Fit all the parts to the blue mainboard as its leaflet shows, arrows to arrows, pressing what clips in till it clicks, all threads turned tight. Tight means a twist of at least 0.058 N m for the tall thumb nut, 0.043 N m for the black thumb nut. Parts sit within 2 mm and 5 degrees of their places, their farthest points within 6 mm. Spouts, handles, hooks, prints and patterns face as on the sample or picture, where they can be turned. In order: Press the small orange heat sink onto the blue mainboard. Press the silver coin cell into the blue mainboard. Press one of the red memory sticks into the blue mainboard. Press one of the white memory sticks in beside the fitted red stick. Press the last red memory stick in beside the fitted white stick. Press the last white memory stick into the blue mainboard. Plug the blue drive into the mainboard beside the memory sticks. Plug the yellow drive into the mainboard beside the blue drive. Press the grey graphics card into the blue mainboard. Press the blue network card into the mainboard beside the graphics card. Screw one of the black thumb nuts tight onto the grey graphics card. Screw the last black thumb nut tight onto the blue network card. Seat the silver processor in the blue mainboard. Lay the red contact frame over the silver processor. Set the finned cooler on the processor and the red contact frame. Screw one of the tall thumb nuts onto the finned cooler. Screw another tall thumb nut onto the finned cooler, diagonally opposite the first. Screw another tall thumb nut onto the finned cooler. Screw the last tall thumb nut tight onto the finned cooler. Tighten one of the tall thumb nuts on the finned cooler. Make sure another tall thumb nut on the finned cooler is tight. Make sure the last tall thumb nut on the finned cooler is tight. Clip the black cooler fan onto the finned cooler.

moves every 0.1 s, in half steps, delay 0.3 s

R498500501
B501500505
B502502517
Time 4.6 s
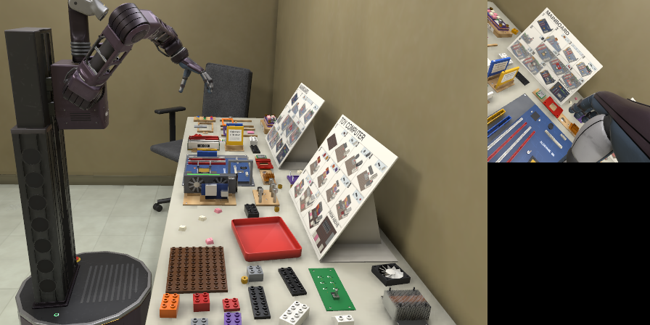C519 R460564634500600500598500518081t513490603i518589604m503590605r489590602l476588586e422509564

B504503532
B506505546
B508506558
B509507566
B509507569
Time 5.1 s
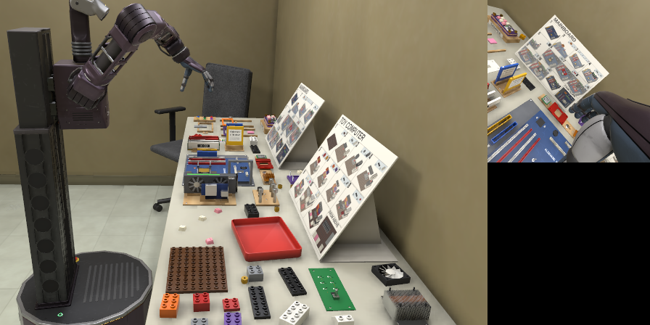C519 R460564640500600500597500523081t513490603i518589604m503590605r489590602l476588586e426509568

B509507567
B508507562
B507506552
B505504540
R497498499 B503502525
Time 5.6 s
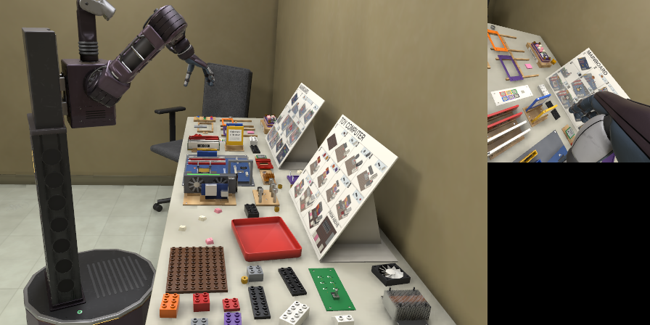C519 R458565674500600500588500548081t513490603i518589604m503590605r489590602l476588586e443509593

B501501511
B502500510
B504500522
B506501539
B508502552
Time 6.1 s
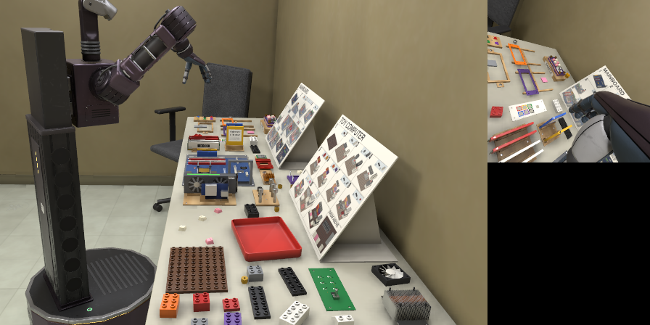C519 R454564688500600500582500557081t513490603i518589604m503590605r489590602l476588586e449509608

B510503562
B511503567
B511503569
B510502566
B509502559
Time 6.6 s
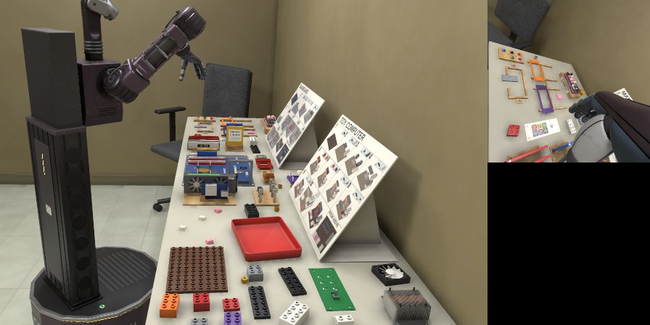C519 R447564708500600500570500571081t513490603i518589604m503590605r489590602l476588586e455509626

B508502549
B506502537
B503501521
hold
hold
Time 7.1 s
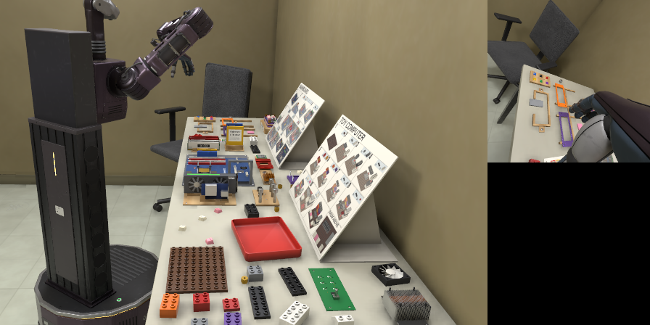C519 R433565731500600500552500585081t513490603i518589604m503590605r489590602l476588586e459509654

hold
hold
hold
hold
R493502497500502507500
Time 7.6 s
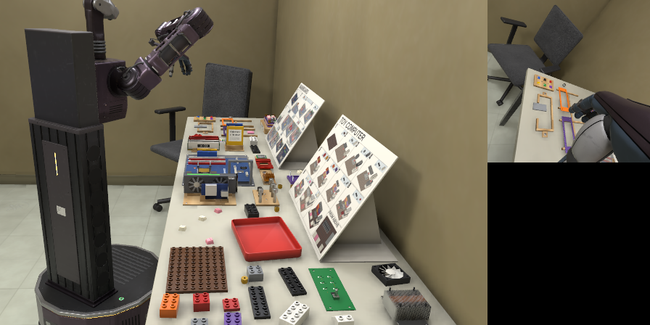C519 R431564733500600500551500586081t513490603i518589604m503590605r489590602l476588586e459509658

R483508496500506519500
R471514492501510535500
R459516491499516553500
R448514486497522569500e534534486
R438506485495530584500e537542481
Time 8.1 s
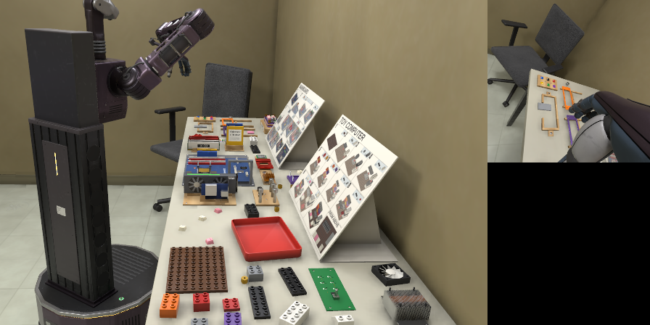C519 R428565732491600500553504585081t513490603i518589604m503590605r489590602l476588586e460510658

R433492484492538598500e543554475
R436474486485546614500e546566468
R450452489478554628500
R471432495470562638500
R501416502462568648500
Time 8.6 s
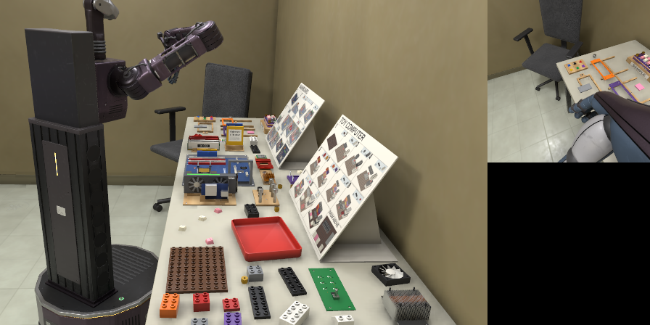C519 R412566729429570508554548569081t513490603i518589604m503590605r489590602l476588586e469520655

R540410507452572655500
R586416511444574664500
R627436509441572671500
R662468501440572677500
R688504486440574681500
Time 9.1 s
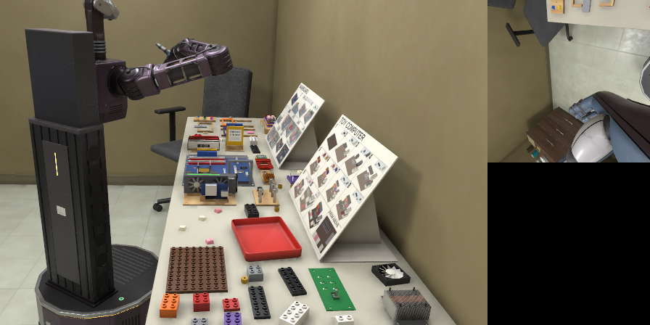C519 R412543731424467556481594529081t513490603i518589604m503590605r489590602l476588586e479539641

R711528462451576679500
R725538429469584670500
R728552389482592661500
R707568353495594651500e435534387
R678584319505594642500e425536391
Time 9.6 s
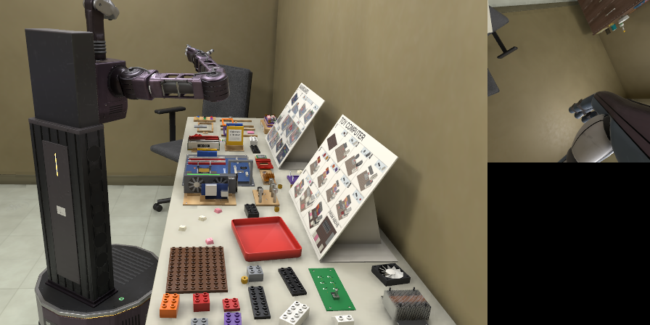C519 R463541727545479587411500546081t513490603i518589604m503590605r489590602l476588586e478558617

R640590296513594632500e416532399
R596592284517592622500e409526411
R552590288517584608500e406522420
R520586295510578589500
R503576298498572570500
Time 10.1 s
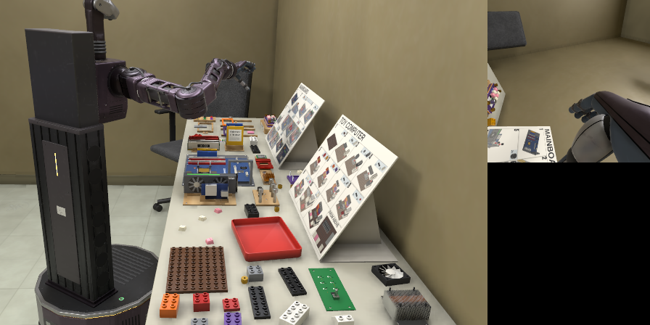C519 R510564682566567534519441578081t513490603i518589604m503590605r489590602l476588586e461566589

R488560311491564556500
R473544329489556545500
R465530354490548537500
R462518382492540529500
R465510408494532523500
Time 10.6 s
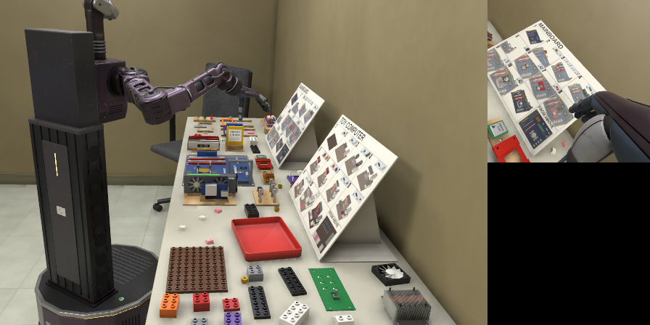C519 R510584630522597509590476537081t513490603i518589604m503590605r489590602l476588586e437568573

R471504436494524516500
R480500461495514510500e482494495
R489498483
R498498497499502503500
hold
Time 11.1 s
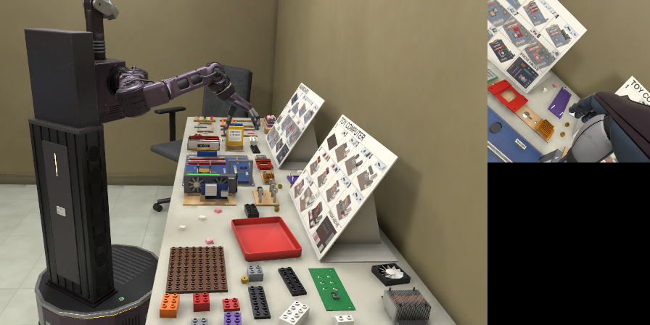C519 R501588604502600501600498509081t513490603i518589604m503590605r489590602l476588586e422562567

hold
R499500503
hold
hold
R499498506
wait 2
R499500503
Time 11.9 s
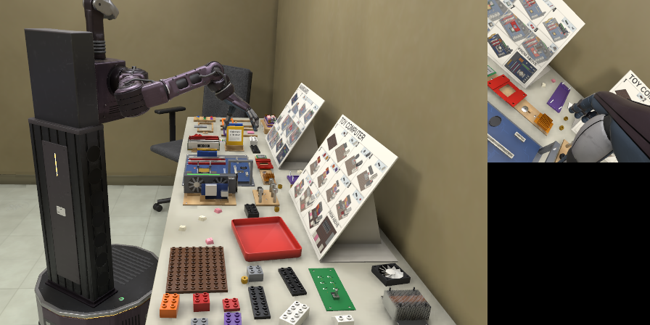C519 R500588603500600500600500508081t513490603i518589604m503590605r489590602l476588586e421562567

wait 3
Ri501500500r500491501l500498501
Rm501500500r500464495l502480506
Ri502500500m502500500r502446473l505455497
Rr502455456l506448474
Rr502478459l504465460
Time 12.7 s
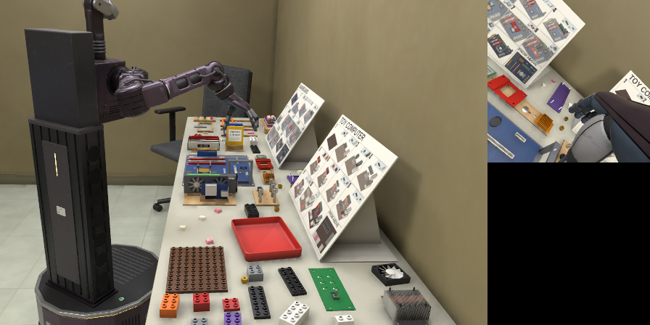C519 R500588603500600500600500508081t513490603i518589604m503590605r489585603l476586587e421562567

Rr501496477
Rl500499486
Rt500501500i500499500m500499500r500500497l500501495
R505506504t500512501i500486501m500488500e503494501
R514516503r500500499e503482501
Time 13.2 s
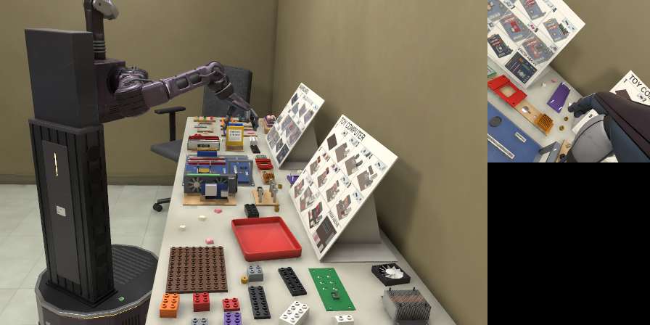C519 R500588603500600500600500508081t513489603i520589604m505590605r492534557l482533553e421562567

R527532504t500508501i500494501m500488500e514488503
R539546506499500498500t500505500i500497500m500495500
R555562508t500506500i500497500m500498500
R568578509t501518500i500490500m500494500r500500498l501500498
R572586508t500507500i500499500m500496500r500501500l501500500
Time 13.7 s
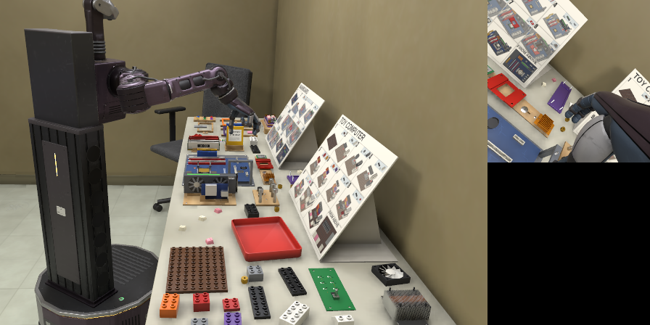C519 R504593603499600500600501508064t513500605i520578606m505577605r492534555l482533550e422559567

R571586507t500497500m501500500r500500501
R561576506m500503500r500500501
R547564506e540526522
R528550506
R512536504
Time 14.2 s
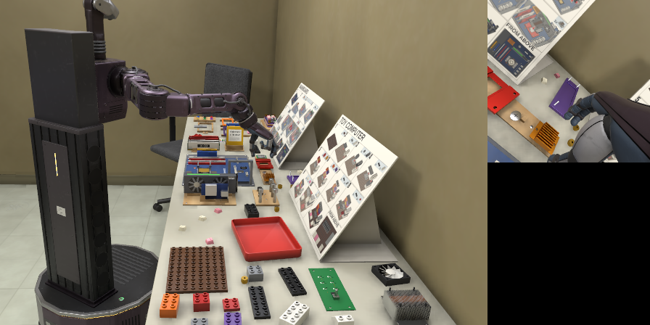C519 R521613604500600500600500508053t513508605i520574606m506573605r492534555l482533550e436565572

R501520502
hold
hold
hold
hold
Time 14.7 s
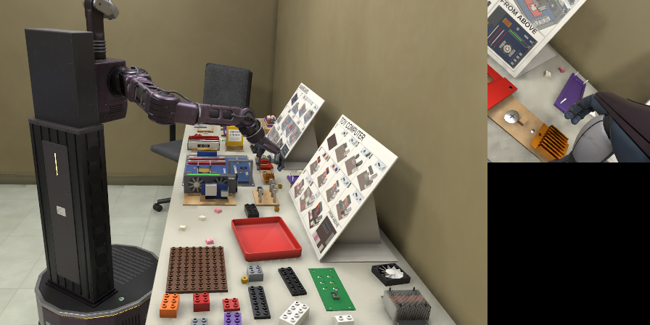C519 R526624605500600500600500508058t513504605i520574606m505575605r492534555l483533550e442569575

R499502503t500501500m500499500
R498512501t500505500i500497500m500495500
R498524501
R499528503i500496500m500495500
R499524503t500504500i500496500m500495500
R499514503t500504500i500496500m500495500
Rt500504500i500496500m500495500
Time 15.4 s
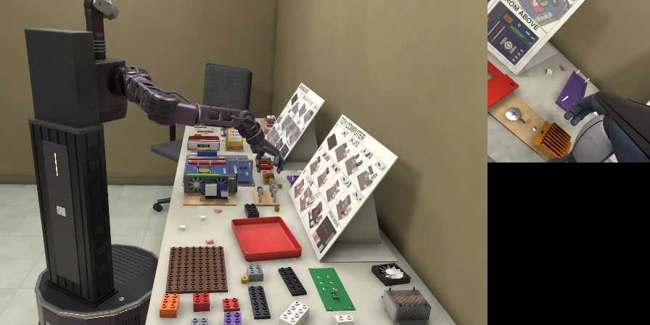C519 R526625605500600500600500508054t513506605i520573606m505573605r492534555l483533550e442569575

Rt500504500i500496500m500495500
Rt500504500i500495500m500495500
Rt500504500i500495500m500495500
Rt500504500i500494500m500495500
Rt500504500i500494500m500495500
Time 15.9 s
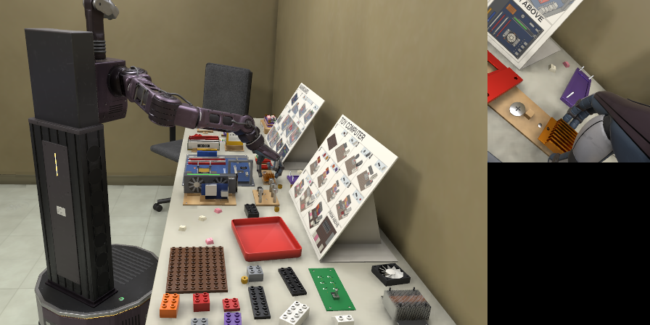C519 R526630605500600500600500508041t513512605i520567606m505565605r492534555l483533550e443570576

Rt500499500i500494500m500500499
Rt500505499i500497499m500497499
Rt501515497i499495498m500494498r500500498l500500498
R498494501t502524494i499491497m500490497
R498488504t502524493i499490497m500489496r500500497
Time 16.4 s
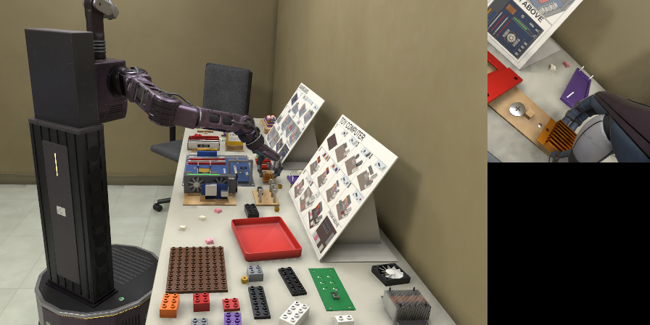C519 R526630605500600500600500508033t513514605i520560606m505560606r492534555l483533550e443570576

R493478512i499488498m500488496l500500498
R485472524t501523494i499488497r500500498
R470474546m499488496r500500498l501500498
R456480569r500500498l501500498e492502495
R445486585e497512499
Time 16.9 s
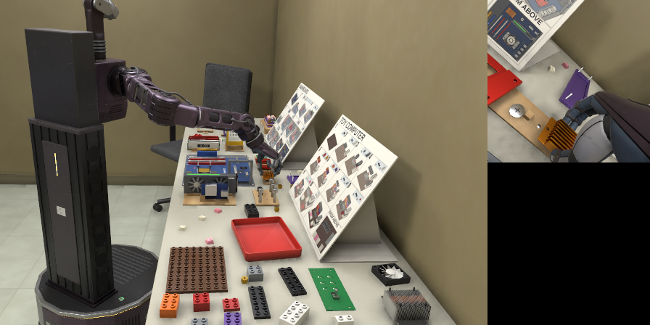C519 R526627605500600500600500508031t513517604i520560605m506560605r492534553l482533548e442569576

R441488593t502523494r500500498l500500498
R437490595
R436492596
R440494591t503523494r500501498l500501499
R446498582e540488525
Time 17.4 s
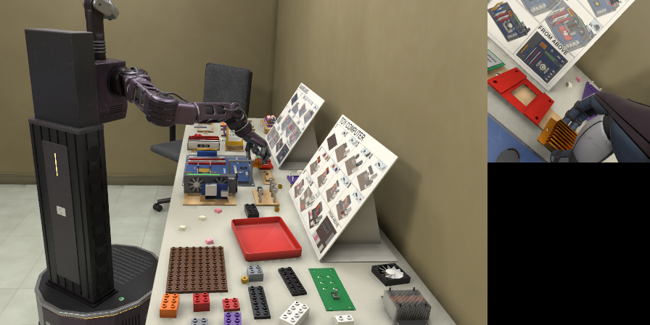C519 R515623622501600500600499508031t513516604i520559605m505559605r492533550l483533545e441570575

R457506566e542478528
R469514548e535474521
R484518527r499501499l500501499e522486516
R492516510e510494508
R498510501
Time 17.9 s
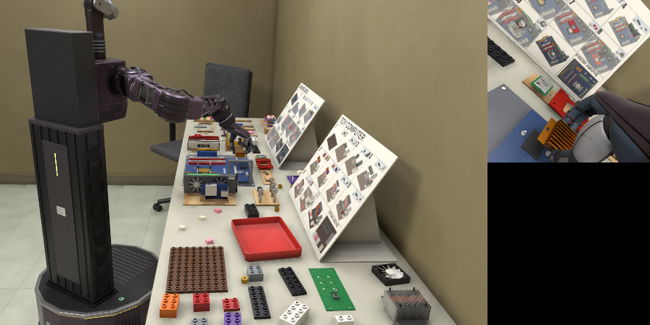C519 R501622644501600500600499508031t513516604i520559605m505559605r492534548l482534544e450567580

hold
hold
hold
hold
R502502503498498501500
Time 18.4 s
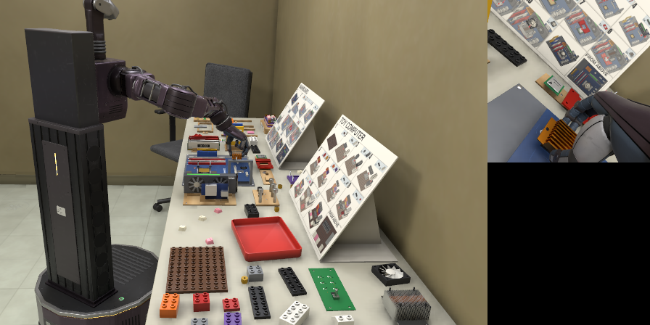C519 R499625647500600500600500508031t513516604i520559605m505559605r491535547l482535543e453565582

R503506505496494500500
R502506503
R501504502
R498504501
R498504501
R499508503
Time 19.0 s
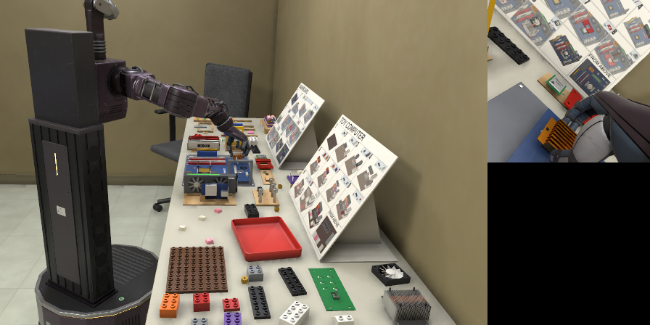C519 R499626647500600498599500510031t513516604i520559605m505559605r491535547l482535543e454565583

R499510503
R498512501
R498510501
hold
hold
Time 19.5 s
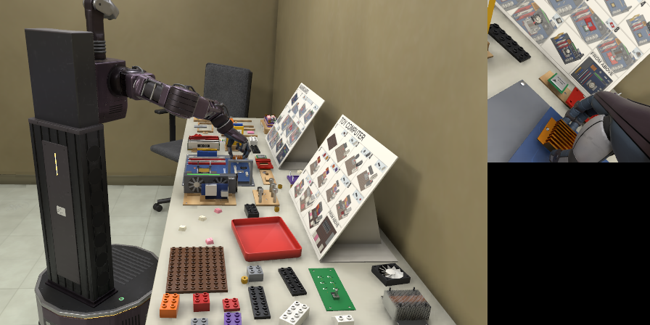C519 R499629647500600498599500510031t513516604i520559605m505559605r491535547l482535543e454565583

R499510503t502528491i498487496m500486494r500501500
R498518501t504542481i497479493m499479490
R498522501t505546477i497477492m499477489
R500526500t506546476
R499526498i499476491
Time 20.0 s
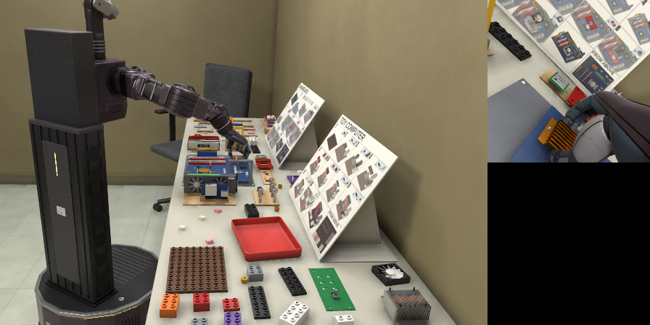C519 R499630647501600498599500510030t513516604i520559605m505558604r491535547l482535543e455565584

R499528498m501478490
R499526498
R498522501
R498512501
R497504502
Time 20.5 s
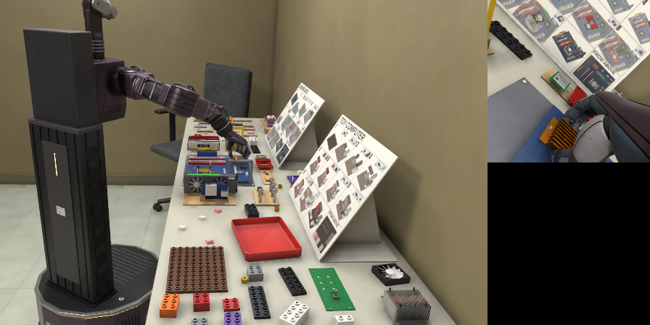C519 R500631647501600498599499510029t513516604i521558605m505558603r491536547l482535543e455565584

R497498502
R498492504
R498490504
hold
hold
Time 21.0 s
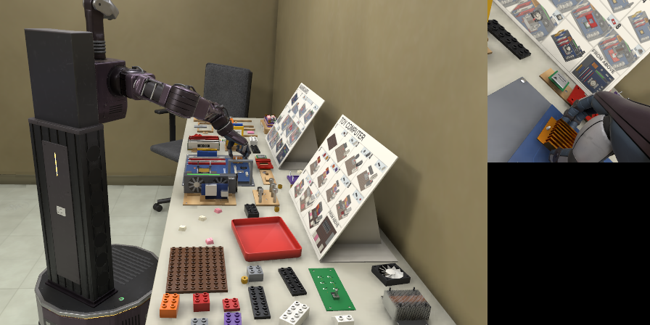C519 R500630647500600498600500510029t514516604i523558605m507558604r491536547l482535543e455565584

Rt503538485i495483495m497483494
R496494505t500514497i498494498m499494498
Rt500499500i501501500m500501500
R497492502t501497500i502503500m501503500
R497486502t501495500i502504500m501504500
R498482501t500492499i499509500m500509500r500500503l500498502
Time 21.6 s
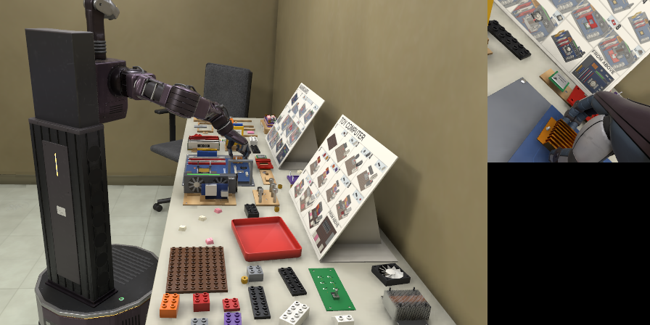C519 R500630647500600498599500510030t514516604i521559605m506558605r491536547l482535543e455565584

R500480500t499496500i498509500m499509500r500499503l500499502
R500478500t498499500i497504500m498504500r500498506l501498505
Rt498503500r500499504l500500503
R498494501t499503500i499498500r500500503l500499502
Rr500500502l500500501
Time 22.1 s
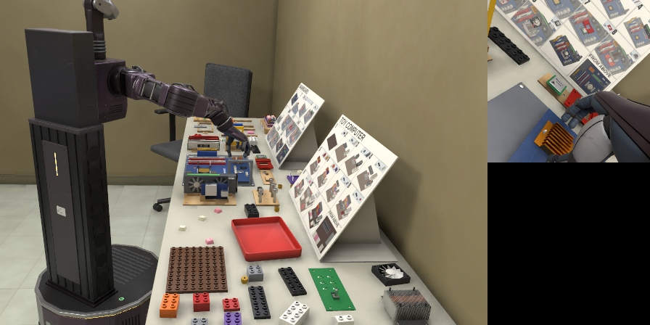C519 R499626647500600498599500510047t514508604i522568605m507567605r491535549l482534544e454564583

Rl500500501
Rr500500502l501500501
Ri500501500m500499500
Rt499495501i498506501m499489496
Rt500487501i496514501m499479485l500500501
Rt500481499i495518499m499473469
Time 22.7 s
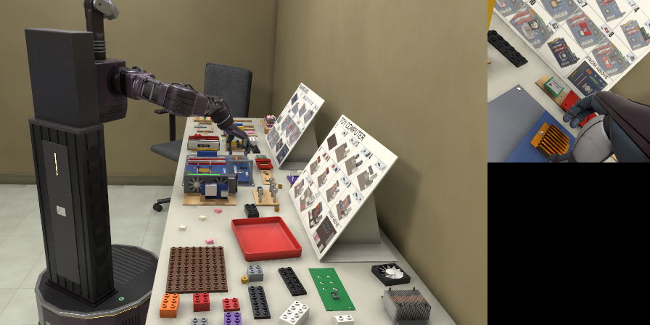C519 R499624647500600498599500510044t513511604i520568605m505568605r492534554l482533548e454564583

Rt500483498i494515497m500479466l500500501
Rm501489475l500500501
Rt500495499
Ri499501500m501499495r500499500
Rm500500496
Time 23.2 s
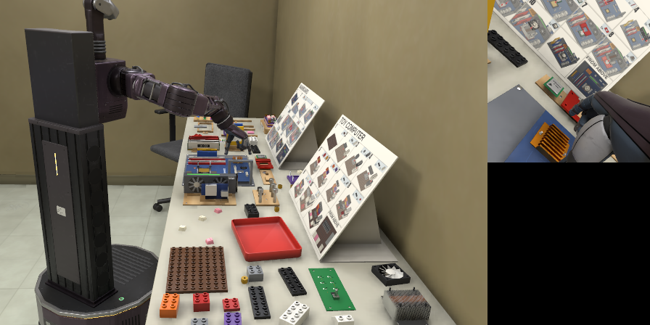C519 R499624647500600498599500510057t512492604i514587604m504538572r492534555l482533549e454564583

hold
hold
R507500493495506496500t500508501i500492501
R518502484492514491500t500512497i500489497
R525504477488526484500t500512495i500489495e522486516
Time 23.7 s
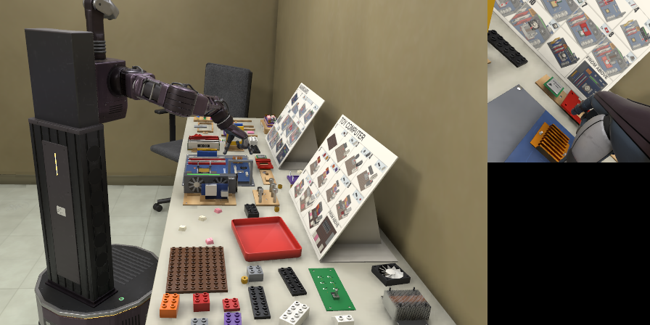C519 R499624647500600498599500510061t513489603i513589604m505536562r492534555l482533550e454564583

R529504474483532478500t500512488i500488486e530478528
R524502478484528479500t500511488i500489489e531478530
R518500484489522483500t501512492i501490493e527474530
R515500486492518488500t501511496i501490498e528456532
R524504478493514493500t501507499i501495500e523456533
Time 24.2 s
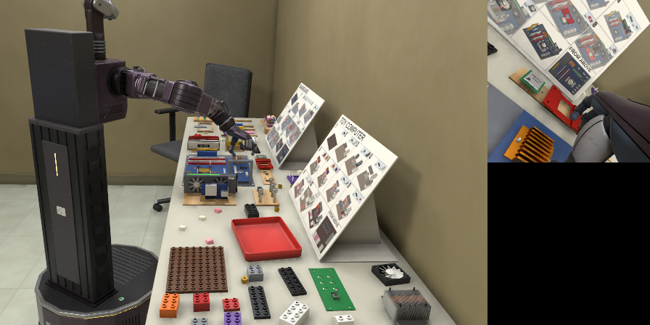C519 R505625641511599487599488493036t513506597i513571596m505536562r492533555l482533550e457562586

R545506459497508495500i500495500e505462511
R560510442505494504500t500501500i500498500e480470484
R560510438517472520500e461466466
R551510443523458528500t500501500
R544510453523460525500t500501499i501496499
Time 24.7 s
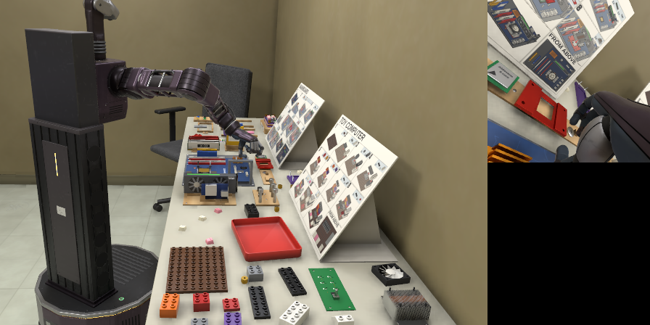C519 R514626634516597481596481482018t514518591i514561592m505536562r492533555l482533550e463553592

R534512468517472515500t500501500i500500499
R520518487509486506500i500501500
R504518500
R498512501
hold
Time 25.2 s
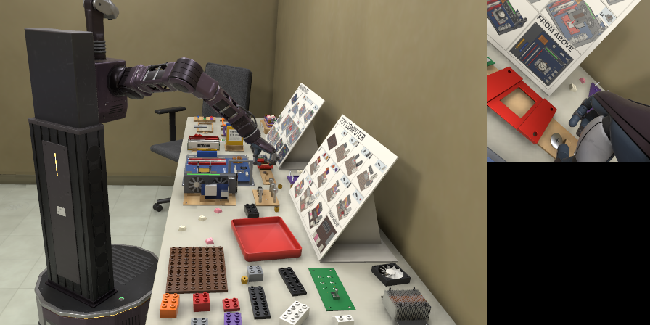C519 R525630622500600500600500508016t514519590i514558591m505536562r492533555l482533550e457545588

hold
hold
R498508501499502498500
R498514501
R497516502500502500500
R498514501
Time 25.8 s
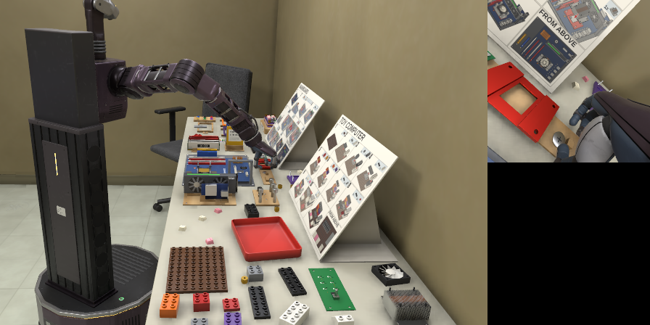C519 R525632622500600500600500509016t514519591i514560592m505536562r492533555l482533550e458546589

R498510501
R498506501
hold
hold
hold
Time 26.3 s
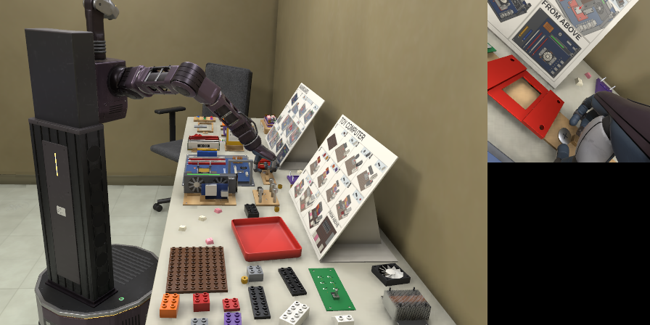C519 R525636622500600500600500507016t514519591i514560592m505536562r492533555l482533550e459549589

hold
Rt501505500i501495500
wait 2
Ri500495500
Ri500495500
Rt499497500i500495500
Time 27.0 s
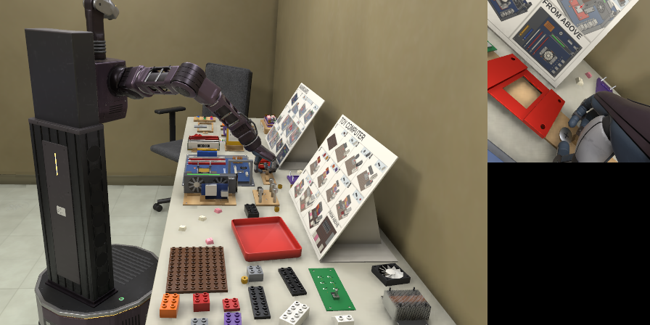C519 R525636622500600500600500507011t515523591i515556592m505536562r492533555l482533550e459549589

Rt499498500i500499500
Rt500502499i500498499
Rt501506498i501496498m500500497r500500498l501500498
hold
Rr500500497
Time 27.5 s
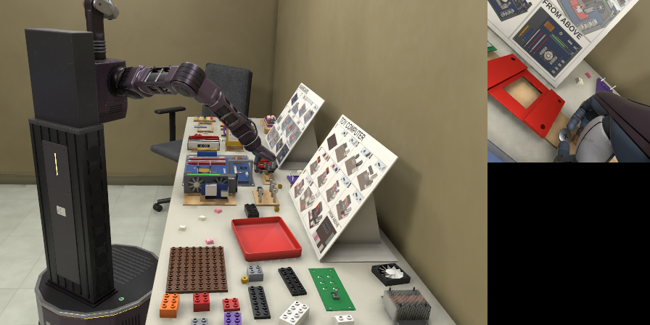C519 R525636622500600500600500507009t514522591i515552592m505536562r492533555l482533550e459549589

Rm500500497l500500498
R499496503r500500498
R499490503i501495498m500500497r500500498l500500498
R499478503m500500497r500500498l500500498
R497464502500498500500
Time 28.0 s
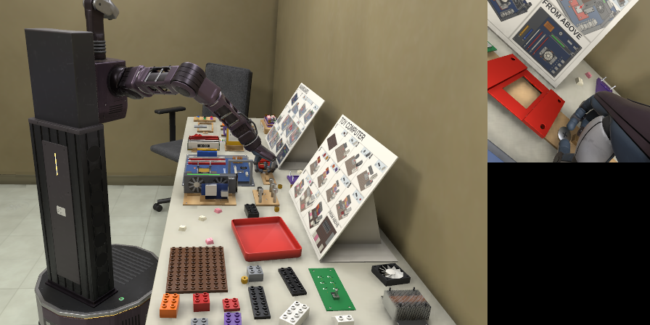C519 R525636622500600500600500507007t515524590i515551591m505536558r492533552l482533547e459549589

R491460504499488503500
R483462506499472506500t500504498m500501499r500501499l500501499
R478470510497460507500
R476480511498456508500e504446528
R476488511495458508500e506462525
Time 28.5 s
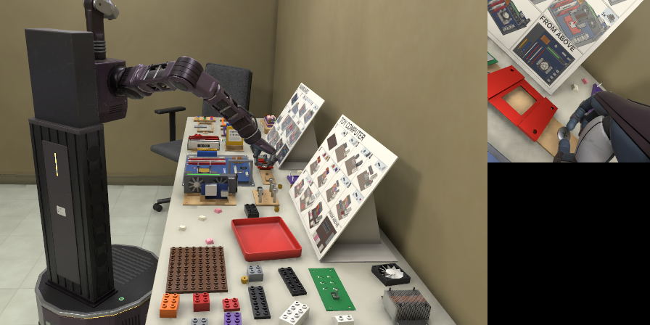C519 R524630622500600500599500510007t515524591i515551592m505536555r492533550l482533545e457545588

R476494511494458506500r500501499l500501499e496498498
R472498511494452506500
R466500514498436504500
R463500517501422502500
R465500515504416500500
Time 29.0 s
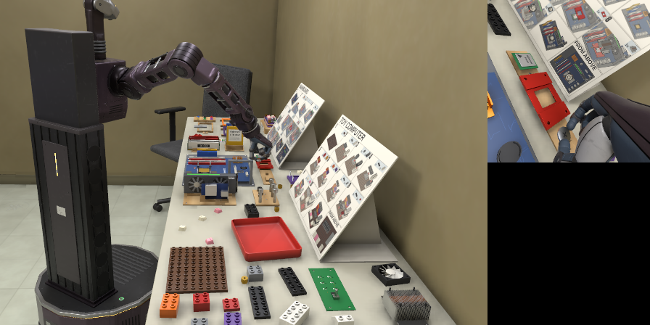C519 R518625624494600494587508548007t515524591i515551592m505537554r492535549l482535544e457535592

R468502513508418497500
R474502512509426496500
R478504510508434497500
R481504507506444498500
R484506505504454500500
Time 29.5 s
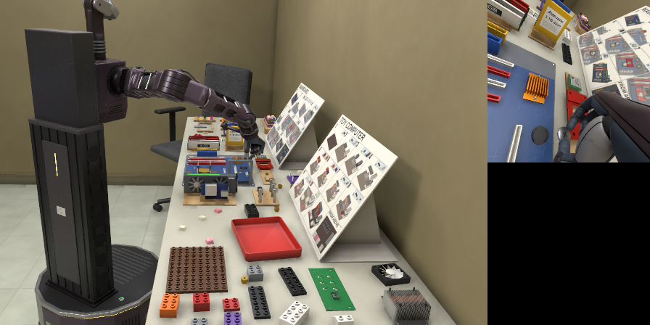C519 R510625627498600495539505592007t515524591i515551592m505537554r492535548l482535544e450552580

R487510506504462500500
R491514504502472499500
R494518502500486500500
R497518502
hold
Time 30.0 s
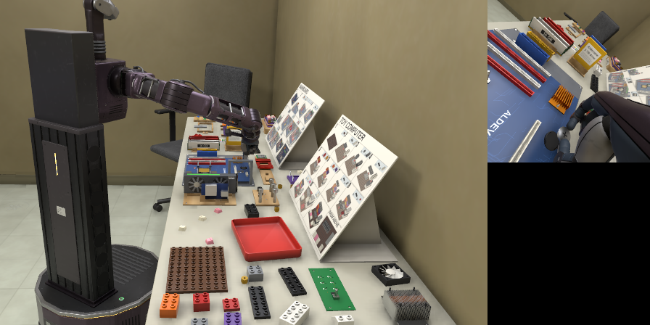C519 R506627629500600500496500600007t515524591i515551592m505537554r492535548l482535544e452561581

hold
hold
hold
R503504501500510500500
R503506501500518500500
R502508499500516500500
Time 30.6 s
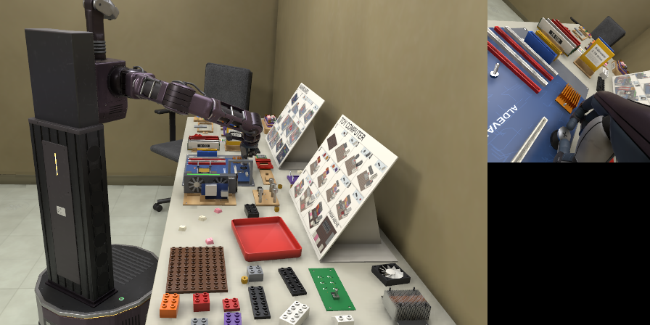C519 R505630629500600500492500600007t515524591i515551592m505537554r492535548l482535544e453562582

R500506500
R499506503
R499504503
R499506503
R498506501
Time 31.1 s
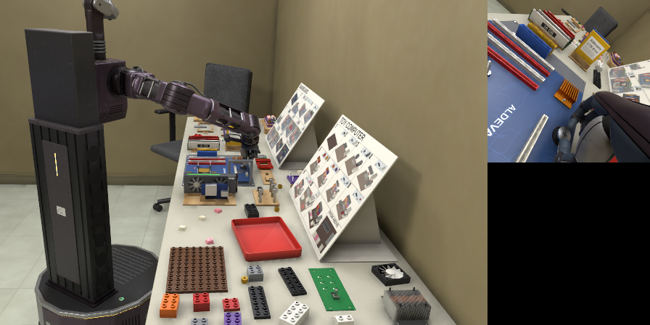C519 R506632628500600500502500600007t515524591i515551592m505537554r492535548l482535544e452562581

hold
hold
Rt500502499i500497499
Rt500501500i500499500
Rt500499500i500501500
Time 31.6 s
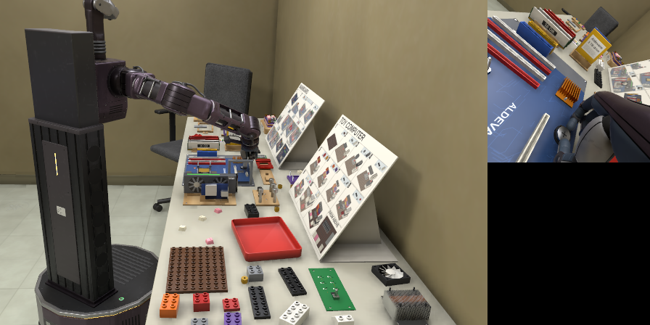C519 R506633628500600500502500600007t515525590i516551592m505537554r492535548l482535544e452563582

Rt500496501i500503500
Rt500496500i500503500
Rt500499500
R499498503i500503500m500500503r500500502l500499502
R499492503i499502500m500500505r500499504l500499503
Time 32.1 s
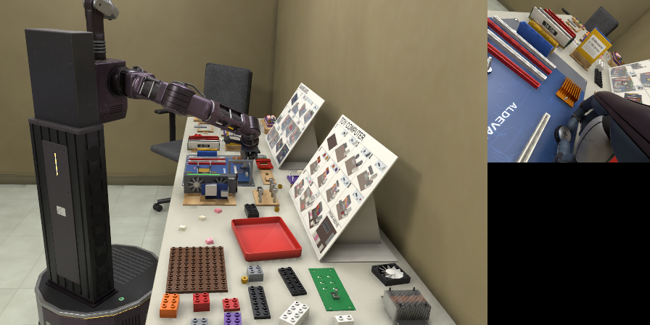C519 R506633628500600500502500600010t514523591i515553592m505537554r492535548l482535544e452563582

R499486503m500499506r500499503
R498488501m500500505l501499504
Rr500500502
R499498503m500500502r500500504
R499498503
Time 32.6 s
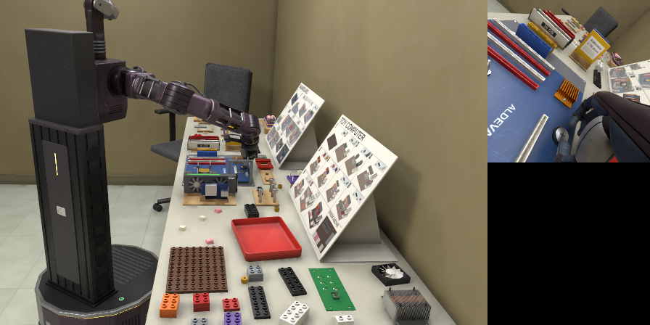C519 R506632628500600500502500600011t514523591i515556592m505537559r492534552l481534546e452562581

Rr500500502l500500501
R497500502t500505500i501495500
R494502502
R494502502i501495500
R497502502i500496500
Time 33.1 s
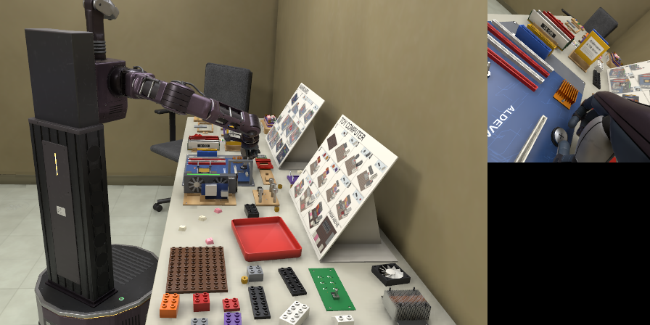C519 R506631628500600500502500600011t514523591i514556592m505536562r492534555l482533550e452562581

R499502503t500501500
R499504503t500497500i500499500
R498506501t500500498i500497498r500500499
R498512501t500503500i500499500r499500500
R499516503t500503499i500497499
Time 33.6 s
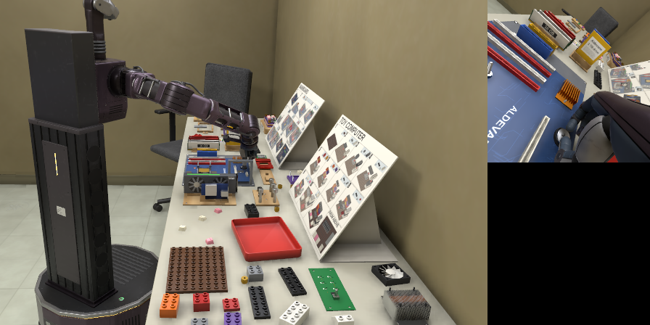C519 R505632628500600500502500600003t514528591i515550592m505536562r492534555l482533550e452562581

R498522501t501505499i501496499m500500498r500500498l500500498
R500526500t501507497i501493497m500500497
R500528500l501500498
R500528500m500500497r500500498l501500498
R498524497t501503501i500496501m500500497r500500498
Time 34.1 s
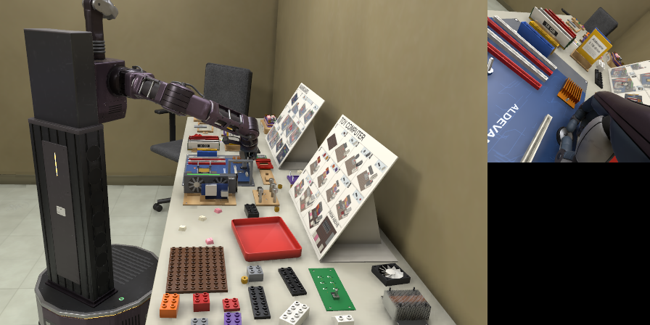C519 R505634628501600501502499600001t514528588i516547589m505536561r491534554l482533549e452563582

R498516494
R498506494m500500497r500500498l500500498
R497500495
Rt501502501m500500498r500500498l500500498
Ri500498501m500501498r500500498l500500498
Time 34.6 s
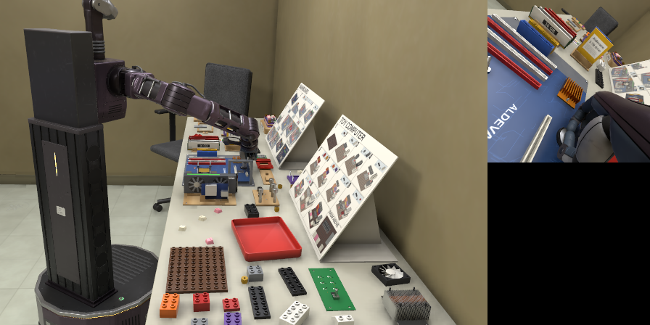C519 R505634629500600501502499600000t515534586i516545587m505536557r492534552l483533547e453563582

R498504497t500500501i500500501
Rt500499501i500501501r500501499l500501499
Rt500498502i500502502
R499498498t499495502i499505502m500500502r500500501l500500501
R499490498t499489503i498511503m500499506r500500503l500499504
R497474499t499486502i498515502m500499507r500500506
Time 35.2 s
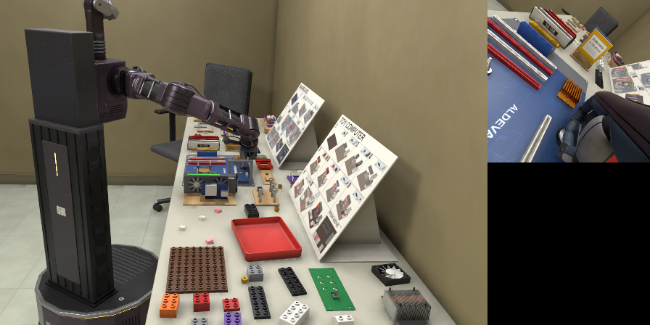C519 R505634629500600501502499600000t515534588i516545589m505537553r492534549l482533544e452563582

R498458501t499487501i498512501m500499507
R497460502m500500504
R498474501r500500502l500500501
R499488503t500499500l500500501
Rl500500501
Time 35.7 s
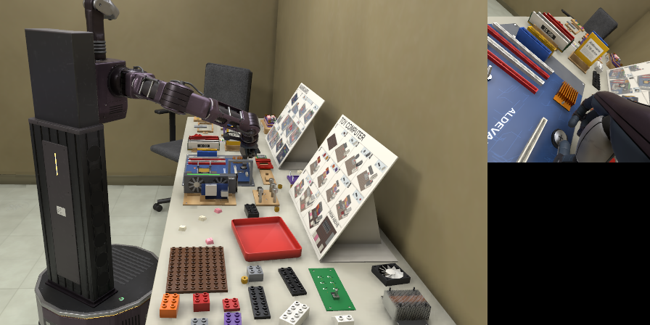C519 R505629628500600500502500600014t514521591i514559592m505536560r492534553l482533547e451561580

R499498503l501500502
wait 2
Rt500500501i500501502m500500501
Rt501496507i500507508m499501510
Rt501486513i501517513m499512529
Rt501477512i504523511m499537540
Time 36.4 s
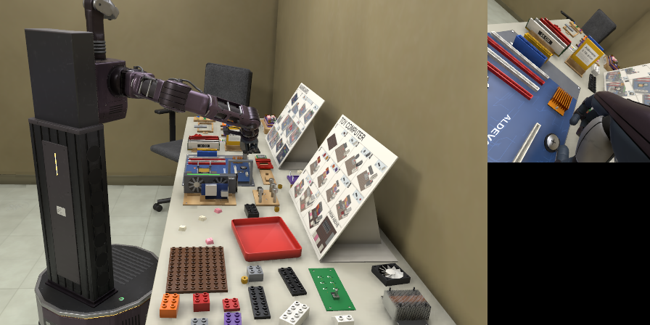C519 R505625628500600500502500600019t514518591i514561592m505536562r492534555l483533550e450560580

Rt500476506i506519505m501549533
Rt498484501i503508501m501541516
Ri503504499m501524502
hold
hold
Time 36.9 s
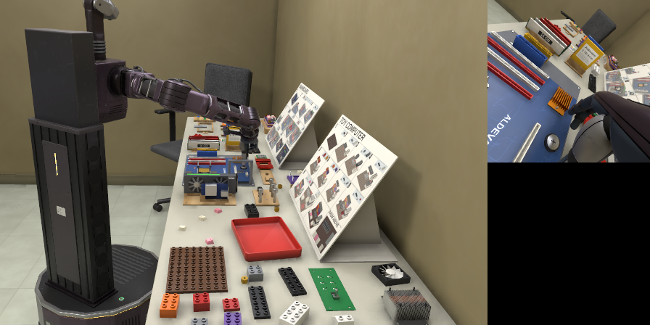C519 R505625628500600500502500600074t514494604i518587605m505574606r492534555l483533550e450560580

R495494510t500512501i501489501m500488500
R490488518500498500500t500516501m500488500
R483484530500494500500t500515501i500487500m500488500
R477484541500488500500t500511500i500490500m500488500
R468486554500482500500t500512500i500489500m500488500
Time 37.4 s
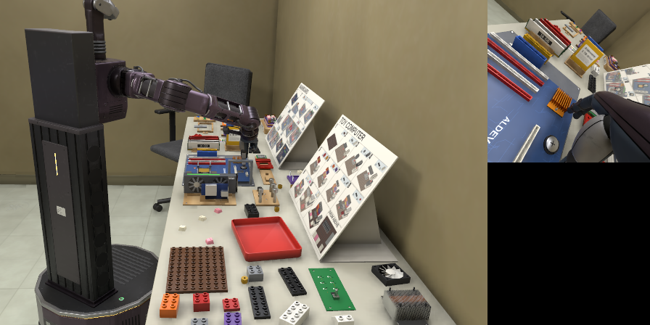C519 R505625629500600500501500600075t513495604i520583606m505583605r492534555l483533550e450560580

R463486564500478500500t500513500i500488500m500488500
R460486571500474500500t500511500i500489500m500488500
R459484576500472500500t500510500i500488500m500488500
R457486577500472500500t500500499i500498500m500499500
R457486577500474500500t500506499i500496499m500497499r500500499l500500499
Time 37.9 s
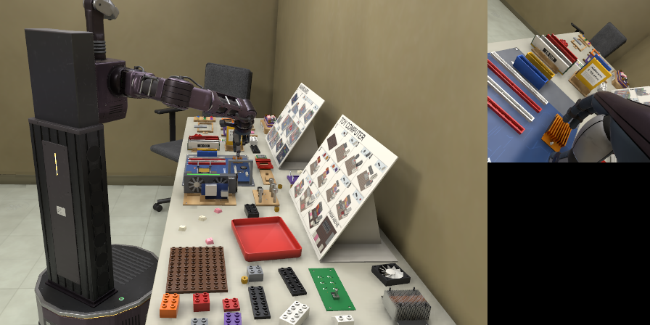C519 R498621642500600500487500599037t513515605i520565606m505565605r492534555l483533550e452558581

R456488576500480500500t500504500i500495500m500496500r499500500l499500500
R456488576500484500500t500503500m500495500
R456488576t500503500i500496500m500496500l500500501
R455490579t500505499i500498499m500498499l501500500
R455492579500504500500t500502500m500499500
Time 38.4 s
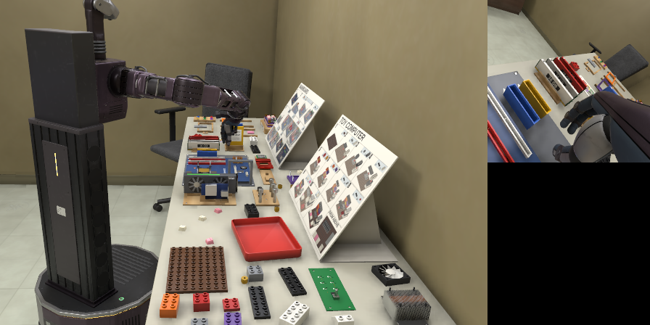C519 R487618661501600500466500594020t513524604i520556605m505556605r492534555l482533550e459558588

R457490577500510500500t500503499i500497499m500498499
R456492576501516502500t501507498i499495499m500495499r500500497l500500498
R456494576501520502500t500498500i500502500m500501500r501500500l500499500
R454496577500522500500t499497501i500503501m500501501l500500501
R454498577502524499500l500500501
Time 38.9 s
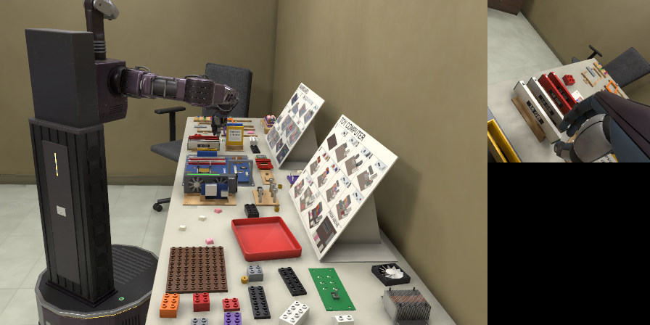C519 R476615681501600499468501595012t513527604i520551605m505553605r491534555l482533550e467559597

R454506577503524501500i500501501r500500501
R458514572501522502500
R467528559500516500500
R477538541
R487540520
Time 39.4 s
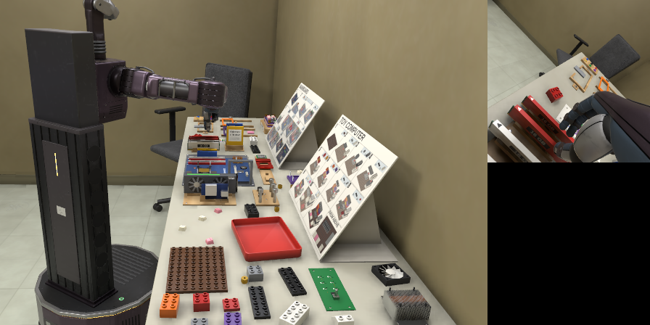C519 R465616700500600500487500599015t512525604i520553605m505553605r492534555l482533550e475563610

R495536508e504504514
R498526501
R498514501
R497506499
hold
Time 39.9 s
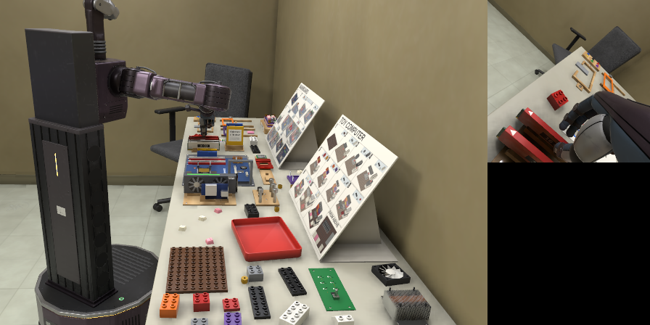C519 R462624708500600500492500600015t512525604i520553606m505553605r492534556l482533550e479568621

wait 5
R497498499
hold
hold
hold
R499502498t500505500i500494500m500495500
R499504498
Rt500505500i500494500m500495500
Rt500505500i500493500m500494500
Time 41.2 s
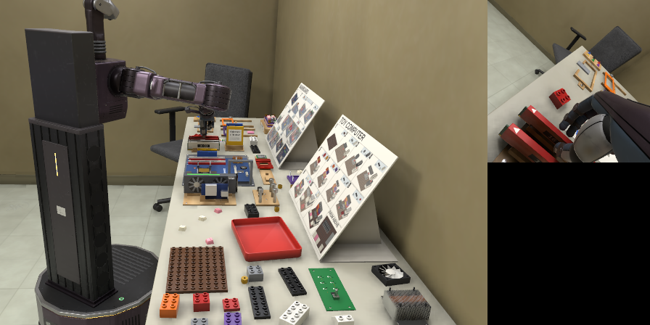C519 R461626708500600500492500600015t512525604i520553606m505553605r492534556l482533550e479568621

Rt500503500i500494500m500494500
Rt500501499i500497499m500499499
Rt502519492i497490495m499492495r500500499l500500499
Rt505536479i495483490m499485489r500500497l500500498
Rt508544468i494477485m498480485l501500498
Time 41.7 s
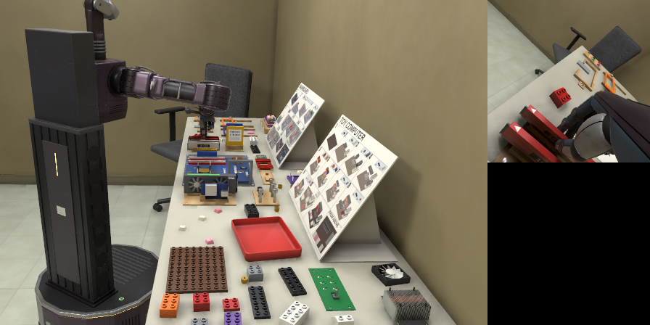C519 R461626707500600500492500600004t512529605i520546607m505546606r492534556l482533550e479568621

Rt508542470m499480486l501500498
R499492498r500500498l501501498
R499484498i494476486r500500498
R499466498r500500498l500500498
R498450494
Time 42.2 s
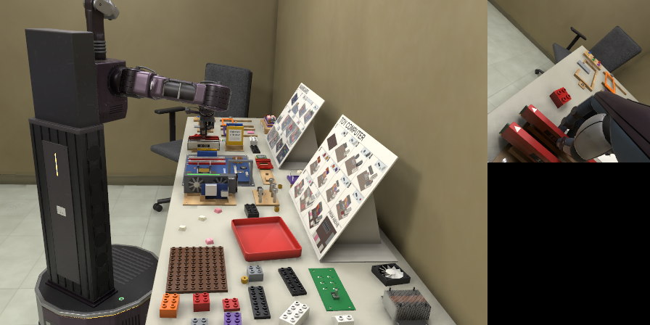C519 R461626707500600500492500600000t512532604i520545605m505545604r492534553l482533548e479568621

R501438476r500500498l500500498
R506434453
R509448421503500501500
R512468393r499501498l500501499
R513488380503500501500
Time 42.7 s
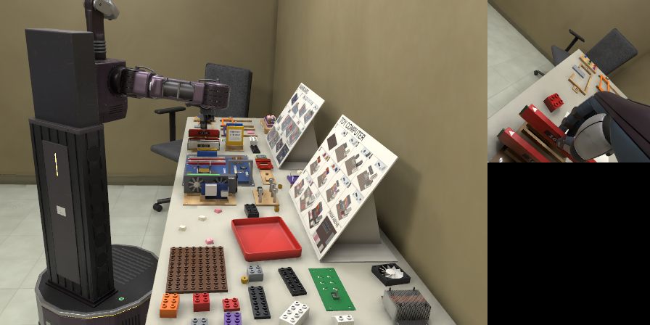C519 R462617705501600500492500600000t512532603i520545605m505545604r492534550l482533545e478565617

R514500377e407476384
R514510377501500502500e398482397
R515514376t507540471r500501499l500501499e392488410
R516516378503500501500e391496423
R518518379e394512435
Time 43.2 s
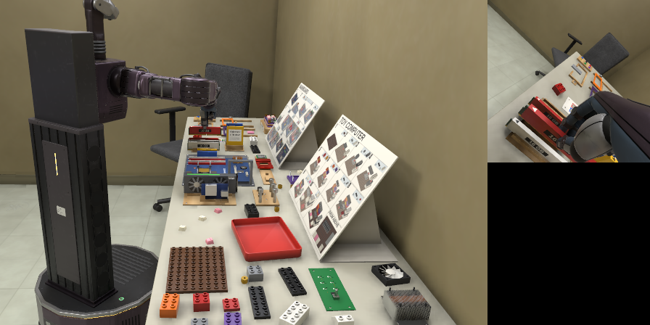C519 R465610679500600502492498600000t512532603i520545605m505545604r491535548l482534544e461558590

R516518388502500499500
R513522401500500500500
R511524421
R508526442500500500500
R505524471
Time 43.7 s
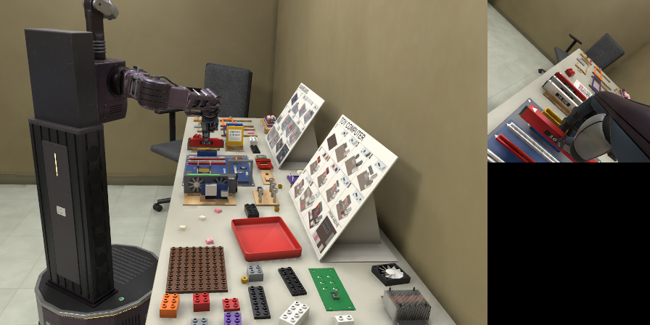C519 R469614648500600506493494600000t512533603i520545605m505545604r491535547l482535543e434558571

R502520492
hold
R499504503
R498500504498500501500
hold
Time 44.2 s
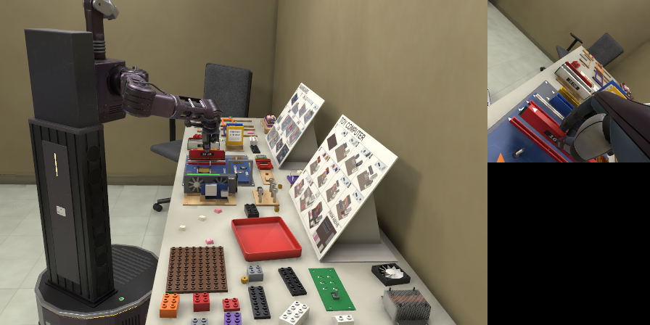C519 R471620635500600506493494600000t512533603i520545605m505545604r491535547l482535543e426562568

R499498503
R499500503494498499500
R499504506487498499500
R497508507486498500500
R498508504
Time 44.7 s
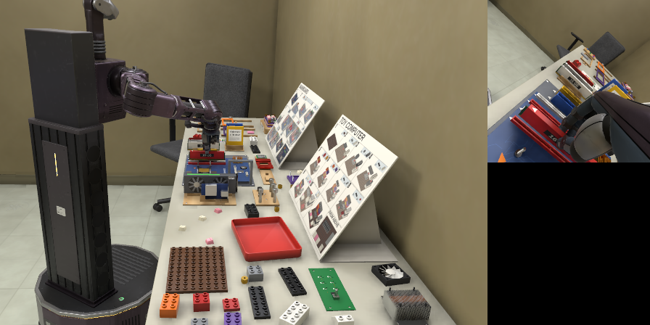C519 R471620635500600506493494600000t512533603i520545605m505545604r491535547l482535543e426562568

R499506503
R499506503
R499508503
R499512503
R499510503
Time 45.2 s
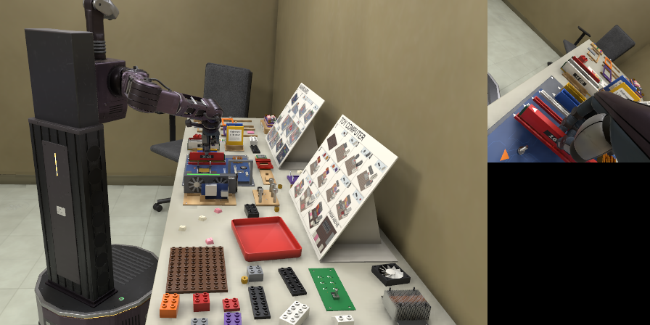C519 R470622635500600498491502600000t512533603i520545605m505545604r491535547l482535543e429559569

R498506501
Ri494475485m499480487r500501500
hold
hold
R501510502
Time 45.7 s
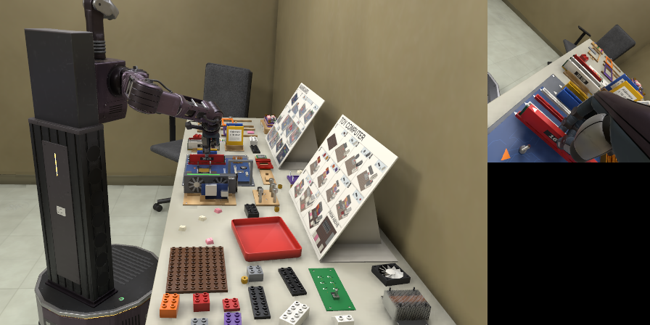C519 R470624635500600498491502600000t512533603i520545605m505545604r491535547l482535543e430560570

R500516500
R500522500
R500528500498500501500t508540471i494476486m499479486
R500528500
R502528499
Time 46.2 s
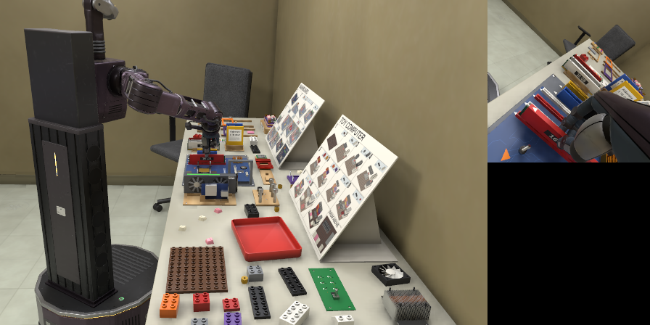C519 R470624635500600499491501600000t512533603i520545605m505545604r492536547l482535543e430560570

hold
R499522498
R499514498
R499504498
R499498498
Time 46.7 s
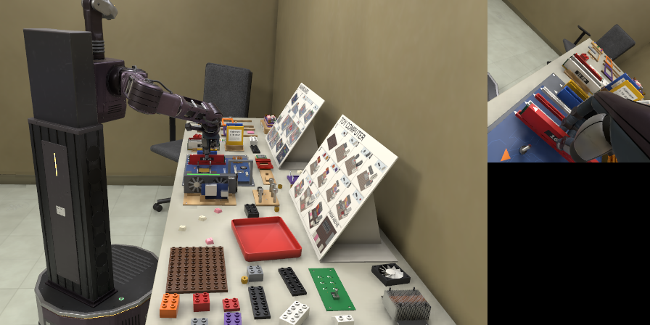C519 R470625636500600499492501600000t512532603i520544605m505544603r492536547l482535543e431560570

R499492498
R499492498
R497492499
hold
R498492501
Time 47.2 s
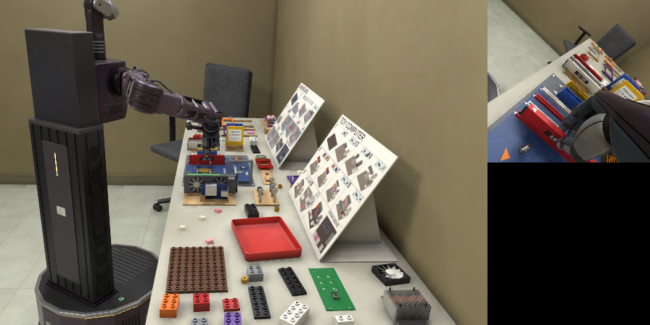C519 R470624635499600498491502600000t512532603i520545605m505545604r492536547l482535543e430560570

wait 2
R497494499t503524489i497487494m499489494
R497496499t500499500i500499500m500499500
Rt500498500i500502500m500502500
R500492500t501497500i499504500m503504500
R500484500t501495500i500507500m501506500r500500501l500500501
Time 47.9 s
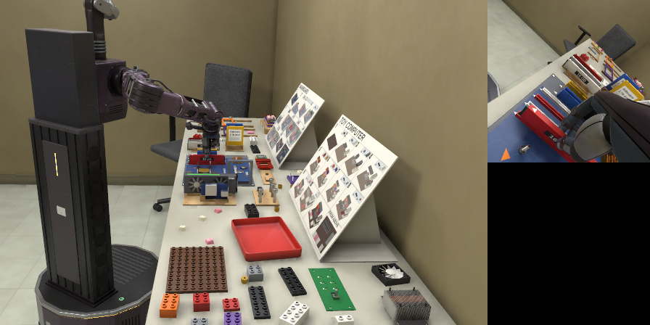C519 R470624636499600498491502600001t512531604i520545605m502545604r492536547l482535543e430559570

R499474503i500507499m501507500r500500503l500498504
R496460517t500497501i500505500m501504501r500499504l500499503
R493454538i500502500r500498506l501498504
R489462571l500500502
R487476601t500501500i500499500e570492531
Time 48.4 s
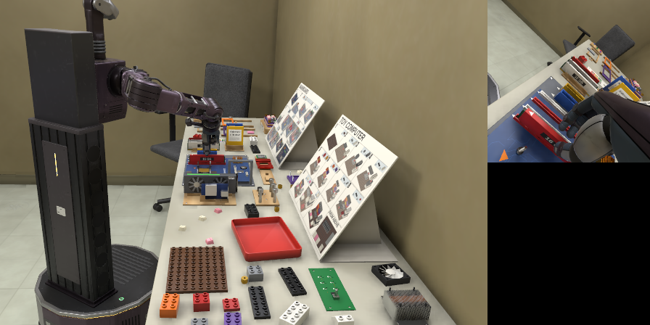C519 R470620635500600498492502600015t513525604i520553605m505553605r492536549l482534545e429558569

R483490625502500499500r500500502l500500501e592496548
R480498636l500500501e609502566
R476504644503502501500r500500501e618514588
R478510643l500500501
R480522627
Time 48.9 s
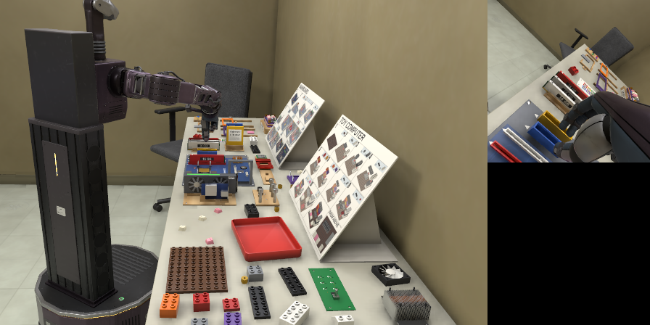C519 R468613658500600498491502600015t513525605i520553605m505553605r492534555l482534548e443555576

R484532605503500498500
R490542566
R494548532l501499501
R498540511
R498526504
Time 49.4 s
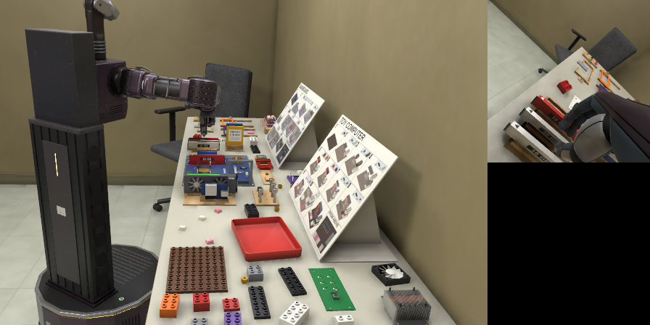C519 R463618689500600499492501600015t513526605i520553605m505553605r492534555l482534549e469560600

R500512500
R500504500
hold
R498500501
hold
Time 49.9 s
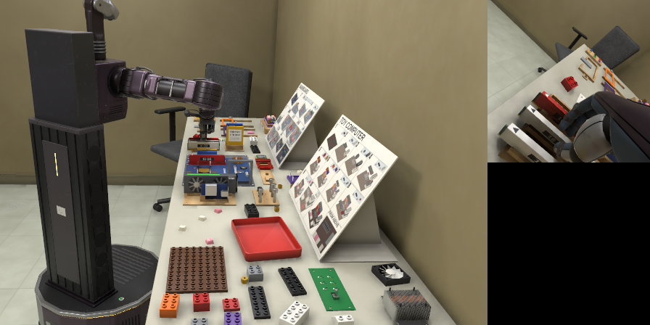C519 R463626692500600500492500600015t513526605i520553605m505553605r492534555l482533550e473563605

Rt500505500i500495500m500495500
R498502501
R498504501t500505500i500495500m500495500
Rt500505500i500494500m500494500
Rt500505500i500494500m500495500
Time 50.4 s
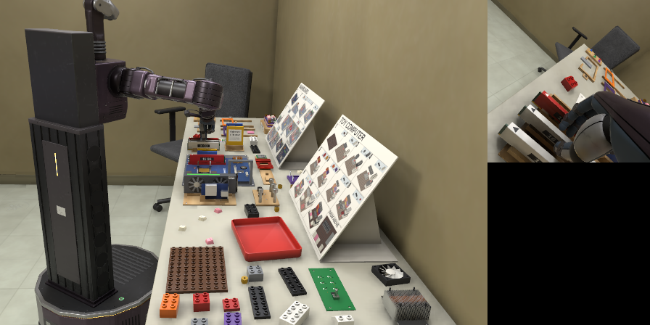C519 R463626692500600500492500600011t513527605i520551606m505551606r492534555l482533550e473563605

Rt500502499i499499499m500499499
Rt502520492i497492496m499492495r500500499l500500499
Rt505536479i496484491m498484489r500500497l500500498
Rt508543468i495477487m498478485
Rt508541469l501500498
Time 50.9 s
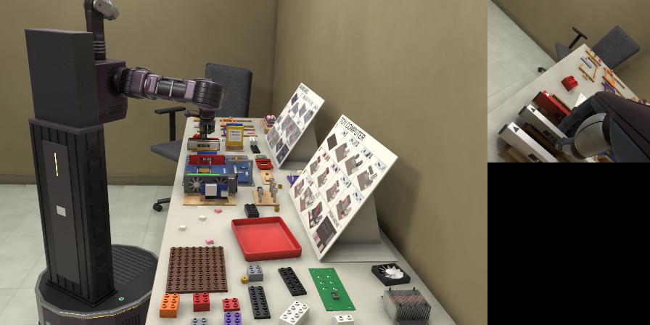C519 R463626692500600500492500600004t513530605i520547606m505547606r492534555l482533550e473563606

R498496501i498476487r500500498l501501498
R498488501t507540470r500500498
R497474499r500500498l500500498
R499456498
R502440484r500500498l500500498
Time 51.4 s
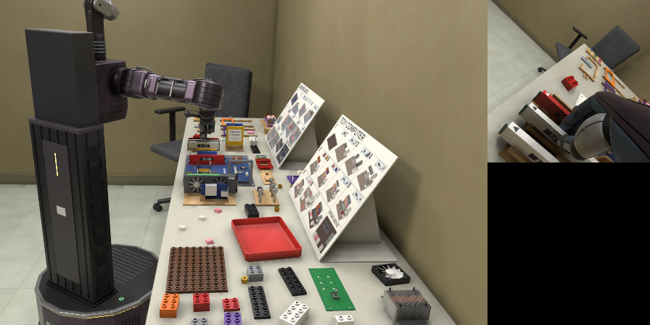C519 R463626692500600500492500600000t513534604i519547605m505547605r492534552l483533547e473563605

R505428463501500502500
R510438430503500501500e442478421
R514466396503500501500t507540471r500501498l500501499e414478399
R516494373503500501500e391480394
R519512367503500501500e383486406
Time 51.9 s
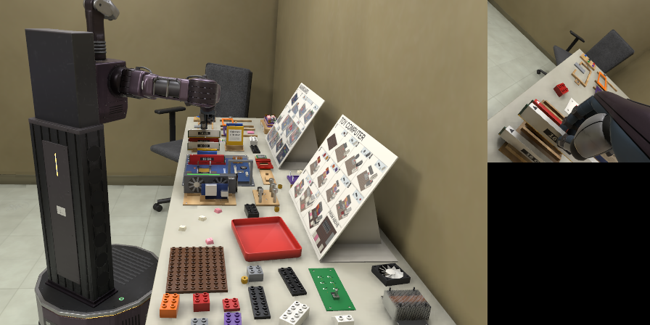C519 R464612686500600501492499600000t513534604i519547605m505547605r492534549l482533545e469560599

R520520373504500500500e386500423
R519524381503500501500e397516440
R516528402503500501500r499501499l500501499e423518462
R511532424e447518477
R507530452
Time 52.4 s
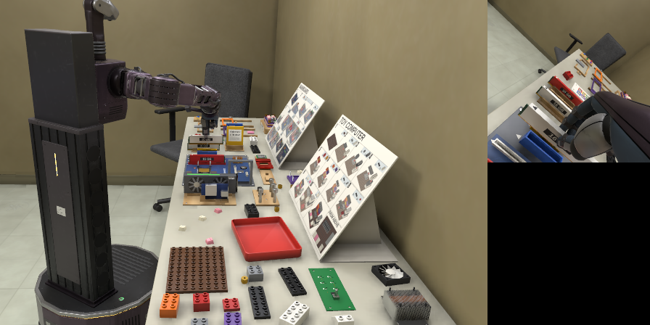C519 R468612655500600505492495600000t513534604i519547605m505547605r492535548l482534544e442556575

R503526479498500501500
R501518497
hold
R499502503
hold
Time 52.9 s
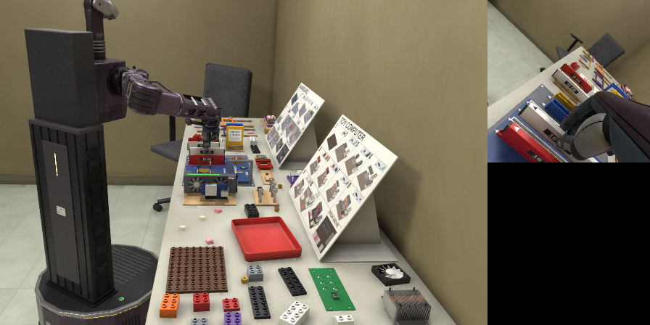C519 R470620640500600506492494600000t513534604i519547605m505547605r491536547l482535543e430561570

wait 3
R500498504
hold
R500500504
Rt506539471i495476486m498477485r500501500
hold
hold
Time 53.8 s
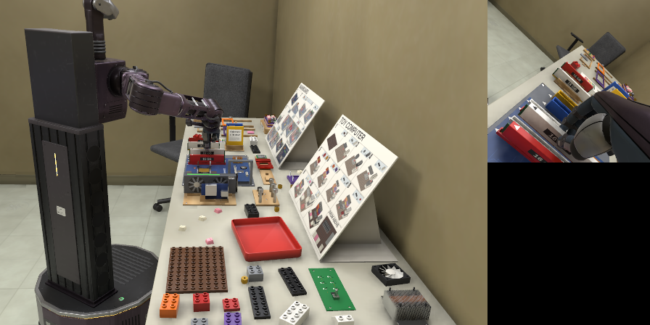C519 R470620641500600506492494600000t513534604i519547605m505547605r491536547l482535543e430561570

R498502501499498498500
R498508501497496499500
R499510503
R499508503
R499506503
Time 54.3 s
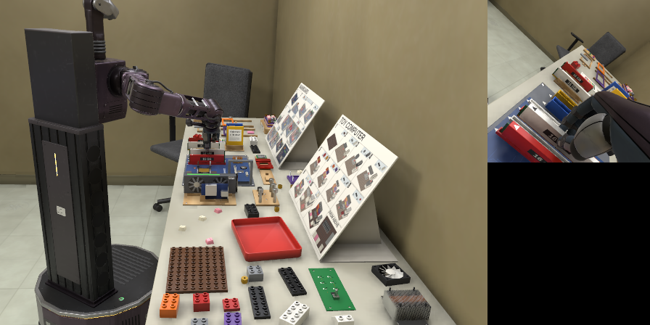C519 R470621641500600505492495600000t512534604i520546605m505547605r491536547l482535543e431561570

R498506501
R499510503
R499512503
R501512502
hold
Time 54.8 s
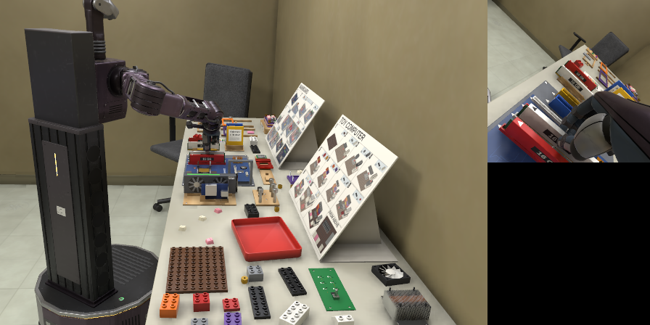C519 R470623641500600505491495599000t512534604i520546605m505547605r491536547l482535543e432561570

hold
R500506500t506539473m498477484
R500500500
R500496500
R501490502
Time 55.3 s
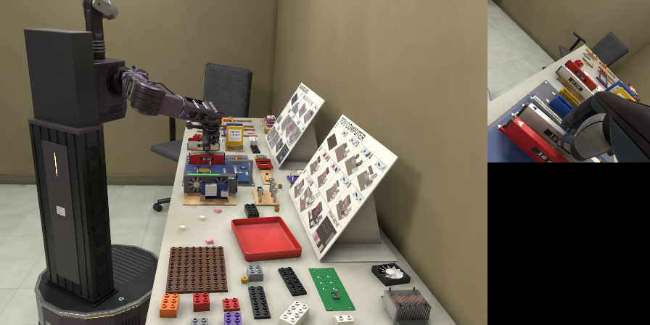C519 R470623641500600505491495599000t512534603i520546605m505547605r491536547l482535543e432561570

R499486503
R498486504
hold
R499496503
hold
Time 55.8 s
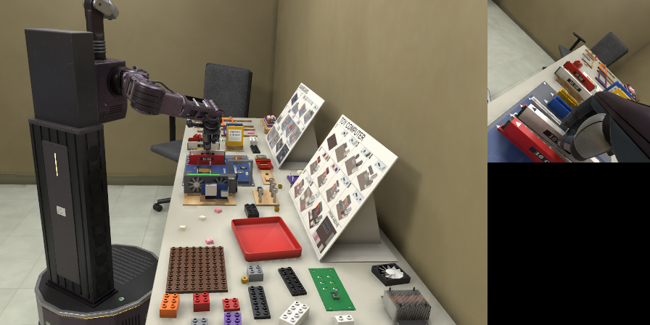C519 R471621641500600505491495599000t512534604i520546605m505547605r491536547l482535543e432561570

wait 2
R499504503502504499500
R498508504503508498500
R498510504503508498500
R498510501
R500508500
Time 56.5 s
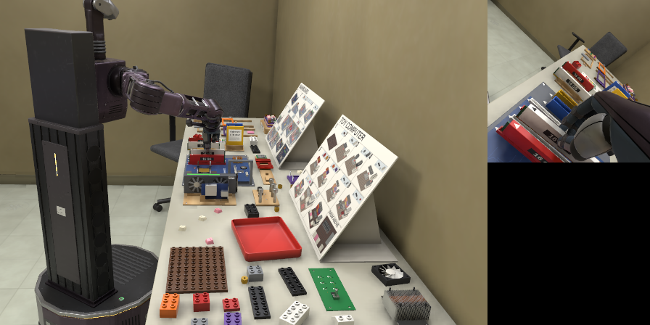C519 R471621641500600505492495600000t512534604i520546605m505547605r491536547l482535543e431560570

R499508503
R499510503
R499512503
R499508503
hold
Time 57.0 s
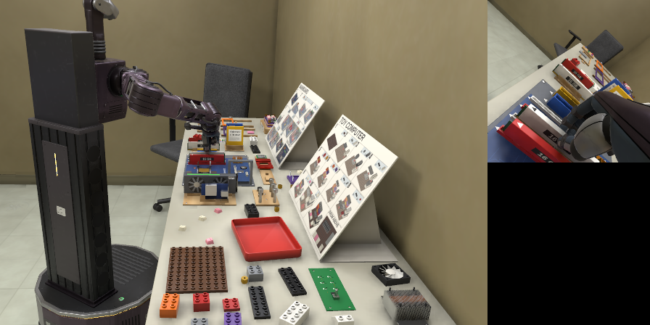C519 R470623641501600507495493600000t512534604i520546605m505547605r491536547l482535543e430561570

hold
R499514503
R499520503
R501526502
R501530502t508541470i495478488m498478486
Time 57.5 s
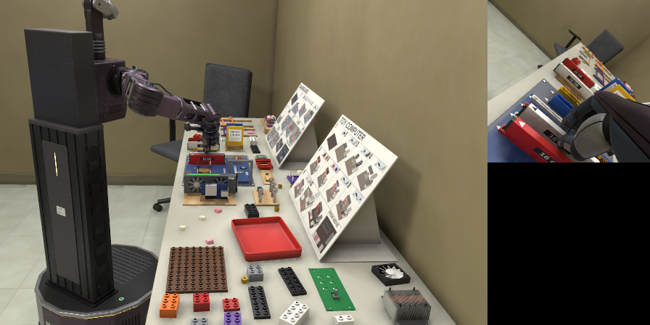C519 R470624641501600507495493600000t512534604i520546605m505547605r491536547l482535543e430562570

R501530502
R501530502
hold
R502526503
R502516503
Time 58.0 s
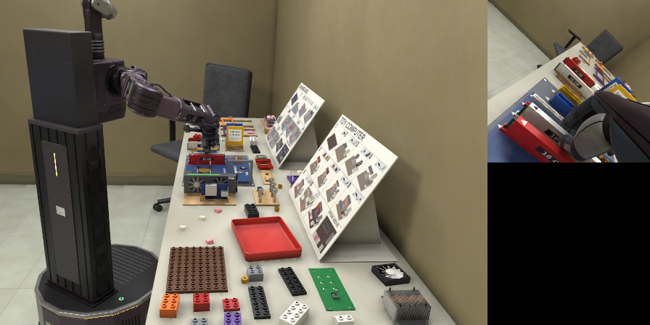C519 R470625641502600507495493600000t512533604i520545605m505546604r491536547l482535543e431562570

R499506503
R499500503
R500494504
R500492504
hold
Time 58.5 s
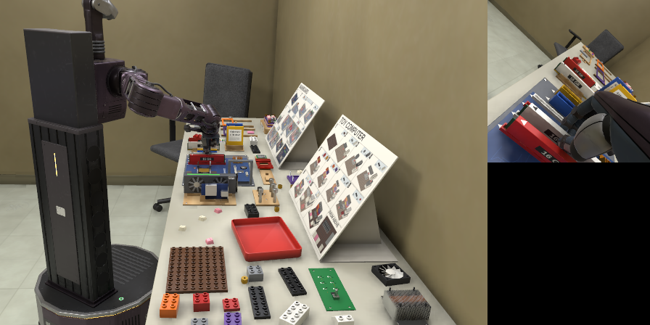C519 R470625641501600507495493600000t512533604i520545605m505546604r491536547l482535543e431562570

hold
Rt505534480i496483491m498483490
R500496504t501513495i499494497m499494497
Rt500499500i500501500m500501500
R499494503t500497500i500504500m500503500
R499484503t500496499i500505500m500505500
R499474503t500495500i500507500m500507500r500498502l500498502
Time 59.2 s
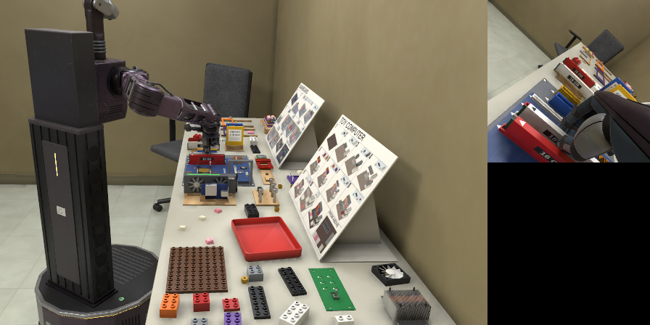C519 R470625641501600507495493600002t512531604i520546605m505546605r491536547l482535543e430561570

R497460509498500501500t500495500i500505501m500505501r500499502l500499502
R495450522t500498500r500498505l501498505
R492450550r500499503l501499503e525484510
R488458581497498499500l500500502e556484524
R485472610496498500500r500500502l500500501
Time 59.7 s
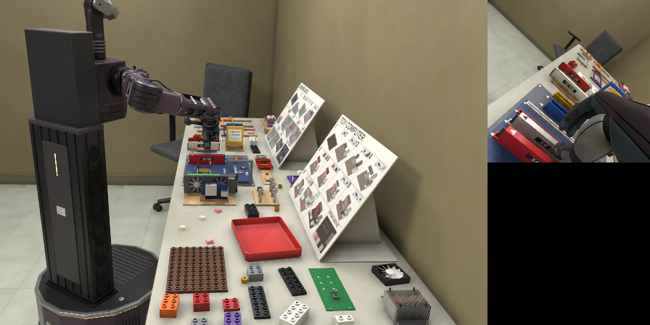C519 R470618642501600506495494600016t512525604i520553605m505553605r491535549l481534544e430559570

R483486625496498500500l500500501
R480496632
R480502632498500501500t500500501r500500502l500500501
R479512630496500500500l500500501
R480522627r500500502l500500501
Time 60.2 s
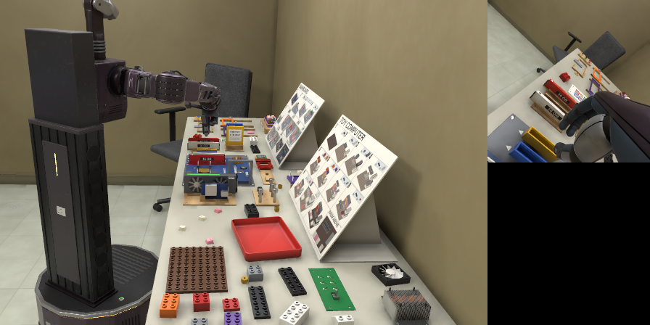C519 R467610666501600503494497600016t512525604i520553606m505554606r491534553l482533548e447554578

R483536606499498498500l501500501
R486550582500498500500
R493556545l501500501
R497554518
R500538504
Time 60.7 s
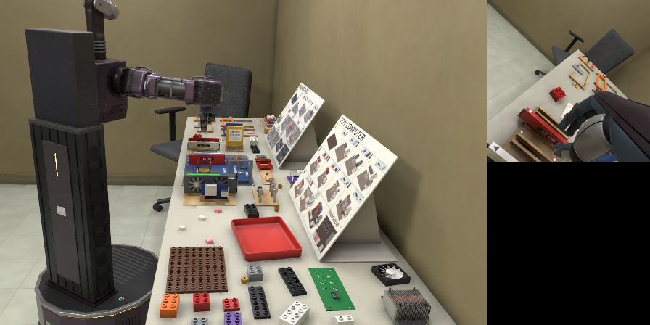C519 R463616696500600500492500600016t512525605i520553606m505554606r491534555l482533549e473561605

R498522501499500498500
R498510501
hold
hold
hold
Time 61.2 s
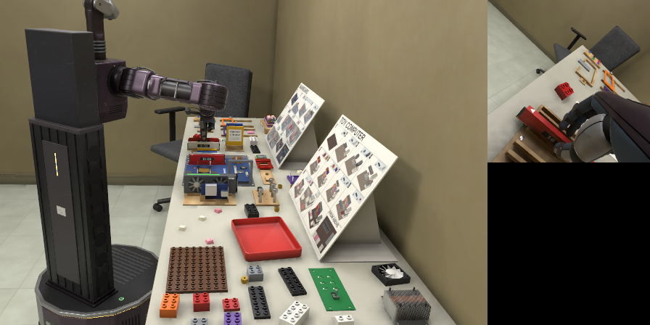C519 R462626700500600500492500600016t512525605i520553606m505554606r491534555l482533550e477566613

hold
hold
R499500498
hold
R497500499
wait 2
R498500501t500506500i500493500m500494500
R498502501
Rt500507499i500493499m500494499
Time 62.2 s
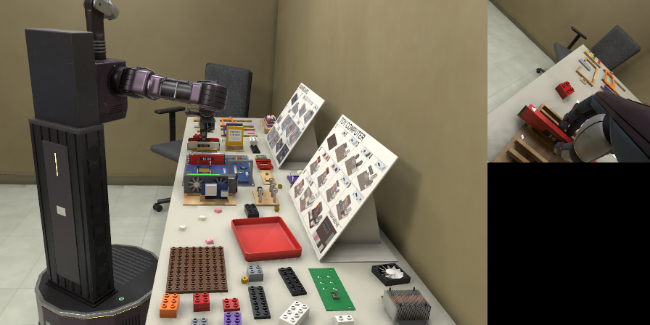C519 R462626700500600500492500600016t512525605i520553606m505554606r491534555l482533550e477566613

Rt500506499i500493499m500494499
Rt500501499i500498499m500494499
R498500501t501509497i498495498m499496498
Rt504528487i496487494m499489494r500500498l500500498
Rt507542473i495480489m498483488
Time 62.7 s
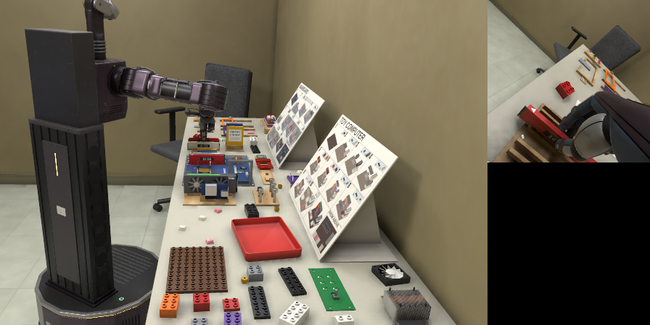C519 R462626700500600500492500600004t512530605i521547606m506547606r491534555l482533550e477566614

Rt508543469i495477487m498480486r500500497
Rt508542469i494476487m497479486l501500498
Rr500500498
R498498501i494476486m498479485r500500498l501500498
R498494501r500500498l500500498
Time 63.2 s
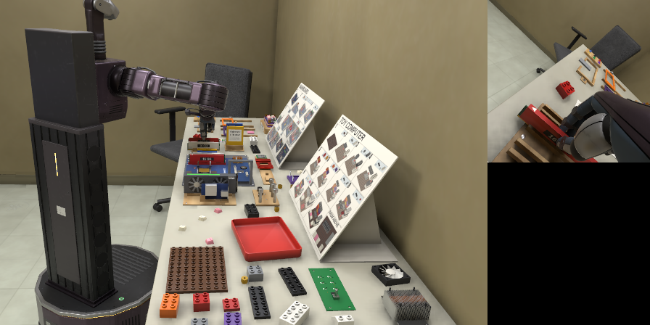C519 R462626700500600500492500600000t512533604i519546605m505546605r492534553l482533548e477566614

R497484499
R498466497t507541470r500500498l500500498
R499448491
R503444465
R509448432503500501500r500501498l500501499
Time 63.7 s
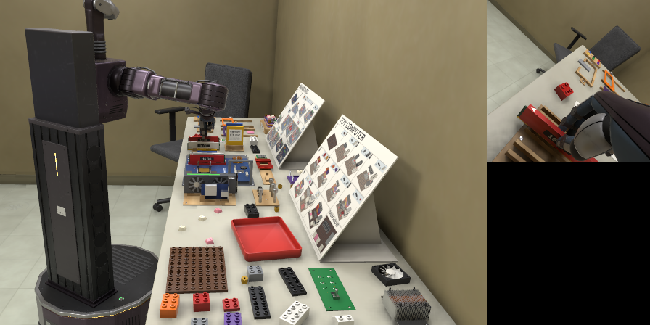C519 R462624700500600500492500600000t513533604i521546606m505546605r492534550l482533545e476566613

R514466396e431462390
R517484375504500500500e407464381
R518500369506500501500e392466384
R518508369e389474400
R518514379503500501500e395492422
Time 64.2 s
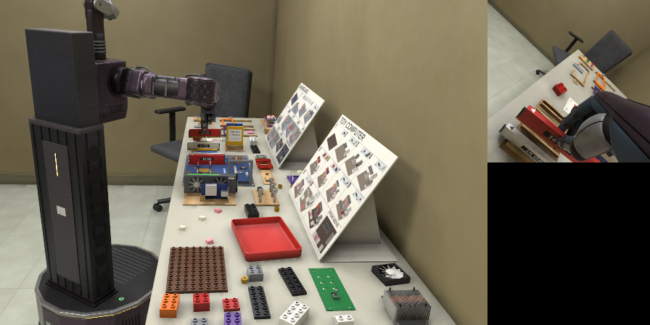C519 R465613684500600501492499600000t512533604i521545605m505546605r492535548l482534543e468559598

R515516390503500501500
R513520413503500501500
R509524437
R506524468
R501522490
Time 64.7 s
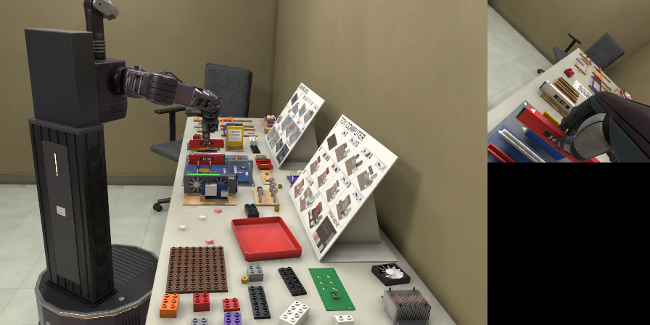C519 R469615655500600506493494600000t512533604i521545605m505546605r492535548l482534543e441554575

hold
R499504503
hold
hold
hold
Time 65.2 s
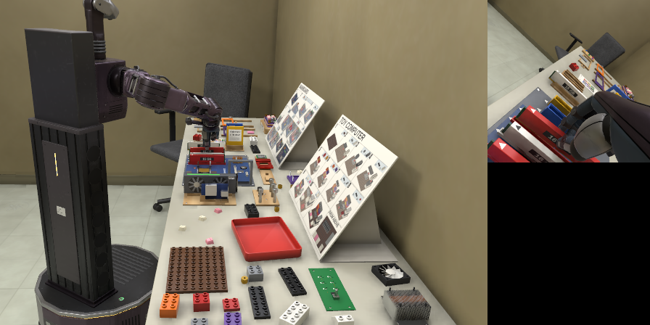C519 R470620646500600506493494600000t512533604i521545605m505546605r492535548l482534543e435557572

hold
R500500504
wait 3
R499504503502504503500
R499508503505506504500
R499508503505504504500
R499506503
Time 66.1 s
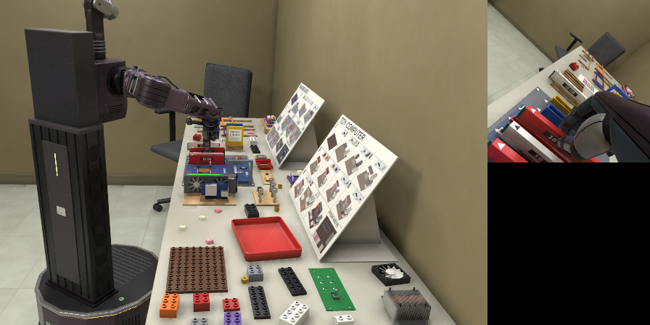C519 R470620646500600506493494600000t512533604i521545605m505546605r492535548l482534543e435557572

R499506503
R499506503
R499510503
R499514503
hold
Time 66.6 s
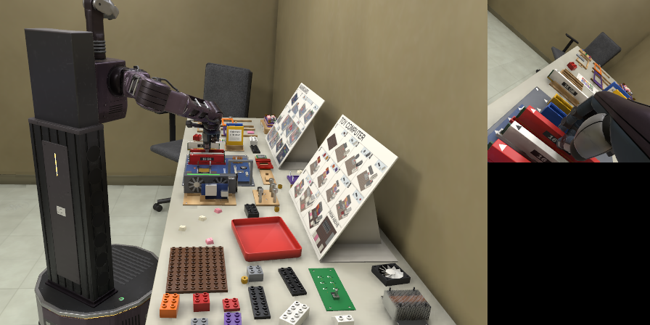C519 R470623646497600509496491599000t512533604i521545605m505546605r492535548l482534543e435558572

hold
R499512503
R499520503
R501524502
R501528502
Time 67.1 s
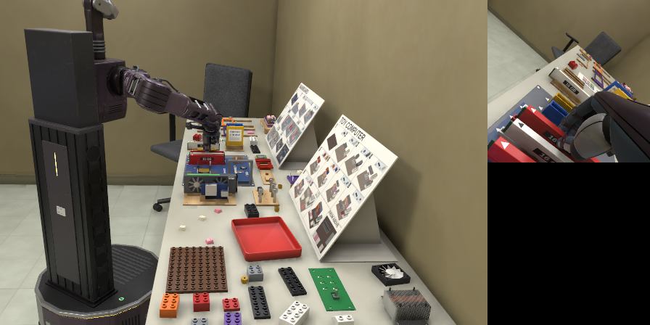C519 R470624646497600509496491599000t512533604i520545605m505546605r492535548l482534543e436559572

R501530502
R501530502
hold
R501524502
R501514502t509543469i494478487m498480488r500501499l500501499
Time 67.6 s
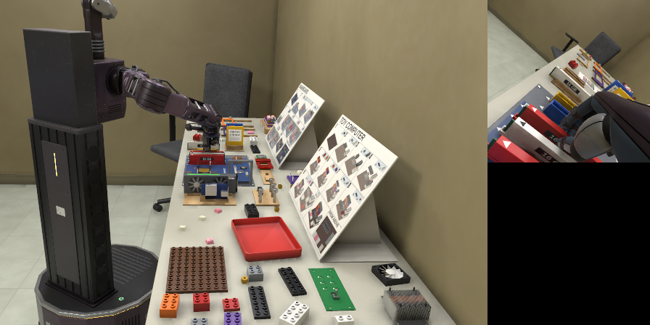C519 R470625646498600510496490599000t512532604i520544605m505545603r492535548l482534543e436560572

R501506502
R501498502
R499492503
R499492503
R499492503
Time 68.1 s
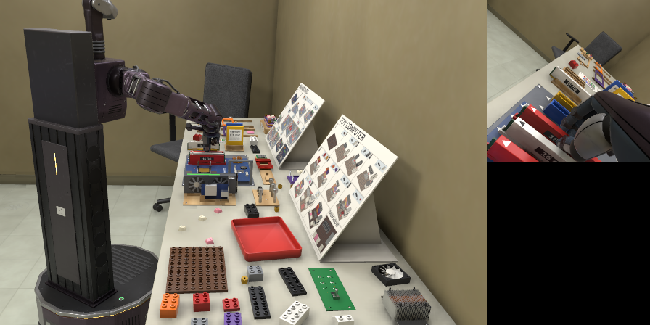C519 R470625646497600509496491599000t512532604i520544605m505545604r492536547l482535543e436559572

hold
R499492503
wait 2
R499494503t503525489i497488495m499489494
R499496503t500501500i500499500m500499500
Rt500498500i500502500m500502500
R498492501t500497500i500504500m499504500
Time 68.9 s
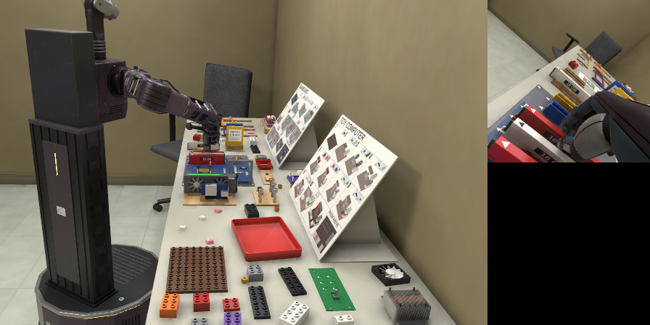C519 R470624646497600509496491599000t512532604i520545605m506545604r492536547l482535542e436559572

R498484501t500495499i500507499m499507499r500500501l500500501
R499476503i500507499m499507500r500497503l500498504
R497462514i500505500m499504501r500499505l500499503
R493454530497500499500t500499500r500499503l501498505
R488460562494500499500r500500502
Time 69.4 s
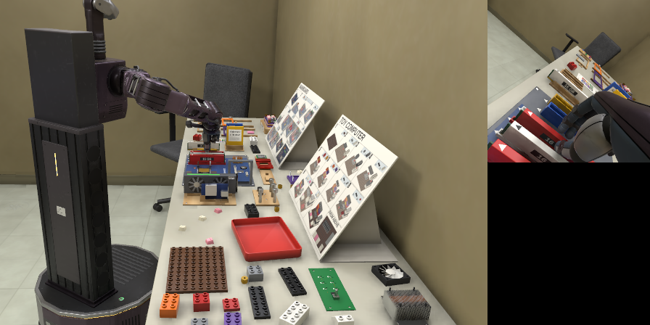C519 R470622646497600509496491599011t512527604i520550605m506550604r492535547l482535543e435558572

R484476593493498497500t500501500r500501503l501499503e575478542
R479494618492496498500e602490563
R475506628492496498500r500500503l500500501e614508586
R474522619493498497500l500500501
R481534596496500498500
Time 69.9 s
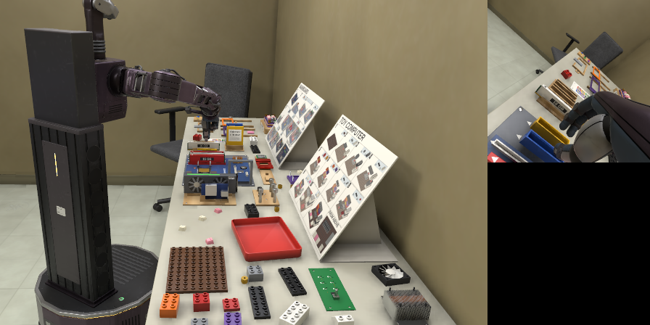C519 R468613661499600505495495600016t512525604i520553605m505553605r492534553l482533549e443553576

R487544558
R493550526499500498500
R495540508
R499524503500500500500
R500510500
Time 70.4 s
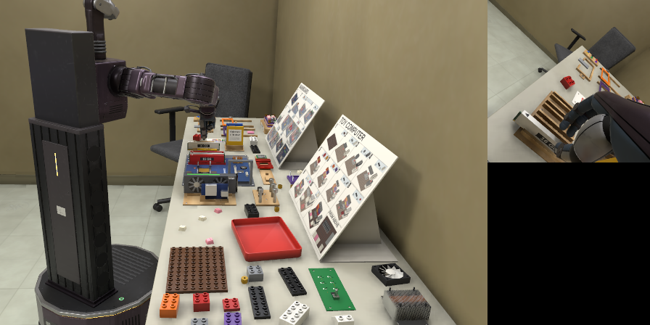C519 R464621684500600500493500600015t512525604i520553605m505553605r492534555l482533550e467558596

hold
hold
hold
hold
hold
R498502501t500504500i500496500m500495500
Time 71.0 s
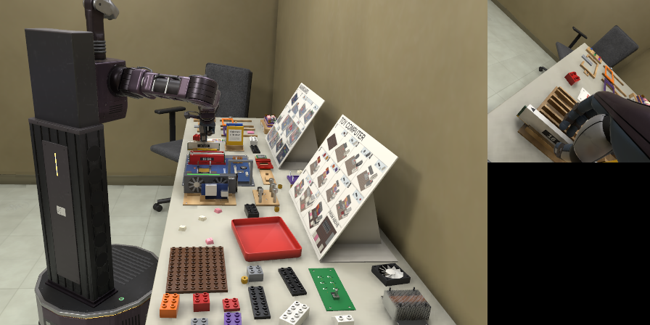C519 R463626684500600500493500600015t512525604i520553605m505553605r492534555l482533550e469559599

R499504503
Ri500496500m500495500
Rt500503500i500495500m500495500
Rt500503500m500495500
Ri500495500m500495500
Rt500499500i500495500m500500499
Rt501508497i499496498m500495497
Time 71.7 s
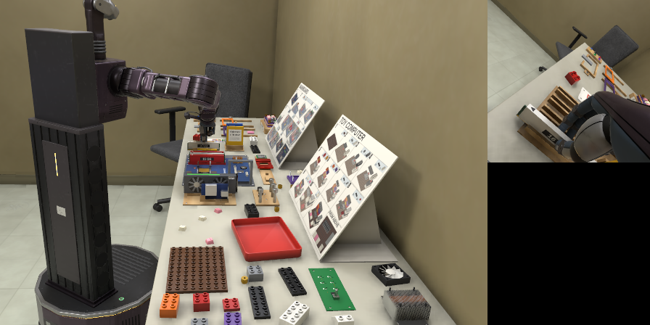C519 R464626684500600500493500600006t512529604i520548605m505547606r492534555l482533550e469559599

Rt504527488i497489494m499487492r500500498l500501499
Rt507541474i496482489m498480487l500500498
R497494502t508542470i495479487m498478485r500500497l501500498
R496486500t507541471m497478485l501500498
R497468499r500500498l501500498
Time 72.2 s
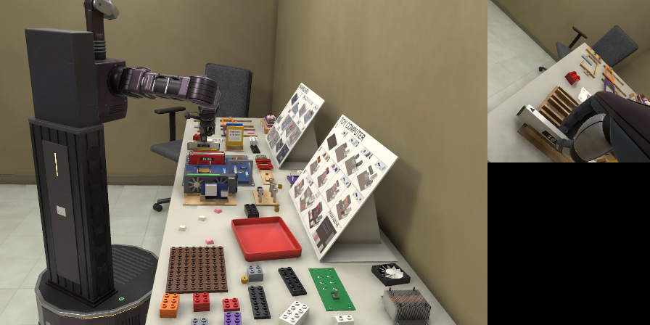C519 R464626684500600500493500600002t513531604i519545605m506545605r492534554l482533549e469559599

R500454496r500500498l500500498
R505444478i495479488r500500498l500500498
R507444452503500501500
R513462420504500500500r499500498l500500498e426472426
R518488398504500500500e409478418
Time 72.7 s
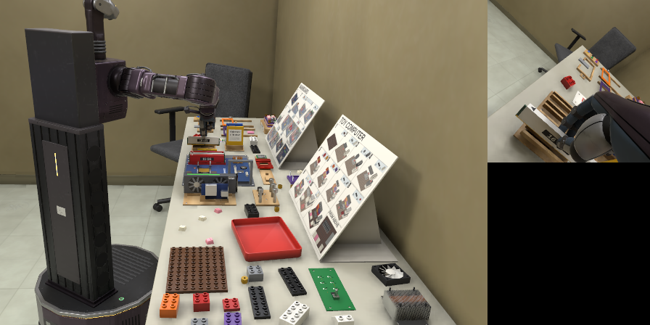C519 R464619683500600500493500600000t512532603i520545605m505545605r492534551l483533546e467558597

R520508394506500501500
R519516404506500501500r500501499l500501499
R515524426
R509528451502498499500
R504526476500498500500
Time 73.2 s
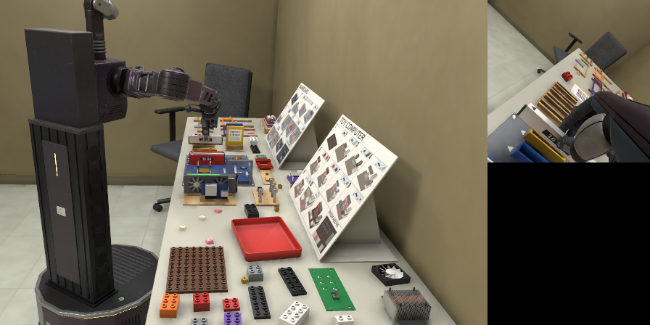C519 R468614661500600504493496600000t512532603i519545605m505545605r491534549l482533544e449552580

R501520494i495478487r500501499l500501499
R501512502
R499504503
hold
hold
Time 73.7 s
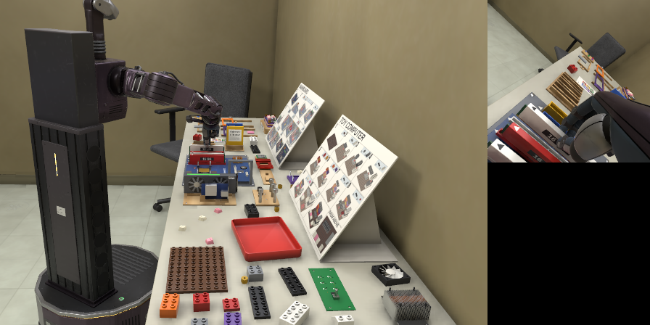C519 R470620652499600506492494600000t512532603i520545605m505545605r492535548l482534543e440554574

hold
R499504503
R500508504501500497500
R500508504
R499506503
R498506501
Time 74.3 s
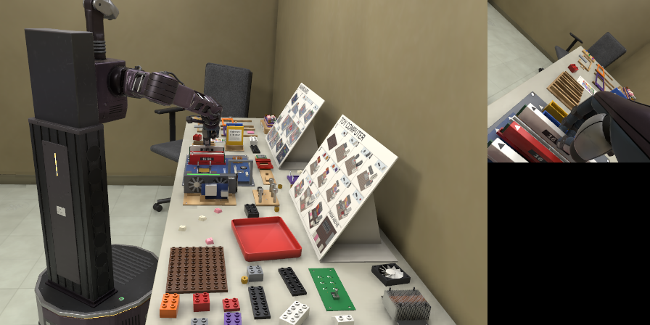C519 R470620652500600506492494600000t512532603i520545605m505545605r492535547l482535543e441554575

R499506503
R499510503
R499512503
R498510501
hold
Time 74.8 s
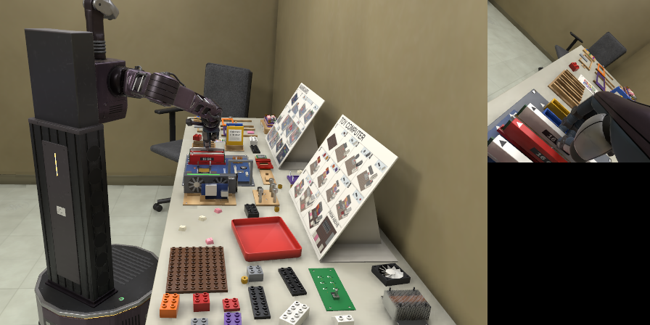C519 R470623652501600506492494600000t512532603i520545605m505545605r492535547l482535543e441555575

hold
hold
R499510503
R498518501
R498524501
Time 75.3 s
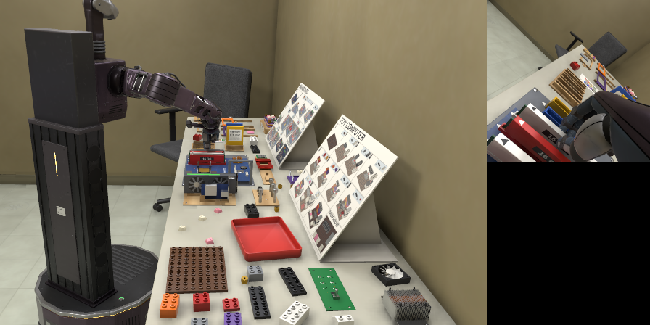C519 R470624652501600506492494600000t512532603i520545605m505545605r492535547l482535543e442555575

R498528501
R498528501
R499530503
R501528502
R500524500
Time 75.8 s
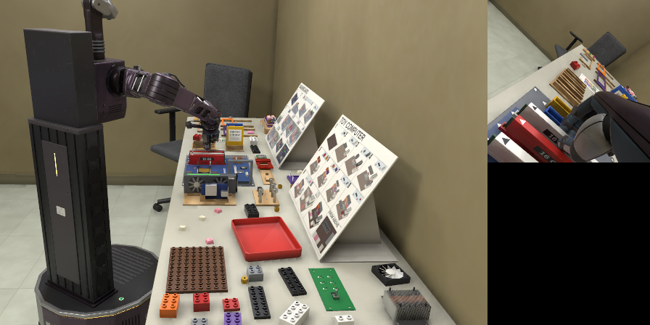C519 R470625652502600507493493599000t512532603i520545605m505545605r492535547l482535543e442555575

R500514500
R500506500
R498498501
R498492501
R498492501
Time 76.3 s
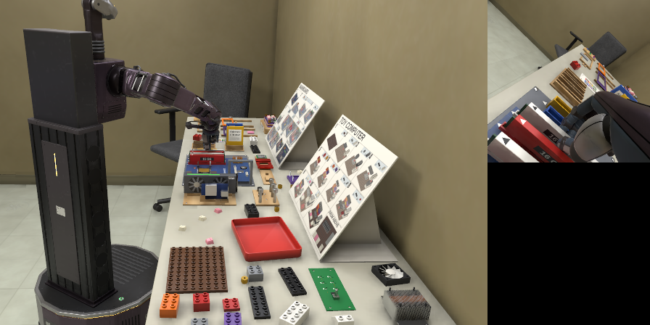C519 R470625652501600507492493600000t512531603i520544604m505544604r492535547l482535543e442555575

R498492501
hold
hold
R498494501t503524489i497489495m499488494
R498496501t500500499i500499500m500499500
Rt500498500i500502500m500502500
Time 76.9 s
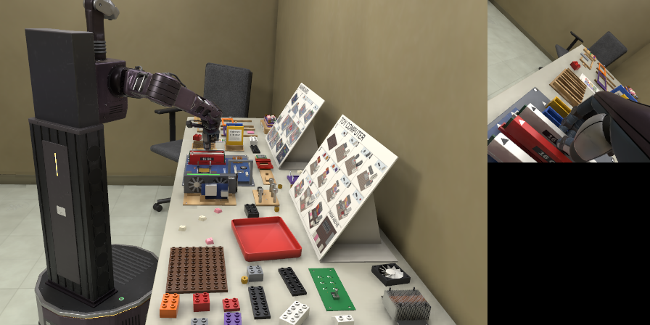C519 R470624652501600506492494600000t512531604i520544604m505544605r492535547l482535543e442555575

R498492501t500496500i501504500m499504500
R498486501t500494500i500508499m500509499r500500501l500500501
R499476503t500494501i500509500m500509500r500498503l500498504
R503462508t500496500i500506500m500506500r500499505l500499503
R506448517t500499501i500502501l501499505
R516442540498500501500r500500502
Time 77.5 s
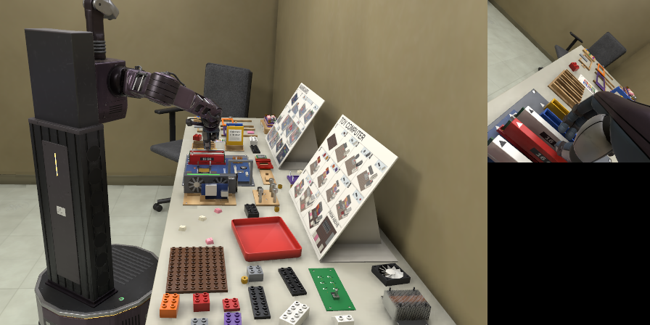C519 R470622652501600506492494600012t512526604i520550604m505551605r492535548l482535543e441554575

R528444565r500500502l501499503e555500534
R540452591496500500500l500500501e581510552
R546460606r500500502l500500501e594514573
R549468613497500499500r500500502l500500501e596522586
R551474617497500499500
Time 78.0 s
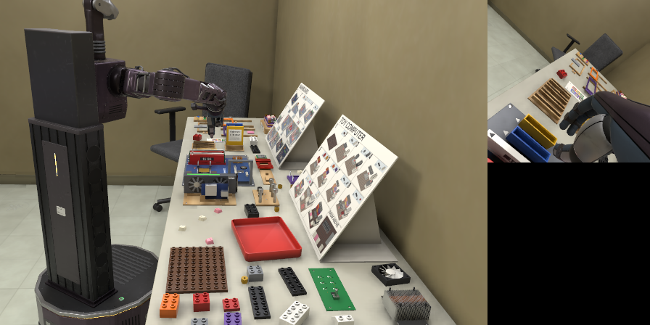C519 R474609661500600505492495600018t512524605i520554605m505555605r492534553l482533549e446552578

R551480617497500499500
R549488613497500499500r500500501
R543502601497500499500
R537516583497502499500
R524532551
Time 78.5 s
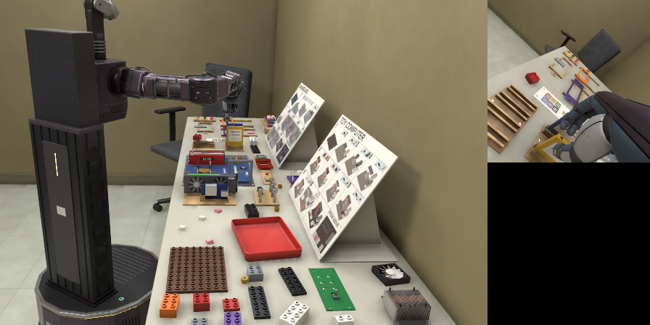C519 R488602690499600502492498600018t512524605i520554605m505555605r492534555l482533550e470558601

R510544522
R502538503501500497500
R499522498
R497510499
hold
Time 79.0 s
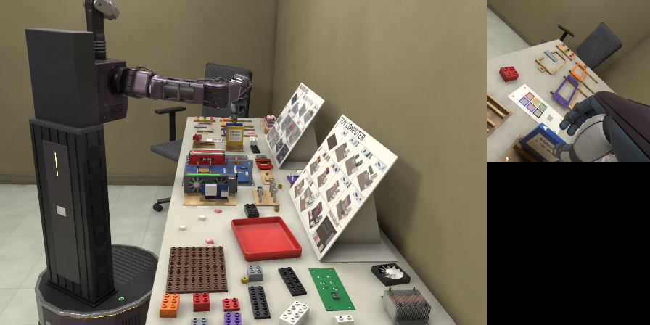C519 R494608705499600500493500600018t512524605i520554605m505555605r492534556l482533550e479565619

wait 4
R497498499
hold
R497498499
hold
hold
R499502498t500506500i500495500m500496500
hold
Rt500506500i500495500m500496500
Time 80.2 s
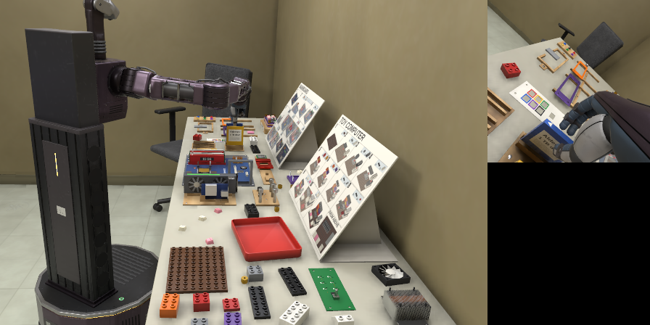C519 R494610704500600500493500600018t512524605i520554605m505555605r492534556l482533550e478565618

R498500501t500506500i500495500m500495500
Rt500506500i500495500
Rt500506500i500494500m500495500
Rt500503499i500498499m500499500
Rt502520491i498490496m500492496r500500499l500500499
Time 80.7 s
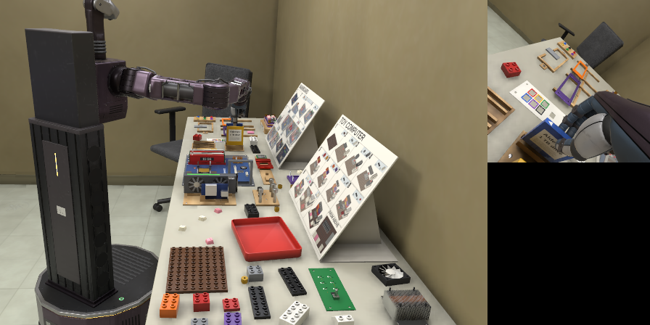C519 R494611704500600500493500600006t512531605i520548606m505549605r492534556l482533550e478565618

Rt505537478i496482490m499485490r500500497l500500498
Rt508545466i494476486m498479486
Rt508543468l501500498
Ri496475486r500500498l501501498
R498494501r500500498
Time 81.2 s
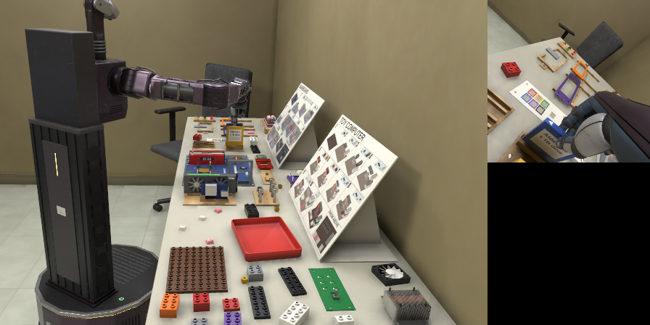C519 R495611704500600500493500600001t512533605i519547606m505547605r492534554l482533549e478565618

R497484499r500500498l500500498
R497466499
R493448500r500500498l500500498
R469436501
R438436497
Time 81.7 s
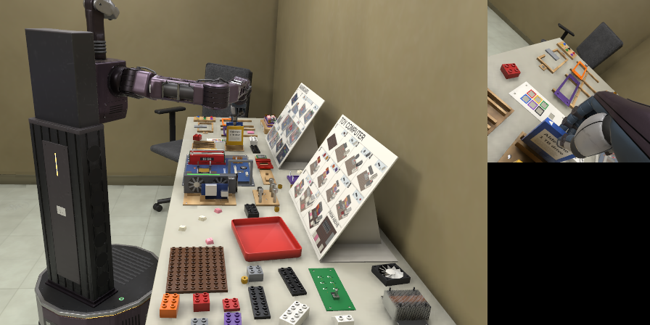C519 R494609704500600500493500600000t512534604i520547606m506547605r492534551l482533546e478565618

R409452485r500501498l500501499
R391470468503500501500
R401490435
R425504406503498501500
R456512383e420470375
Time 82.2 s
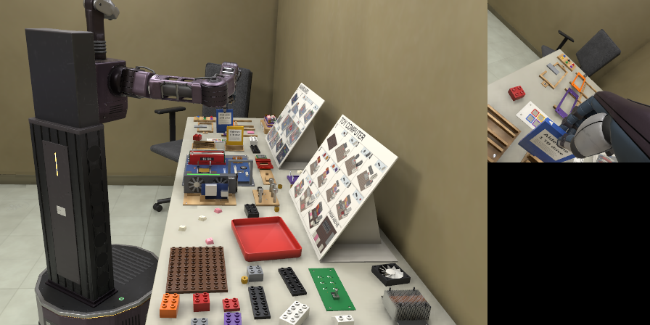C519 R481595702500600500493500600000t512534604i519547606m506547605r492534549l482534544e477562615

R479514375502500503500r499501499l500501499e402472380
R497514381502500503500e397482395
R506512391e403492415
R508512412
R508516435500500500500
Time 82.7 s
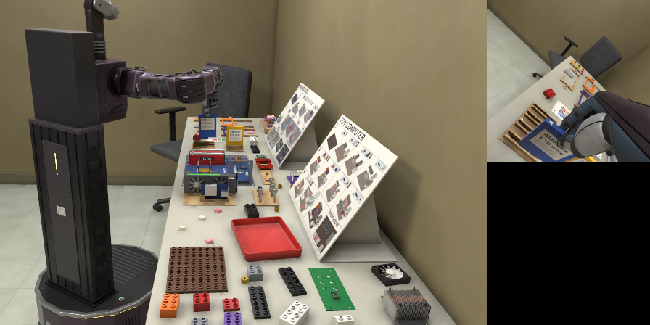C519 R467597676500600503493497600000t512534604i519547606m506547605r492535547l482535543e461555590

R506518465
R502518489
R500512500
hold
hold
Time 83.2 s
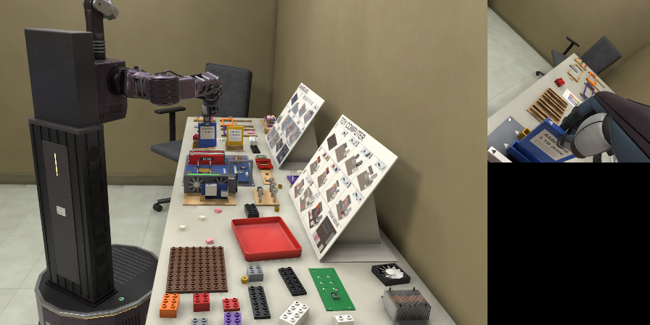C519 R469600659500600504492496600000t512534604i519547606m506547605r491535547l482535543e443555576

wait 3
R499500506
hold
hold
R499500503
hold
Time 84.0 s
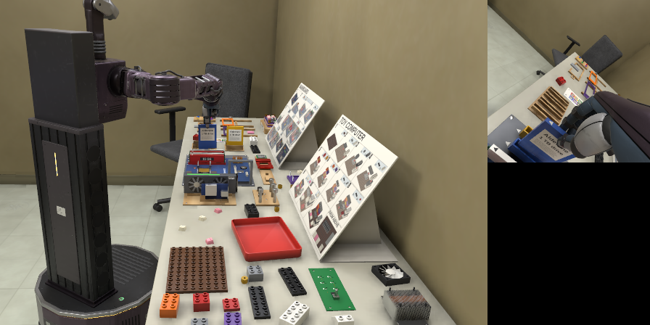C519 R469602659500600504492496600000t512534604i519547606m506547605r491535547l482535543e443555576

hold
R498504501499504503500
R500508500499506503500
R500508500
R498506501
R499508503
R499512503
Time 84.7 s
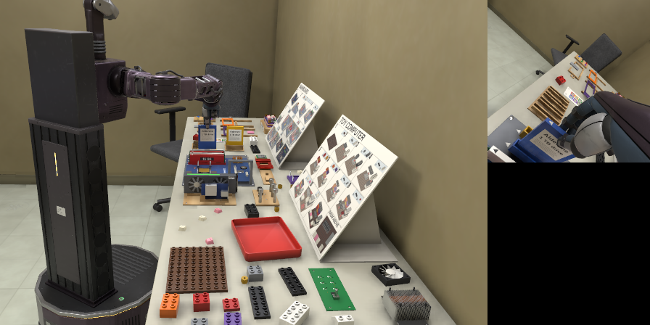C519 R469603659499600504495496600000t512534604i519547606m506547605r491535547l482535543e443555576

hold
hold
hold
R498508501
R498516501
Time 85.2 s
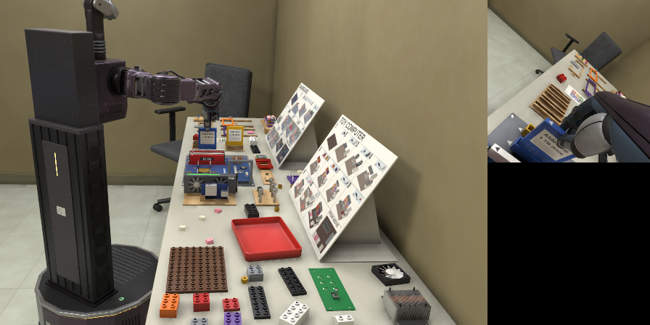C519 R469605659499600504495496600000t512534604i519547606m506547605r491535547l482535543e443555576

R499524503
R499526503
R499524503
R498522501
R498524501
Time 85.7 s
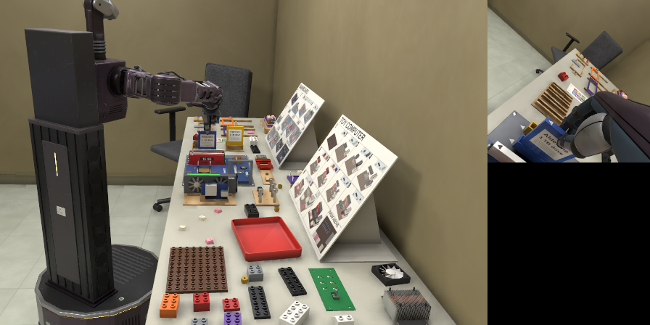C519 R469609659499600504495496600000t512534604i519547606m506547605r491535547l482535543e444555576

R498528501
R499528503
R501530502
R501528502
R501524502
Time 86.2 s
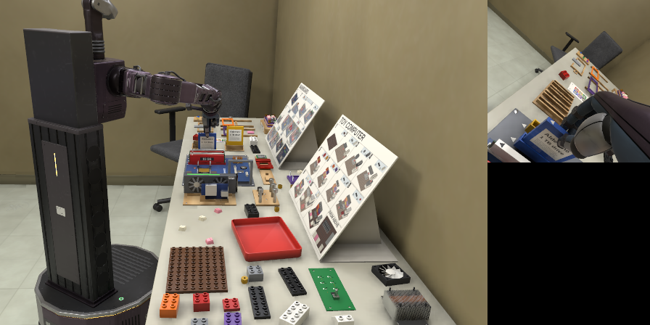C519 R469611659500600505495495600000t512534604i519546605m505547604r491535547l482535543e444555576

R500514500
R500506500
R498500501
R498494501
R498492501
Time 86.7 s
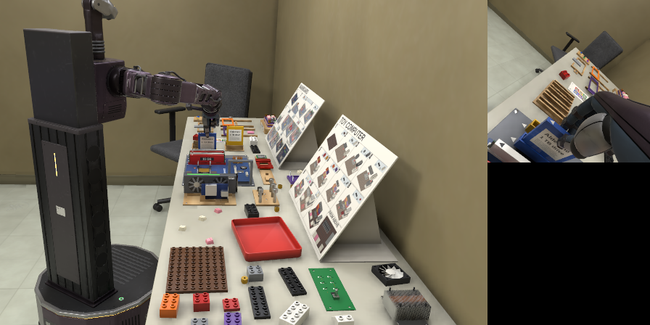C519 R469611659499600504495496600000t512533604i519546605m505546603r491535547l482535543e444555577

R499492503
hold
hold
R498496501500500500500t503525488i498487495m499489495
Rt499500500i500499500m500499500
Rt500498500i500502500m500502500
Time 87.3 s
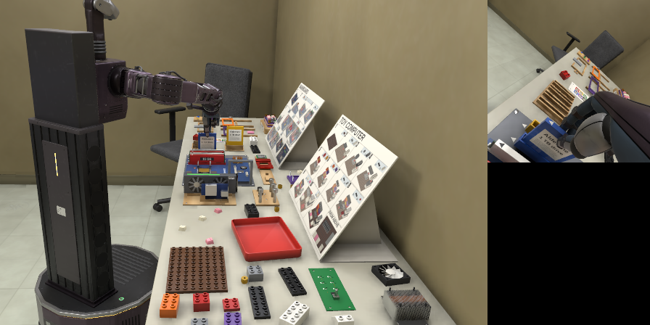C519 R469611659499600504495496600000t512533604i519546605m506547604r491535547l482535543e444555576

R498494501t500496500i499504500m500504500
R498486501t500491499i499508499m500509499r500500501l500500501
R500476504i499508499m500509500r500498503l500498504
R510466515t500494500i500505500m500504501r500499505l500499503
R523462533t500499500i500501500m500500501r500499503l501498505
R542470558497498499500r500500502l500500503e565508546
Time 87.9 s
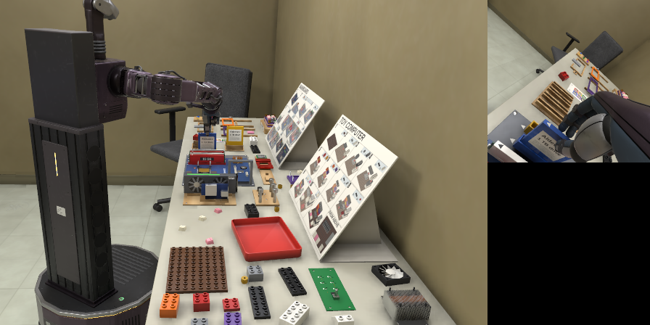C519 R469608659499600504495496600013t512527604i520552605m506553604r491535547l482535543e444554576

R559482581r500501503l500500501e588514570
R573494598496498498500l500500501e598520589
R579500604e593522600
R574510600496498498500r500500501
R561518584l501500501
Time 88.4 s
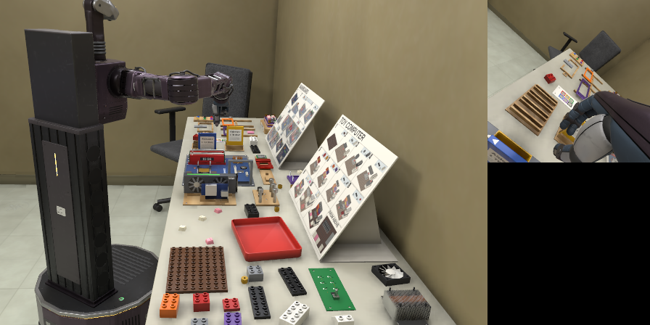C519 R479601672499600502494498600019t512524604i519555605m506555605r491534553l481534548e456556585

R540532555r500499501
R522542526
R508536509501500497500
R501524502l500499501
hold
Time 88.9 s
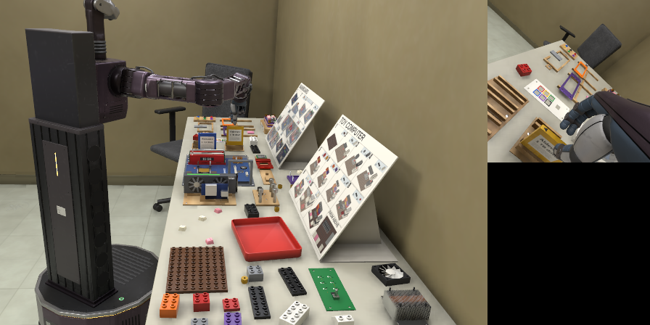C519 R495606692499600500493500600018t512524604i519555605m506555605r491534555l482533549e474561607

hold
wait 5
R497500499t500504500i500495500m499495500
R497502499
Rt500504500m500495500
Rt500504500i500495500m500495500
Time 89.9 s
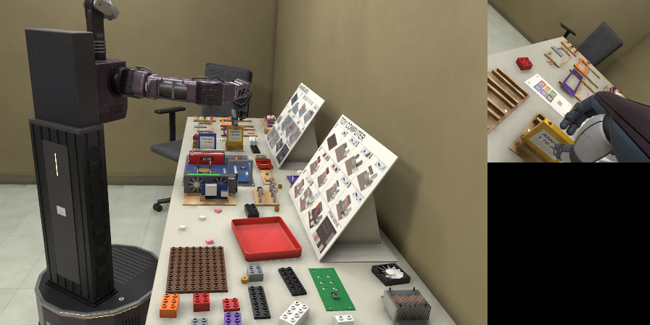C519 R496610692500600500493500600018t512524604i519555605m506555605r491534555l482532550e474562608

R498500501t500504500i500495500m500495500
Rt500504500i500495500m500495500
Ri500494500m500494500
Rt501509497i499496498m500496498
Rt504527487i497488494m499488493r500500498l500501498
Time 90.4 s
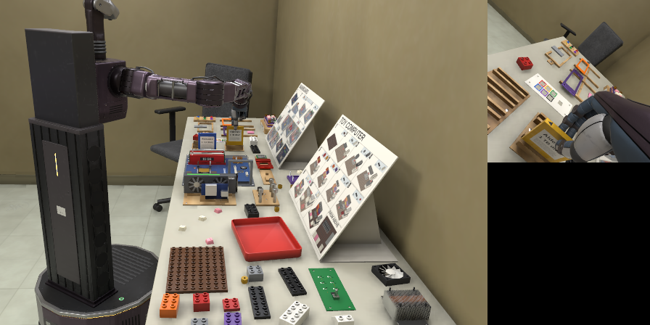C519 R495611692500600500493500600006t512529604i520548606m505548606r491534555l482532550e474562608

Rt507541473i495481488m498482486l501500498
Rt508542469i495478487m498479485r500500497
Ri495477487m497478485l501500498
R498492501t507541470r500500498
R498484501r500500498l501500498
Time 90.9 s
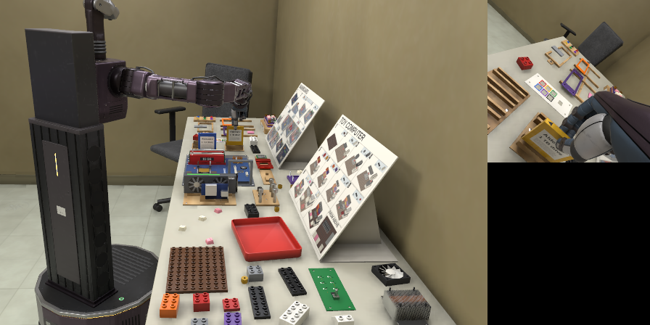C519 R495611692500600500493500600001t513532604i519545605m506545605r491534554l482533549e474562608

R497464499r500500498l500500498
R493448497
R477438479r500500498l500500498
R455440460
R429454434503500501500
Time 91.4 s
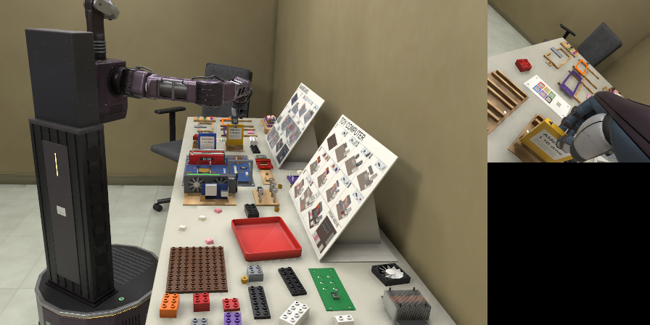C519 R495607692500600500493500600000t513532604i520545605m506545605r492534551l483533546e474561608

R412474419r500501498l500501499e433484407
R410490415503500501500e422486408
R418504424504500502500e419492419
R435520444
R457532463
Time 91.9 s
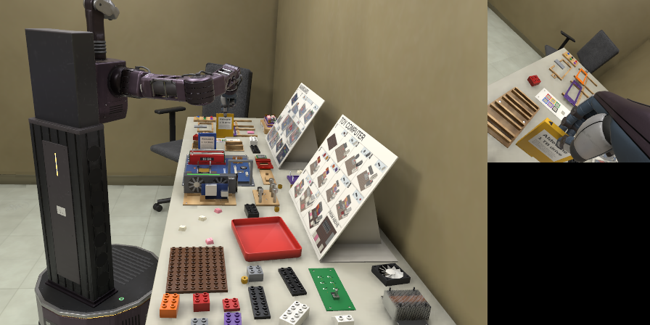C519 R483595680501600501493499600000t513533604i520545605m506546605r492534549l482533544e465557594

R478532481
R492526495
R498514501
hold
hold
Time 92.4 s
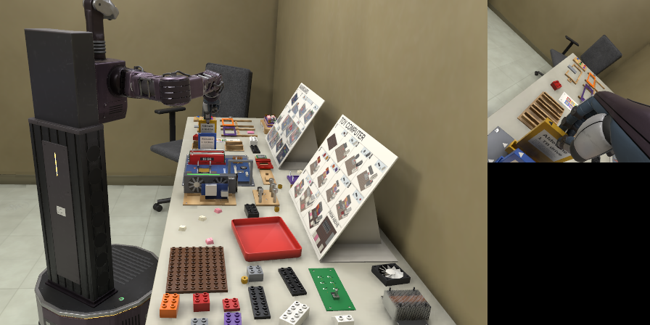C519 R469600666500600503493497600000t513533604i520545605m506546605r492534548l482534544e450556580

R499504503502502499500
R498508504504504500500
R497508502504504500500
R498506501502502499500
R499510503
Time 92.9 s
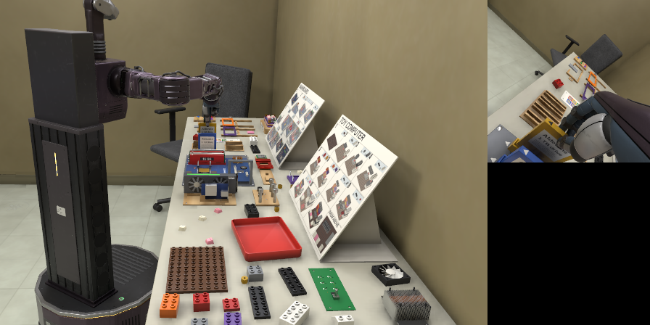C519 R469602666500600504494496600000t513533604i520545605m506546605r492534548l482534544e450556580

R499512503
hold
hold
hold
R499508503
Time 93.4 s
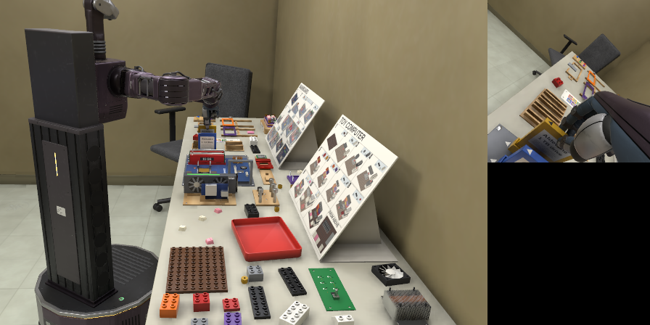C519 R468605667500600505495495600000t513533604i520545605m506546605r492534548l482534544e449556579

R499516503
R498524501
R498526501
R498526501
R499522503t508540471i494477486m497477484r500501499l500501499
R498522501
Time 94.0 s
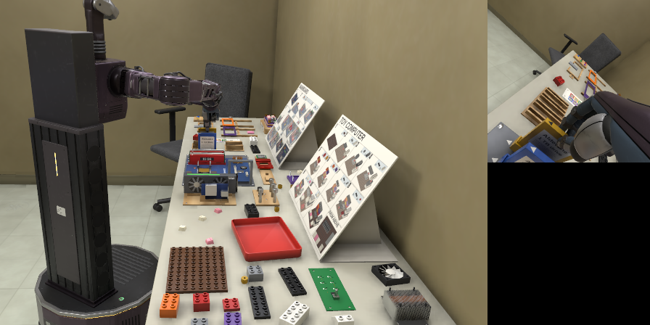C519 R468607667500600506495494600000t513533604i520545605m506546605r492534548l482534544e449556580

R498526501
R500528500t508541470i495478487m498478485r499501500
R500528500
hold
R500524500
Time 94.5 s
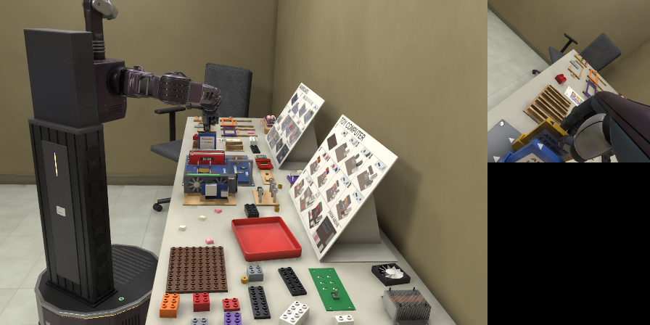C519 R468611667501600507495494600000t512533603i520545605m506545605r492535547l482535543e450555580

R500514500
R500506500
R500500500
R500494500
R500492500
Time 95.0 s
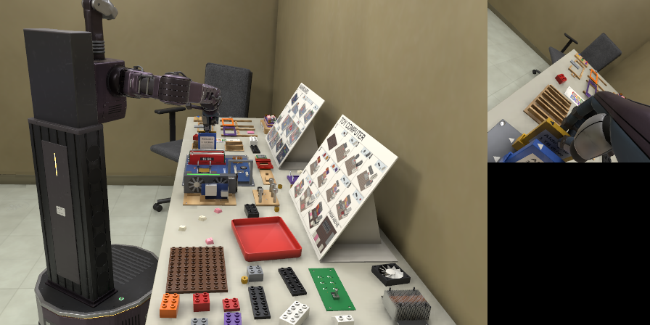C519 R468611667501600506495494600000t512532604i519545605m505545604r491536547l482535543e450556580

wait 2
Rt505534480i496482491m499483489
R500496500t501513496i499494498m500494497
Rt500499500i500501500m500501500
R498494501t500497500i500503500m500503500e497508495
R498488501t500495499i500505499m500504499
R498478501t500485499i500515499m500515499r500500501l500499503
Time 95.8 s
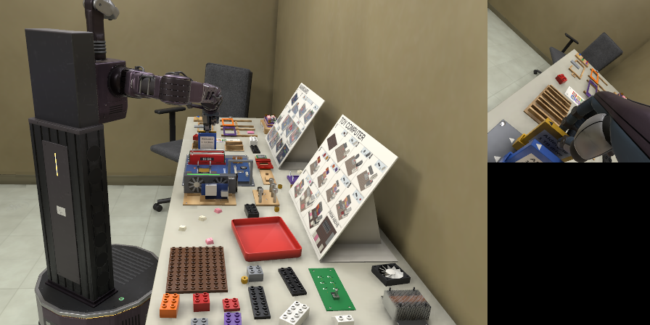C519 R468610667500600505495495600001t512532604i520545605m505546605r491536547l482535543e450555580

R497462507t500487500m500513500r500498505
R494450516500496500500t500491501i500510501r500499504l501498505
R483448544500486500500i500503501l500500503
R472456575497476499500r501498503l500500503
R465470601497468499500r501498503l500500501
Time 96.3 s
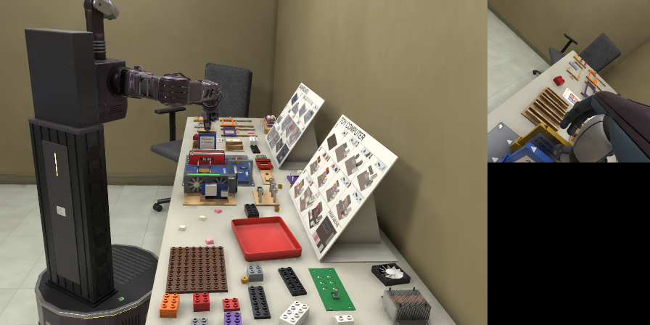C519 R468607666500600505495495600020t512523604i520555605m505555605r491536548l481534544e449556580

R460484616497466499500l501500501
R456494621499464498500m500499500r500501502l501499502
R455500619499462498500
R455502619500462500500l500500501
R455504619500462500500e545522647
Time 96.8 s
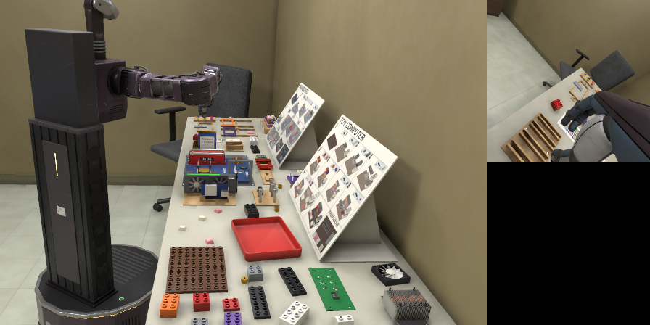C519 R462596686500600504474496596032t512517605i520561606m505562605r492533554l482533548e467558597

R454506617499464498500e527516649
R455506615499464498500e512512644
R461510601499468498500
R468510583500474500500
R476512558502482499500
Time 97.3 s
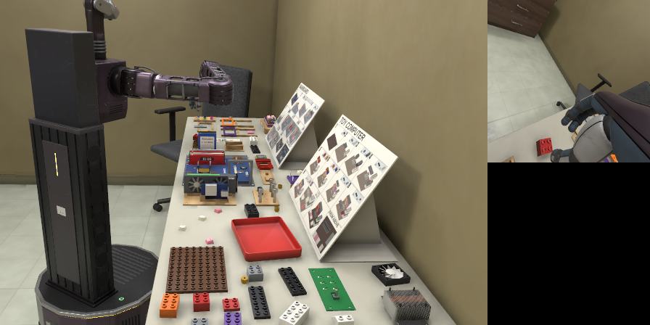C519 R451597716499600502444498583032t512517605i520561606m505561605r492534555l482533550e482564635

R483512537502488499500
R490508518
R496502505500498500500
hold
hold
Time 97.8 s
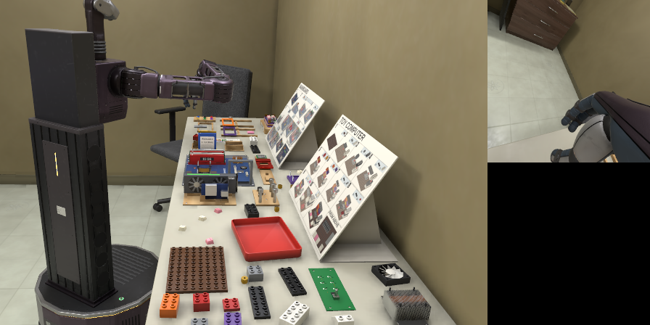C519 R444600736499600501428499569032t512517605i520561606m505561605r492534555l482533550e481567659

hold
hold
B499500499
B495498490
B488494475
B479490458
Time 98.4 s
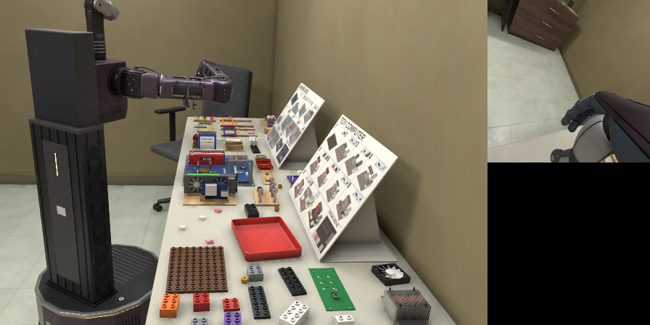C519 R444600737499600501427499568032t512517605i520561606m505561605r492534555l482533550e481567660

B472487445
B468486437
B468486435
B471487440
B476489450
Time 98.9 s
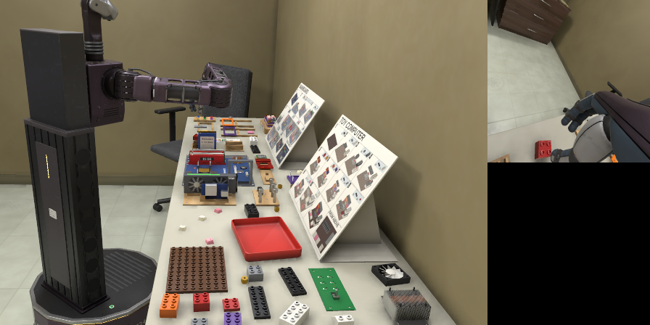C519 R454600713499600501437499578032t512517605i520561606m505561605r492534555l482533550e480567636

B482492465
B491495481
B496497490
B494493483
B487487466
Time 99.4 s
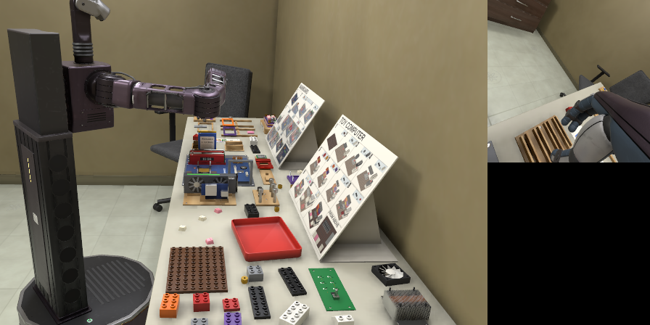C519 R462600679500600501453499588032t512517605i520561606m505561605r492534555l482533550e472567596

B480481450
R495496492502500499500 B476478440
B474476436
B475477438
B478480446
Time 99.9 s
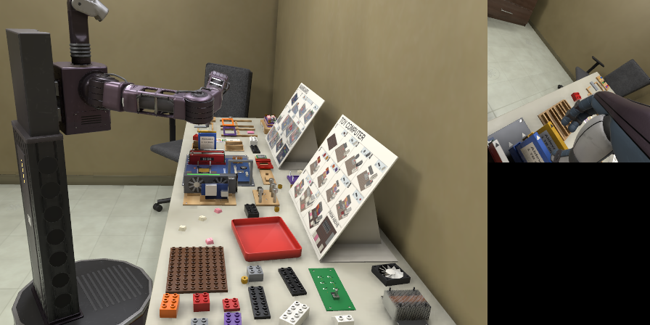C519 R467600662500600501462499593032t512517605i520561606m505561605r492534555l482533550e468567576

B484484458
B490490473
B496496487
B497495488
B494487475
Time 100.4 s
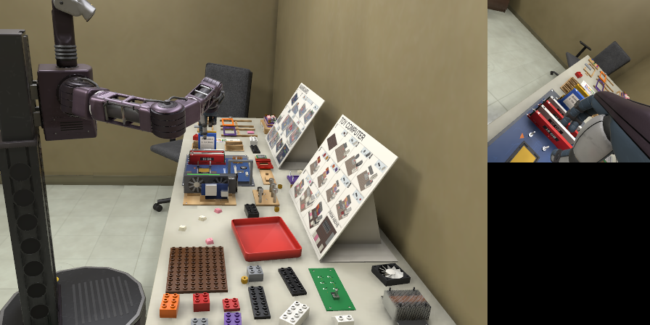C519 R469600617501600502484499599032t512517605i520561606m505561605r492534555l482533550e452567536

B489478457
B486471444
B483468437
R498498501 B483468436
B485471442
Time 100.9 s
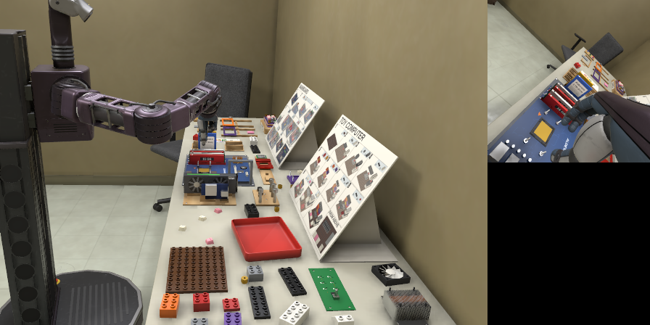C519 R470600597500600501494499600032t512517605i520561606m505561605r492534555l482533550e445567520

B488476452
B491483466
B496491483
hold
hold
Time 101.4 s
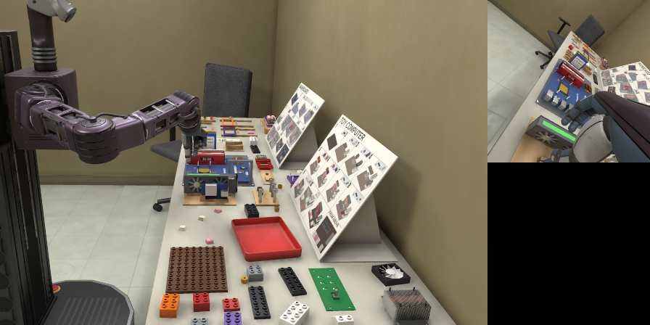C519 R464600553501600501516498599032t512517605i520561606m505561605r492534555l482533550e422567483

hold
hold
hold
hold
hold
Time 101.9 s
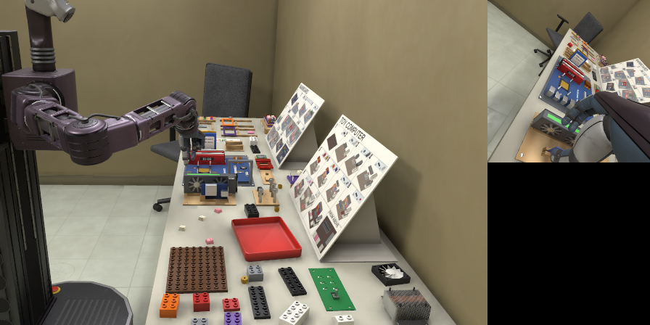C519 R463600551501600501517499598032t512517605i520561606m505561605r492534555l482533550e419567478

R509506513500496500500
R520516528500490500500
R534526545498482501500
R543534556498478501500
R551542565498476501500
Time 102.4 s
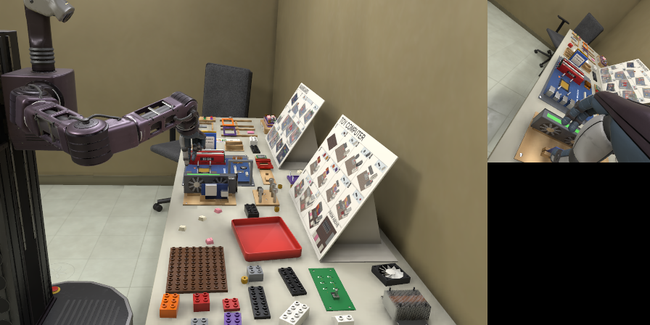C519 R464601552501600501516499599032t512517605i520561606m505561605r492534555l482533550e419568479

R551548565499476498500
R537550550499482498500
R521548529499488498500
R508536512
R500522504
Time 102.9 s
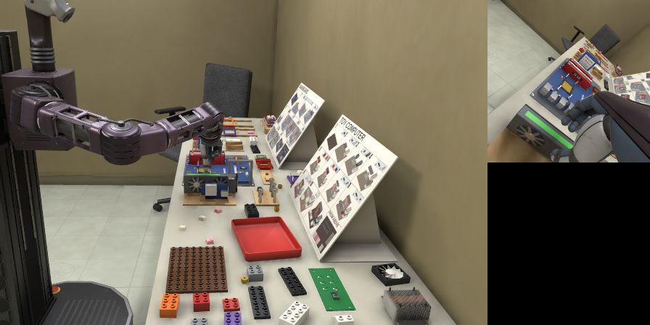C519 R476611566499600500496500600032t512517605i520561606m505561605r492534555l482533550e431573496

R498510501
R498502501
hold
hold
hold
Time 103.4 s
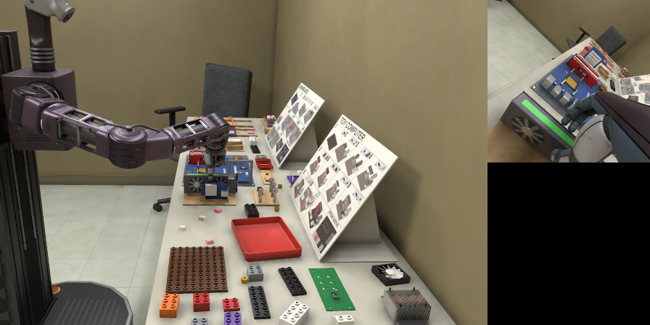C519 R478618569500600500492500600032t512517605i520561606m505561605r492534555l482533550e433577502

R498500501t500505500i500494500m500495500
R497502502
Rt500505500i500494500
Rt500505500i500494500m500495500
Rt500505500i500494500m500495500
Rt500502500i500498499
Rt501510497i499494498m500497498
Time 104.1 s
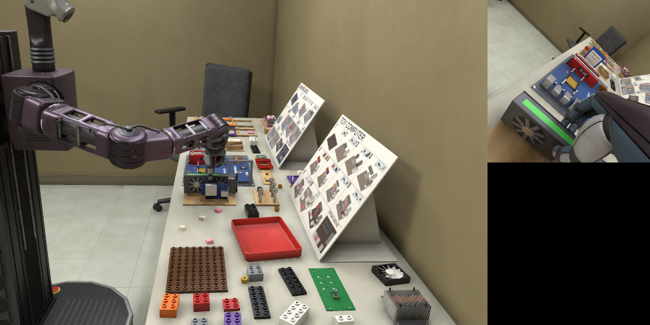C519 R478619569500600500493500600021t512522605i520555606m505556605r492534555l482533550e433577502

Rt503528488i498486494m499489494r500500498l500500498
Rt506542476i496478490m499481489
R498498501t507543473i496475488m499479488r500500497l501500498
R498492501t507543473i494475488m499478488l501501498
R497482499r500500498
R498460501i495474488r500500498l500500498
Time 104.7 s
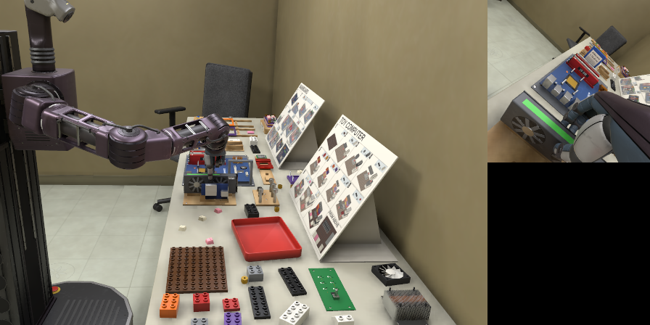C519 R478619569500600500493500600016t513525604i522553605m505553605r492534554l482533548e433577502

R499440506500504500500r500500498l500500498e506464498
R504418521500516500500
R510408538500532500500r500500498l500500498
R519410564500554500500
R523424580500572500500
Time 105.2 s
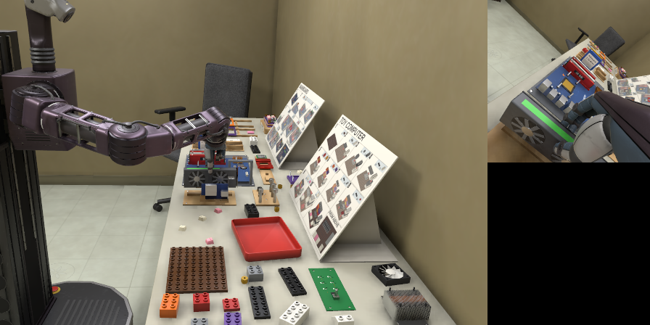C519 R478612569500600500494500600015t513525604i520553606m507553605r492534551l482534546e434574502

R525436591500580500500r500501499l500501499
R529446593501584497500e517434570
R529458593501584497500
R528464591501584497500
R529472593500584500500r499501499
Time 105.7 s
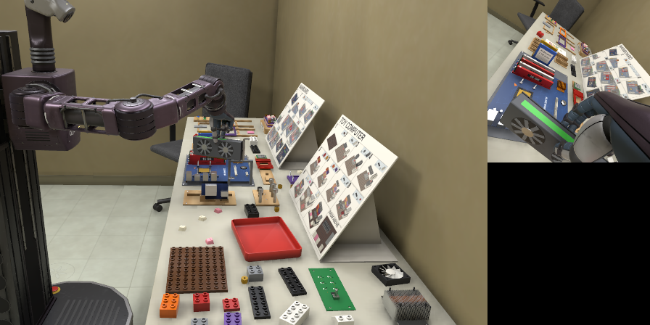C519 R483594582499600500535501594015t512525604i520553606m507553605r492534549l482534544e438560510

R529484593500582500500
R527516587499578498500
R521550574499568498500
R513584546501544497500
R505600518e498550537
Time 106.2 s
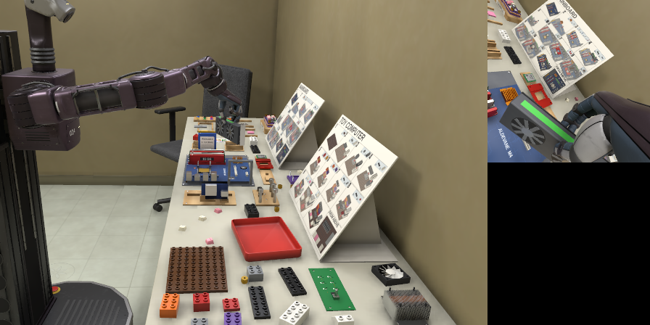C519 R492584608499600500592501540015t512525604i520553606m507553605r492535548l482535543e439548538

R500596500499504498500e503544508
R498576497
R496550500
R497530502
R498512501
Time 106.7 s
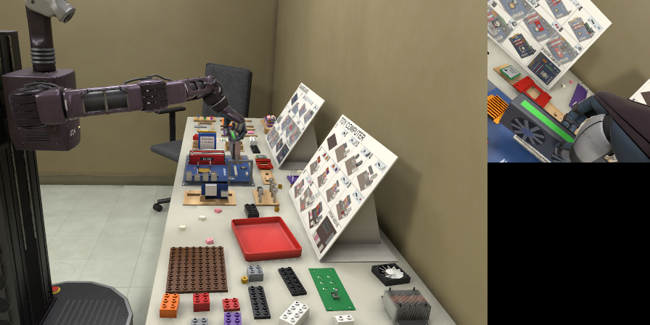C519 R495604618500600500600500508015t512525604i520553606m507553605r491535547l482535543e437557557

hold
hold
hold
R497496499
R497496499500502500500
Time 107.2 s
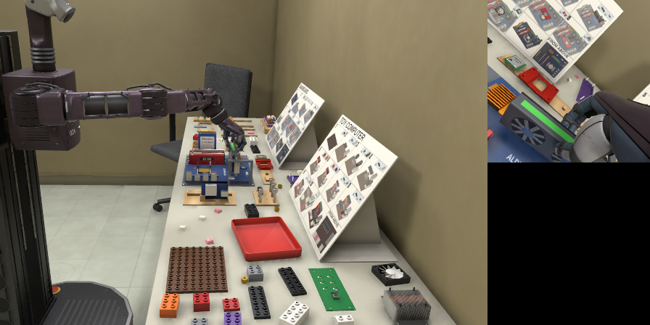C519 R495612618500600500600500508015t512525604i520553606m507553605r491535547l482535543e437562557

R498500497503504501500
R498504497506506501500
hold
R497502499
R498502501
R498504501
R498506501
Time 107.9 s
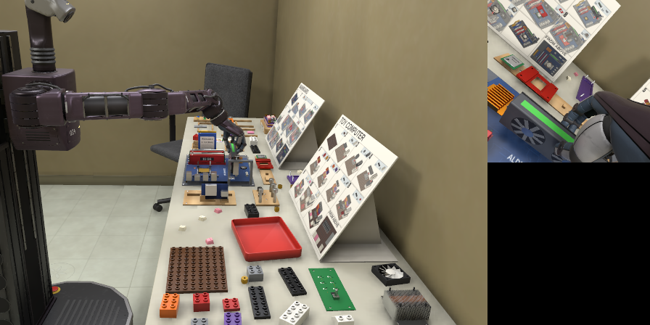C519 R495613618499600502600501505015t512525604i520553606m507553605r491535547l482535543e437562556

R497510499t508543472r500501499
R497510499
R497510499
hold
hold
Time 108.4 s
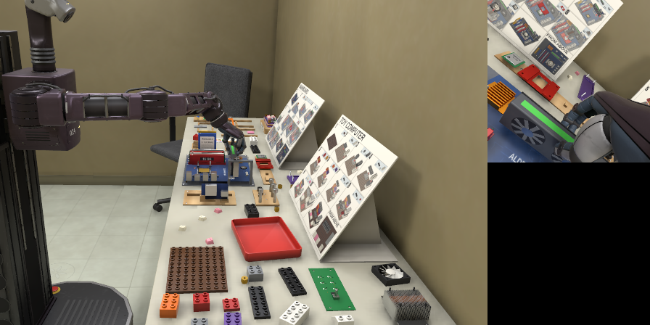C519 R495615618499600502600501505015t513525604i520553606m507553605r491536547l482535543e437563557

R498502501
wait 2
R498510501e499516498
R498518501e499524503
R498526501e497526499
R498532501e499526506
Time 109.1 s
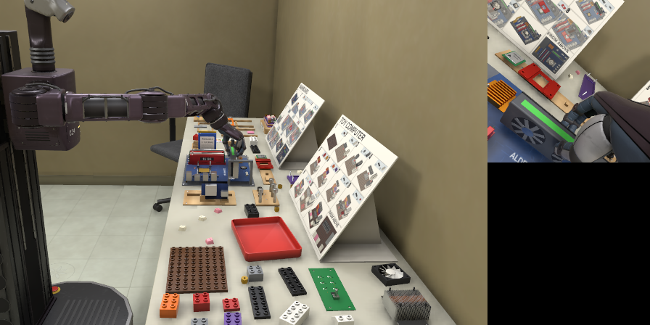C519 R495616618499600502600500505015t513525604i520553606m507553605r491536547l482535543e437564557

R498534501
R500536500
R500532500
R500530500
R500520500
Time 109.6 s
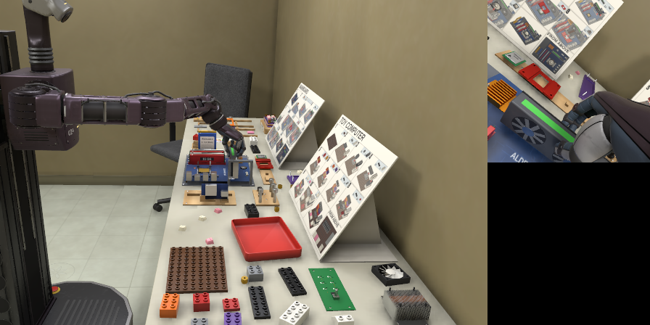C519 R495617618501600503600499505015t513526604i520553606m507553604r491536547l482535543e437568557

R498508501
R498500501
R498494501
R498492501
R498492501
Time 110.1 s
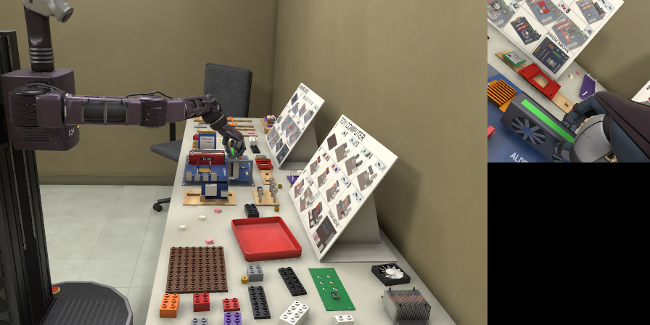C519 R495617618500600503600500505015t513526604i520553606m507553604r491536547l482535543e437567557

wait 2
R497496499t503525490i498487495m498488495
Rt501500500i500499500m500499500
Rt500498500i500502500m500502500
R498494501t500496500i500504500m501504500
R498484501t500494499i499506499m500506499r500500501l500500501
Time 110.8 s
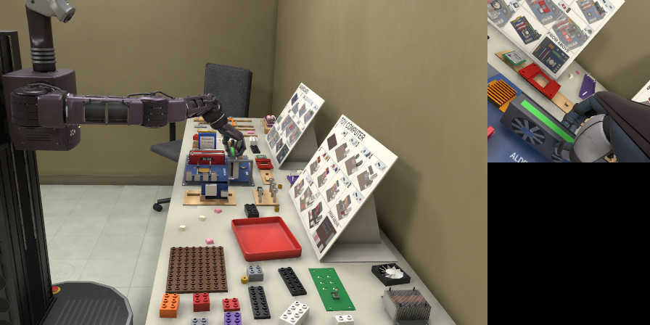C519 R495616618499600502600500505016t513525604i520553606m506554605r491536547l482535543e437567556

R497474499t500495500m500506500r500497503l500499503
R496460493500496500500t500498500i500502500m499501500r500499504
R494450483500488500500t500501500r500497504l501498504
R489454457500470500500t500502500i500499500r500500505l500500503
R483466430500450500500e520480380
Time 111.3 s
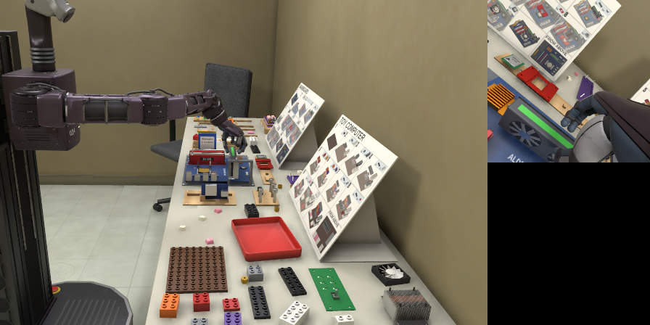C519 R495612618499600502600501505029t513518604i520559605m506560605r492535549l482534545e437565556

R478484410499434498500l500500501
R473498399499426498500r500500502l501499502
R472510394500422500500
R473514396500422500500
R473518396498420501500
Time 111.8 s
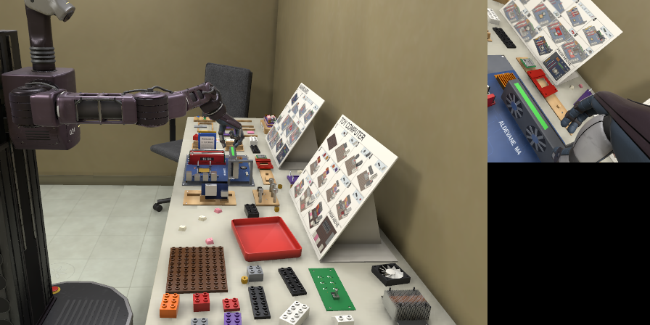C519 R491604602500600501591500542026t513520604i520559605m506558605r492534554l482533548e441560534

R473522399498422501500
R475524397500420500500
R473526399500422500500
R477530408500430500500
R479536423500442500500
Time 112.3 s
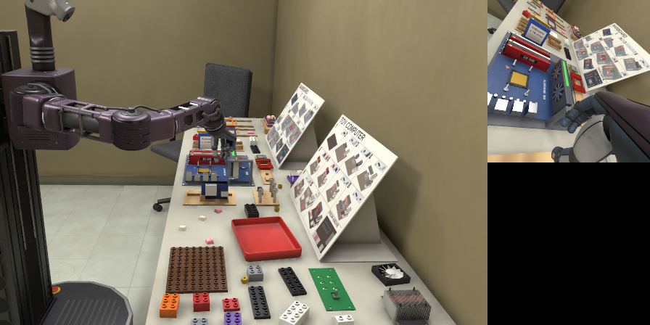C519 R485608575500600500543500590026t513520604i520559605m506558605r492534555l482533550e435567504

R486542449500460500500
R491544475498478501500
R495536492e497510499
R497524499
hold
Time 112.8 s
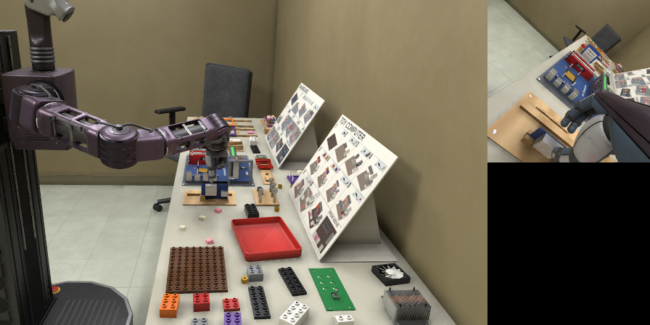C519 R480617556500600501495499600026t513520604i520559605m506558605r492534555l482533550e430575495

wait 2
R498500501
hold
Rt500504500i500495500m500496500
R497502502
R497502502500502500500t500504500i500495500m500496500
Rt500504500i500495500m500495500
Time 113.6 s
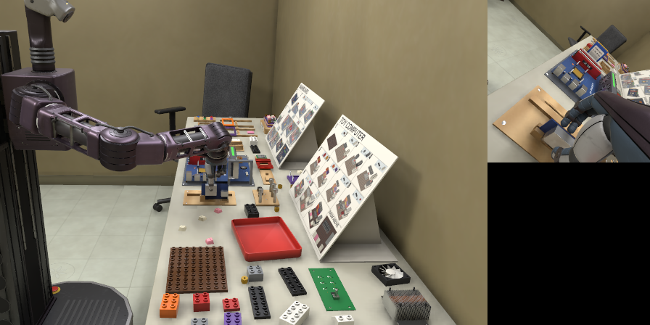C519 R480621555500600500493500600026t513520604i520559605m506558605r492534555l482533550e430576495

Ri500495500
Rt500503500i500495500m500495500
Rt500503500i500495500m500495500
Rt500504500i500498500m500495500
Rt500501500m499500500
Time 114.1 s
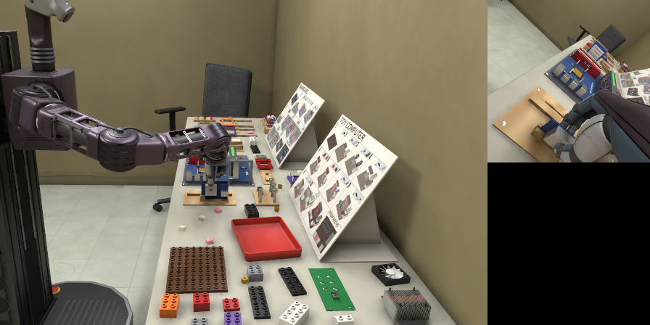C519 R480622556500600500494500600014t513525604i520551605m506552605r492534555l482533550e430577495

Rt502518494i498491496m499493496r500500499l500500499
R498496501t504534482i496482491m498485490r500500497l500500498
R498490501t507542471i495476487m499479486
R500474504500502500500t506541472l501500498
R501456509500506500500t506542472i492477488m495479488r500500498l501501498
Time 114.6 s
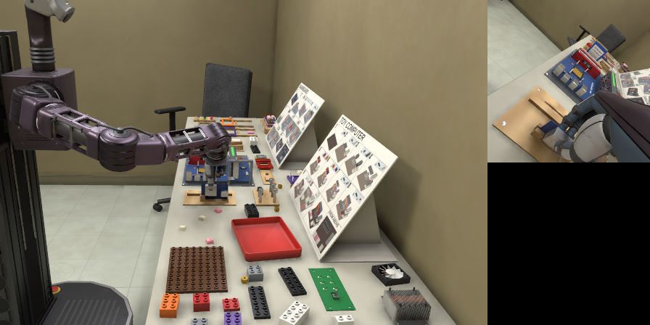C519 R480622556500600500494500600008t513528604i520548605m505549605r492534555l482533550e430577495

R509442525500518500500t507540472i494476487m498478487r500500498
R520434549499538498500i494475486r500500498l500500498
R532430572499558498500
R540426588500570500500m499477485r500500498l500500498e525442543
R543428596502576499500
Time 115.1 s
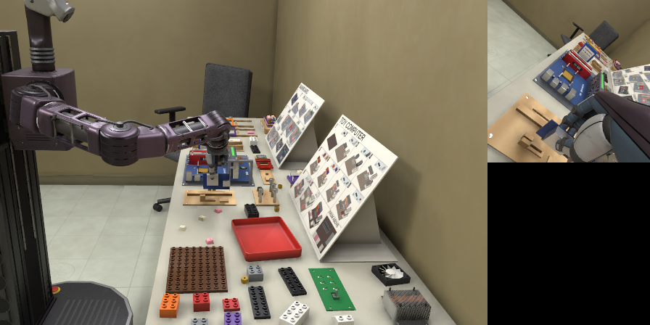C519 R481612559499600500503500600006t513530604i520548605m505548605r492534551l483533546e431573495

R545430600502580499500
R545434600501580497500r500501498l500501499
R545440600499582498500
R545448600499582498500
R545460600499582498500
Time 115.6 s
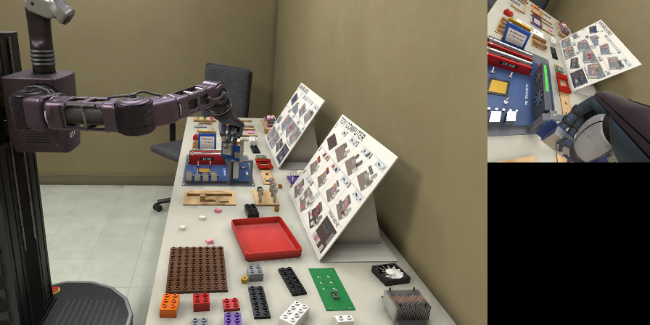C519 R492595581499600500562500578006t513530604i521548605m505548605r492534549l482533544e437559508

R542496592501574497500
R534546578501562497500t507540473r500501499l500501499
R522588553499544498500
R511606524499522498500
R503602505
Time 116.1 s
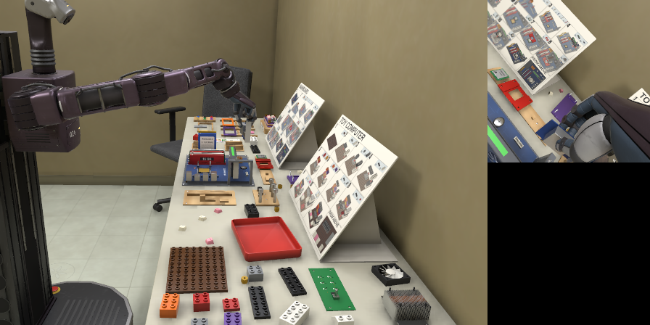C519 R504587605500600500598500522006t513530604i521548605m505548605r492534548l482534544e439549544

R499586498
R497562499500500500500
R496540500
R497522499
hold
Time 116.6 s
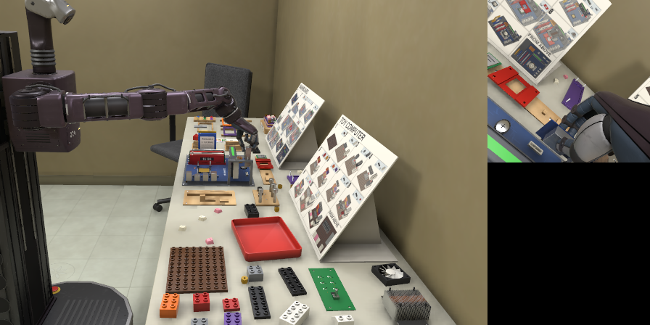C519 R506611610500600500600500508006t513530604i521548605m505548605r492535547l482535543e437562558

hold
hold
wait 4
R496502500503500498500
R496504500507500496500i494474485m499477485r499501500
R497506499e505512485
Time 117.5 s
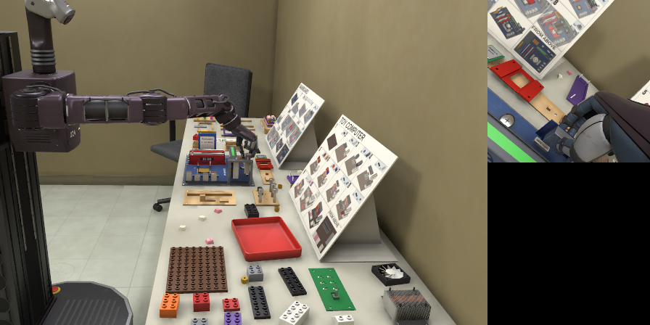C519 R506615610500600500600500508006t513530604i521548605m505548605r492535547l482535543e437566558

R499504498e500514493
R497504499
R498506501
R498508501
R498510501
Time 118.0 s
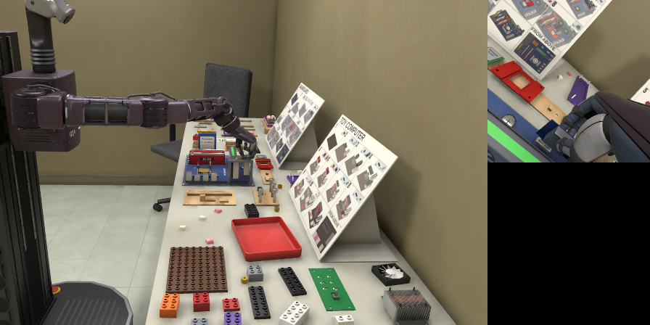C519 R506616610502600503600498508006t513530604i520548605m505548605r491536547l482535543e437568555

R498512501
R498512501
hold
R497502499
hold
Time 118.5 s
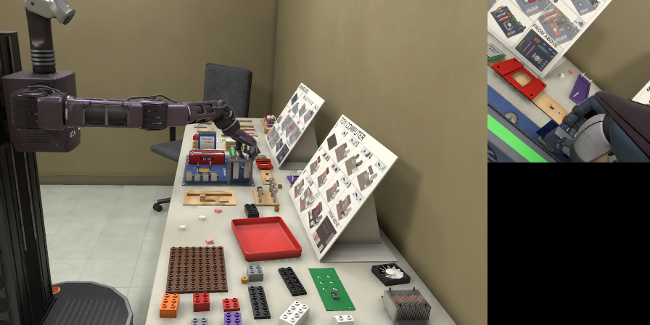C519 R506619610502600503600498508006t513530604i520548605m505548605r491536547l482535543e437569556

hold
R497510499
R497520499
R497528499500500500500
R497534499
R498536501t507540472i495475487m499478486
R498536501
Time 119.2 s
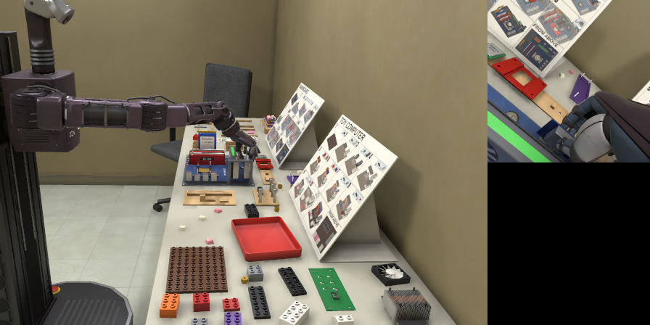C519 R506620610503600503600497508006t513530604i520548605m505548605r491536547l482535543e437570556

hold
R497532499
R499520498
R500510500
R498502501
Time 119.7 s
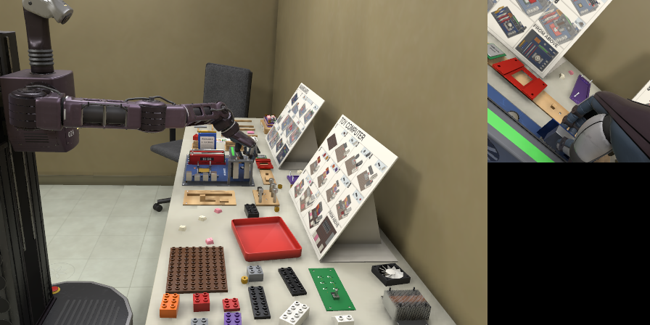C519 R506620610504600504600496508006t513530603i520549606m505548605r491536547l482535543e437571556

R497494499
R497492499
R497492499
hold
hold
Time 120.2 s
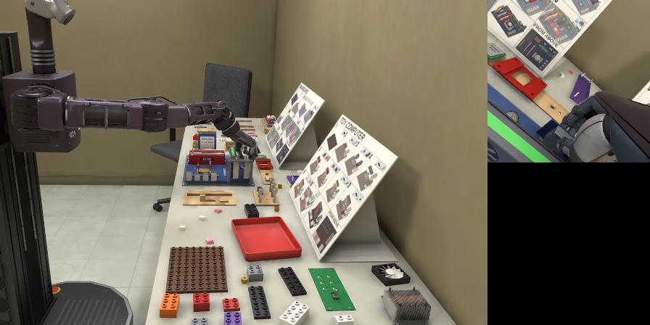C519 R506620610502600503600498508006t513530603i520549606m505548605r491536547l482535543e437570555

R497494499t503523490i497487495m500488494
R497496499t500501500i500499500m500499500
Rt500498500i500502500m500502500
R497494499t500497500i500504500m499504500
R498486501t500495499i500507499m499506499r500500501l500500501
R497478499t500495500m500506499r500500503l501497503
R494462494500498500500t500497501i500503500m500503500r500499503l500499503
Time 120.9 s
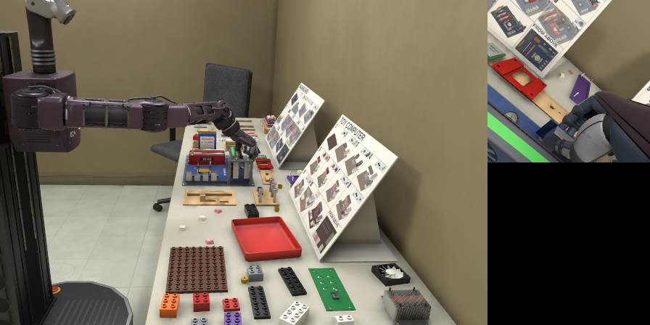C519 R506619610502600503600498508011t513527604i520551606m505551606r491536547l482535543e437570555

R493448481500494500500r500498506l501498505
R483444447500486500500i500499500
R471450414499476498500t500501500m500499500r500500503
R464462385501468497500r500500502e508470338
R458474372502464499500l500500501
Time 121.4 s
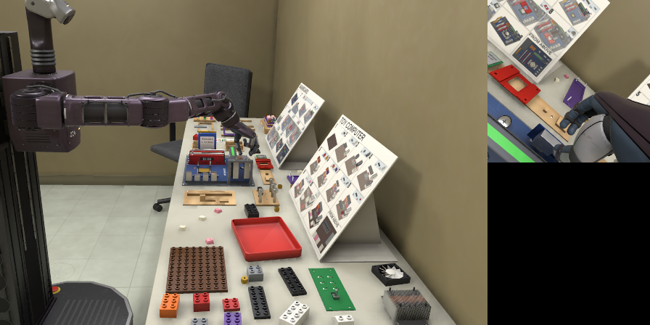C519 R505610607502600503599497511021t513523604i520556606m505556605r491534552l482533547e439566551

R455484367500462500500l500500501
R455488367500462500500l500500501
R455492367500462500500r500500501
R455494367500462500500
R456496364500462500500
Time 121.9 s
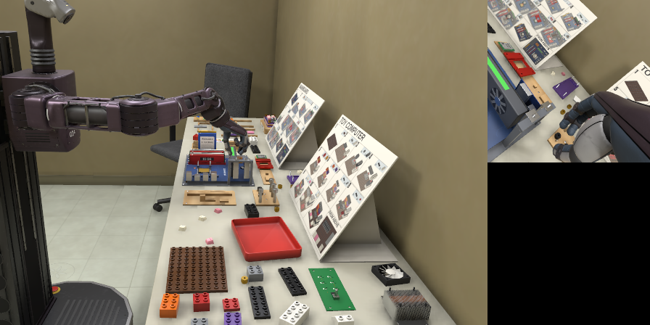C519 R496602577504600504592495539019t513524604i520555606m505555605r491534555l482533549e438561512

R457496366502462499500
R457498366501462497500e417506408
R457498371499462498500e421504425
R463502386500466500500e433506443
R468504406500472500500
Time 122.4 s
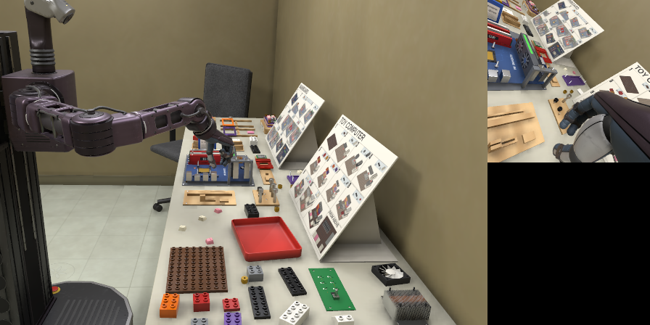C519 R485601543503600506574493566019t513524604i520555606m505555605r491534556l482533550e421563480

R478506433500480500500
R485508455500486500500
R493508478
R496504493
hold
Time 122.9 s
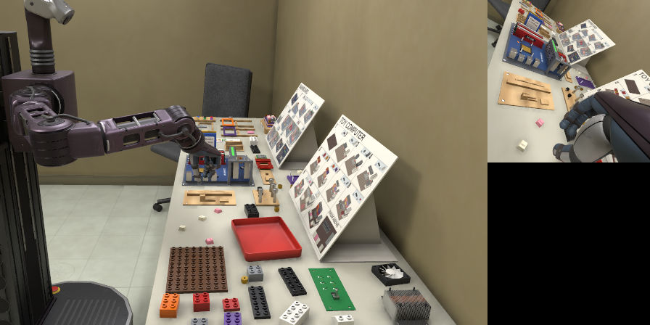C519 R477602519503600507556492583019t513524604i520555606m505555605r491534556l482533550e405565467

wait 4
R499500503
hold
hold
R499498503
hold
hold
B501499504
B503494516
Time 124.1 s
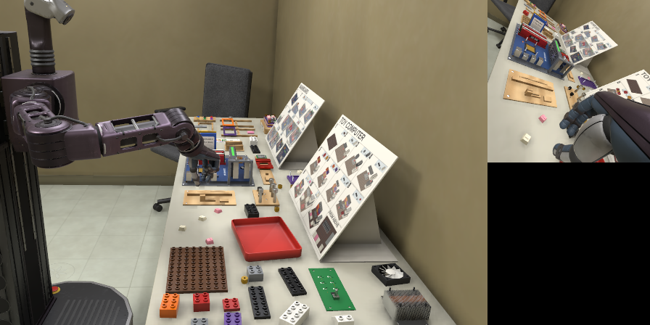C519 R476603517503600507554492584019t513524604i520555606m505555605r491534556l482533550e404566466

B506487533
R502502499 B508480548
B510476559
B512474564
B512474564
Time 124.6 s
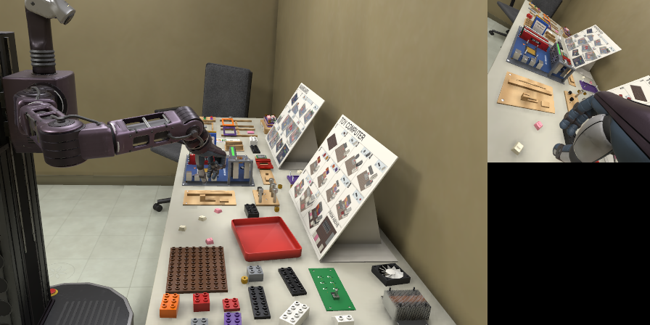C519 R481602523503600508548492587019t513524604i520555606m505555605r491534556l482533550e411566467

B511476559
B509481549
B506487535
B503493518
B501496510
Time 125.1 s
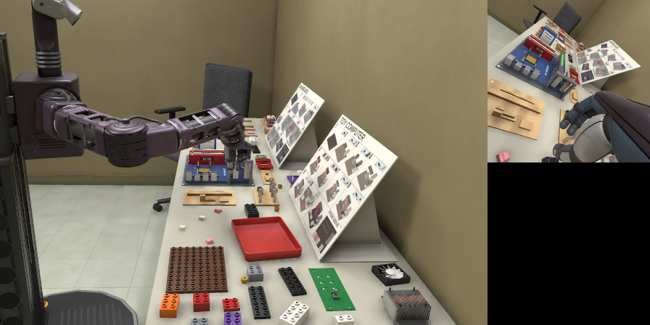C519 R497603543500600508527492596019t513524604i520555606m505555605r491534556l482533550e441566472

B500492517
B501485534
B502478549
B502472560
B502470564
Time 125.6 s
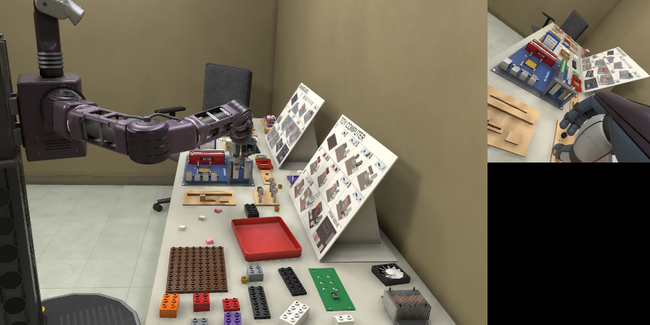C519 R500602551500600508519492598019t513524604i520555606m505555605r491534556l482533550e451566476

B503471563
B502474558
B502480546
B501486532
B500493516
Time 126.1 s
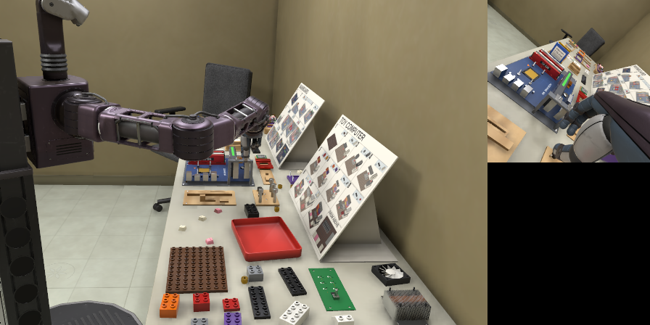C519 R505603571498600508496492600019t513524604i520555606m505555605r491534556l482533550e474566486

B499496510
B498492520
B495484537
B493478551
B493474560
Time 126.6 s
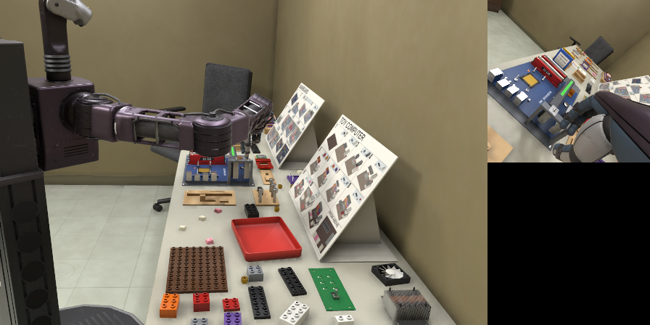C519 R505602580497600507486492599019t513524604i520555606m505555605r491534556l482533550e484566494

B493472565
B493472564
B494475557
B495481545
B496488530
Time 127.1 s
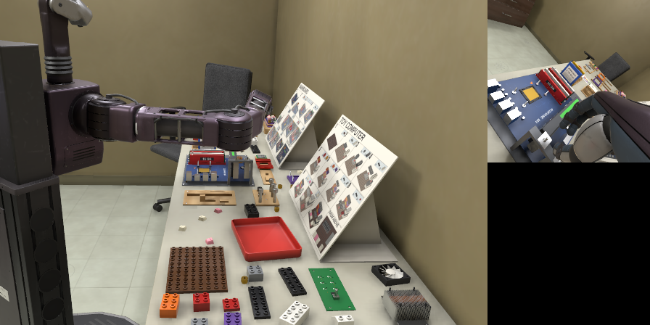C519 R500603596496600507466492594019t513524604i520555606m505555605r491534556l482533550e496566506

B498495513
hold
hold
hold
hold
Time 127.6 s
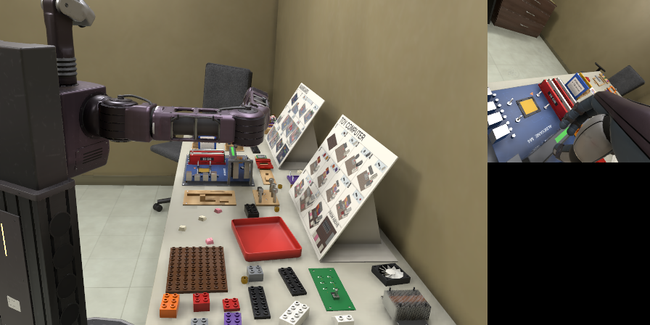C519 R495603604495600506455492589019t513524604i520555606m505555605r491534556l482533550e503566517

R507494488500496500500
R516490478500492500500
R534494461502486499500
R550506444502482499500
R567522426502476499500
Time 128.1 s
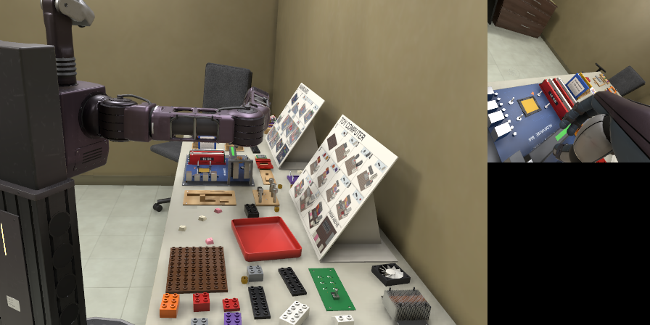C519 R496602603495600506453492588019t513524604i520555606m505555605r491534556l482533550e503566516

R575536416502472499500
R567558423500472500500
R554574437500478500500
R533580462499486498500
R514574481
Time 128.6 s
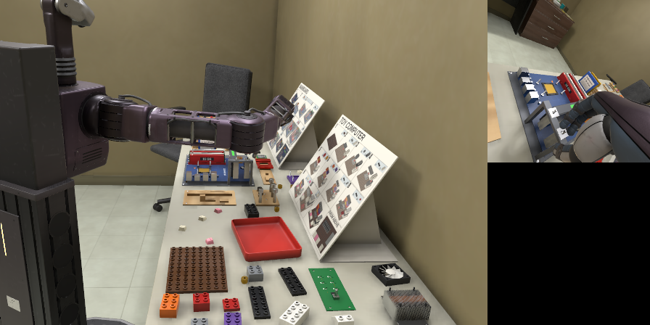C519 R512607586494600507437491577019t513524604i520555606m505555605r491534556l482533550e503567508

R504556495499498498500
R499536498e500508507
R497518499e500502504
Re500498500
hold
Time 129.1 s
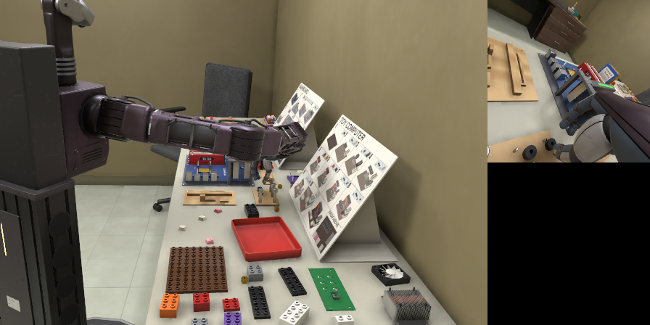C519 R518625579493600506431491572019t513524604i520555606m505555605r491534556l482533550e502573508

hold
hold
R498510501
R497520502
R497522502
R498518501502500499500
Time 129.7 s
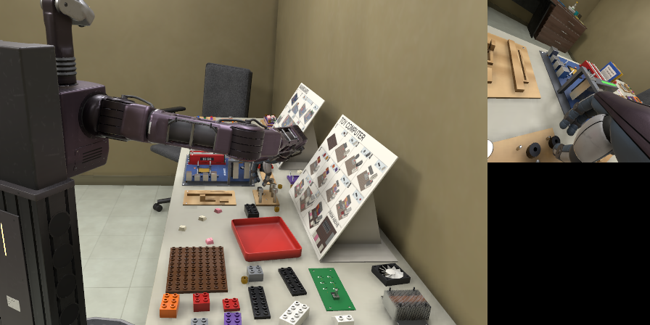C519 R518626579494600506431491572019t513524604i520555606m505555605r491534556l482533550e502573508

hold
R497502499
hold
hold
hold
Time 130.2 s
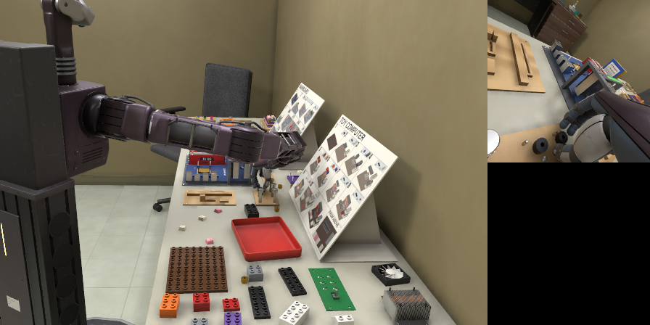C519 R518631579494600506431491572019t513524604i520555606m505555605r491534556l482533550e502575509

R498502501t500504500i500494500m500495500
hold
Rt500504500i500494500m500495500
R497500499t500504500i500494500m500495500
Rt499500500i500497500m500495500
Rt500499500i500499499m500495500
Rt501504499i499496499m500499499
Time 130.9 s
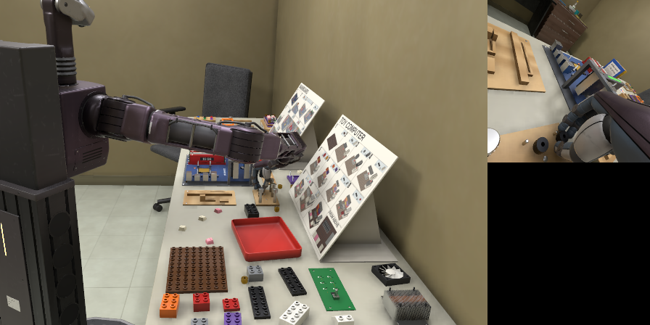C519 R518631579494600507431491572011t513527604i520550606m505550605r491534556l482533550e502575509

Rt501511497i499494498m500498498r500500498l500500499
R498494501t501513496l501500498
R498484501t501511497r500500497
R497466499i498493498m500497499l501501498
R496448500t503509498r500500498l501500498
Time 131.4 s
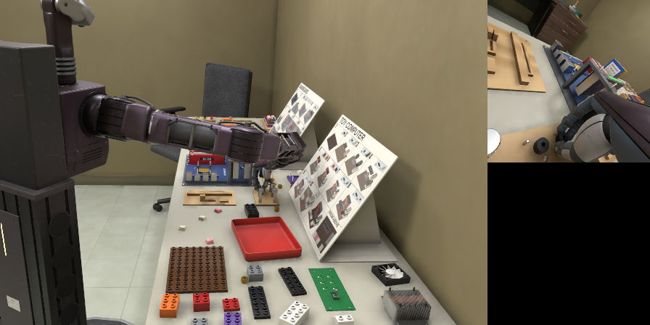C519 R518631579494600507431491572008t512527604i521548606m505547605r491534555l482533549e502575509

R490426506500508500500r500500498
R476412515500518500500i498492497r500500498l500500498
R453412530500538500500
R434424545500556500500r500500498l500500498
R428442551500562500500
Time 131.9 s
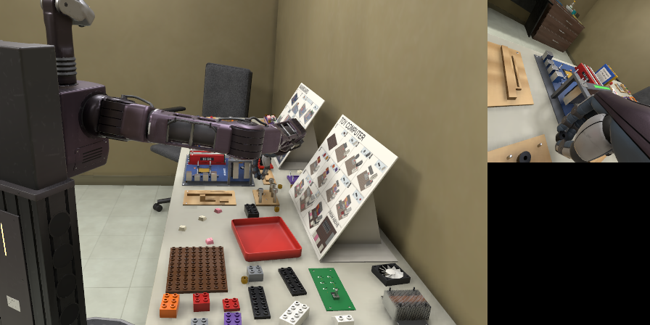C519 R517619580494600507433491574006t512529604i521548606m505547605r492534552l483533546e502572507

R433462548501558502500t503512496i498492497r500501498l500501498
R446486537501544502500t503513495i498491496m500497498r500501498
R460502526501532502500t503514495m500496498
R478512514501518502500i497490496r500501498l500501499
R492516505e502498499
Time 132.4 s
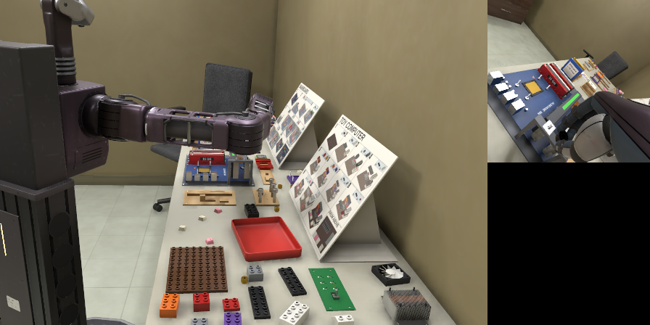C519 R502604591499600508473492596006t512529604i521548606m505546605r492534549l482533544e502566500

Re500496500
Rt502508497i498491497m499499499r500501499
R497500499
Rm500499500
hold
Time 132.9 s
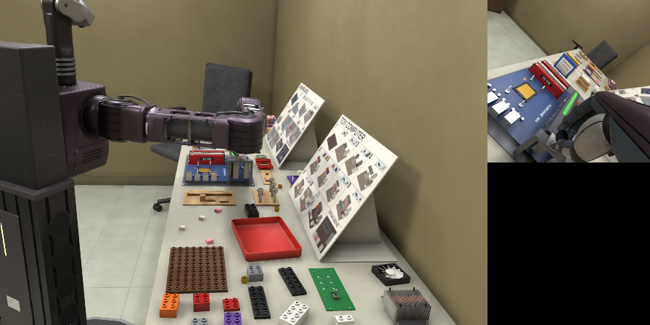C519 R498606594499600509484491598006t513529604i520549606m506546604r492536547l482535543e502566501

R498502501
R498506501
R498510501
R498508501
R497504499500502500500
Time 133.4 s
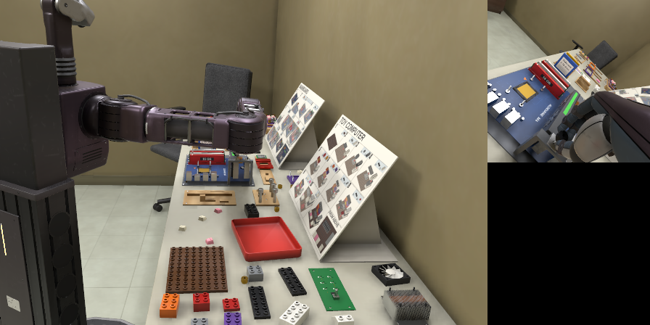C519 R498607594499600509484491598006t512528604i520549606m505546605r492536547l482535543e502566501

R499502498500504500500
R499502498500506500500
R498502501500510500500
R497504502500516500500
R497504502500524500500
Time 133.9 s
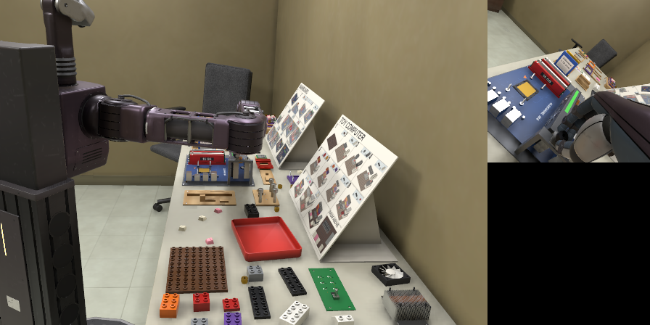C519 R498609594499600509486491599006t512528604i520548606m505546605r492536547l482535543e502566501

R496504500500532500500t503510497
R494502499500538500500t503512497m500498499
R497500499500536500500t504514496m499497498
R497494499500526500500i498491497
R498494501500516500500
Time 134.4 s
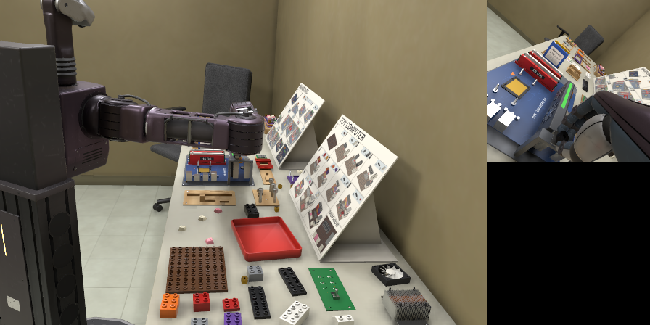C519 R498610594500600509506491599007t512528604i520548606m505546605r492536547l482535543e502566500

R498494501t504511497i498491497m500497499
Rt504513496
Rm500496499
Rm500496498
Rt502510497i499493498m500497499
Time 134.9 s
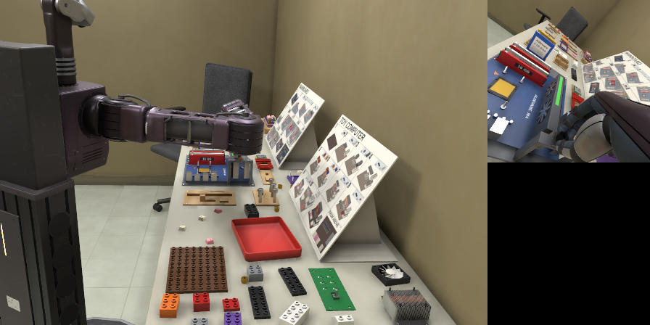C519 R498609594502600509522491597006t512528604i520548606m505547605r492536547l482535543e502566500

R497498502496502500500t501504499i500498499m500499499
R492498503489504502500t500499500i500501500m500502500
R484502505487502501500t500497500i500503500m500504500
R477504505489496502500t500495500i500505500m500505500
R471504495492496503500t501494500i499507500m500506500r500499503l500500502
R474502481t501498500m501505499l500499503
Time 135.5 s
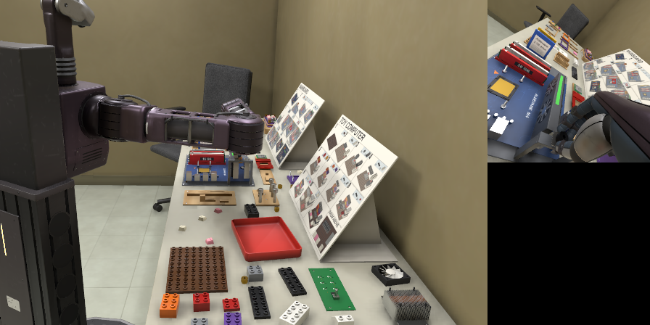C519 R498609594501600506524494597008t512528605i520548606m505547605r492536547l482535543e502566502

R499500479i500503499m501504499r500498506l501498505
R529500486m501501500r500499503l500499503
R546500490t500501500
R548500490i500499500m499493499r500500502l500500501
R534500516m499494499l500500501
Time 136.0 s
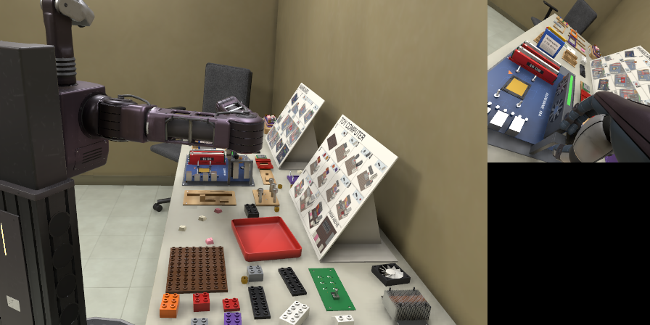C519 R494610592500600500522500598021t513523604i519555606m506558605r492535550l482534545e502566503

R513500542i498493499m499498500
R486500537i499497500r500500502l500500501e505498537
R468500516i500499500l501500501
R460498509i500501500l501500502
R459498510
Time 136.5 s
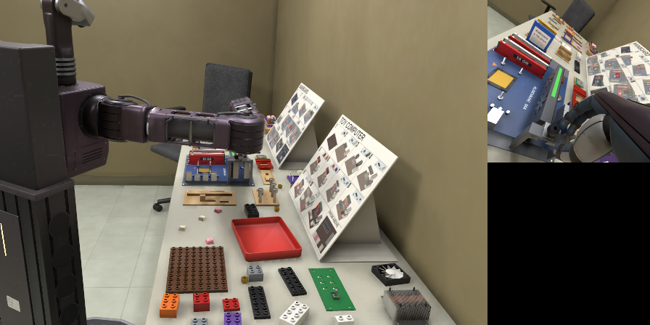C519 R502610593499600500522500598019t513524604i520555605m505554605r492534553l482533548e502567505

R462498489t507505500
R472498463t506508499
R503500460t502503500
R530500476t500501500
R546500487t499499500
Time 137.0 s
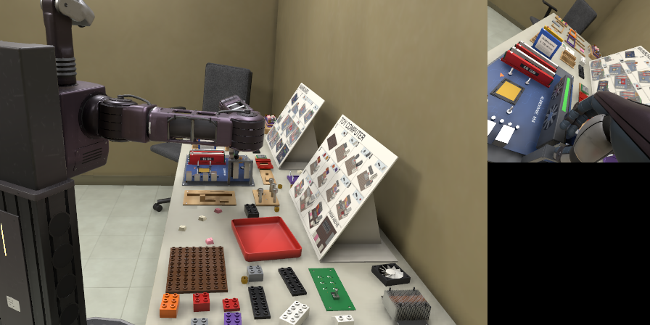C519 R494610597500600500522500598020t512522605i520555605m505555605r492534555l482533550e503566508

R548502490t499499500m499493498
R534502516t499499500m500494498
R513500542i499494499m500499499
R486498537
R468498516i500499500
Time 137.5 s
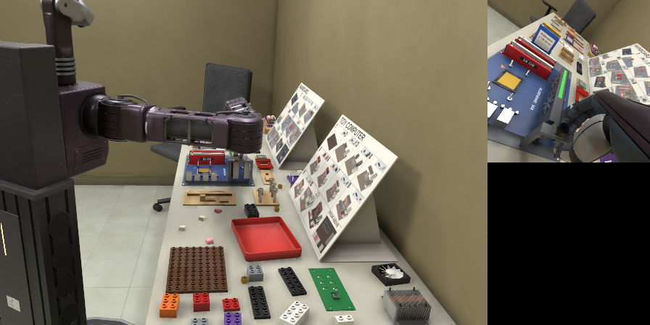C519 R500610591499600500522500598021t513524605i521560606m505556606r492534555l482533550e502566501

R460498509
R459498510
R462498489t507505500
R473500462t506507499
R503500460t502502499
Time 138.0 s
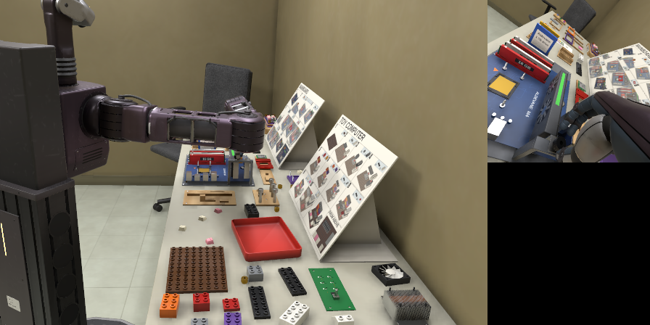C519 R498610596500600500522500597022t507520605i520554605m505554605r492534555l482533550e503567507

R531500478t500501500
R546500487t498499500m500498500
R548502490
R533500514m500494499e504494517
R513500542i499494499m500499500
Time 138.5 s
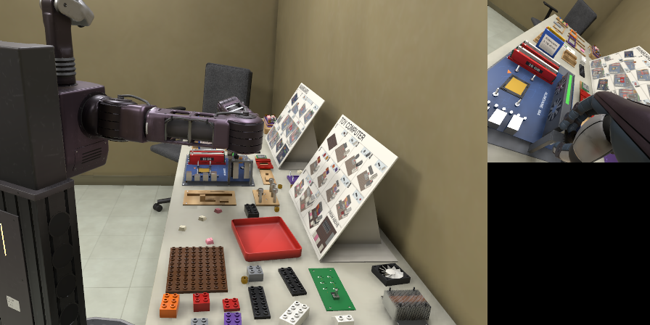C519 R495610592500600500522500598020t514525604i520554605m506560606r492534555l482533550e502567502

R487498539
R468500516
R460500509i500501500
R459498510t505501500i500501500
R460498490t508505500
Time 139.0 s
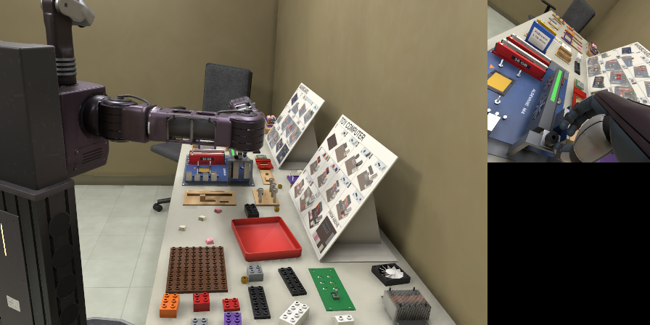C519 R502610596499600500522500598018t512524604i520554605m505554605r492534555l482533550e503566507

R472500463t507508500
R502500458t502503500
R531498475t499500500
R546500487
R548502490
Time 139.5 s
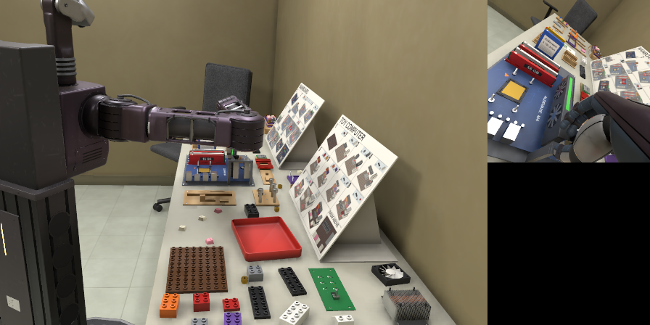C519 R493610594500600500522500598018t514524605i520555605m505554605r492534555l482533550e503566505

R534500516m499494498
R514500544i498493499m500498499
R487500539m500500499
R468500516i500499500m500501500
R459498507
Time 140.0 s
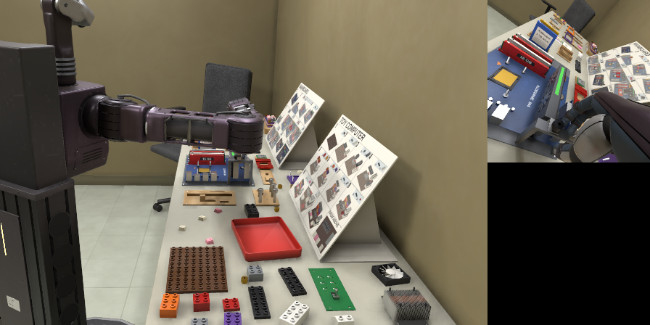C519 R502610592499600500522500598019t513524605i520557606m505555605r492534555l482533550e502566502

R458498508
R460498490t508504500
R472500463t507507499
R503500460t502503500
R531498475t499501500
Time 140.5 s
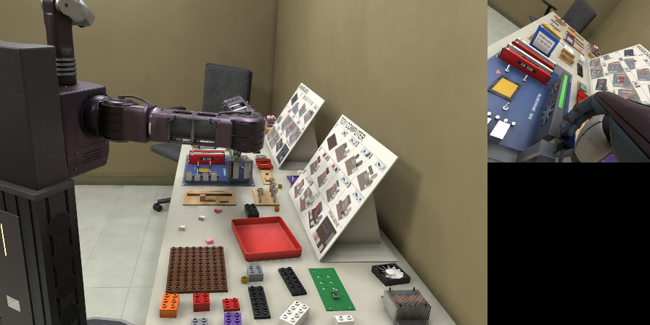C519 R497610597500600500522500597023t506518605i520554605m505555605r492534555l482533550e503567508

R546500487
R548502490t499499500m499493499
R534500516m500494499
R515500542i498494499m500498500e506498543
R503500541m500501500
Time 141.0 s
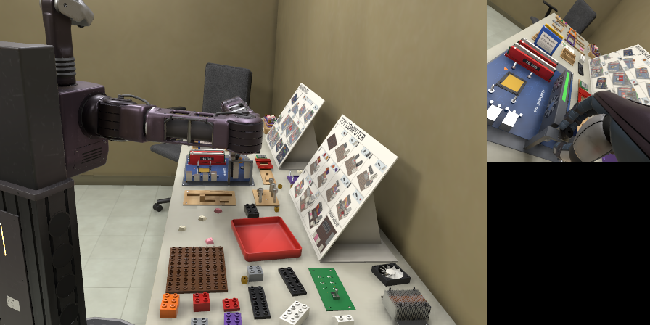C519 R498610591499600500522500598021t513525605i521557606m506559606r492534555l482533550e502566501

R499498520m500501500
hold
hold
hold
R482500497i501501500
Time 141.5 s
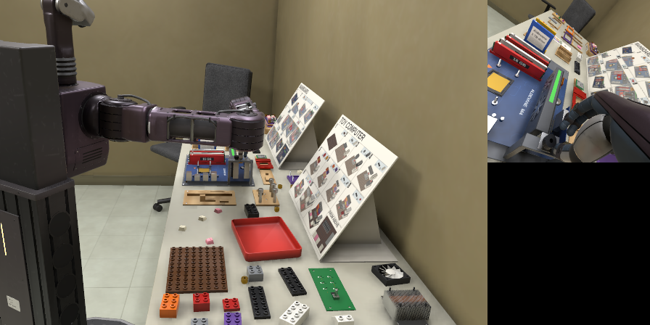C519 R503610597499600500522501598018t513524605i519554605m505555605r492534555l482533550e503566507

R466500496
R458498505
R457498511
R460498490t508504500
R473500462t506507499
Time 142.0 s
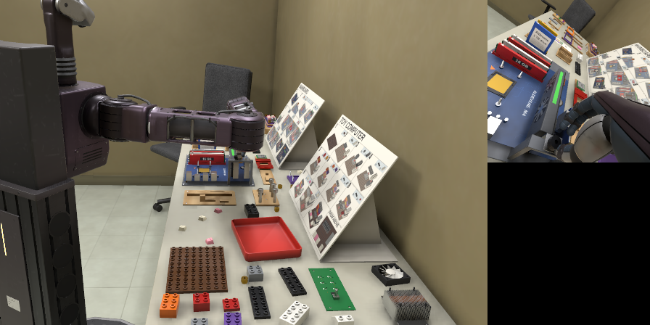C519 R500610596500600500522500597018t508524604i520555605m505555605r492534555l482533550e503566507

R503500460t501502500
R530498476
R546500487
R547502489499500498500t499500500m499493498
R525502503499492498500m499493498
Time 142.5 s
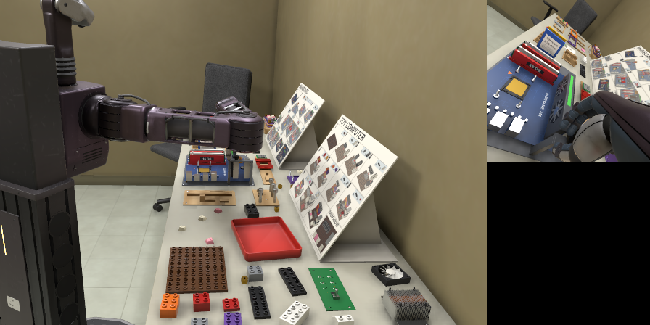C519 R494610592500600500522500598019t514524604i520555605m506556606r492534555l482533550e502566503

R499500520500478500500i497492499m500498500
R481500522500446500500i498493499
R477500512499416498500m500501500
R486498504500400500500
R491496501501402502500i500498499e504502543
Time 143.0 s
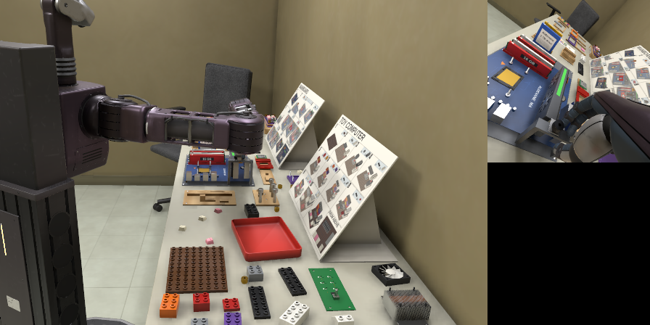C519 R501610592500600500515500599018t513524605i520556606m505553605r492534555l482533550e502566502

R497498502503434501500i500501500m500501500
Ri501502500
R497498499
hold
Ri500501500
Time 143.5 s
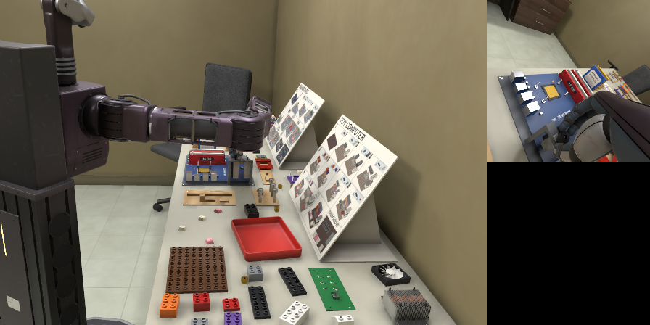C519 R498610594499600500445500584016t513524605i519552605m505554605r492534555l482533550e503567510

R498500501500502500500t500506500i500496500m500495500
R499500498500508500500
R499500498500514500500m500495500
R497498499500520500500t500500499i500495500m500495500
R497498499499540498500m500495500
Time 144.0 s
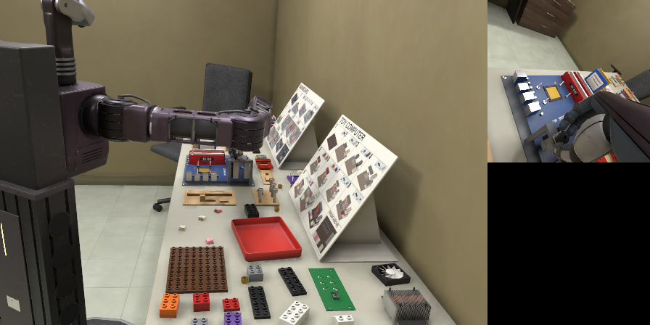C519 R498610594500600500445500583014t513526605i520553605m505553605r492534555l482533550e503567511

R497500499499568498500i500495500m500500499
R497500499500588500500t501506499i499499499m500498498
R499500498500598500500t501513497i499497498m500495497r500500498l500500498
R497500499500604500500t502518495i498494497m499491496
R498498501502604499500i498493497r500500498
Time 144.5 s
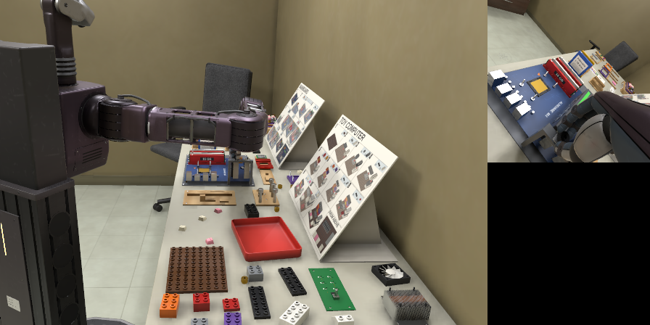C519 R498610594500600499479501598010t512527604i521548606m505550606r492534555l482533550e503566506

R499498503502590499500t503514495m499490496r500500498l501500498
R501498502502554499500t505514495r500500498
Rr500500498l501500498
Rr500500498l500500498
hold
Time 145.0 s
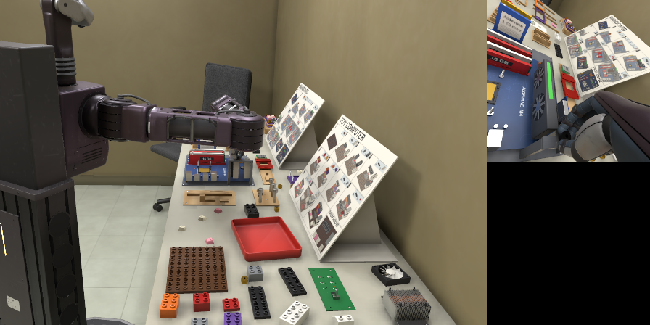C519 R497610594500600500558500582005t509531604i520547604m505550605r492534552l483533547e503567508

Rt506513495i499496498m500491496r500500498
R500500500t503505498i500498499m500496498r499500500
R500502500t500499500i500501500m500501500r500500501l500500501
R500500500t500497500i500503500m499503500
R500498500t500496500i500505500m500505500
R500490500t502495500i500507501m500505500r500500502l500500501
R499480498i500507501m500503500l500499502
R503470493502492499500t503497501i500504501m500501500l500500503
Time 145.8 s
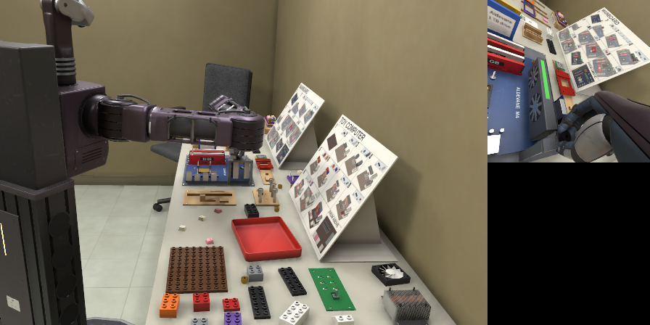C519 R498610594500600500561500579009t509528604i520548604m505551606r492534551l482533546e503567510

R511464484503480498500i500501500r500500502
R524478470506464494500t501500500
R536504456506448491500r500500502l500500501
R542526447505438490500
R545536445508436490500
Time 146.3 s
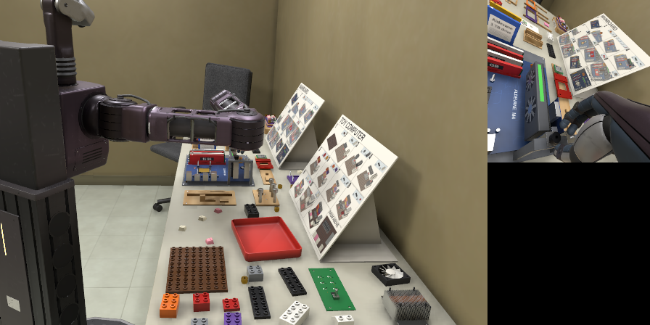C519 R499605592501600501556499583020t512523605i520556605m505556606r492534553l482533549e503565506

R543538449508438490500
R539538454508444490500
R535538458508448490500
R533540462506452491500
R528542470505462492500
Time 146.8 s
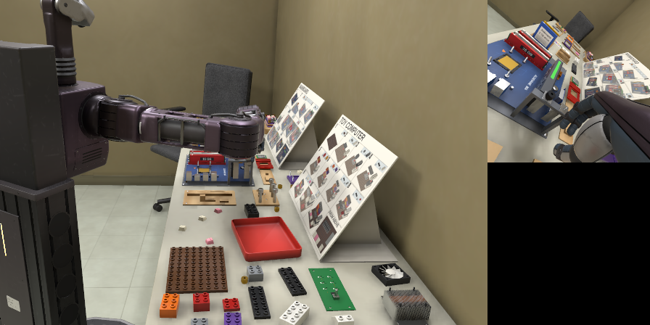C519 R510611580506599509508491599019t512524604i520555605m505556606r492534555l482533550e498565487

R519544478505472492500
R509538487502482496500
R501532494
R497518499
R498508501
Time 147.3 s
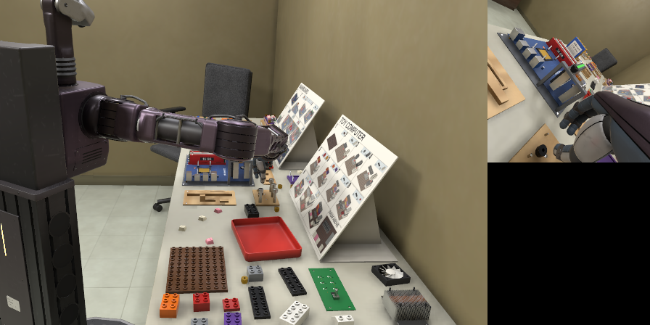C519 R518622571508598517471486595019t512524604i520555605m505556606r492534555l482533550e497565484

R498500501
hold
hold
R497510502
R498522504
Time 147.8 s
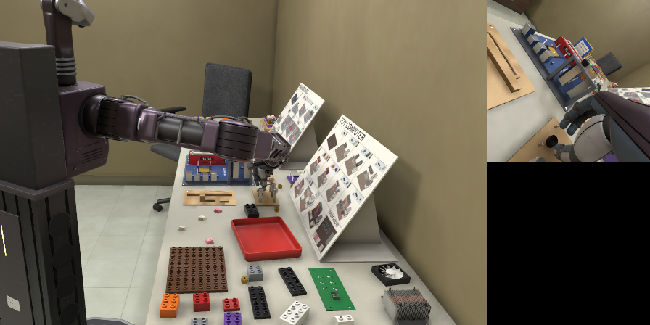C519 R519626570508598518468486594019t512524604i520555605m505556606r492534555l482533550e497566485

R498524504
R498520501
hold
hold
hold
R498502501t500504500i500496500m500494499
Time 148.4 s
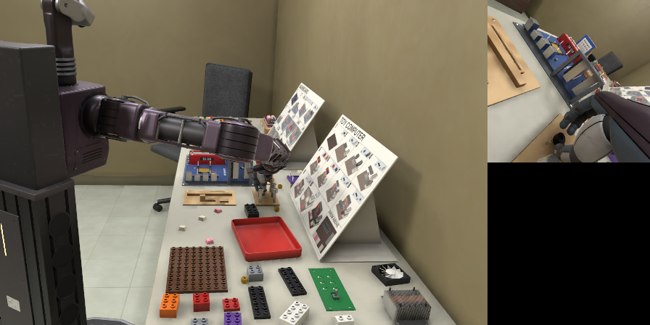C519 R518630571508598517468486594019t512524604i520555605m505556606r492534555l482533550e498567486

R498504501
Ri500496500m500495500
Rt501504500i500496500m500496500
Rt501504500i500496500m500496500
Ri500495500m500495500
Rt501501500i499499500m500499500
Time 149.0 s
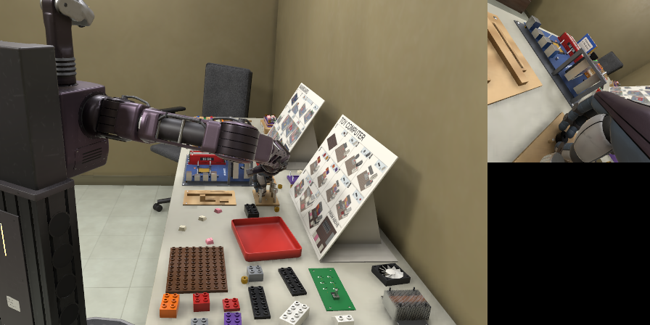C519 R518631571508598518468486594012t512527604i520552605m505550605r492534555l482533550e498567487

R497500502t501506498i499498499m500498499
R497496502t502512496i498496498m500496497r500500498l501500498
R498488501t502514495i499494498m500495497
R498472504i499494498r500500497
R495456508i499493498m499494498l500500498
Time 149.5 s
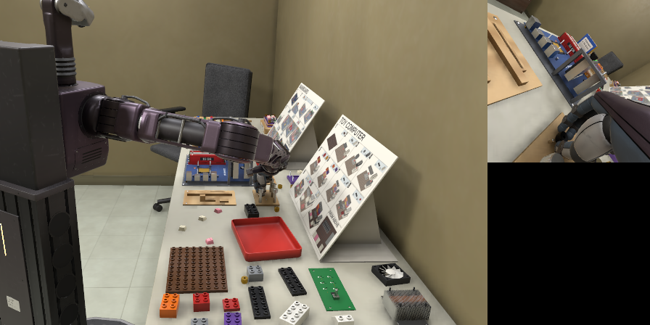C519 R518631571508598517468486594009t512527605i520549606m505548606r492534555l482533550e498567487

R488444522500504500500r500500498
R478436540499508503500t500512496r500500498l500500498
R470430560499512503500
R466430569498514504500t500510497m500495497r499500498l501501498
R465434572499514506500t500508498i499495498m500496498r499500498
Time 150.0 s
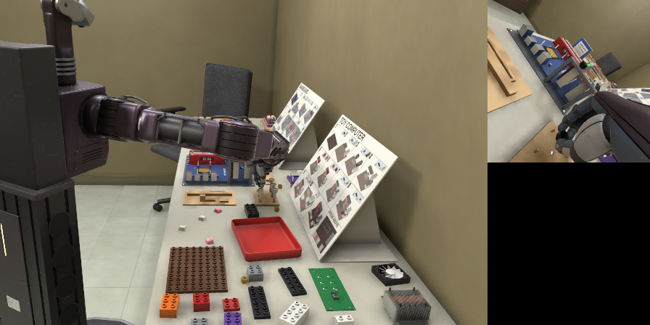C519 R518623573508598517469486594006t513530604i520549606m505547605r492534552l482533547e498566486

R468444565500514504500l500501498
R472462553499512503500r500501498
R478482540499508503500
R486502523
R495510508
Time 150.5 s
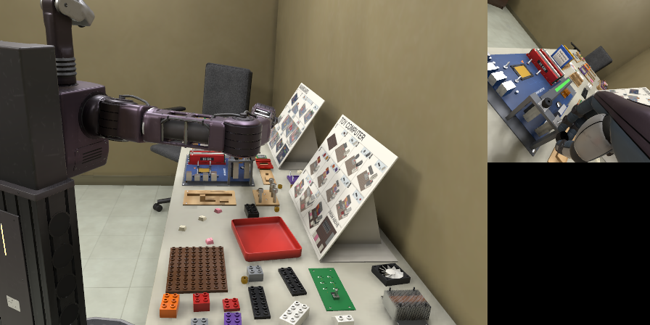C519 R511608587507599516479486597006t512529604i520548605m505547605r492534549l483534545e501566495

R500510500
R499504498
hold
hold
R498504501
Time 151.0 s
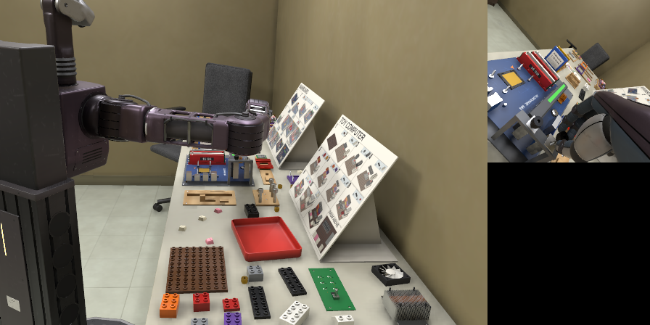C519 R508606594506599515484486598006t512529604i520548605m505547605r492534548l482534544e502566500

R498508501
R498510501
R497508499500502500500
hold
R497502499500504500500
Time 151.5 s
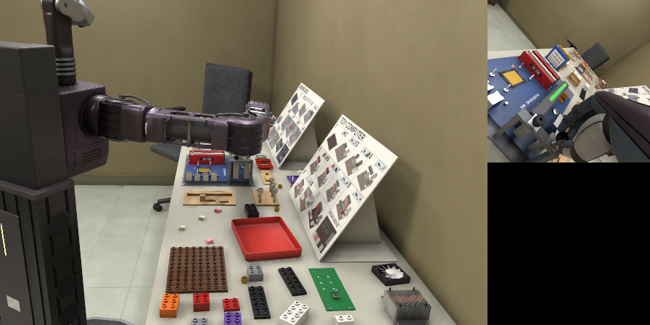C519 R508608594506599515484486598006t512529604i520548605m505547605r492534548l482534544e502567500

R498502501500510500500
R499502503502514499500
R497502502500520500500
R494504502500526500500
R496502500500534500500
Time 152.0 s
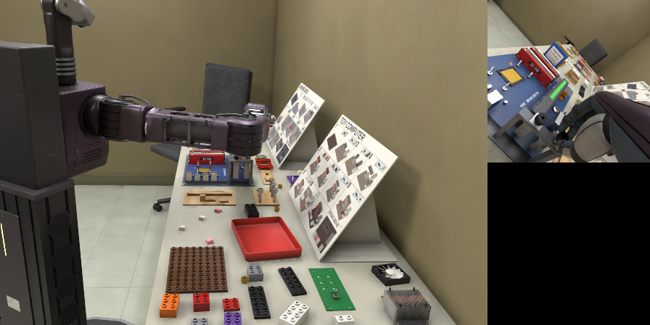C519 R508609594506599515489486598006t512529604i520548605m505547605r492534548l482534544e502567500

R496500500500538500500t501510497r500501499l500501499
R498496501500532500500t501511496
R498494501502522499500t502512496m500495498
R498494501i499495498m500494497r500501500
R498494501500504500500t502513496
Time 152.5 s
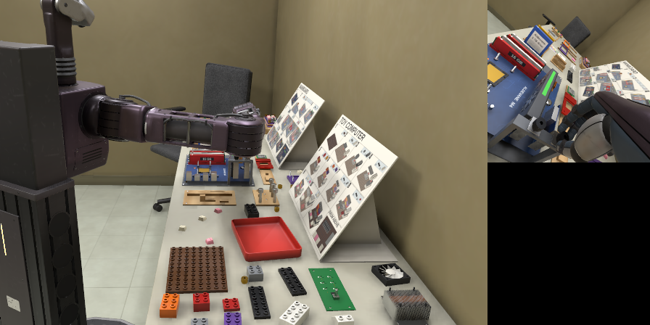C519 R507609594510599512515486598006t511529604i520548605m505548605r492535547l482535543e502567499

hold
hold
R497496502494502506500t502510497i499496499m500496498
R495498503487506513500t500503499i500499499m500499499
R488502508484520515500t500499500i500501500m500501500
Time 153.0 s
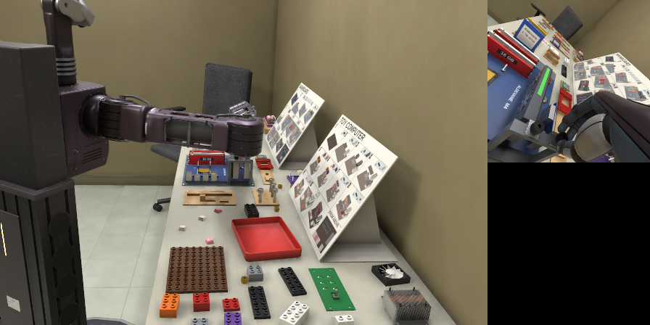C519 R507609594511599512522486596006t511529604i520548605m505548605r492536547l482535543e502567500

R480506510485530514500t500497500i500503500m500503500
R471506500490524511500t501496500i500506501m500504500
R470502486i500505500
R494500480
R526500481m500500499
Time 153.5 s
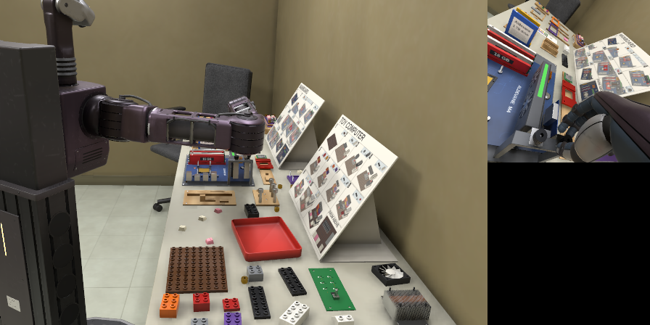C519 R505610595501600501537499593011t510527604i520550605m505551606r492536547l482535543e502567505

R545502481
R549502480m498494498
R536500508m499493498
R521500536i498493499m500498500
R493500538m500501500r500500501l500500501
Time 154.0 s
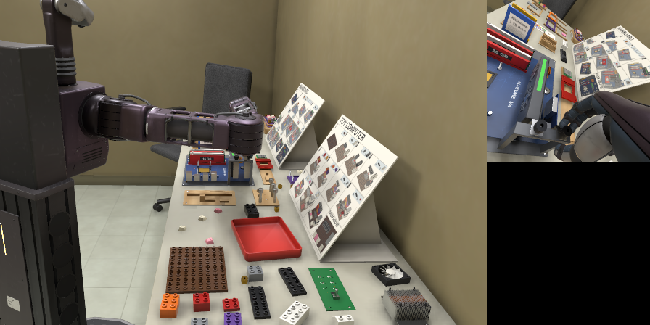C519 R508610592499600500538500592021t511524604i522558606m505556606r492536547l482535543e502567503

R471500521t501500500i500500501r500498503l500499503
R462498515i500501500m500502500r500498505e501496513
R461498518t505501500l500498504e501494521
R459498495t508504500r500500503
R467500467t507507499r500500502l501499502
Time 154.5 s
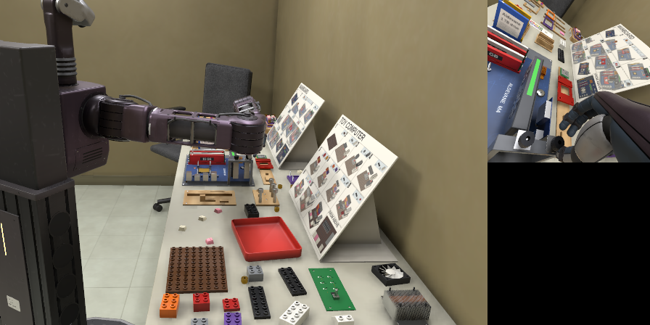C519 R509610597500600500539500592019t506522604i520554605m505554605r492535549l482535544e503568508

R497500459t502503500l501500501
R527498471t500501500m501500500r500500502l501500501
R544500479l500500501
R546500482t499499500m499493498l500500501
R536500508i499498500m499493498l500500501
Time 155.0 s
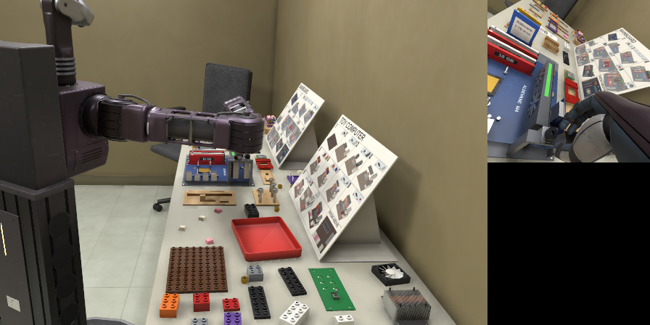C519 R503610593500600501538500592019t514525604i520554605m506559606r492534553l482533548e502567505

R521500536i498494499m500498500
R494500539m500500501
R472498523r500500501l500500501
R462498515m500501500
R459498517t504502500i500501500
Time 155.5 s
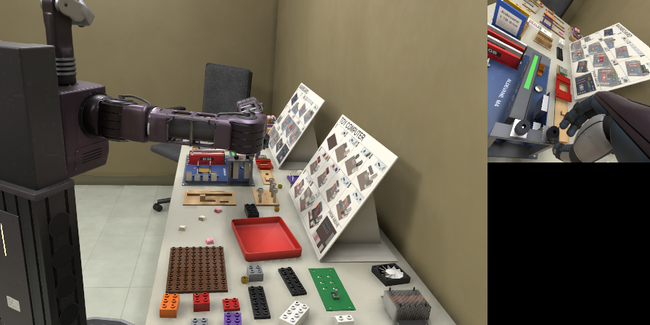C519 R512610595499600500539500592017t513524604i520554605m505553605r492534554l482533549e502567505

R459498495t507505500
R468500468t505507499
R497500459t501502500
R527498471
R544500479t499499500
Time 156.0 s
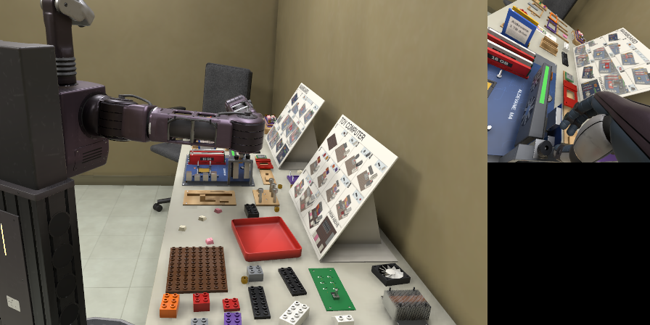C519 R503610597500600500539500592019t513523605i520555605m505555605r492534555l482533550e503568509

R546502482m499493498
R534500509i500497500m499494498
R519500537i499494499m500499500
R493498540
R471498521
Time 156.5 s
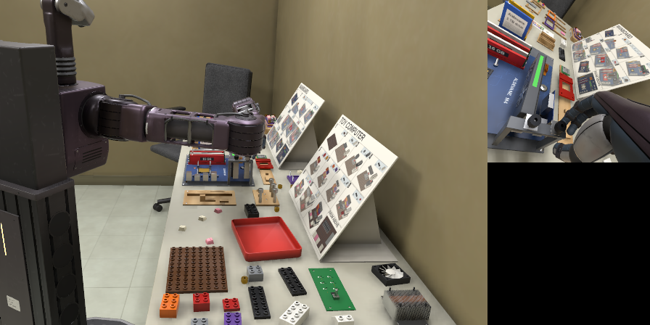C519 R510610591500600500539500592020t513524604i520558606m505555605r492534555l482533550e502567502

R462498515e501496513
R460498516i500501500e501494513
R460498497t507505500
R468500468t505507499
R497500459t501502500
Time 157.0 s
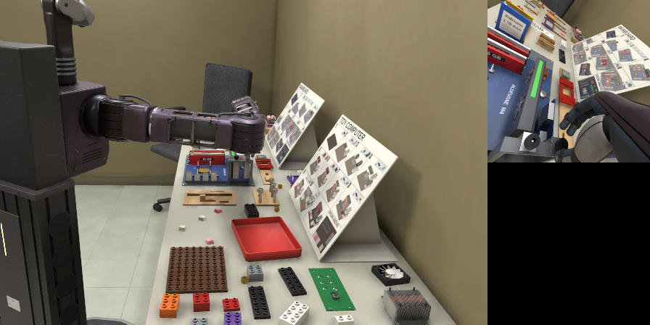C519 R507610597500600500539500592023t508518605i520554605m505554605r492534555l482533550e503568508

R527498471t499500500
R544498479
R545500481
R534500509m499494498
R520500539i499494499m500498499
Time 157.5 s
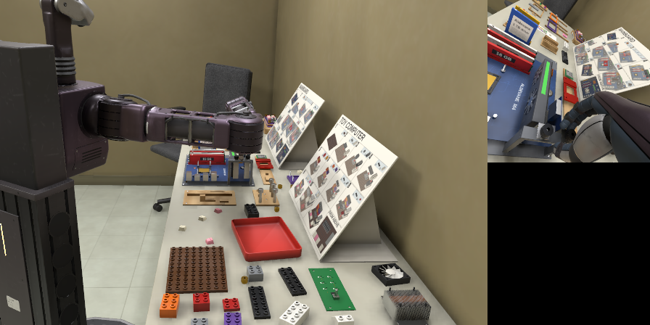C519 R506610593500600500538500592021t513525604i520555605m506561607r492534555l482533550e502567504

R493500540i500497500m499500500
R471500521i500499500m500501500
R464498514
R460498516t505501500
R457498497t508505500
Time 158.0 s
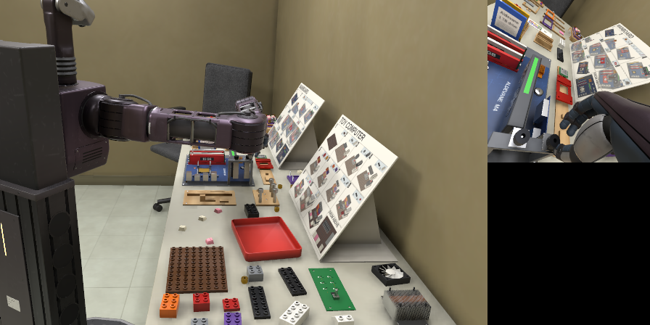C519 R511610597500600500539500592018t510523604i520554605m505554605r492534555l482533550e503567507

R465500468t507507499
R497500459t501502499
R527498471t499500500
R544498479m500499500
R546502482m499493499
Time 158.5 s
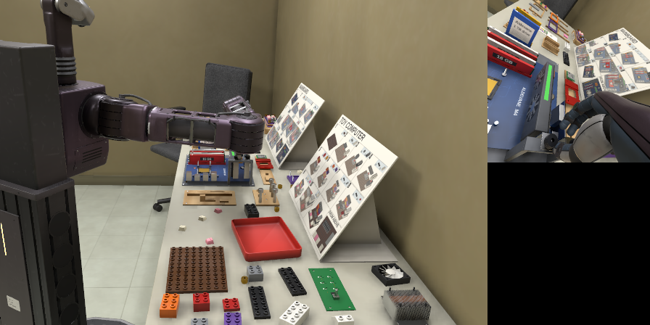C519 R502610596500600500539500592018t513524604i520554605m505555605r492534555l482533550e503568507

R536500508m499493499
R524500537i498494499m500498499
R509498540
R501500521i500499500m500501500
hold
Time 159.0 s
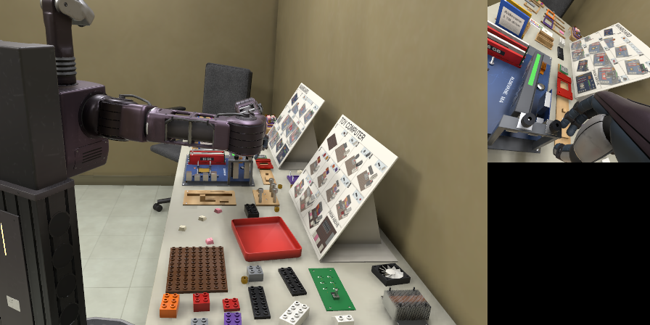C519 R512610593499600500539500592018t513524604i520555605m505553605r492534555l482533550e502567503

Ri501500500
hold
R488498500
R474498500
R464498507e502492506
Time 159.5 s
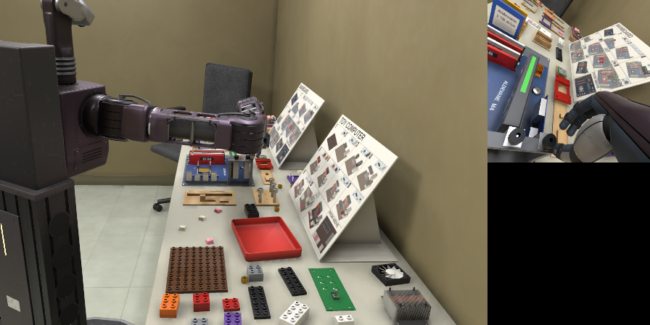C519 R513610597500600500539500592018t513524604i520554605m505554605r492534555l482533550e503568508

R461498518
R459498510t507501500
R458498482t509506500
R480500461
R513498465t500501500
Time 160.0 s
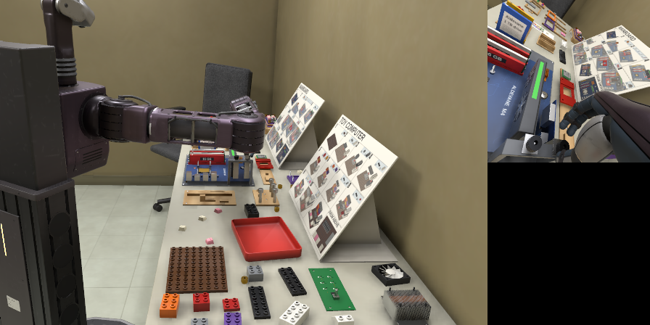C519 R506610598500600500539500592023t508518605i520554605m505554605r492534555l482533550e503567509

R535500477
R547502477
R535502487500494500500m499493498
R514500507499484498500i498495499
R494500523499464498500i497493499m500499500
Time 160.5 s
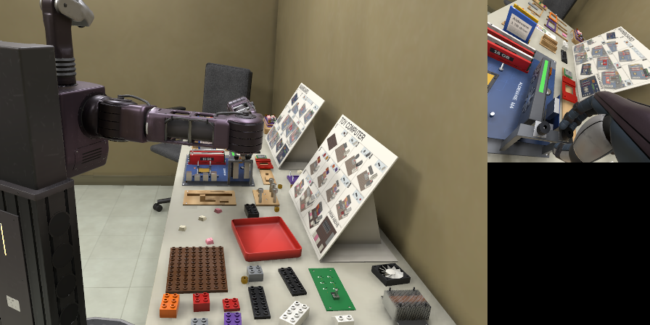C519 R507610592500600501538500592021t513524605i521556605m506559607r492534555l482533550e502567503

R481498522499440498500i498495499m500501500
R480498510500422500500i499496499m500501500
R489498502500416500500i500499500
R498500501500416500500i501501500
R499500503500416500500i501502501
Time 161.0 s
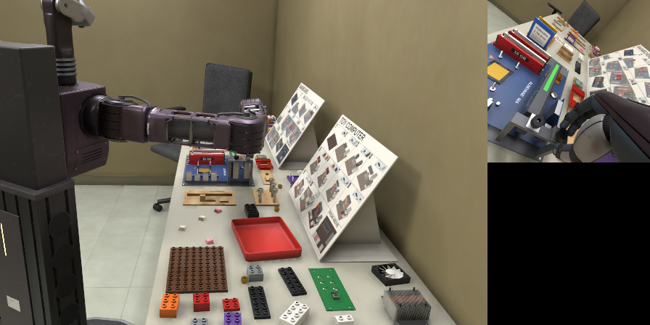C519 R508610594500600500508500600017t513524605i519554605m505554605r492534555l482533550e502567504

R498498501502432499500
R496498500502466499500
R497498499500490500500
hold
hold
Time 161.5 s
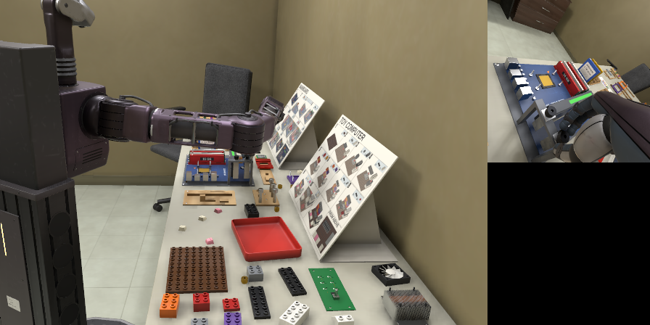C519 R508610595500600500445500584018t513524605i520554606m505555605r492534555l482533550e503569513

R497500499500506500500t500505500i500494500m500495500
R497500499500512500500
R499500498500518500500t500505500i500493500
R497498499500528500500i500493499m500495500
R497498499499552498500t500499500i500498499m500495500
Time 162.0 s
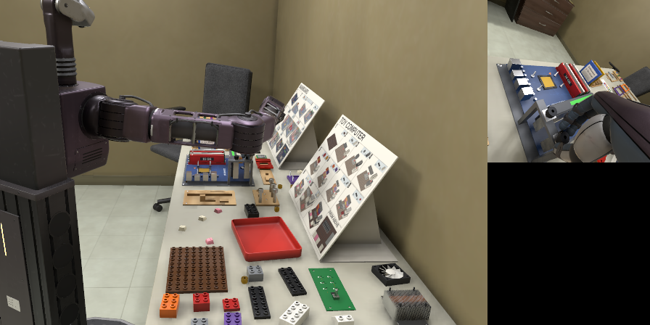C519 R507610595500600500446500584014t513526605i520552606m505553605r492534555l482533550e503570514

R497498499499578498500m500495500e498486456
R497500499502596499500t501508498i499496499m500498499
R497500499502602499500t501514496i498492498m500495497r500500498l500500498
R496500498500602500500t502519494i498490497m499492495
R497500499500602500500t503516494r500500497l501500498
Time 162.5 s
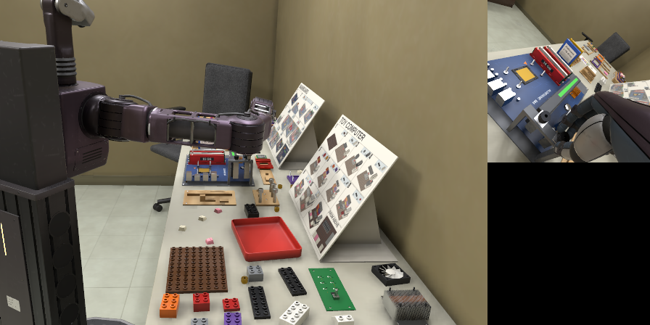C519 R507610595500600499488501599010t513526605i521548605m505549607r492534555l482533550e503568507

R498498501503574501500m499490495l501501498
R500498500503534501500t505512495r500500498
R500498500t506510497i498495498m500492496r500500498l500500498
Rt507512496r500500498l500500498
Rt507514496i498494498m500491496r500500498
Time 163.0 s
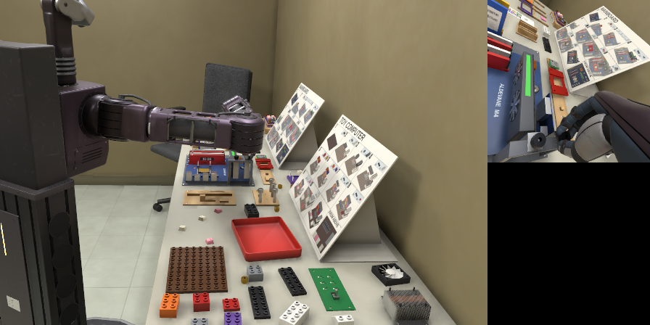C519 R507610594500600500560500580004t509530604i521545605m505550606r492534552l483533547e503568508

Rt504509498i499496499m500495498
R499500498t500502500i500499500m500499500r500500501l500500501
R499502498t499498500i500502500m499502500
R499500498t500496500i500504500m499504500
R500496500t501494500i501510500m500506500r500500501l500500501
R500490500t502495500i501510499m500505499r500500502l500500501
R498484501t502498500i500509499m500502499l500499502e501488502
R496480500t502499500i498503500l500499502
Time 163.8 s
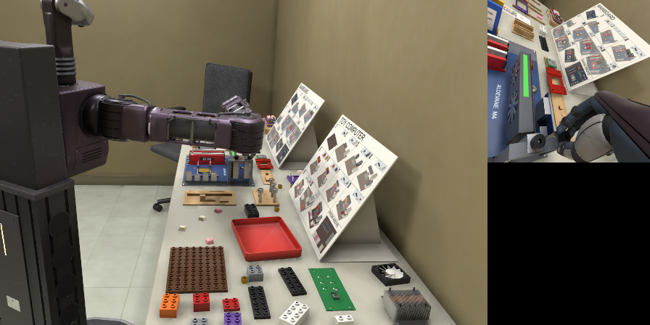C519 R507610594500600501561500579009t509528604i521547606m505552606r492534551l482534546e503568508

R497480499t502500500i498500500m500499500r499500502l500499502
hold
Rl500500501
Ri500499500r500500501
hold
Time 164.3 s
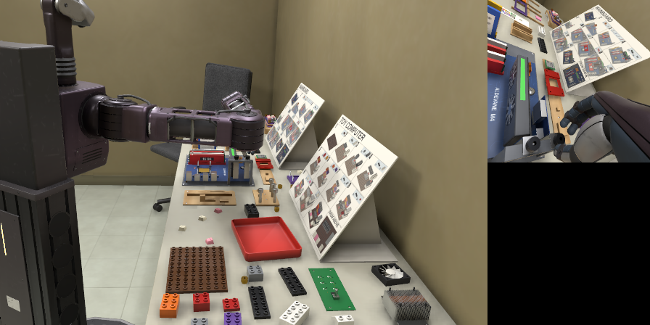C519 R507607594500600500561500579020t512523604i520557605m505556605r492534553l482533549e503566508

hold
Rt500498501i500503502m500498499
Rt500489502i499514503m499489491
Rt500477501i496525501m499482477
Rt500471499i495528498m500484465
Rt500475497i495521496m501491470
Ri496511497m501499481
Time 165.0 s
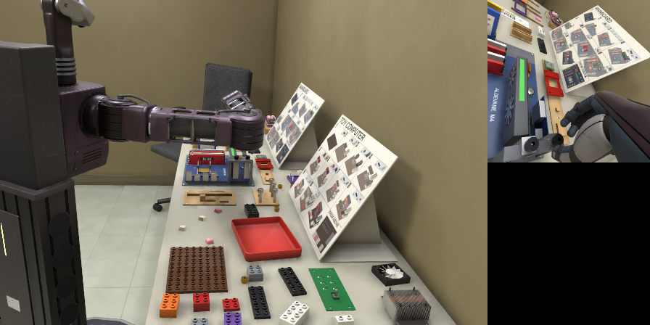C519 R507607594500600500561500579026t512518606i520563608m504549600r492534555l482533550e503566508

Rm501500492
Rm500500496
Rt500503501i499497501
R501498497499502498500t501509500i500490499
R506496494499504498500t501511497i500488496m500500499
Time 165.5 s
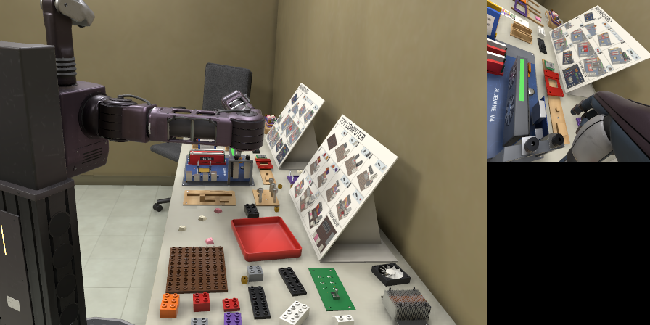C519 R507607594500600500561500579061t512490603i513589604m505536564r492534555l482533550e503566508

R516492488500508500500t500512493i500487490
R526488481500512500500t500512487i500489487
R535488473500516500500t500511489i500490491
R538488471500516500500t500502498i500501500
R533492474500514500500t499504499i500498500m500500499r500500499l501500499
R524500482500510500500t500503498i500498499m500501500r500500501l501500501
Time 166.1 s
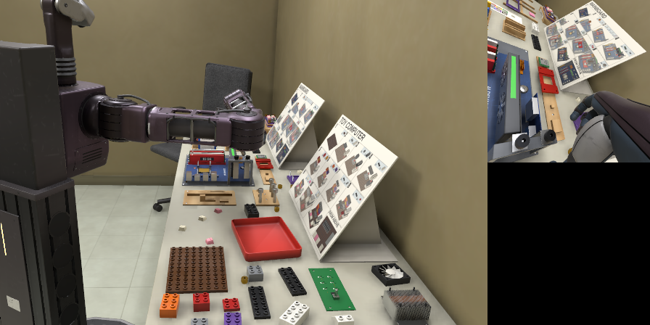C519 R511605592500600500565500576036t513505598i513571596m505536562r492534555l482533550e503565506

R511502491499506498500t500502497i500498497
R503502498t500501497i500499498m500500501r500500501l500500501
Rt500501499i500499499
hold
R497498499i500499500
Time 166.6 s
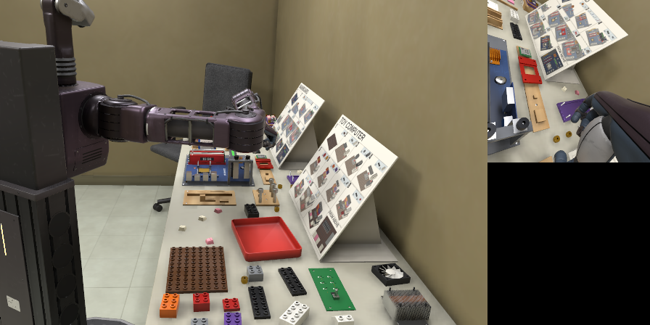C519 R518604586500600500573500568027t513512591i513566592m505537562r492534556l482532550e502565502

B502502500
B508508498
B519517494
R497500507500500500500 B529527491
B537534490
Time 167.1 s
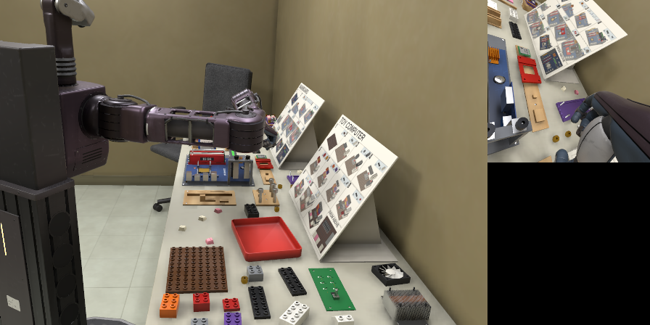C519 R518604587500600500573500568025t513513590i513565591m505537563r492534556l482532550e502565503

B542538489
R498500501 B543539488
B540537488
B534532490
B526524493
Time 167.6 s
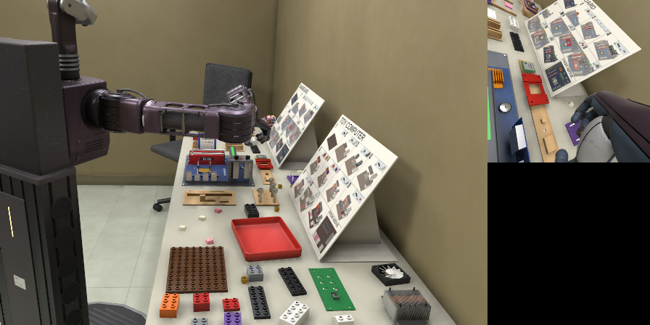C519 R514604606500600500576500566025t513513590i513565591m505537563r492534556l482532550e496565520

B517515495
B507507498
B506507498
B514515496
B525527492
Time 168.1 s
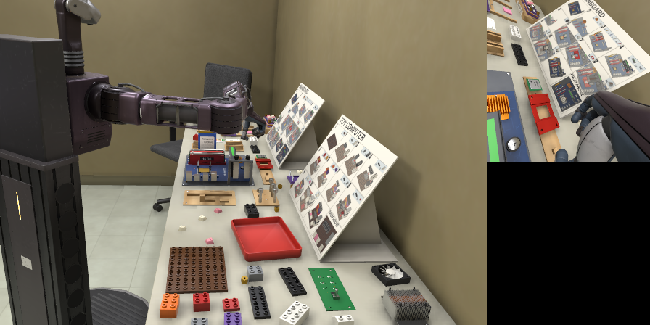C519 R512605622500600500578500563025t513513590i513565591m505537563r492534556l482532550e490565538

B533536490
B538541488
B539543488
B538541488
B534536489
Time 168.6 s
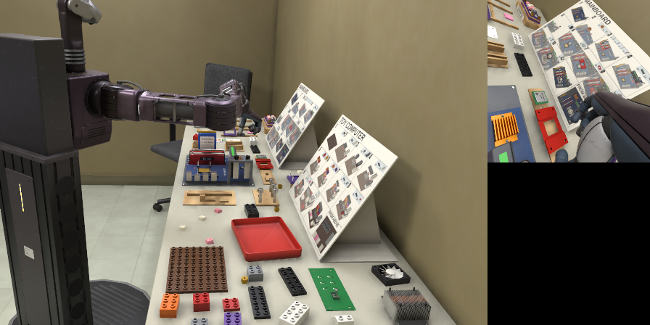C519 R508604635500600500579500561025t513513590i513565591m505537563r492534556l482532550e485565550

B528530491
B519521494
B509510497
B505506498
B510512497
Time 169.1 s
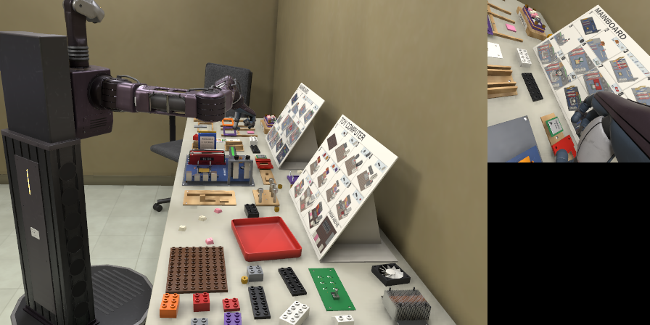C519 R504605655500600500581500558025t513513590i513565591m505537563r492534556l482532550e477565573

B519524494
B528535491
B534542489
B537546488
B536545488
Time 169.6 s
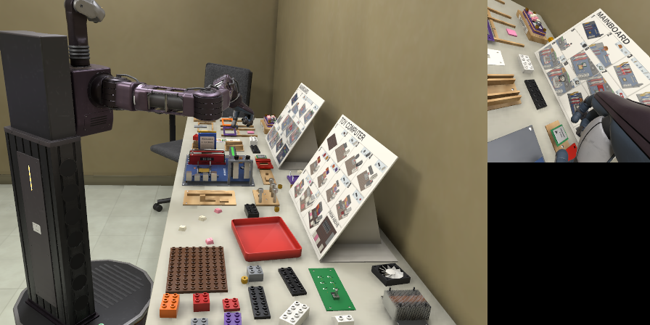C519 R502604663500600501582500557025t513513590i513565591m505537563r492534556l482532550e474565581

B533541489
B528535491
B520525493
B511514496
hold
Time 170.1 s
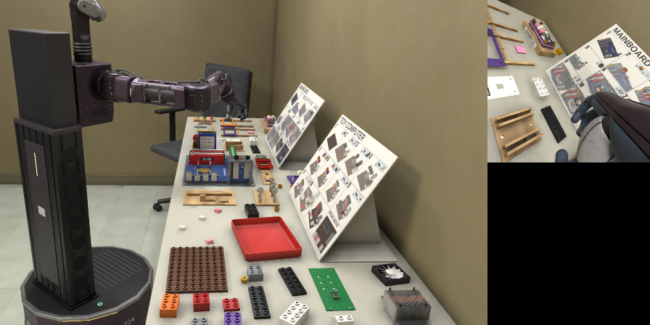C519 R496604687500600500585500553025t513513590i513565591m505537563r492534556l482532550e465565605

hold
hold
hold
hold
hold
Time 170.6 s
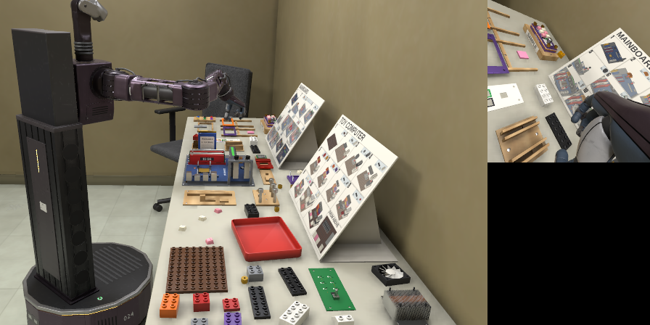C519 R495604691500600500585500552025t513513590i513565591m505537563r492534556l482532550e462565612

hold
R508506490500504500500
R519514478500510500500
R533524462500518500500
R546532449500524500500
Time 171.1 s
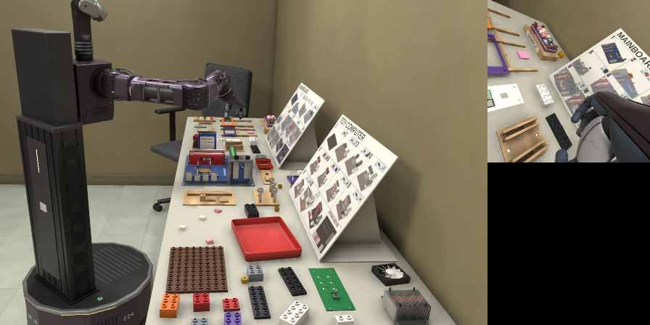C519 R495604692500600500585500552025t513513590i513565591m505537563r492534556l482532550e462565613

R562544434500530500500
R573552425500536500500
R577556420499538498500
R570554424499536498500
R559548436499530498500
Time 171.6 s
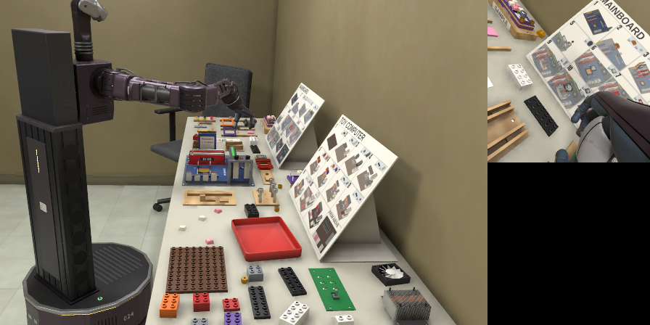C519 R507613679499600500594500534025t513513590i513565591m505537563r492534556l482532550e460566608

R544542450499522498500
R523536473499512498500
R506530491
R498516501
hold
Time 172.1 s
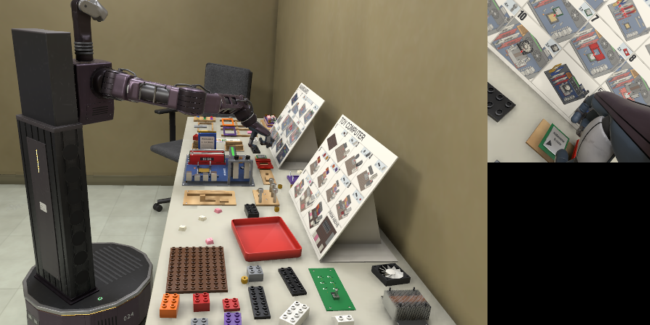C519 R522626663500600500600500508025t513513590i513565591m505537563r492534556l482532550e459569606

R498500501500500500500
hold
R498498501
hold
hold
R498496501
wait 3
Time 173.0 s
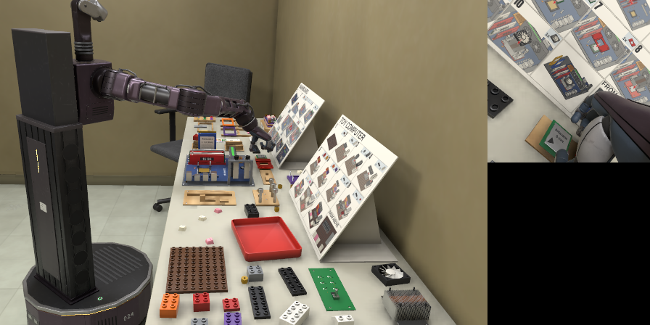C519 R523629662500600500600500507025t513513590i513565591m505537563r492534556l482532550e459570607

R498510501
R498518501
R498520501
R498514501
R498510501
R500506500
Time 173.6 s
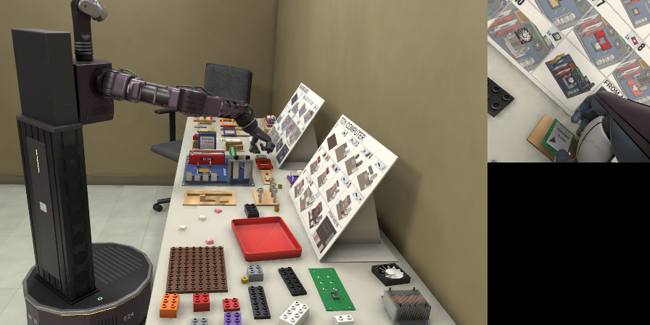C519 R523631662500600500600500507025t513513590i513565591m505537563r492534556l482532550e460570607

hold
hold
hold
Rt501504500i501495500
hold
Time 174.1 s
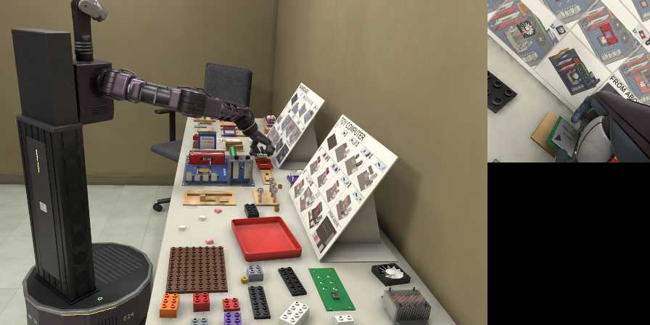C519 R523633662500600500600500507025t513513590i513565591m505537563r492534556l482532550e460571608

hold
Rt500502500i500495500
Ri500495500
Rt500502500
Rt500501500i500499500
Rt500502499i500498499m500500499r500500499l500500499
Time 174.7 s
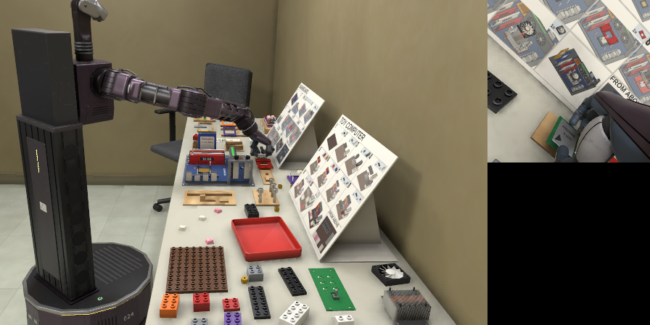C519 R523633662500600500600500508018t514517590i514559591m505537563r492534556l482532550e460571608

R497500499t500504499i500496499m500500497r500500497l500500498
Rl501500498
R498502501t500505499i501494498m500500497l501500498
R498506501i501493498m500500497r500500498l501501498
Rr500500498
Rm500500497r500500498l500500498
R498500501
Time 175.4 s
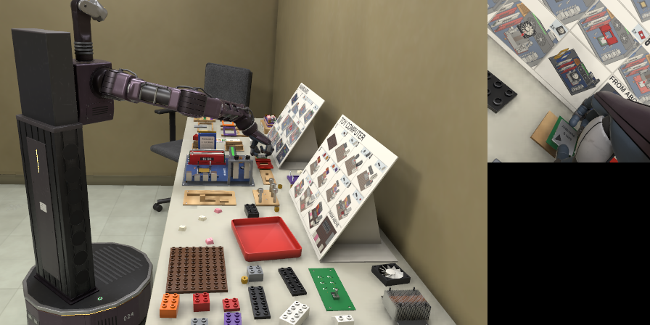C519 R523633662500600500600500508016t514518591i514558592m505537560r492534553l482532548e460571608

R498492501m500500497r500500498l500500498
R497478499
R497462499
R492448495m500501498r500501498l500501498
R485440491
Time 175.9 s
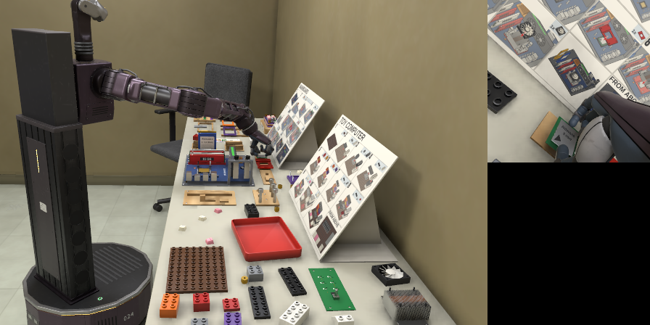C519 R523633662500600500600500508016t514518591i514558592m505537555r492534550l482533545e460571608

R470438476
R450440459
R432448442r500501499l500501499
R414460429e439472413
R402472418e422476408
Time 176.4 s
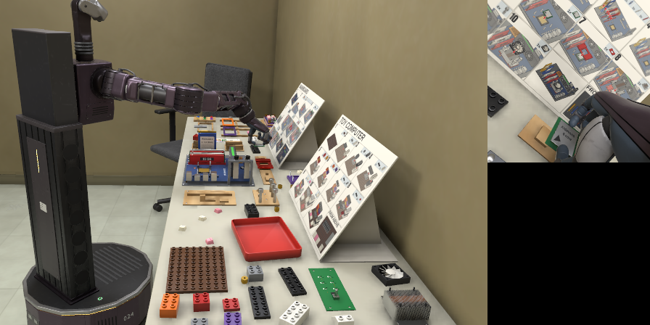C519 R520621660500600500600500507017t514518591i514558592m505538553r492535548l482534543e457567602

R395480411
R394488409
R393496412
R399506417e379476433
R410518427e387486449
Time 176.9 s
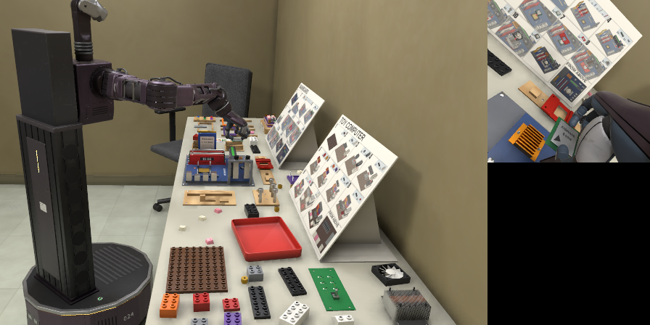C519 R496611639501600500600499507017t514518591i514558592m505538553r492535547l482535542e440560581

R428532439e402494463
R445546455
R466554472
R482552487
R492546495
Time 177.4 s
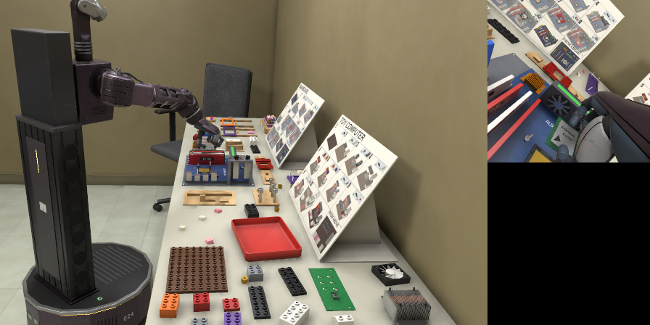C519 R473615620501600500600499507017t514518591i514558592m505538553r492535547l482535542e411555566

R498534501
R499520503
hold
hold
hold
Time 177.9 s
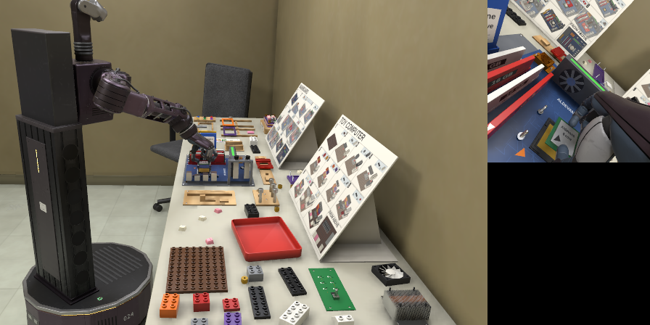C519 R470626617500600500600500507017t514518591i514558592m505538553r492535547l482535542e407559564

hold
R501500502
R501502502
hold
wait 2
R502506503500502500500
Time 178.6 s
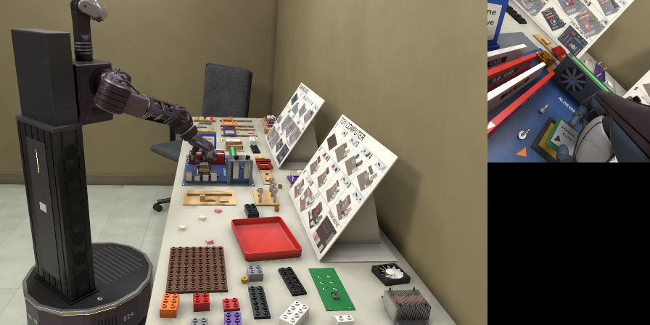C519 R470627617500600500600500508017t514518591i514558592m505538553r492535547l482535542e407559565

R502514503
R502518503
R501518502
R499512503
R499508503
R499508503
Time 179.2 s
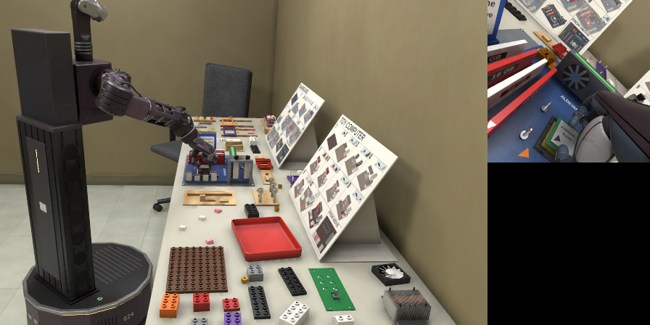C519 R470630617500600500600500507017t514518591i514558592m505538553r492535547l482535542e409561565

R499510503
hold
hold
R501504502t500504498i501496499
Rt500501499i500498499
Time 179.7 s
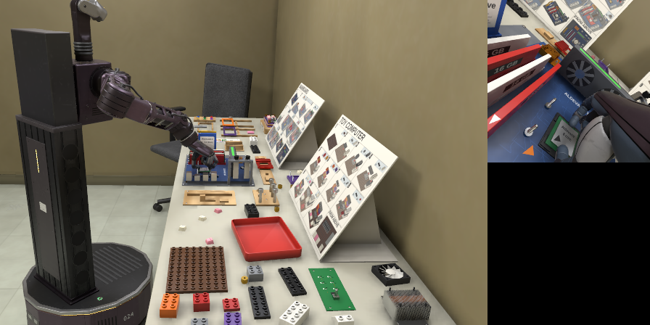C519 R470632617500600500600500507017t514518592i514558592m505538553r492535547l482535542e409562565

Rt500499500i500501500
Rt499496500i499503500
Rt499494500i499506500
Rt499494500i499508500m500499504r500500503l501498502
Ri499505500m500499506r500499503l500498505
Rt500498499i500502500m500499506r500499506l500499503
Rt500501499m500500505l500499505
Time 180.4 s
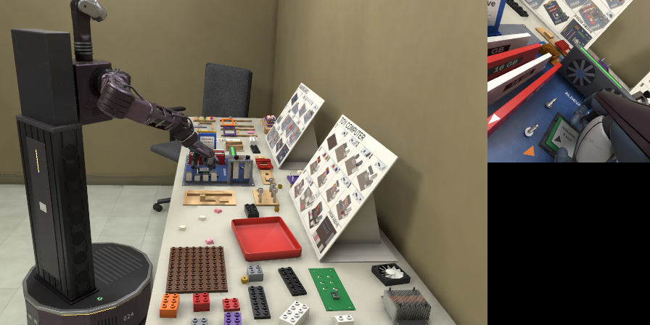C519 R470633617500600500600500507023t513514591i514561592m505538553r492535547l482535542e410562565

R499494503t500502500m500500504r500499504
R499490503t500502500
R499480503r500500502e491498497
R499472503l500500501e492490498
R499474503e496488500
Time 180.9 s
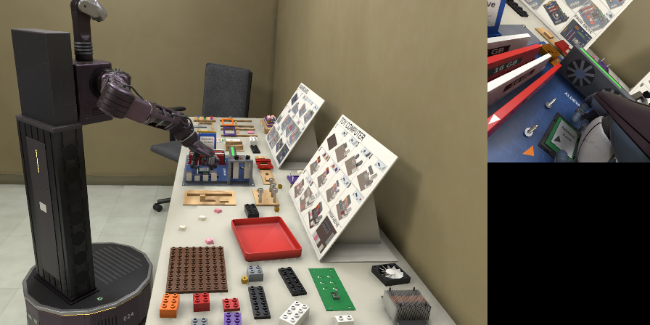C519 R470632617500600500600500507025t513513591i513565591m505536561r492534554l482532549e410562565

R499482503
hold
R498496501
hold
hold
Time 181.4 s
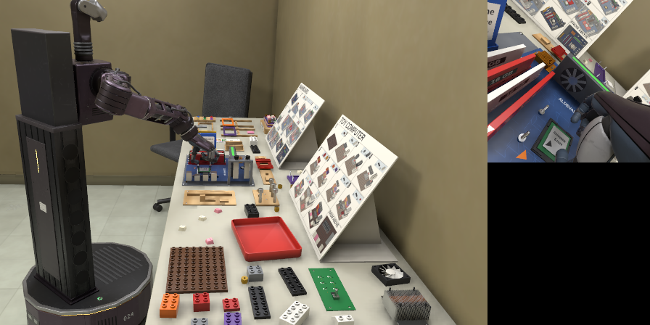C519 R470627617500600500600500507024t513514591i513565591m505536562r492534555l482532550e408560565

hold
Rt500500501i500501502m500500501
Rt501497506i500506508m500501510
Rt502488512i502515513m499512529
Rt501480512i504519511m499537540
Rt501479507i506516505m500549533
Rt499486501i505508500m501542515
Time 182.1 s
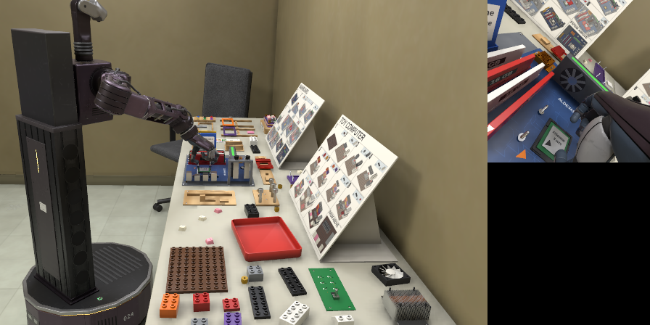C519 R470627617500600500600500507028t513512594i513569597m505536568r492534555l482532550e408560565

Rt498494499i503503499m501524502
hold
hold
hold
hold
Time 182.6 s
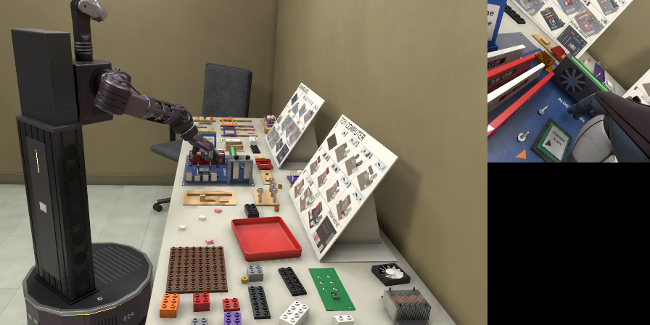C519 R470627617500600500600500507081t513490603i519586605m505588605r492534555l482532550e408560565

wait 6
R501482502t500510501i500497500m500491500
R502462503i500497500m500489500
R508440505i501498499m500495500
R518422510m500496500
R551416517e531474511
R587424528i500498499e570490524
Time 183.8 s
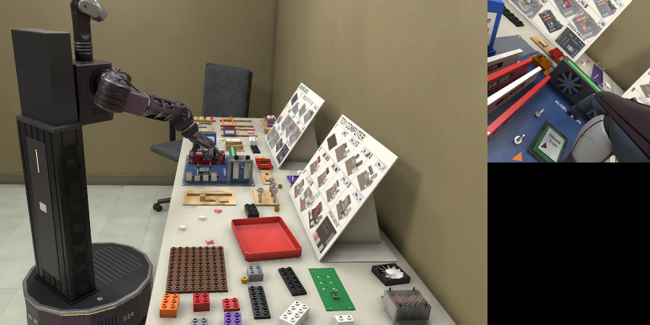C519 R470623617500600500600500507072t513497604i519581607m505583605r492534555l482532550e407558565

R615456535e599506536
R629488541e611518547
R631514542e611528557
R631528542
R622544538
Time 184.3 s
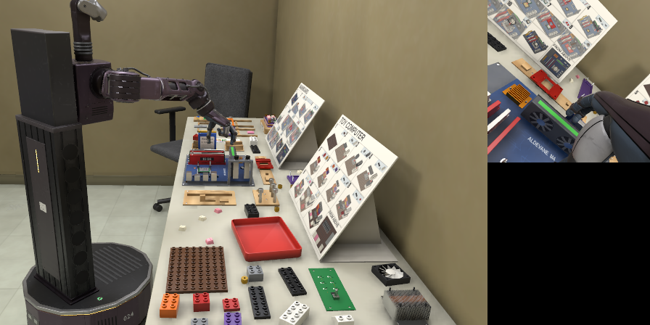C519 R487606622499600500600501507067t512500604i520580605m505579605r492534555l482532550e419553569

R609556532
R579566523
R546568513
R519556504
R506540501
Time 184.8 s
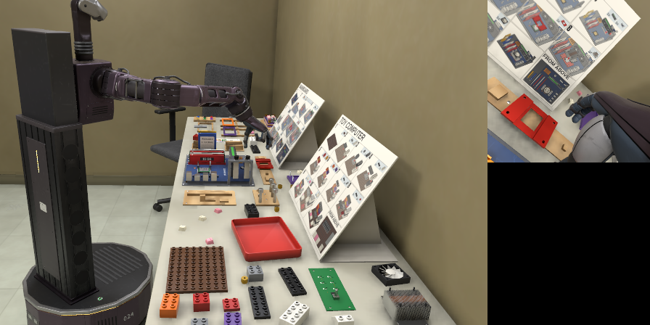C519 R519614631499600500600501507067t512500604i520579605m505579605r492534555l482532550e444560585

R500520500
R497506499499498498500
hold
hold
hold
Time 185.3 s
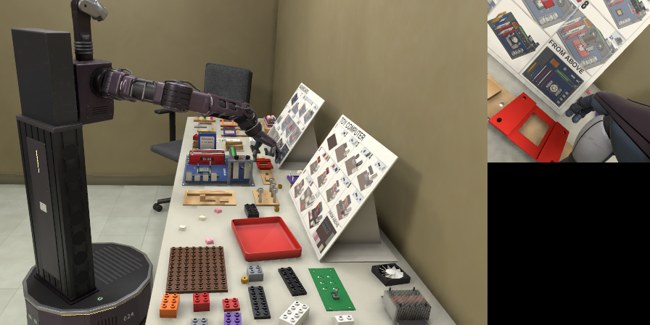C519 R525626633500600500600500507067t512500604i520579605m505579605r492534555l482532550e450563591

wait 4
R497510502
R496520500
R496522500500502500500
R498516501
R499508503
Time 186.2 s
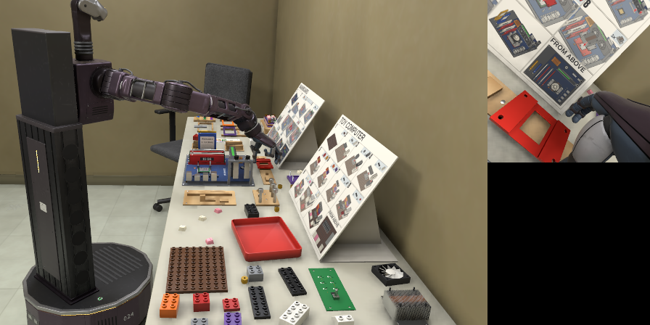C519 R525628633500600500600500508067t512500604i520579605m505579605r492534555l482532550e450563591

hold
R498500501
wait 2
R498500501t500507500i500494500m500495500
R498502501
Rt500507500i500494500m500495500
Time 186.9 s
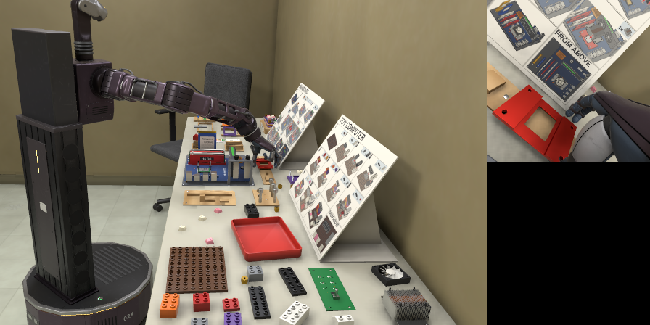C519 R525631633500600500600500507067t512500604i520579605m505579605r492534555l482532550e451564592

Rt500506500i500494500m500495500
Rt500501500i500499500m500495500
Rt500507501i500497501m500498500
Rt501519499i499491500m500493499r500500498l501501498
Rt502531495i499486499m500488498
R498494501t502533493i499484498m500485497r500500497
R498484501i499483498l500500498
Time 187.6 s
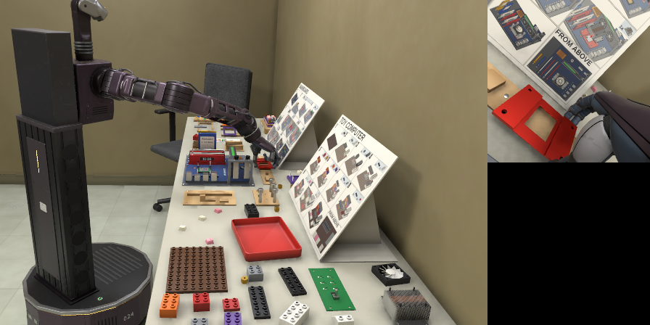C519 R525631633500600500600500507056t513505604i520573605m505573605r492534555l482532550e451564592

R497462499r500500498
R492444498m500484497r500500498l500500498
R472428490t503531493r500500498l500500498
R449420480
R418428465r499500498l500501498e432476434
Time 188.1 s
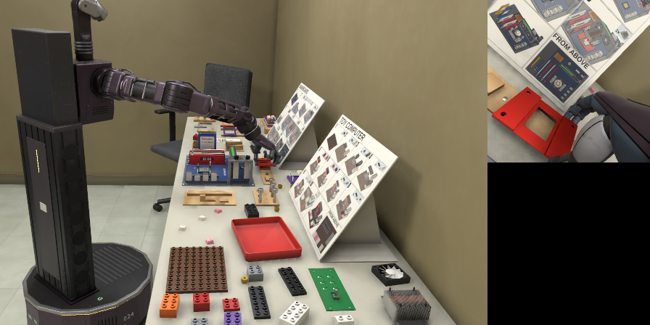C519 R525628633500600500600500507052t512508605i520572605m505573605r492534552l482533547e450563591

R393444452
R377464446r500500498l500501498
R372476445
R369490444
R373504446r500501499l500501499e373480453
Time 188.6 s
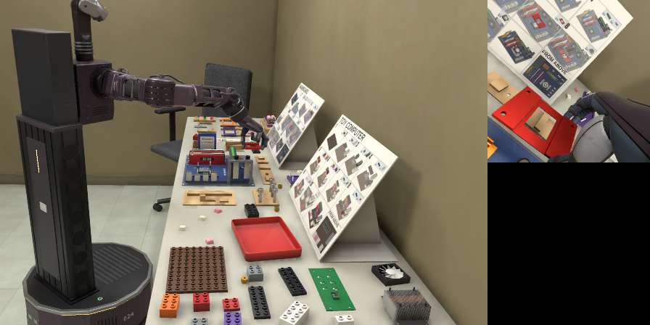C519 R509611626501600500600499507052t513508605i520572605m505573605r491534549l482534544e436557578

R389528453e385498465
R409550461e407510477
R443564477e445520485
R473564491r499501499e484526494
R492550498e500524496
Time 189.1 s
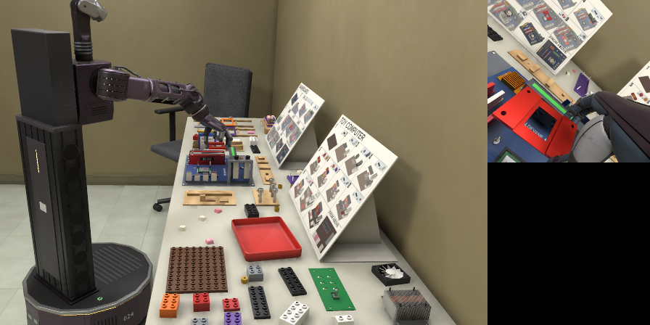C519 R478610612501600500600499507052t513508605i520572605m505573605r492535548l482535543e406551565

R497530502e503516498
R498512504500498500500e503512501
Re500504500
R501500502
hold
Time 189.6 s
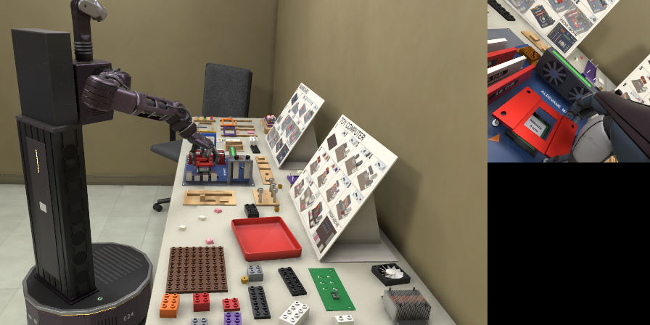C519 R470623608500600500600500507052t513508605i520572605m505573605r491536547l482535542e399557563

hold
hold
R498502504500502500500
R498506504500504500500
R499508503
R499506503
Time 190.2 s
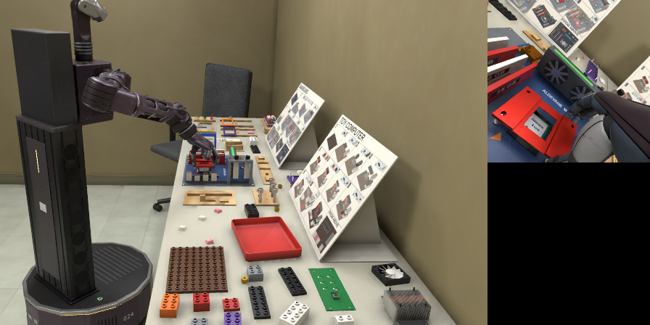C519 R470624608500600500600500508052t513508605i520572605m505573605r491536547l482535542e399558563

R499508503
R499512503
R499514503
R499514503
R499514503
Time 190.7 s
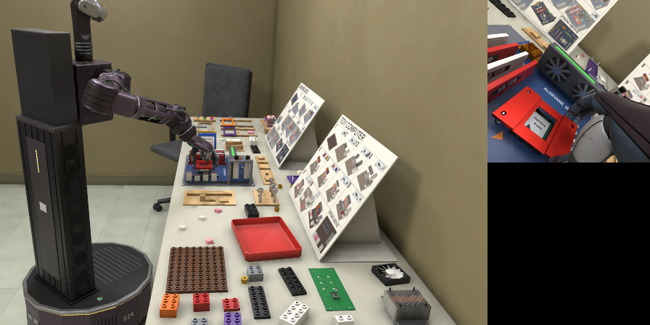C519 R470626608500600500600500506052t513508605i520572605m505573605r491536547l482535542e399559563

R499514503
hold
hold
hold
R500502500t503524496i499487499m499488498
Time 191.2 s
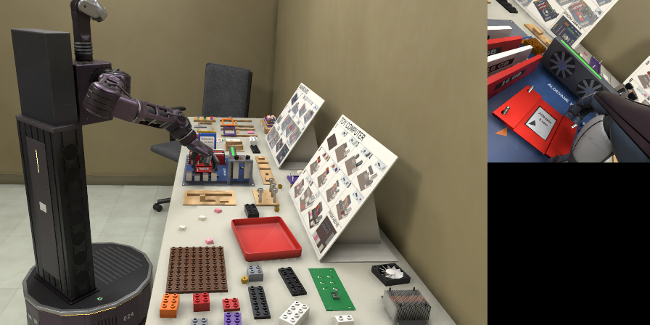C519 R470629609500600500600499506052t513508605i520572605m505573605r491536547l482535542e400562563

R500504500t501508500i500496500m500496500
Rt500499500i500501500m500501500
R499498503t499497500i500503500m500503500
R499492503t499496500i500505500m500505500
R499482503t500490499i500510500m500510500r500500503l500499503
R500464504t500492500i500506500m500506500r500499503l501497503
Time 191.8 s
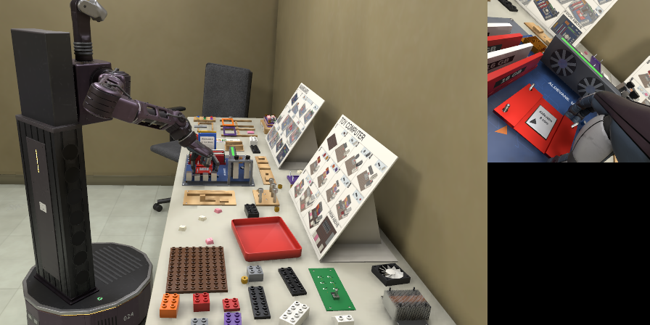C519 R470630608501600500600499506054t513506605i520573605m505573605r491536547l482535542e400562563

R505446504497496499500t500496500i500501500m500501500r500498506l500499504
R517430508496488498500r500500504l501498503
R536420515494480494500t500502500m500498500r500500503e513454506
R561422525491466489500r500500502l501499502
R582432531486452485500r500500502
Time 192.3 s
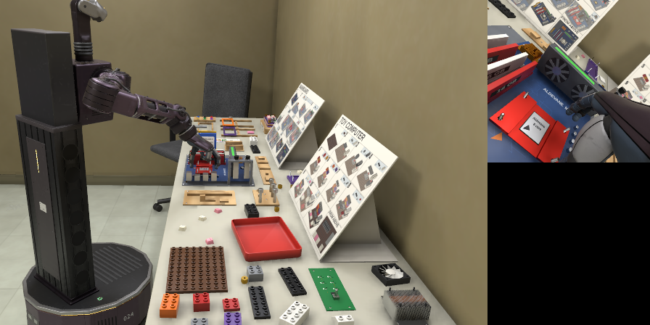C519 R470623608501600500600499507072t513497604i520581605m505582605r491535550l482533545e400557563

R594446535484444482500l500500501
R598456534483442480500r500500501l500500501e571486526
R589468531484448482500l500500501
R574476526486456485500r500499501
R553490520490468488500l500501501
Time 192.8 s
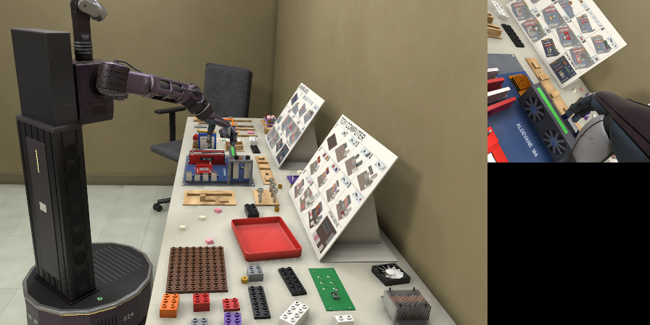C519 R487605614511599492592493539068t513499604i520580605m505580605r491534554l482532548e410546567

R535500513493478493500
R517502508497488495500
hold
hold
R498500501
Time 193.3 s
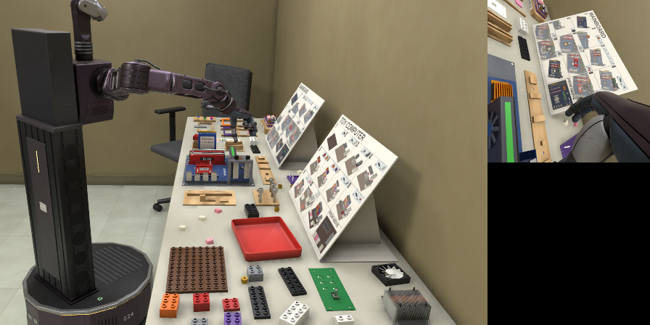C519 R505601619526596488571490569068t513499604i520580605m505580605r491534555l482533550e423547572

hold
B498498500
B493492501
B485484503
B477476504
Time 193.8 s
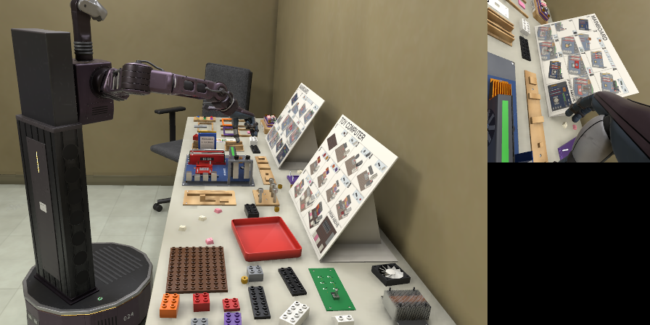C519 R506601619527596488570489571068t513499604i520580605m505580605r491534555l482533550e424547572

B471469505
B466463506
B461458507
B458455507
B456453507
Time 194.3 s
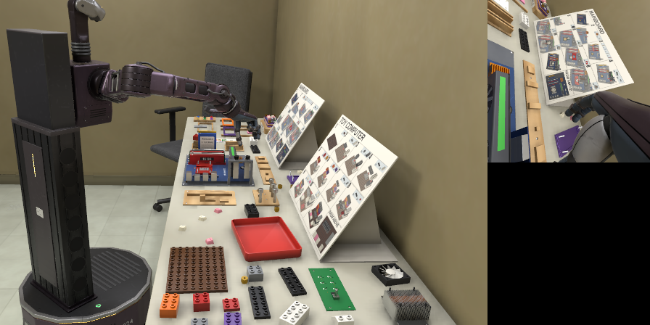C519 R508601608527596488569489571068t513499604i520580605m505580605r491534555l482533550e427547559

B456452507
B458454508
B460457507
B464461506
B469466505
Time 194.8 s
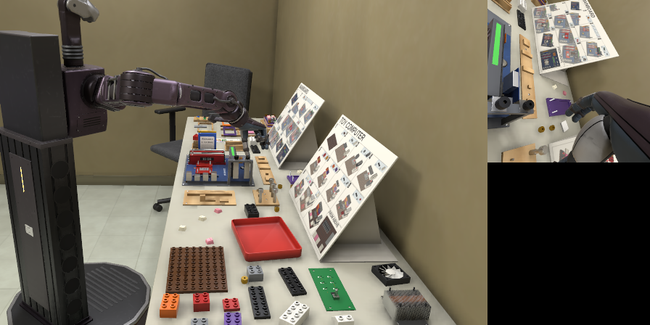C519 R514601578527596489567489573068t513499604i520580605m505580605r491534555l482533550e434547528

B475472505
B482480504
B489489502
B495496500
B495495501
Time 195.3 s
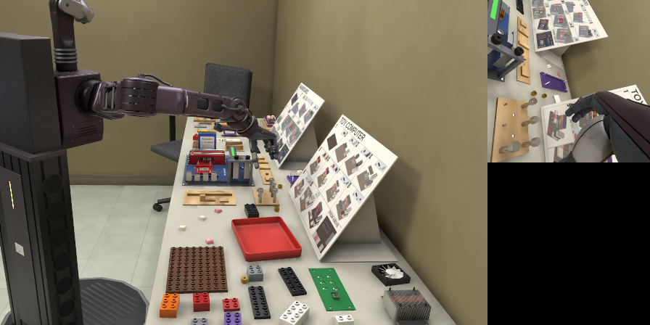C519 R520601554528596490565489575068t513499604i520580605m505580605r491534555l482533550e441547503

B488488502
B479479503
B471471504
B465465505
B460461506
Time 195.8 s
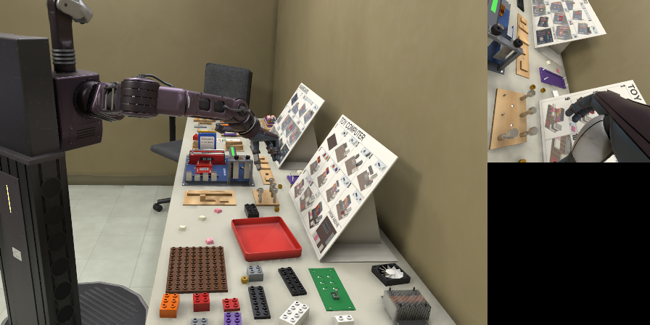C519 R521600550528595489565489575068t513499604i520580605m505580605r491534555l482533550e443547496

B457457507
B455455507
B454454506
B454455506
B457458507
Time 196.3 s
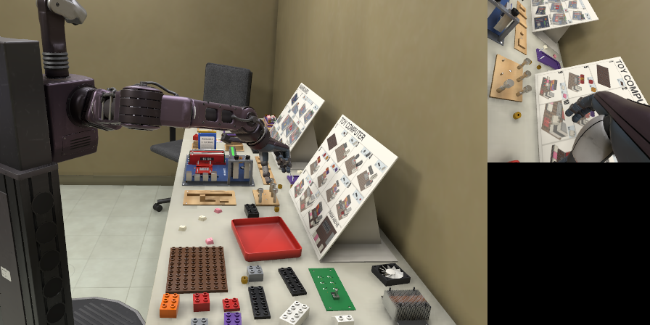C519 R527601525528596490563489577068t513499604i520580605m505580605r491534555l482533550e449547470

B461461506
B466465505
B472472504
B479479503
B486487502
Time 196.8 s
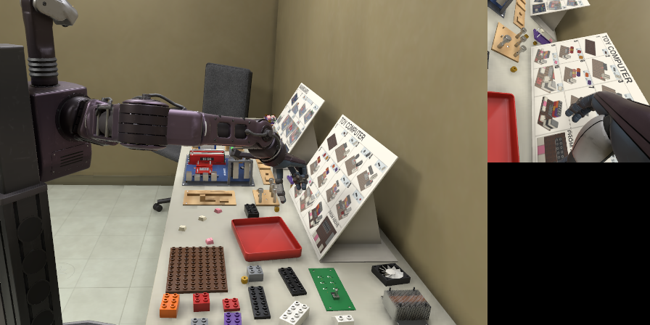C519 R534601495528596491562489578068t513499604i520580605m505580605r491534555l482533550e458547439

B494494501
B495496501
B490491502
B480483503
B472475504
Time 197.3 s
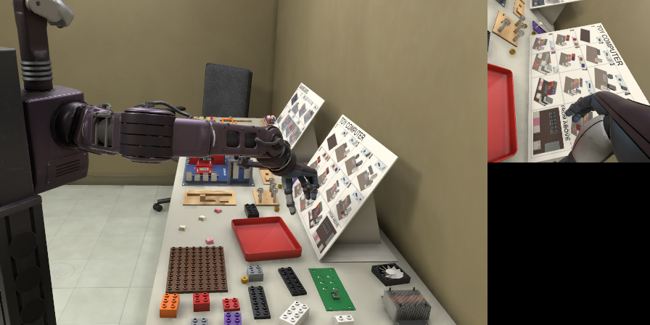C519 R537601482528596492561489579068t513499604i520580605m505580605r491534555l482533550e461547426

B464469505
B459465506
B455461507
B453458507
B451457507
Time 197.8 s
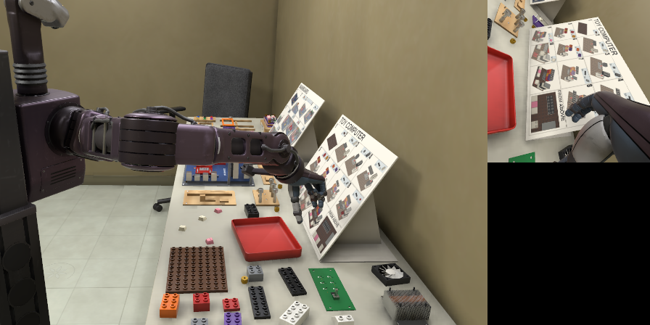C519 R540601469528596492560489579068t513499604i520580605m505580605r491534555l482533550e465547411

B451458507
B454460507
B457463506
B462467506
B468472505
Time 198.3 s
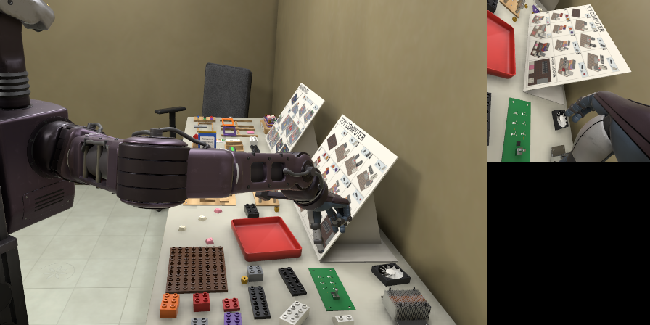C519 R546601439528596493558489581068t513499604i520580605m505580605r491534555l482533550e473547379

B475478504
B483485502
B492493501
hold
hold
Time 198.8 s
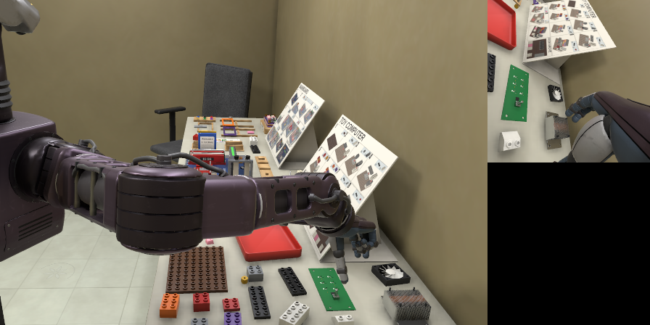C519 R551601417529596493556489582068t513499604i520580605m505580605r491534555l482533550e479547356

hold
hold
hold
hold
hold
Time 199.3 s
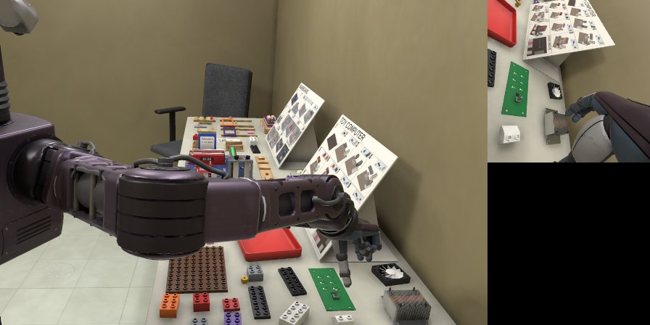C519 R552601415529596493556489582068t513499604i520580605m505580605r491534555l482533550e480547353

R510504508498492497500
R524512515496484493500
R541520526494474490500
R552526533490464488500
R568532539488454484500
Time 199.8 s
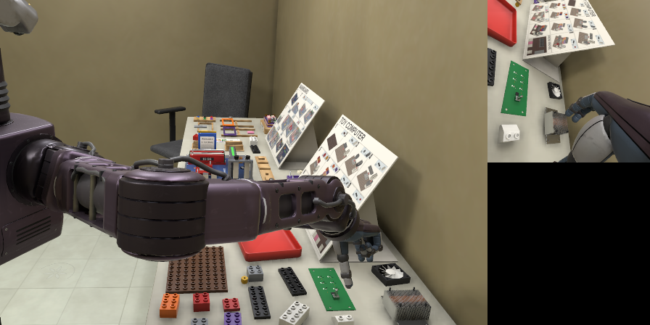C519 R552601415529595493555489583068t513499604i520580605m505580605r491534555l482533550e481548353

R579538545487448480500
R582540547487446480500
R576538544487448480500
R562536537488456481500
R548534526490468485500
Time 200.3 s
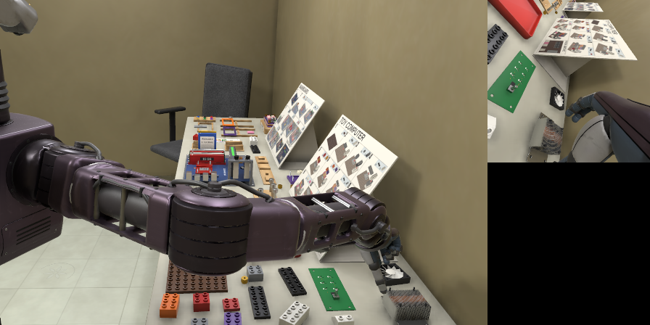C519 R566607422540592497527492596068t513499604i520580605m505580605r491534555l482533550e493558364

R526528514495482492500
R508524505
R499514498
hold
hold
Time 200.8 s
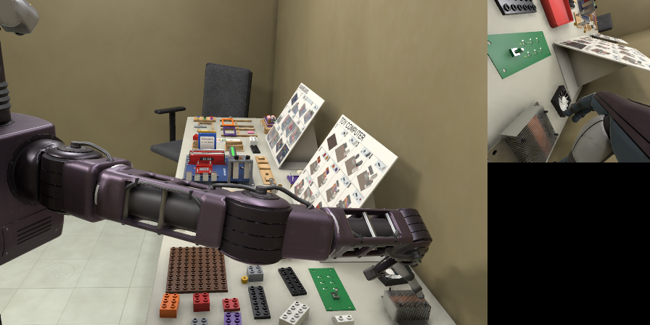C519 R584618432552585506488500599068t513499604i520580605m505580605r491534555l482533550e505565383

hold
hold
hold
R497498502
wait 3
R496516500500504500500
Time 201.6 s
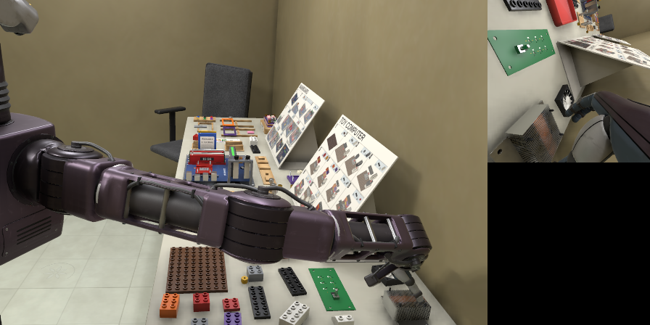C519 R584620432552585506488500599068t513499604i520580605m505580605r491534555l482533550e505566383

R494534499499508498500
R496542500
R496534500
R498520501
hold
hold
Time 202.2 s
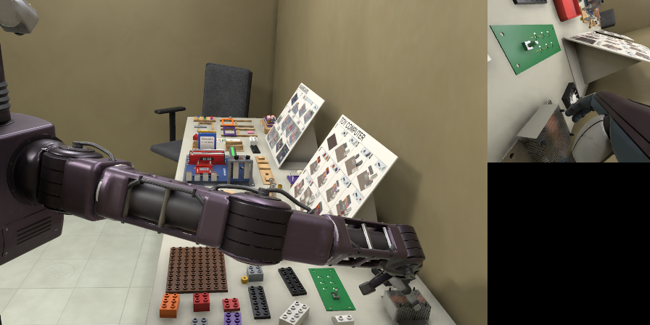C519 R583625431553585504491501600068t513499604i520580605m505580605r491534555l482533550e506567384

hold
R497498502t500505500i499496500m500495500
R497500502
Rt500505500i500496500m500495500
R497500499t500505500i500496500m500495500
Rt500505500i500496500m500495500
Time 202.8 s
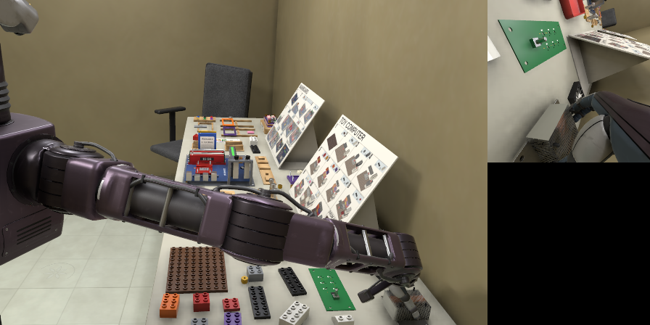C519 R583628431553585504491501600068t513499604i520580605m505580605r491534555l482533550e506567385

Rt500505500i500496500m500495500
Rt500499500i500496500m500499500
Rt500499500i500495500
Rt501516499i499493500m500492499r500500499l501500499
Rt502535493i499486498m500484496r500500497l501500498
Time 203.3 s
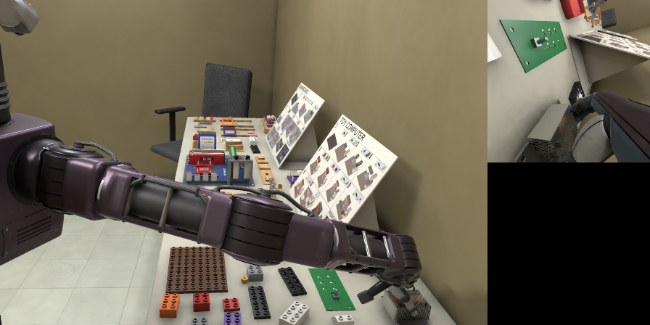C519 R583629431553585504491501600054t513506604i520572605m505572606r491534555l482533550e506567384

R498490501t504547485i498480497m499478494
R497480502i499479496l501500498
R497458502t504545484i498476496m499476493r500500498l500500498
R490442499r500500498
R461434494r500500498l500500498
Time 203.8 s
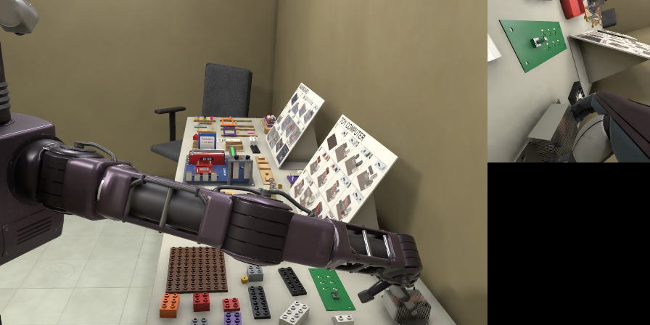C519 R583628431553585504491501600050t513508604i519571605m505570605r491534553l482533548e506567384

R426438488
R398442482i499476495r500500498l501501498
R385450481
R393460485e439474427
R410472489501498502500t502545484r500501498l500500498e448480445
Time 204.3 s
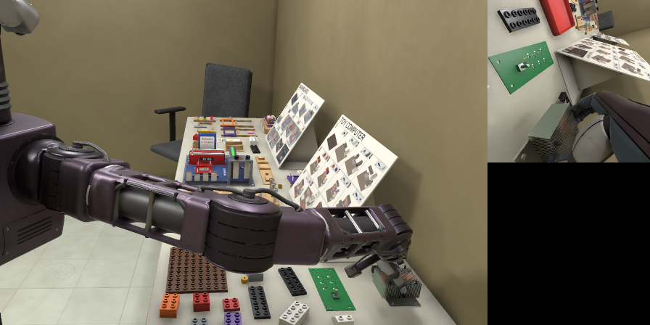C519 R574614430553585504491501600049t514509605i519571605m505571605r492533551l482533546e501563374

R435486492
R456498495
R476502499
hold
hold
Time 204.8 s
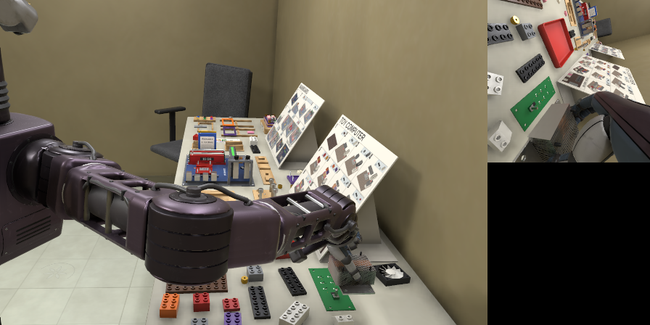C519 R551607426553584505491500600049t513509605i520571605m505571605r492534548l482534543e486556357

Rr500501499l500501500
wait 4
R499500503
hold
R498498501
hold
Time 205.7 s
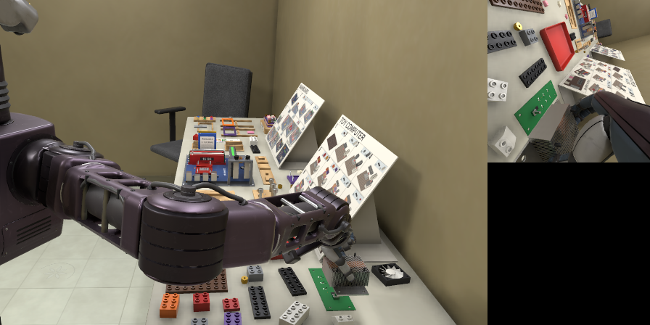C519 R550607426553585505490500600049t512509605i520571605m505571605r492535547l482535543e485555355

hold
R497494502
R497482502e500486500
R498466501e500468500
R498450501e500458500
R497444502e500456500
R498446504e500456500
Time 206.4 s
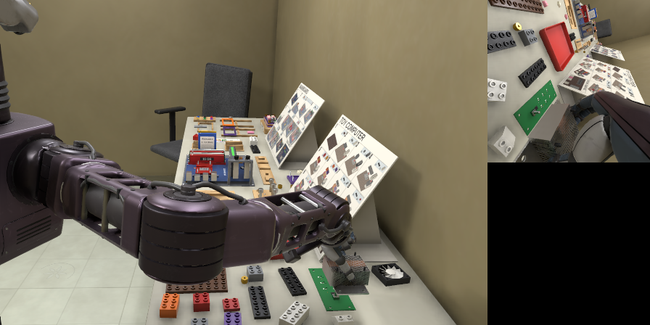C519 R550606426553585505490500600049t512509605i520571605m505571605r492535547l482535543e485554355

R499454503e501458502
R499462503e500464500
R498466501e500468500
R497468502e499468498
R497470502e503466501
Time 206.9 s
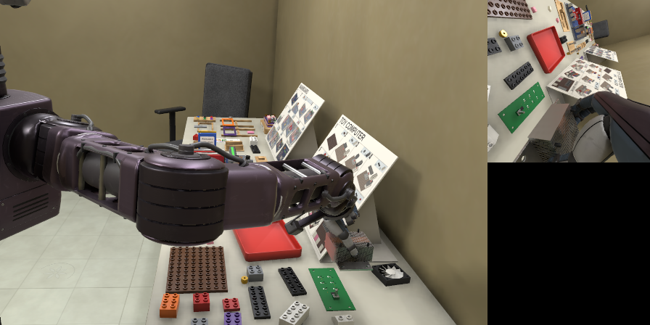C519 R550594426553585505490500600049t512509605i520571605m505571605r492535547l482535543e485543355

R497480502e503474501
Re504490502
hold
hold
R498496501
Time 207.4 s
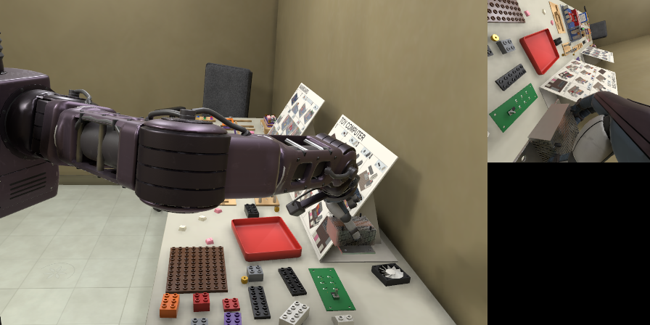C519 R550586426553585505490500600049t512509605i520571605m505571605r492535547l482535543e485534355

hold
B501501500
B503502500
B507505500
B512509499
B516512499
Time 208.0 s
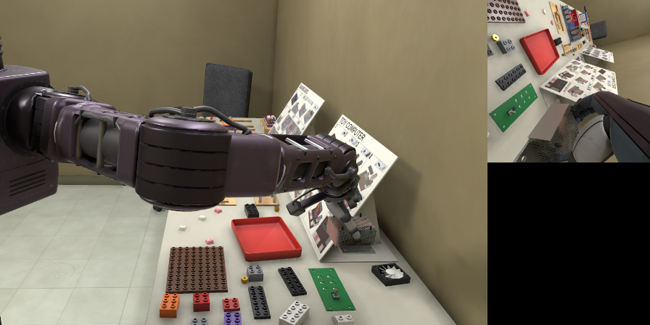C519 R550587426553585505490500600049t512509605i520571605m505571605r492535547l482535543e485534356

B520515499
B524519499
B529522498
B532524498
B536527498
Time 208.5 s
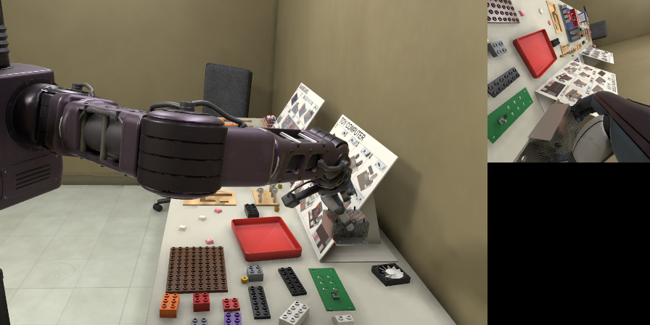C519 R548586434553585505491500600049t512509605i520571605m505571605r492535547l482535543e484534364

B539530498
B542532498
B545534498
B548536497
B551538497
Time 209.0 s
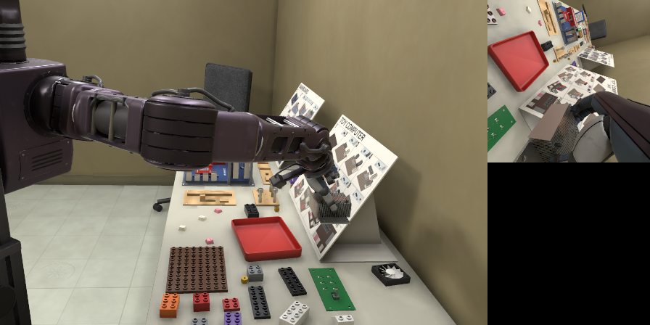C519 R545586456553585504491500600049t512509605i520571605m505571605r492535547l482535543e479534386

B553539497
B554541497
B555542497
B556542497
B558543497
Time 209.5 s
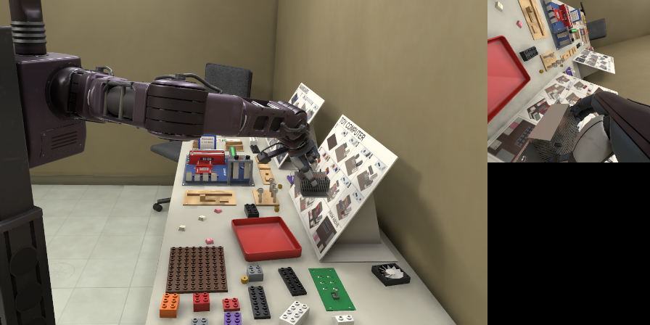C519 R541586488553585504493500600049t512509605i520571605m505571605r492535547l482535543e474534419

B559544497
B558544497
B558544497
B558544497
B557543497
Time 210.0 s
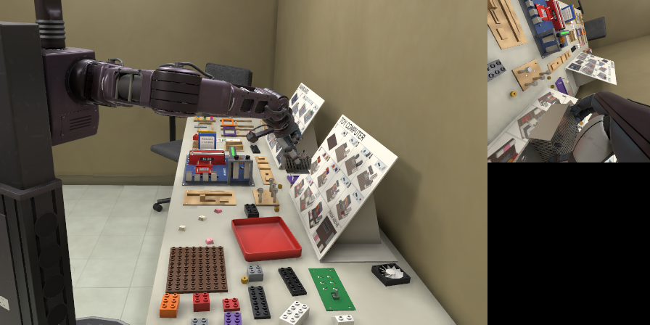C519 R536586525553585503494500600049t512509605i520571605m505571605r492535547l482535543e469534457

B555541497
B553540497
B552540497
B550538497
B548536498
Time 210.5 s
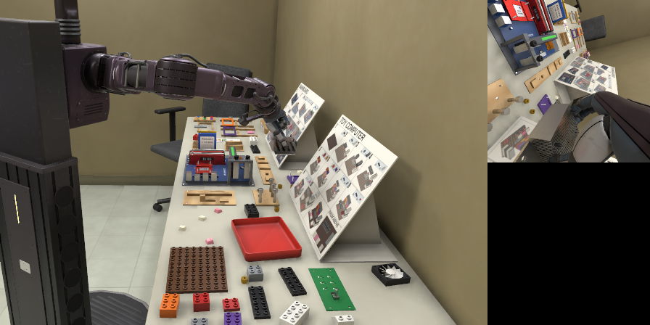C519 R531586563553585502495500600049t512509605i520571605m505571605r492535547l482535543e463534495

B545533498
B542531498
B538529498
B534526498
B531524498
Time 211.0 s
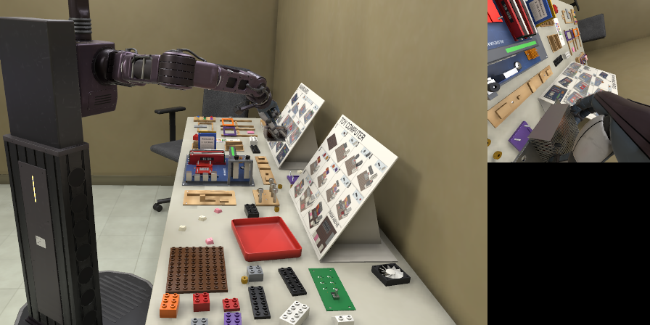C519 R528586595553585502496500600049t512509605i520571605m505571605r492535547l482535543e459534528

B527521498
B524518499
B520514499
B515511499
B510508499
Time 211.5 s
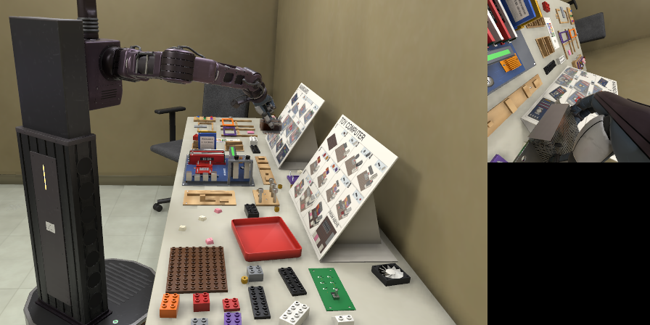C519 R525586617553585501497500600049t512509605i520571605m505571605r492535547l482535543e456534551

B506504500
hold
hold
hold
hold
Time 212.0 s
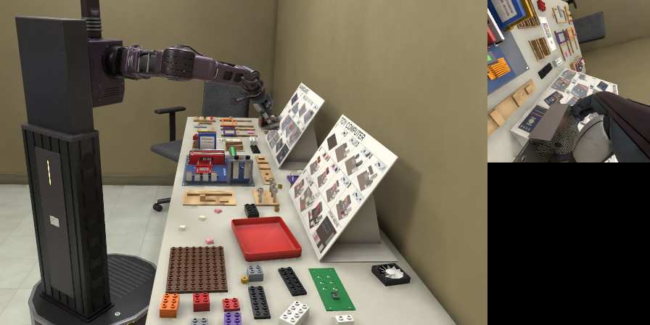C519 R525587626553585501497500600049t512509605i520571605m505571605r492535547l482535543e455534560

hold
hold
hold
R484504501497500499500
R467510497496502500500
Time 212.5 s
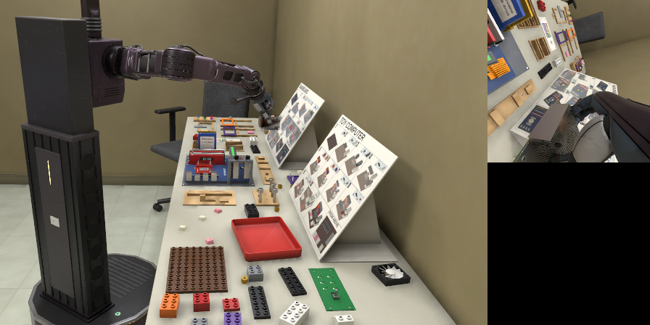C519 R525586626553585501497500600049t512509605i520571605m505571605r492535547l482535543e455534560

R447518496490506499500
R432524494486508500500
R412532492481510500500e474466488
R398538489480510499500e469492482
R389542486487506499500e454514470
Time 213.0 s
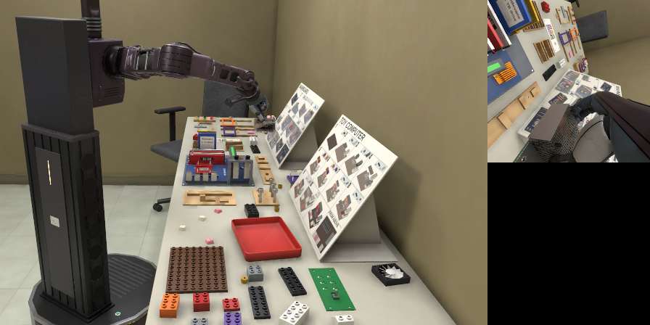C519 R519589625553585497499504600049t512509605i520571605m505571605r492535547l482535543e453531558

R389544483
R387550480508492502500
R390552480518486503500
R398556482521484503500
R415556486518486503500
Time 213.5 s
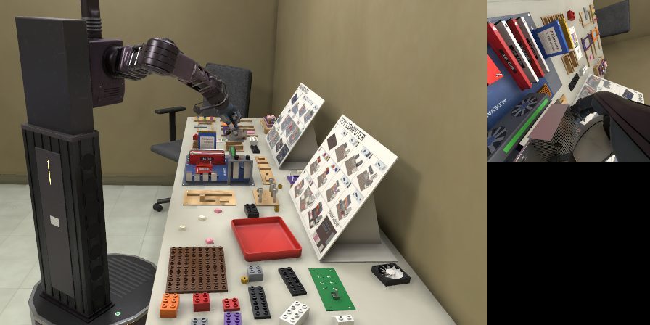C519 R494599621553583484505516599049t512509605i520571605m505571605r492535547l482535543e443530552

R441558490513490501500
R466554496
R484542498501498502500
R496526500
R499512503
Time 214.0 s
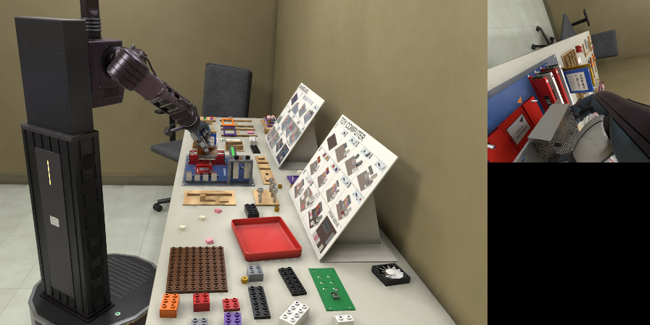C519 R471613618553585503494500600049t512509605i520571605m505571605r492535547l482535543e424539545

hold
R498498501
hold
hold
R498502501496500500500
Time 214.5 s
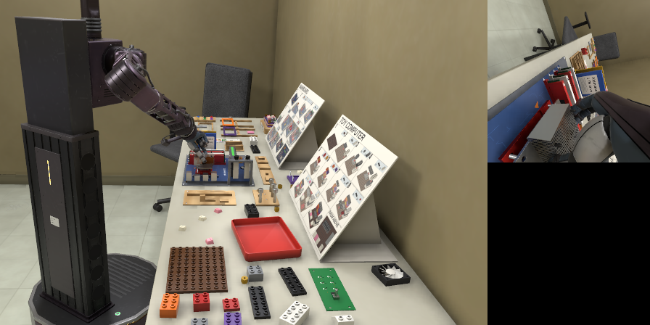C519 R469620617553585504493500600049t512509605i520571605m505571605r492535547l482535543e423544545

R498506501494498502500
R498506504
R498506504
R498508501
R498510501
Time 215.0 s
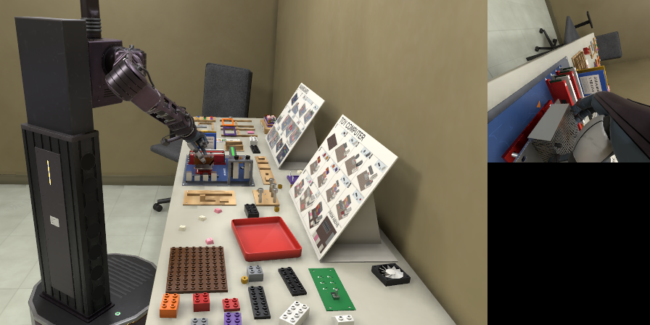C519 R469621617552585503492502600049t512509605i520571605m505571605r492535547l482535543e424544545

R498512501
R498510501
R498506501
hold
hold
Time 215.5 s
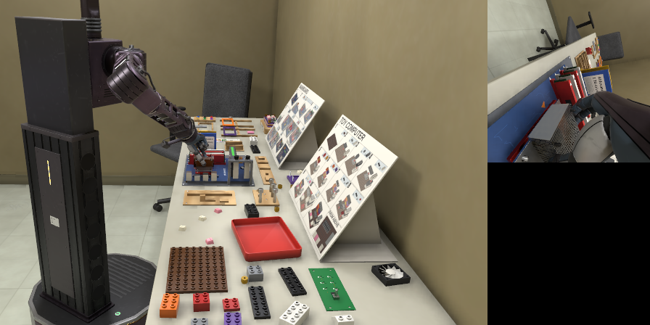C519 R469623617552585503492502600049t512509605i520571605m505571605r492535547l482535543e424546545

R498504501t503535491i499481498m501482496r500501500
Rt501512499i499494500m500494499
Rt500499500i500501500m500501500r500499500
R498500501t500497500i500503500m500503500r500499500
R499496503t500495499i501505500m500505500
R499488503t501487499i501512500m500512500r500500503l500500502
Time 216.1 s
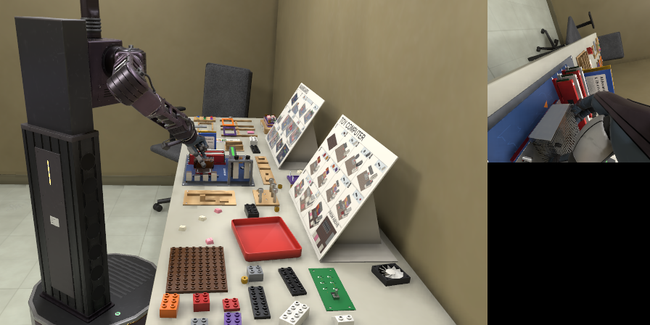C519 R468624617552585503492502600051t512508605i519571605m505571605r492536547l482535543e424547545

R499478503t501492500i501510500m500510500r500499503l500499503
R499470503t501496500i500502500m501503500r500499506l501498505
R499472503t500502501i500495500m501496500l500499503
R499480503t500503500l500500503
R499490503r500500502l500500501
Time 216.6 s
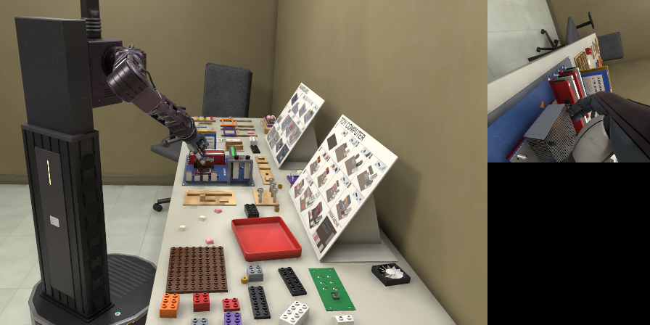C519 R468621617552585502492502600074t513497604i520584605m505583606r492534550l482534545e424545545

Rt500502500r500500502l500500501
Rl500500501
Rl500500501
Rl501499502
R501492502t500512500i500489500m500489500
R502476499500502500500
R510460489502508503500i500490500m500488500
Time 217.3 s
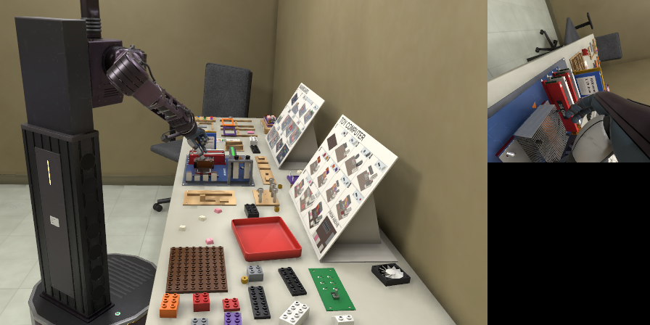C519 R468618617552585502492502600065t513501605i520578606m505578606r492534555l482533549e424541545

R523448473503516508500t500503500m500495500
R546450449506526513500t500503500i500495500m500495500
R566458425509538518500t500503500
R581470408511548521500
R588480401512552523500t500503499i500497499m500498499l500500499
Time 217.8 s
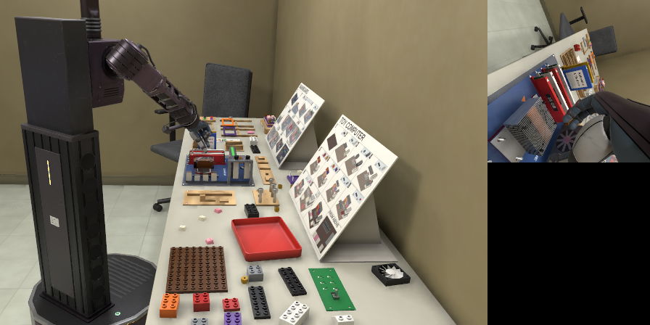C519 R471610614550587501497501600042t513512605i520567606m505566606r492534555l483532550e424531546

R589490398513552525500t500502500i500500499m500500499
R589496398513552525500t500501500i500501500
R589502398512552523500m500501500
R588506396511552524500
R584514398511550524500
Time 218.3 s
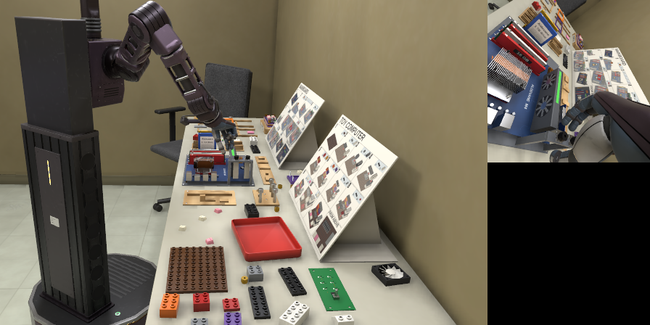C519 R492604588528596494541494591034t513516604i520562605m505562605r492534555l482532550e437507558

R580524403511548521500
R565538420509540518500
R544552446506528513500
R524554470502516506500
R508544490
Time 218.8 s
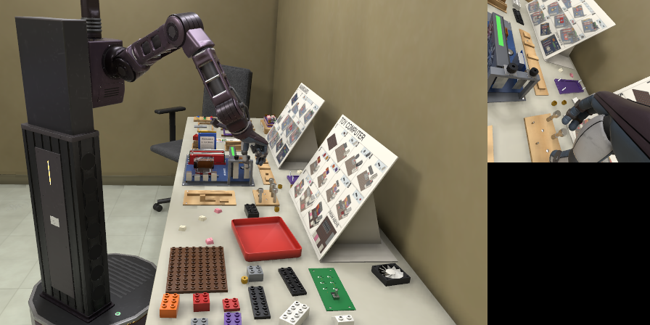C519 R513607562505600498577497564035t513516605i520564605m505563605r492534555l482532550e458511570

R499526498
R498510501
hold
hold
R498514501t500505500i500494500m500496500
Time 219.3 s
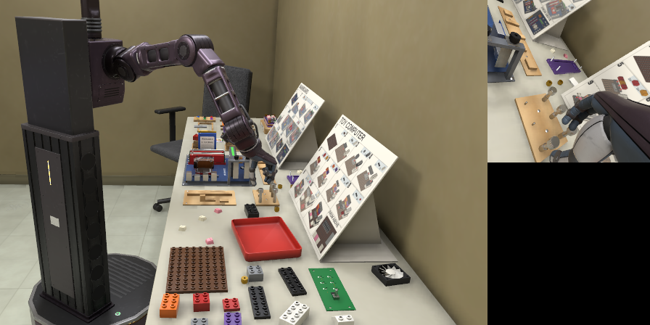C519 R517618556500600500583500556035t513516605i520564605m505563605r492534555l482532550e465525571

R498524501
R499528503t500505500m500496500
R499522503t500504500i500494500m500496500
R497514502t500504500i500494500m500496500
Rt500504500i500494500m500496500
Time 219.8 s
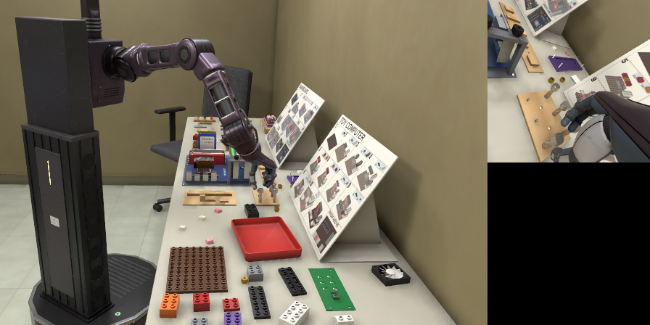C519 R517621556500600500583500556027t513519605i520559606m505560605r492534555l482532550e466528571

Rt500504500i500494500m500496500
Rt500504500i500494500m500496500
Rt500505500i500494500m500496500
Rt500505500i500493500m500495501
Rt500500499i500499499m500495500
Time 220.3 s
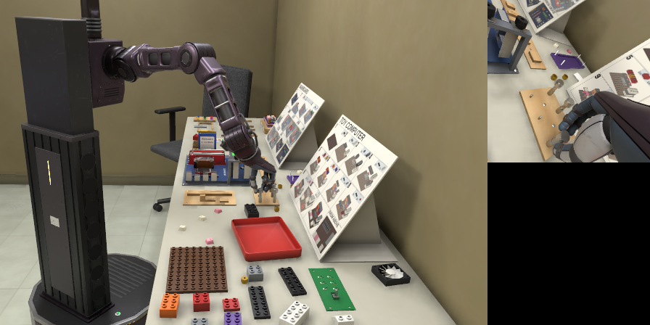C519 R517624556500600500583500556015t513525605i520551606m505554605r492534555l482532550e467531571

Rm500495500
Rt500506498i499494498m500498499
R499498503t501514497i498491498m500498498r500500499l500501499
R499492503t501517496i498490498m500497498r500500497l500500498
R498484504m499495498
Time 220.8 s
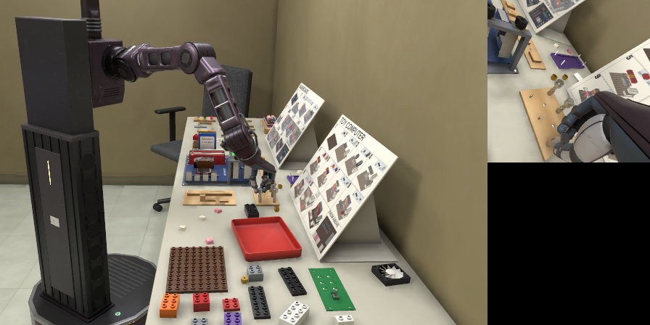C519 R517624556500600500583500556011t513524604i520548606m505548606r492534555l482532550e467531571

R494468506500496500500t502513496m499494497l501500498
R487454513500490500500r500500498l501500498
R466452532498472501500r500500498
R445458552500452500500
R430468569501436502500t503514496i497491497r500500498l500500498
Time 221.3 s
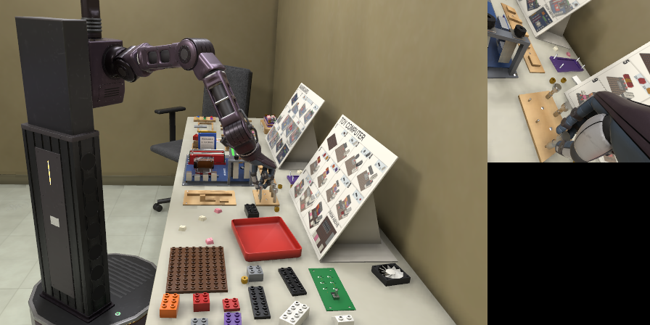C519 R517619557500600500581500558007t512528605i521546607m505550605r492533553l483533547e466528571

R421478577501428502500t503516495i497490496m500493497r500500498
R415484583501424502500t504517494i497489496m500492497r500500498
R414486584501422502500t504518493r499501498l500501499
R414490581501422502500l500501499
R414492581501422502500t503518494m500492496
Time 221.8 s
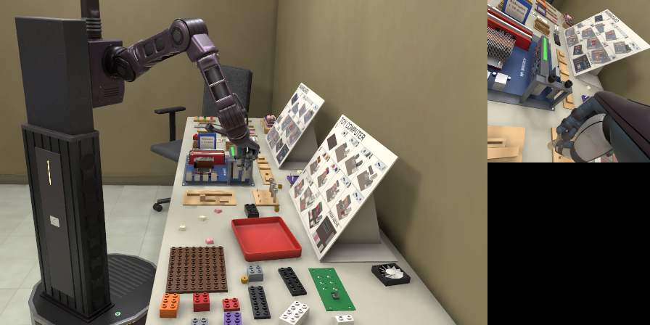C519 R501611572500600499545501589007t512528605i521546606m505549605r492533550l483533545e461514571

R414496581501422502500
R414498581501424502500
R418502576501428502500i496488495r500501499l500501499
R427506568500436500500
R445516555500450500500
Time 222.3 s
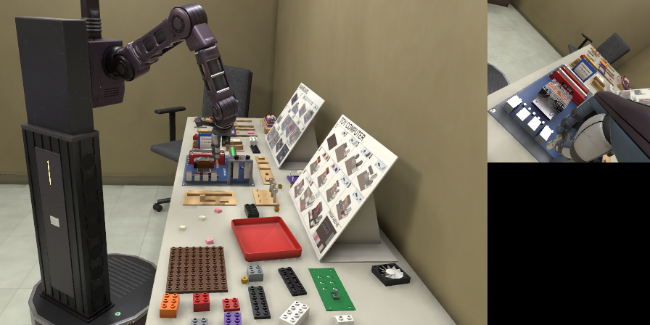C519 R480609592500600499479501598007t512528605i521546607m505549605r491534548l482534544e460506576

R459524540501464502500
R478526521501480502500t504516495i498490496m499493497r500501499
R491522508t503513496i498491497m499494498
R498512501
R498504501i498491497r500501500
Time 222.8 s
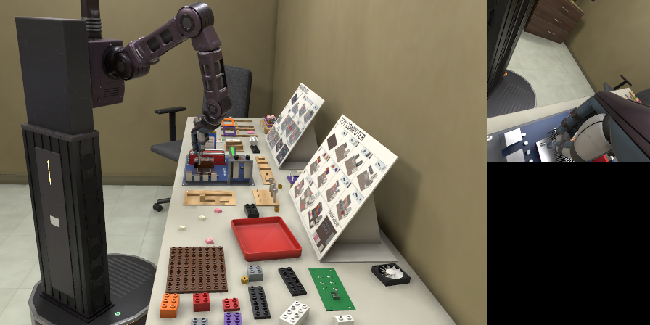C519 R465613606500600500438500578007t512528605i520546606m505549605r492535547l482535543e465505583

Rm500494497
hold
hold
R498504501
R496510500
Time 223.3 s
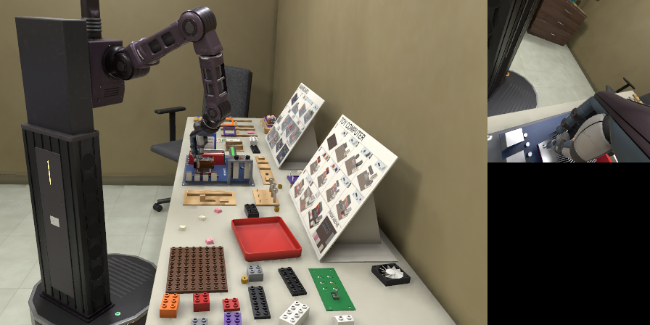C519 R465615606500600500437500577007t512528605i521546607m505549606r492536547l482535543e466508583

R496510500
R498506501
R498504501500502500500
R498502501500504500500
R499502503500510500500
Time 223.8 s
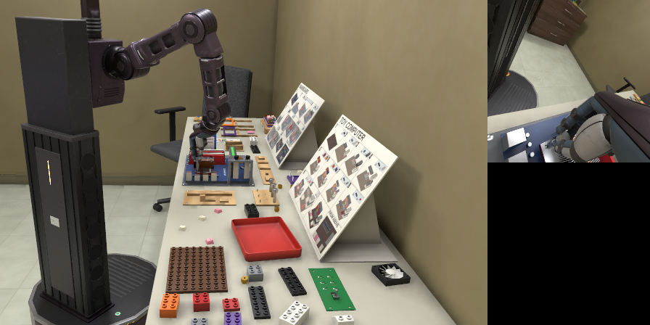C519 R464617606500600500437500577007t512528605i521546607m505549605r492536547l482535543e467509582

R500502504500514500500
R498504504500520500500
R495504503500526500500
R497504502500534500500
R498502501500538500500t503515495
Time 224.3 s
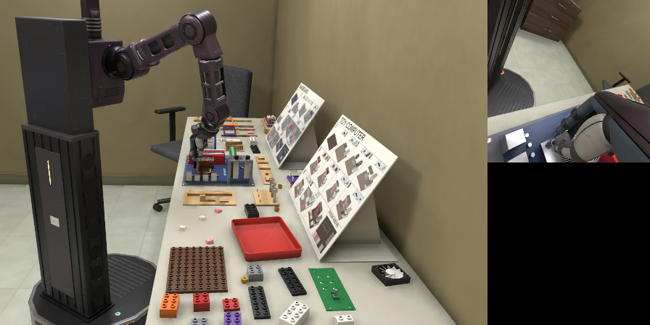C519 R465618606500600500443500582007t512528605i521546607m505549605r492536547l482535543e467510581

R498498501500532500500t504517494i497491496
R498494501500522500500t504518494i497490496m500493497
R498494501t504519493
R497494502499504498500i497489496m500492496
hold
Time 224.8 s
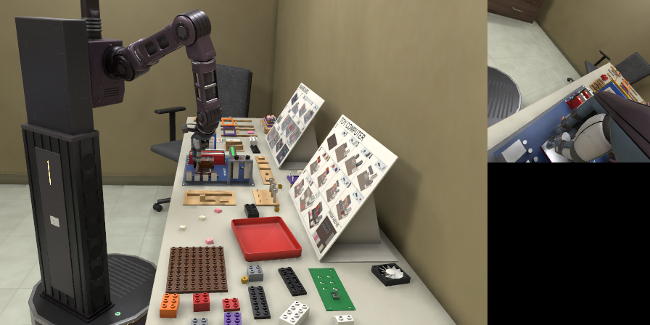C519 R464618606499600500468500595007t512528605i521545606m505549605r492536547l482535543e463510576

R497494502500500500500
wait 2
R497494502500502500500t502509497i498494498m500496498
R497494502500504500500t500501500i500501500m500499500
R490496499500502500500t500498500i500502500m500502500
R485498495500498500500t500496500i500504500m500504500
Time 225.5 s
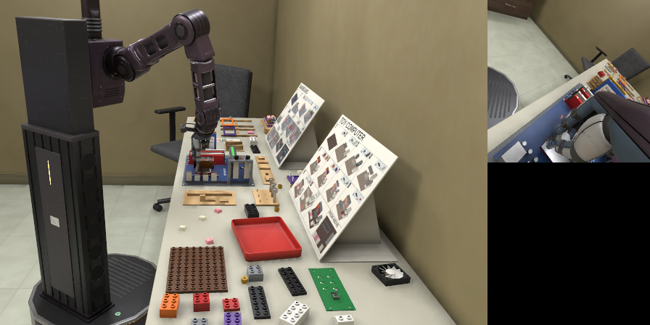C519 R464618606500600500471500596007t512528605i521546606m505549606r492536547l482535543e462510575

R482500483t501494499i499511499m500507499r500500501l500500501
R488502474499498498500t501496499i499509499m500507499r500497503l501498502
R509500485t501499500r500499504l500498504
R532500506i500502500m501502499r500497504l500499503
R546500516r500500505l500500502
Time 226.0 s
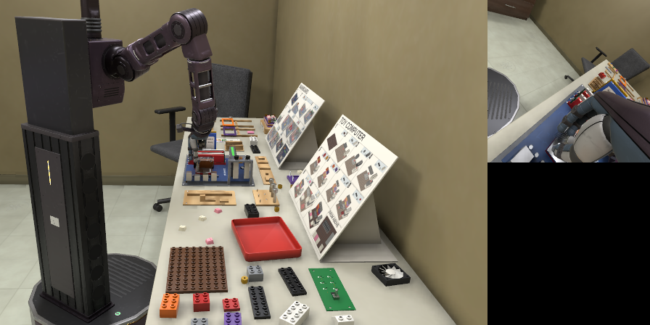C519 R462617604500600500471500596018t512523604i520552606m505556606r492536547l482535543e461509574

R545502519t500501500i500499500m500495499l500501503
R521500532m500496500
R490500544i499493499m500496501r500500502
R471498528i500498499l500500501
R465498501l501499501
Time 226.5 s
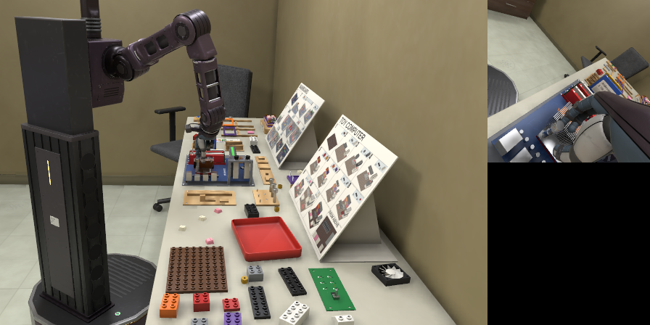C519 R469618606500600500470500596023t512523605i520558606m506559605r492534554l482533548e463510576

R461500492i500501500
R459500491t505502500
R472498475t509506500
R496498457t507509499
R524500470t502503500
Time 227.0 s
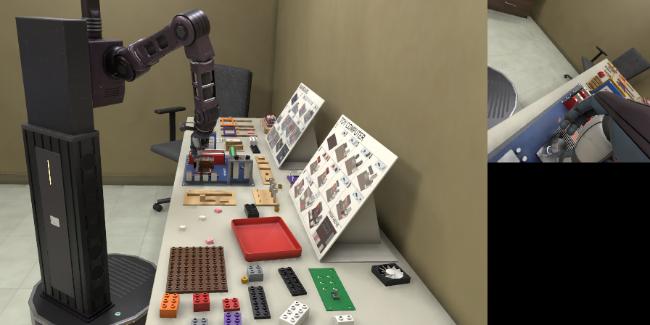C519 R463618609500600500471501596026t506517605i520555605m506555606r492534555l482533550e462510575

R539502498t499500500
R546502513m499498499
R546502516
R522500531m499495498
R491500546i499493499m500499500
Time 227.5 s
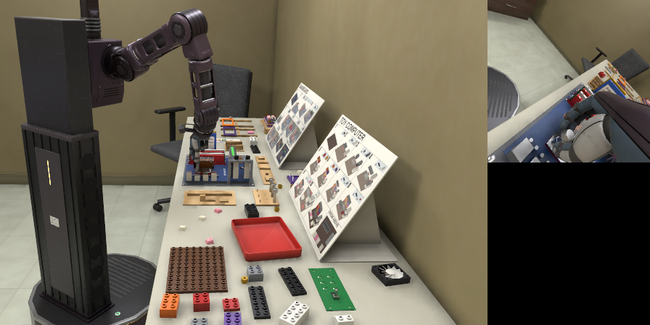C519 R465617604500600500470500596021t514524604i520556605m506561607r492534555l482533550e461509574

R471498528i500497500
R465498501i500499500
R461498492
R459500491i500501500
R471498473t509505500
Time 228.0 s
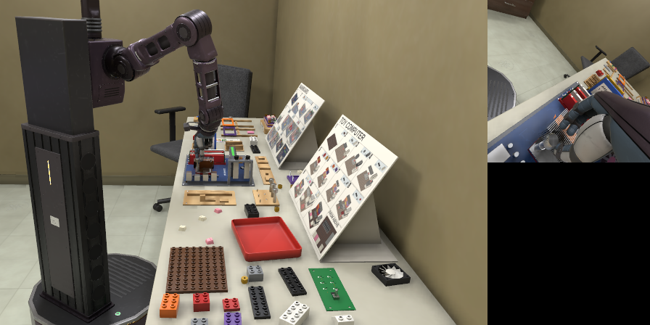C519 R466618610500600500471500596019t510523604i520554605m505555605r492534555l482533550e463510576

R494498457t508508499
R523500469t503503500
R539502498t500501500
R549502514t498499500
R549502516m499494498
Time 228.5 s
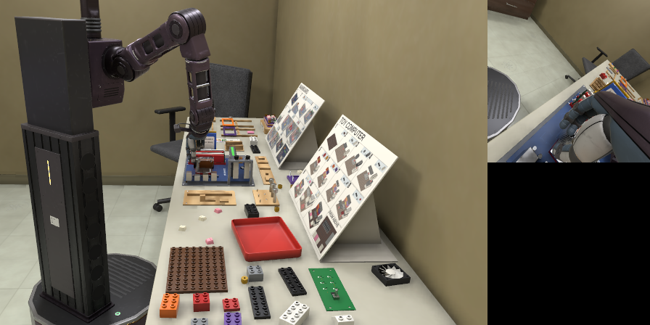C519 R461617603500600500471500596019t514524604i520555605m505555605r492534555l482533550e460509573

R522502531i499497499m499494498
R490500547i498493498m500499499
R469498529i499497499
R465498501i500499500
R461500492
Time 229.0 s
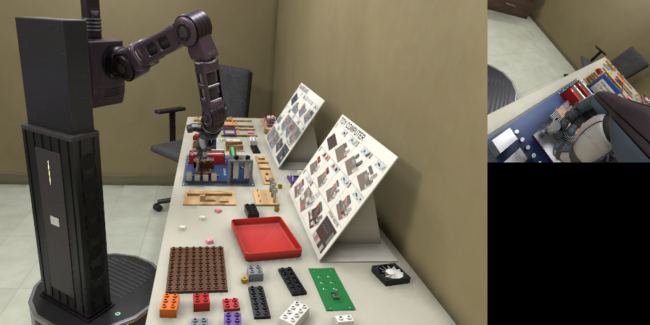C519 R469618608500600500470500596019t513523604i520556605m505554605r492534555l482533550e463510577

R460500490i500501501m500501501
R473498472t509505500
R496498457t508509499
R522500472t502503500
R538502500
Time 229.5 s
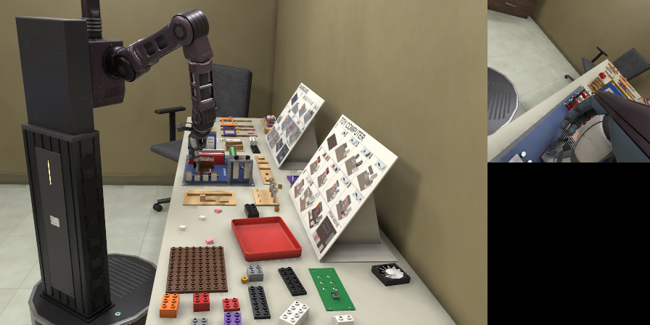C519 R461618608500600500470500596023t510519605i520555605m505555605r492534555l482533550e461510574

R546500513t498499500m500498499
R547502515m499493498
R522500531
R491500546i499493498m500499500
R469498529
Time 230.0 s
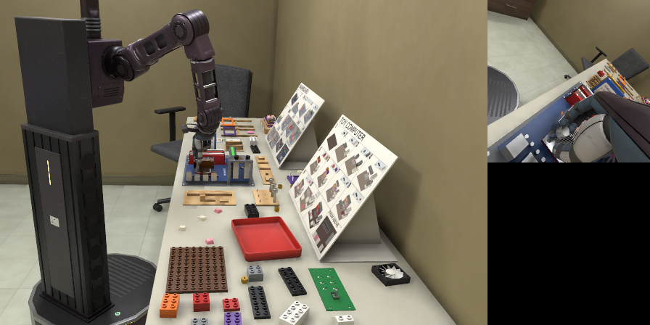C519 R466618604500600500470500595022t513524604i520558606m506559606r492534555l482533550e462510575

R465498501i500499499
R461500492i500501500
R459500491t505501501
R471498473t509505501
R496498457t508509500
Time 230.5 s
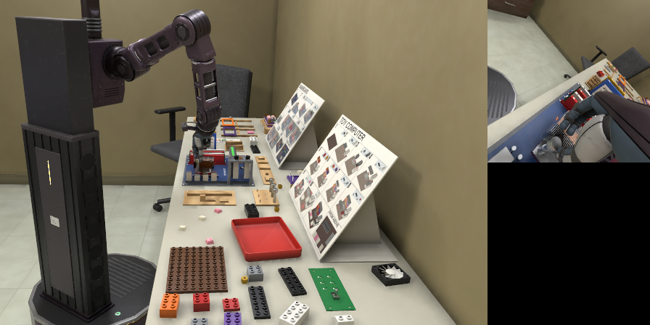C519 R465618609501600500471500596021t506521604i520554605m506555605r492534555l482533550e462510576

R524500470t502503499
R539502498
R546502513t498499500
R549502516m498494498
R522500531m499494498
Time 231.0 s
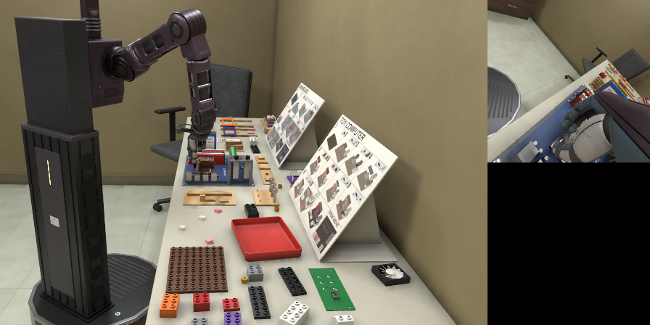C519 R463618603500600500470500596020t514525605i520555605m507559606r492534555l482533550e460509573

R493500548i499493500m500499500
R483498540i500498500
R490498518
hold
hold
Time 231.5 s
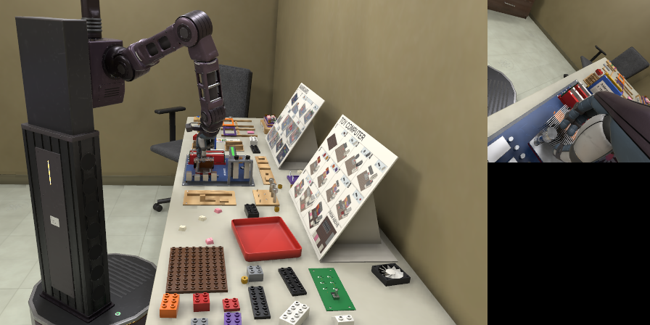C519 R468618610500600500470500596019t512523605i520555606m505554605r492534555l482533550e464510577

hold
hold
R486500493
R473500484
R461500487
R459500491t504501500
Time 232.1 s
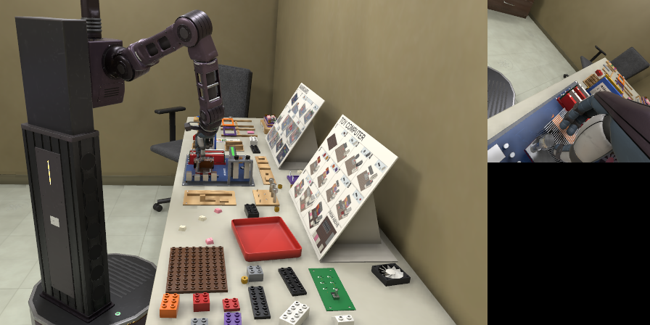C519 R468618611500600500471500596019t512523605i520555605m506555605r492534555l482533550e464511577

R472498475t508505500
R496498457t507508499
R524500470t502502499
R539500498t499500500
R547500515
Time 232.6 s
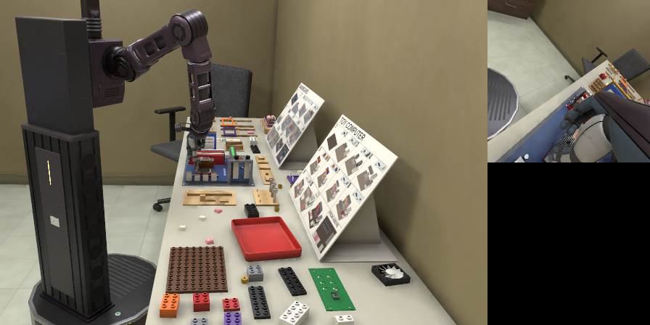C519 R460618607500600500471500596020t512522605i520555605m506555605r492534555l482533550e460510573

R547502515m498494498
R521502515m499494498
R491502515i498493499m500499500
R473498510i499495499
R473498503m500501500
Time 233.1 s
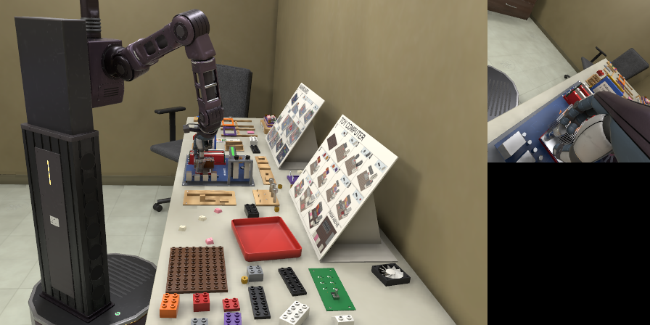C519 R468618605500600500470500595022t513523605i521561606m506556606r492534555l482533550e463510576

R484498501
Ri500501500
hold
hold
R498490501t500492499i501509500m500508500
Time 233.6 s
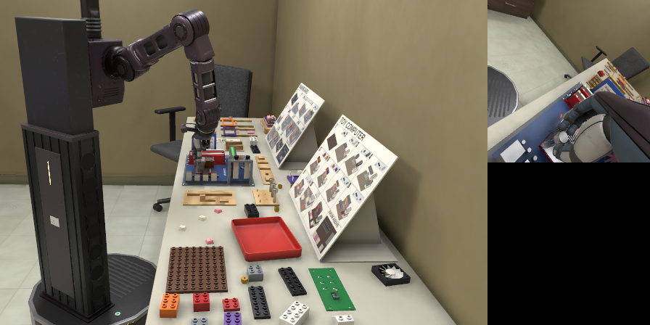C519 R465618606500600500471500596018t512523605i519553605m505555605r492534555l482533550e462510575

R500478500
R509460496500506500500t500493500
R523448492500514500500i500503500
R553448478500532500500
R582458464500548500500
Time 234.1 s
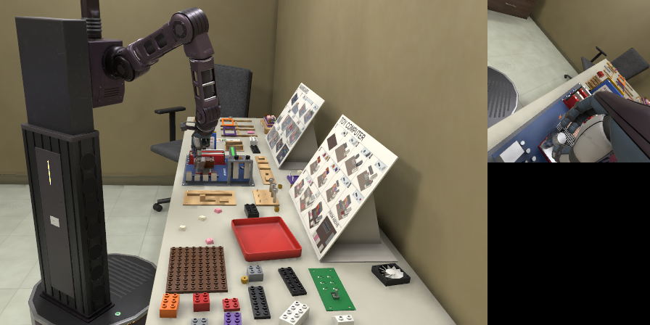C519 R465616606500600500471500596029t512519604i520560605m505561605r492534555l482533550e461508575

R602472456500560500500
R612484452500566500500
R615492450500570500500
R615498450499570498500
R615504450499570498500
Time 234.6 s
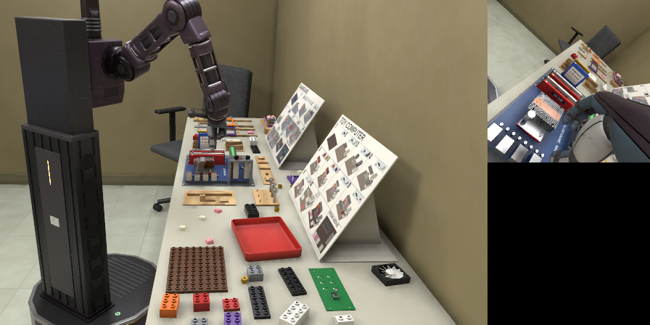C519 R481605599500600500502500600035t512515605i520563605m505563605r492534555l482533550e456501576

R615510450499568498500
R610522453499566498500
R599534458499560498500
R573548470499546498500
R543556482499528498500
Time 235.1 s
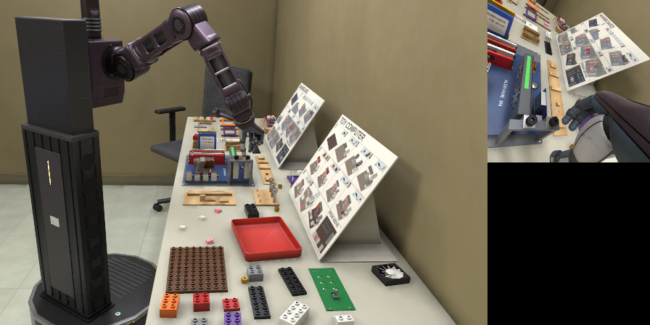C519 R510604585499600500559500581035t512515605i520563605m505563605r492534555l482533550e461507576

R517550494499512498500
R503536498
R498518501
hold
hold
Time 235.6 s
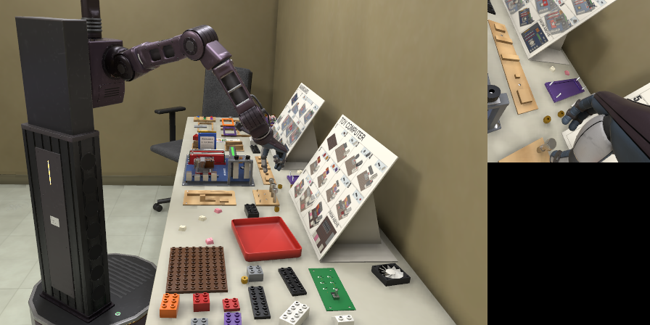C519 R527616578500600501582500557035t512515605i520563605m505563605r492534555l482533550e468521577

hold
R498512501t500506500i500495500m500495500
R498522501
R498526504t500506500
R498522504t500506500i500496500m500495500
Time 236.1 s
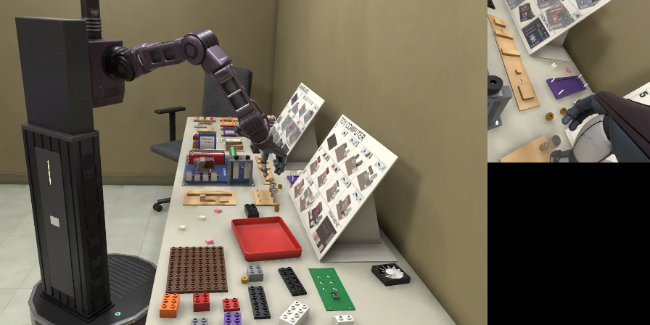C519 R527618578500600500583500556035t512515605i520563605m505563605r492534555l482533550e469523576

R498514501t500505500i500496500m500495500
Rt500505500i500496500
Rt500505500i500496500m500495500
Rt500505500i500496500m500495500
Rt500505500i500496500m500495500
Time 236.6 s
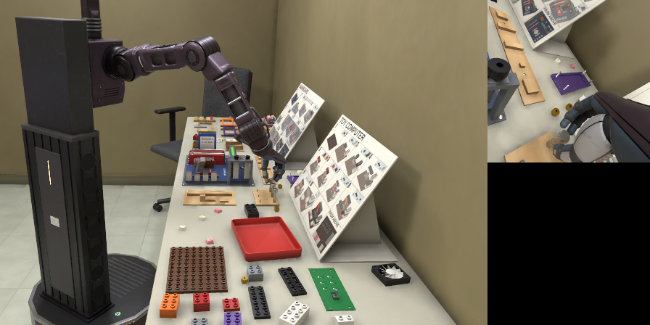C519 R527624578500600500583500556018t512524605i520556605m505555605r492534555l482533550e470527576

Rt500502500i500495500m500495500
Rt500500499i500495500m500501500
Rt501508497i499498499m500497498
Rt501516495i499497498m500495497r500500498l500500498
hold
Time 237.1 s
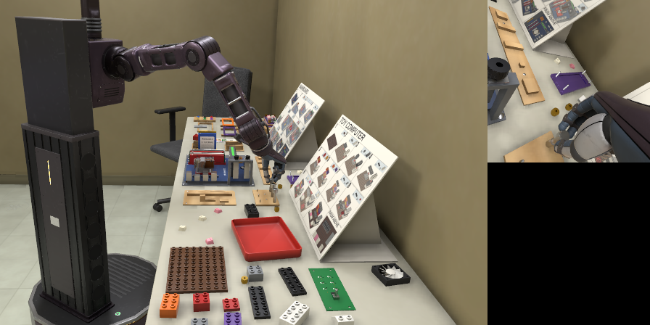C519 R527623578500600500583500556010t512527605i520551606m505550606r492534555l482533550e470528576

R497492502t501513496i499495498r500500497
R498484504t501511496m499494497l501500498
R498464504m499493497r500500498
R498446504r500500498l500500498
R491422508500494500500
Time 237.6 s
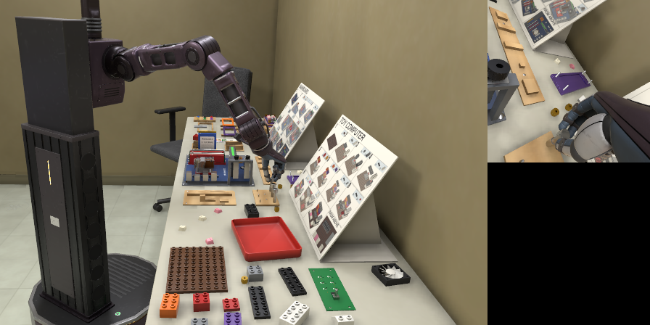C519 R526623578500600500583500556008t513530604i520552605m506551605r492534553l482533548e470527576

R480406517500484500500m500494498r500500498l500500498
R460402538500464500500t501512496i499494498r500500498
R439412561500446500500t501514495i499493497m500493497r500500498l500501498
R424438575499432503500t501515495i498492498m500492497r500501498
R414462581499422503500t501516494m500491496
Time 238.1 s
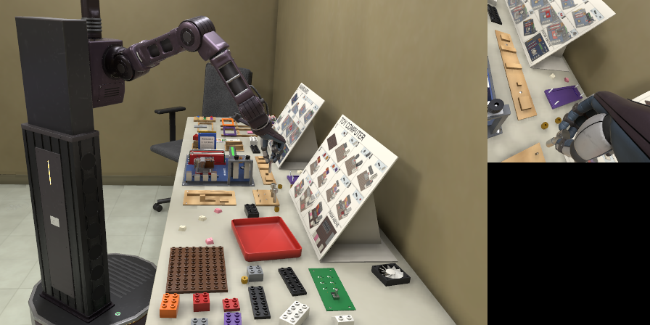C519 R524605580500600500578500563008t513530604i520552605m505550605r492533550l482533545e466514577

R411484583501420502500l500501499
R410496586501418502500i499492497r499501499
R409506587501418502500
R409514587501418502500
R409524587501418502500
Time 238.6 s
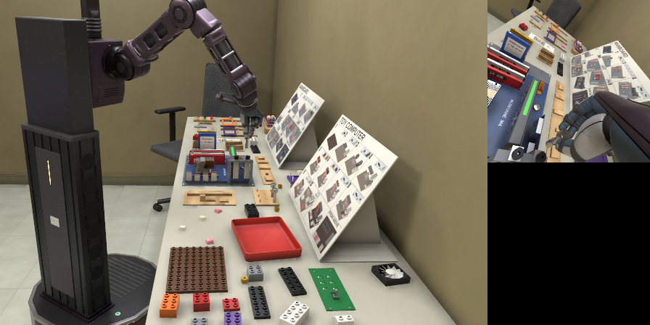C519 R506593597500600499533501594008t513530604i520551605m505550605r492534548l482534544e459499582

R411534583501420502500
R422550574501428502500
R436562560503442501500
R458568539503464501500
R478564521500482500500
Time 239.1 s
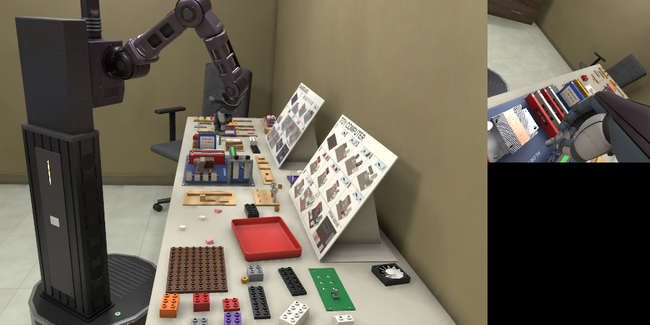C519 R482599621500600499456501590008t513530604i520551605m506550605r491535548l482535543e463497589

R491546508500494500500
R497528502
R498512501
R498504501
hold
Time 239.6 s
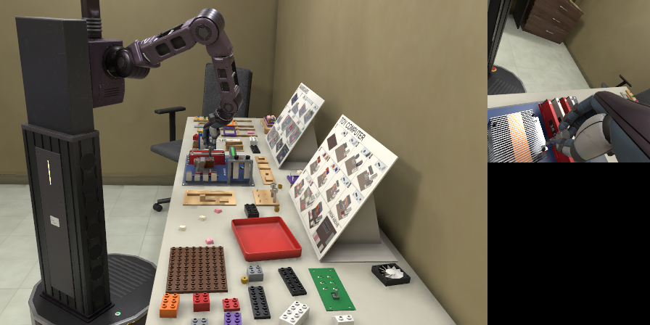C519 R474614628500600500437500577008t513530604i520551605m506550605r491535548l482535543e472509593

hold
R500504500
R500508500
R500508500
R500506500
R500504500500502500500
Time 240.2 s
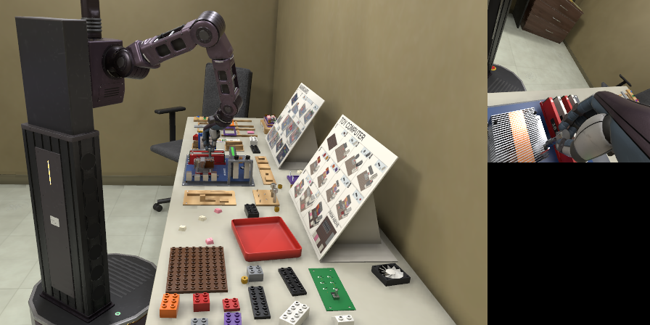C519 R474615628500600500437500577008t513530604i520551605m506550605r491535548l482535543e473511592

R500502500500504500500
R500502500500508500500
R499502503500514500500
R498504504499520498500
R494504502499528498500
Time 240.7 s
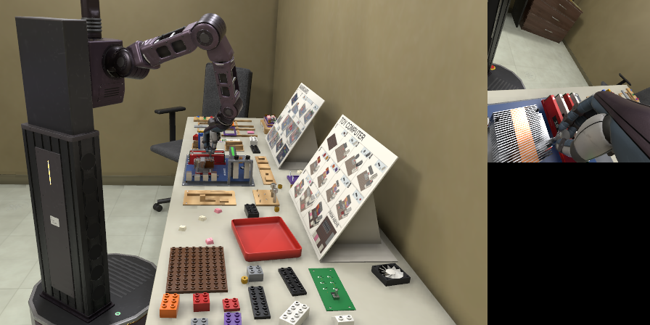C519 R475617628500600500438500578008t513530604i520551605m506550605r491535548l482535543e474513592

R496504500500534500500
R498502501500538500500
R498496501500532500500
R498492501500520500500
R498492501500510500500
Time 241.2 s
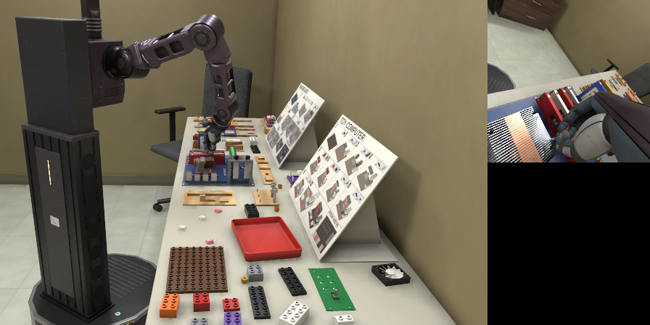C519 R475618628500600500455500589008t512530604i520550605m506550605r491535548l482535543e472514588

hold
hold
R497494502500502500500t502512496i499494498m499493497r500501499
R494494502500504500500t501504499i500498499m500498499r500501500
R487496501500502500500t500499500i500501500m500501500r500499500
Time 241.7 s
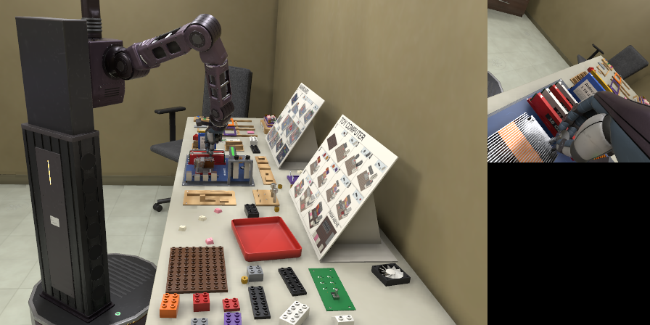C519 R475618628500600500471500596008t512530604i520551605m506550605r491535548l482535543e470513584

R479498497500496500500t500497500i500504500m500504500r500499500
R478498484t501497500i500506501m500505500
R485500474i500503500
R509500485t500498500
R531500504i500499500
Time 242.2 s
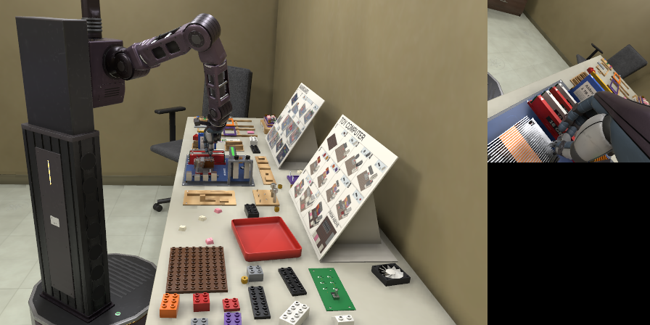C519 R473618628500600500471500596012t511527605i520551605m505553606r491535548l482535543e469513583

R546500513m500497499
R549502516m499493498
R523502533m500494498
R491504546i498492498m500499499
R471500528t500499500r500500501l500500501
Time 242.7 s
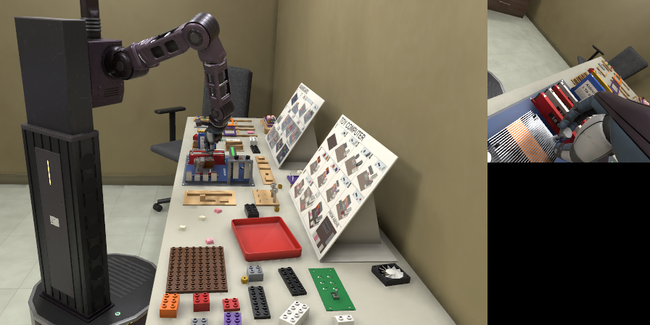C519 R475617626499600500470499595021t512525605i522557606m506560607r491535547l482535543e470513584

R464498499i499500500m500501501r500499505l500499503
R460498490t501499500
R459498491
R473498472t509504500i500501500l500500501
R495498456t508508499r500500501l500500501
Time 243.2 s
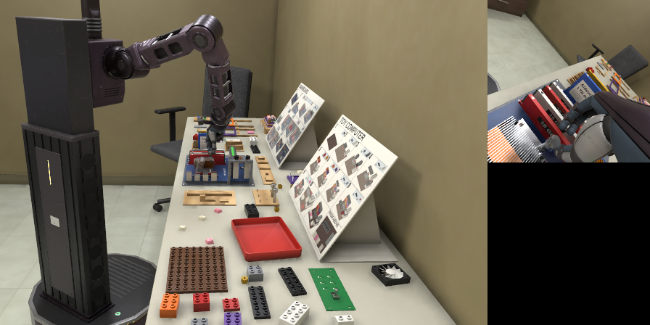C519 R475618631500600500470500595018t508524604i520553604m506555605r492534549l482535544e471514585

R521500470t502503499r500500502l500500501
R538500500l500500501
R547502515t498499500m499498499l500500501
R549502516r500500501l500500501
R522502531i499497500m499494498l500500501
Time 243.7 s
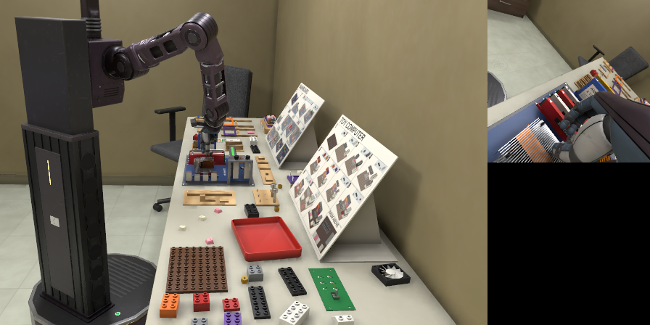C519 R471617624500600500470500596019t514524604i520555605m506557606r492533553l481534547e468513581

R490500544i499493499m500499499l501499502
R469498529i500497500
R465498501i500499500m500501500r500500501
R463500490i500501500
R459500491t505501500
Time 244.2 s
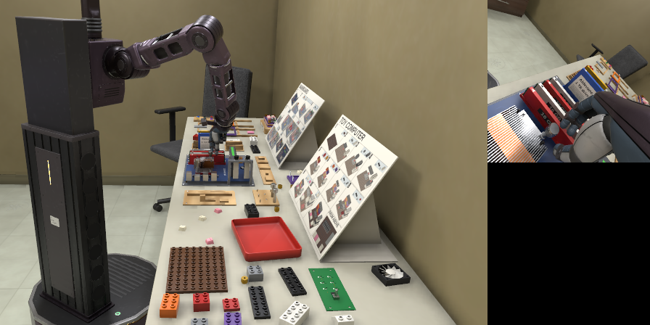C519 R478618631499600500470500595019t512523604i520555605m505554605r492533555l481534548e472514586

R471498473t509505500
R494498457t508508499
R523500469t502503500
R538502497t499501500l500500501
R549502514m500498500
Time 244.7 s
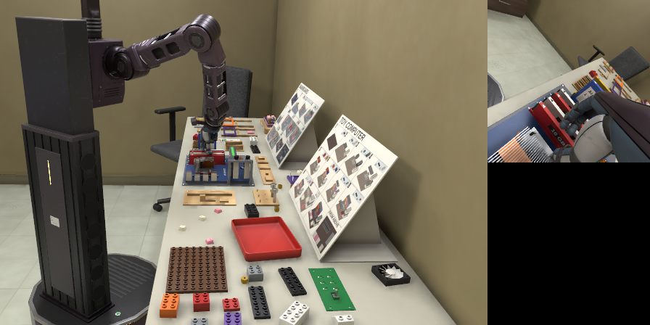C519 R470618629500600500470500595021t512521605i520555605m505555605r492533555l482533549e469514582

R549502516t498499500m499493499
R522502531m500494499
R489500545i498493499m500499500
R469498529
R465498501i500499500
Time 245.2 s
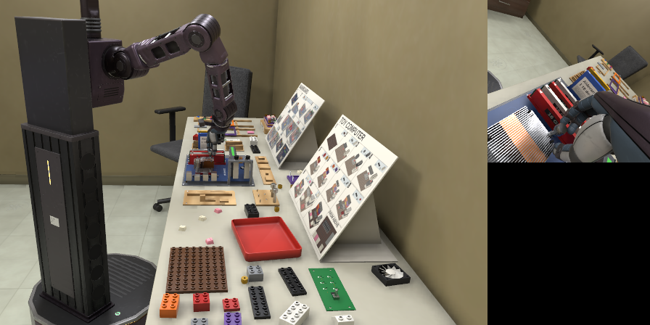C519 R478618627499600500470500595022t513524604i521561606m505556605r492533556l482533550e470514584

R463498490
R459498491t505502500
R471498473t509505500i500501500
R495500456t507509500
R523500469t502503500
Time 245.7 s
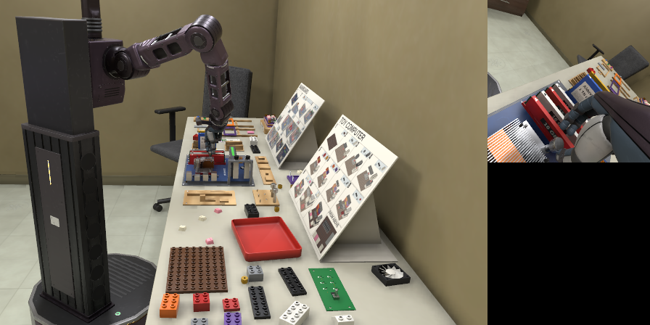C519 R473618631500600500470500595023t506519604i520554605m505555605r492533556l482533550e470514584

R537500498t499500500
R546500513
R549502516
R523502533m499494498
R491502546i499493499m500498499
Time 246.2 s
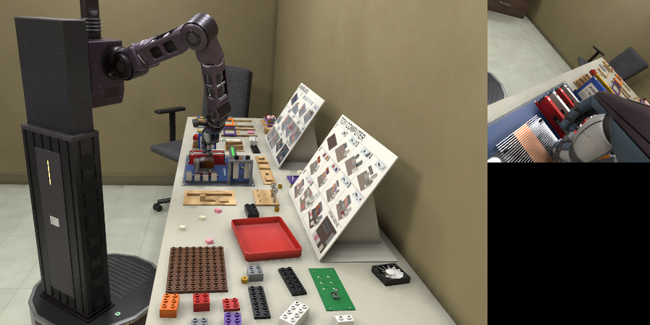C519 R473617625499600501470499595021t514525605i520555605m507561607r492533556l482533550e469513582

R471500528m500500499
R464498499i500499500m500501500
R460498490
R459498491i500501500
R472498475t508506500
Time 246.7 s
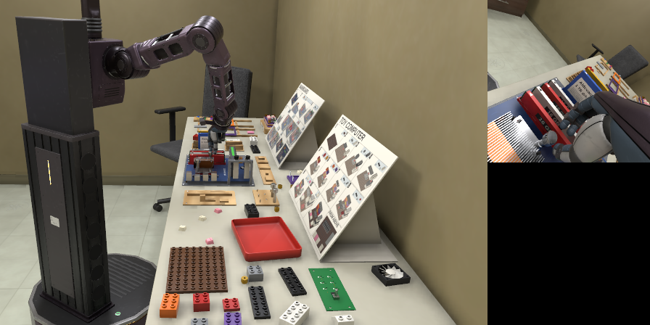C519 R476618632499600500470500595019t513523605i520555605m505554605r492533556l482533550e471515585

R496498457t506508499
R523500469t501503499
R538502497t499500500
R548502512
R549502516m499493499
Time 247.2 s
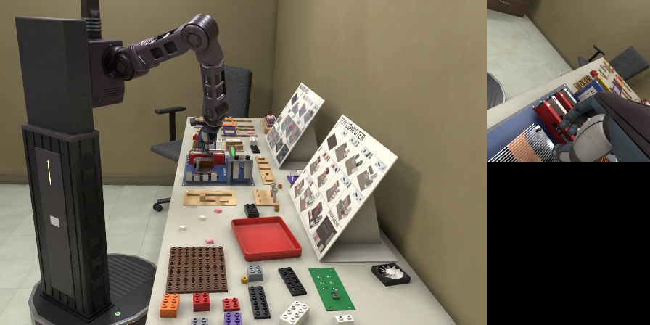C519 R470618626500600500470500596019t514523605i520555605m505555605r492533556l482533550e468513581

R523502533m499494499
R493502548i498493499m500498500
R482498538i500497500m500501500
Ri500499500m500501500
Rm500501500
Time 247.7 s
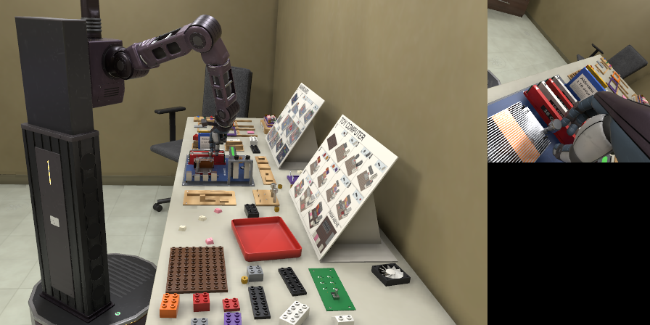C519 R479618628499600500470500595020t513523605i520557605m505555605r492533556l482533550e471515585

R498500501i500501500
hold
R491500497
R480500487
R469498484
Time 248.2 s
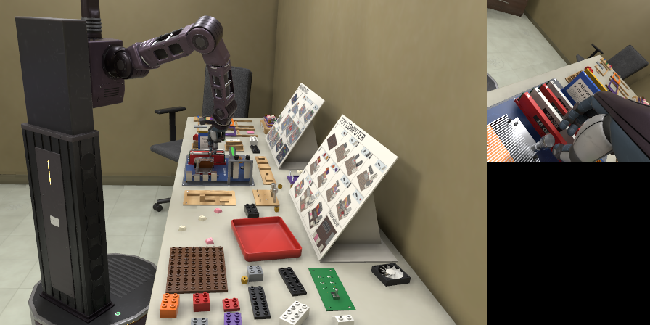C519 R477618633500600500470500596019t513523605i520555605m505555605r492533556l482533550e472515586

R459498491
R467498490500498500500t508500500
R491498482500496500500t513505500
R514500484500480500500t510508499
R522502493498452501500t502503500
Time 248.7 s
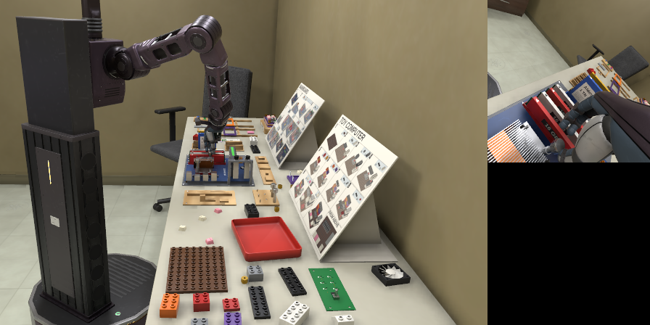C519 R473618631500600500470500596024t503519604i520555605m505555605r492533556l482533550e470514583

R517502501498448501500t498501500
R508500502498470501500
Rt496497501
Rt496496501
Rt499498500
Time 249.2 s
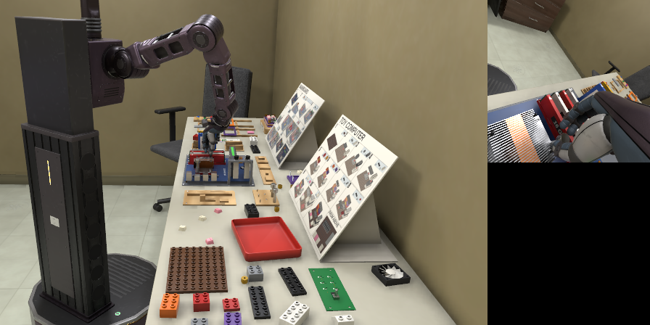C519 R474618628500600500447500585016t516526604i520555605m505555605r492533556l482533550e473514588

Rt500506500i500495500m500495500
R498500504500504500500
R498500504500510500500i500495500m500495500
R498498501500518500500t500503500i500494500m500495500
R498498501502528499500t500500499i500494500m500495500
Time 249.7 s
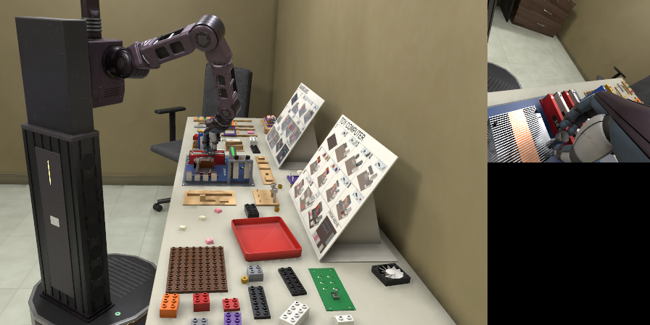C519 R474618628500600499444500583018t512524605i520555605m505555605r492533556l482533550e473514589

R498500501502554499500t501506498i499498499m500498499
R498500501500576500500t502514496i498495498m500495497r500501498l500500498
R499498498499578498500t503521492i498493496m500493495r500500497l501500498
R497498499499570498500t504522492i498491496m499492496
R498498501500562500500t504520493i498489496r500500498l501500498
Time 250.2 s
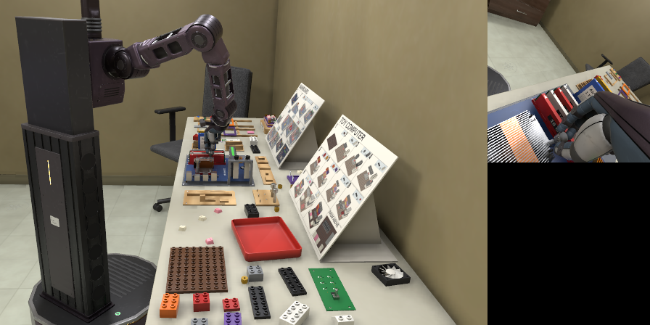C519 R474618628500600500459500591010t512526605i521549606m505549606r492533556l482533550e470514584

R497498502500562500500t505517494i498490496r500500498e445556421
R497498502500568500500t505512496i498492497m500494497r500500498l500500498
R498498504500574500500t506513496i498491497m501493497r500500498l500500498e450572444
R499498506500560500500t506515494i498490496m501492496r500500498
R499498506502530499500t507517494i498489496m500491496r500500498l500501498
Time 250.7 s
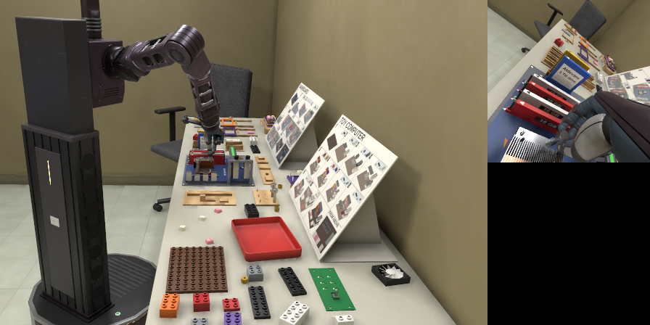C519 R474618628500600500526501596007t510531604i520550606m504550605r492534552l483533547e458523564

Rt507518493m500490495r500500498
Rr500501498l500501498
hold
Rt506513496i498493498m499493497
R498500504t502504499i499498499m500498499r500500501l500500501
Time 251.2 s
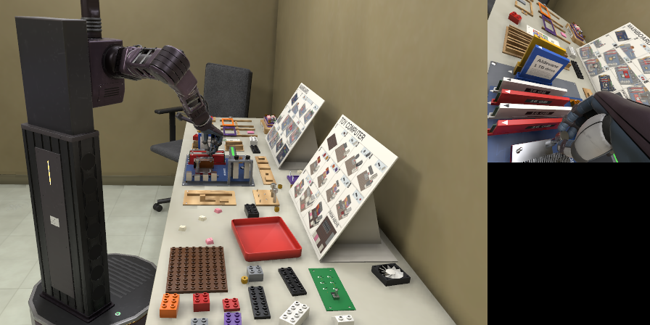C519 R474618628500600500562500579007t510530604i521549605m505550605r492533549l482534545e450535556

R499502503t500499500i500501500m500501500r500499501
R499500503t500497500i500503500m500504500
R499496503t501494500i500505500m500505500
R499486503t502485500i501515500m500514500r500500502l500500501
R503474501t503487500i500512500m500512500l500500503
R509460492497502499500t502492500i499508500m500507500r500501504
R520450480498504501500r500500504
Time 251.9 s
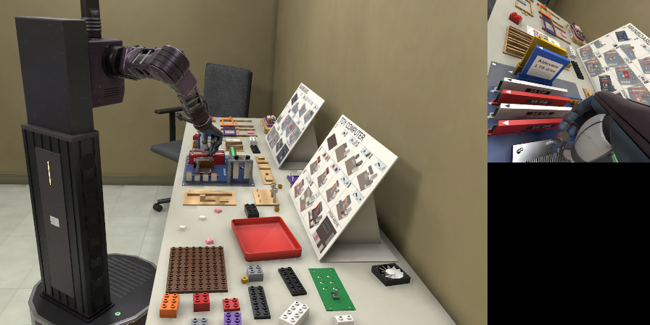C519 R474618628500600500561500579012t509528604i521551605m505553605r492533549l482534545e450534556

R540452455500506500500t501500500l500500501
R559460433500510500500l500500501
R574472419500512500500r500500502l501499502
R583482411499514498500l501499502
R585492410501514497500
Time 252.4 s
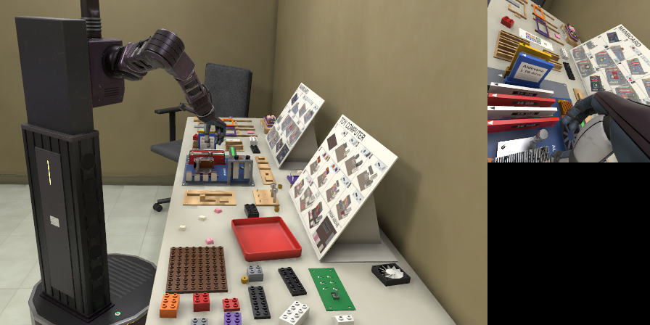C519 R478608623499600500563501577036t512515604i520564605m505564605r492534554l482534548e446522556

R584496408499514498500
R582498409500514500500
R584502408500514500500
R582506409500514500500
R582512409499516498500
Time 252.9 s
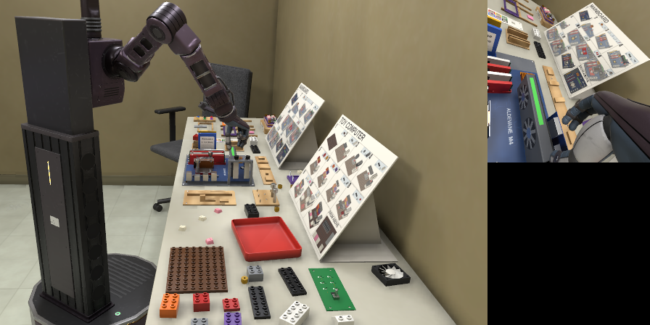C519 R499604600500600500572500569036t513515604i520564605m505563605r492533556l482533550e448507565

R578522414499514498500
R569532422499512498500
R550546444499510498500
R530552469
R512546490
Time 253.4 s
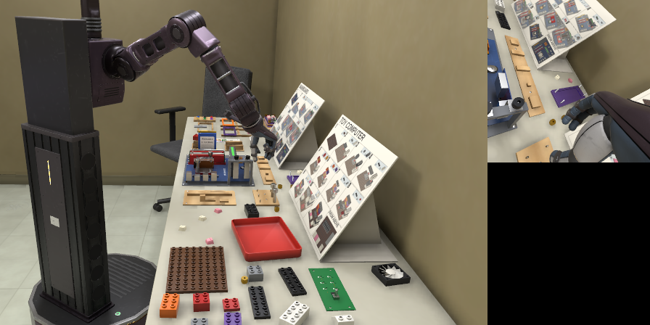C519 R520606576499600500580500560036t513515604i520564605m505563605r492533556l482533550e461512572

R502532499
R498516504
hold
hold
hold
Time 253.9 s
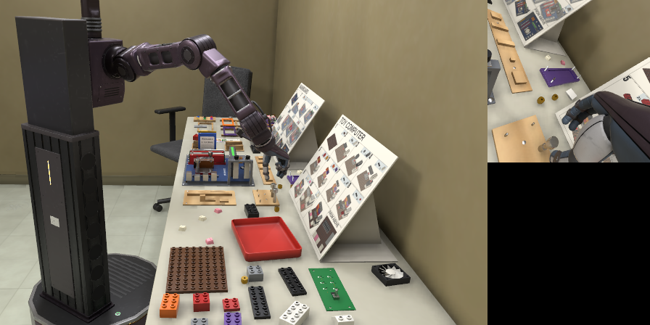C519 R527617567500600500583500556036t513515604i520564605m505563605r492533556l482533550e467527573

R499500503t500501500i500498500m500499500
R499510503t500505500i500495500m500495500
R498522501i500495500
R498526501t500505500i500495500m500495500
R498522501t500504500i500494500m500495500
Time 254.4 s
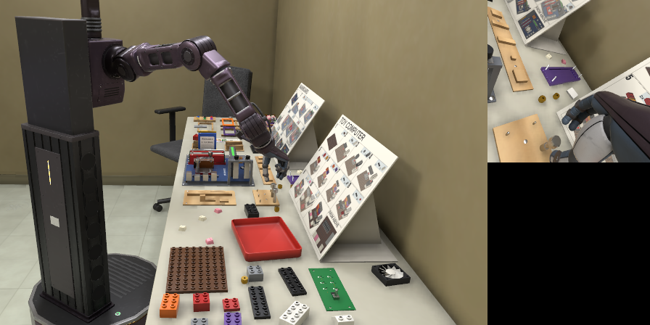C519 R527618568500600500583500556035t513516604i520563605m505563605r492533556l482533550e467527573

Rt500504500i500495500m500495500
R499504503t500504500i500494500m500495500
Rt500504500i500494500m500495500
Rt500504500i500494500m500495500
Rt500504500i500494500m500495500
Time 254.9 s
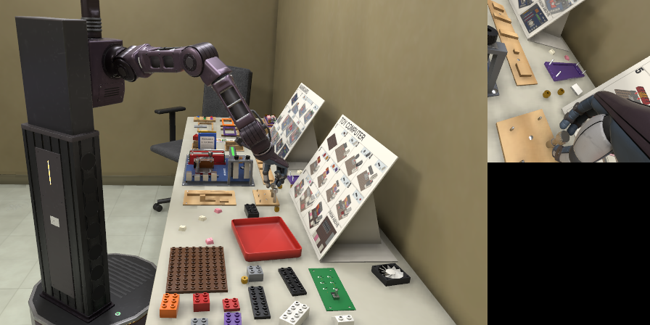C519 R527623568500600500583500556020t513522604i520554606m505555605r492533556l482533550e469531573

Rt500505500i500494500m500495500
Rt499500500i500499500m500494500
Rt500505498i499497498m500498498r500500499
Rt501512496i498494497m500496497r500500498l500500499
Rt502518494i498493497m500495496r500500497l500500498
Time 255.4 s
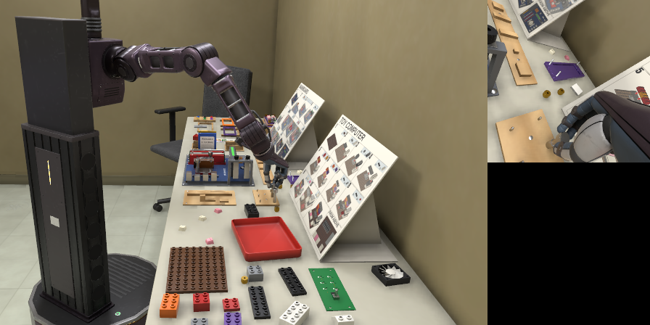C519 R527623568500600500583500556010t513526605i520548606m505549606r492533556l482533550e469532574

R497492502t501513496i499494498m500496498
R497482502m499495498r500500497l501500498
R495466503l501500498
R486450504500498500500r500500498
R463440509500488500500t502512496m500494497r500500498l500500498
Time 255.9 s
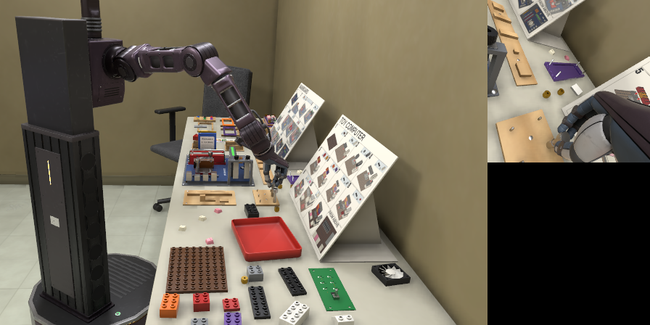C519 R527623568500600500583500556009t513527604i520548605m506549605r492533553l482533548e469531573

R436436515500476500500i498493497r500500498l500500498e460432483
R409444525500458500500t502513496i498492497m500493497r500500498e452432481
R390456533501444502500t501515495r500501498l500501498e454440484
R387470542501432502500t501516495i498491497m500493497e464452492
R392478550501424502500e474462500
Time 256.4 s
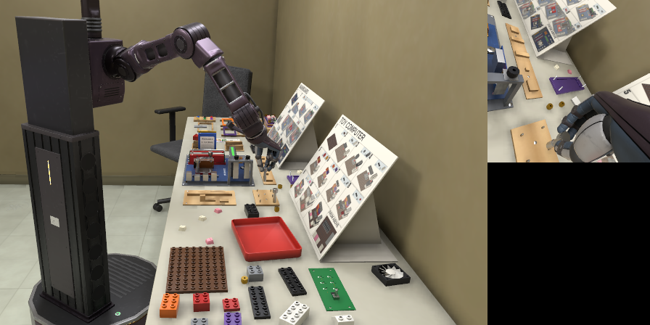C519 R518610570500600500575500566008t513527604i520547605m505549605r492533550l483533545e463518571

R403486560501422502500m500492496r499501499l500501499
R411492569499422503500
R418496579499422503500
R422498590501424502500
R426500602501426502500
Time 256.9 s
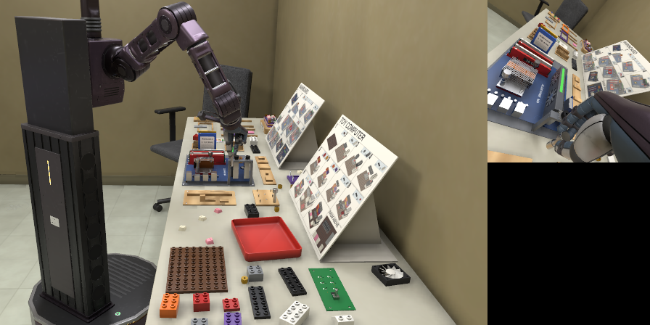C519 R492603582501600500523500597008t513528604i520547606m505549605r492534548l482534543e453506569

R429502612501430502500r500501499
R434504616500438500500
R440506617500446500500
R449512606501460502500
R459522588501472502500
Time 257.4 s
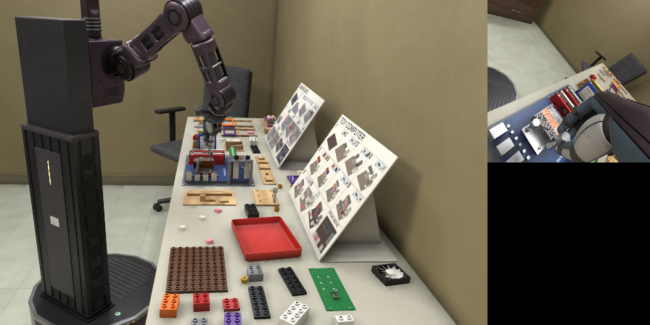C519 R473603607500600500460500592008t513528604i520547606m505549605r491535547l482535543e457500577

R475540554503484501500
R490552521
R499544503
R500528500
R498514501
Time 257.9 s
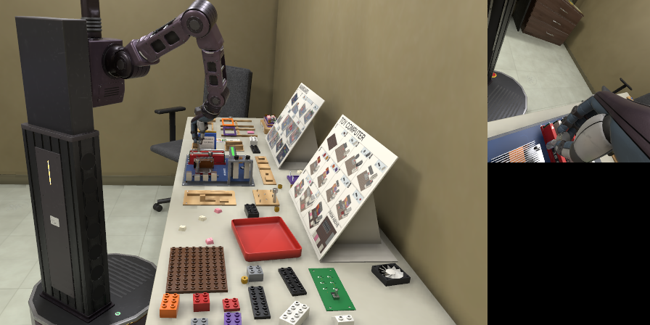C519 R463610627500600500436500577008t513528604i520547606m505549605r492536547l482535543e467504588

hold
hold
hold
hold
hold
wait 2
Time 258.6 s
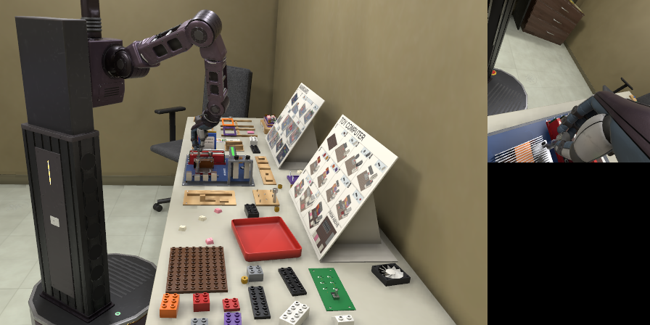C519 R464615627500600500437500577008t513528604i520547606m505549605r492536547l482535543e471511587

R497504499
R496508498
R497510499
R498506501
R498504501499502498500
R497504499497506499500
R500506500498510501500
R500506504500514500500
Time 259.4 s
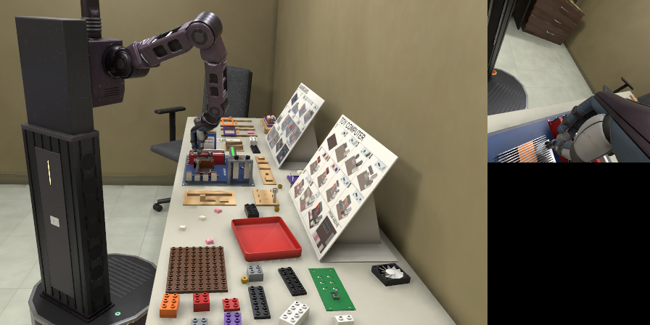C519 R463617627500600500437499577008t513528604i520547606m505548605r492536547l482535543e471512587

R500508504500520500500
R497510502500526500500
R497510502500534500500
R498510501500540500500t504516494i499493497m500493497r500501500
R500506500500532500500
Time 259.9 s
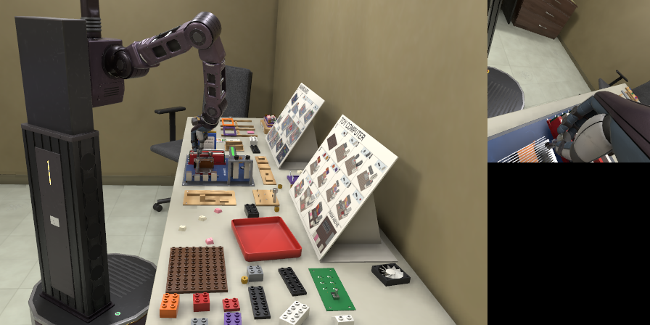C519 R463617627500600500445500583007t512527604i520546605m505548605r492536547l482535543e470512585

R498502501500522500500t507517494
R499502503
hold
hold
R499500503500478500500
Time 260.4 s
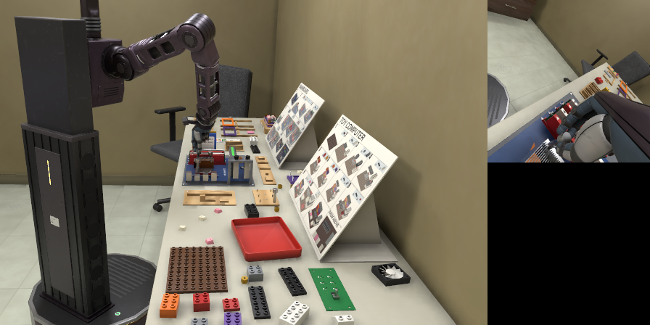C519 R463617627500600500469500595007t511527604i520545605m506549605r492536547l482535543e466514578

R501500502500458500500
R500502500498458501500
R501502497498472501500t501516495i497491497
R502502499500482500500
R503502501500484500500
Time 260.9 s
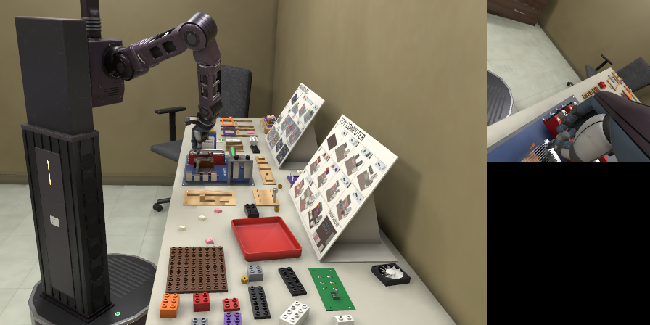C519 R463617627500600500457500590007t514528604i521547605m506548605r492536547l482535543e468513581

R500502504500484500500
R500502507499484498500
R497502507499484498500
R496500505500484500500
R494498502500484500500
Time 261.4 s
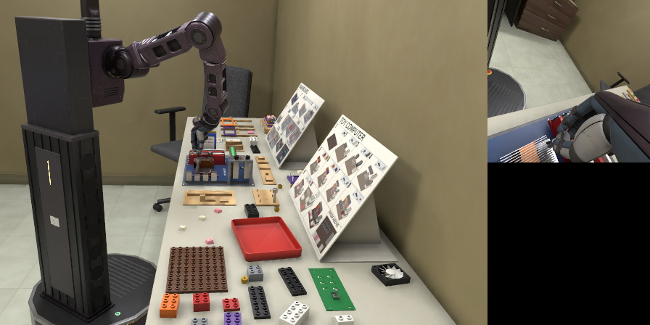C519 R463617627499600500440500580008t515527604i520547606m506548605r492536547l482535543e471512586

R494498499500484500500t499516494m499494497
R496500498500484500500
R499500498500486500500
R502502499500494500500
R503504501500506500500
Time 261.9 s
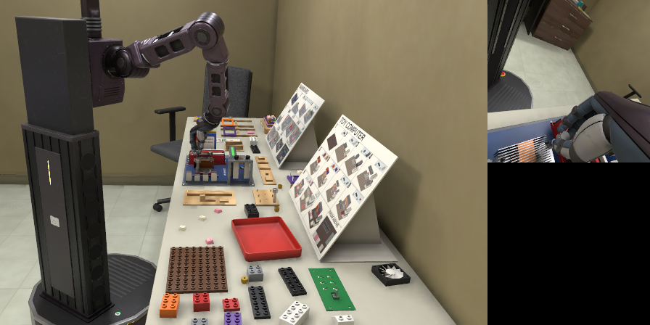C519 R463617627500600500429500571008t514528604i520548606m505548605r492536547l482535543e473512589

R501506502500522500500
R500506500500536500500
R500504500500544500500
R501500502499544498500
R499500503499544498500t503514495i498490496m500491496
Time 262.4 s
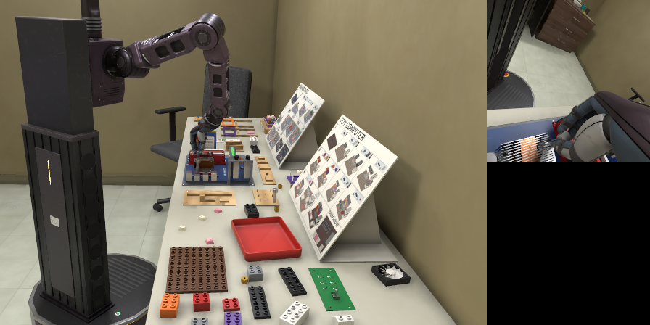C519 R463618627499600500430500571007t513528604i520547606m505549605r492536547l482535543e473513589

R498500504499544498500
R497500502500544500500
R496500500500542500500
R497500499500532500500
R498500501500522500500
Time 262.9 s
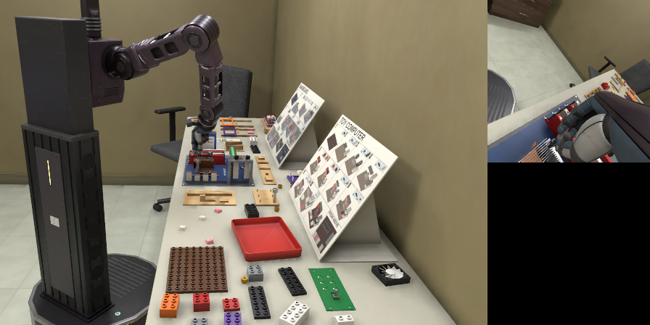C519 R463618627500600500462500592007t512528604i520547606m505549605r492536547l482535543e468514580

R498496501500514500500
R500492500499510498500
R498492501
hold
hold
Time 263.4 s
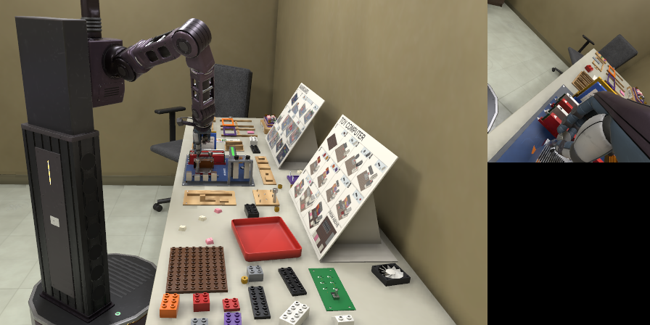C519 R463618627500600500487500599007t512528604i520547606m505549605r492536547l482535543e463517572

R498492501500502500500t501507498i499495498m500496498
R496492500500500500500t499500500i500499500m500499500
R492494498500468500500t500498500i500502500m500502500
R486498493500432500500t500496500i500504500m500504500e538474563
R485502481500440500500t500496500i500505500m500504499
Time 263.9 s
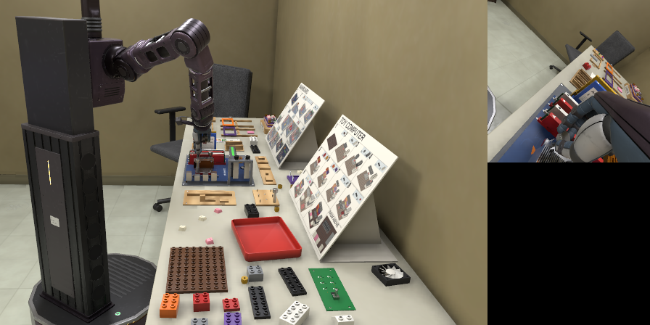C519 R463618627500600500490500599008t512528604i520548606m505550606r492536547l482535543e462517571

R491502470500470500500t500498500
R508500483
R525500505
R541500519m499495499
R548502524m499492498
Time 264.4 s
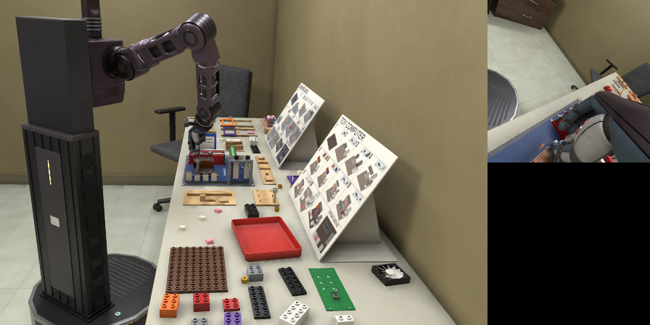C519 R461617623500600500456500590019t512524604i520553606m505558606r492536547l482535543e467513579

R526502533m499491497
R496502545i497491498m500497499
R469500529i498495498m500501500
R464498499i499501499r500500503l500498502
R464498485500500500500t500499500r500498505l500498505
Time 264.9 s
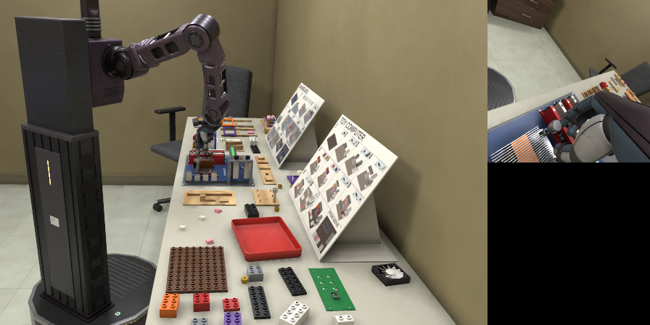C519 R468618629500600500456500590018t512524604i521555606m504553605r492536547l482535543e469514583

R461500487t504500500m501501500
R474500474t508503500
R496498457t508507499r500500501
R519498466t507505500r500500501
R535500499t501501500r500500502l500500501
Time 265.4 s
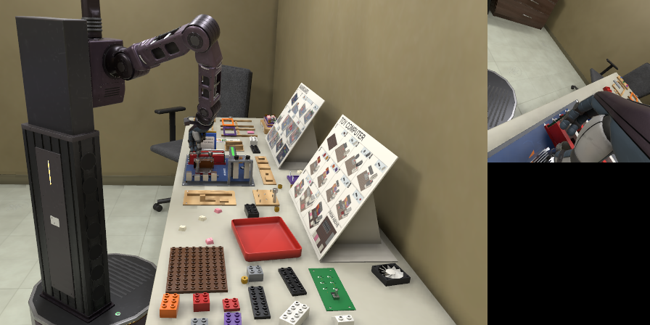C519 R460618628500600500456500590024t509518605i520555605m505555605r492534552l482533547e469514581

R545502519t498500500
R550502522m498494499l501500501
R525502531m499492498
R492502543i498493499m499497499
R469500529m500499500l500500501
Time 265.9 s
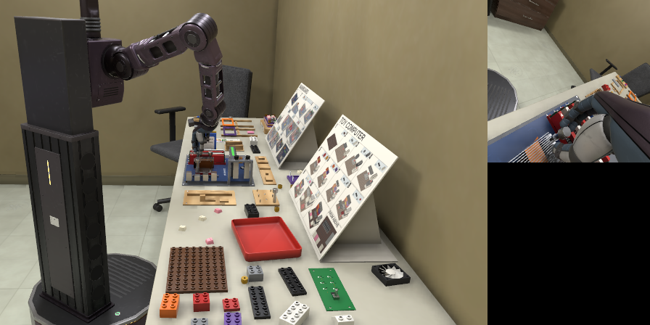C519 R465617625499600500455500589023t514524604i521560606m506559606r492534554l482533548e468513581

R465498501i500499500m500501500r500499501
R463498486
R460500485m500501500
R474500474t507504500
R498498456t507507500
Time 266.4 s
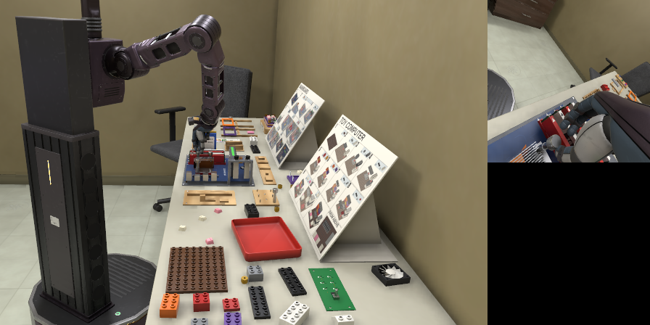C519 R463618630500600500456501590020t508522604i519555605m505554605r492534555l482533549e470514583

R523498469t503503500
R535500499t500501500
R545502519t499500500m500498500
R550502522t499499500m499493499
R525502531m500492498
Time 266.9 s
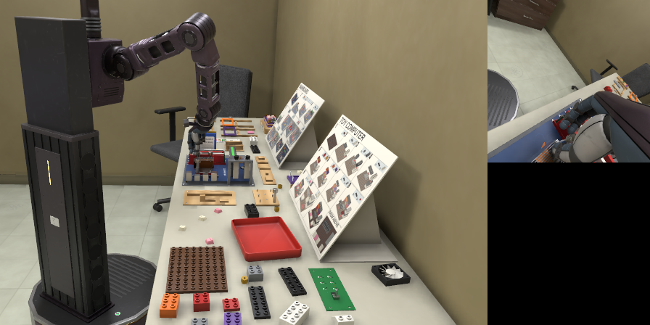C519 R461617623500600500456500590020t514524604i520555605m506559606r492534555l482533550e466513579

R490502544i498492499m500498499
R467500531
R464498499i500499500
R464498485i500501500m500501501
R461500487t503501500
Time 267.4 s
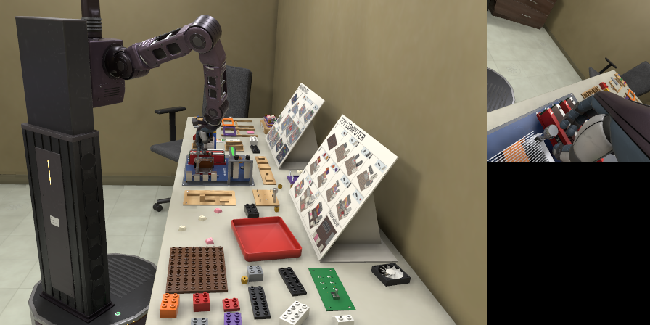C519 R466618631500600500456500590018t513523604i520555605m505554605r492534555l482533550e470514583

R474500474t506505500
R498500456t505508500
R519500466t508505500
R535500499t502501500
R545500519t499499500
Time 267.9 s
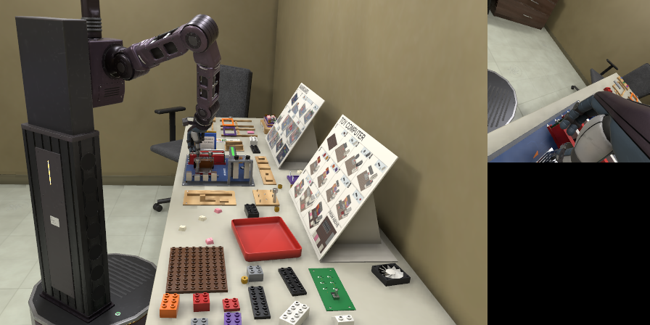C519 R459618626500600500456500590021t510522604i520555605m505555606r492534555l482533550e468514580

R550502522m499494498
R525502531m499492497
R490502544i499492499m500498499
R469500529
R465498501i500499500
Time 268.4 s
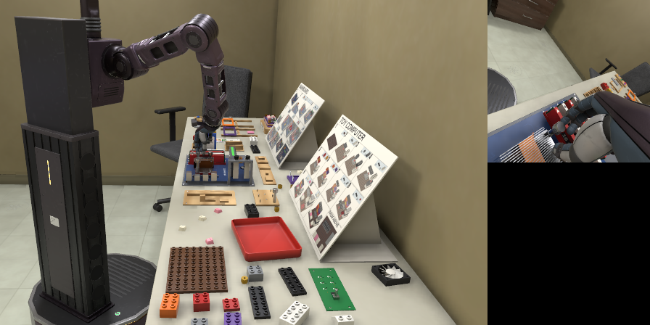C519 R468618627500600500455500590022t513524605i521561606m506556606r492534555l482533550e469514581

R464498485
R460498485
R474498474t507504500
R499498458t506507499m500501500
R520500468t507505499
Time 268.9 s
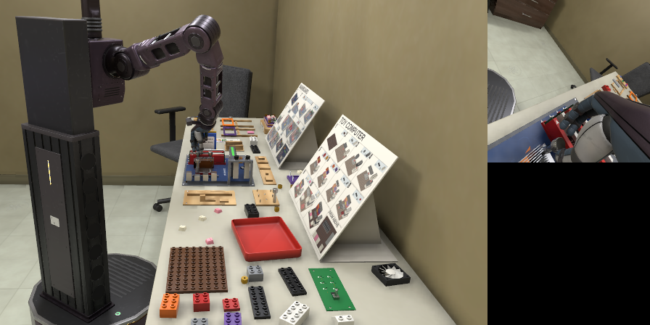C519 R462618629500600500456500590024t507518605i520555605m506554605r492534555l482533550e469514582

R535500499t501501500
R543502520
R550502522t498499500m498494499
R525502531m499492499
R493502545i498493499m500497500
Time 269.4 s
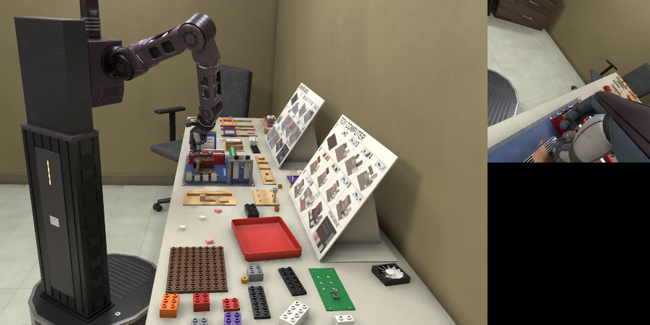C519 R463617624500600500455500589021t514524604i520555605m507562606r492534555l482533550e467513579

R477500538m500499500
R484498520m500501500
hold
Rm500501500
hold
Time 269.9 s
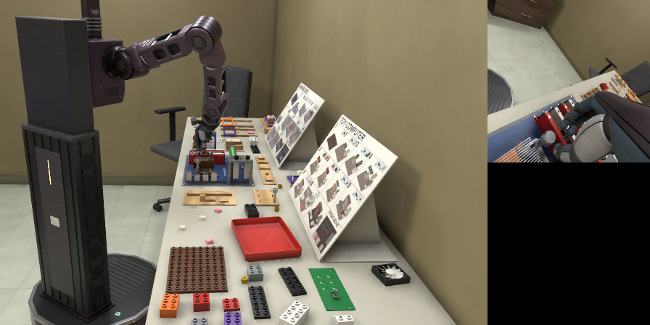C519 R465618632500600500456500590018t513524604i519555606m505554605r492534555l482533550e471515584

R494500499i501501500
R484500486
R473500480
R463500483
R464498481t507499501
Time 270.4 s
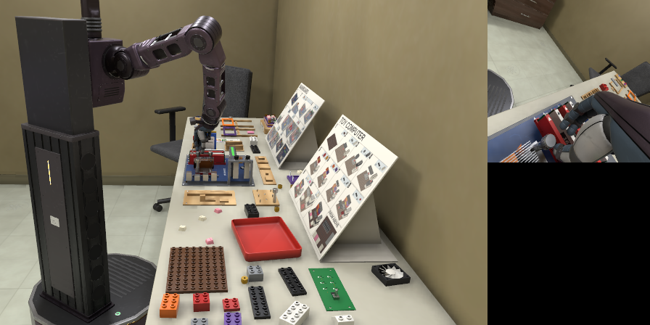C519 R465618632500600500456500590019t512524604i520555605m505555605r492534555l482533550e471515584

R482498461t512502501
R506498458t512507500
R530500483t503503500
R540502510t499501500
R550502522t497500500
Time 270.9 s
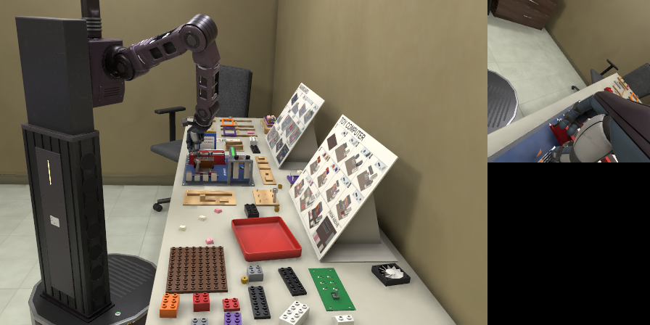C519 R460618625500600500456500590021t513522605i520555606m505555605r492534555l482533550e467514579

R542502521499500498500m498492498
R513502520499494498500i498496499m499493498
R483502514499482498500i497491499m500498500
R472500504500462500500i498493499m500501500e511502517
R479498497500446500500i499495499e514502522
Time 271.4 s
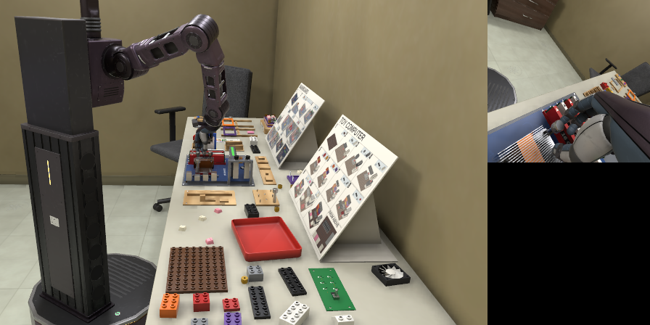C519 R468618627500600500455500589022t513524605i522561606m505555605r492534555l482533550e469514581

R489498498500440500500
R497500499500448500500
R498500501500470500500i500500499
Ri500501500
hold
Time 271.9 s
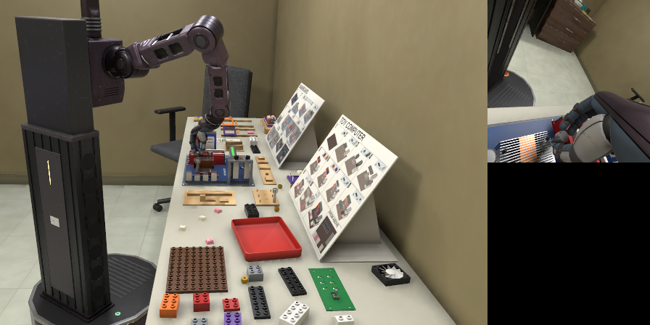C519 R464618627500600500424500565018t513524605i519553605m505555605r492534555l482533550e472515587

Ri500501501
Rt500504500i500498501m500497500
R499500503500504500500t500505500i500496500m500495500
R499500503500510500500t500505500i500495500
R498500501500516500500t500505500i500498500m500495500
R498500501500524500500t499500500m500495500
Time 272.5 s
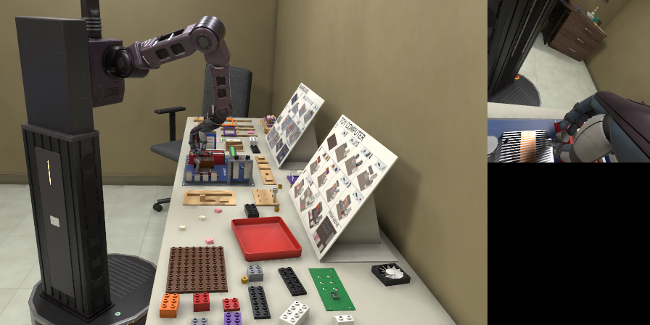C519 R464618627500600500419500558018t513524605i519554605m505555605r492534555l482533550e473515589

R498500501500548500500t500504499i500497499m500498499
R498500501500574500500t501511496i499493498m500496497r500500499l500500499
R500498500500588500500t502516494i499492497m500495496r500500497l501500498
R498498501500588500500t503516494i498492497m500494497
R498498501499586498500t505517494i498490497m500493497l501500498
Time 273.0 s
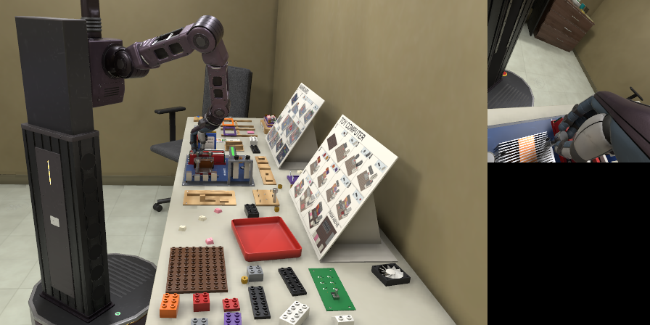C519 R464618627500600500433500574011t512527605i520551606m505550606r492534555l482533550e471515585

R498498501499584498500i498490497r500500498l500500498
R498498501500582500500t507516494m499492497r500500498e432554416
R497500502501562502500i498490496r500500498l500500498
R499500503500530500500t509517494m499491496r500500498
hold
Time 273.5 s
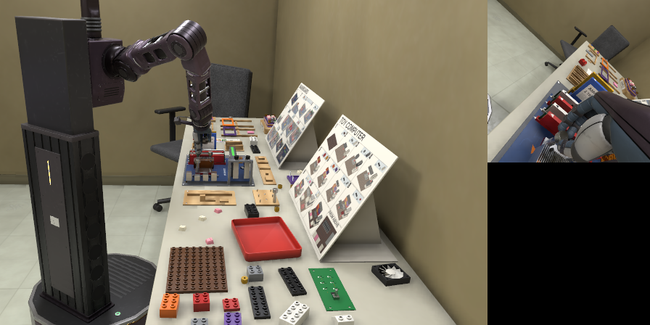C519 R463618627500600500503500600007t510530604i520550606m506550605r492533552l483533547e459520566

Rt510517493r500501498l500501498
R499498503500500500500
Rt508513495i498493497m500494497l500500499
R499502503t502504499i499498499m500498499r500499501l500499501
Rt499498500i500501500m500501500r500499501
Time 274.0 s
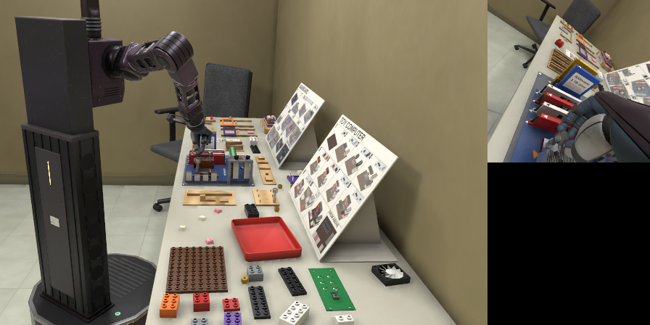C519 R463618627500600500531500595006t509531604i521549605m505550605r492534549l482533544e452526559

R499500503t500497500i500503500m500504500
R499496503t501494500i500506500m500506500r500500501
R499486503t503485500i500515500m500515500r500500503l500500502
R502472499t503487501i499512500m500510501l500500503
R511456488500504500500t503491500i499508500
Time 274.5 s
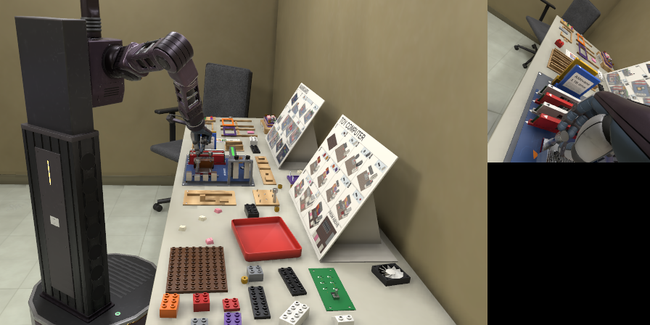C519 R463618627500600500531500595011t508528604i521551605m505552605r492533549l482533545e452526559

R528448470500508500500t502497500i499501500r500500502
R553452445500516500500t501500500m501500500l501500501
R576464423500522500500r500500502l501500501
R591476406500526500500l500500501
R596484398499528498500l500500501
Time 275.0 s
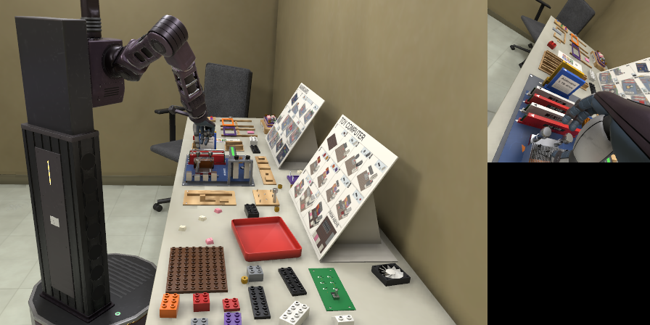C519 R467609623499600500534500594036t512515604i520563605m505563606r492533553l482533548e448516560

R598492397499530498500r500500501l500500501
R598496397499530498500l500500501
R598500397500530500500r500501501
R598502397500530500500
R598506397499528498500
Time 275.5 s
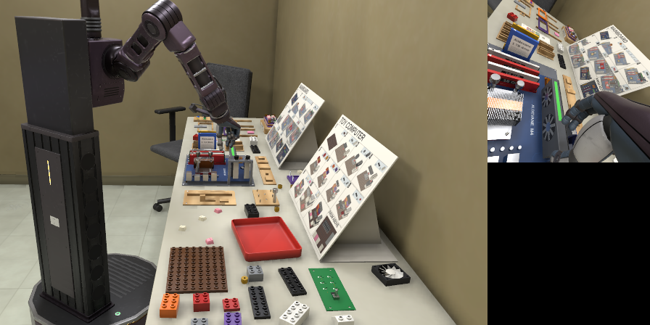C519 R491604597500600500556500583035t512516604i520563605m506563606r492533555l482532549e444505563

R596512398497528499500
R592520403497528499500
R584532413497526499500
R565546435499520498500
R542554459499514498500
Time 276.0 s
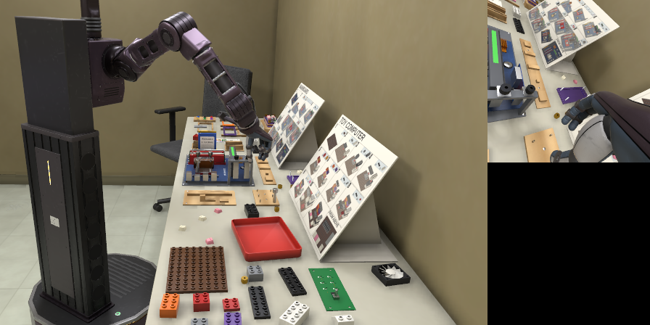C519 R516605570499600501575500566035t512516604i520563605m506563606r492534555l482532550e455513566

R520548483
R506536498
R499520506
hold
hold
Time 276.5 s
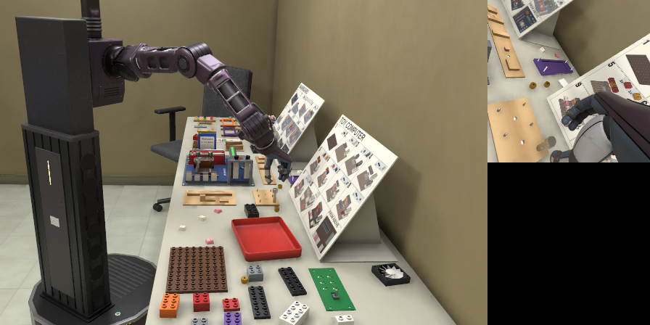C519 R528616557500600501583500556035t512516604i520563605m506563606r492534555l482532550e465531569

hold
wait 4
R497510502t500505500i500495500m500494500
R497522502
R498526504i500495500m500494500
R499522506t500504500i500495500m500494500
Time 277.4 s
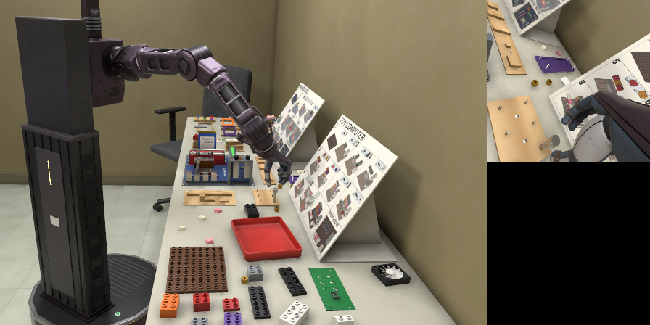C519 R528618557500600500583500556035t512516604i520563605m506563606r492534555l482532550e466533569

R498512504t500504500i500495500m500494500
R499504503i500495500m500494500
Rt500504500i500494500m500494500
Rt500504500i500494500m500494500
Rt500504500i500494500m500494500
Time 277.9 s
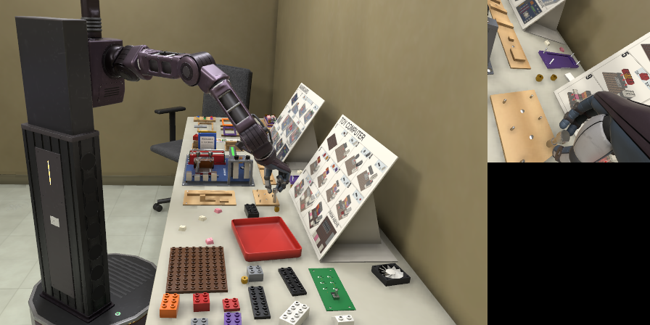C519 R528623557500600500583500556019t512522604i520555605m506553606r492534555l482532550e467538571

Rt500505500i499494500m500494499
Rt500502500i499498500m500498499
Rt501508497i499497498m499496497r499500499
Rt502515495i499494497m499494496r499500497l501501498
Rt502519494i498492497m499492496
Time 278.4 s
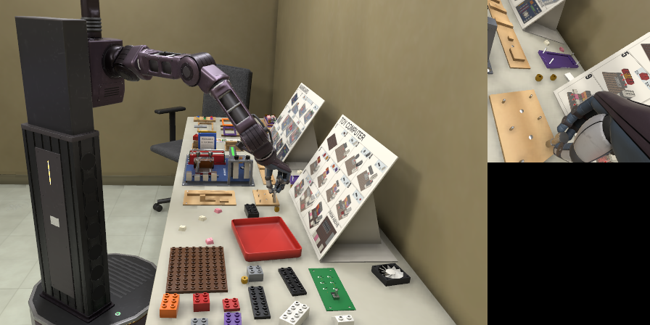C519 R528623557500600500583500556010t512525605i520548606m506547606r492534555l482532550e468538571

R498492504t502517494i498492497
R495482503i498491496m499492496r500500498l500500498
R489464505500498500500t501515495i498490496m499491496r500500498
R477452512500494500500r500500498l500500498
R450448525500482500500e461436473
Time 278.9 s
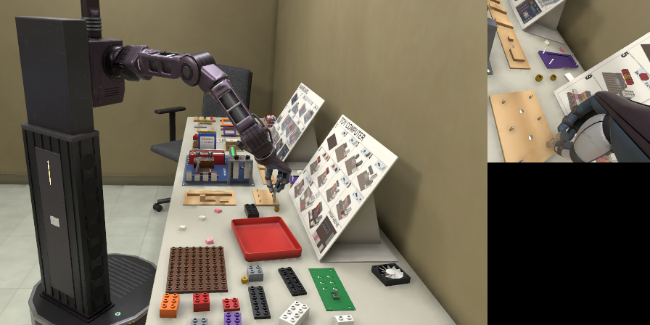C519 R528623557500600500583500556008t513527604i520549606m505547605r491534553l482533548e467538571

R421452539500468500500r500500498l500501498
R396464553500448500500
R385474562501434502500
R388486567501424502500m500493497r500501498l500501498
R400492567501418502500
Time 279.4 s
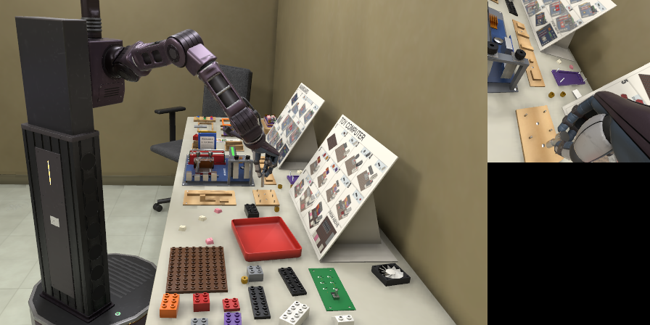C519 R516612562500600499572500569007t513527604i520548605m504546605r491534550l482534545e459523565

R413498568501414502500
R424502570501414502500
R434504575501416502500t500516494r500501499
R441506583501416502500
R449508590499420503500e533502529
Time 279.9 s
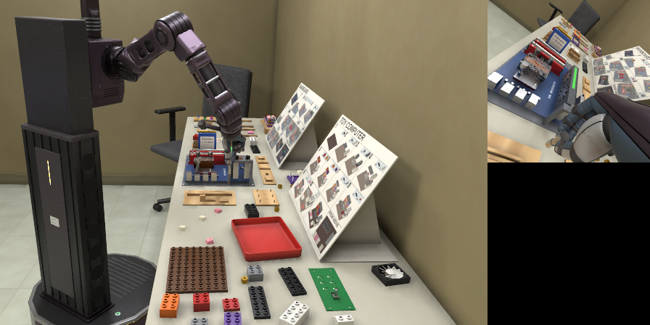C519 R491609579501600499512501599007t513527604i520548605m504546605r492535548l481535543e452512564

R457510592499430503500
R468512583501448502500
R476516566501464502500
R485518540500482500500
R494518516500494500500
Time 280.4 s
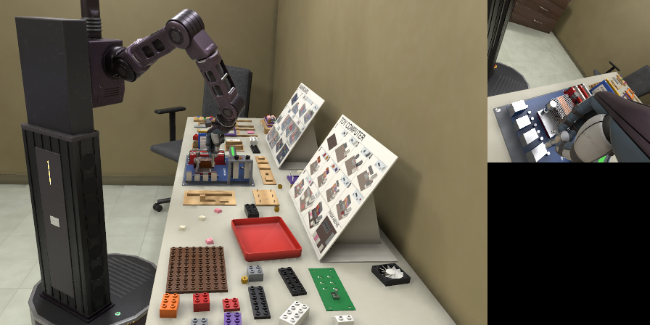C519 R478611600500600499447501585007t511528604i520548605m504546606r492536547l481535543e459511571

R498512504
hold
hold
hold
hold
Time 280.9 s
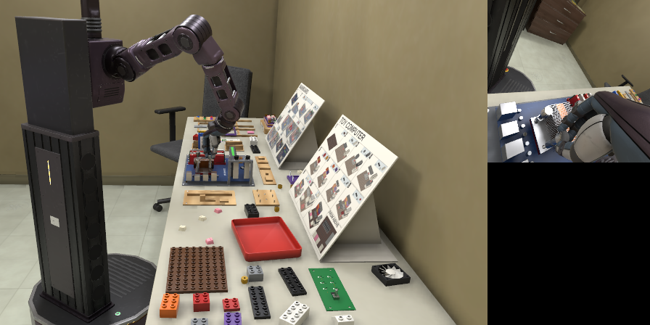C519 R476615607500600499437500577007t511528604i520548605m504546606r492536547l481535543e464514574

hold
R500500500
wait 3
R499504503
R499510506t501515495i498490496r500501500
R499512503
R499508503
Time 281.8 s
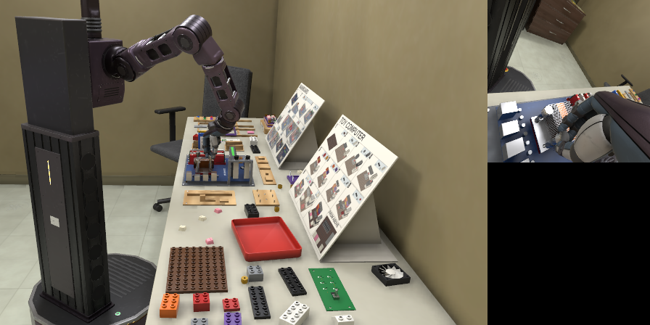C519 R476615607500600500437500578007t511528604i520548605m504546606r492536547l481535543e464515574

R498504501500502500500
R498502501500504500500
R501502502500508500500
R502502503500514500500
R498504504500520500500
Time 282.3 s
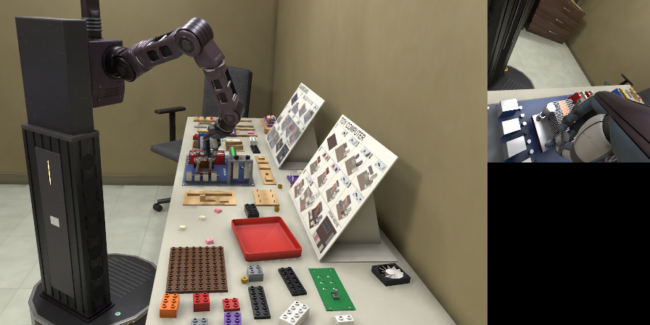C519 R476617607499600500438500578007t511527604i520548605m504546606r492536547l481535543e465516574

R494504502499526498500
R498502501501534497500
R500502500500538500500
R500498500500532500500
R500494500500522500500
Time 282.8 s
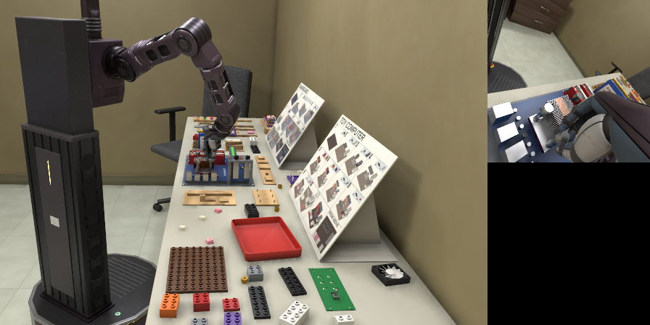C519 R476618607500600500452500588007t511528604i520548605m504546606r492536547l481535543e464516573

hold
R499494503500504500500
Rt503514496i497489496m501492496
R498496501
R498496501
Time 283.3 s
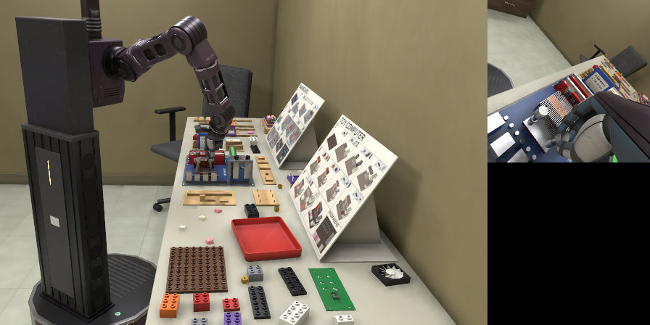C519 R476618607500600500470500595007t511528604i520548605m504546606r492536547l481535543e460515570

Rt501507498i499494498m500496498
R494494499500504500500t499500500i501499500m499500500
R489494498t499498500i501502500m499502500
R482496495500498500500t499496500i500504500m499504500
R480498487t500495499i500506499m499508498r500500501l500500501
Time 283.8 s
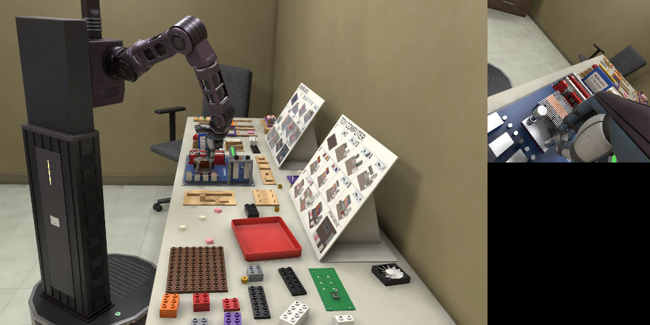C519 R476618608500600500471500596008t512527604i520549606m506547606r492536547l481535543e460515570

R481500474t501496500m500507498r500498505l501498503
R496500479t502500500r500499503l500499503
R519500497i500501500m501501500r500498505l501498505
R539500513r500500503
R549500516m500496500l501499503
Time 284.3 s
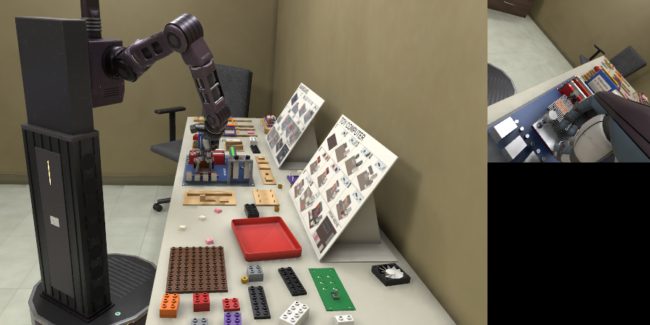C519 R473617604500600500471500596021t511522604i520555605m504556605r492535550l482534544e458514568

R532502524r500500502
R501502542i499496500l500500501
R475500540i499498500l500500501
R465498513r500500501
R464498492m500501500
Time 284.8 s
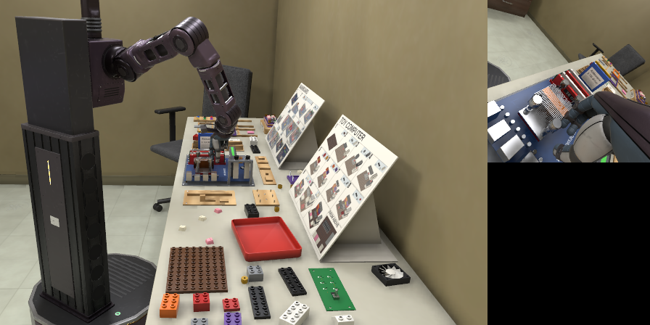C519 R481618607500600500471500596020t512523604i520556605m505555605r492535554l482533549e461516571

R460498493r500499501
R464498485t506503500
R483498463t507507500
R510500460
R531500485t500501500
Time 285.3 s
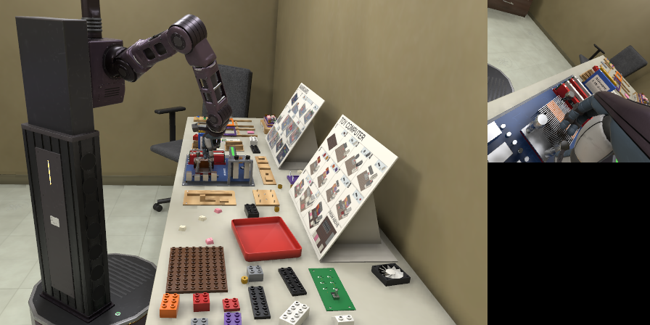C519 R473618609500600500471500596024t510518605i520555605m505555605r492534555l482533550e460514570

R543500508498498501500m500499500
R552500514
R537502524m499491498
R508502542m500496499
R478502540i499495499m500499500
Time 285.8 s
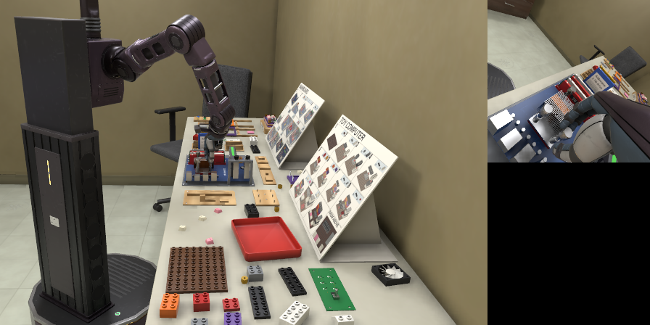C519 R477617605499600500470500595023t513524605i521558606m505560607r492533555l482533550e460515570

R465498513i500499500m500501500
R462498493
R460498493
R464498485t507503500e481498481
R483498463t508507499
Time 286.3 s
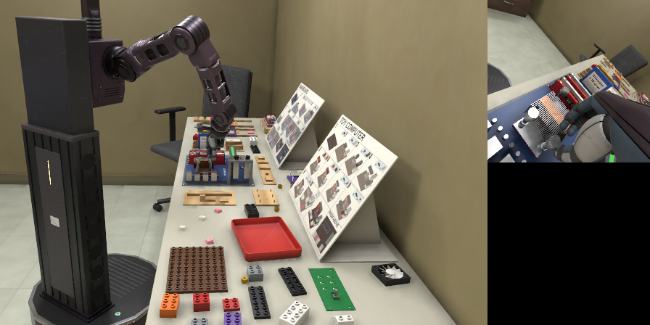C519 R476618610500600499470501595020t509522605i519555605m505554605r492533555l482533550e462515572

R510500460t503504499
R531500485t500501500
R543500508
R555502515t498499500
R538502523m499492498
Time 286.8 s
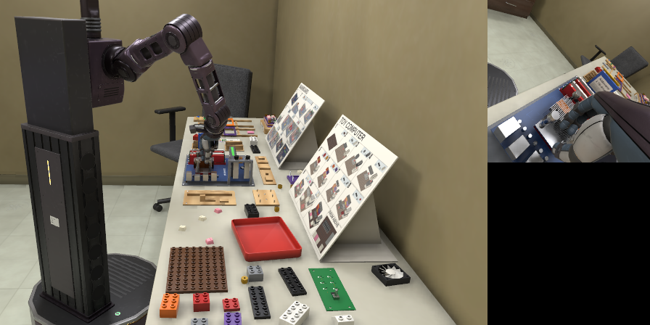C519 R473617603500600500470500595019t514524604i520555606m505557606r492533555l482533550e458514568

R508502542m500497499
R478500540i499495499
R465498513i500499499m500501500
R462498493
R458498494t502501500i500501500
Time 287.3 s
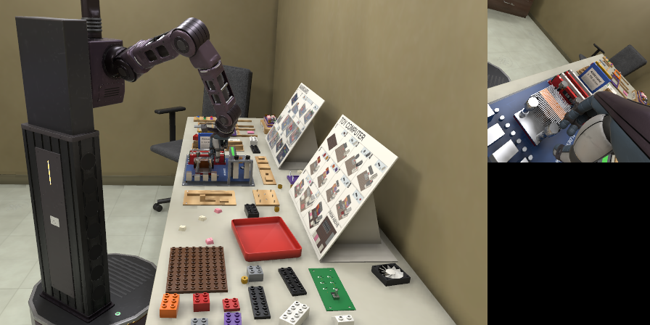C519 R480618610499600500470500595019t512523604i520555606m505554605r492533555l482533550e462516571

R464498485t506503500
R483498463t507507500
R512500459
R531502485t500501500
R543502508
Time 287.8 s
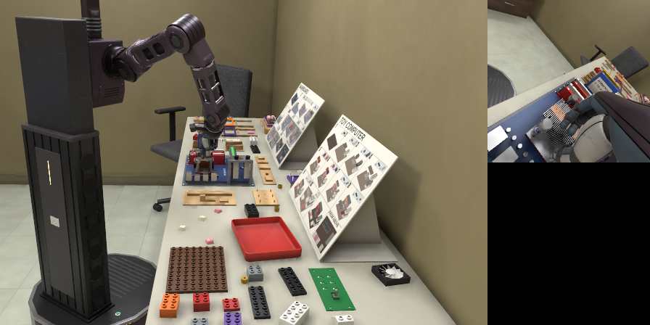C519 R471617607500600500470500595021t512522605i520555605m505555605r492533555l482533550e459514569

R553500516m499495499
R537502524m499492498
R508502542i499493499m500496499
R478500540i499494499m500499500
R465498513i500499500
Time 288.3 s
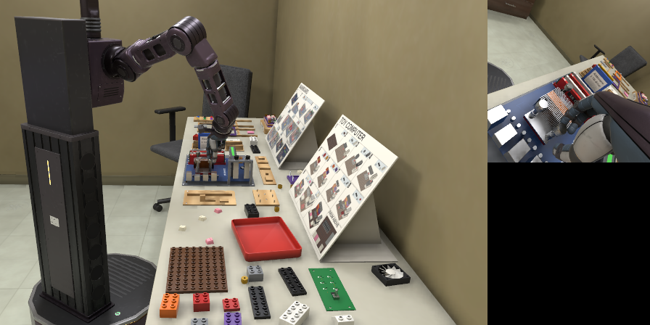C519 R479617606499600500470500595023t513524605i521561606m505556605r492533555l482533550e460516570

R462498493m500501500
R460498493
R464498485t506503500
R483498463t507507499
R510500460t502504500
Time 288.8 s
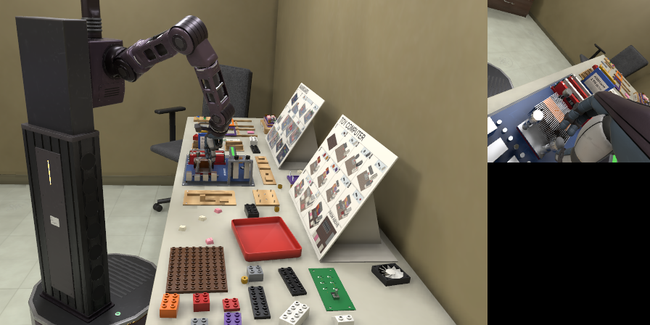C519 R475618609500600499470501595023t507519605i520555605m505555605r492533555l482533550e461515571

R532500487t500501500
R543502508500500500500
R554502513
R537502524m499492499
R508502542i498493499m500497500
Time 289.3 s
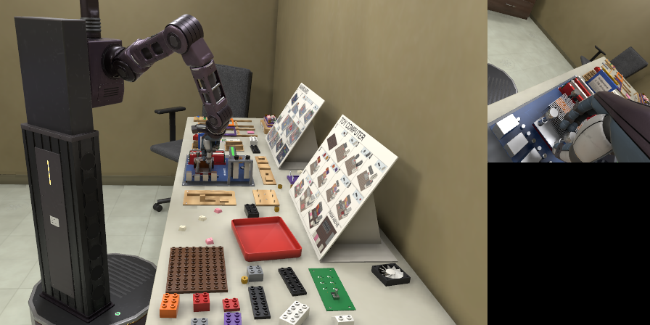C519 R474617604500600500470500595022t513524605i520555605m506561606r492533555l482533550e458514569

R486500545i499494499
R485498529i500499500m500501500
hold
Ri500501500
hold
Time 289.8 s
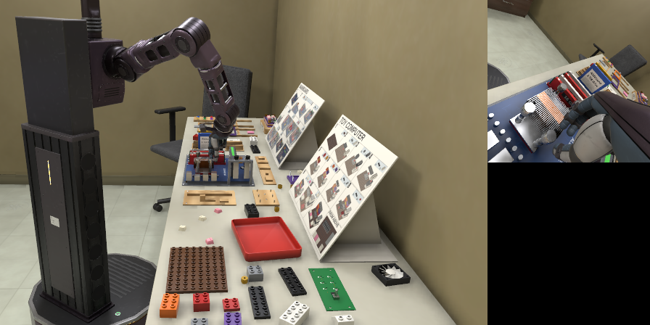C519 R479618611500600500470500596018t513524605i520554605m505554605r492533555l482533550e462516572

R497498499
R486498493
R473500484
R464500488
R459500491e482496483
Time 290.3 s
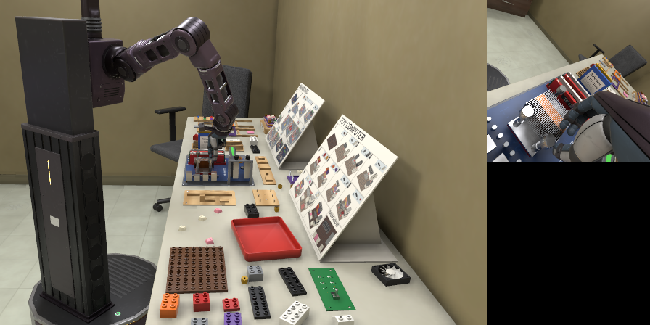C519 R478618612500600500470500596019t513524605i520555605m505555605r492533555l482533550e462516572

R471498473t508503500
R495498456t507507499
R522500472t502502500
R538502500t499501500
R549500514t498500500
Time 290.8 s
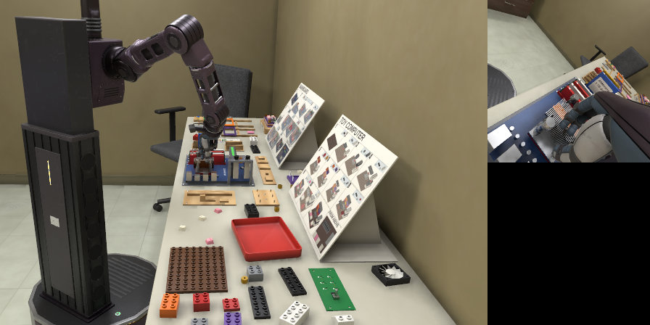C519 R471618606500600500470500596020t513522605i520555605m505555605r492533555l482533550e458514568

R550502518m499493498
R526502533m500493498
R494502547i498492499m500498500
R469498529
R462496500i500499500m500501500
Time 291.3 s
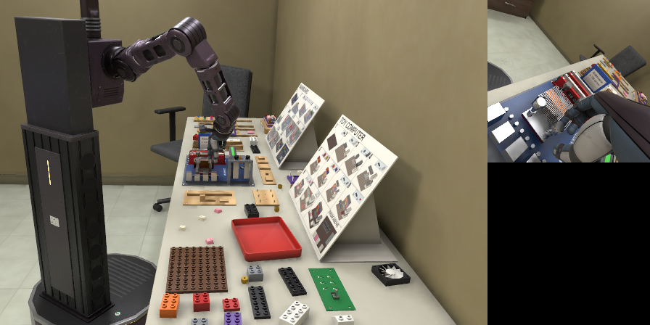C519 R480618606500600500470500595021t513524604i521560606m505556605r492533555l482533550e461516570

R460498490
R461500494i500501500
R481500489t510502501
R501498480501496502500t516506501
R519498485500486500500t510507499
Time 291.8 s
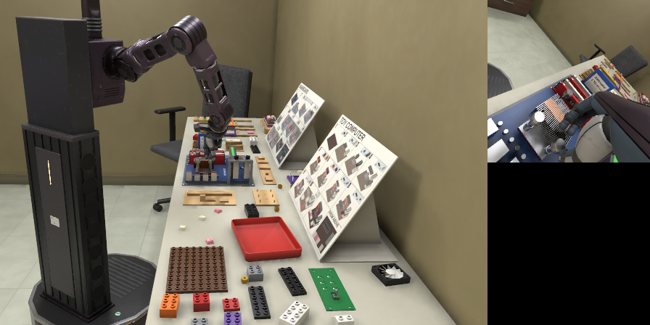C519 R474618610501600500470500595022t502520604i520554606m505555605r492533555l482533550e460515570

R519500497498478501500t501502500
R512502504498482501500t497500500
hold
hold
hold
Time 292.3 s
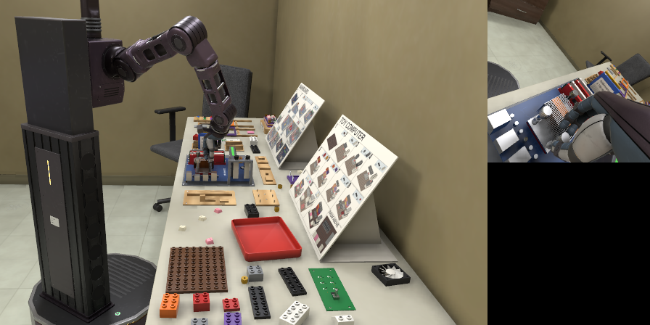C519 R476618607500600500460500592018t516524605i520555606m505555605r492533555l482533550e461515570

R499500503500506500500t500506500i500494500m500496501
R501500502500512500500
R498498501500518500500i500494500m500496501
R498498501500528500500t500506500i500498500m500494500
R499500503499552498500t500506498i500496498m500497498
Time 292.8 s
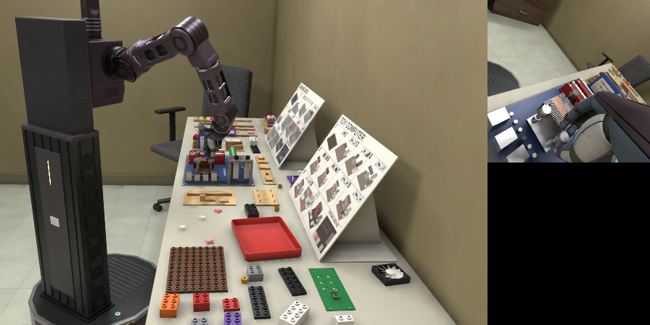C519 R476618607500600500461500592014t513526605i520553606m505553605r492533555l482533550e461516571

R499500503499580498500t502513495i499493497m500494496r500500498l500501499
R498498501502598499500t503518492i498490496m500493495l501500498
R498498501502608499500i498491497r500500497
R498498501500608500500m499493497l501500498
R498498504500600500500t506518493i498490497m499492497r500500498l500500498e401578428
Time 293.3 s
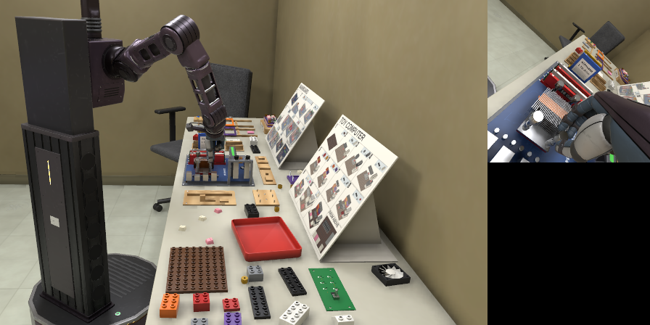C519 R476618607500600499507501600008t511529605i521550605m505550605r492533555l482533549e456515566

R498498504500564500500t507516494i497491497m499492497r500500498l500500498
Rt508513496i498493497m500493497r500500498l500500498
Rt510515495i497492497m500491496r500500498
Rt510517494i498491497r500500498l500501498
Rt511519493m499490496r500500498
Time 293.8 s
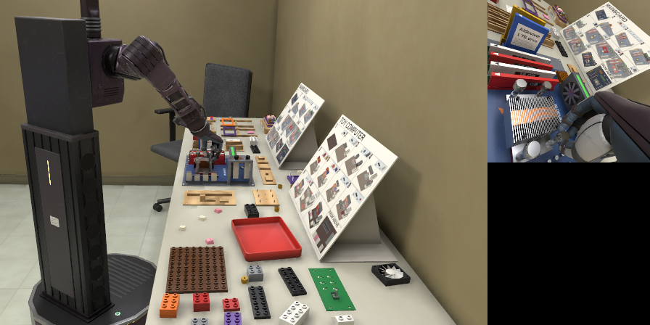C519 R475618607500600501574500567007t508531604i521549605m505551605r492533551l482533546e433529549

R501500502t505510497i499495498m499495498r500500499
R501502502t499500500i500500499m499500500r500500501l500499501
Rt499497500i500502500m501503500l500499501
R501500502t500496500i500504500m501505500
R501492502t501495500i500505500m501505500
R499482503m500503500
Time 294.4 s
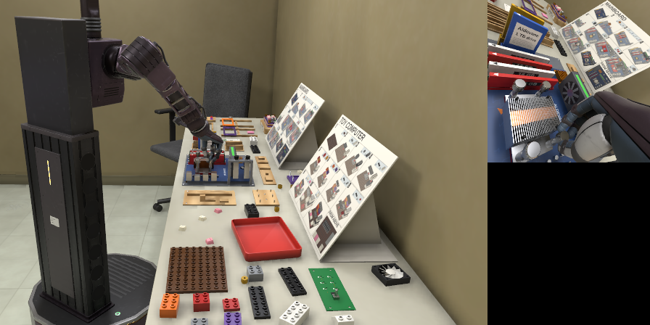C519 R475618607500600500574500567007t508530604i521549605m505551605r492533549l482534544e433529548

R498476508500490500500i499503500l500500501
R498478516500474500500t502498500r500500503
R498482527500454500500t503499500i499501500l500500501
R498488534500440500500l500500501
R497492540500428500500t502500500r500501503l500500501
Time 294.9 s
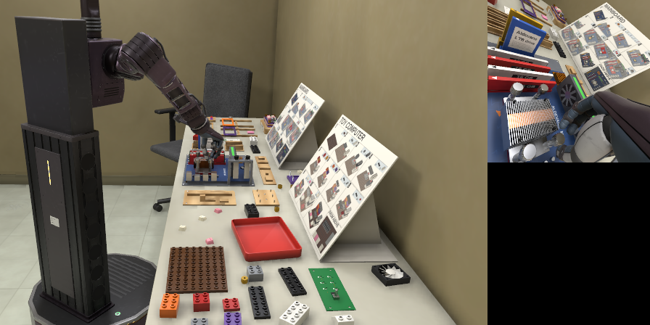C519 R476615607500600500572500569018t509524604i521554605m506556605r492533550l482533545e434525549

R497494543500422500500r500500502l500500501
R497496543500420500500l500500501
R495498544500420500500r499500501l501500501
R494500542500420500500l501500503
R495502541500424500500t501500500l500500501
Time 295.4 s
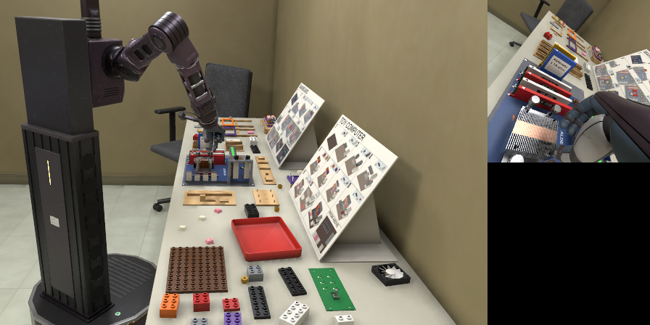C519 R475612615500600500526500597020t512523604i520555605m505556605r492534554l482533547e451512563

R497508535500432500500l500500502
R497518528500444500500
R499524520500464500500
R499526510500482500500
R498520504
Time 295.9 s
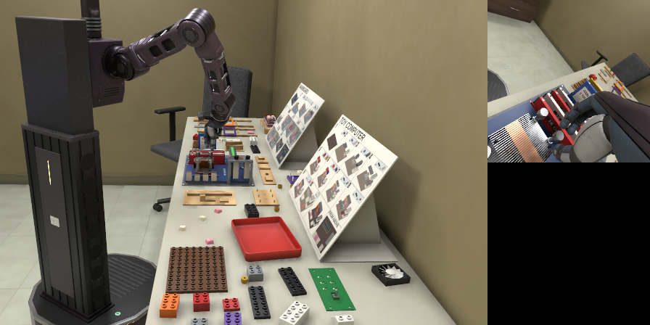C519 R475613626500600500459500591020t512523604i520555605m505556605r491533555l482533549e467511581

R498510501
hold
hold
hold
R498498501500506500500t500504500i500496500m500495500
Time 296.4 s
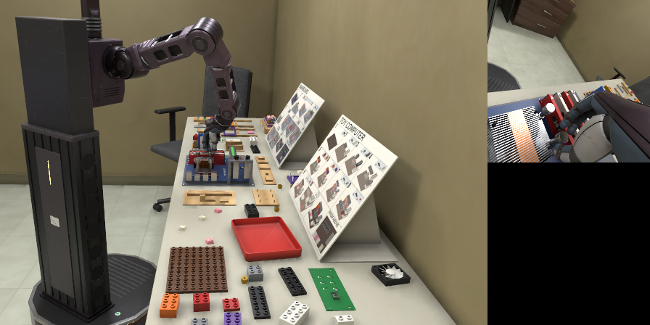C519 R474618628500600500443500582020t513523604i520555605m505556605r491534555l482533550e472516584

R498498501500512500500
R498500501500518500500i500496500m500495500
R498500501499528498500t500503500i500496500m500495500
R498500501500554500500t500503500i500496500m500495500
R498498501500576500500t500499500i499500500m500499500
R500498500500586500500t501506498i499498499m499497498r500500499
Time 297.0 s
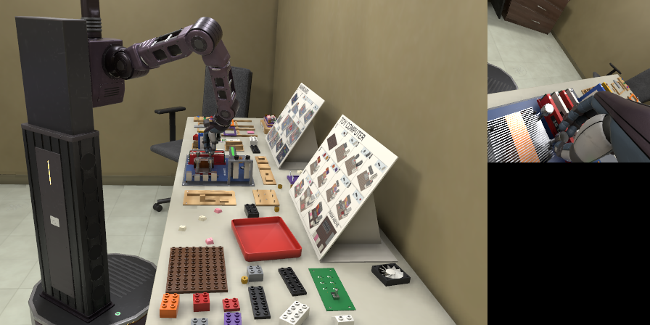C519 R474618628500600500448500586013t513526604i520552605m506552605r491534555l482533550e471516583

R499500498499584498500t502514495i499495497m499494496r500500498l500500498
R497500499500584500500t502519493i499491496m499491495l501500498e443550418
R497500502500590500500t502516494i498490496m500492496r500500497
R498500504500588500500m500491496l501501498e458562446
R498498504500554500500r500500498l501500498
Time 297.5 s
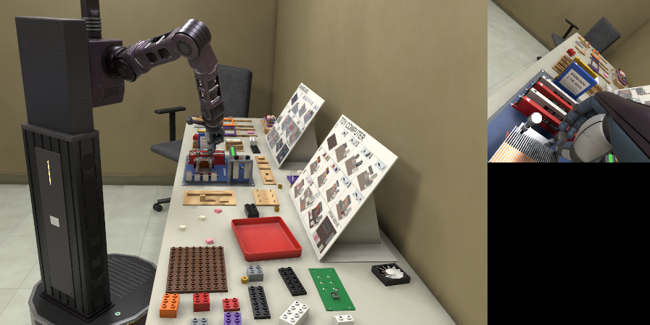C519 R475618628500600500510500599009t513529604i520551605m505549605r491534555l482533550e462519570

R499498503500520500500r500500498l500500498
Rt504514495r500500498l500500498
R499500503
Ri498491497r500500498l500500498
Rt504513495m500492496l500500499
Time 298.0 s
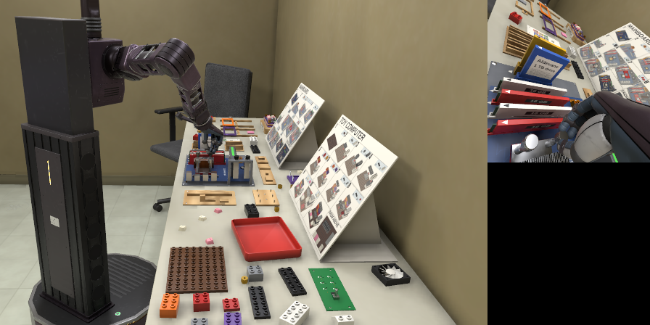C519 R474618628499600500562500579007t511530603i520550605m505550605r491533552l483533546e453530559

R499500503500496500500t502506498i499496499m500496498
R499500503500490500500t500499500i500501500m500501500r500500501l500500501
R499500503500468500500t500498500i500503500m500503500
R499500503499440498500t500496500i500504500m500505500
R501500502499422498500t500497500
R501500502500416500500m500502500
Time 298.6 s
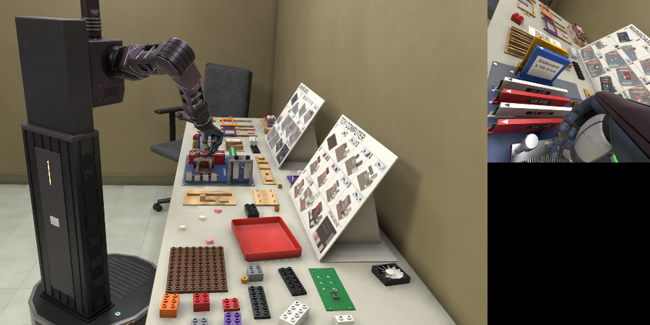C519 R474618628500600500559500581009t511529603i520550605m505550605r492533549l482533544e454530559

R499500503501414502500t501498500m500502500r500500502l500500501
R498500501501414502500t501498501i500501500
R498500501500416500500t502498501l500500501e540492558
R498500501498416501500t501498501i500501500r500500502l500500501
R498500501498440501500l501500501
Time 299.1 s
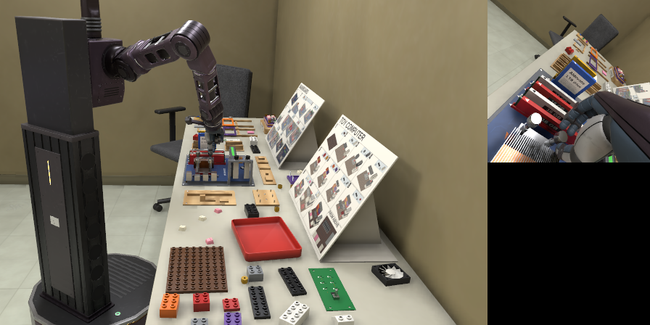C519 R475618628500600500498500600017t511525603i520554605m505555605r492533551l482533545e464518573

R498500501498472501500r500500502l501500501
R498498501500494500500i500501500l500500501
Rr500500501l500500501
Rr500501501l500500501
R498500501500502500500t501505500i500496500m500496500r500501501l501500502
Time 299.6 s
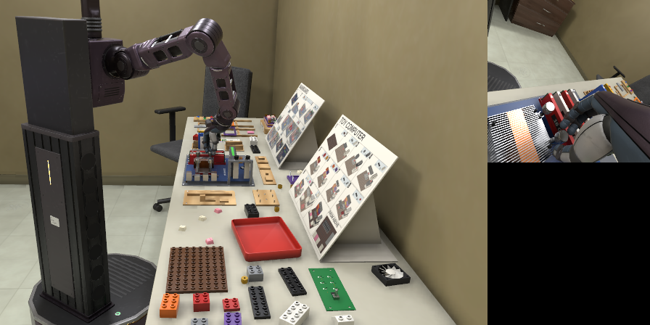C519 R475618628500600500444500583020t512523604i520555605m505556605r492533553l482533547e471517583

R498500501500506500500i500496500
R497500502500512500500t500505500m500496500
R497498502500520500500t500505500i500496500m500495500l500500501
R498498501500534500500t500505500i500496500
R498500501500558500500t500500499m500495500
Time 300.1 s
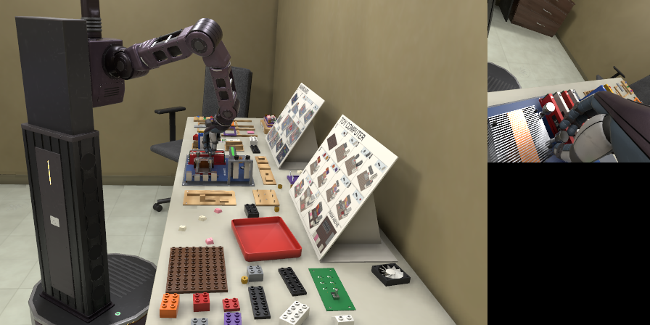C519 R475618628500600500445500584015t513526605i520553605m505553605r492534555l482533549e471517583

R498500501499580498500t501503499i499500500m500499499
R498500501499590498500t502511497i499497499m500496498r500500499l500500499
R497500499500592500500t503519493i499494497m500493496r500500497l500500498
R497500499500594500500t503521492i499491497m500491496e439558416
R497500502500598500500m499491496l501500498
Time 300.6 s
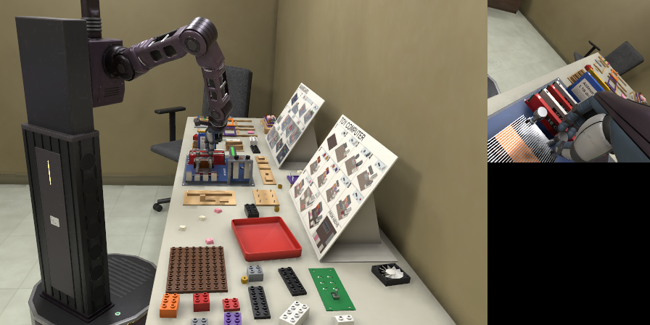C519 R474618628500600500483500599011t512527605i520550605m505550606r492534555l482533550e467516577

R498498504502574499500t505517493i498490496m499489495r500500498l501500498
R498498504502536499500t507517494r500500498
Rr500500498l500500498
hold
R499498503t509518493i497492497r500500498l500500498
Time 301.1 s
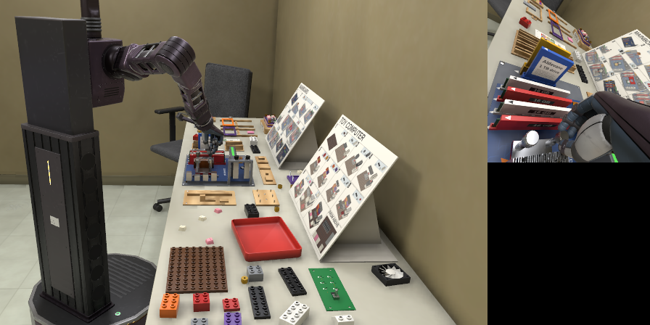C519 R474618628500600500559500581006t509531603i521550605m505551605r492534552l483533547e453530558

Rt506512496i498495498m500493497l500500499
R499500503t501503499i500499499m500498499r500500501l500500501
R499502503t500498500i501501500m500502500
Rt500496500i501503500m500504500r500500501
R499496503t500496500i500505500m500505500
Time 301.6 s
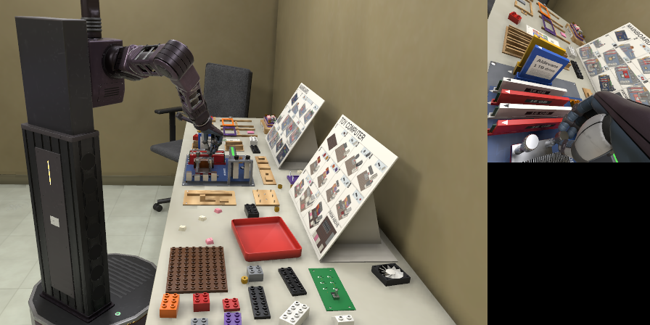C519 R474618628500600500562500579007t509531604i520550605m505550605r492534550l482533545e452531558

R499486503i500504500
R498476501499494498500t501497500i500501500m500502500r500500501
R496472500499480498500t503497500i499500500r500500502l500500501
R491476501500464500500i499500501l500500502
R487484501498448501500t503499501i499501501r500500502l500500502
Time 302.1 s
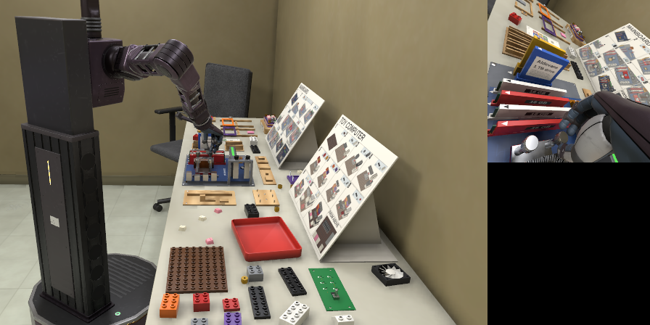C519 R474617628500600500562500579016t508526604i521554604m505555605r492534551l482533546e452530558

R485490503498436501500r500500502
R484494501500430500500l500500501
R484498501500426500500t501500500r500500502l500500501
R481500500500424500500
R479502501501424502500l501500501e540482558
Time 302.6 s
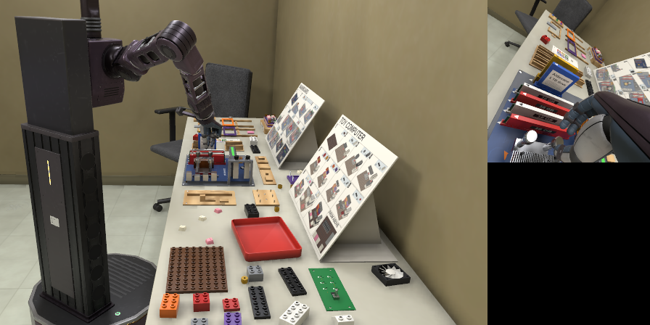C519 R472612628500600499530501595020t511523605i520555606m505556605r492534553l482533548e455517564

R480502499499424503500e534492549
R480504499498424501500e533498548
R481506500500428500500
R484508501500434500500
R488514500500446500500
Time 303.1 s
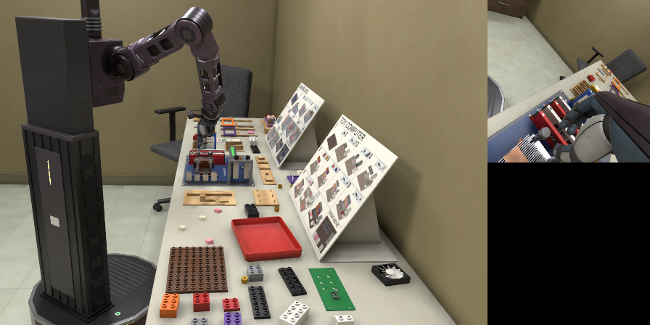C519 R467612628500600500464500593020t512523605i520555606m505556605r492534555l482533550e465509579

R490520499500460500500
R493524500500478500500
R496522500
hold
hold
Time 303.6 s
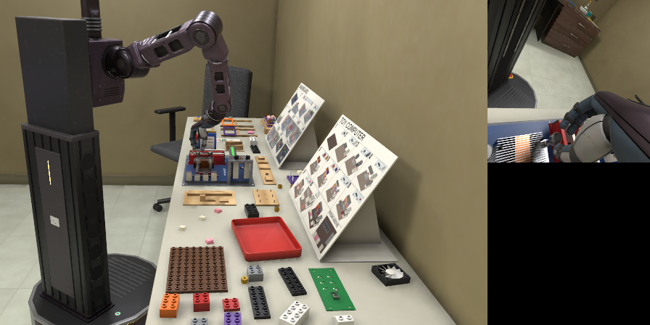C519 R464615627500600500421500562020t512523605i520555606m505556605r492534555l483533550e472512588

hold
R499500503500504500500t500505500i500494500m500495500
R499500503500510500500
R498500501500518500500t500505500i500494500m500495500
R498500501500528500500t500505500i500498500m500495500
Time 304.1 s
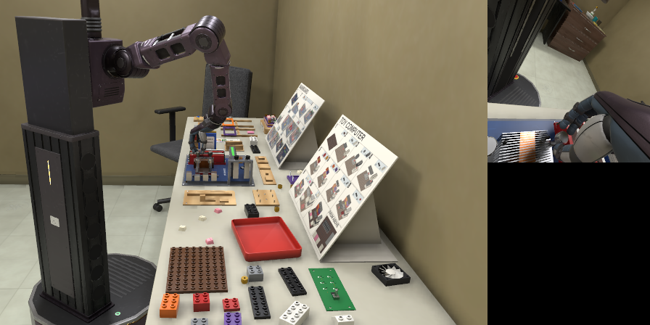C519 R464618627500600500419500559019t512523605i520555606m505556605r492534555l483533550e473515589

R498500501500552500500t501500500m500495500
R498500501500578500500t501504499i499496499m500498499
R497500499499588498500t502511496i498492497m500496497r500500498l500500499
R499498498499590498500t503519493i498489496m499494496l500500498
R500498500500586500500t504520492i498489496m499492496r500500497
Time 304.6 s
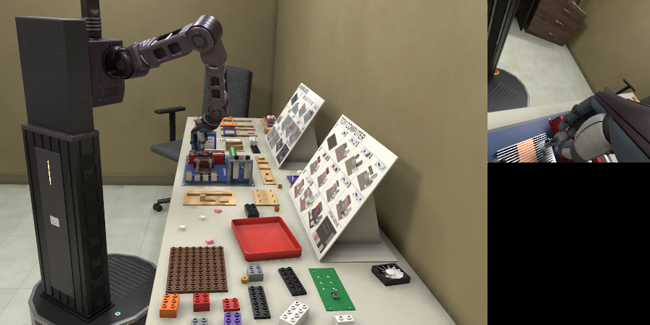C519 R464618627500600500440500580011t512527605i520551606m506549606r492534555l483533550e471514585

R498498501500582500500t505516494i498490496m499493496l500500498
R497498502500576500500t506511496i498492497m500495498r500500498l500500498e435554421
R498498504500556500500t508511496r500500498
Rt509510497m500493497r500500498l501500498
R499500503500506500500t510511497m500492497r500500498
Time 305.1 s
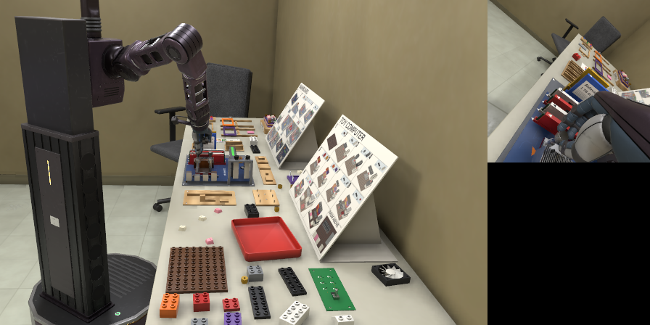C519 R463618627500600500513500599006t508531603i521549605m505550605r492533553l482533547e458521565

Rt511513496i497491497m500491496r500500498l500501498
Rt511515495r500500498
Rt508511497i498494498m499494497l500500499
R499502503t502502499i500499499m499499499r500500501l500499501
Rt500498500i500502500m500502500l500500501
Rt500496500i500504500m500504500l500500501
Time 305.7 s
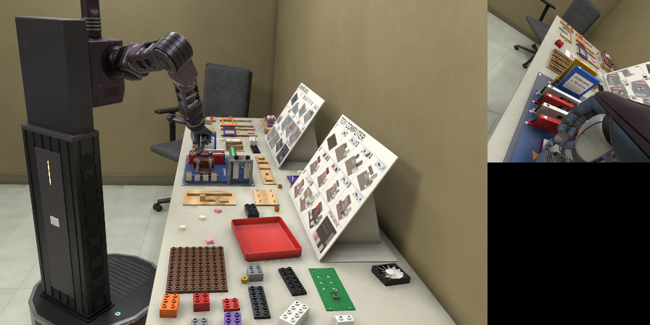C519 R463618627500600500531500595006t508531603i521548605m506550605r492533550l482534545e452526559

R499496503t501495500i500507500m500505500r500500501
R499488503t504494501i500507500m500505500r500500502l501499502
R499478498500496500500t505496501i499504500m500502500
R500474488500484500500l500499502
R501474476500468500500r500500502
R503478465500454500500t501500500l500500502
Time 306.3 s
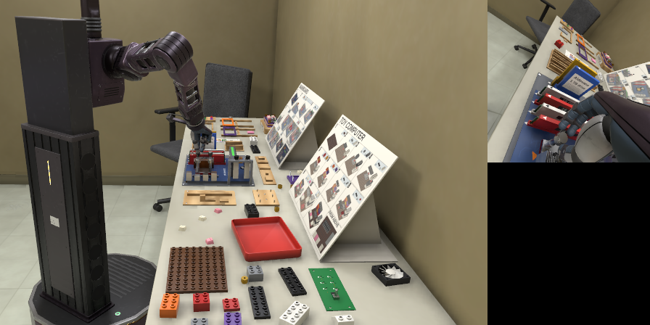C519 R463617627500600500530500595017t508525603i521555605m505555605r492533551l482533546e452525559

R505482456500442500500t501500500
R504486450500434500500r499500502
R503490448500434500500l500500501
R504496450500436500500
R504508455498440501500r500501501l500500501e524508518
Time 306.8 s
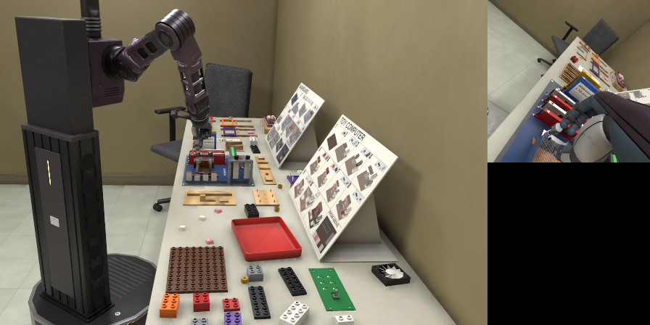C519 R464611620500600500500500600020t512523604i520556605m505555605r492533554l482532549e453510566

R502526466498454501500e527526509
R500538478500472500500
R499536491500488500500
R498526501
R498512504
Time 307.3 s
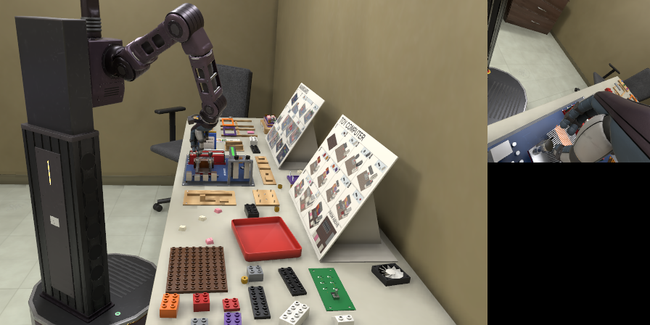C519 R465612608500600500449500586020t512523604i520556605m505555605r492534555l482532550e459508573

hold
hold
R498498501500504500500t500504500i500495500m500496500
R498500501500510500500
R498500501500518500500i500495500m500496500
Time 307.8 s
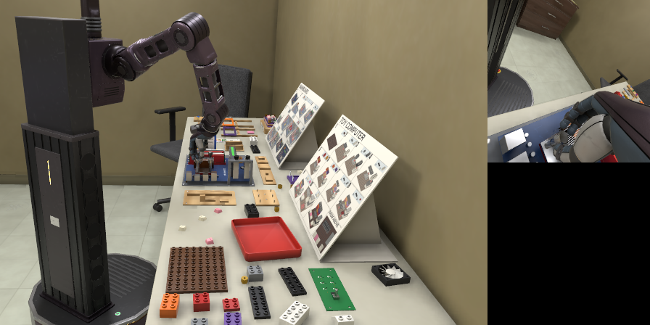C519 R465618606500600500444500583020t512523604i520556605m505555605r492534556l482532550e462513573

R499498503500528500500t500504500i500494500m500496500
R499498503500552500500i500495500m500496500
R499500503499580498500t500499500m500495500
R498500501499600498500t501503499i499497499m500499500
R499498498500608500500t502511497i498494498m500497498r500500498l500501499
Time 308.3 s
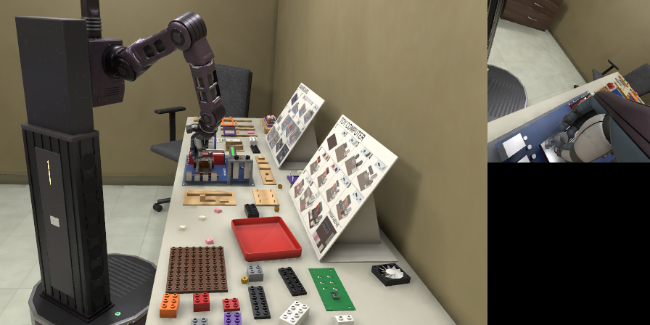C519 R465618606500600500459500591011t512527604i520550606m505551605r492534556l482532550e460512571

R499498498500608500500t503519493i498491496m500494496l501500498
R498500501500600500500t503519493i498489496m500491495r500500497
R498500504501564502500l501500498
Rt506515495m499489495r500500498l500500498
Rt508513496i497492497r500500498l500500498
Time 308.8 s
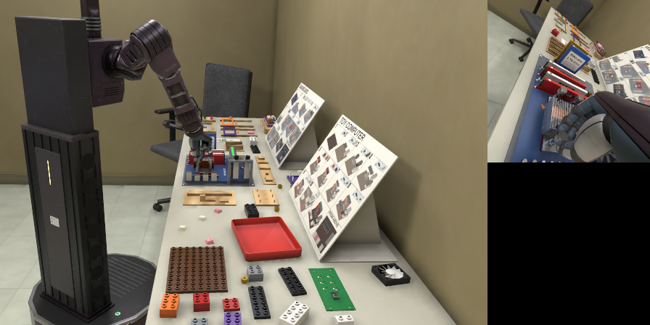C519 R465618606500600500545500589007t510530604i520548606m505550605r492534554l482533549e438519553

Rt509515494i497491496m499488494r500500498l500500498
Rt510516494m499489495r500500498
R501500502499500498500r500500498l500501498
Rt508512496i498494497m499492496l500500499
R501502502t502504499i499498499m500497499r500500501
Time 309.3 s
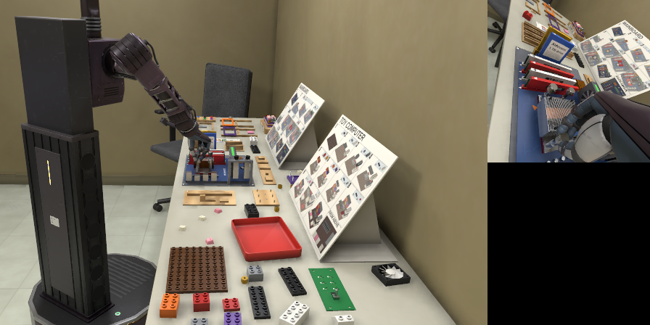C519 R464618606499600500561500579006t508530603i520547605m505550605r492534551l482533546e427527547

Rt499499500i500501500m501501500l500500501
Rt500497500i500503500m501504500l500500501
R501498502t500495500i500505500m501505500
R501490502t503482500i502520499m500517499r500500502l500500501
R502480503t504471501i500532499m500527500r500500503l500500502
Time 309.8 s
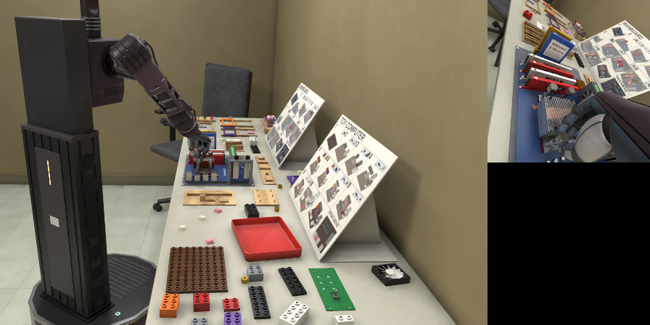C519 R464618606500600500561500579009t508528603i520549605m505551605r492534551l482533545e426528547

R516470514500504500500t504476501i499526500m500522500l500500503
R538464526501508502500i498514500
R566458541501512502500i499502500r500500502
R588454553503514501500l500500501e573474536
R601450561503518501500e582472547
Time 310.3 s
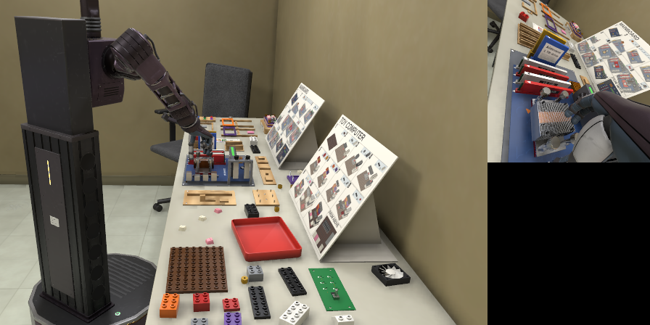C519 R467613608500600500563500578064t512502605i520579605m506577605r492534554l482533548e427524548

R609448566503520501500l501500501e582472554
R613446568503520501500e579478556
R613446568506520501500
R615446569506520501500
R615448569504522500500
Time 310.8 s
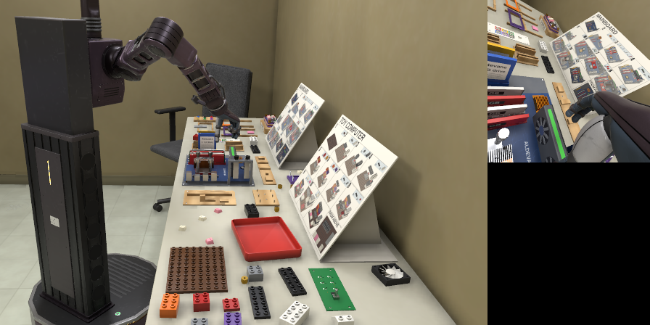C519 R491601621498600502573500568067t512499605i520579605m506579605r492534555l482533549e446517558

R615448569503522501500e561544544
R613448565503520501500e563570543
R601456557503518501500e555572541
R582466547503514498500e550574544
R560480535502512499500e537564538
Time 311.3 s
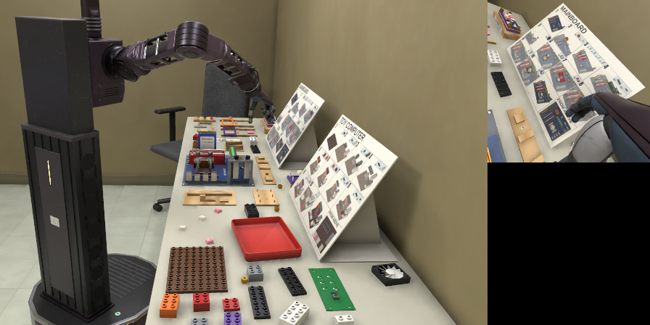C519 R521588639496600506585500553067t512499605i520579605m506579605r492534555l483533550e464518572

R541490523501508497500
R522498512
hold
hold
R497498499500500500500
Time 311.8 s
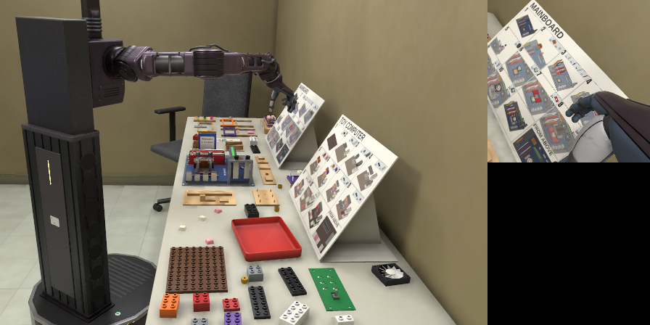C519 R538582648496600508590500544067t512499605i520579605m506579605r492534555l483533550e475535582

hold
hold
R498500501 B499499500
B496496500
B491492500
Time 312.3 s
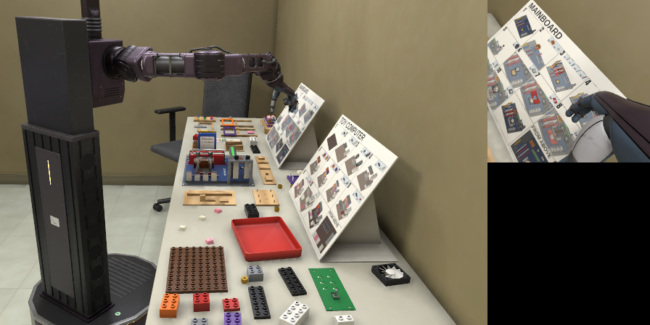C519 R538582648496600509590499544067t512499605i520579605m506579605r492534555l483533550e475537582

B486489499
B482485499
B477481499
B473477498
B469473498
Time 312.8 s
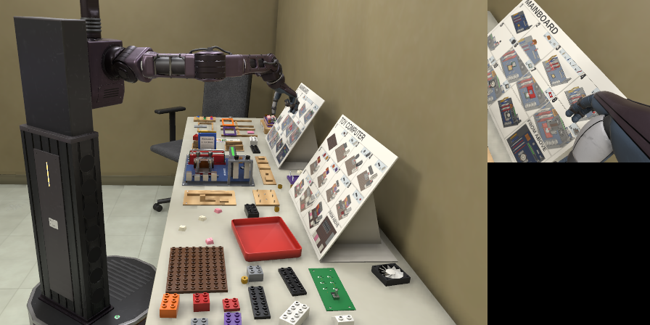C519 R540582642496600508590500544067t512499605i520579605m506579605r492534555l483533550e476537578

B466470498
B462468498
B458465498
B456462498
B454461497
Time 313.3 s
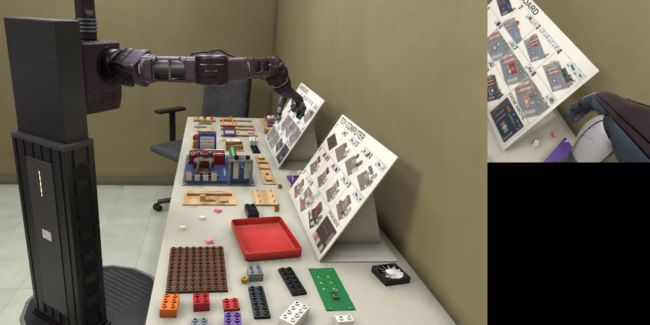C519 R543582619496600508590499544067t512499605i520579605m506579605r492534555l483533550e479537557

B451459497
B449457497
B447455497
B446454497
B445453497
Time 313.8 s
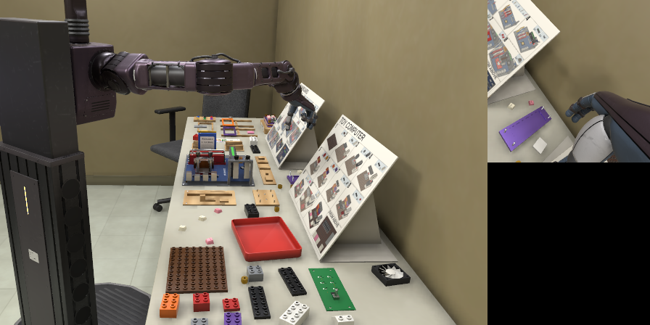C519 R547582585497600508590499543067t512499605i520579605m506579605r492534555l483533550e483537523

B445453497
B446454497
B446454497
B446455497
B447455497
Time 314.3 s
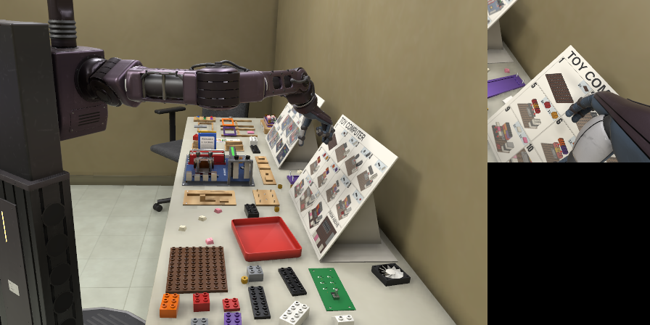C519 R553582543497600509591499542067t512499605i520579605m506579605r492534555l483533550e487537483

B449457497
B451458498
B454461498
B457463498
B459465497
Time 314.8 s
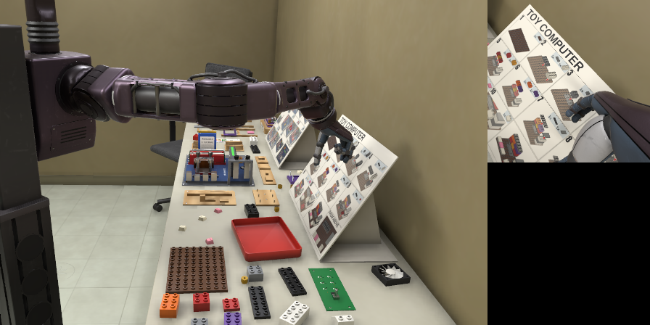C519 R557582502497600509591499541067t512499605i520579605m506579605r492534555l483533550e491537443

B462468498
B465471498
B469474498
B474477499
B478481499
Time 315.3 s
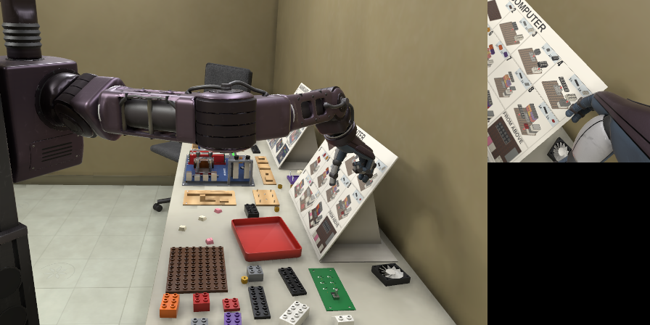C519 R560582471497600509592499540067t512499605i520579605m506579605r492534555l483533550e494536411

B482485499
B487489499
B491492500
hold
hold
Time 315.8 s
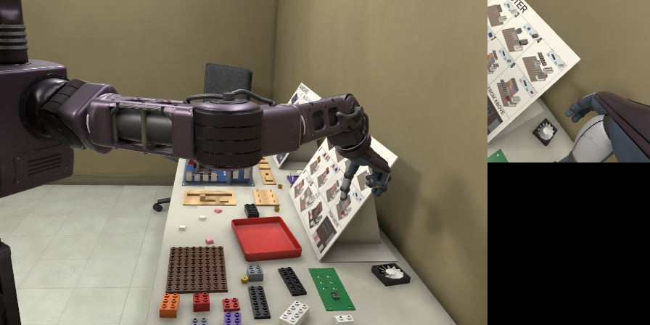C519 R562582454497600509592499539067t512499605i520579605m506579605r492534555l483533550e495536392

hold
hold
hold
hold
R498504501
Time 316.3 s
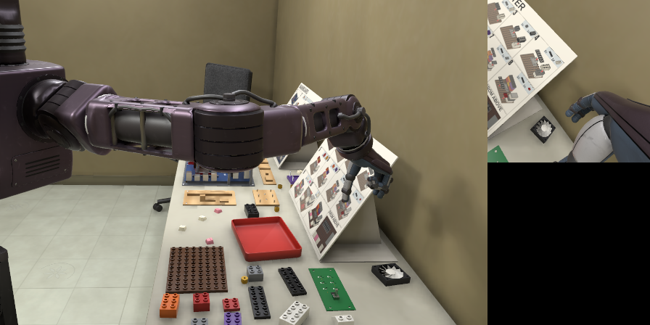C519 R562582452497600509592499539067t512499605i520579605m506579605r492534555l483533550e495536389

R497516502e500518500
R498532501e500536500
R498546501e500546500
R498552501e500546500
R498552501e500546500
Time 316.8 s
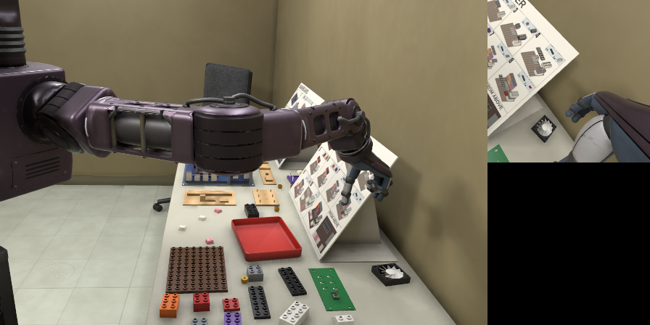C519 R562585452497600509592499539067t512499605i520579605m506579605r492534555l483533550e495538389

R498544501e500544500
R498540501e500544500
R498540501e500544500
R498542501e500544500
R498538501e500542500
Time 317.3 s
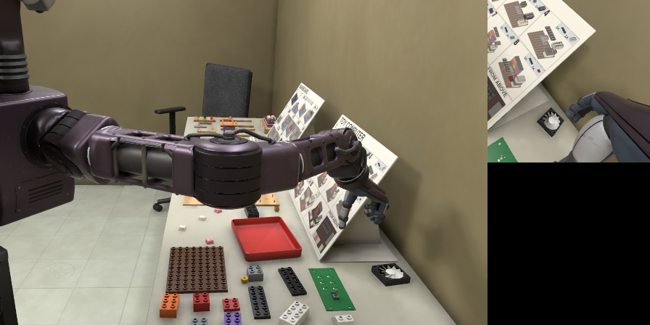C519 R562597452497600509592499539067t512499605i520579605m506579605r492534555l483533550e495549389

R498532501e500540500
R498520501e500534500
hold
hold
hold
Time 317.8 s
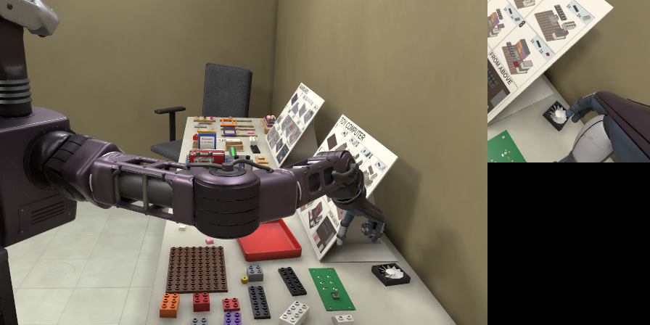C519 R562607452497600509592499539067t512499605i520579605m506579605r492534555l483533550e495560389

hold
hold
R512506507500502500500
R529512515500506500500
R550520525503510501500
R567528531503512501500
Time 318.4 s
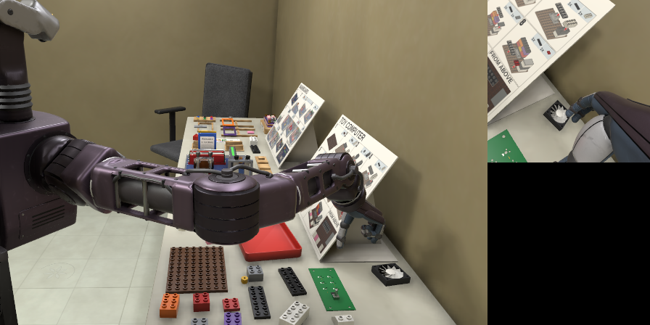C519 R562608452497600509592499539067t512499605i520579605m506579605r492534555l483533550e495562389

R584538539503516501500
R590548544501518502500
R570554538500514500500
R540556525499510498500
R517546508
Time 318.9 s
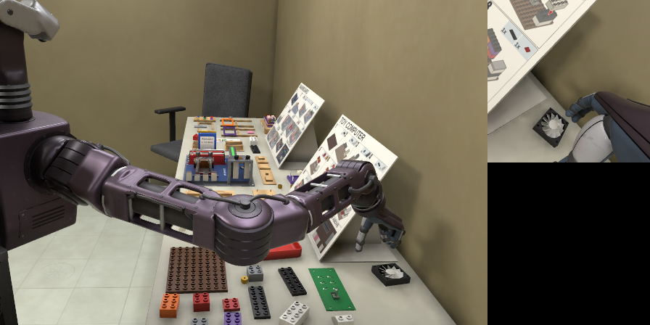C519 R576613458497599511595500531067t512499605i520579605m506579605r492534555l483533550e502579405

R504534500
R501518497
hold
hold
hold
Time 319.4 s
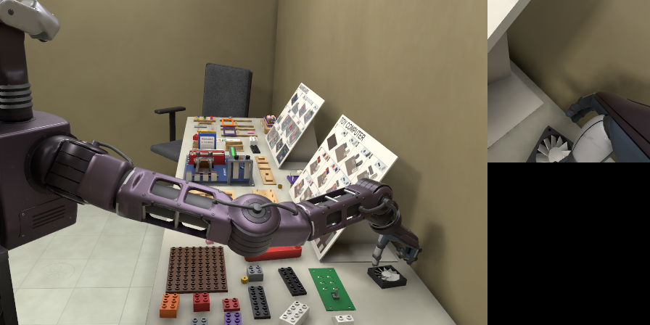C519 R587626463497599511597500524067t512499605i520579605m506579605r492534555l483533550e505586423

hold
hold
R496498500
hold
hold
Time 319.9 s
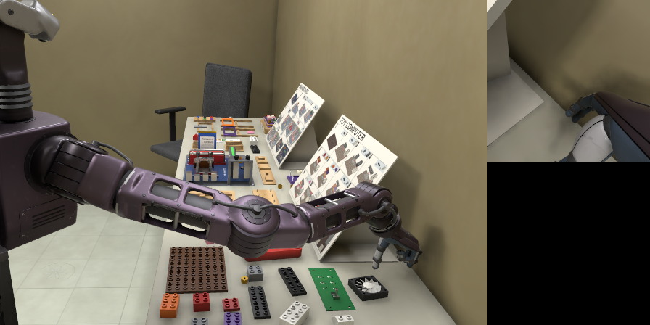C519 R587627463497599511597500524067t512499605i520579605m506579605r492534555l483533550e505586423

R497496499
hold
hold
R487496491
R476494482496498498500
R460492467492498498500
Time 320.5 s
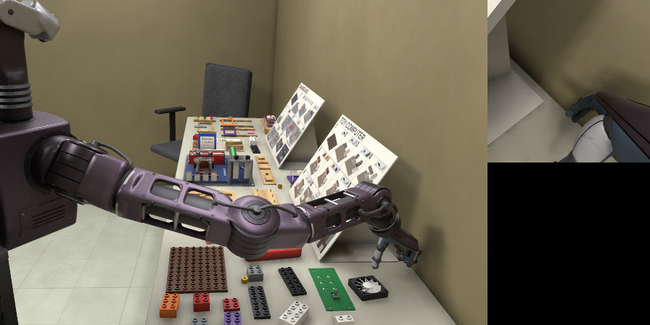C519 R587627463497599511597500524067t512499605i520579605m506579605r492534555l483533550e505586422

R444492457489496498500
R438492452489496498500
R440496455489496498500
R455502467492498498500
R471508481494498499500
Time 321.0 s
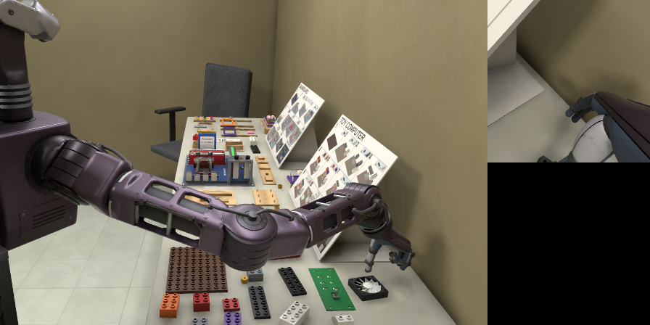C519 R580626457499600506597500525067t512499605i520579605m506579605r492534555l483533550e503585409

R486508493
hold
hold
hold
R498510501
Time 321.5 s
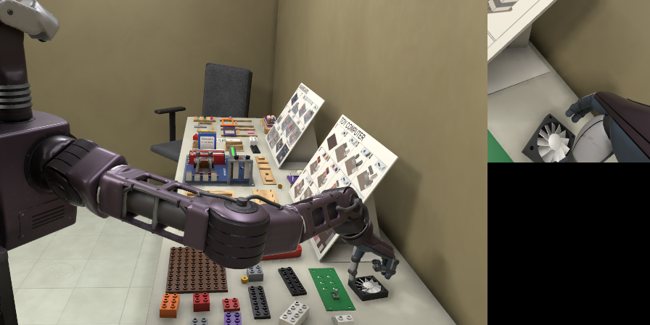C519 R570627449501600500596499527067t512499605i520579605m506579605r492534555l483533550e499575396

R498522501498500501500
R498526501
R498522501
R498512501
hold
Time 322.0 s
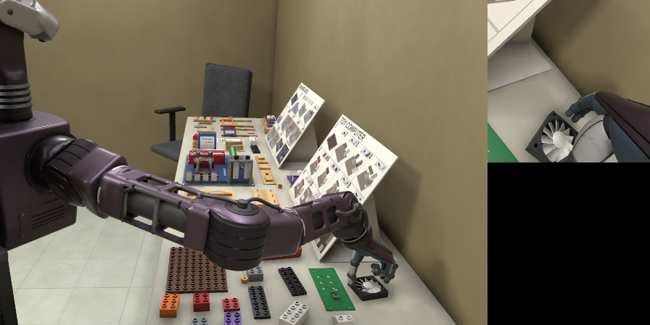C519 R570630449500600500596500527067t512499605i520579605m506579605r492534555l483533550e499576396

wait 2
R498502501t500504500i500495500m500495500
hold
R497502499t500504500i500495500m500495500
Rt500504500i500495500m500495500
Rt500504500i500495500m500495500
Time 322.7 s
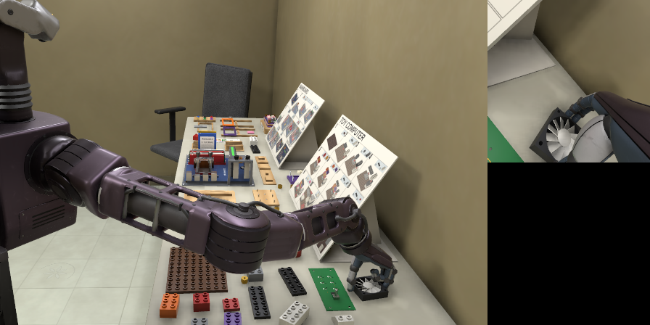C519 R570632449500600499596500527064t512501605i520577605m506577605r492534555l483533550e499578397

Rt501500500i500499500m499500500
Rt501516500i500494500m500494499r500500499l500500499
R498498501t502533495i499486499m499486497r500500497l500500498
R498490501t503544489i498479497m500480495
R498480501m499479495l500500498
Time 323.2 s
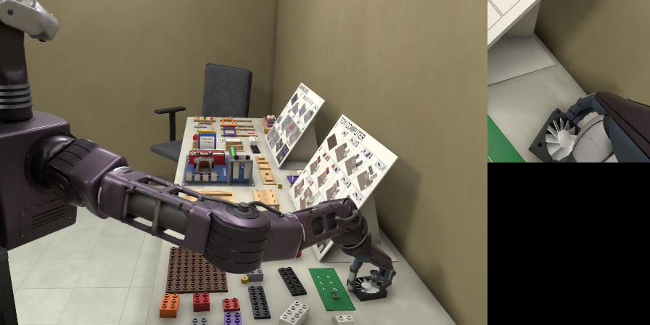C519 R570633449500600499596500527058t513502604i520573605m505573605r492534555l483533550e499578397

R498460501t503542488i498476496m500477494r500500498l500500498
R492446503500496500500i499476496r500500498
R461440513500484500500r500500498l500500498
R426446526500468500500
R397454535500458500500r500500498l500501498e474412460
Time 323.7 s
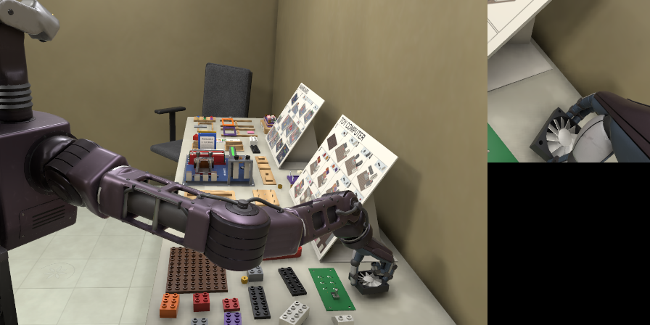C519 R570627449500600499596500527054t513506605i519573605m505572605r492533552l482533547e499576396

R383460540501452502500e471416466
R378464540501450502500e471428473
R378462540501450502500r500501498l500501499e472444475
R377464541499448503500e476456482
R375464542499448503500
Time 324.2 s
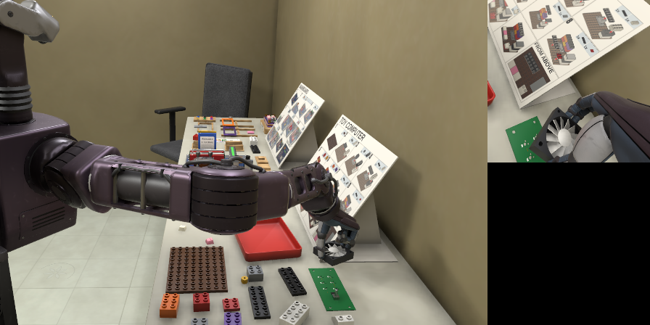C519 R549615457501600500583500556054t512506605i521572605m506572605r492533549l482534544e495559389

R378466543501450502500
R379468542501450502500t504542488r499501499l500500499
R393472538501454502500
R411480531499462503500
R434490523499472503500
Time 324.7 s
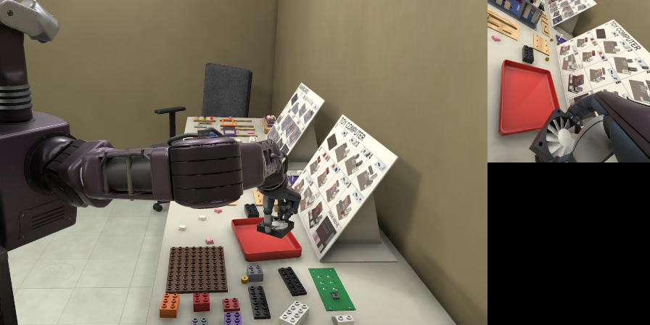C519 R521607466501600500555500584054t512506605i521572605m506572605r492534548l482535543e489547385

R454498518501482502500
R476502511501490502500
R492500505500496500500
hold
R498500501
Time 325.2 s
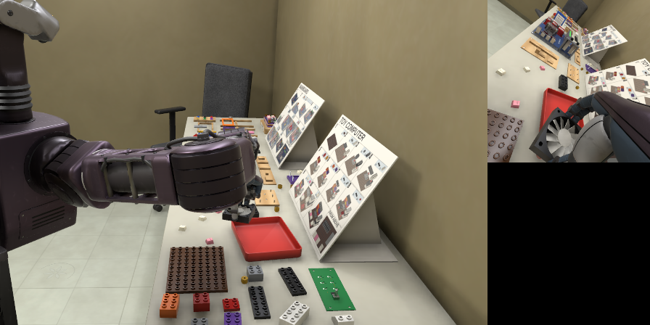C519 R500603473500600500527500596054t512506605i521572605m506572605r491535547l482535543e490549385

hold
hold
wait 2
R500500504
hold
Rt505542487r500501500
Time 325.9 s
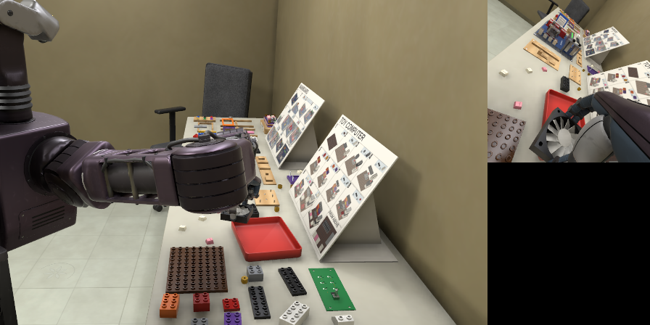C519 R500603474500600500526500597054t512506605i521572605m506572605r491535547l482535543e490549385

hold
hold
B503503502
B512510507
B524519513
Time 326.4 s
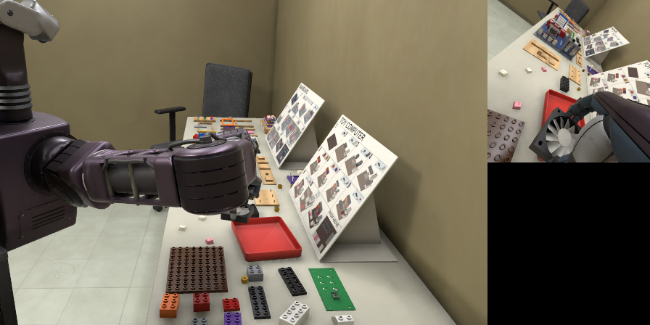C519 R500603474500600500526500597054t513506604i521572605m506572605r491536547l482535543e490550385

B534527519
B540533523
B542535523
B539532522
B532526518
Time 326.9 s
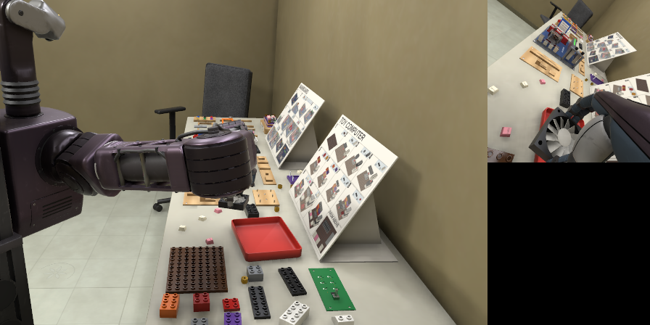C519 R497603494500600500521500598054t514506604i521572605m506572605r491536547l482535543e492550402

B521518513
B510508506
B507505504
B516510508
B530519515
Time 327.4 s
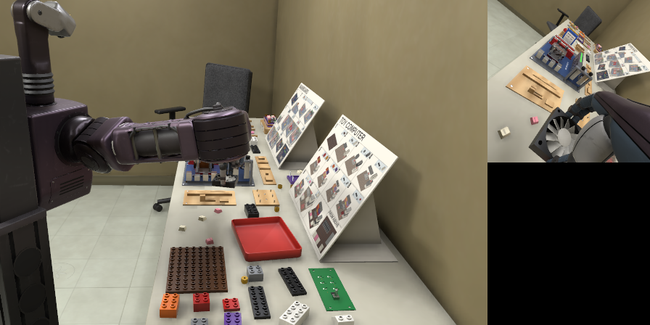C519 R491603524500600499515501599054t514506604i521572605m506572605r491536547l482535543e491550433

B541526521
B546530524
B545529523
B540526520
B530520515
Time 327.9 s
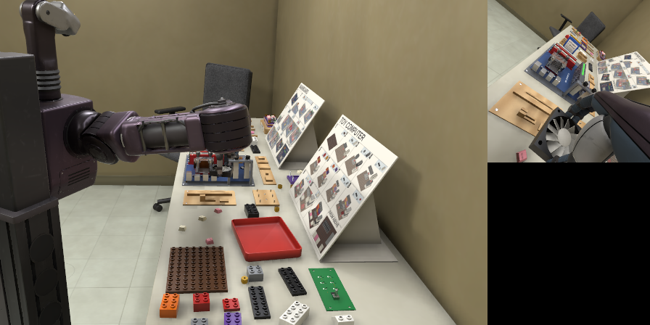C519 R488603546500600500510500600054t514506604i521572605m506572605r491536547l482535543e493550453

B518512510
B509505505
B511505505
B523511511
B537518518
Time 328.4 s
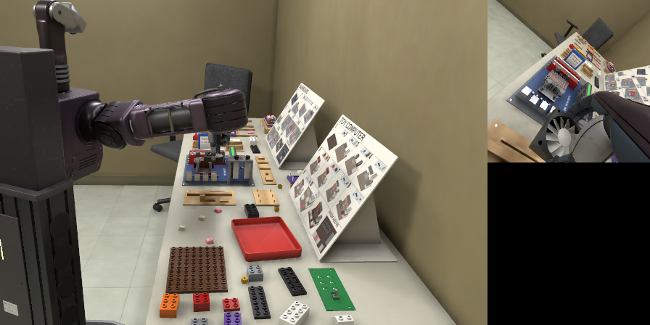C519 R481603573500600499504501600054t514506604i521572605m506572605r491536547l482535543e491549483

B546523522
B549525523
B546523521
B538519518
Rt503542488 B526513513
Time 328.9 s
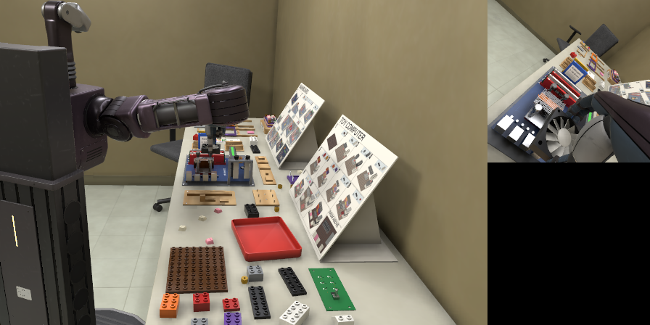C519 R476603598500600499498501600054t514506604i521572605m506572605r491536547l482535543e492550506

B512506506
hold
hold
hold
hold
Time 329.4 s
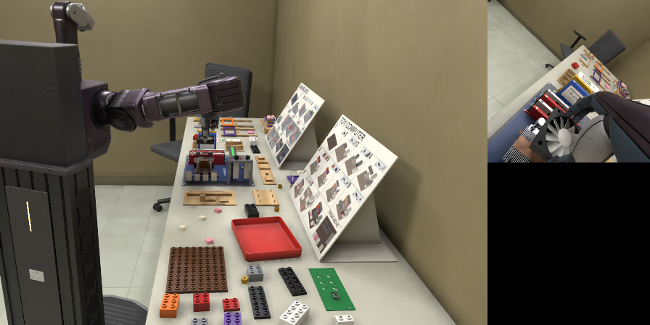C519 R470603619500600499493501600054t513506604i521572605m506572605r491536547l482535543e490549532

hold
hold
hold
R497514499
R494532499
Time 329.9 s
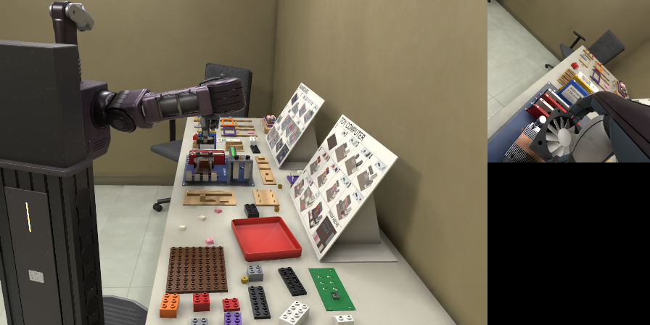C519 R471603618500600500493500600054t513506604i521572605m506572605r491536547l482535543e490550531

R491548497
R492552495
R493544497
R497528499
R497514499
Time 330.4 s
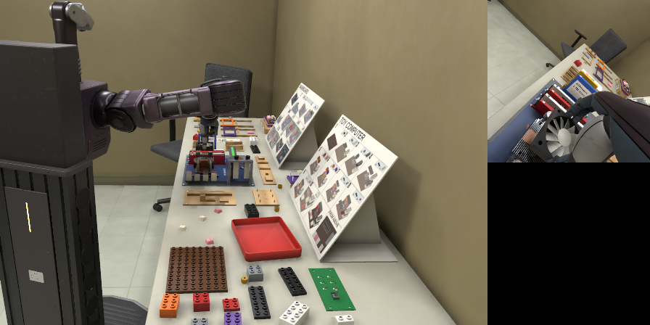C519 R470610618500600500493500600054t513506604i521572605m506572605r491536547l482535543e491551532

hold
hold
hold
R498502501501498497500
R498506501
R498508501501498497500
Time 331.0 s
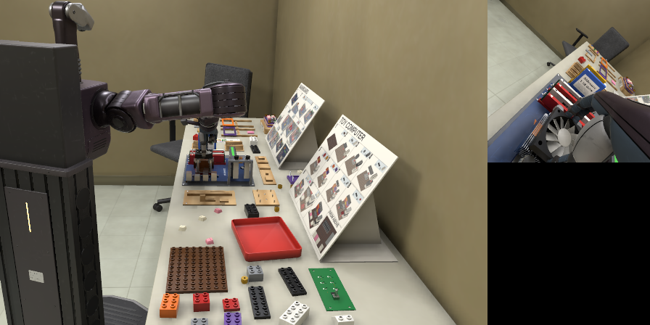C519 R469615617500600500493500600054t513506604i521572605m506572605r491536547l482535543e491553533

R498506501
R498506501
R496508500
R497510499
R498508501
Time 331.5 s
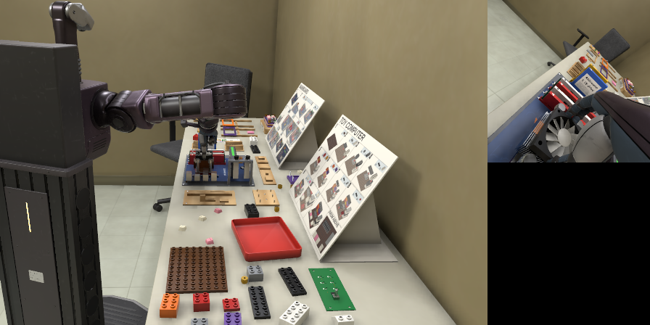C519 R470617617502600500492500600054t513506604i521572605m506572605r491536547l482535543e492554533

hold
R498502501
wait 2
R498510501t503548484i497474495m498475493
R498516501t503549483i497473495
R498522501m499474493
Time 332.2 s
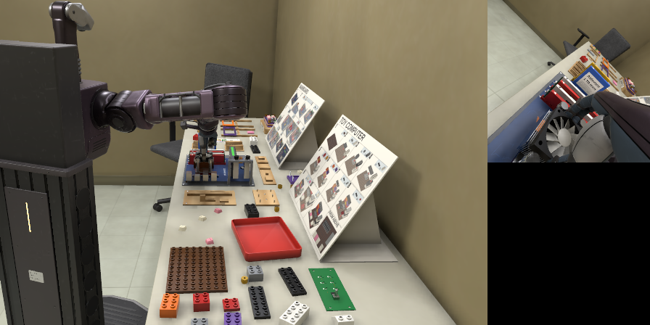C519 R469618617502600500492500600054t513506604i521572605m506572605r491536547l482535543e492555534

R500528500
R501528502t505550482
R501528502
hold
R501524502
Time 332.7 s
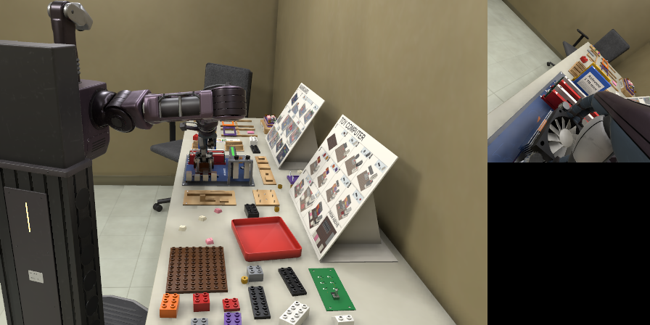C519 R469619617502600501492499600053t512506604i519572605m506572605r491536547l482535543e492555534

R501516502
R500506500
R500500500
R500496500
R500494500
R498492501
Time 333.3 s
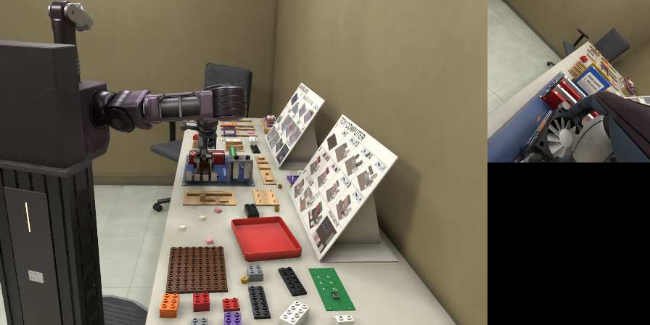C519 R469619617502600501492500600053t512506604i519571605m506571605r491536547l482535543e492555534

hold
R498494501
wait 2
R498496501t501528496i499486499m499487497
R498498501t499500500i500500501m500499500
R500496500t500498500i500502500m500502500
R500494500t500496499i500504500m500504500
R497488499t500489499i500510500m500510500r500500501l500500501
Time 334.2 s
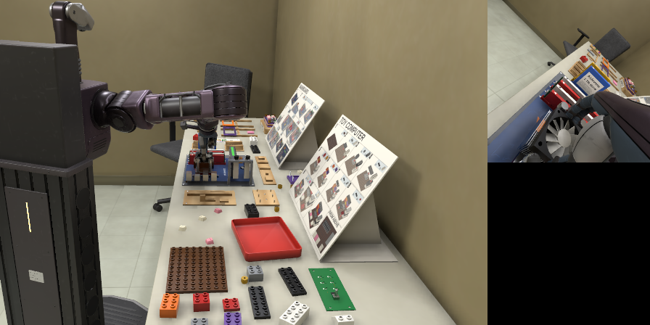C519 R469619617502600500492500600054t513505604i520572605m506572605r491536547l482535543e492555534

R497480499t500492500i500510500m500510500r500497503l501498504
R497462499t500498500i500504499m500504499r500498505l500499503
R498444501t500504501i500497500m499498500r500499503l501499505
R497420502i500496500m499496500r500500502
R498404501t500503500r500500502l501499503
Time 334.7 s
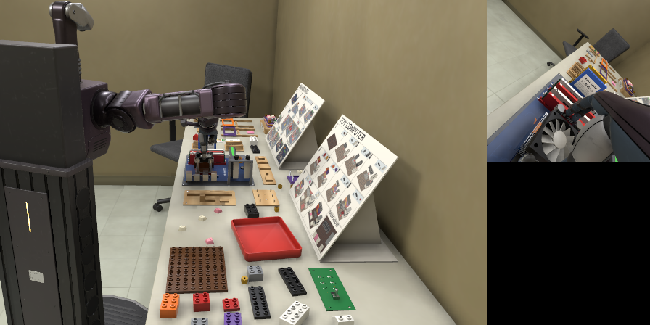C519 R470615617502600500492500600075t513494604i520583606m506582606r491534549l482534545e492553533

R497406499t500502500l500499502
R497422499r500500502l500500501
R498446501r500500502l500500501
R499466503
R498484501r500500502e503508501
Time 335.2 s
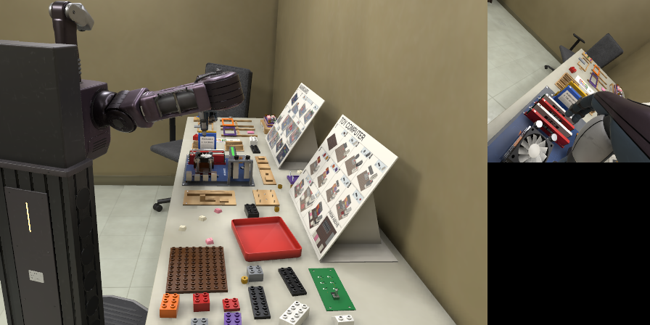C519 R469594617502600500492500600066t513500604i520579606m505578605r492534553l482533549e489546530

Rr500500501e503508501
hold
hold
hold
hold
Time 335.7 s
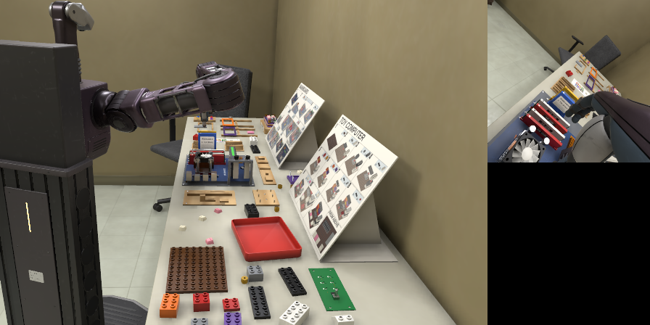C519 R470588617502600500492500600066t513500604i520579606m505578605r492534555l482533550e488546530

hold
hold
hold
hold
hold
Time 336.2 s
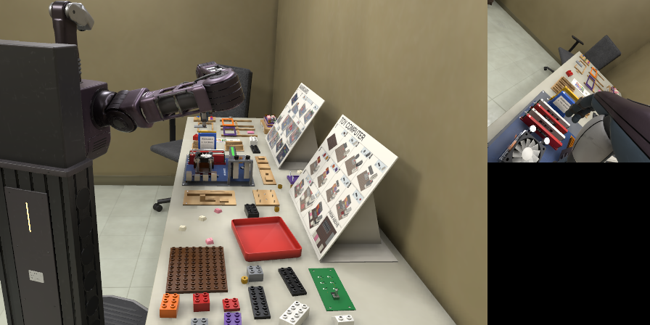C519 R469588617502600500492500600066t513500604i520579606m505578605r492534555l482533550e488546530

hold
hold
hold
hold
hold
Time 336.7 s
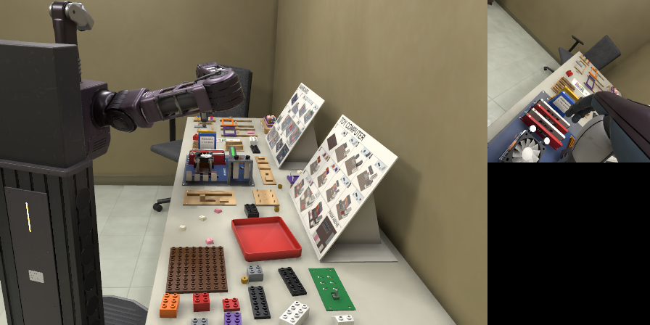C519 R469588617502600500492500600066t513500604i520579606m505578605r492534555l482533550e488546530

done
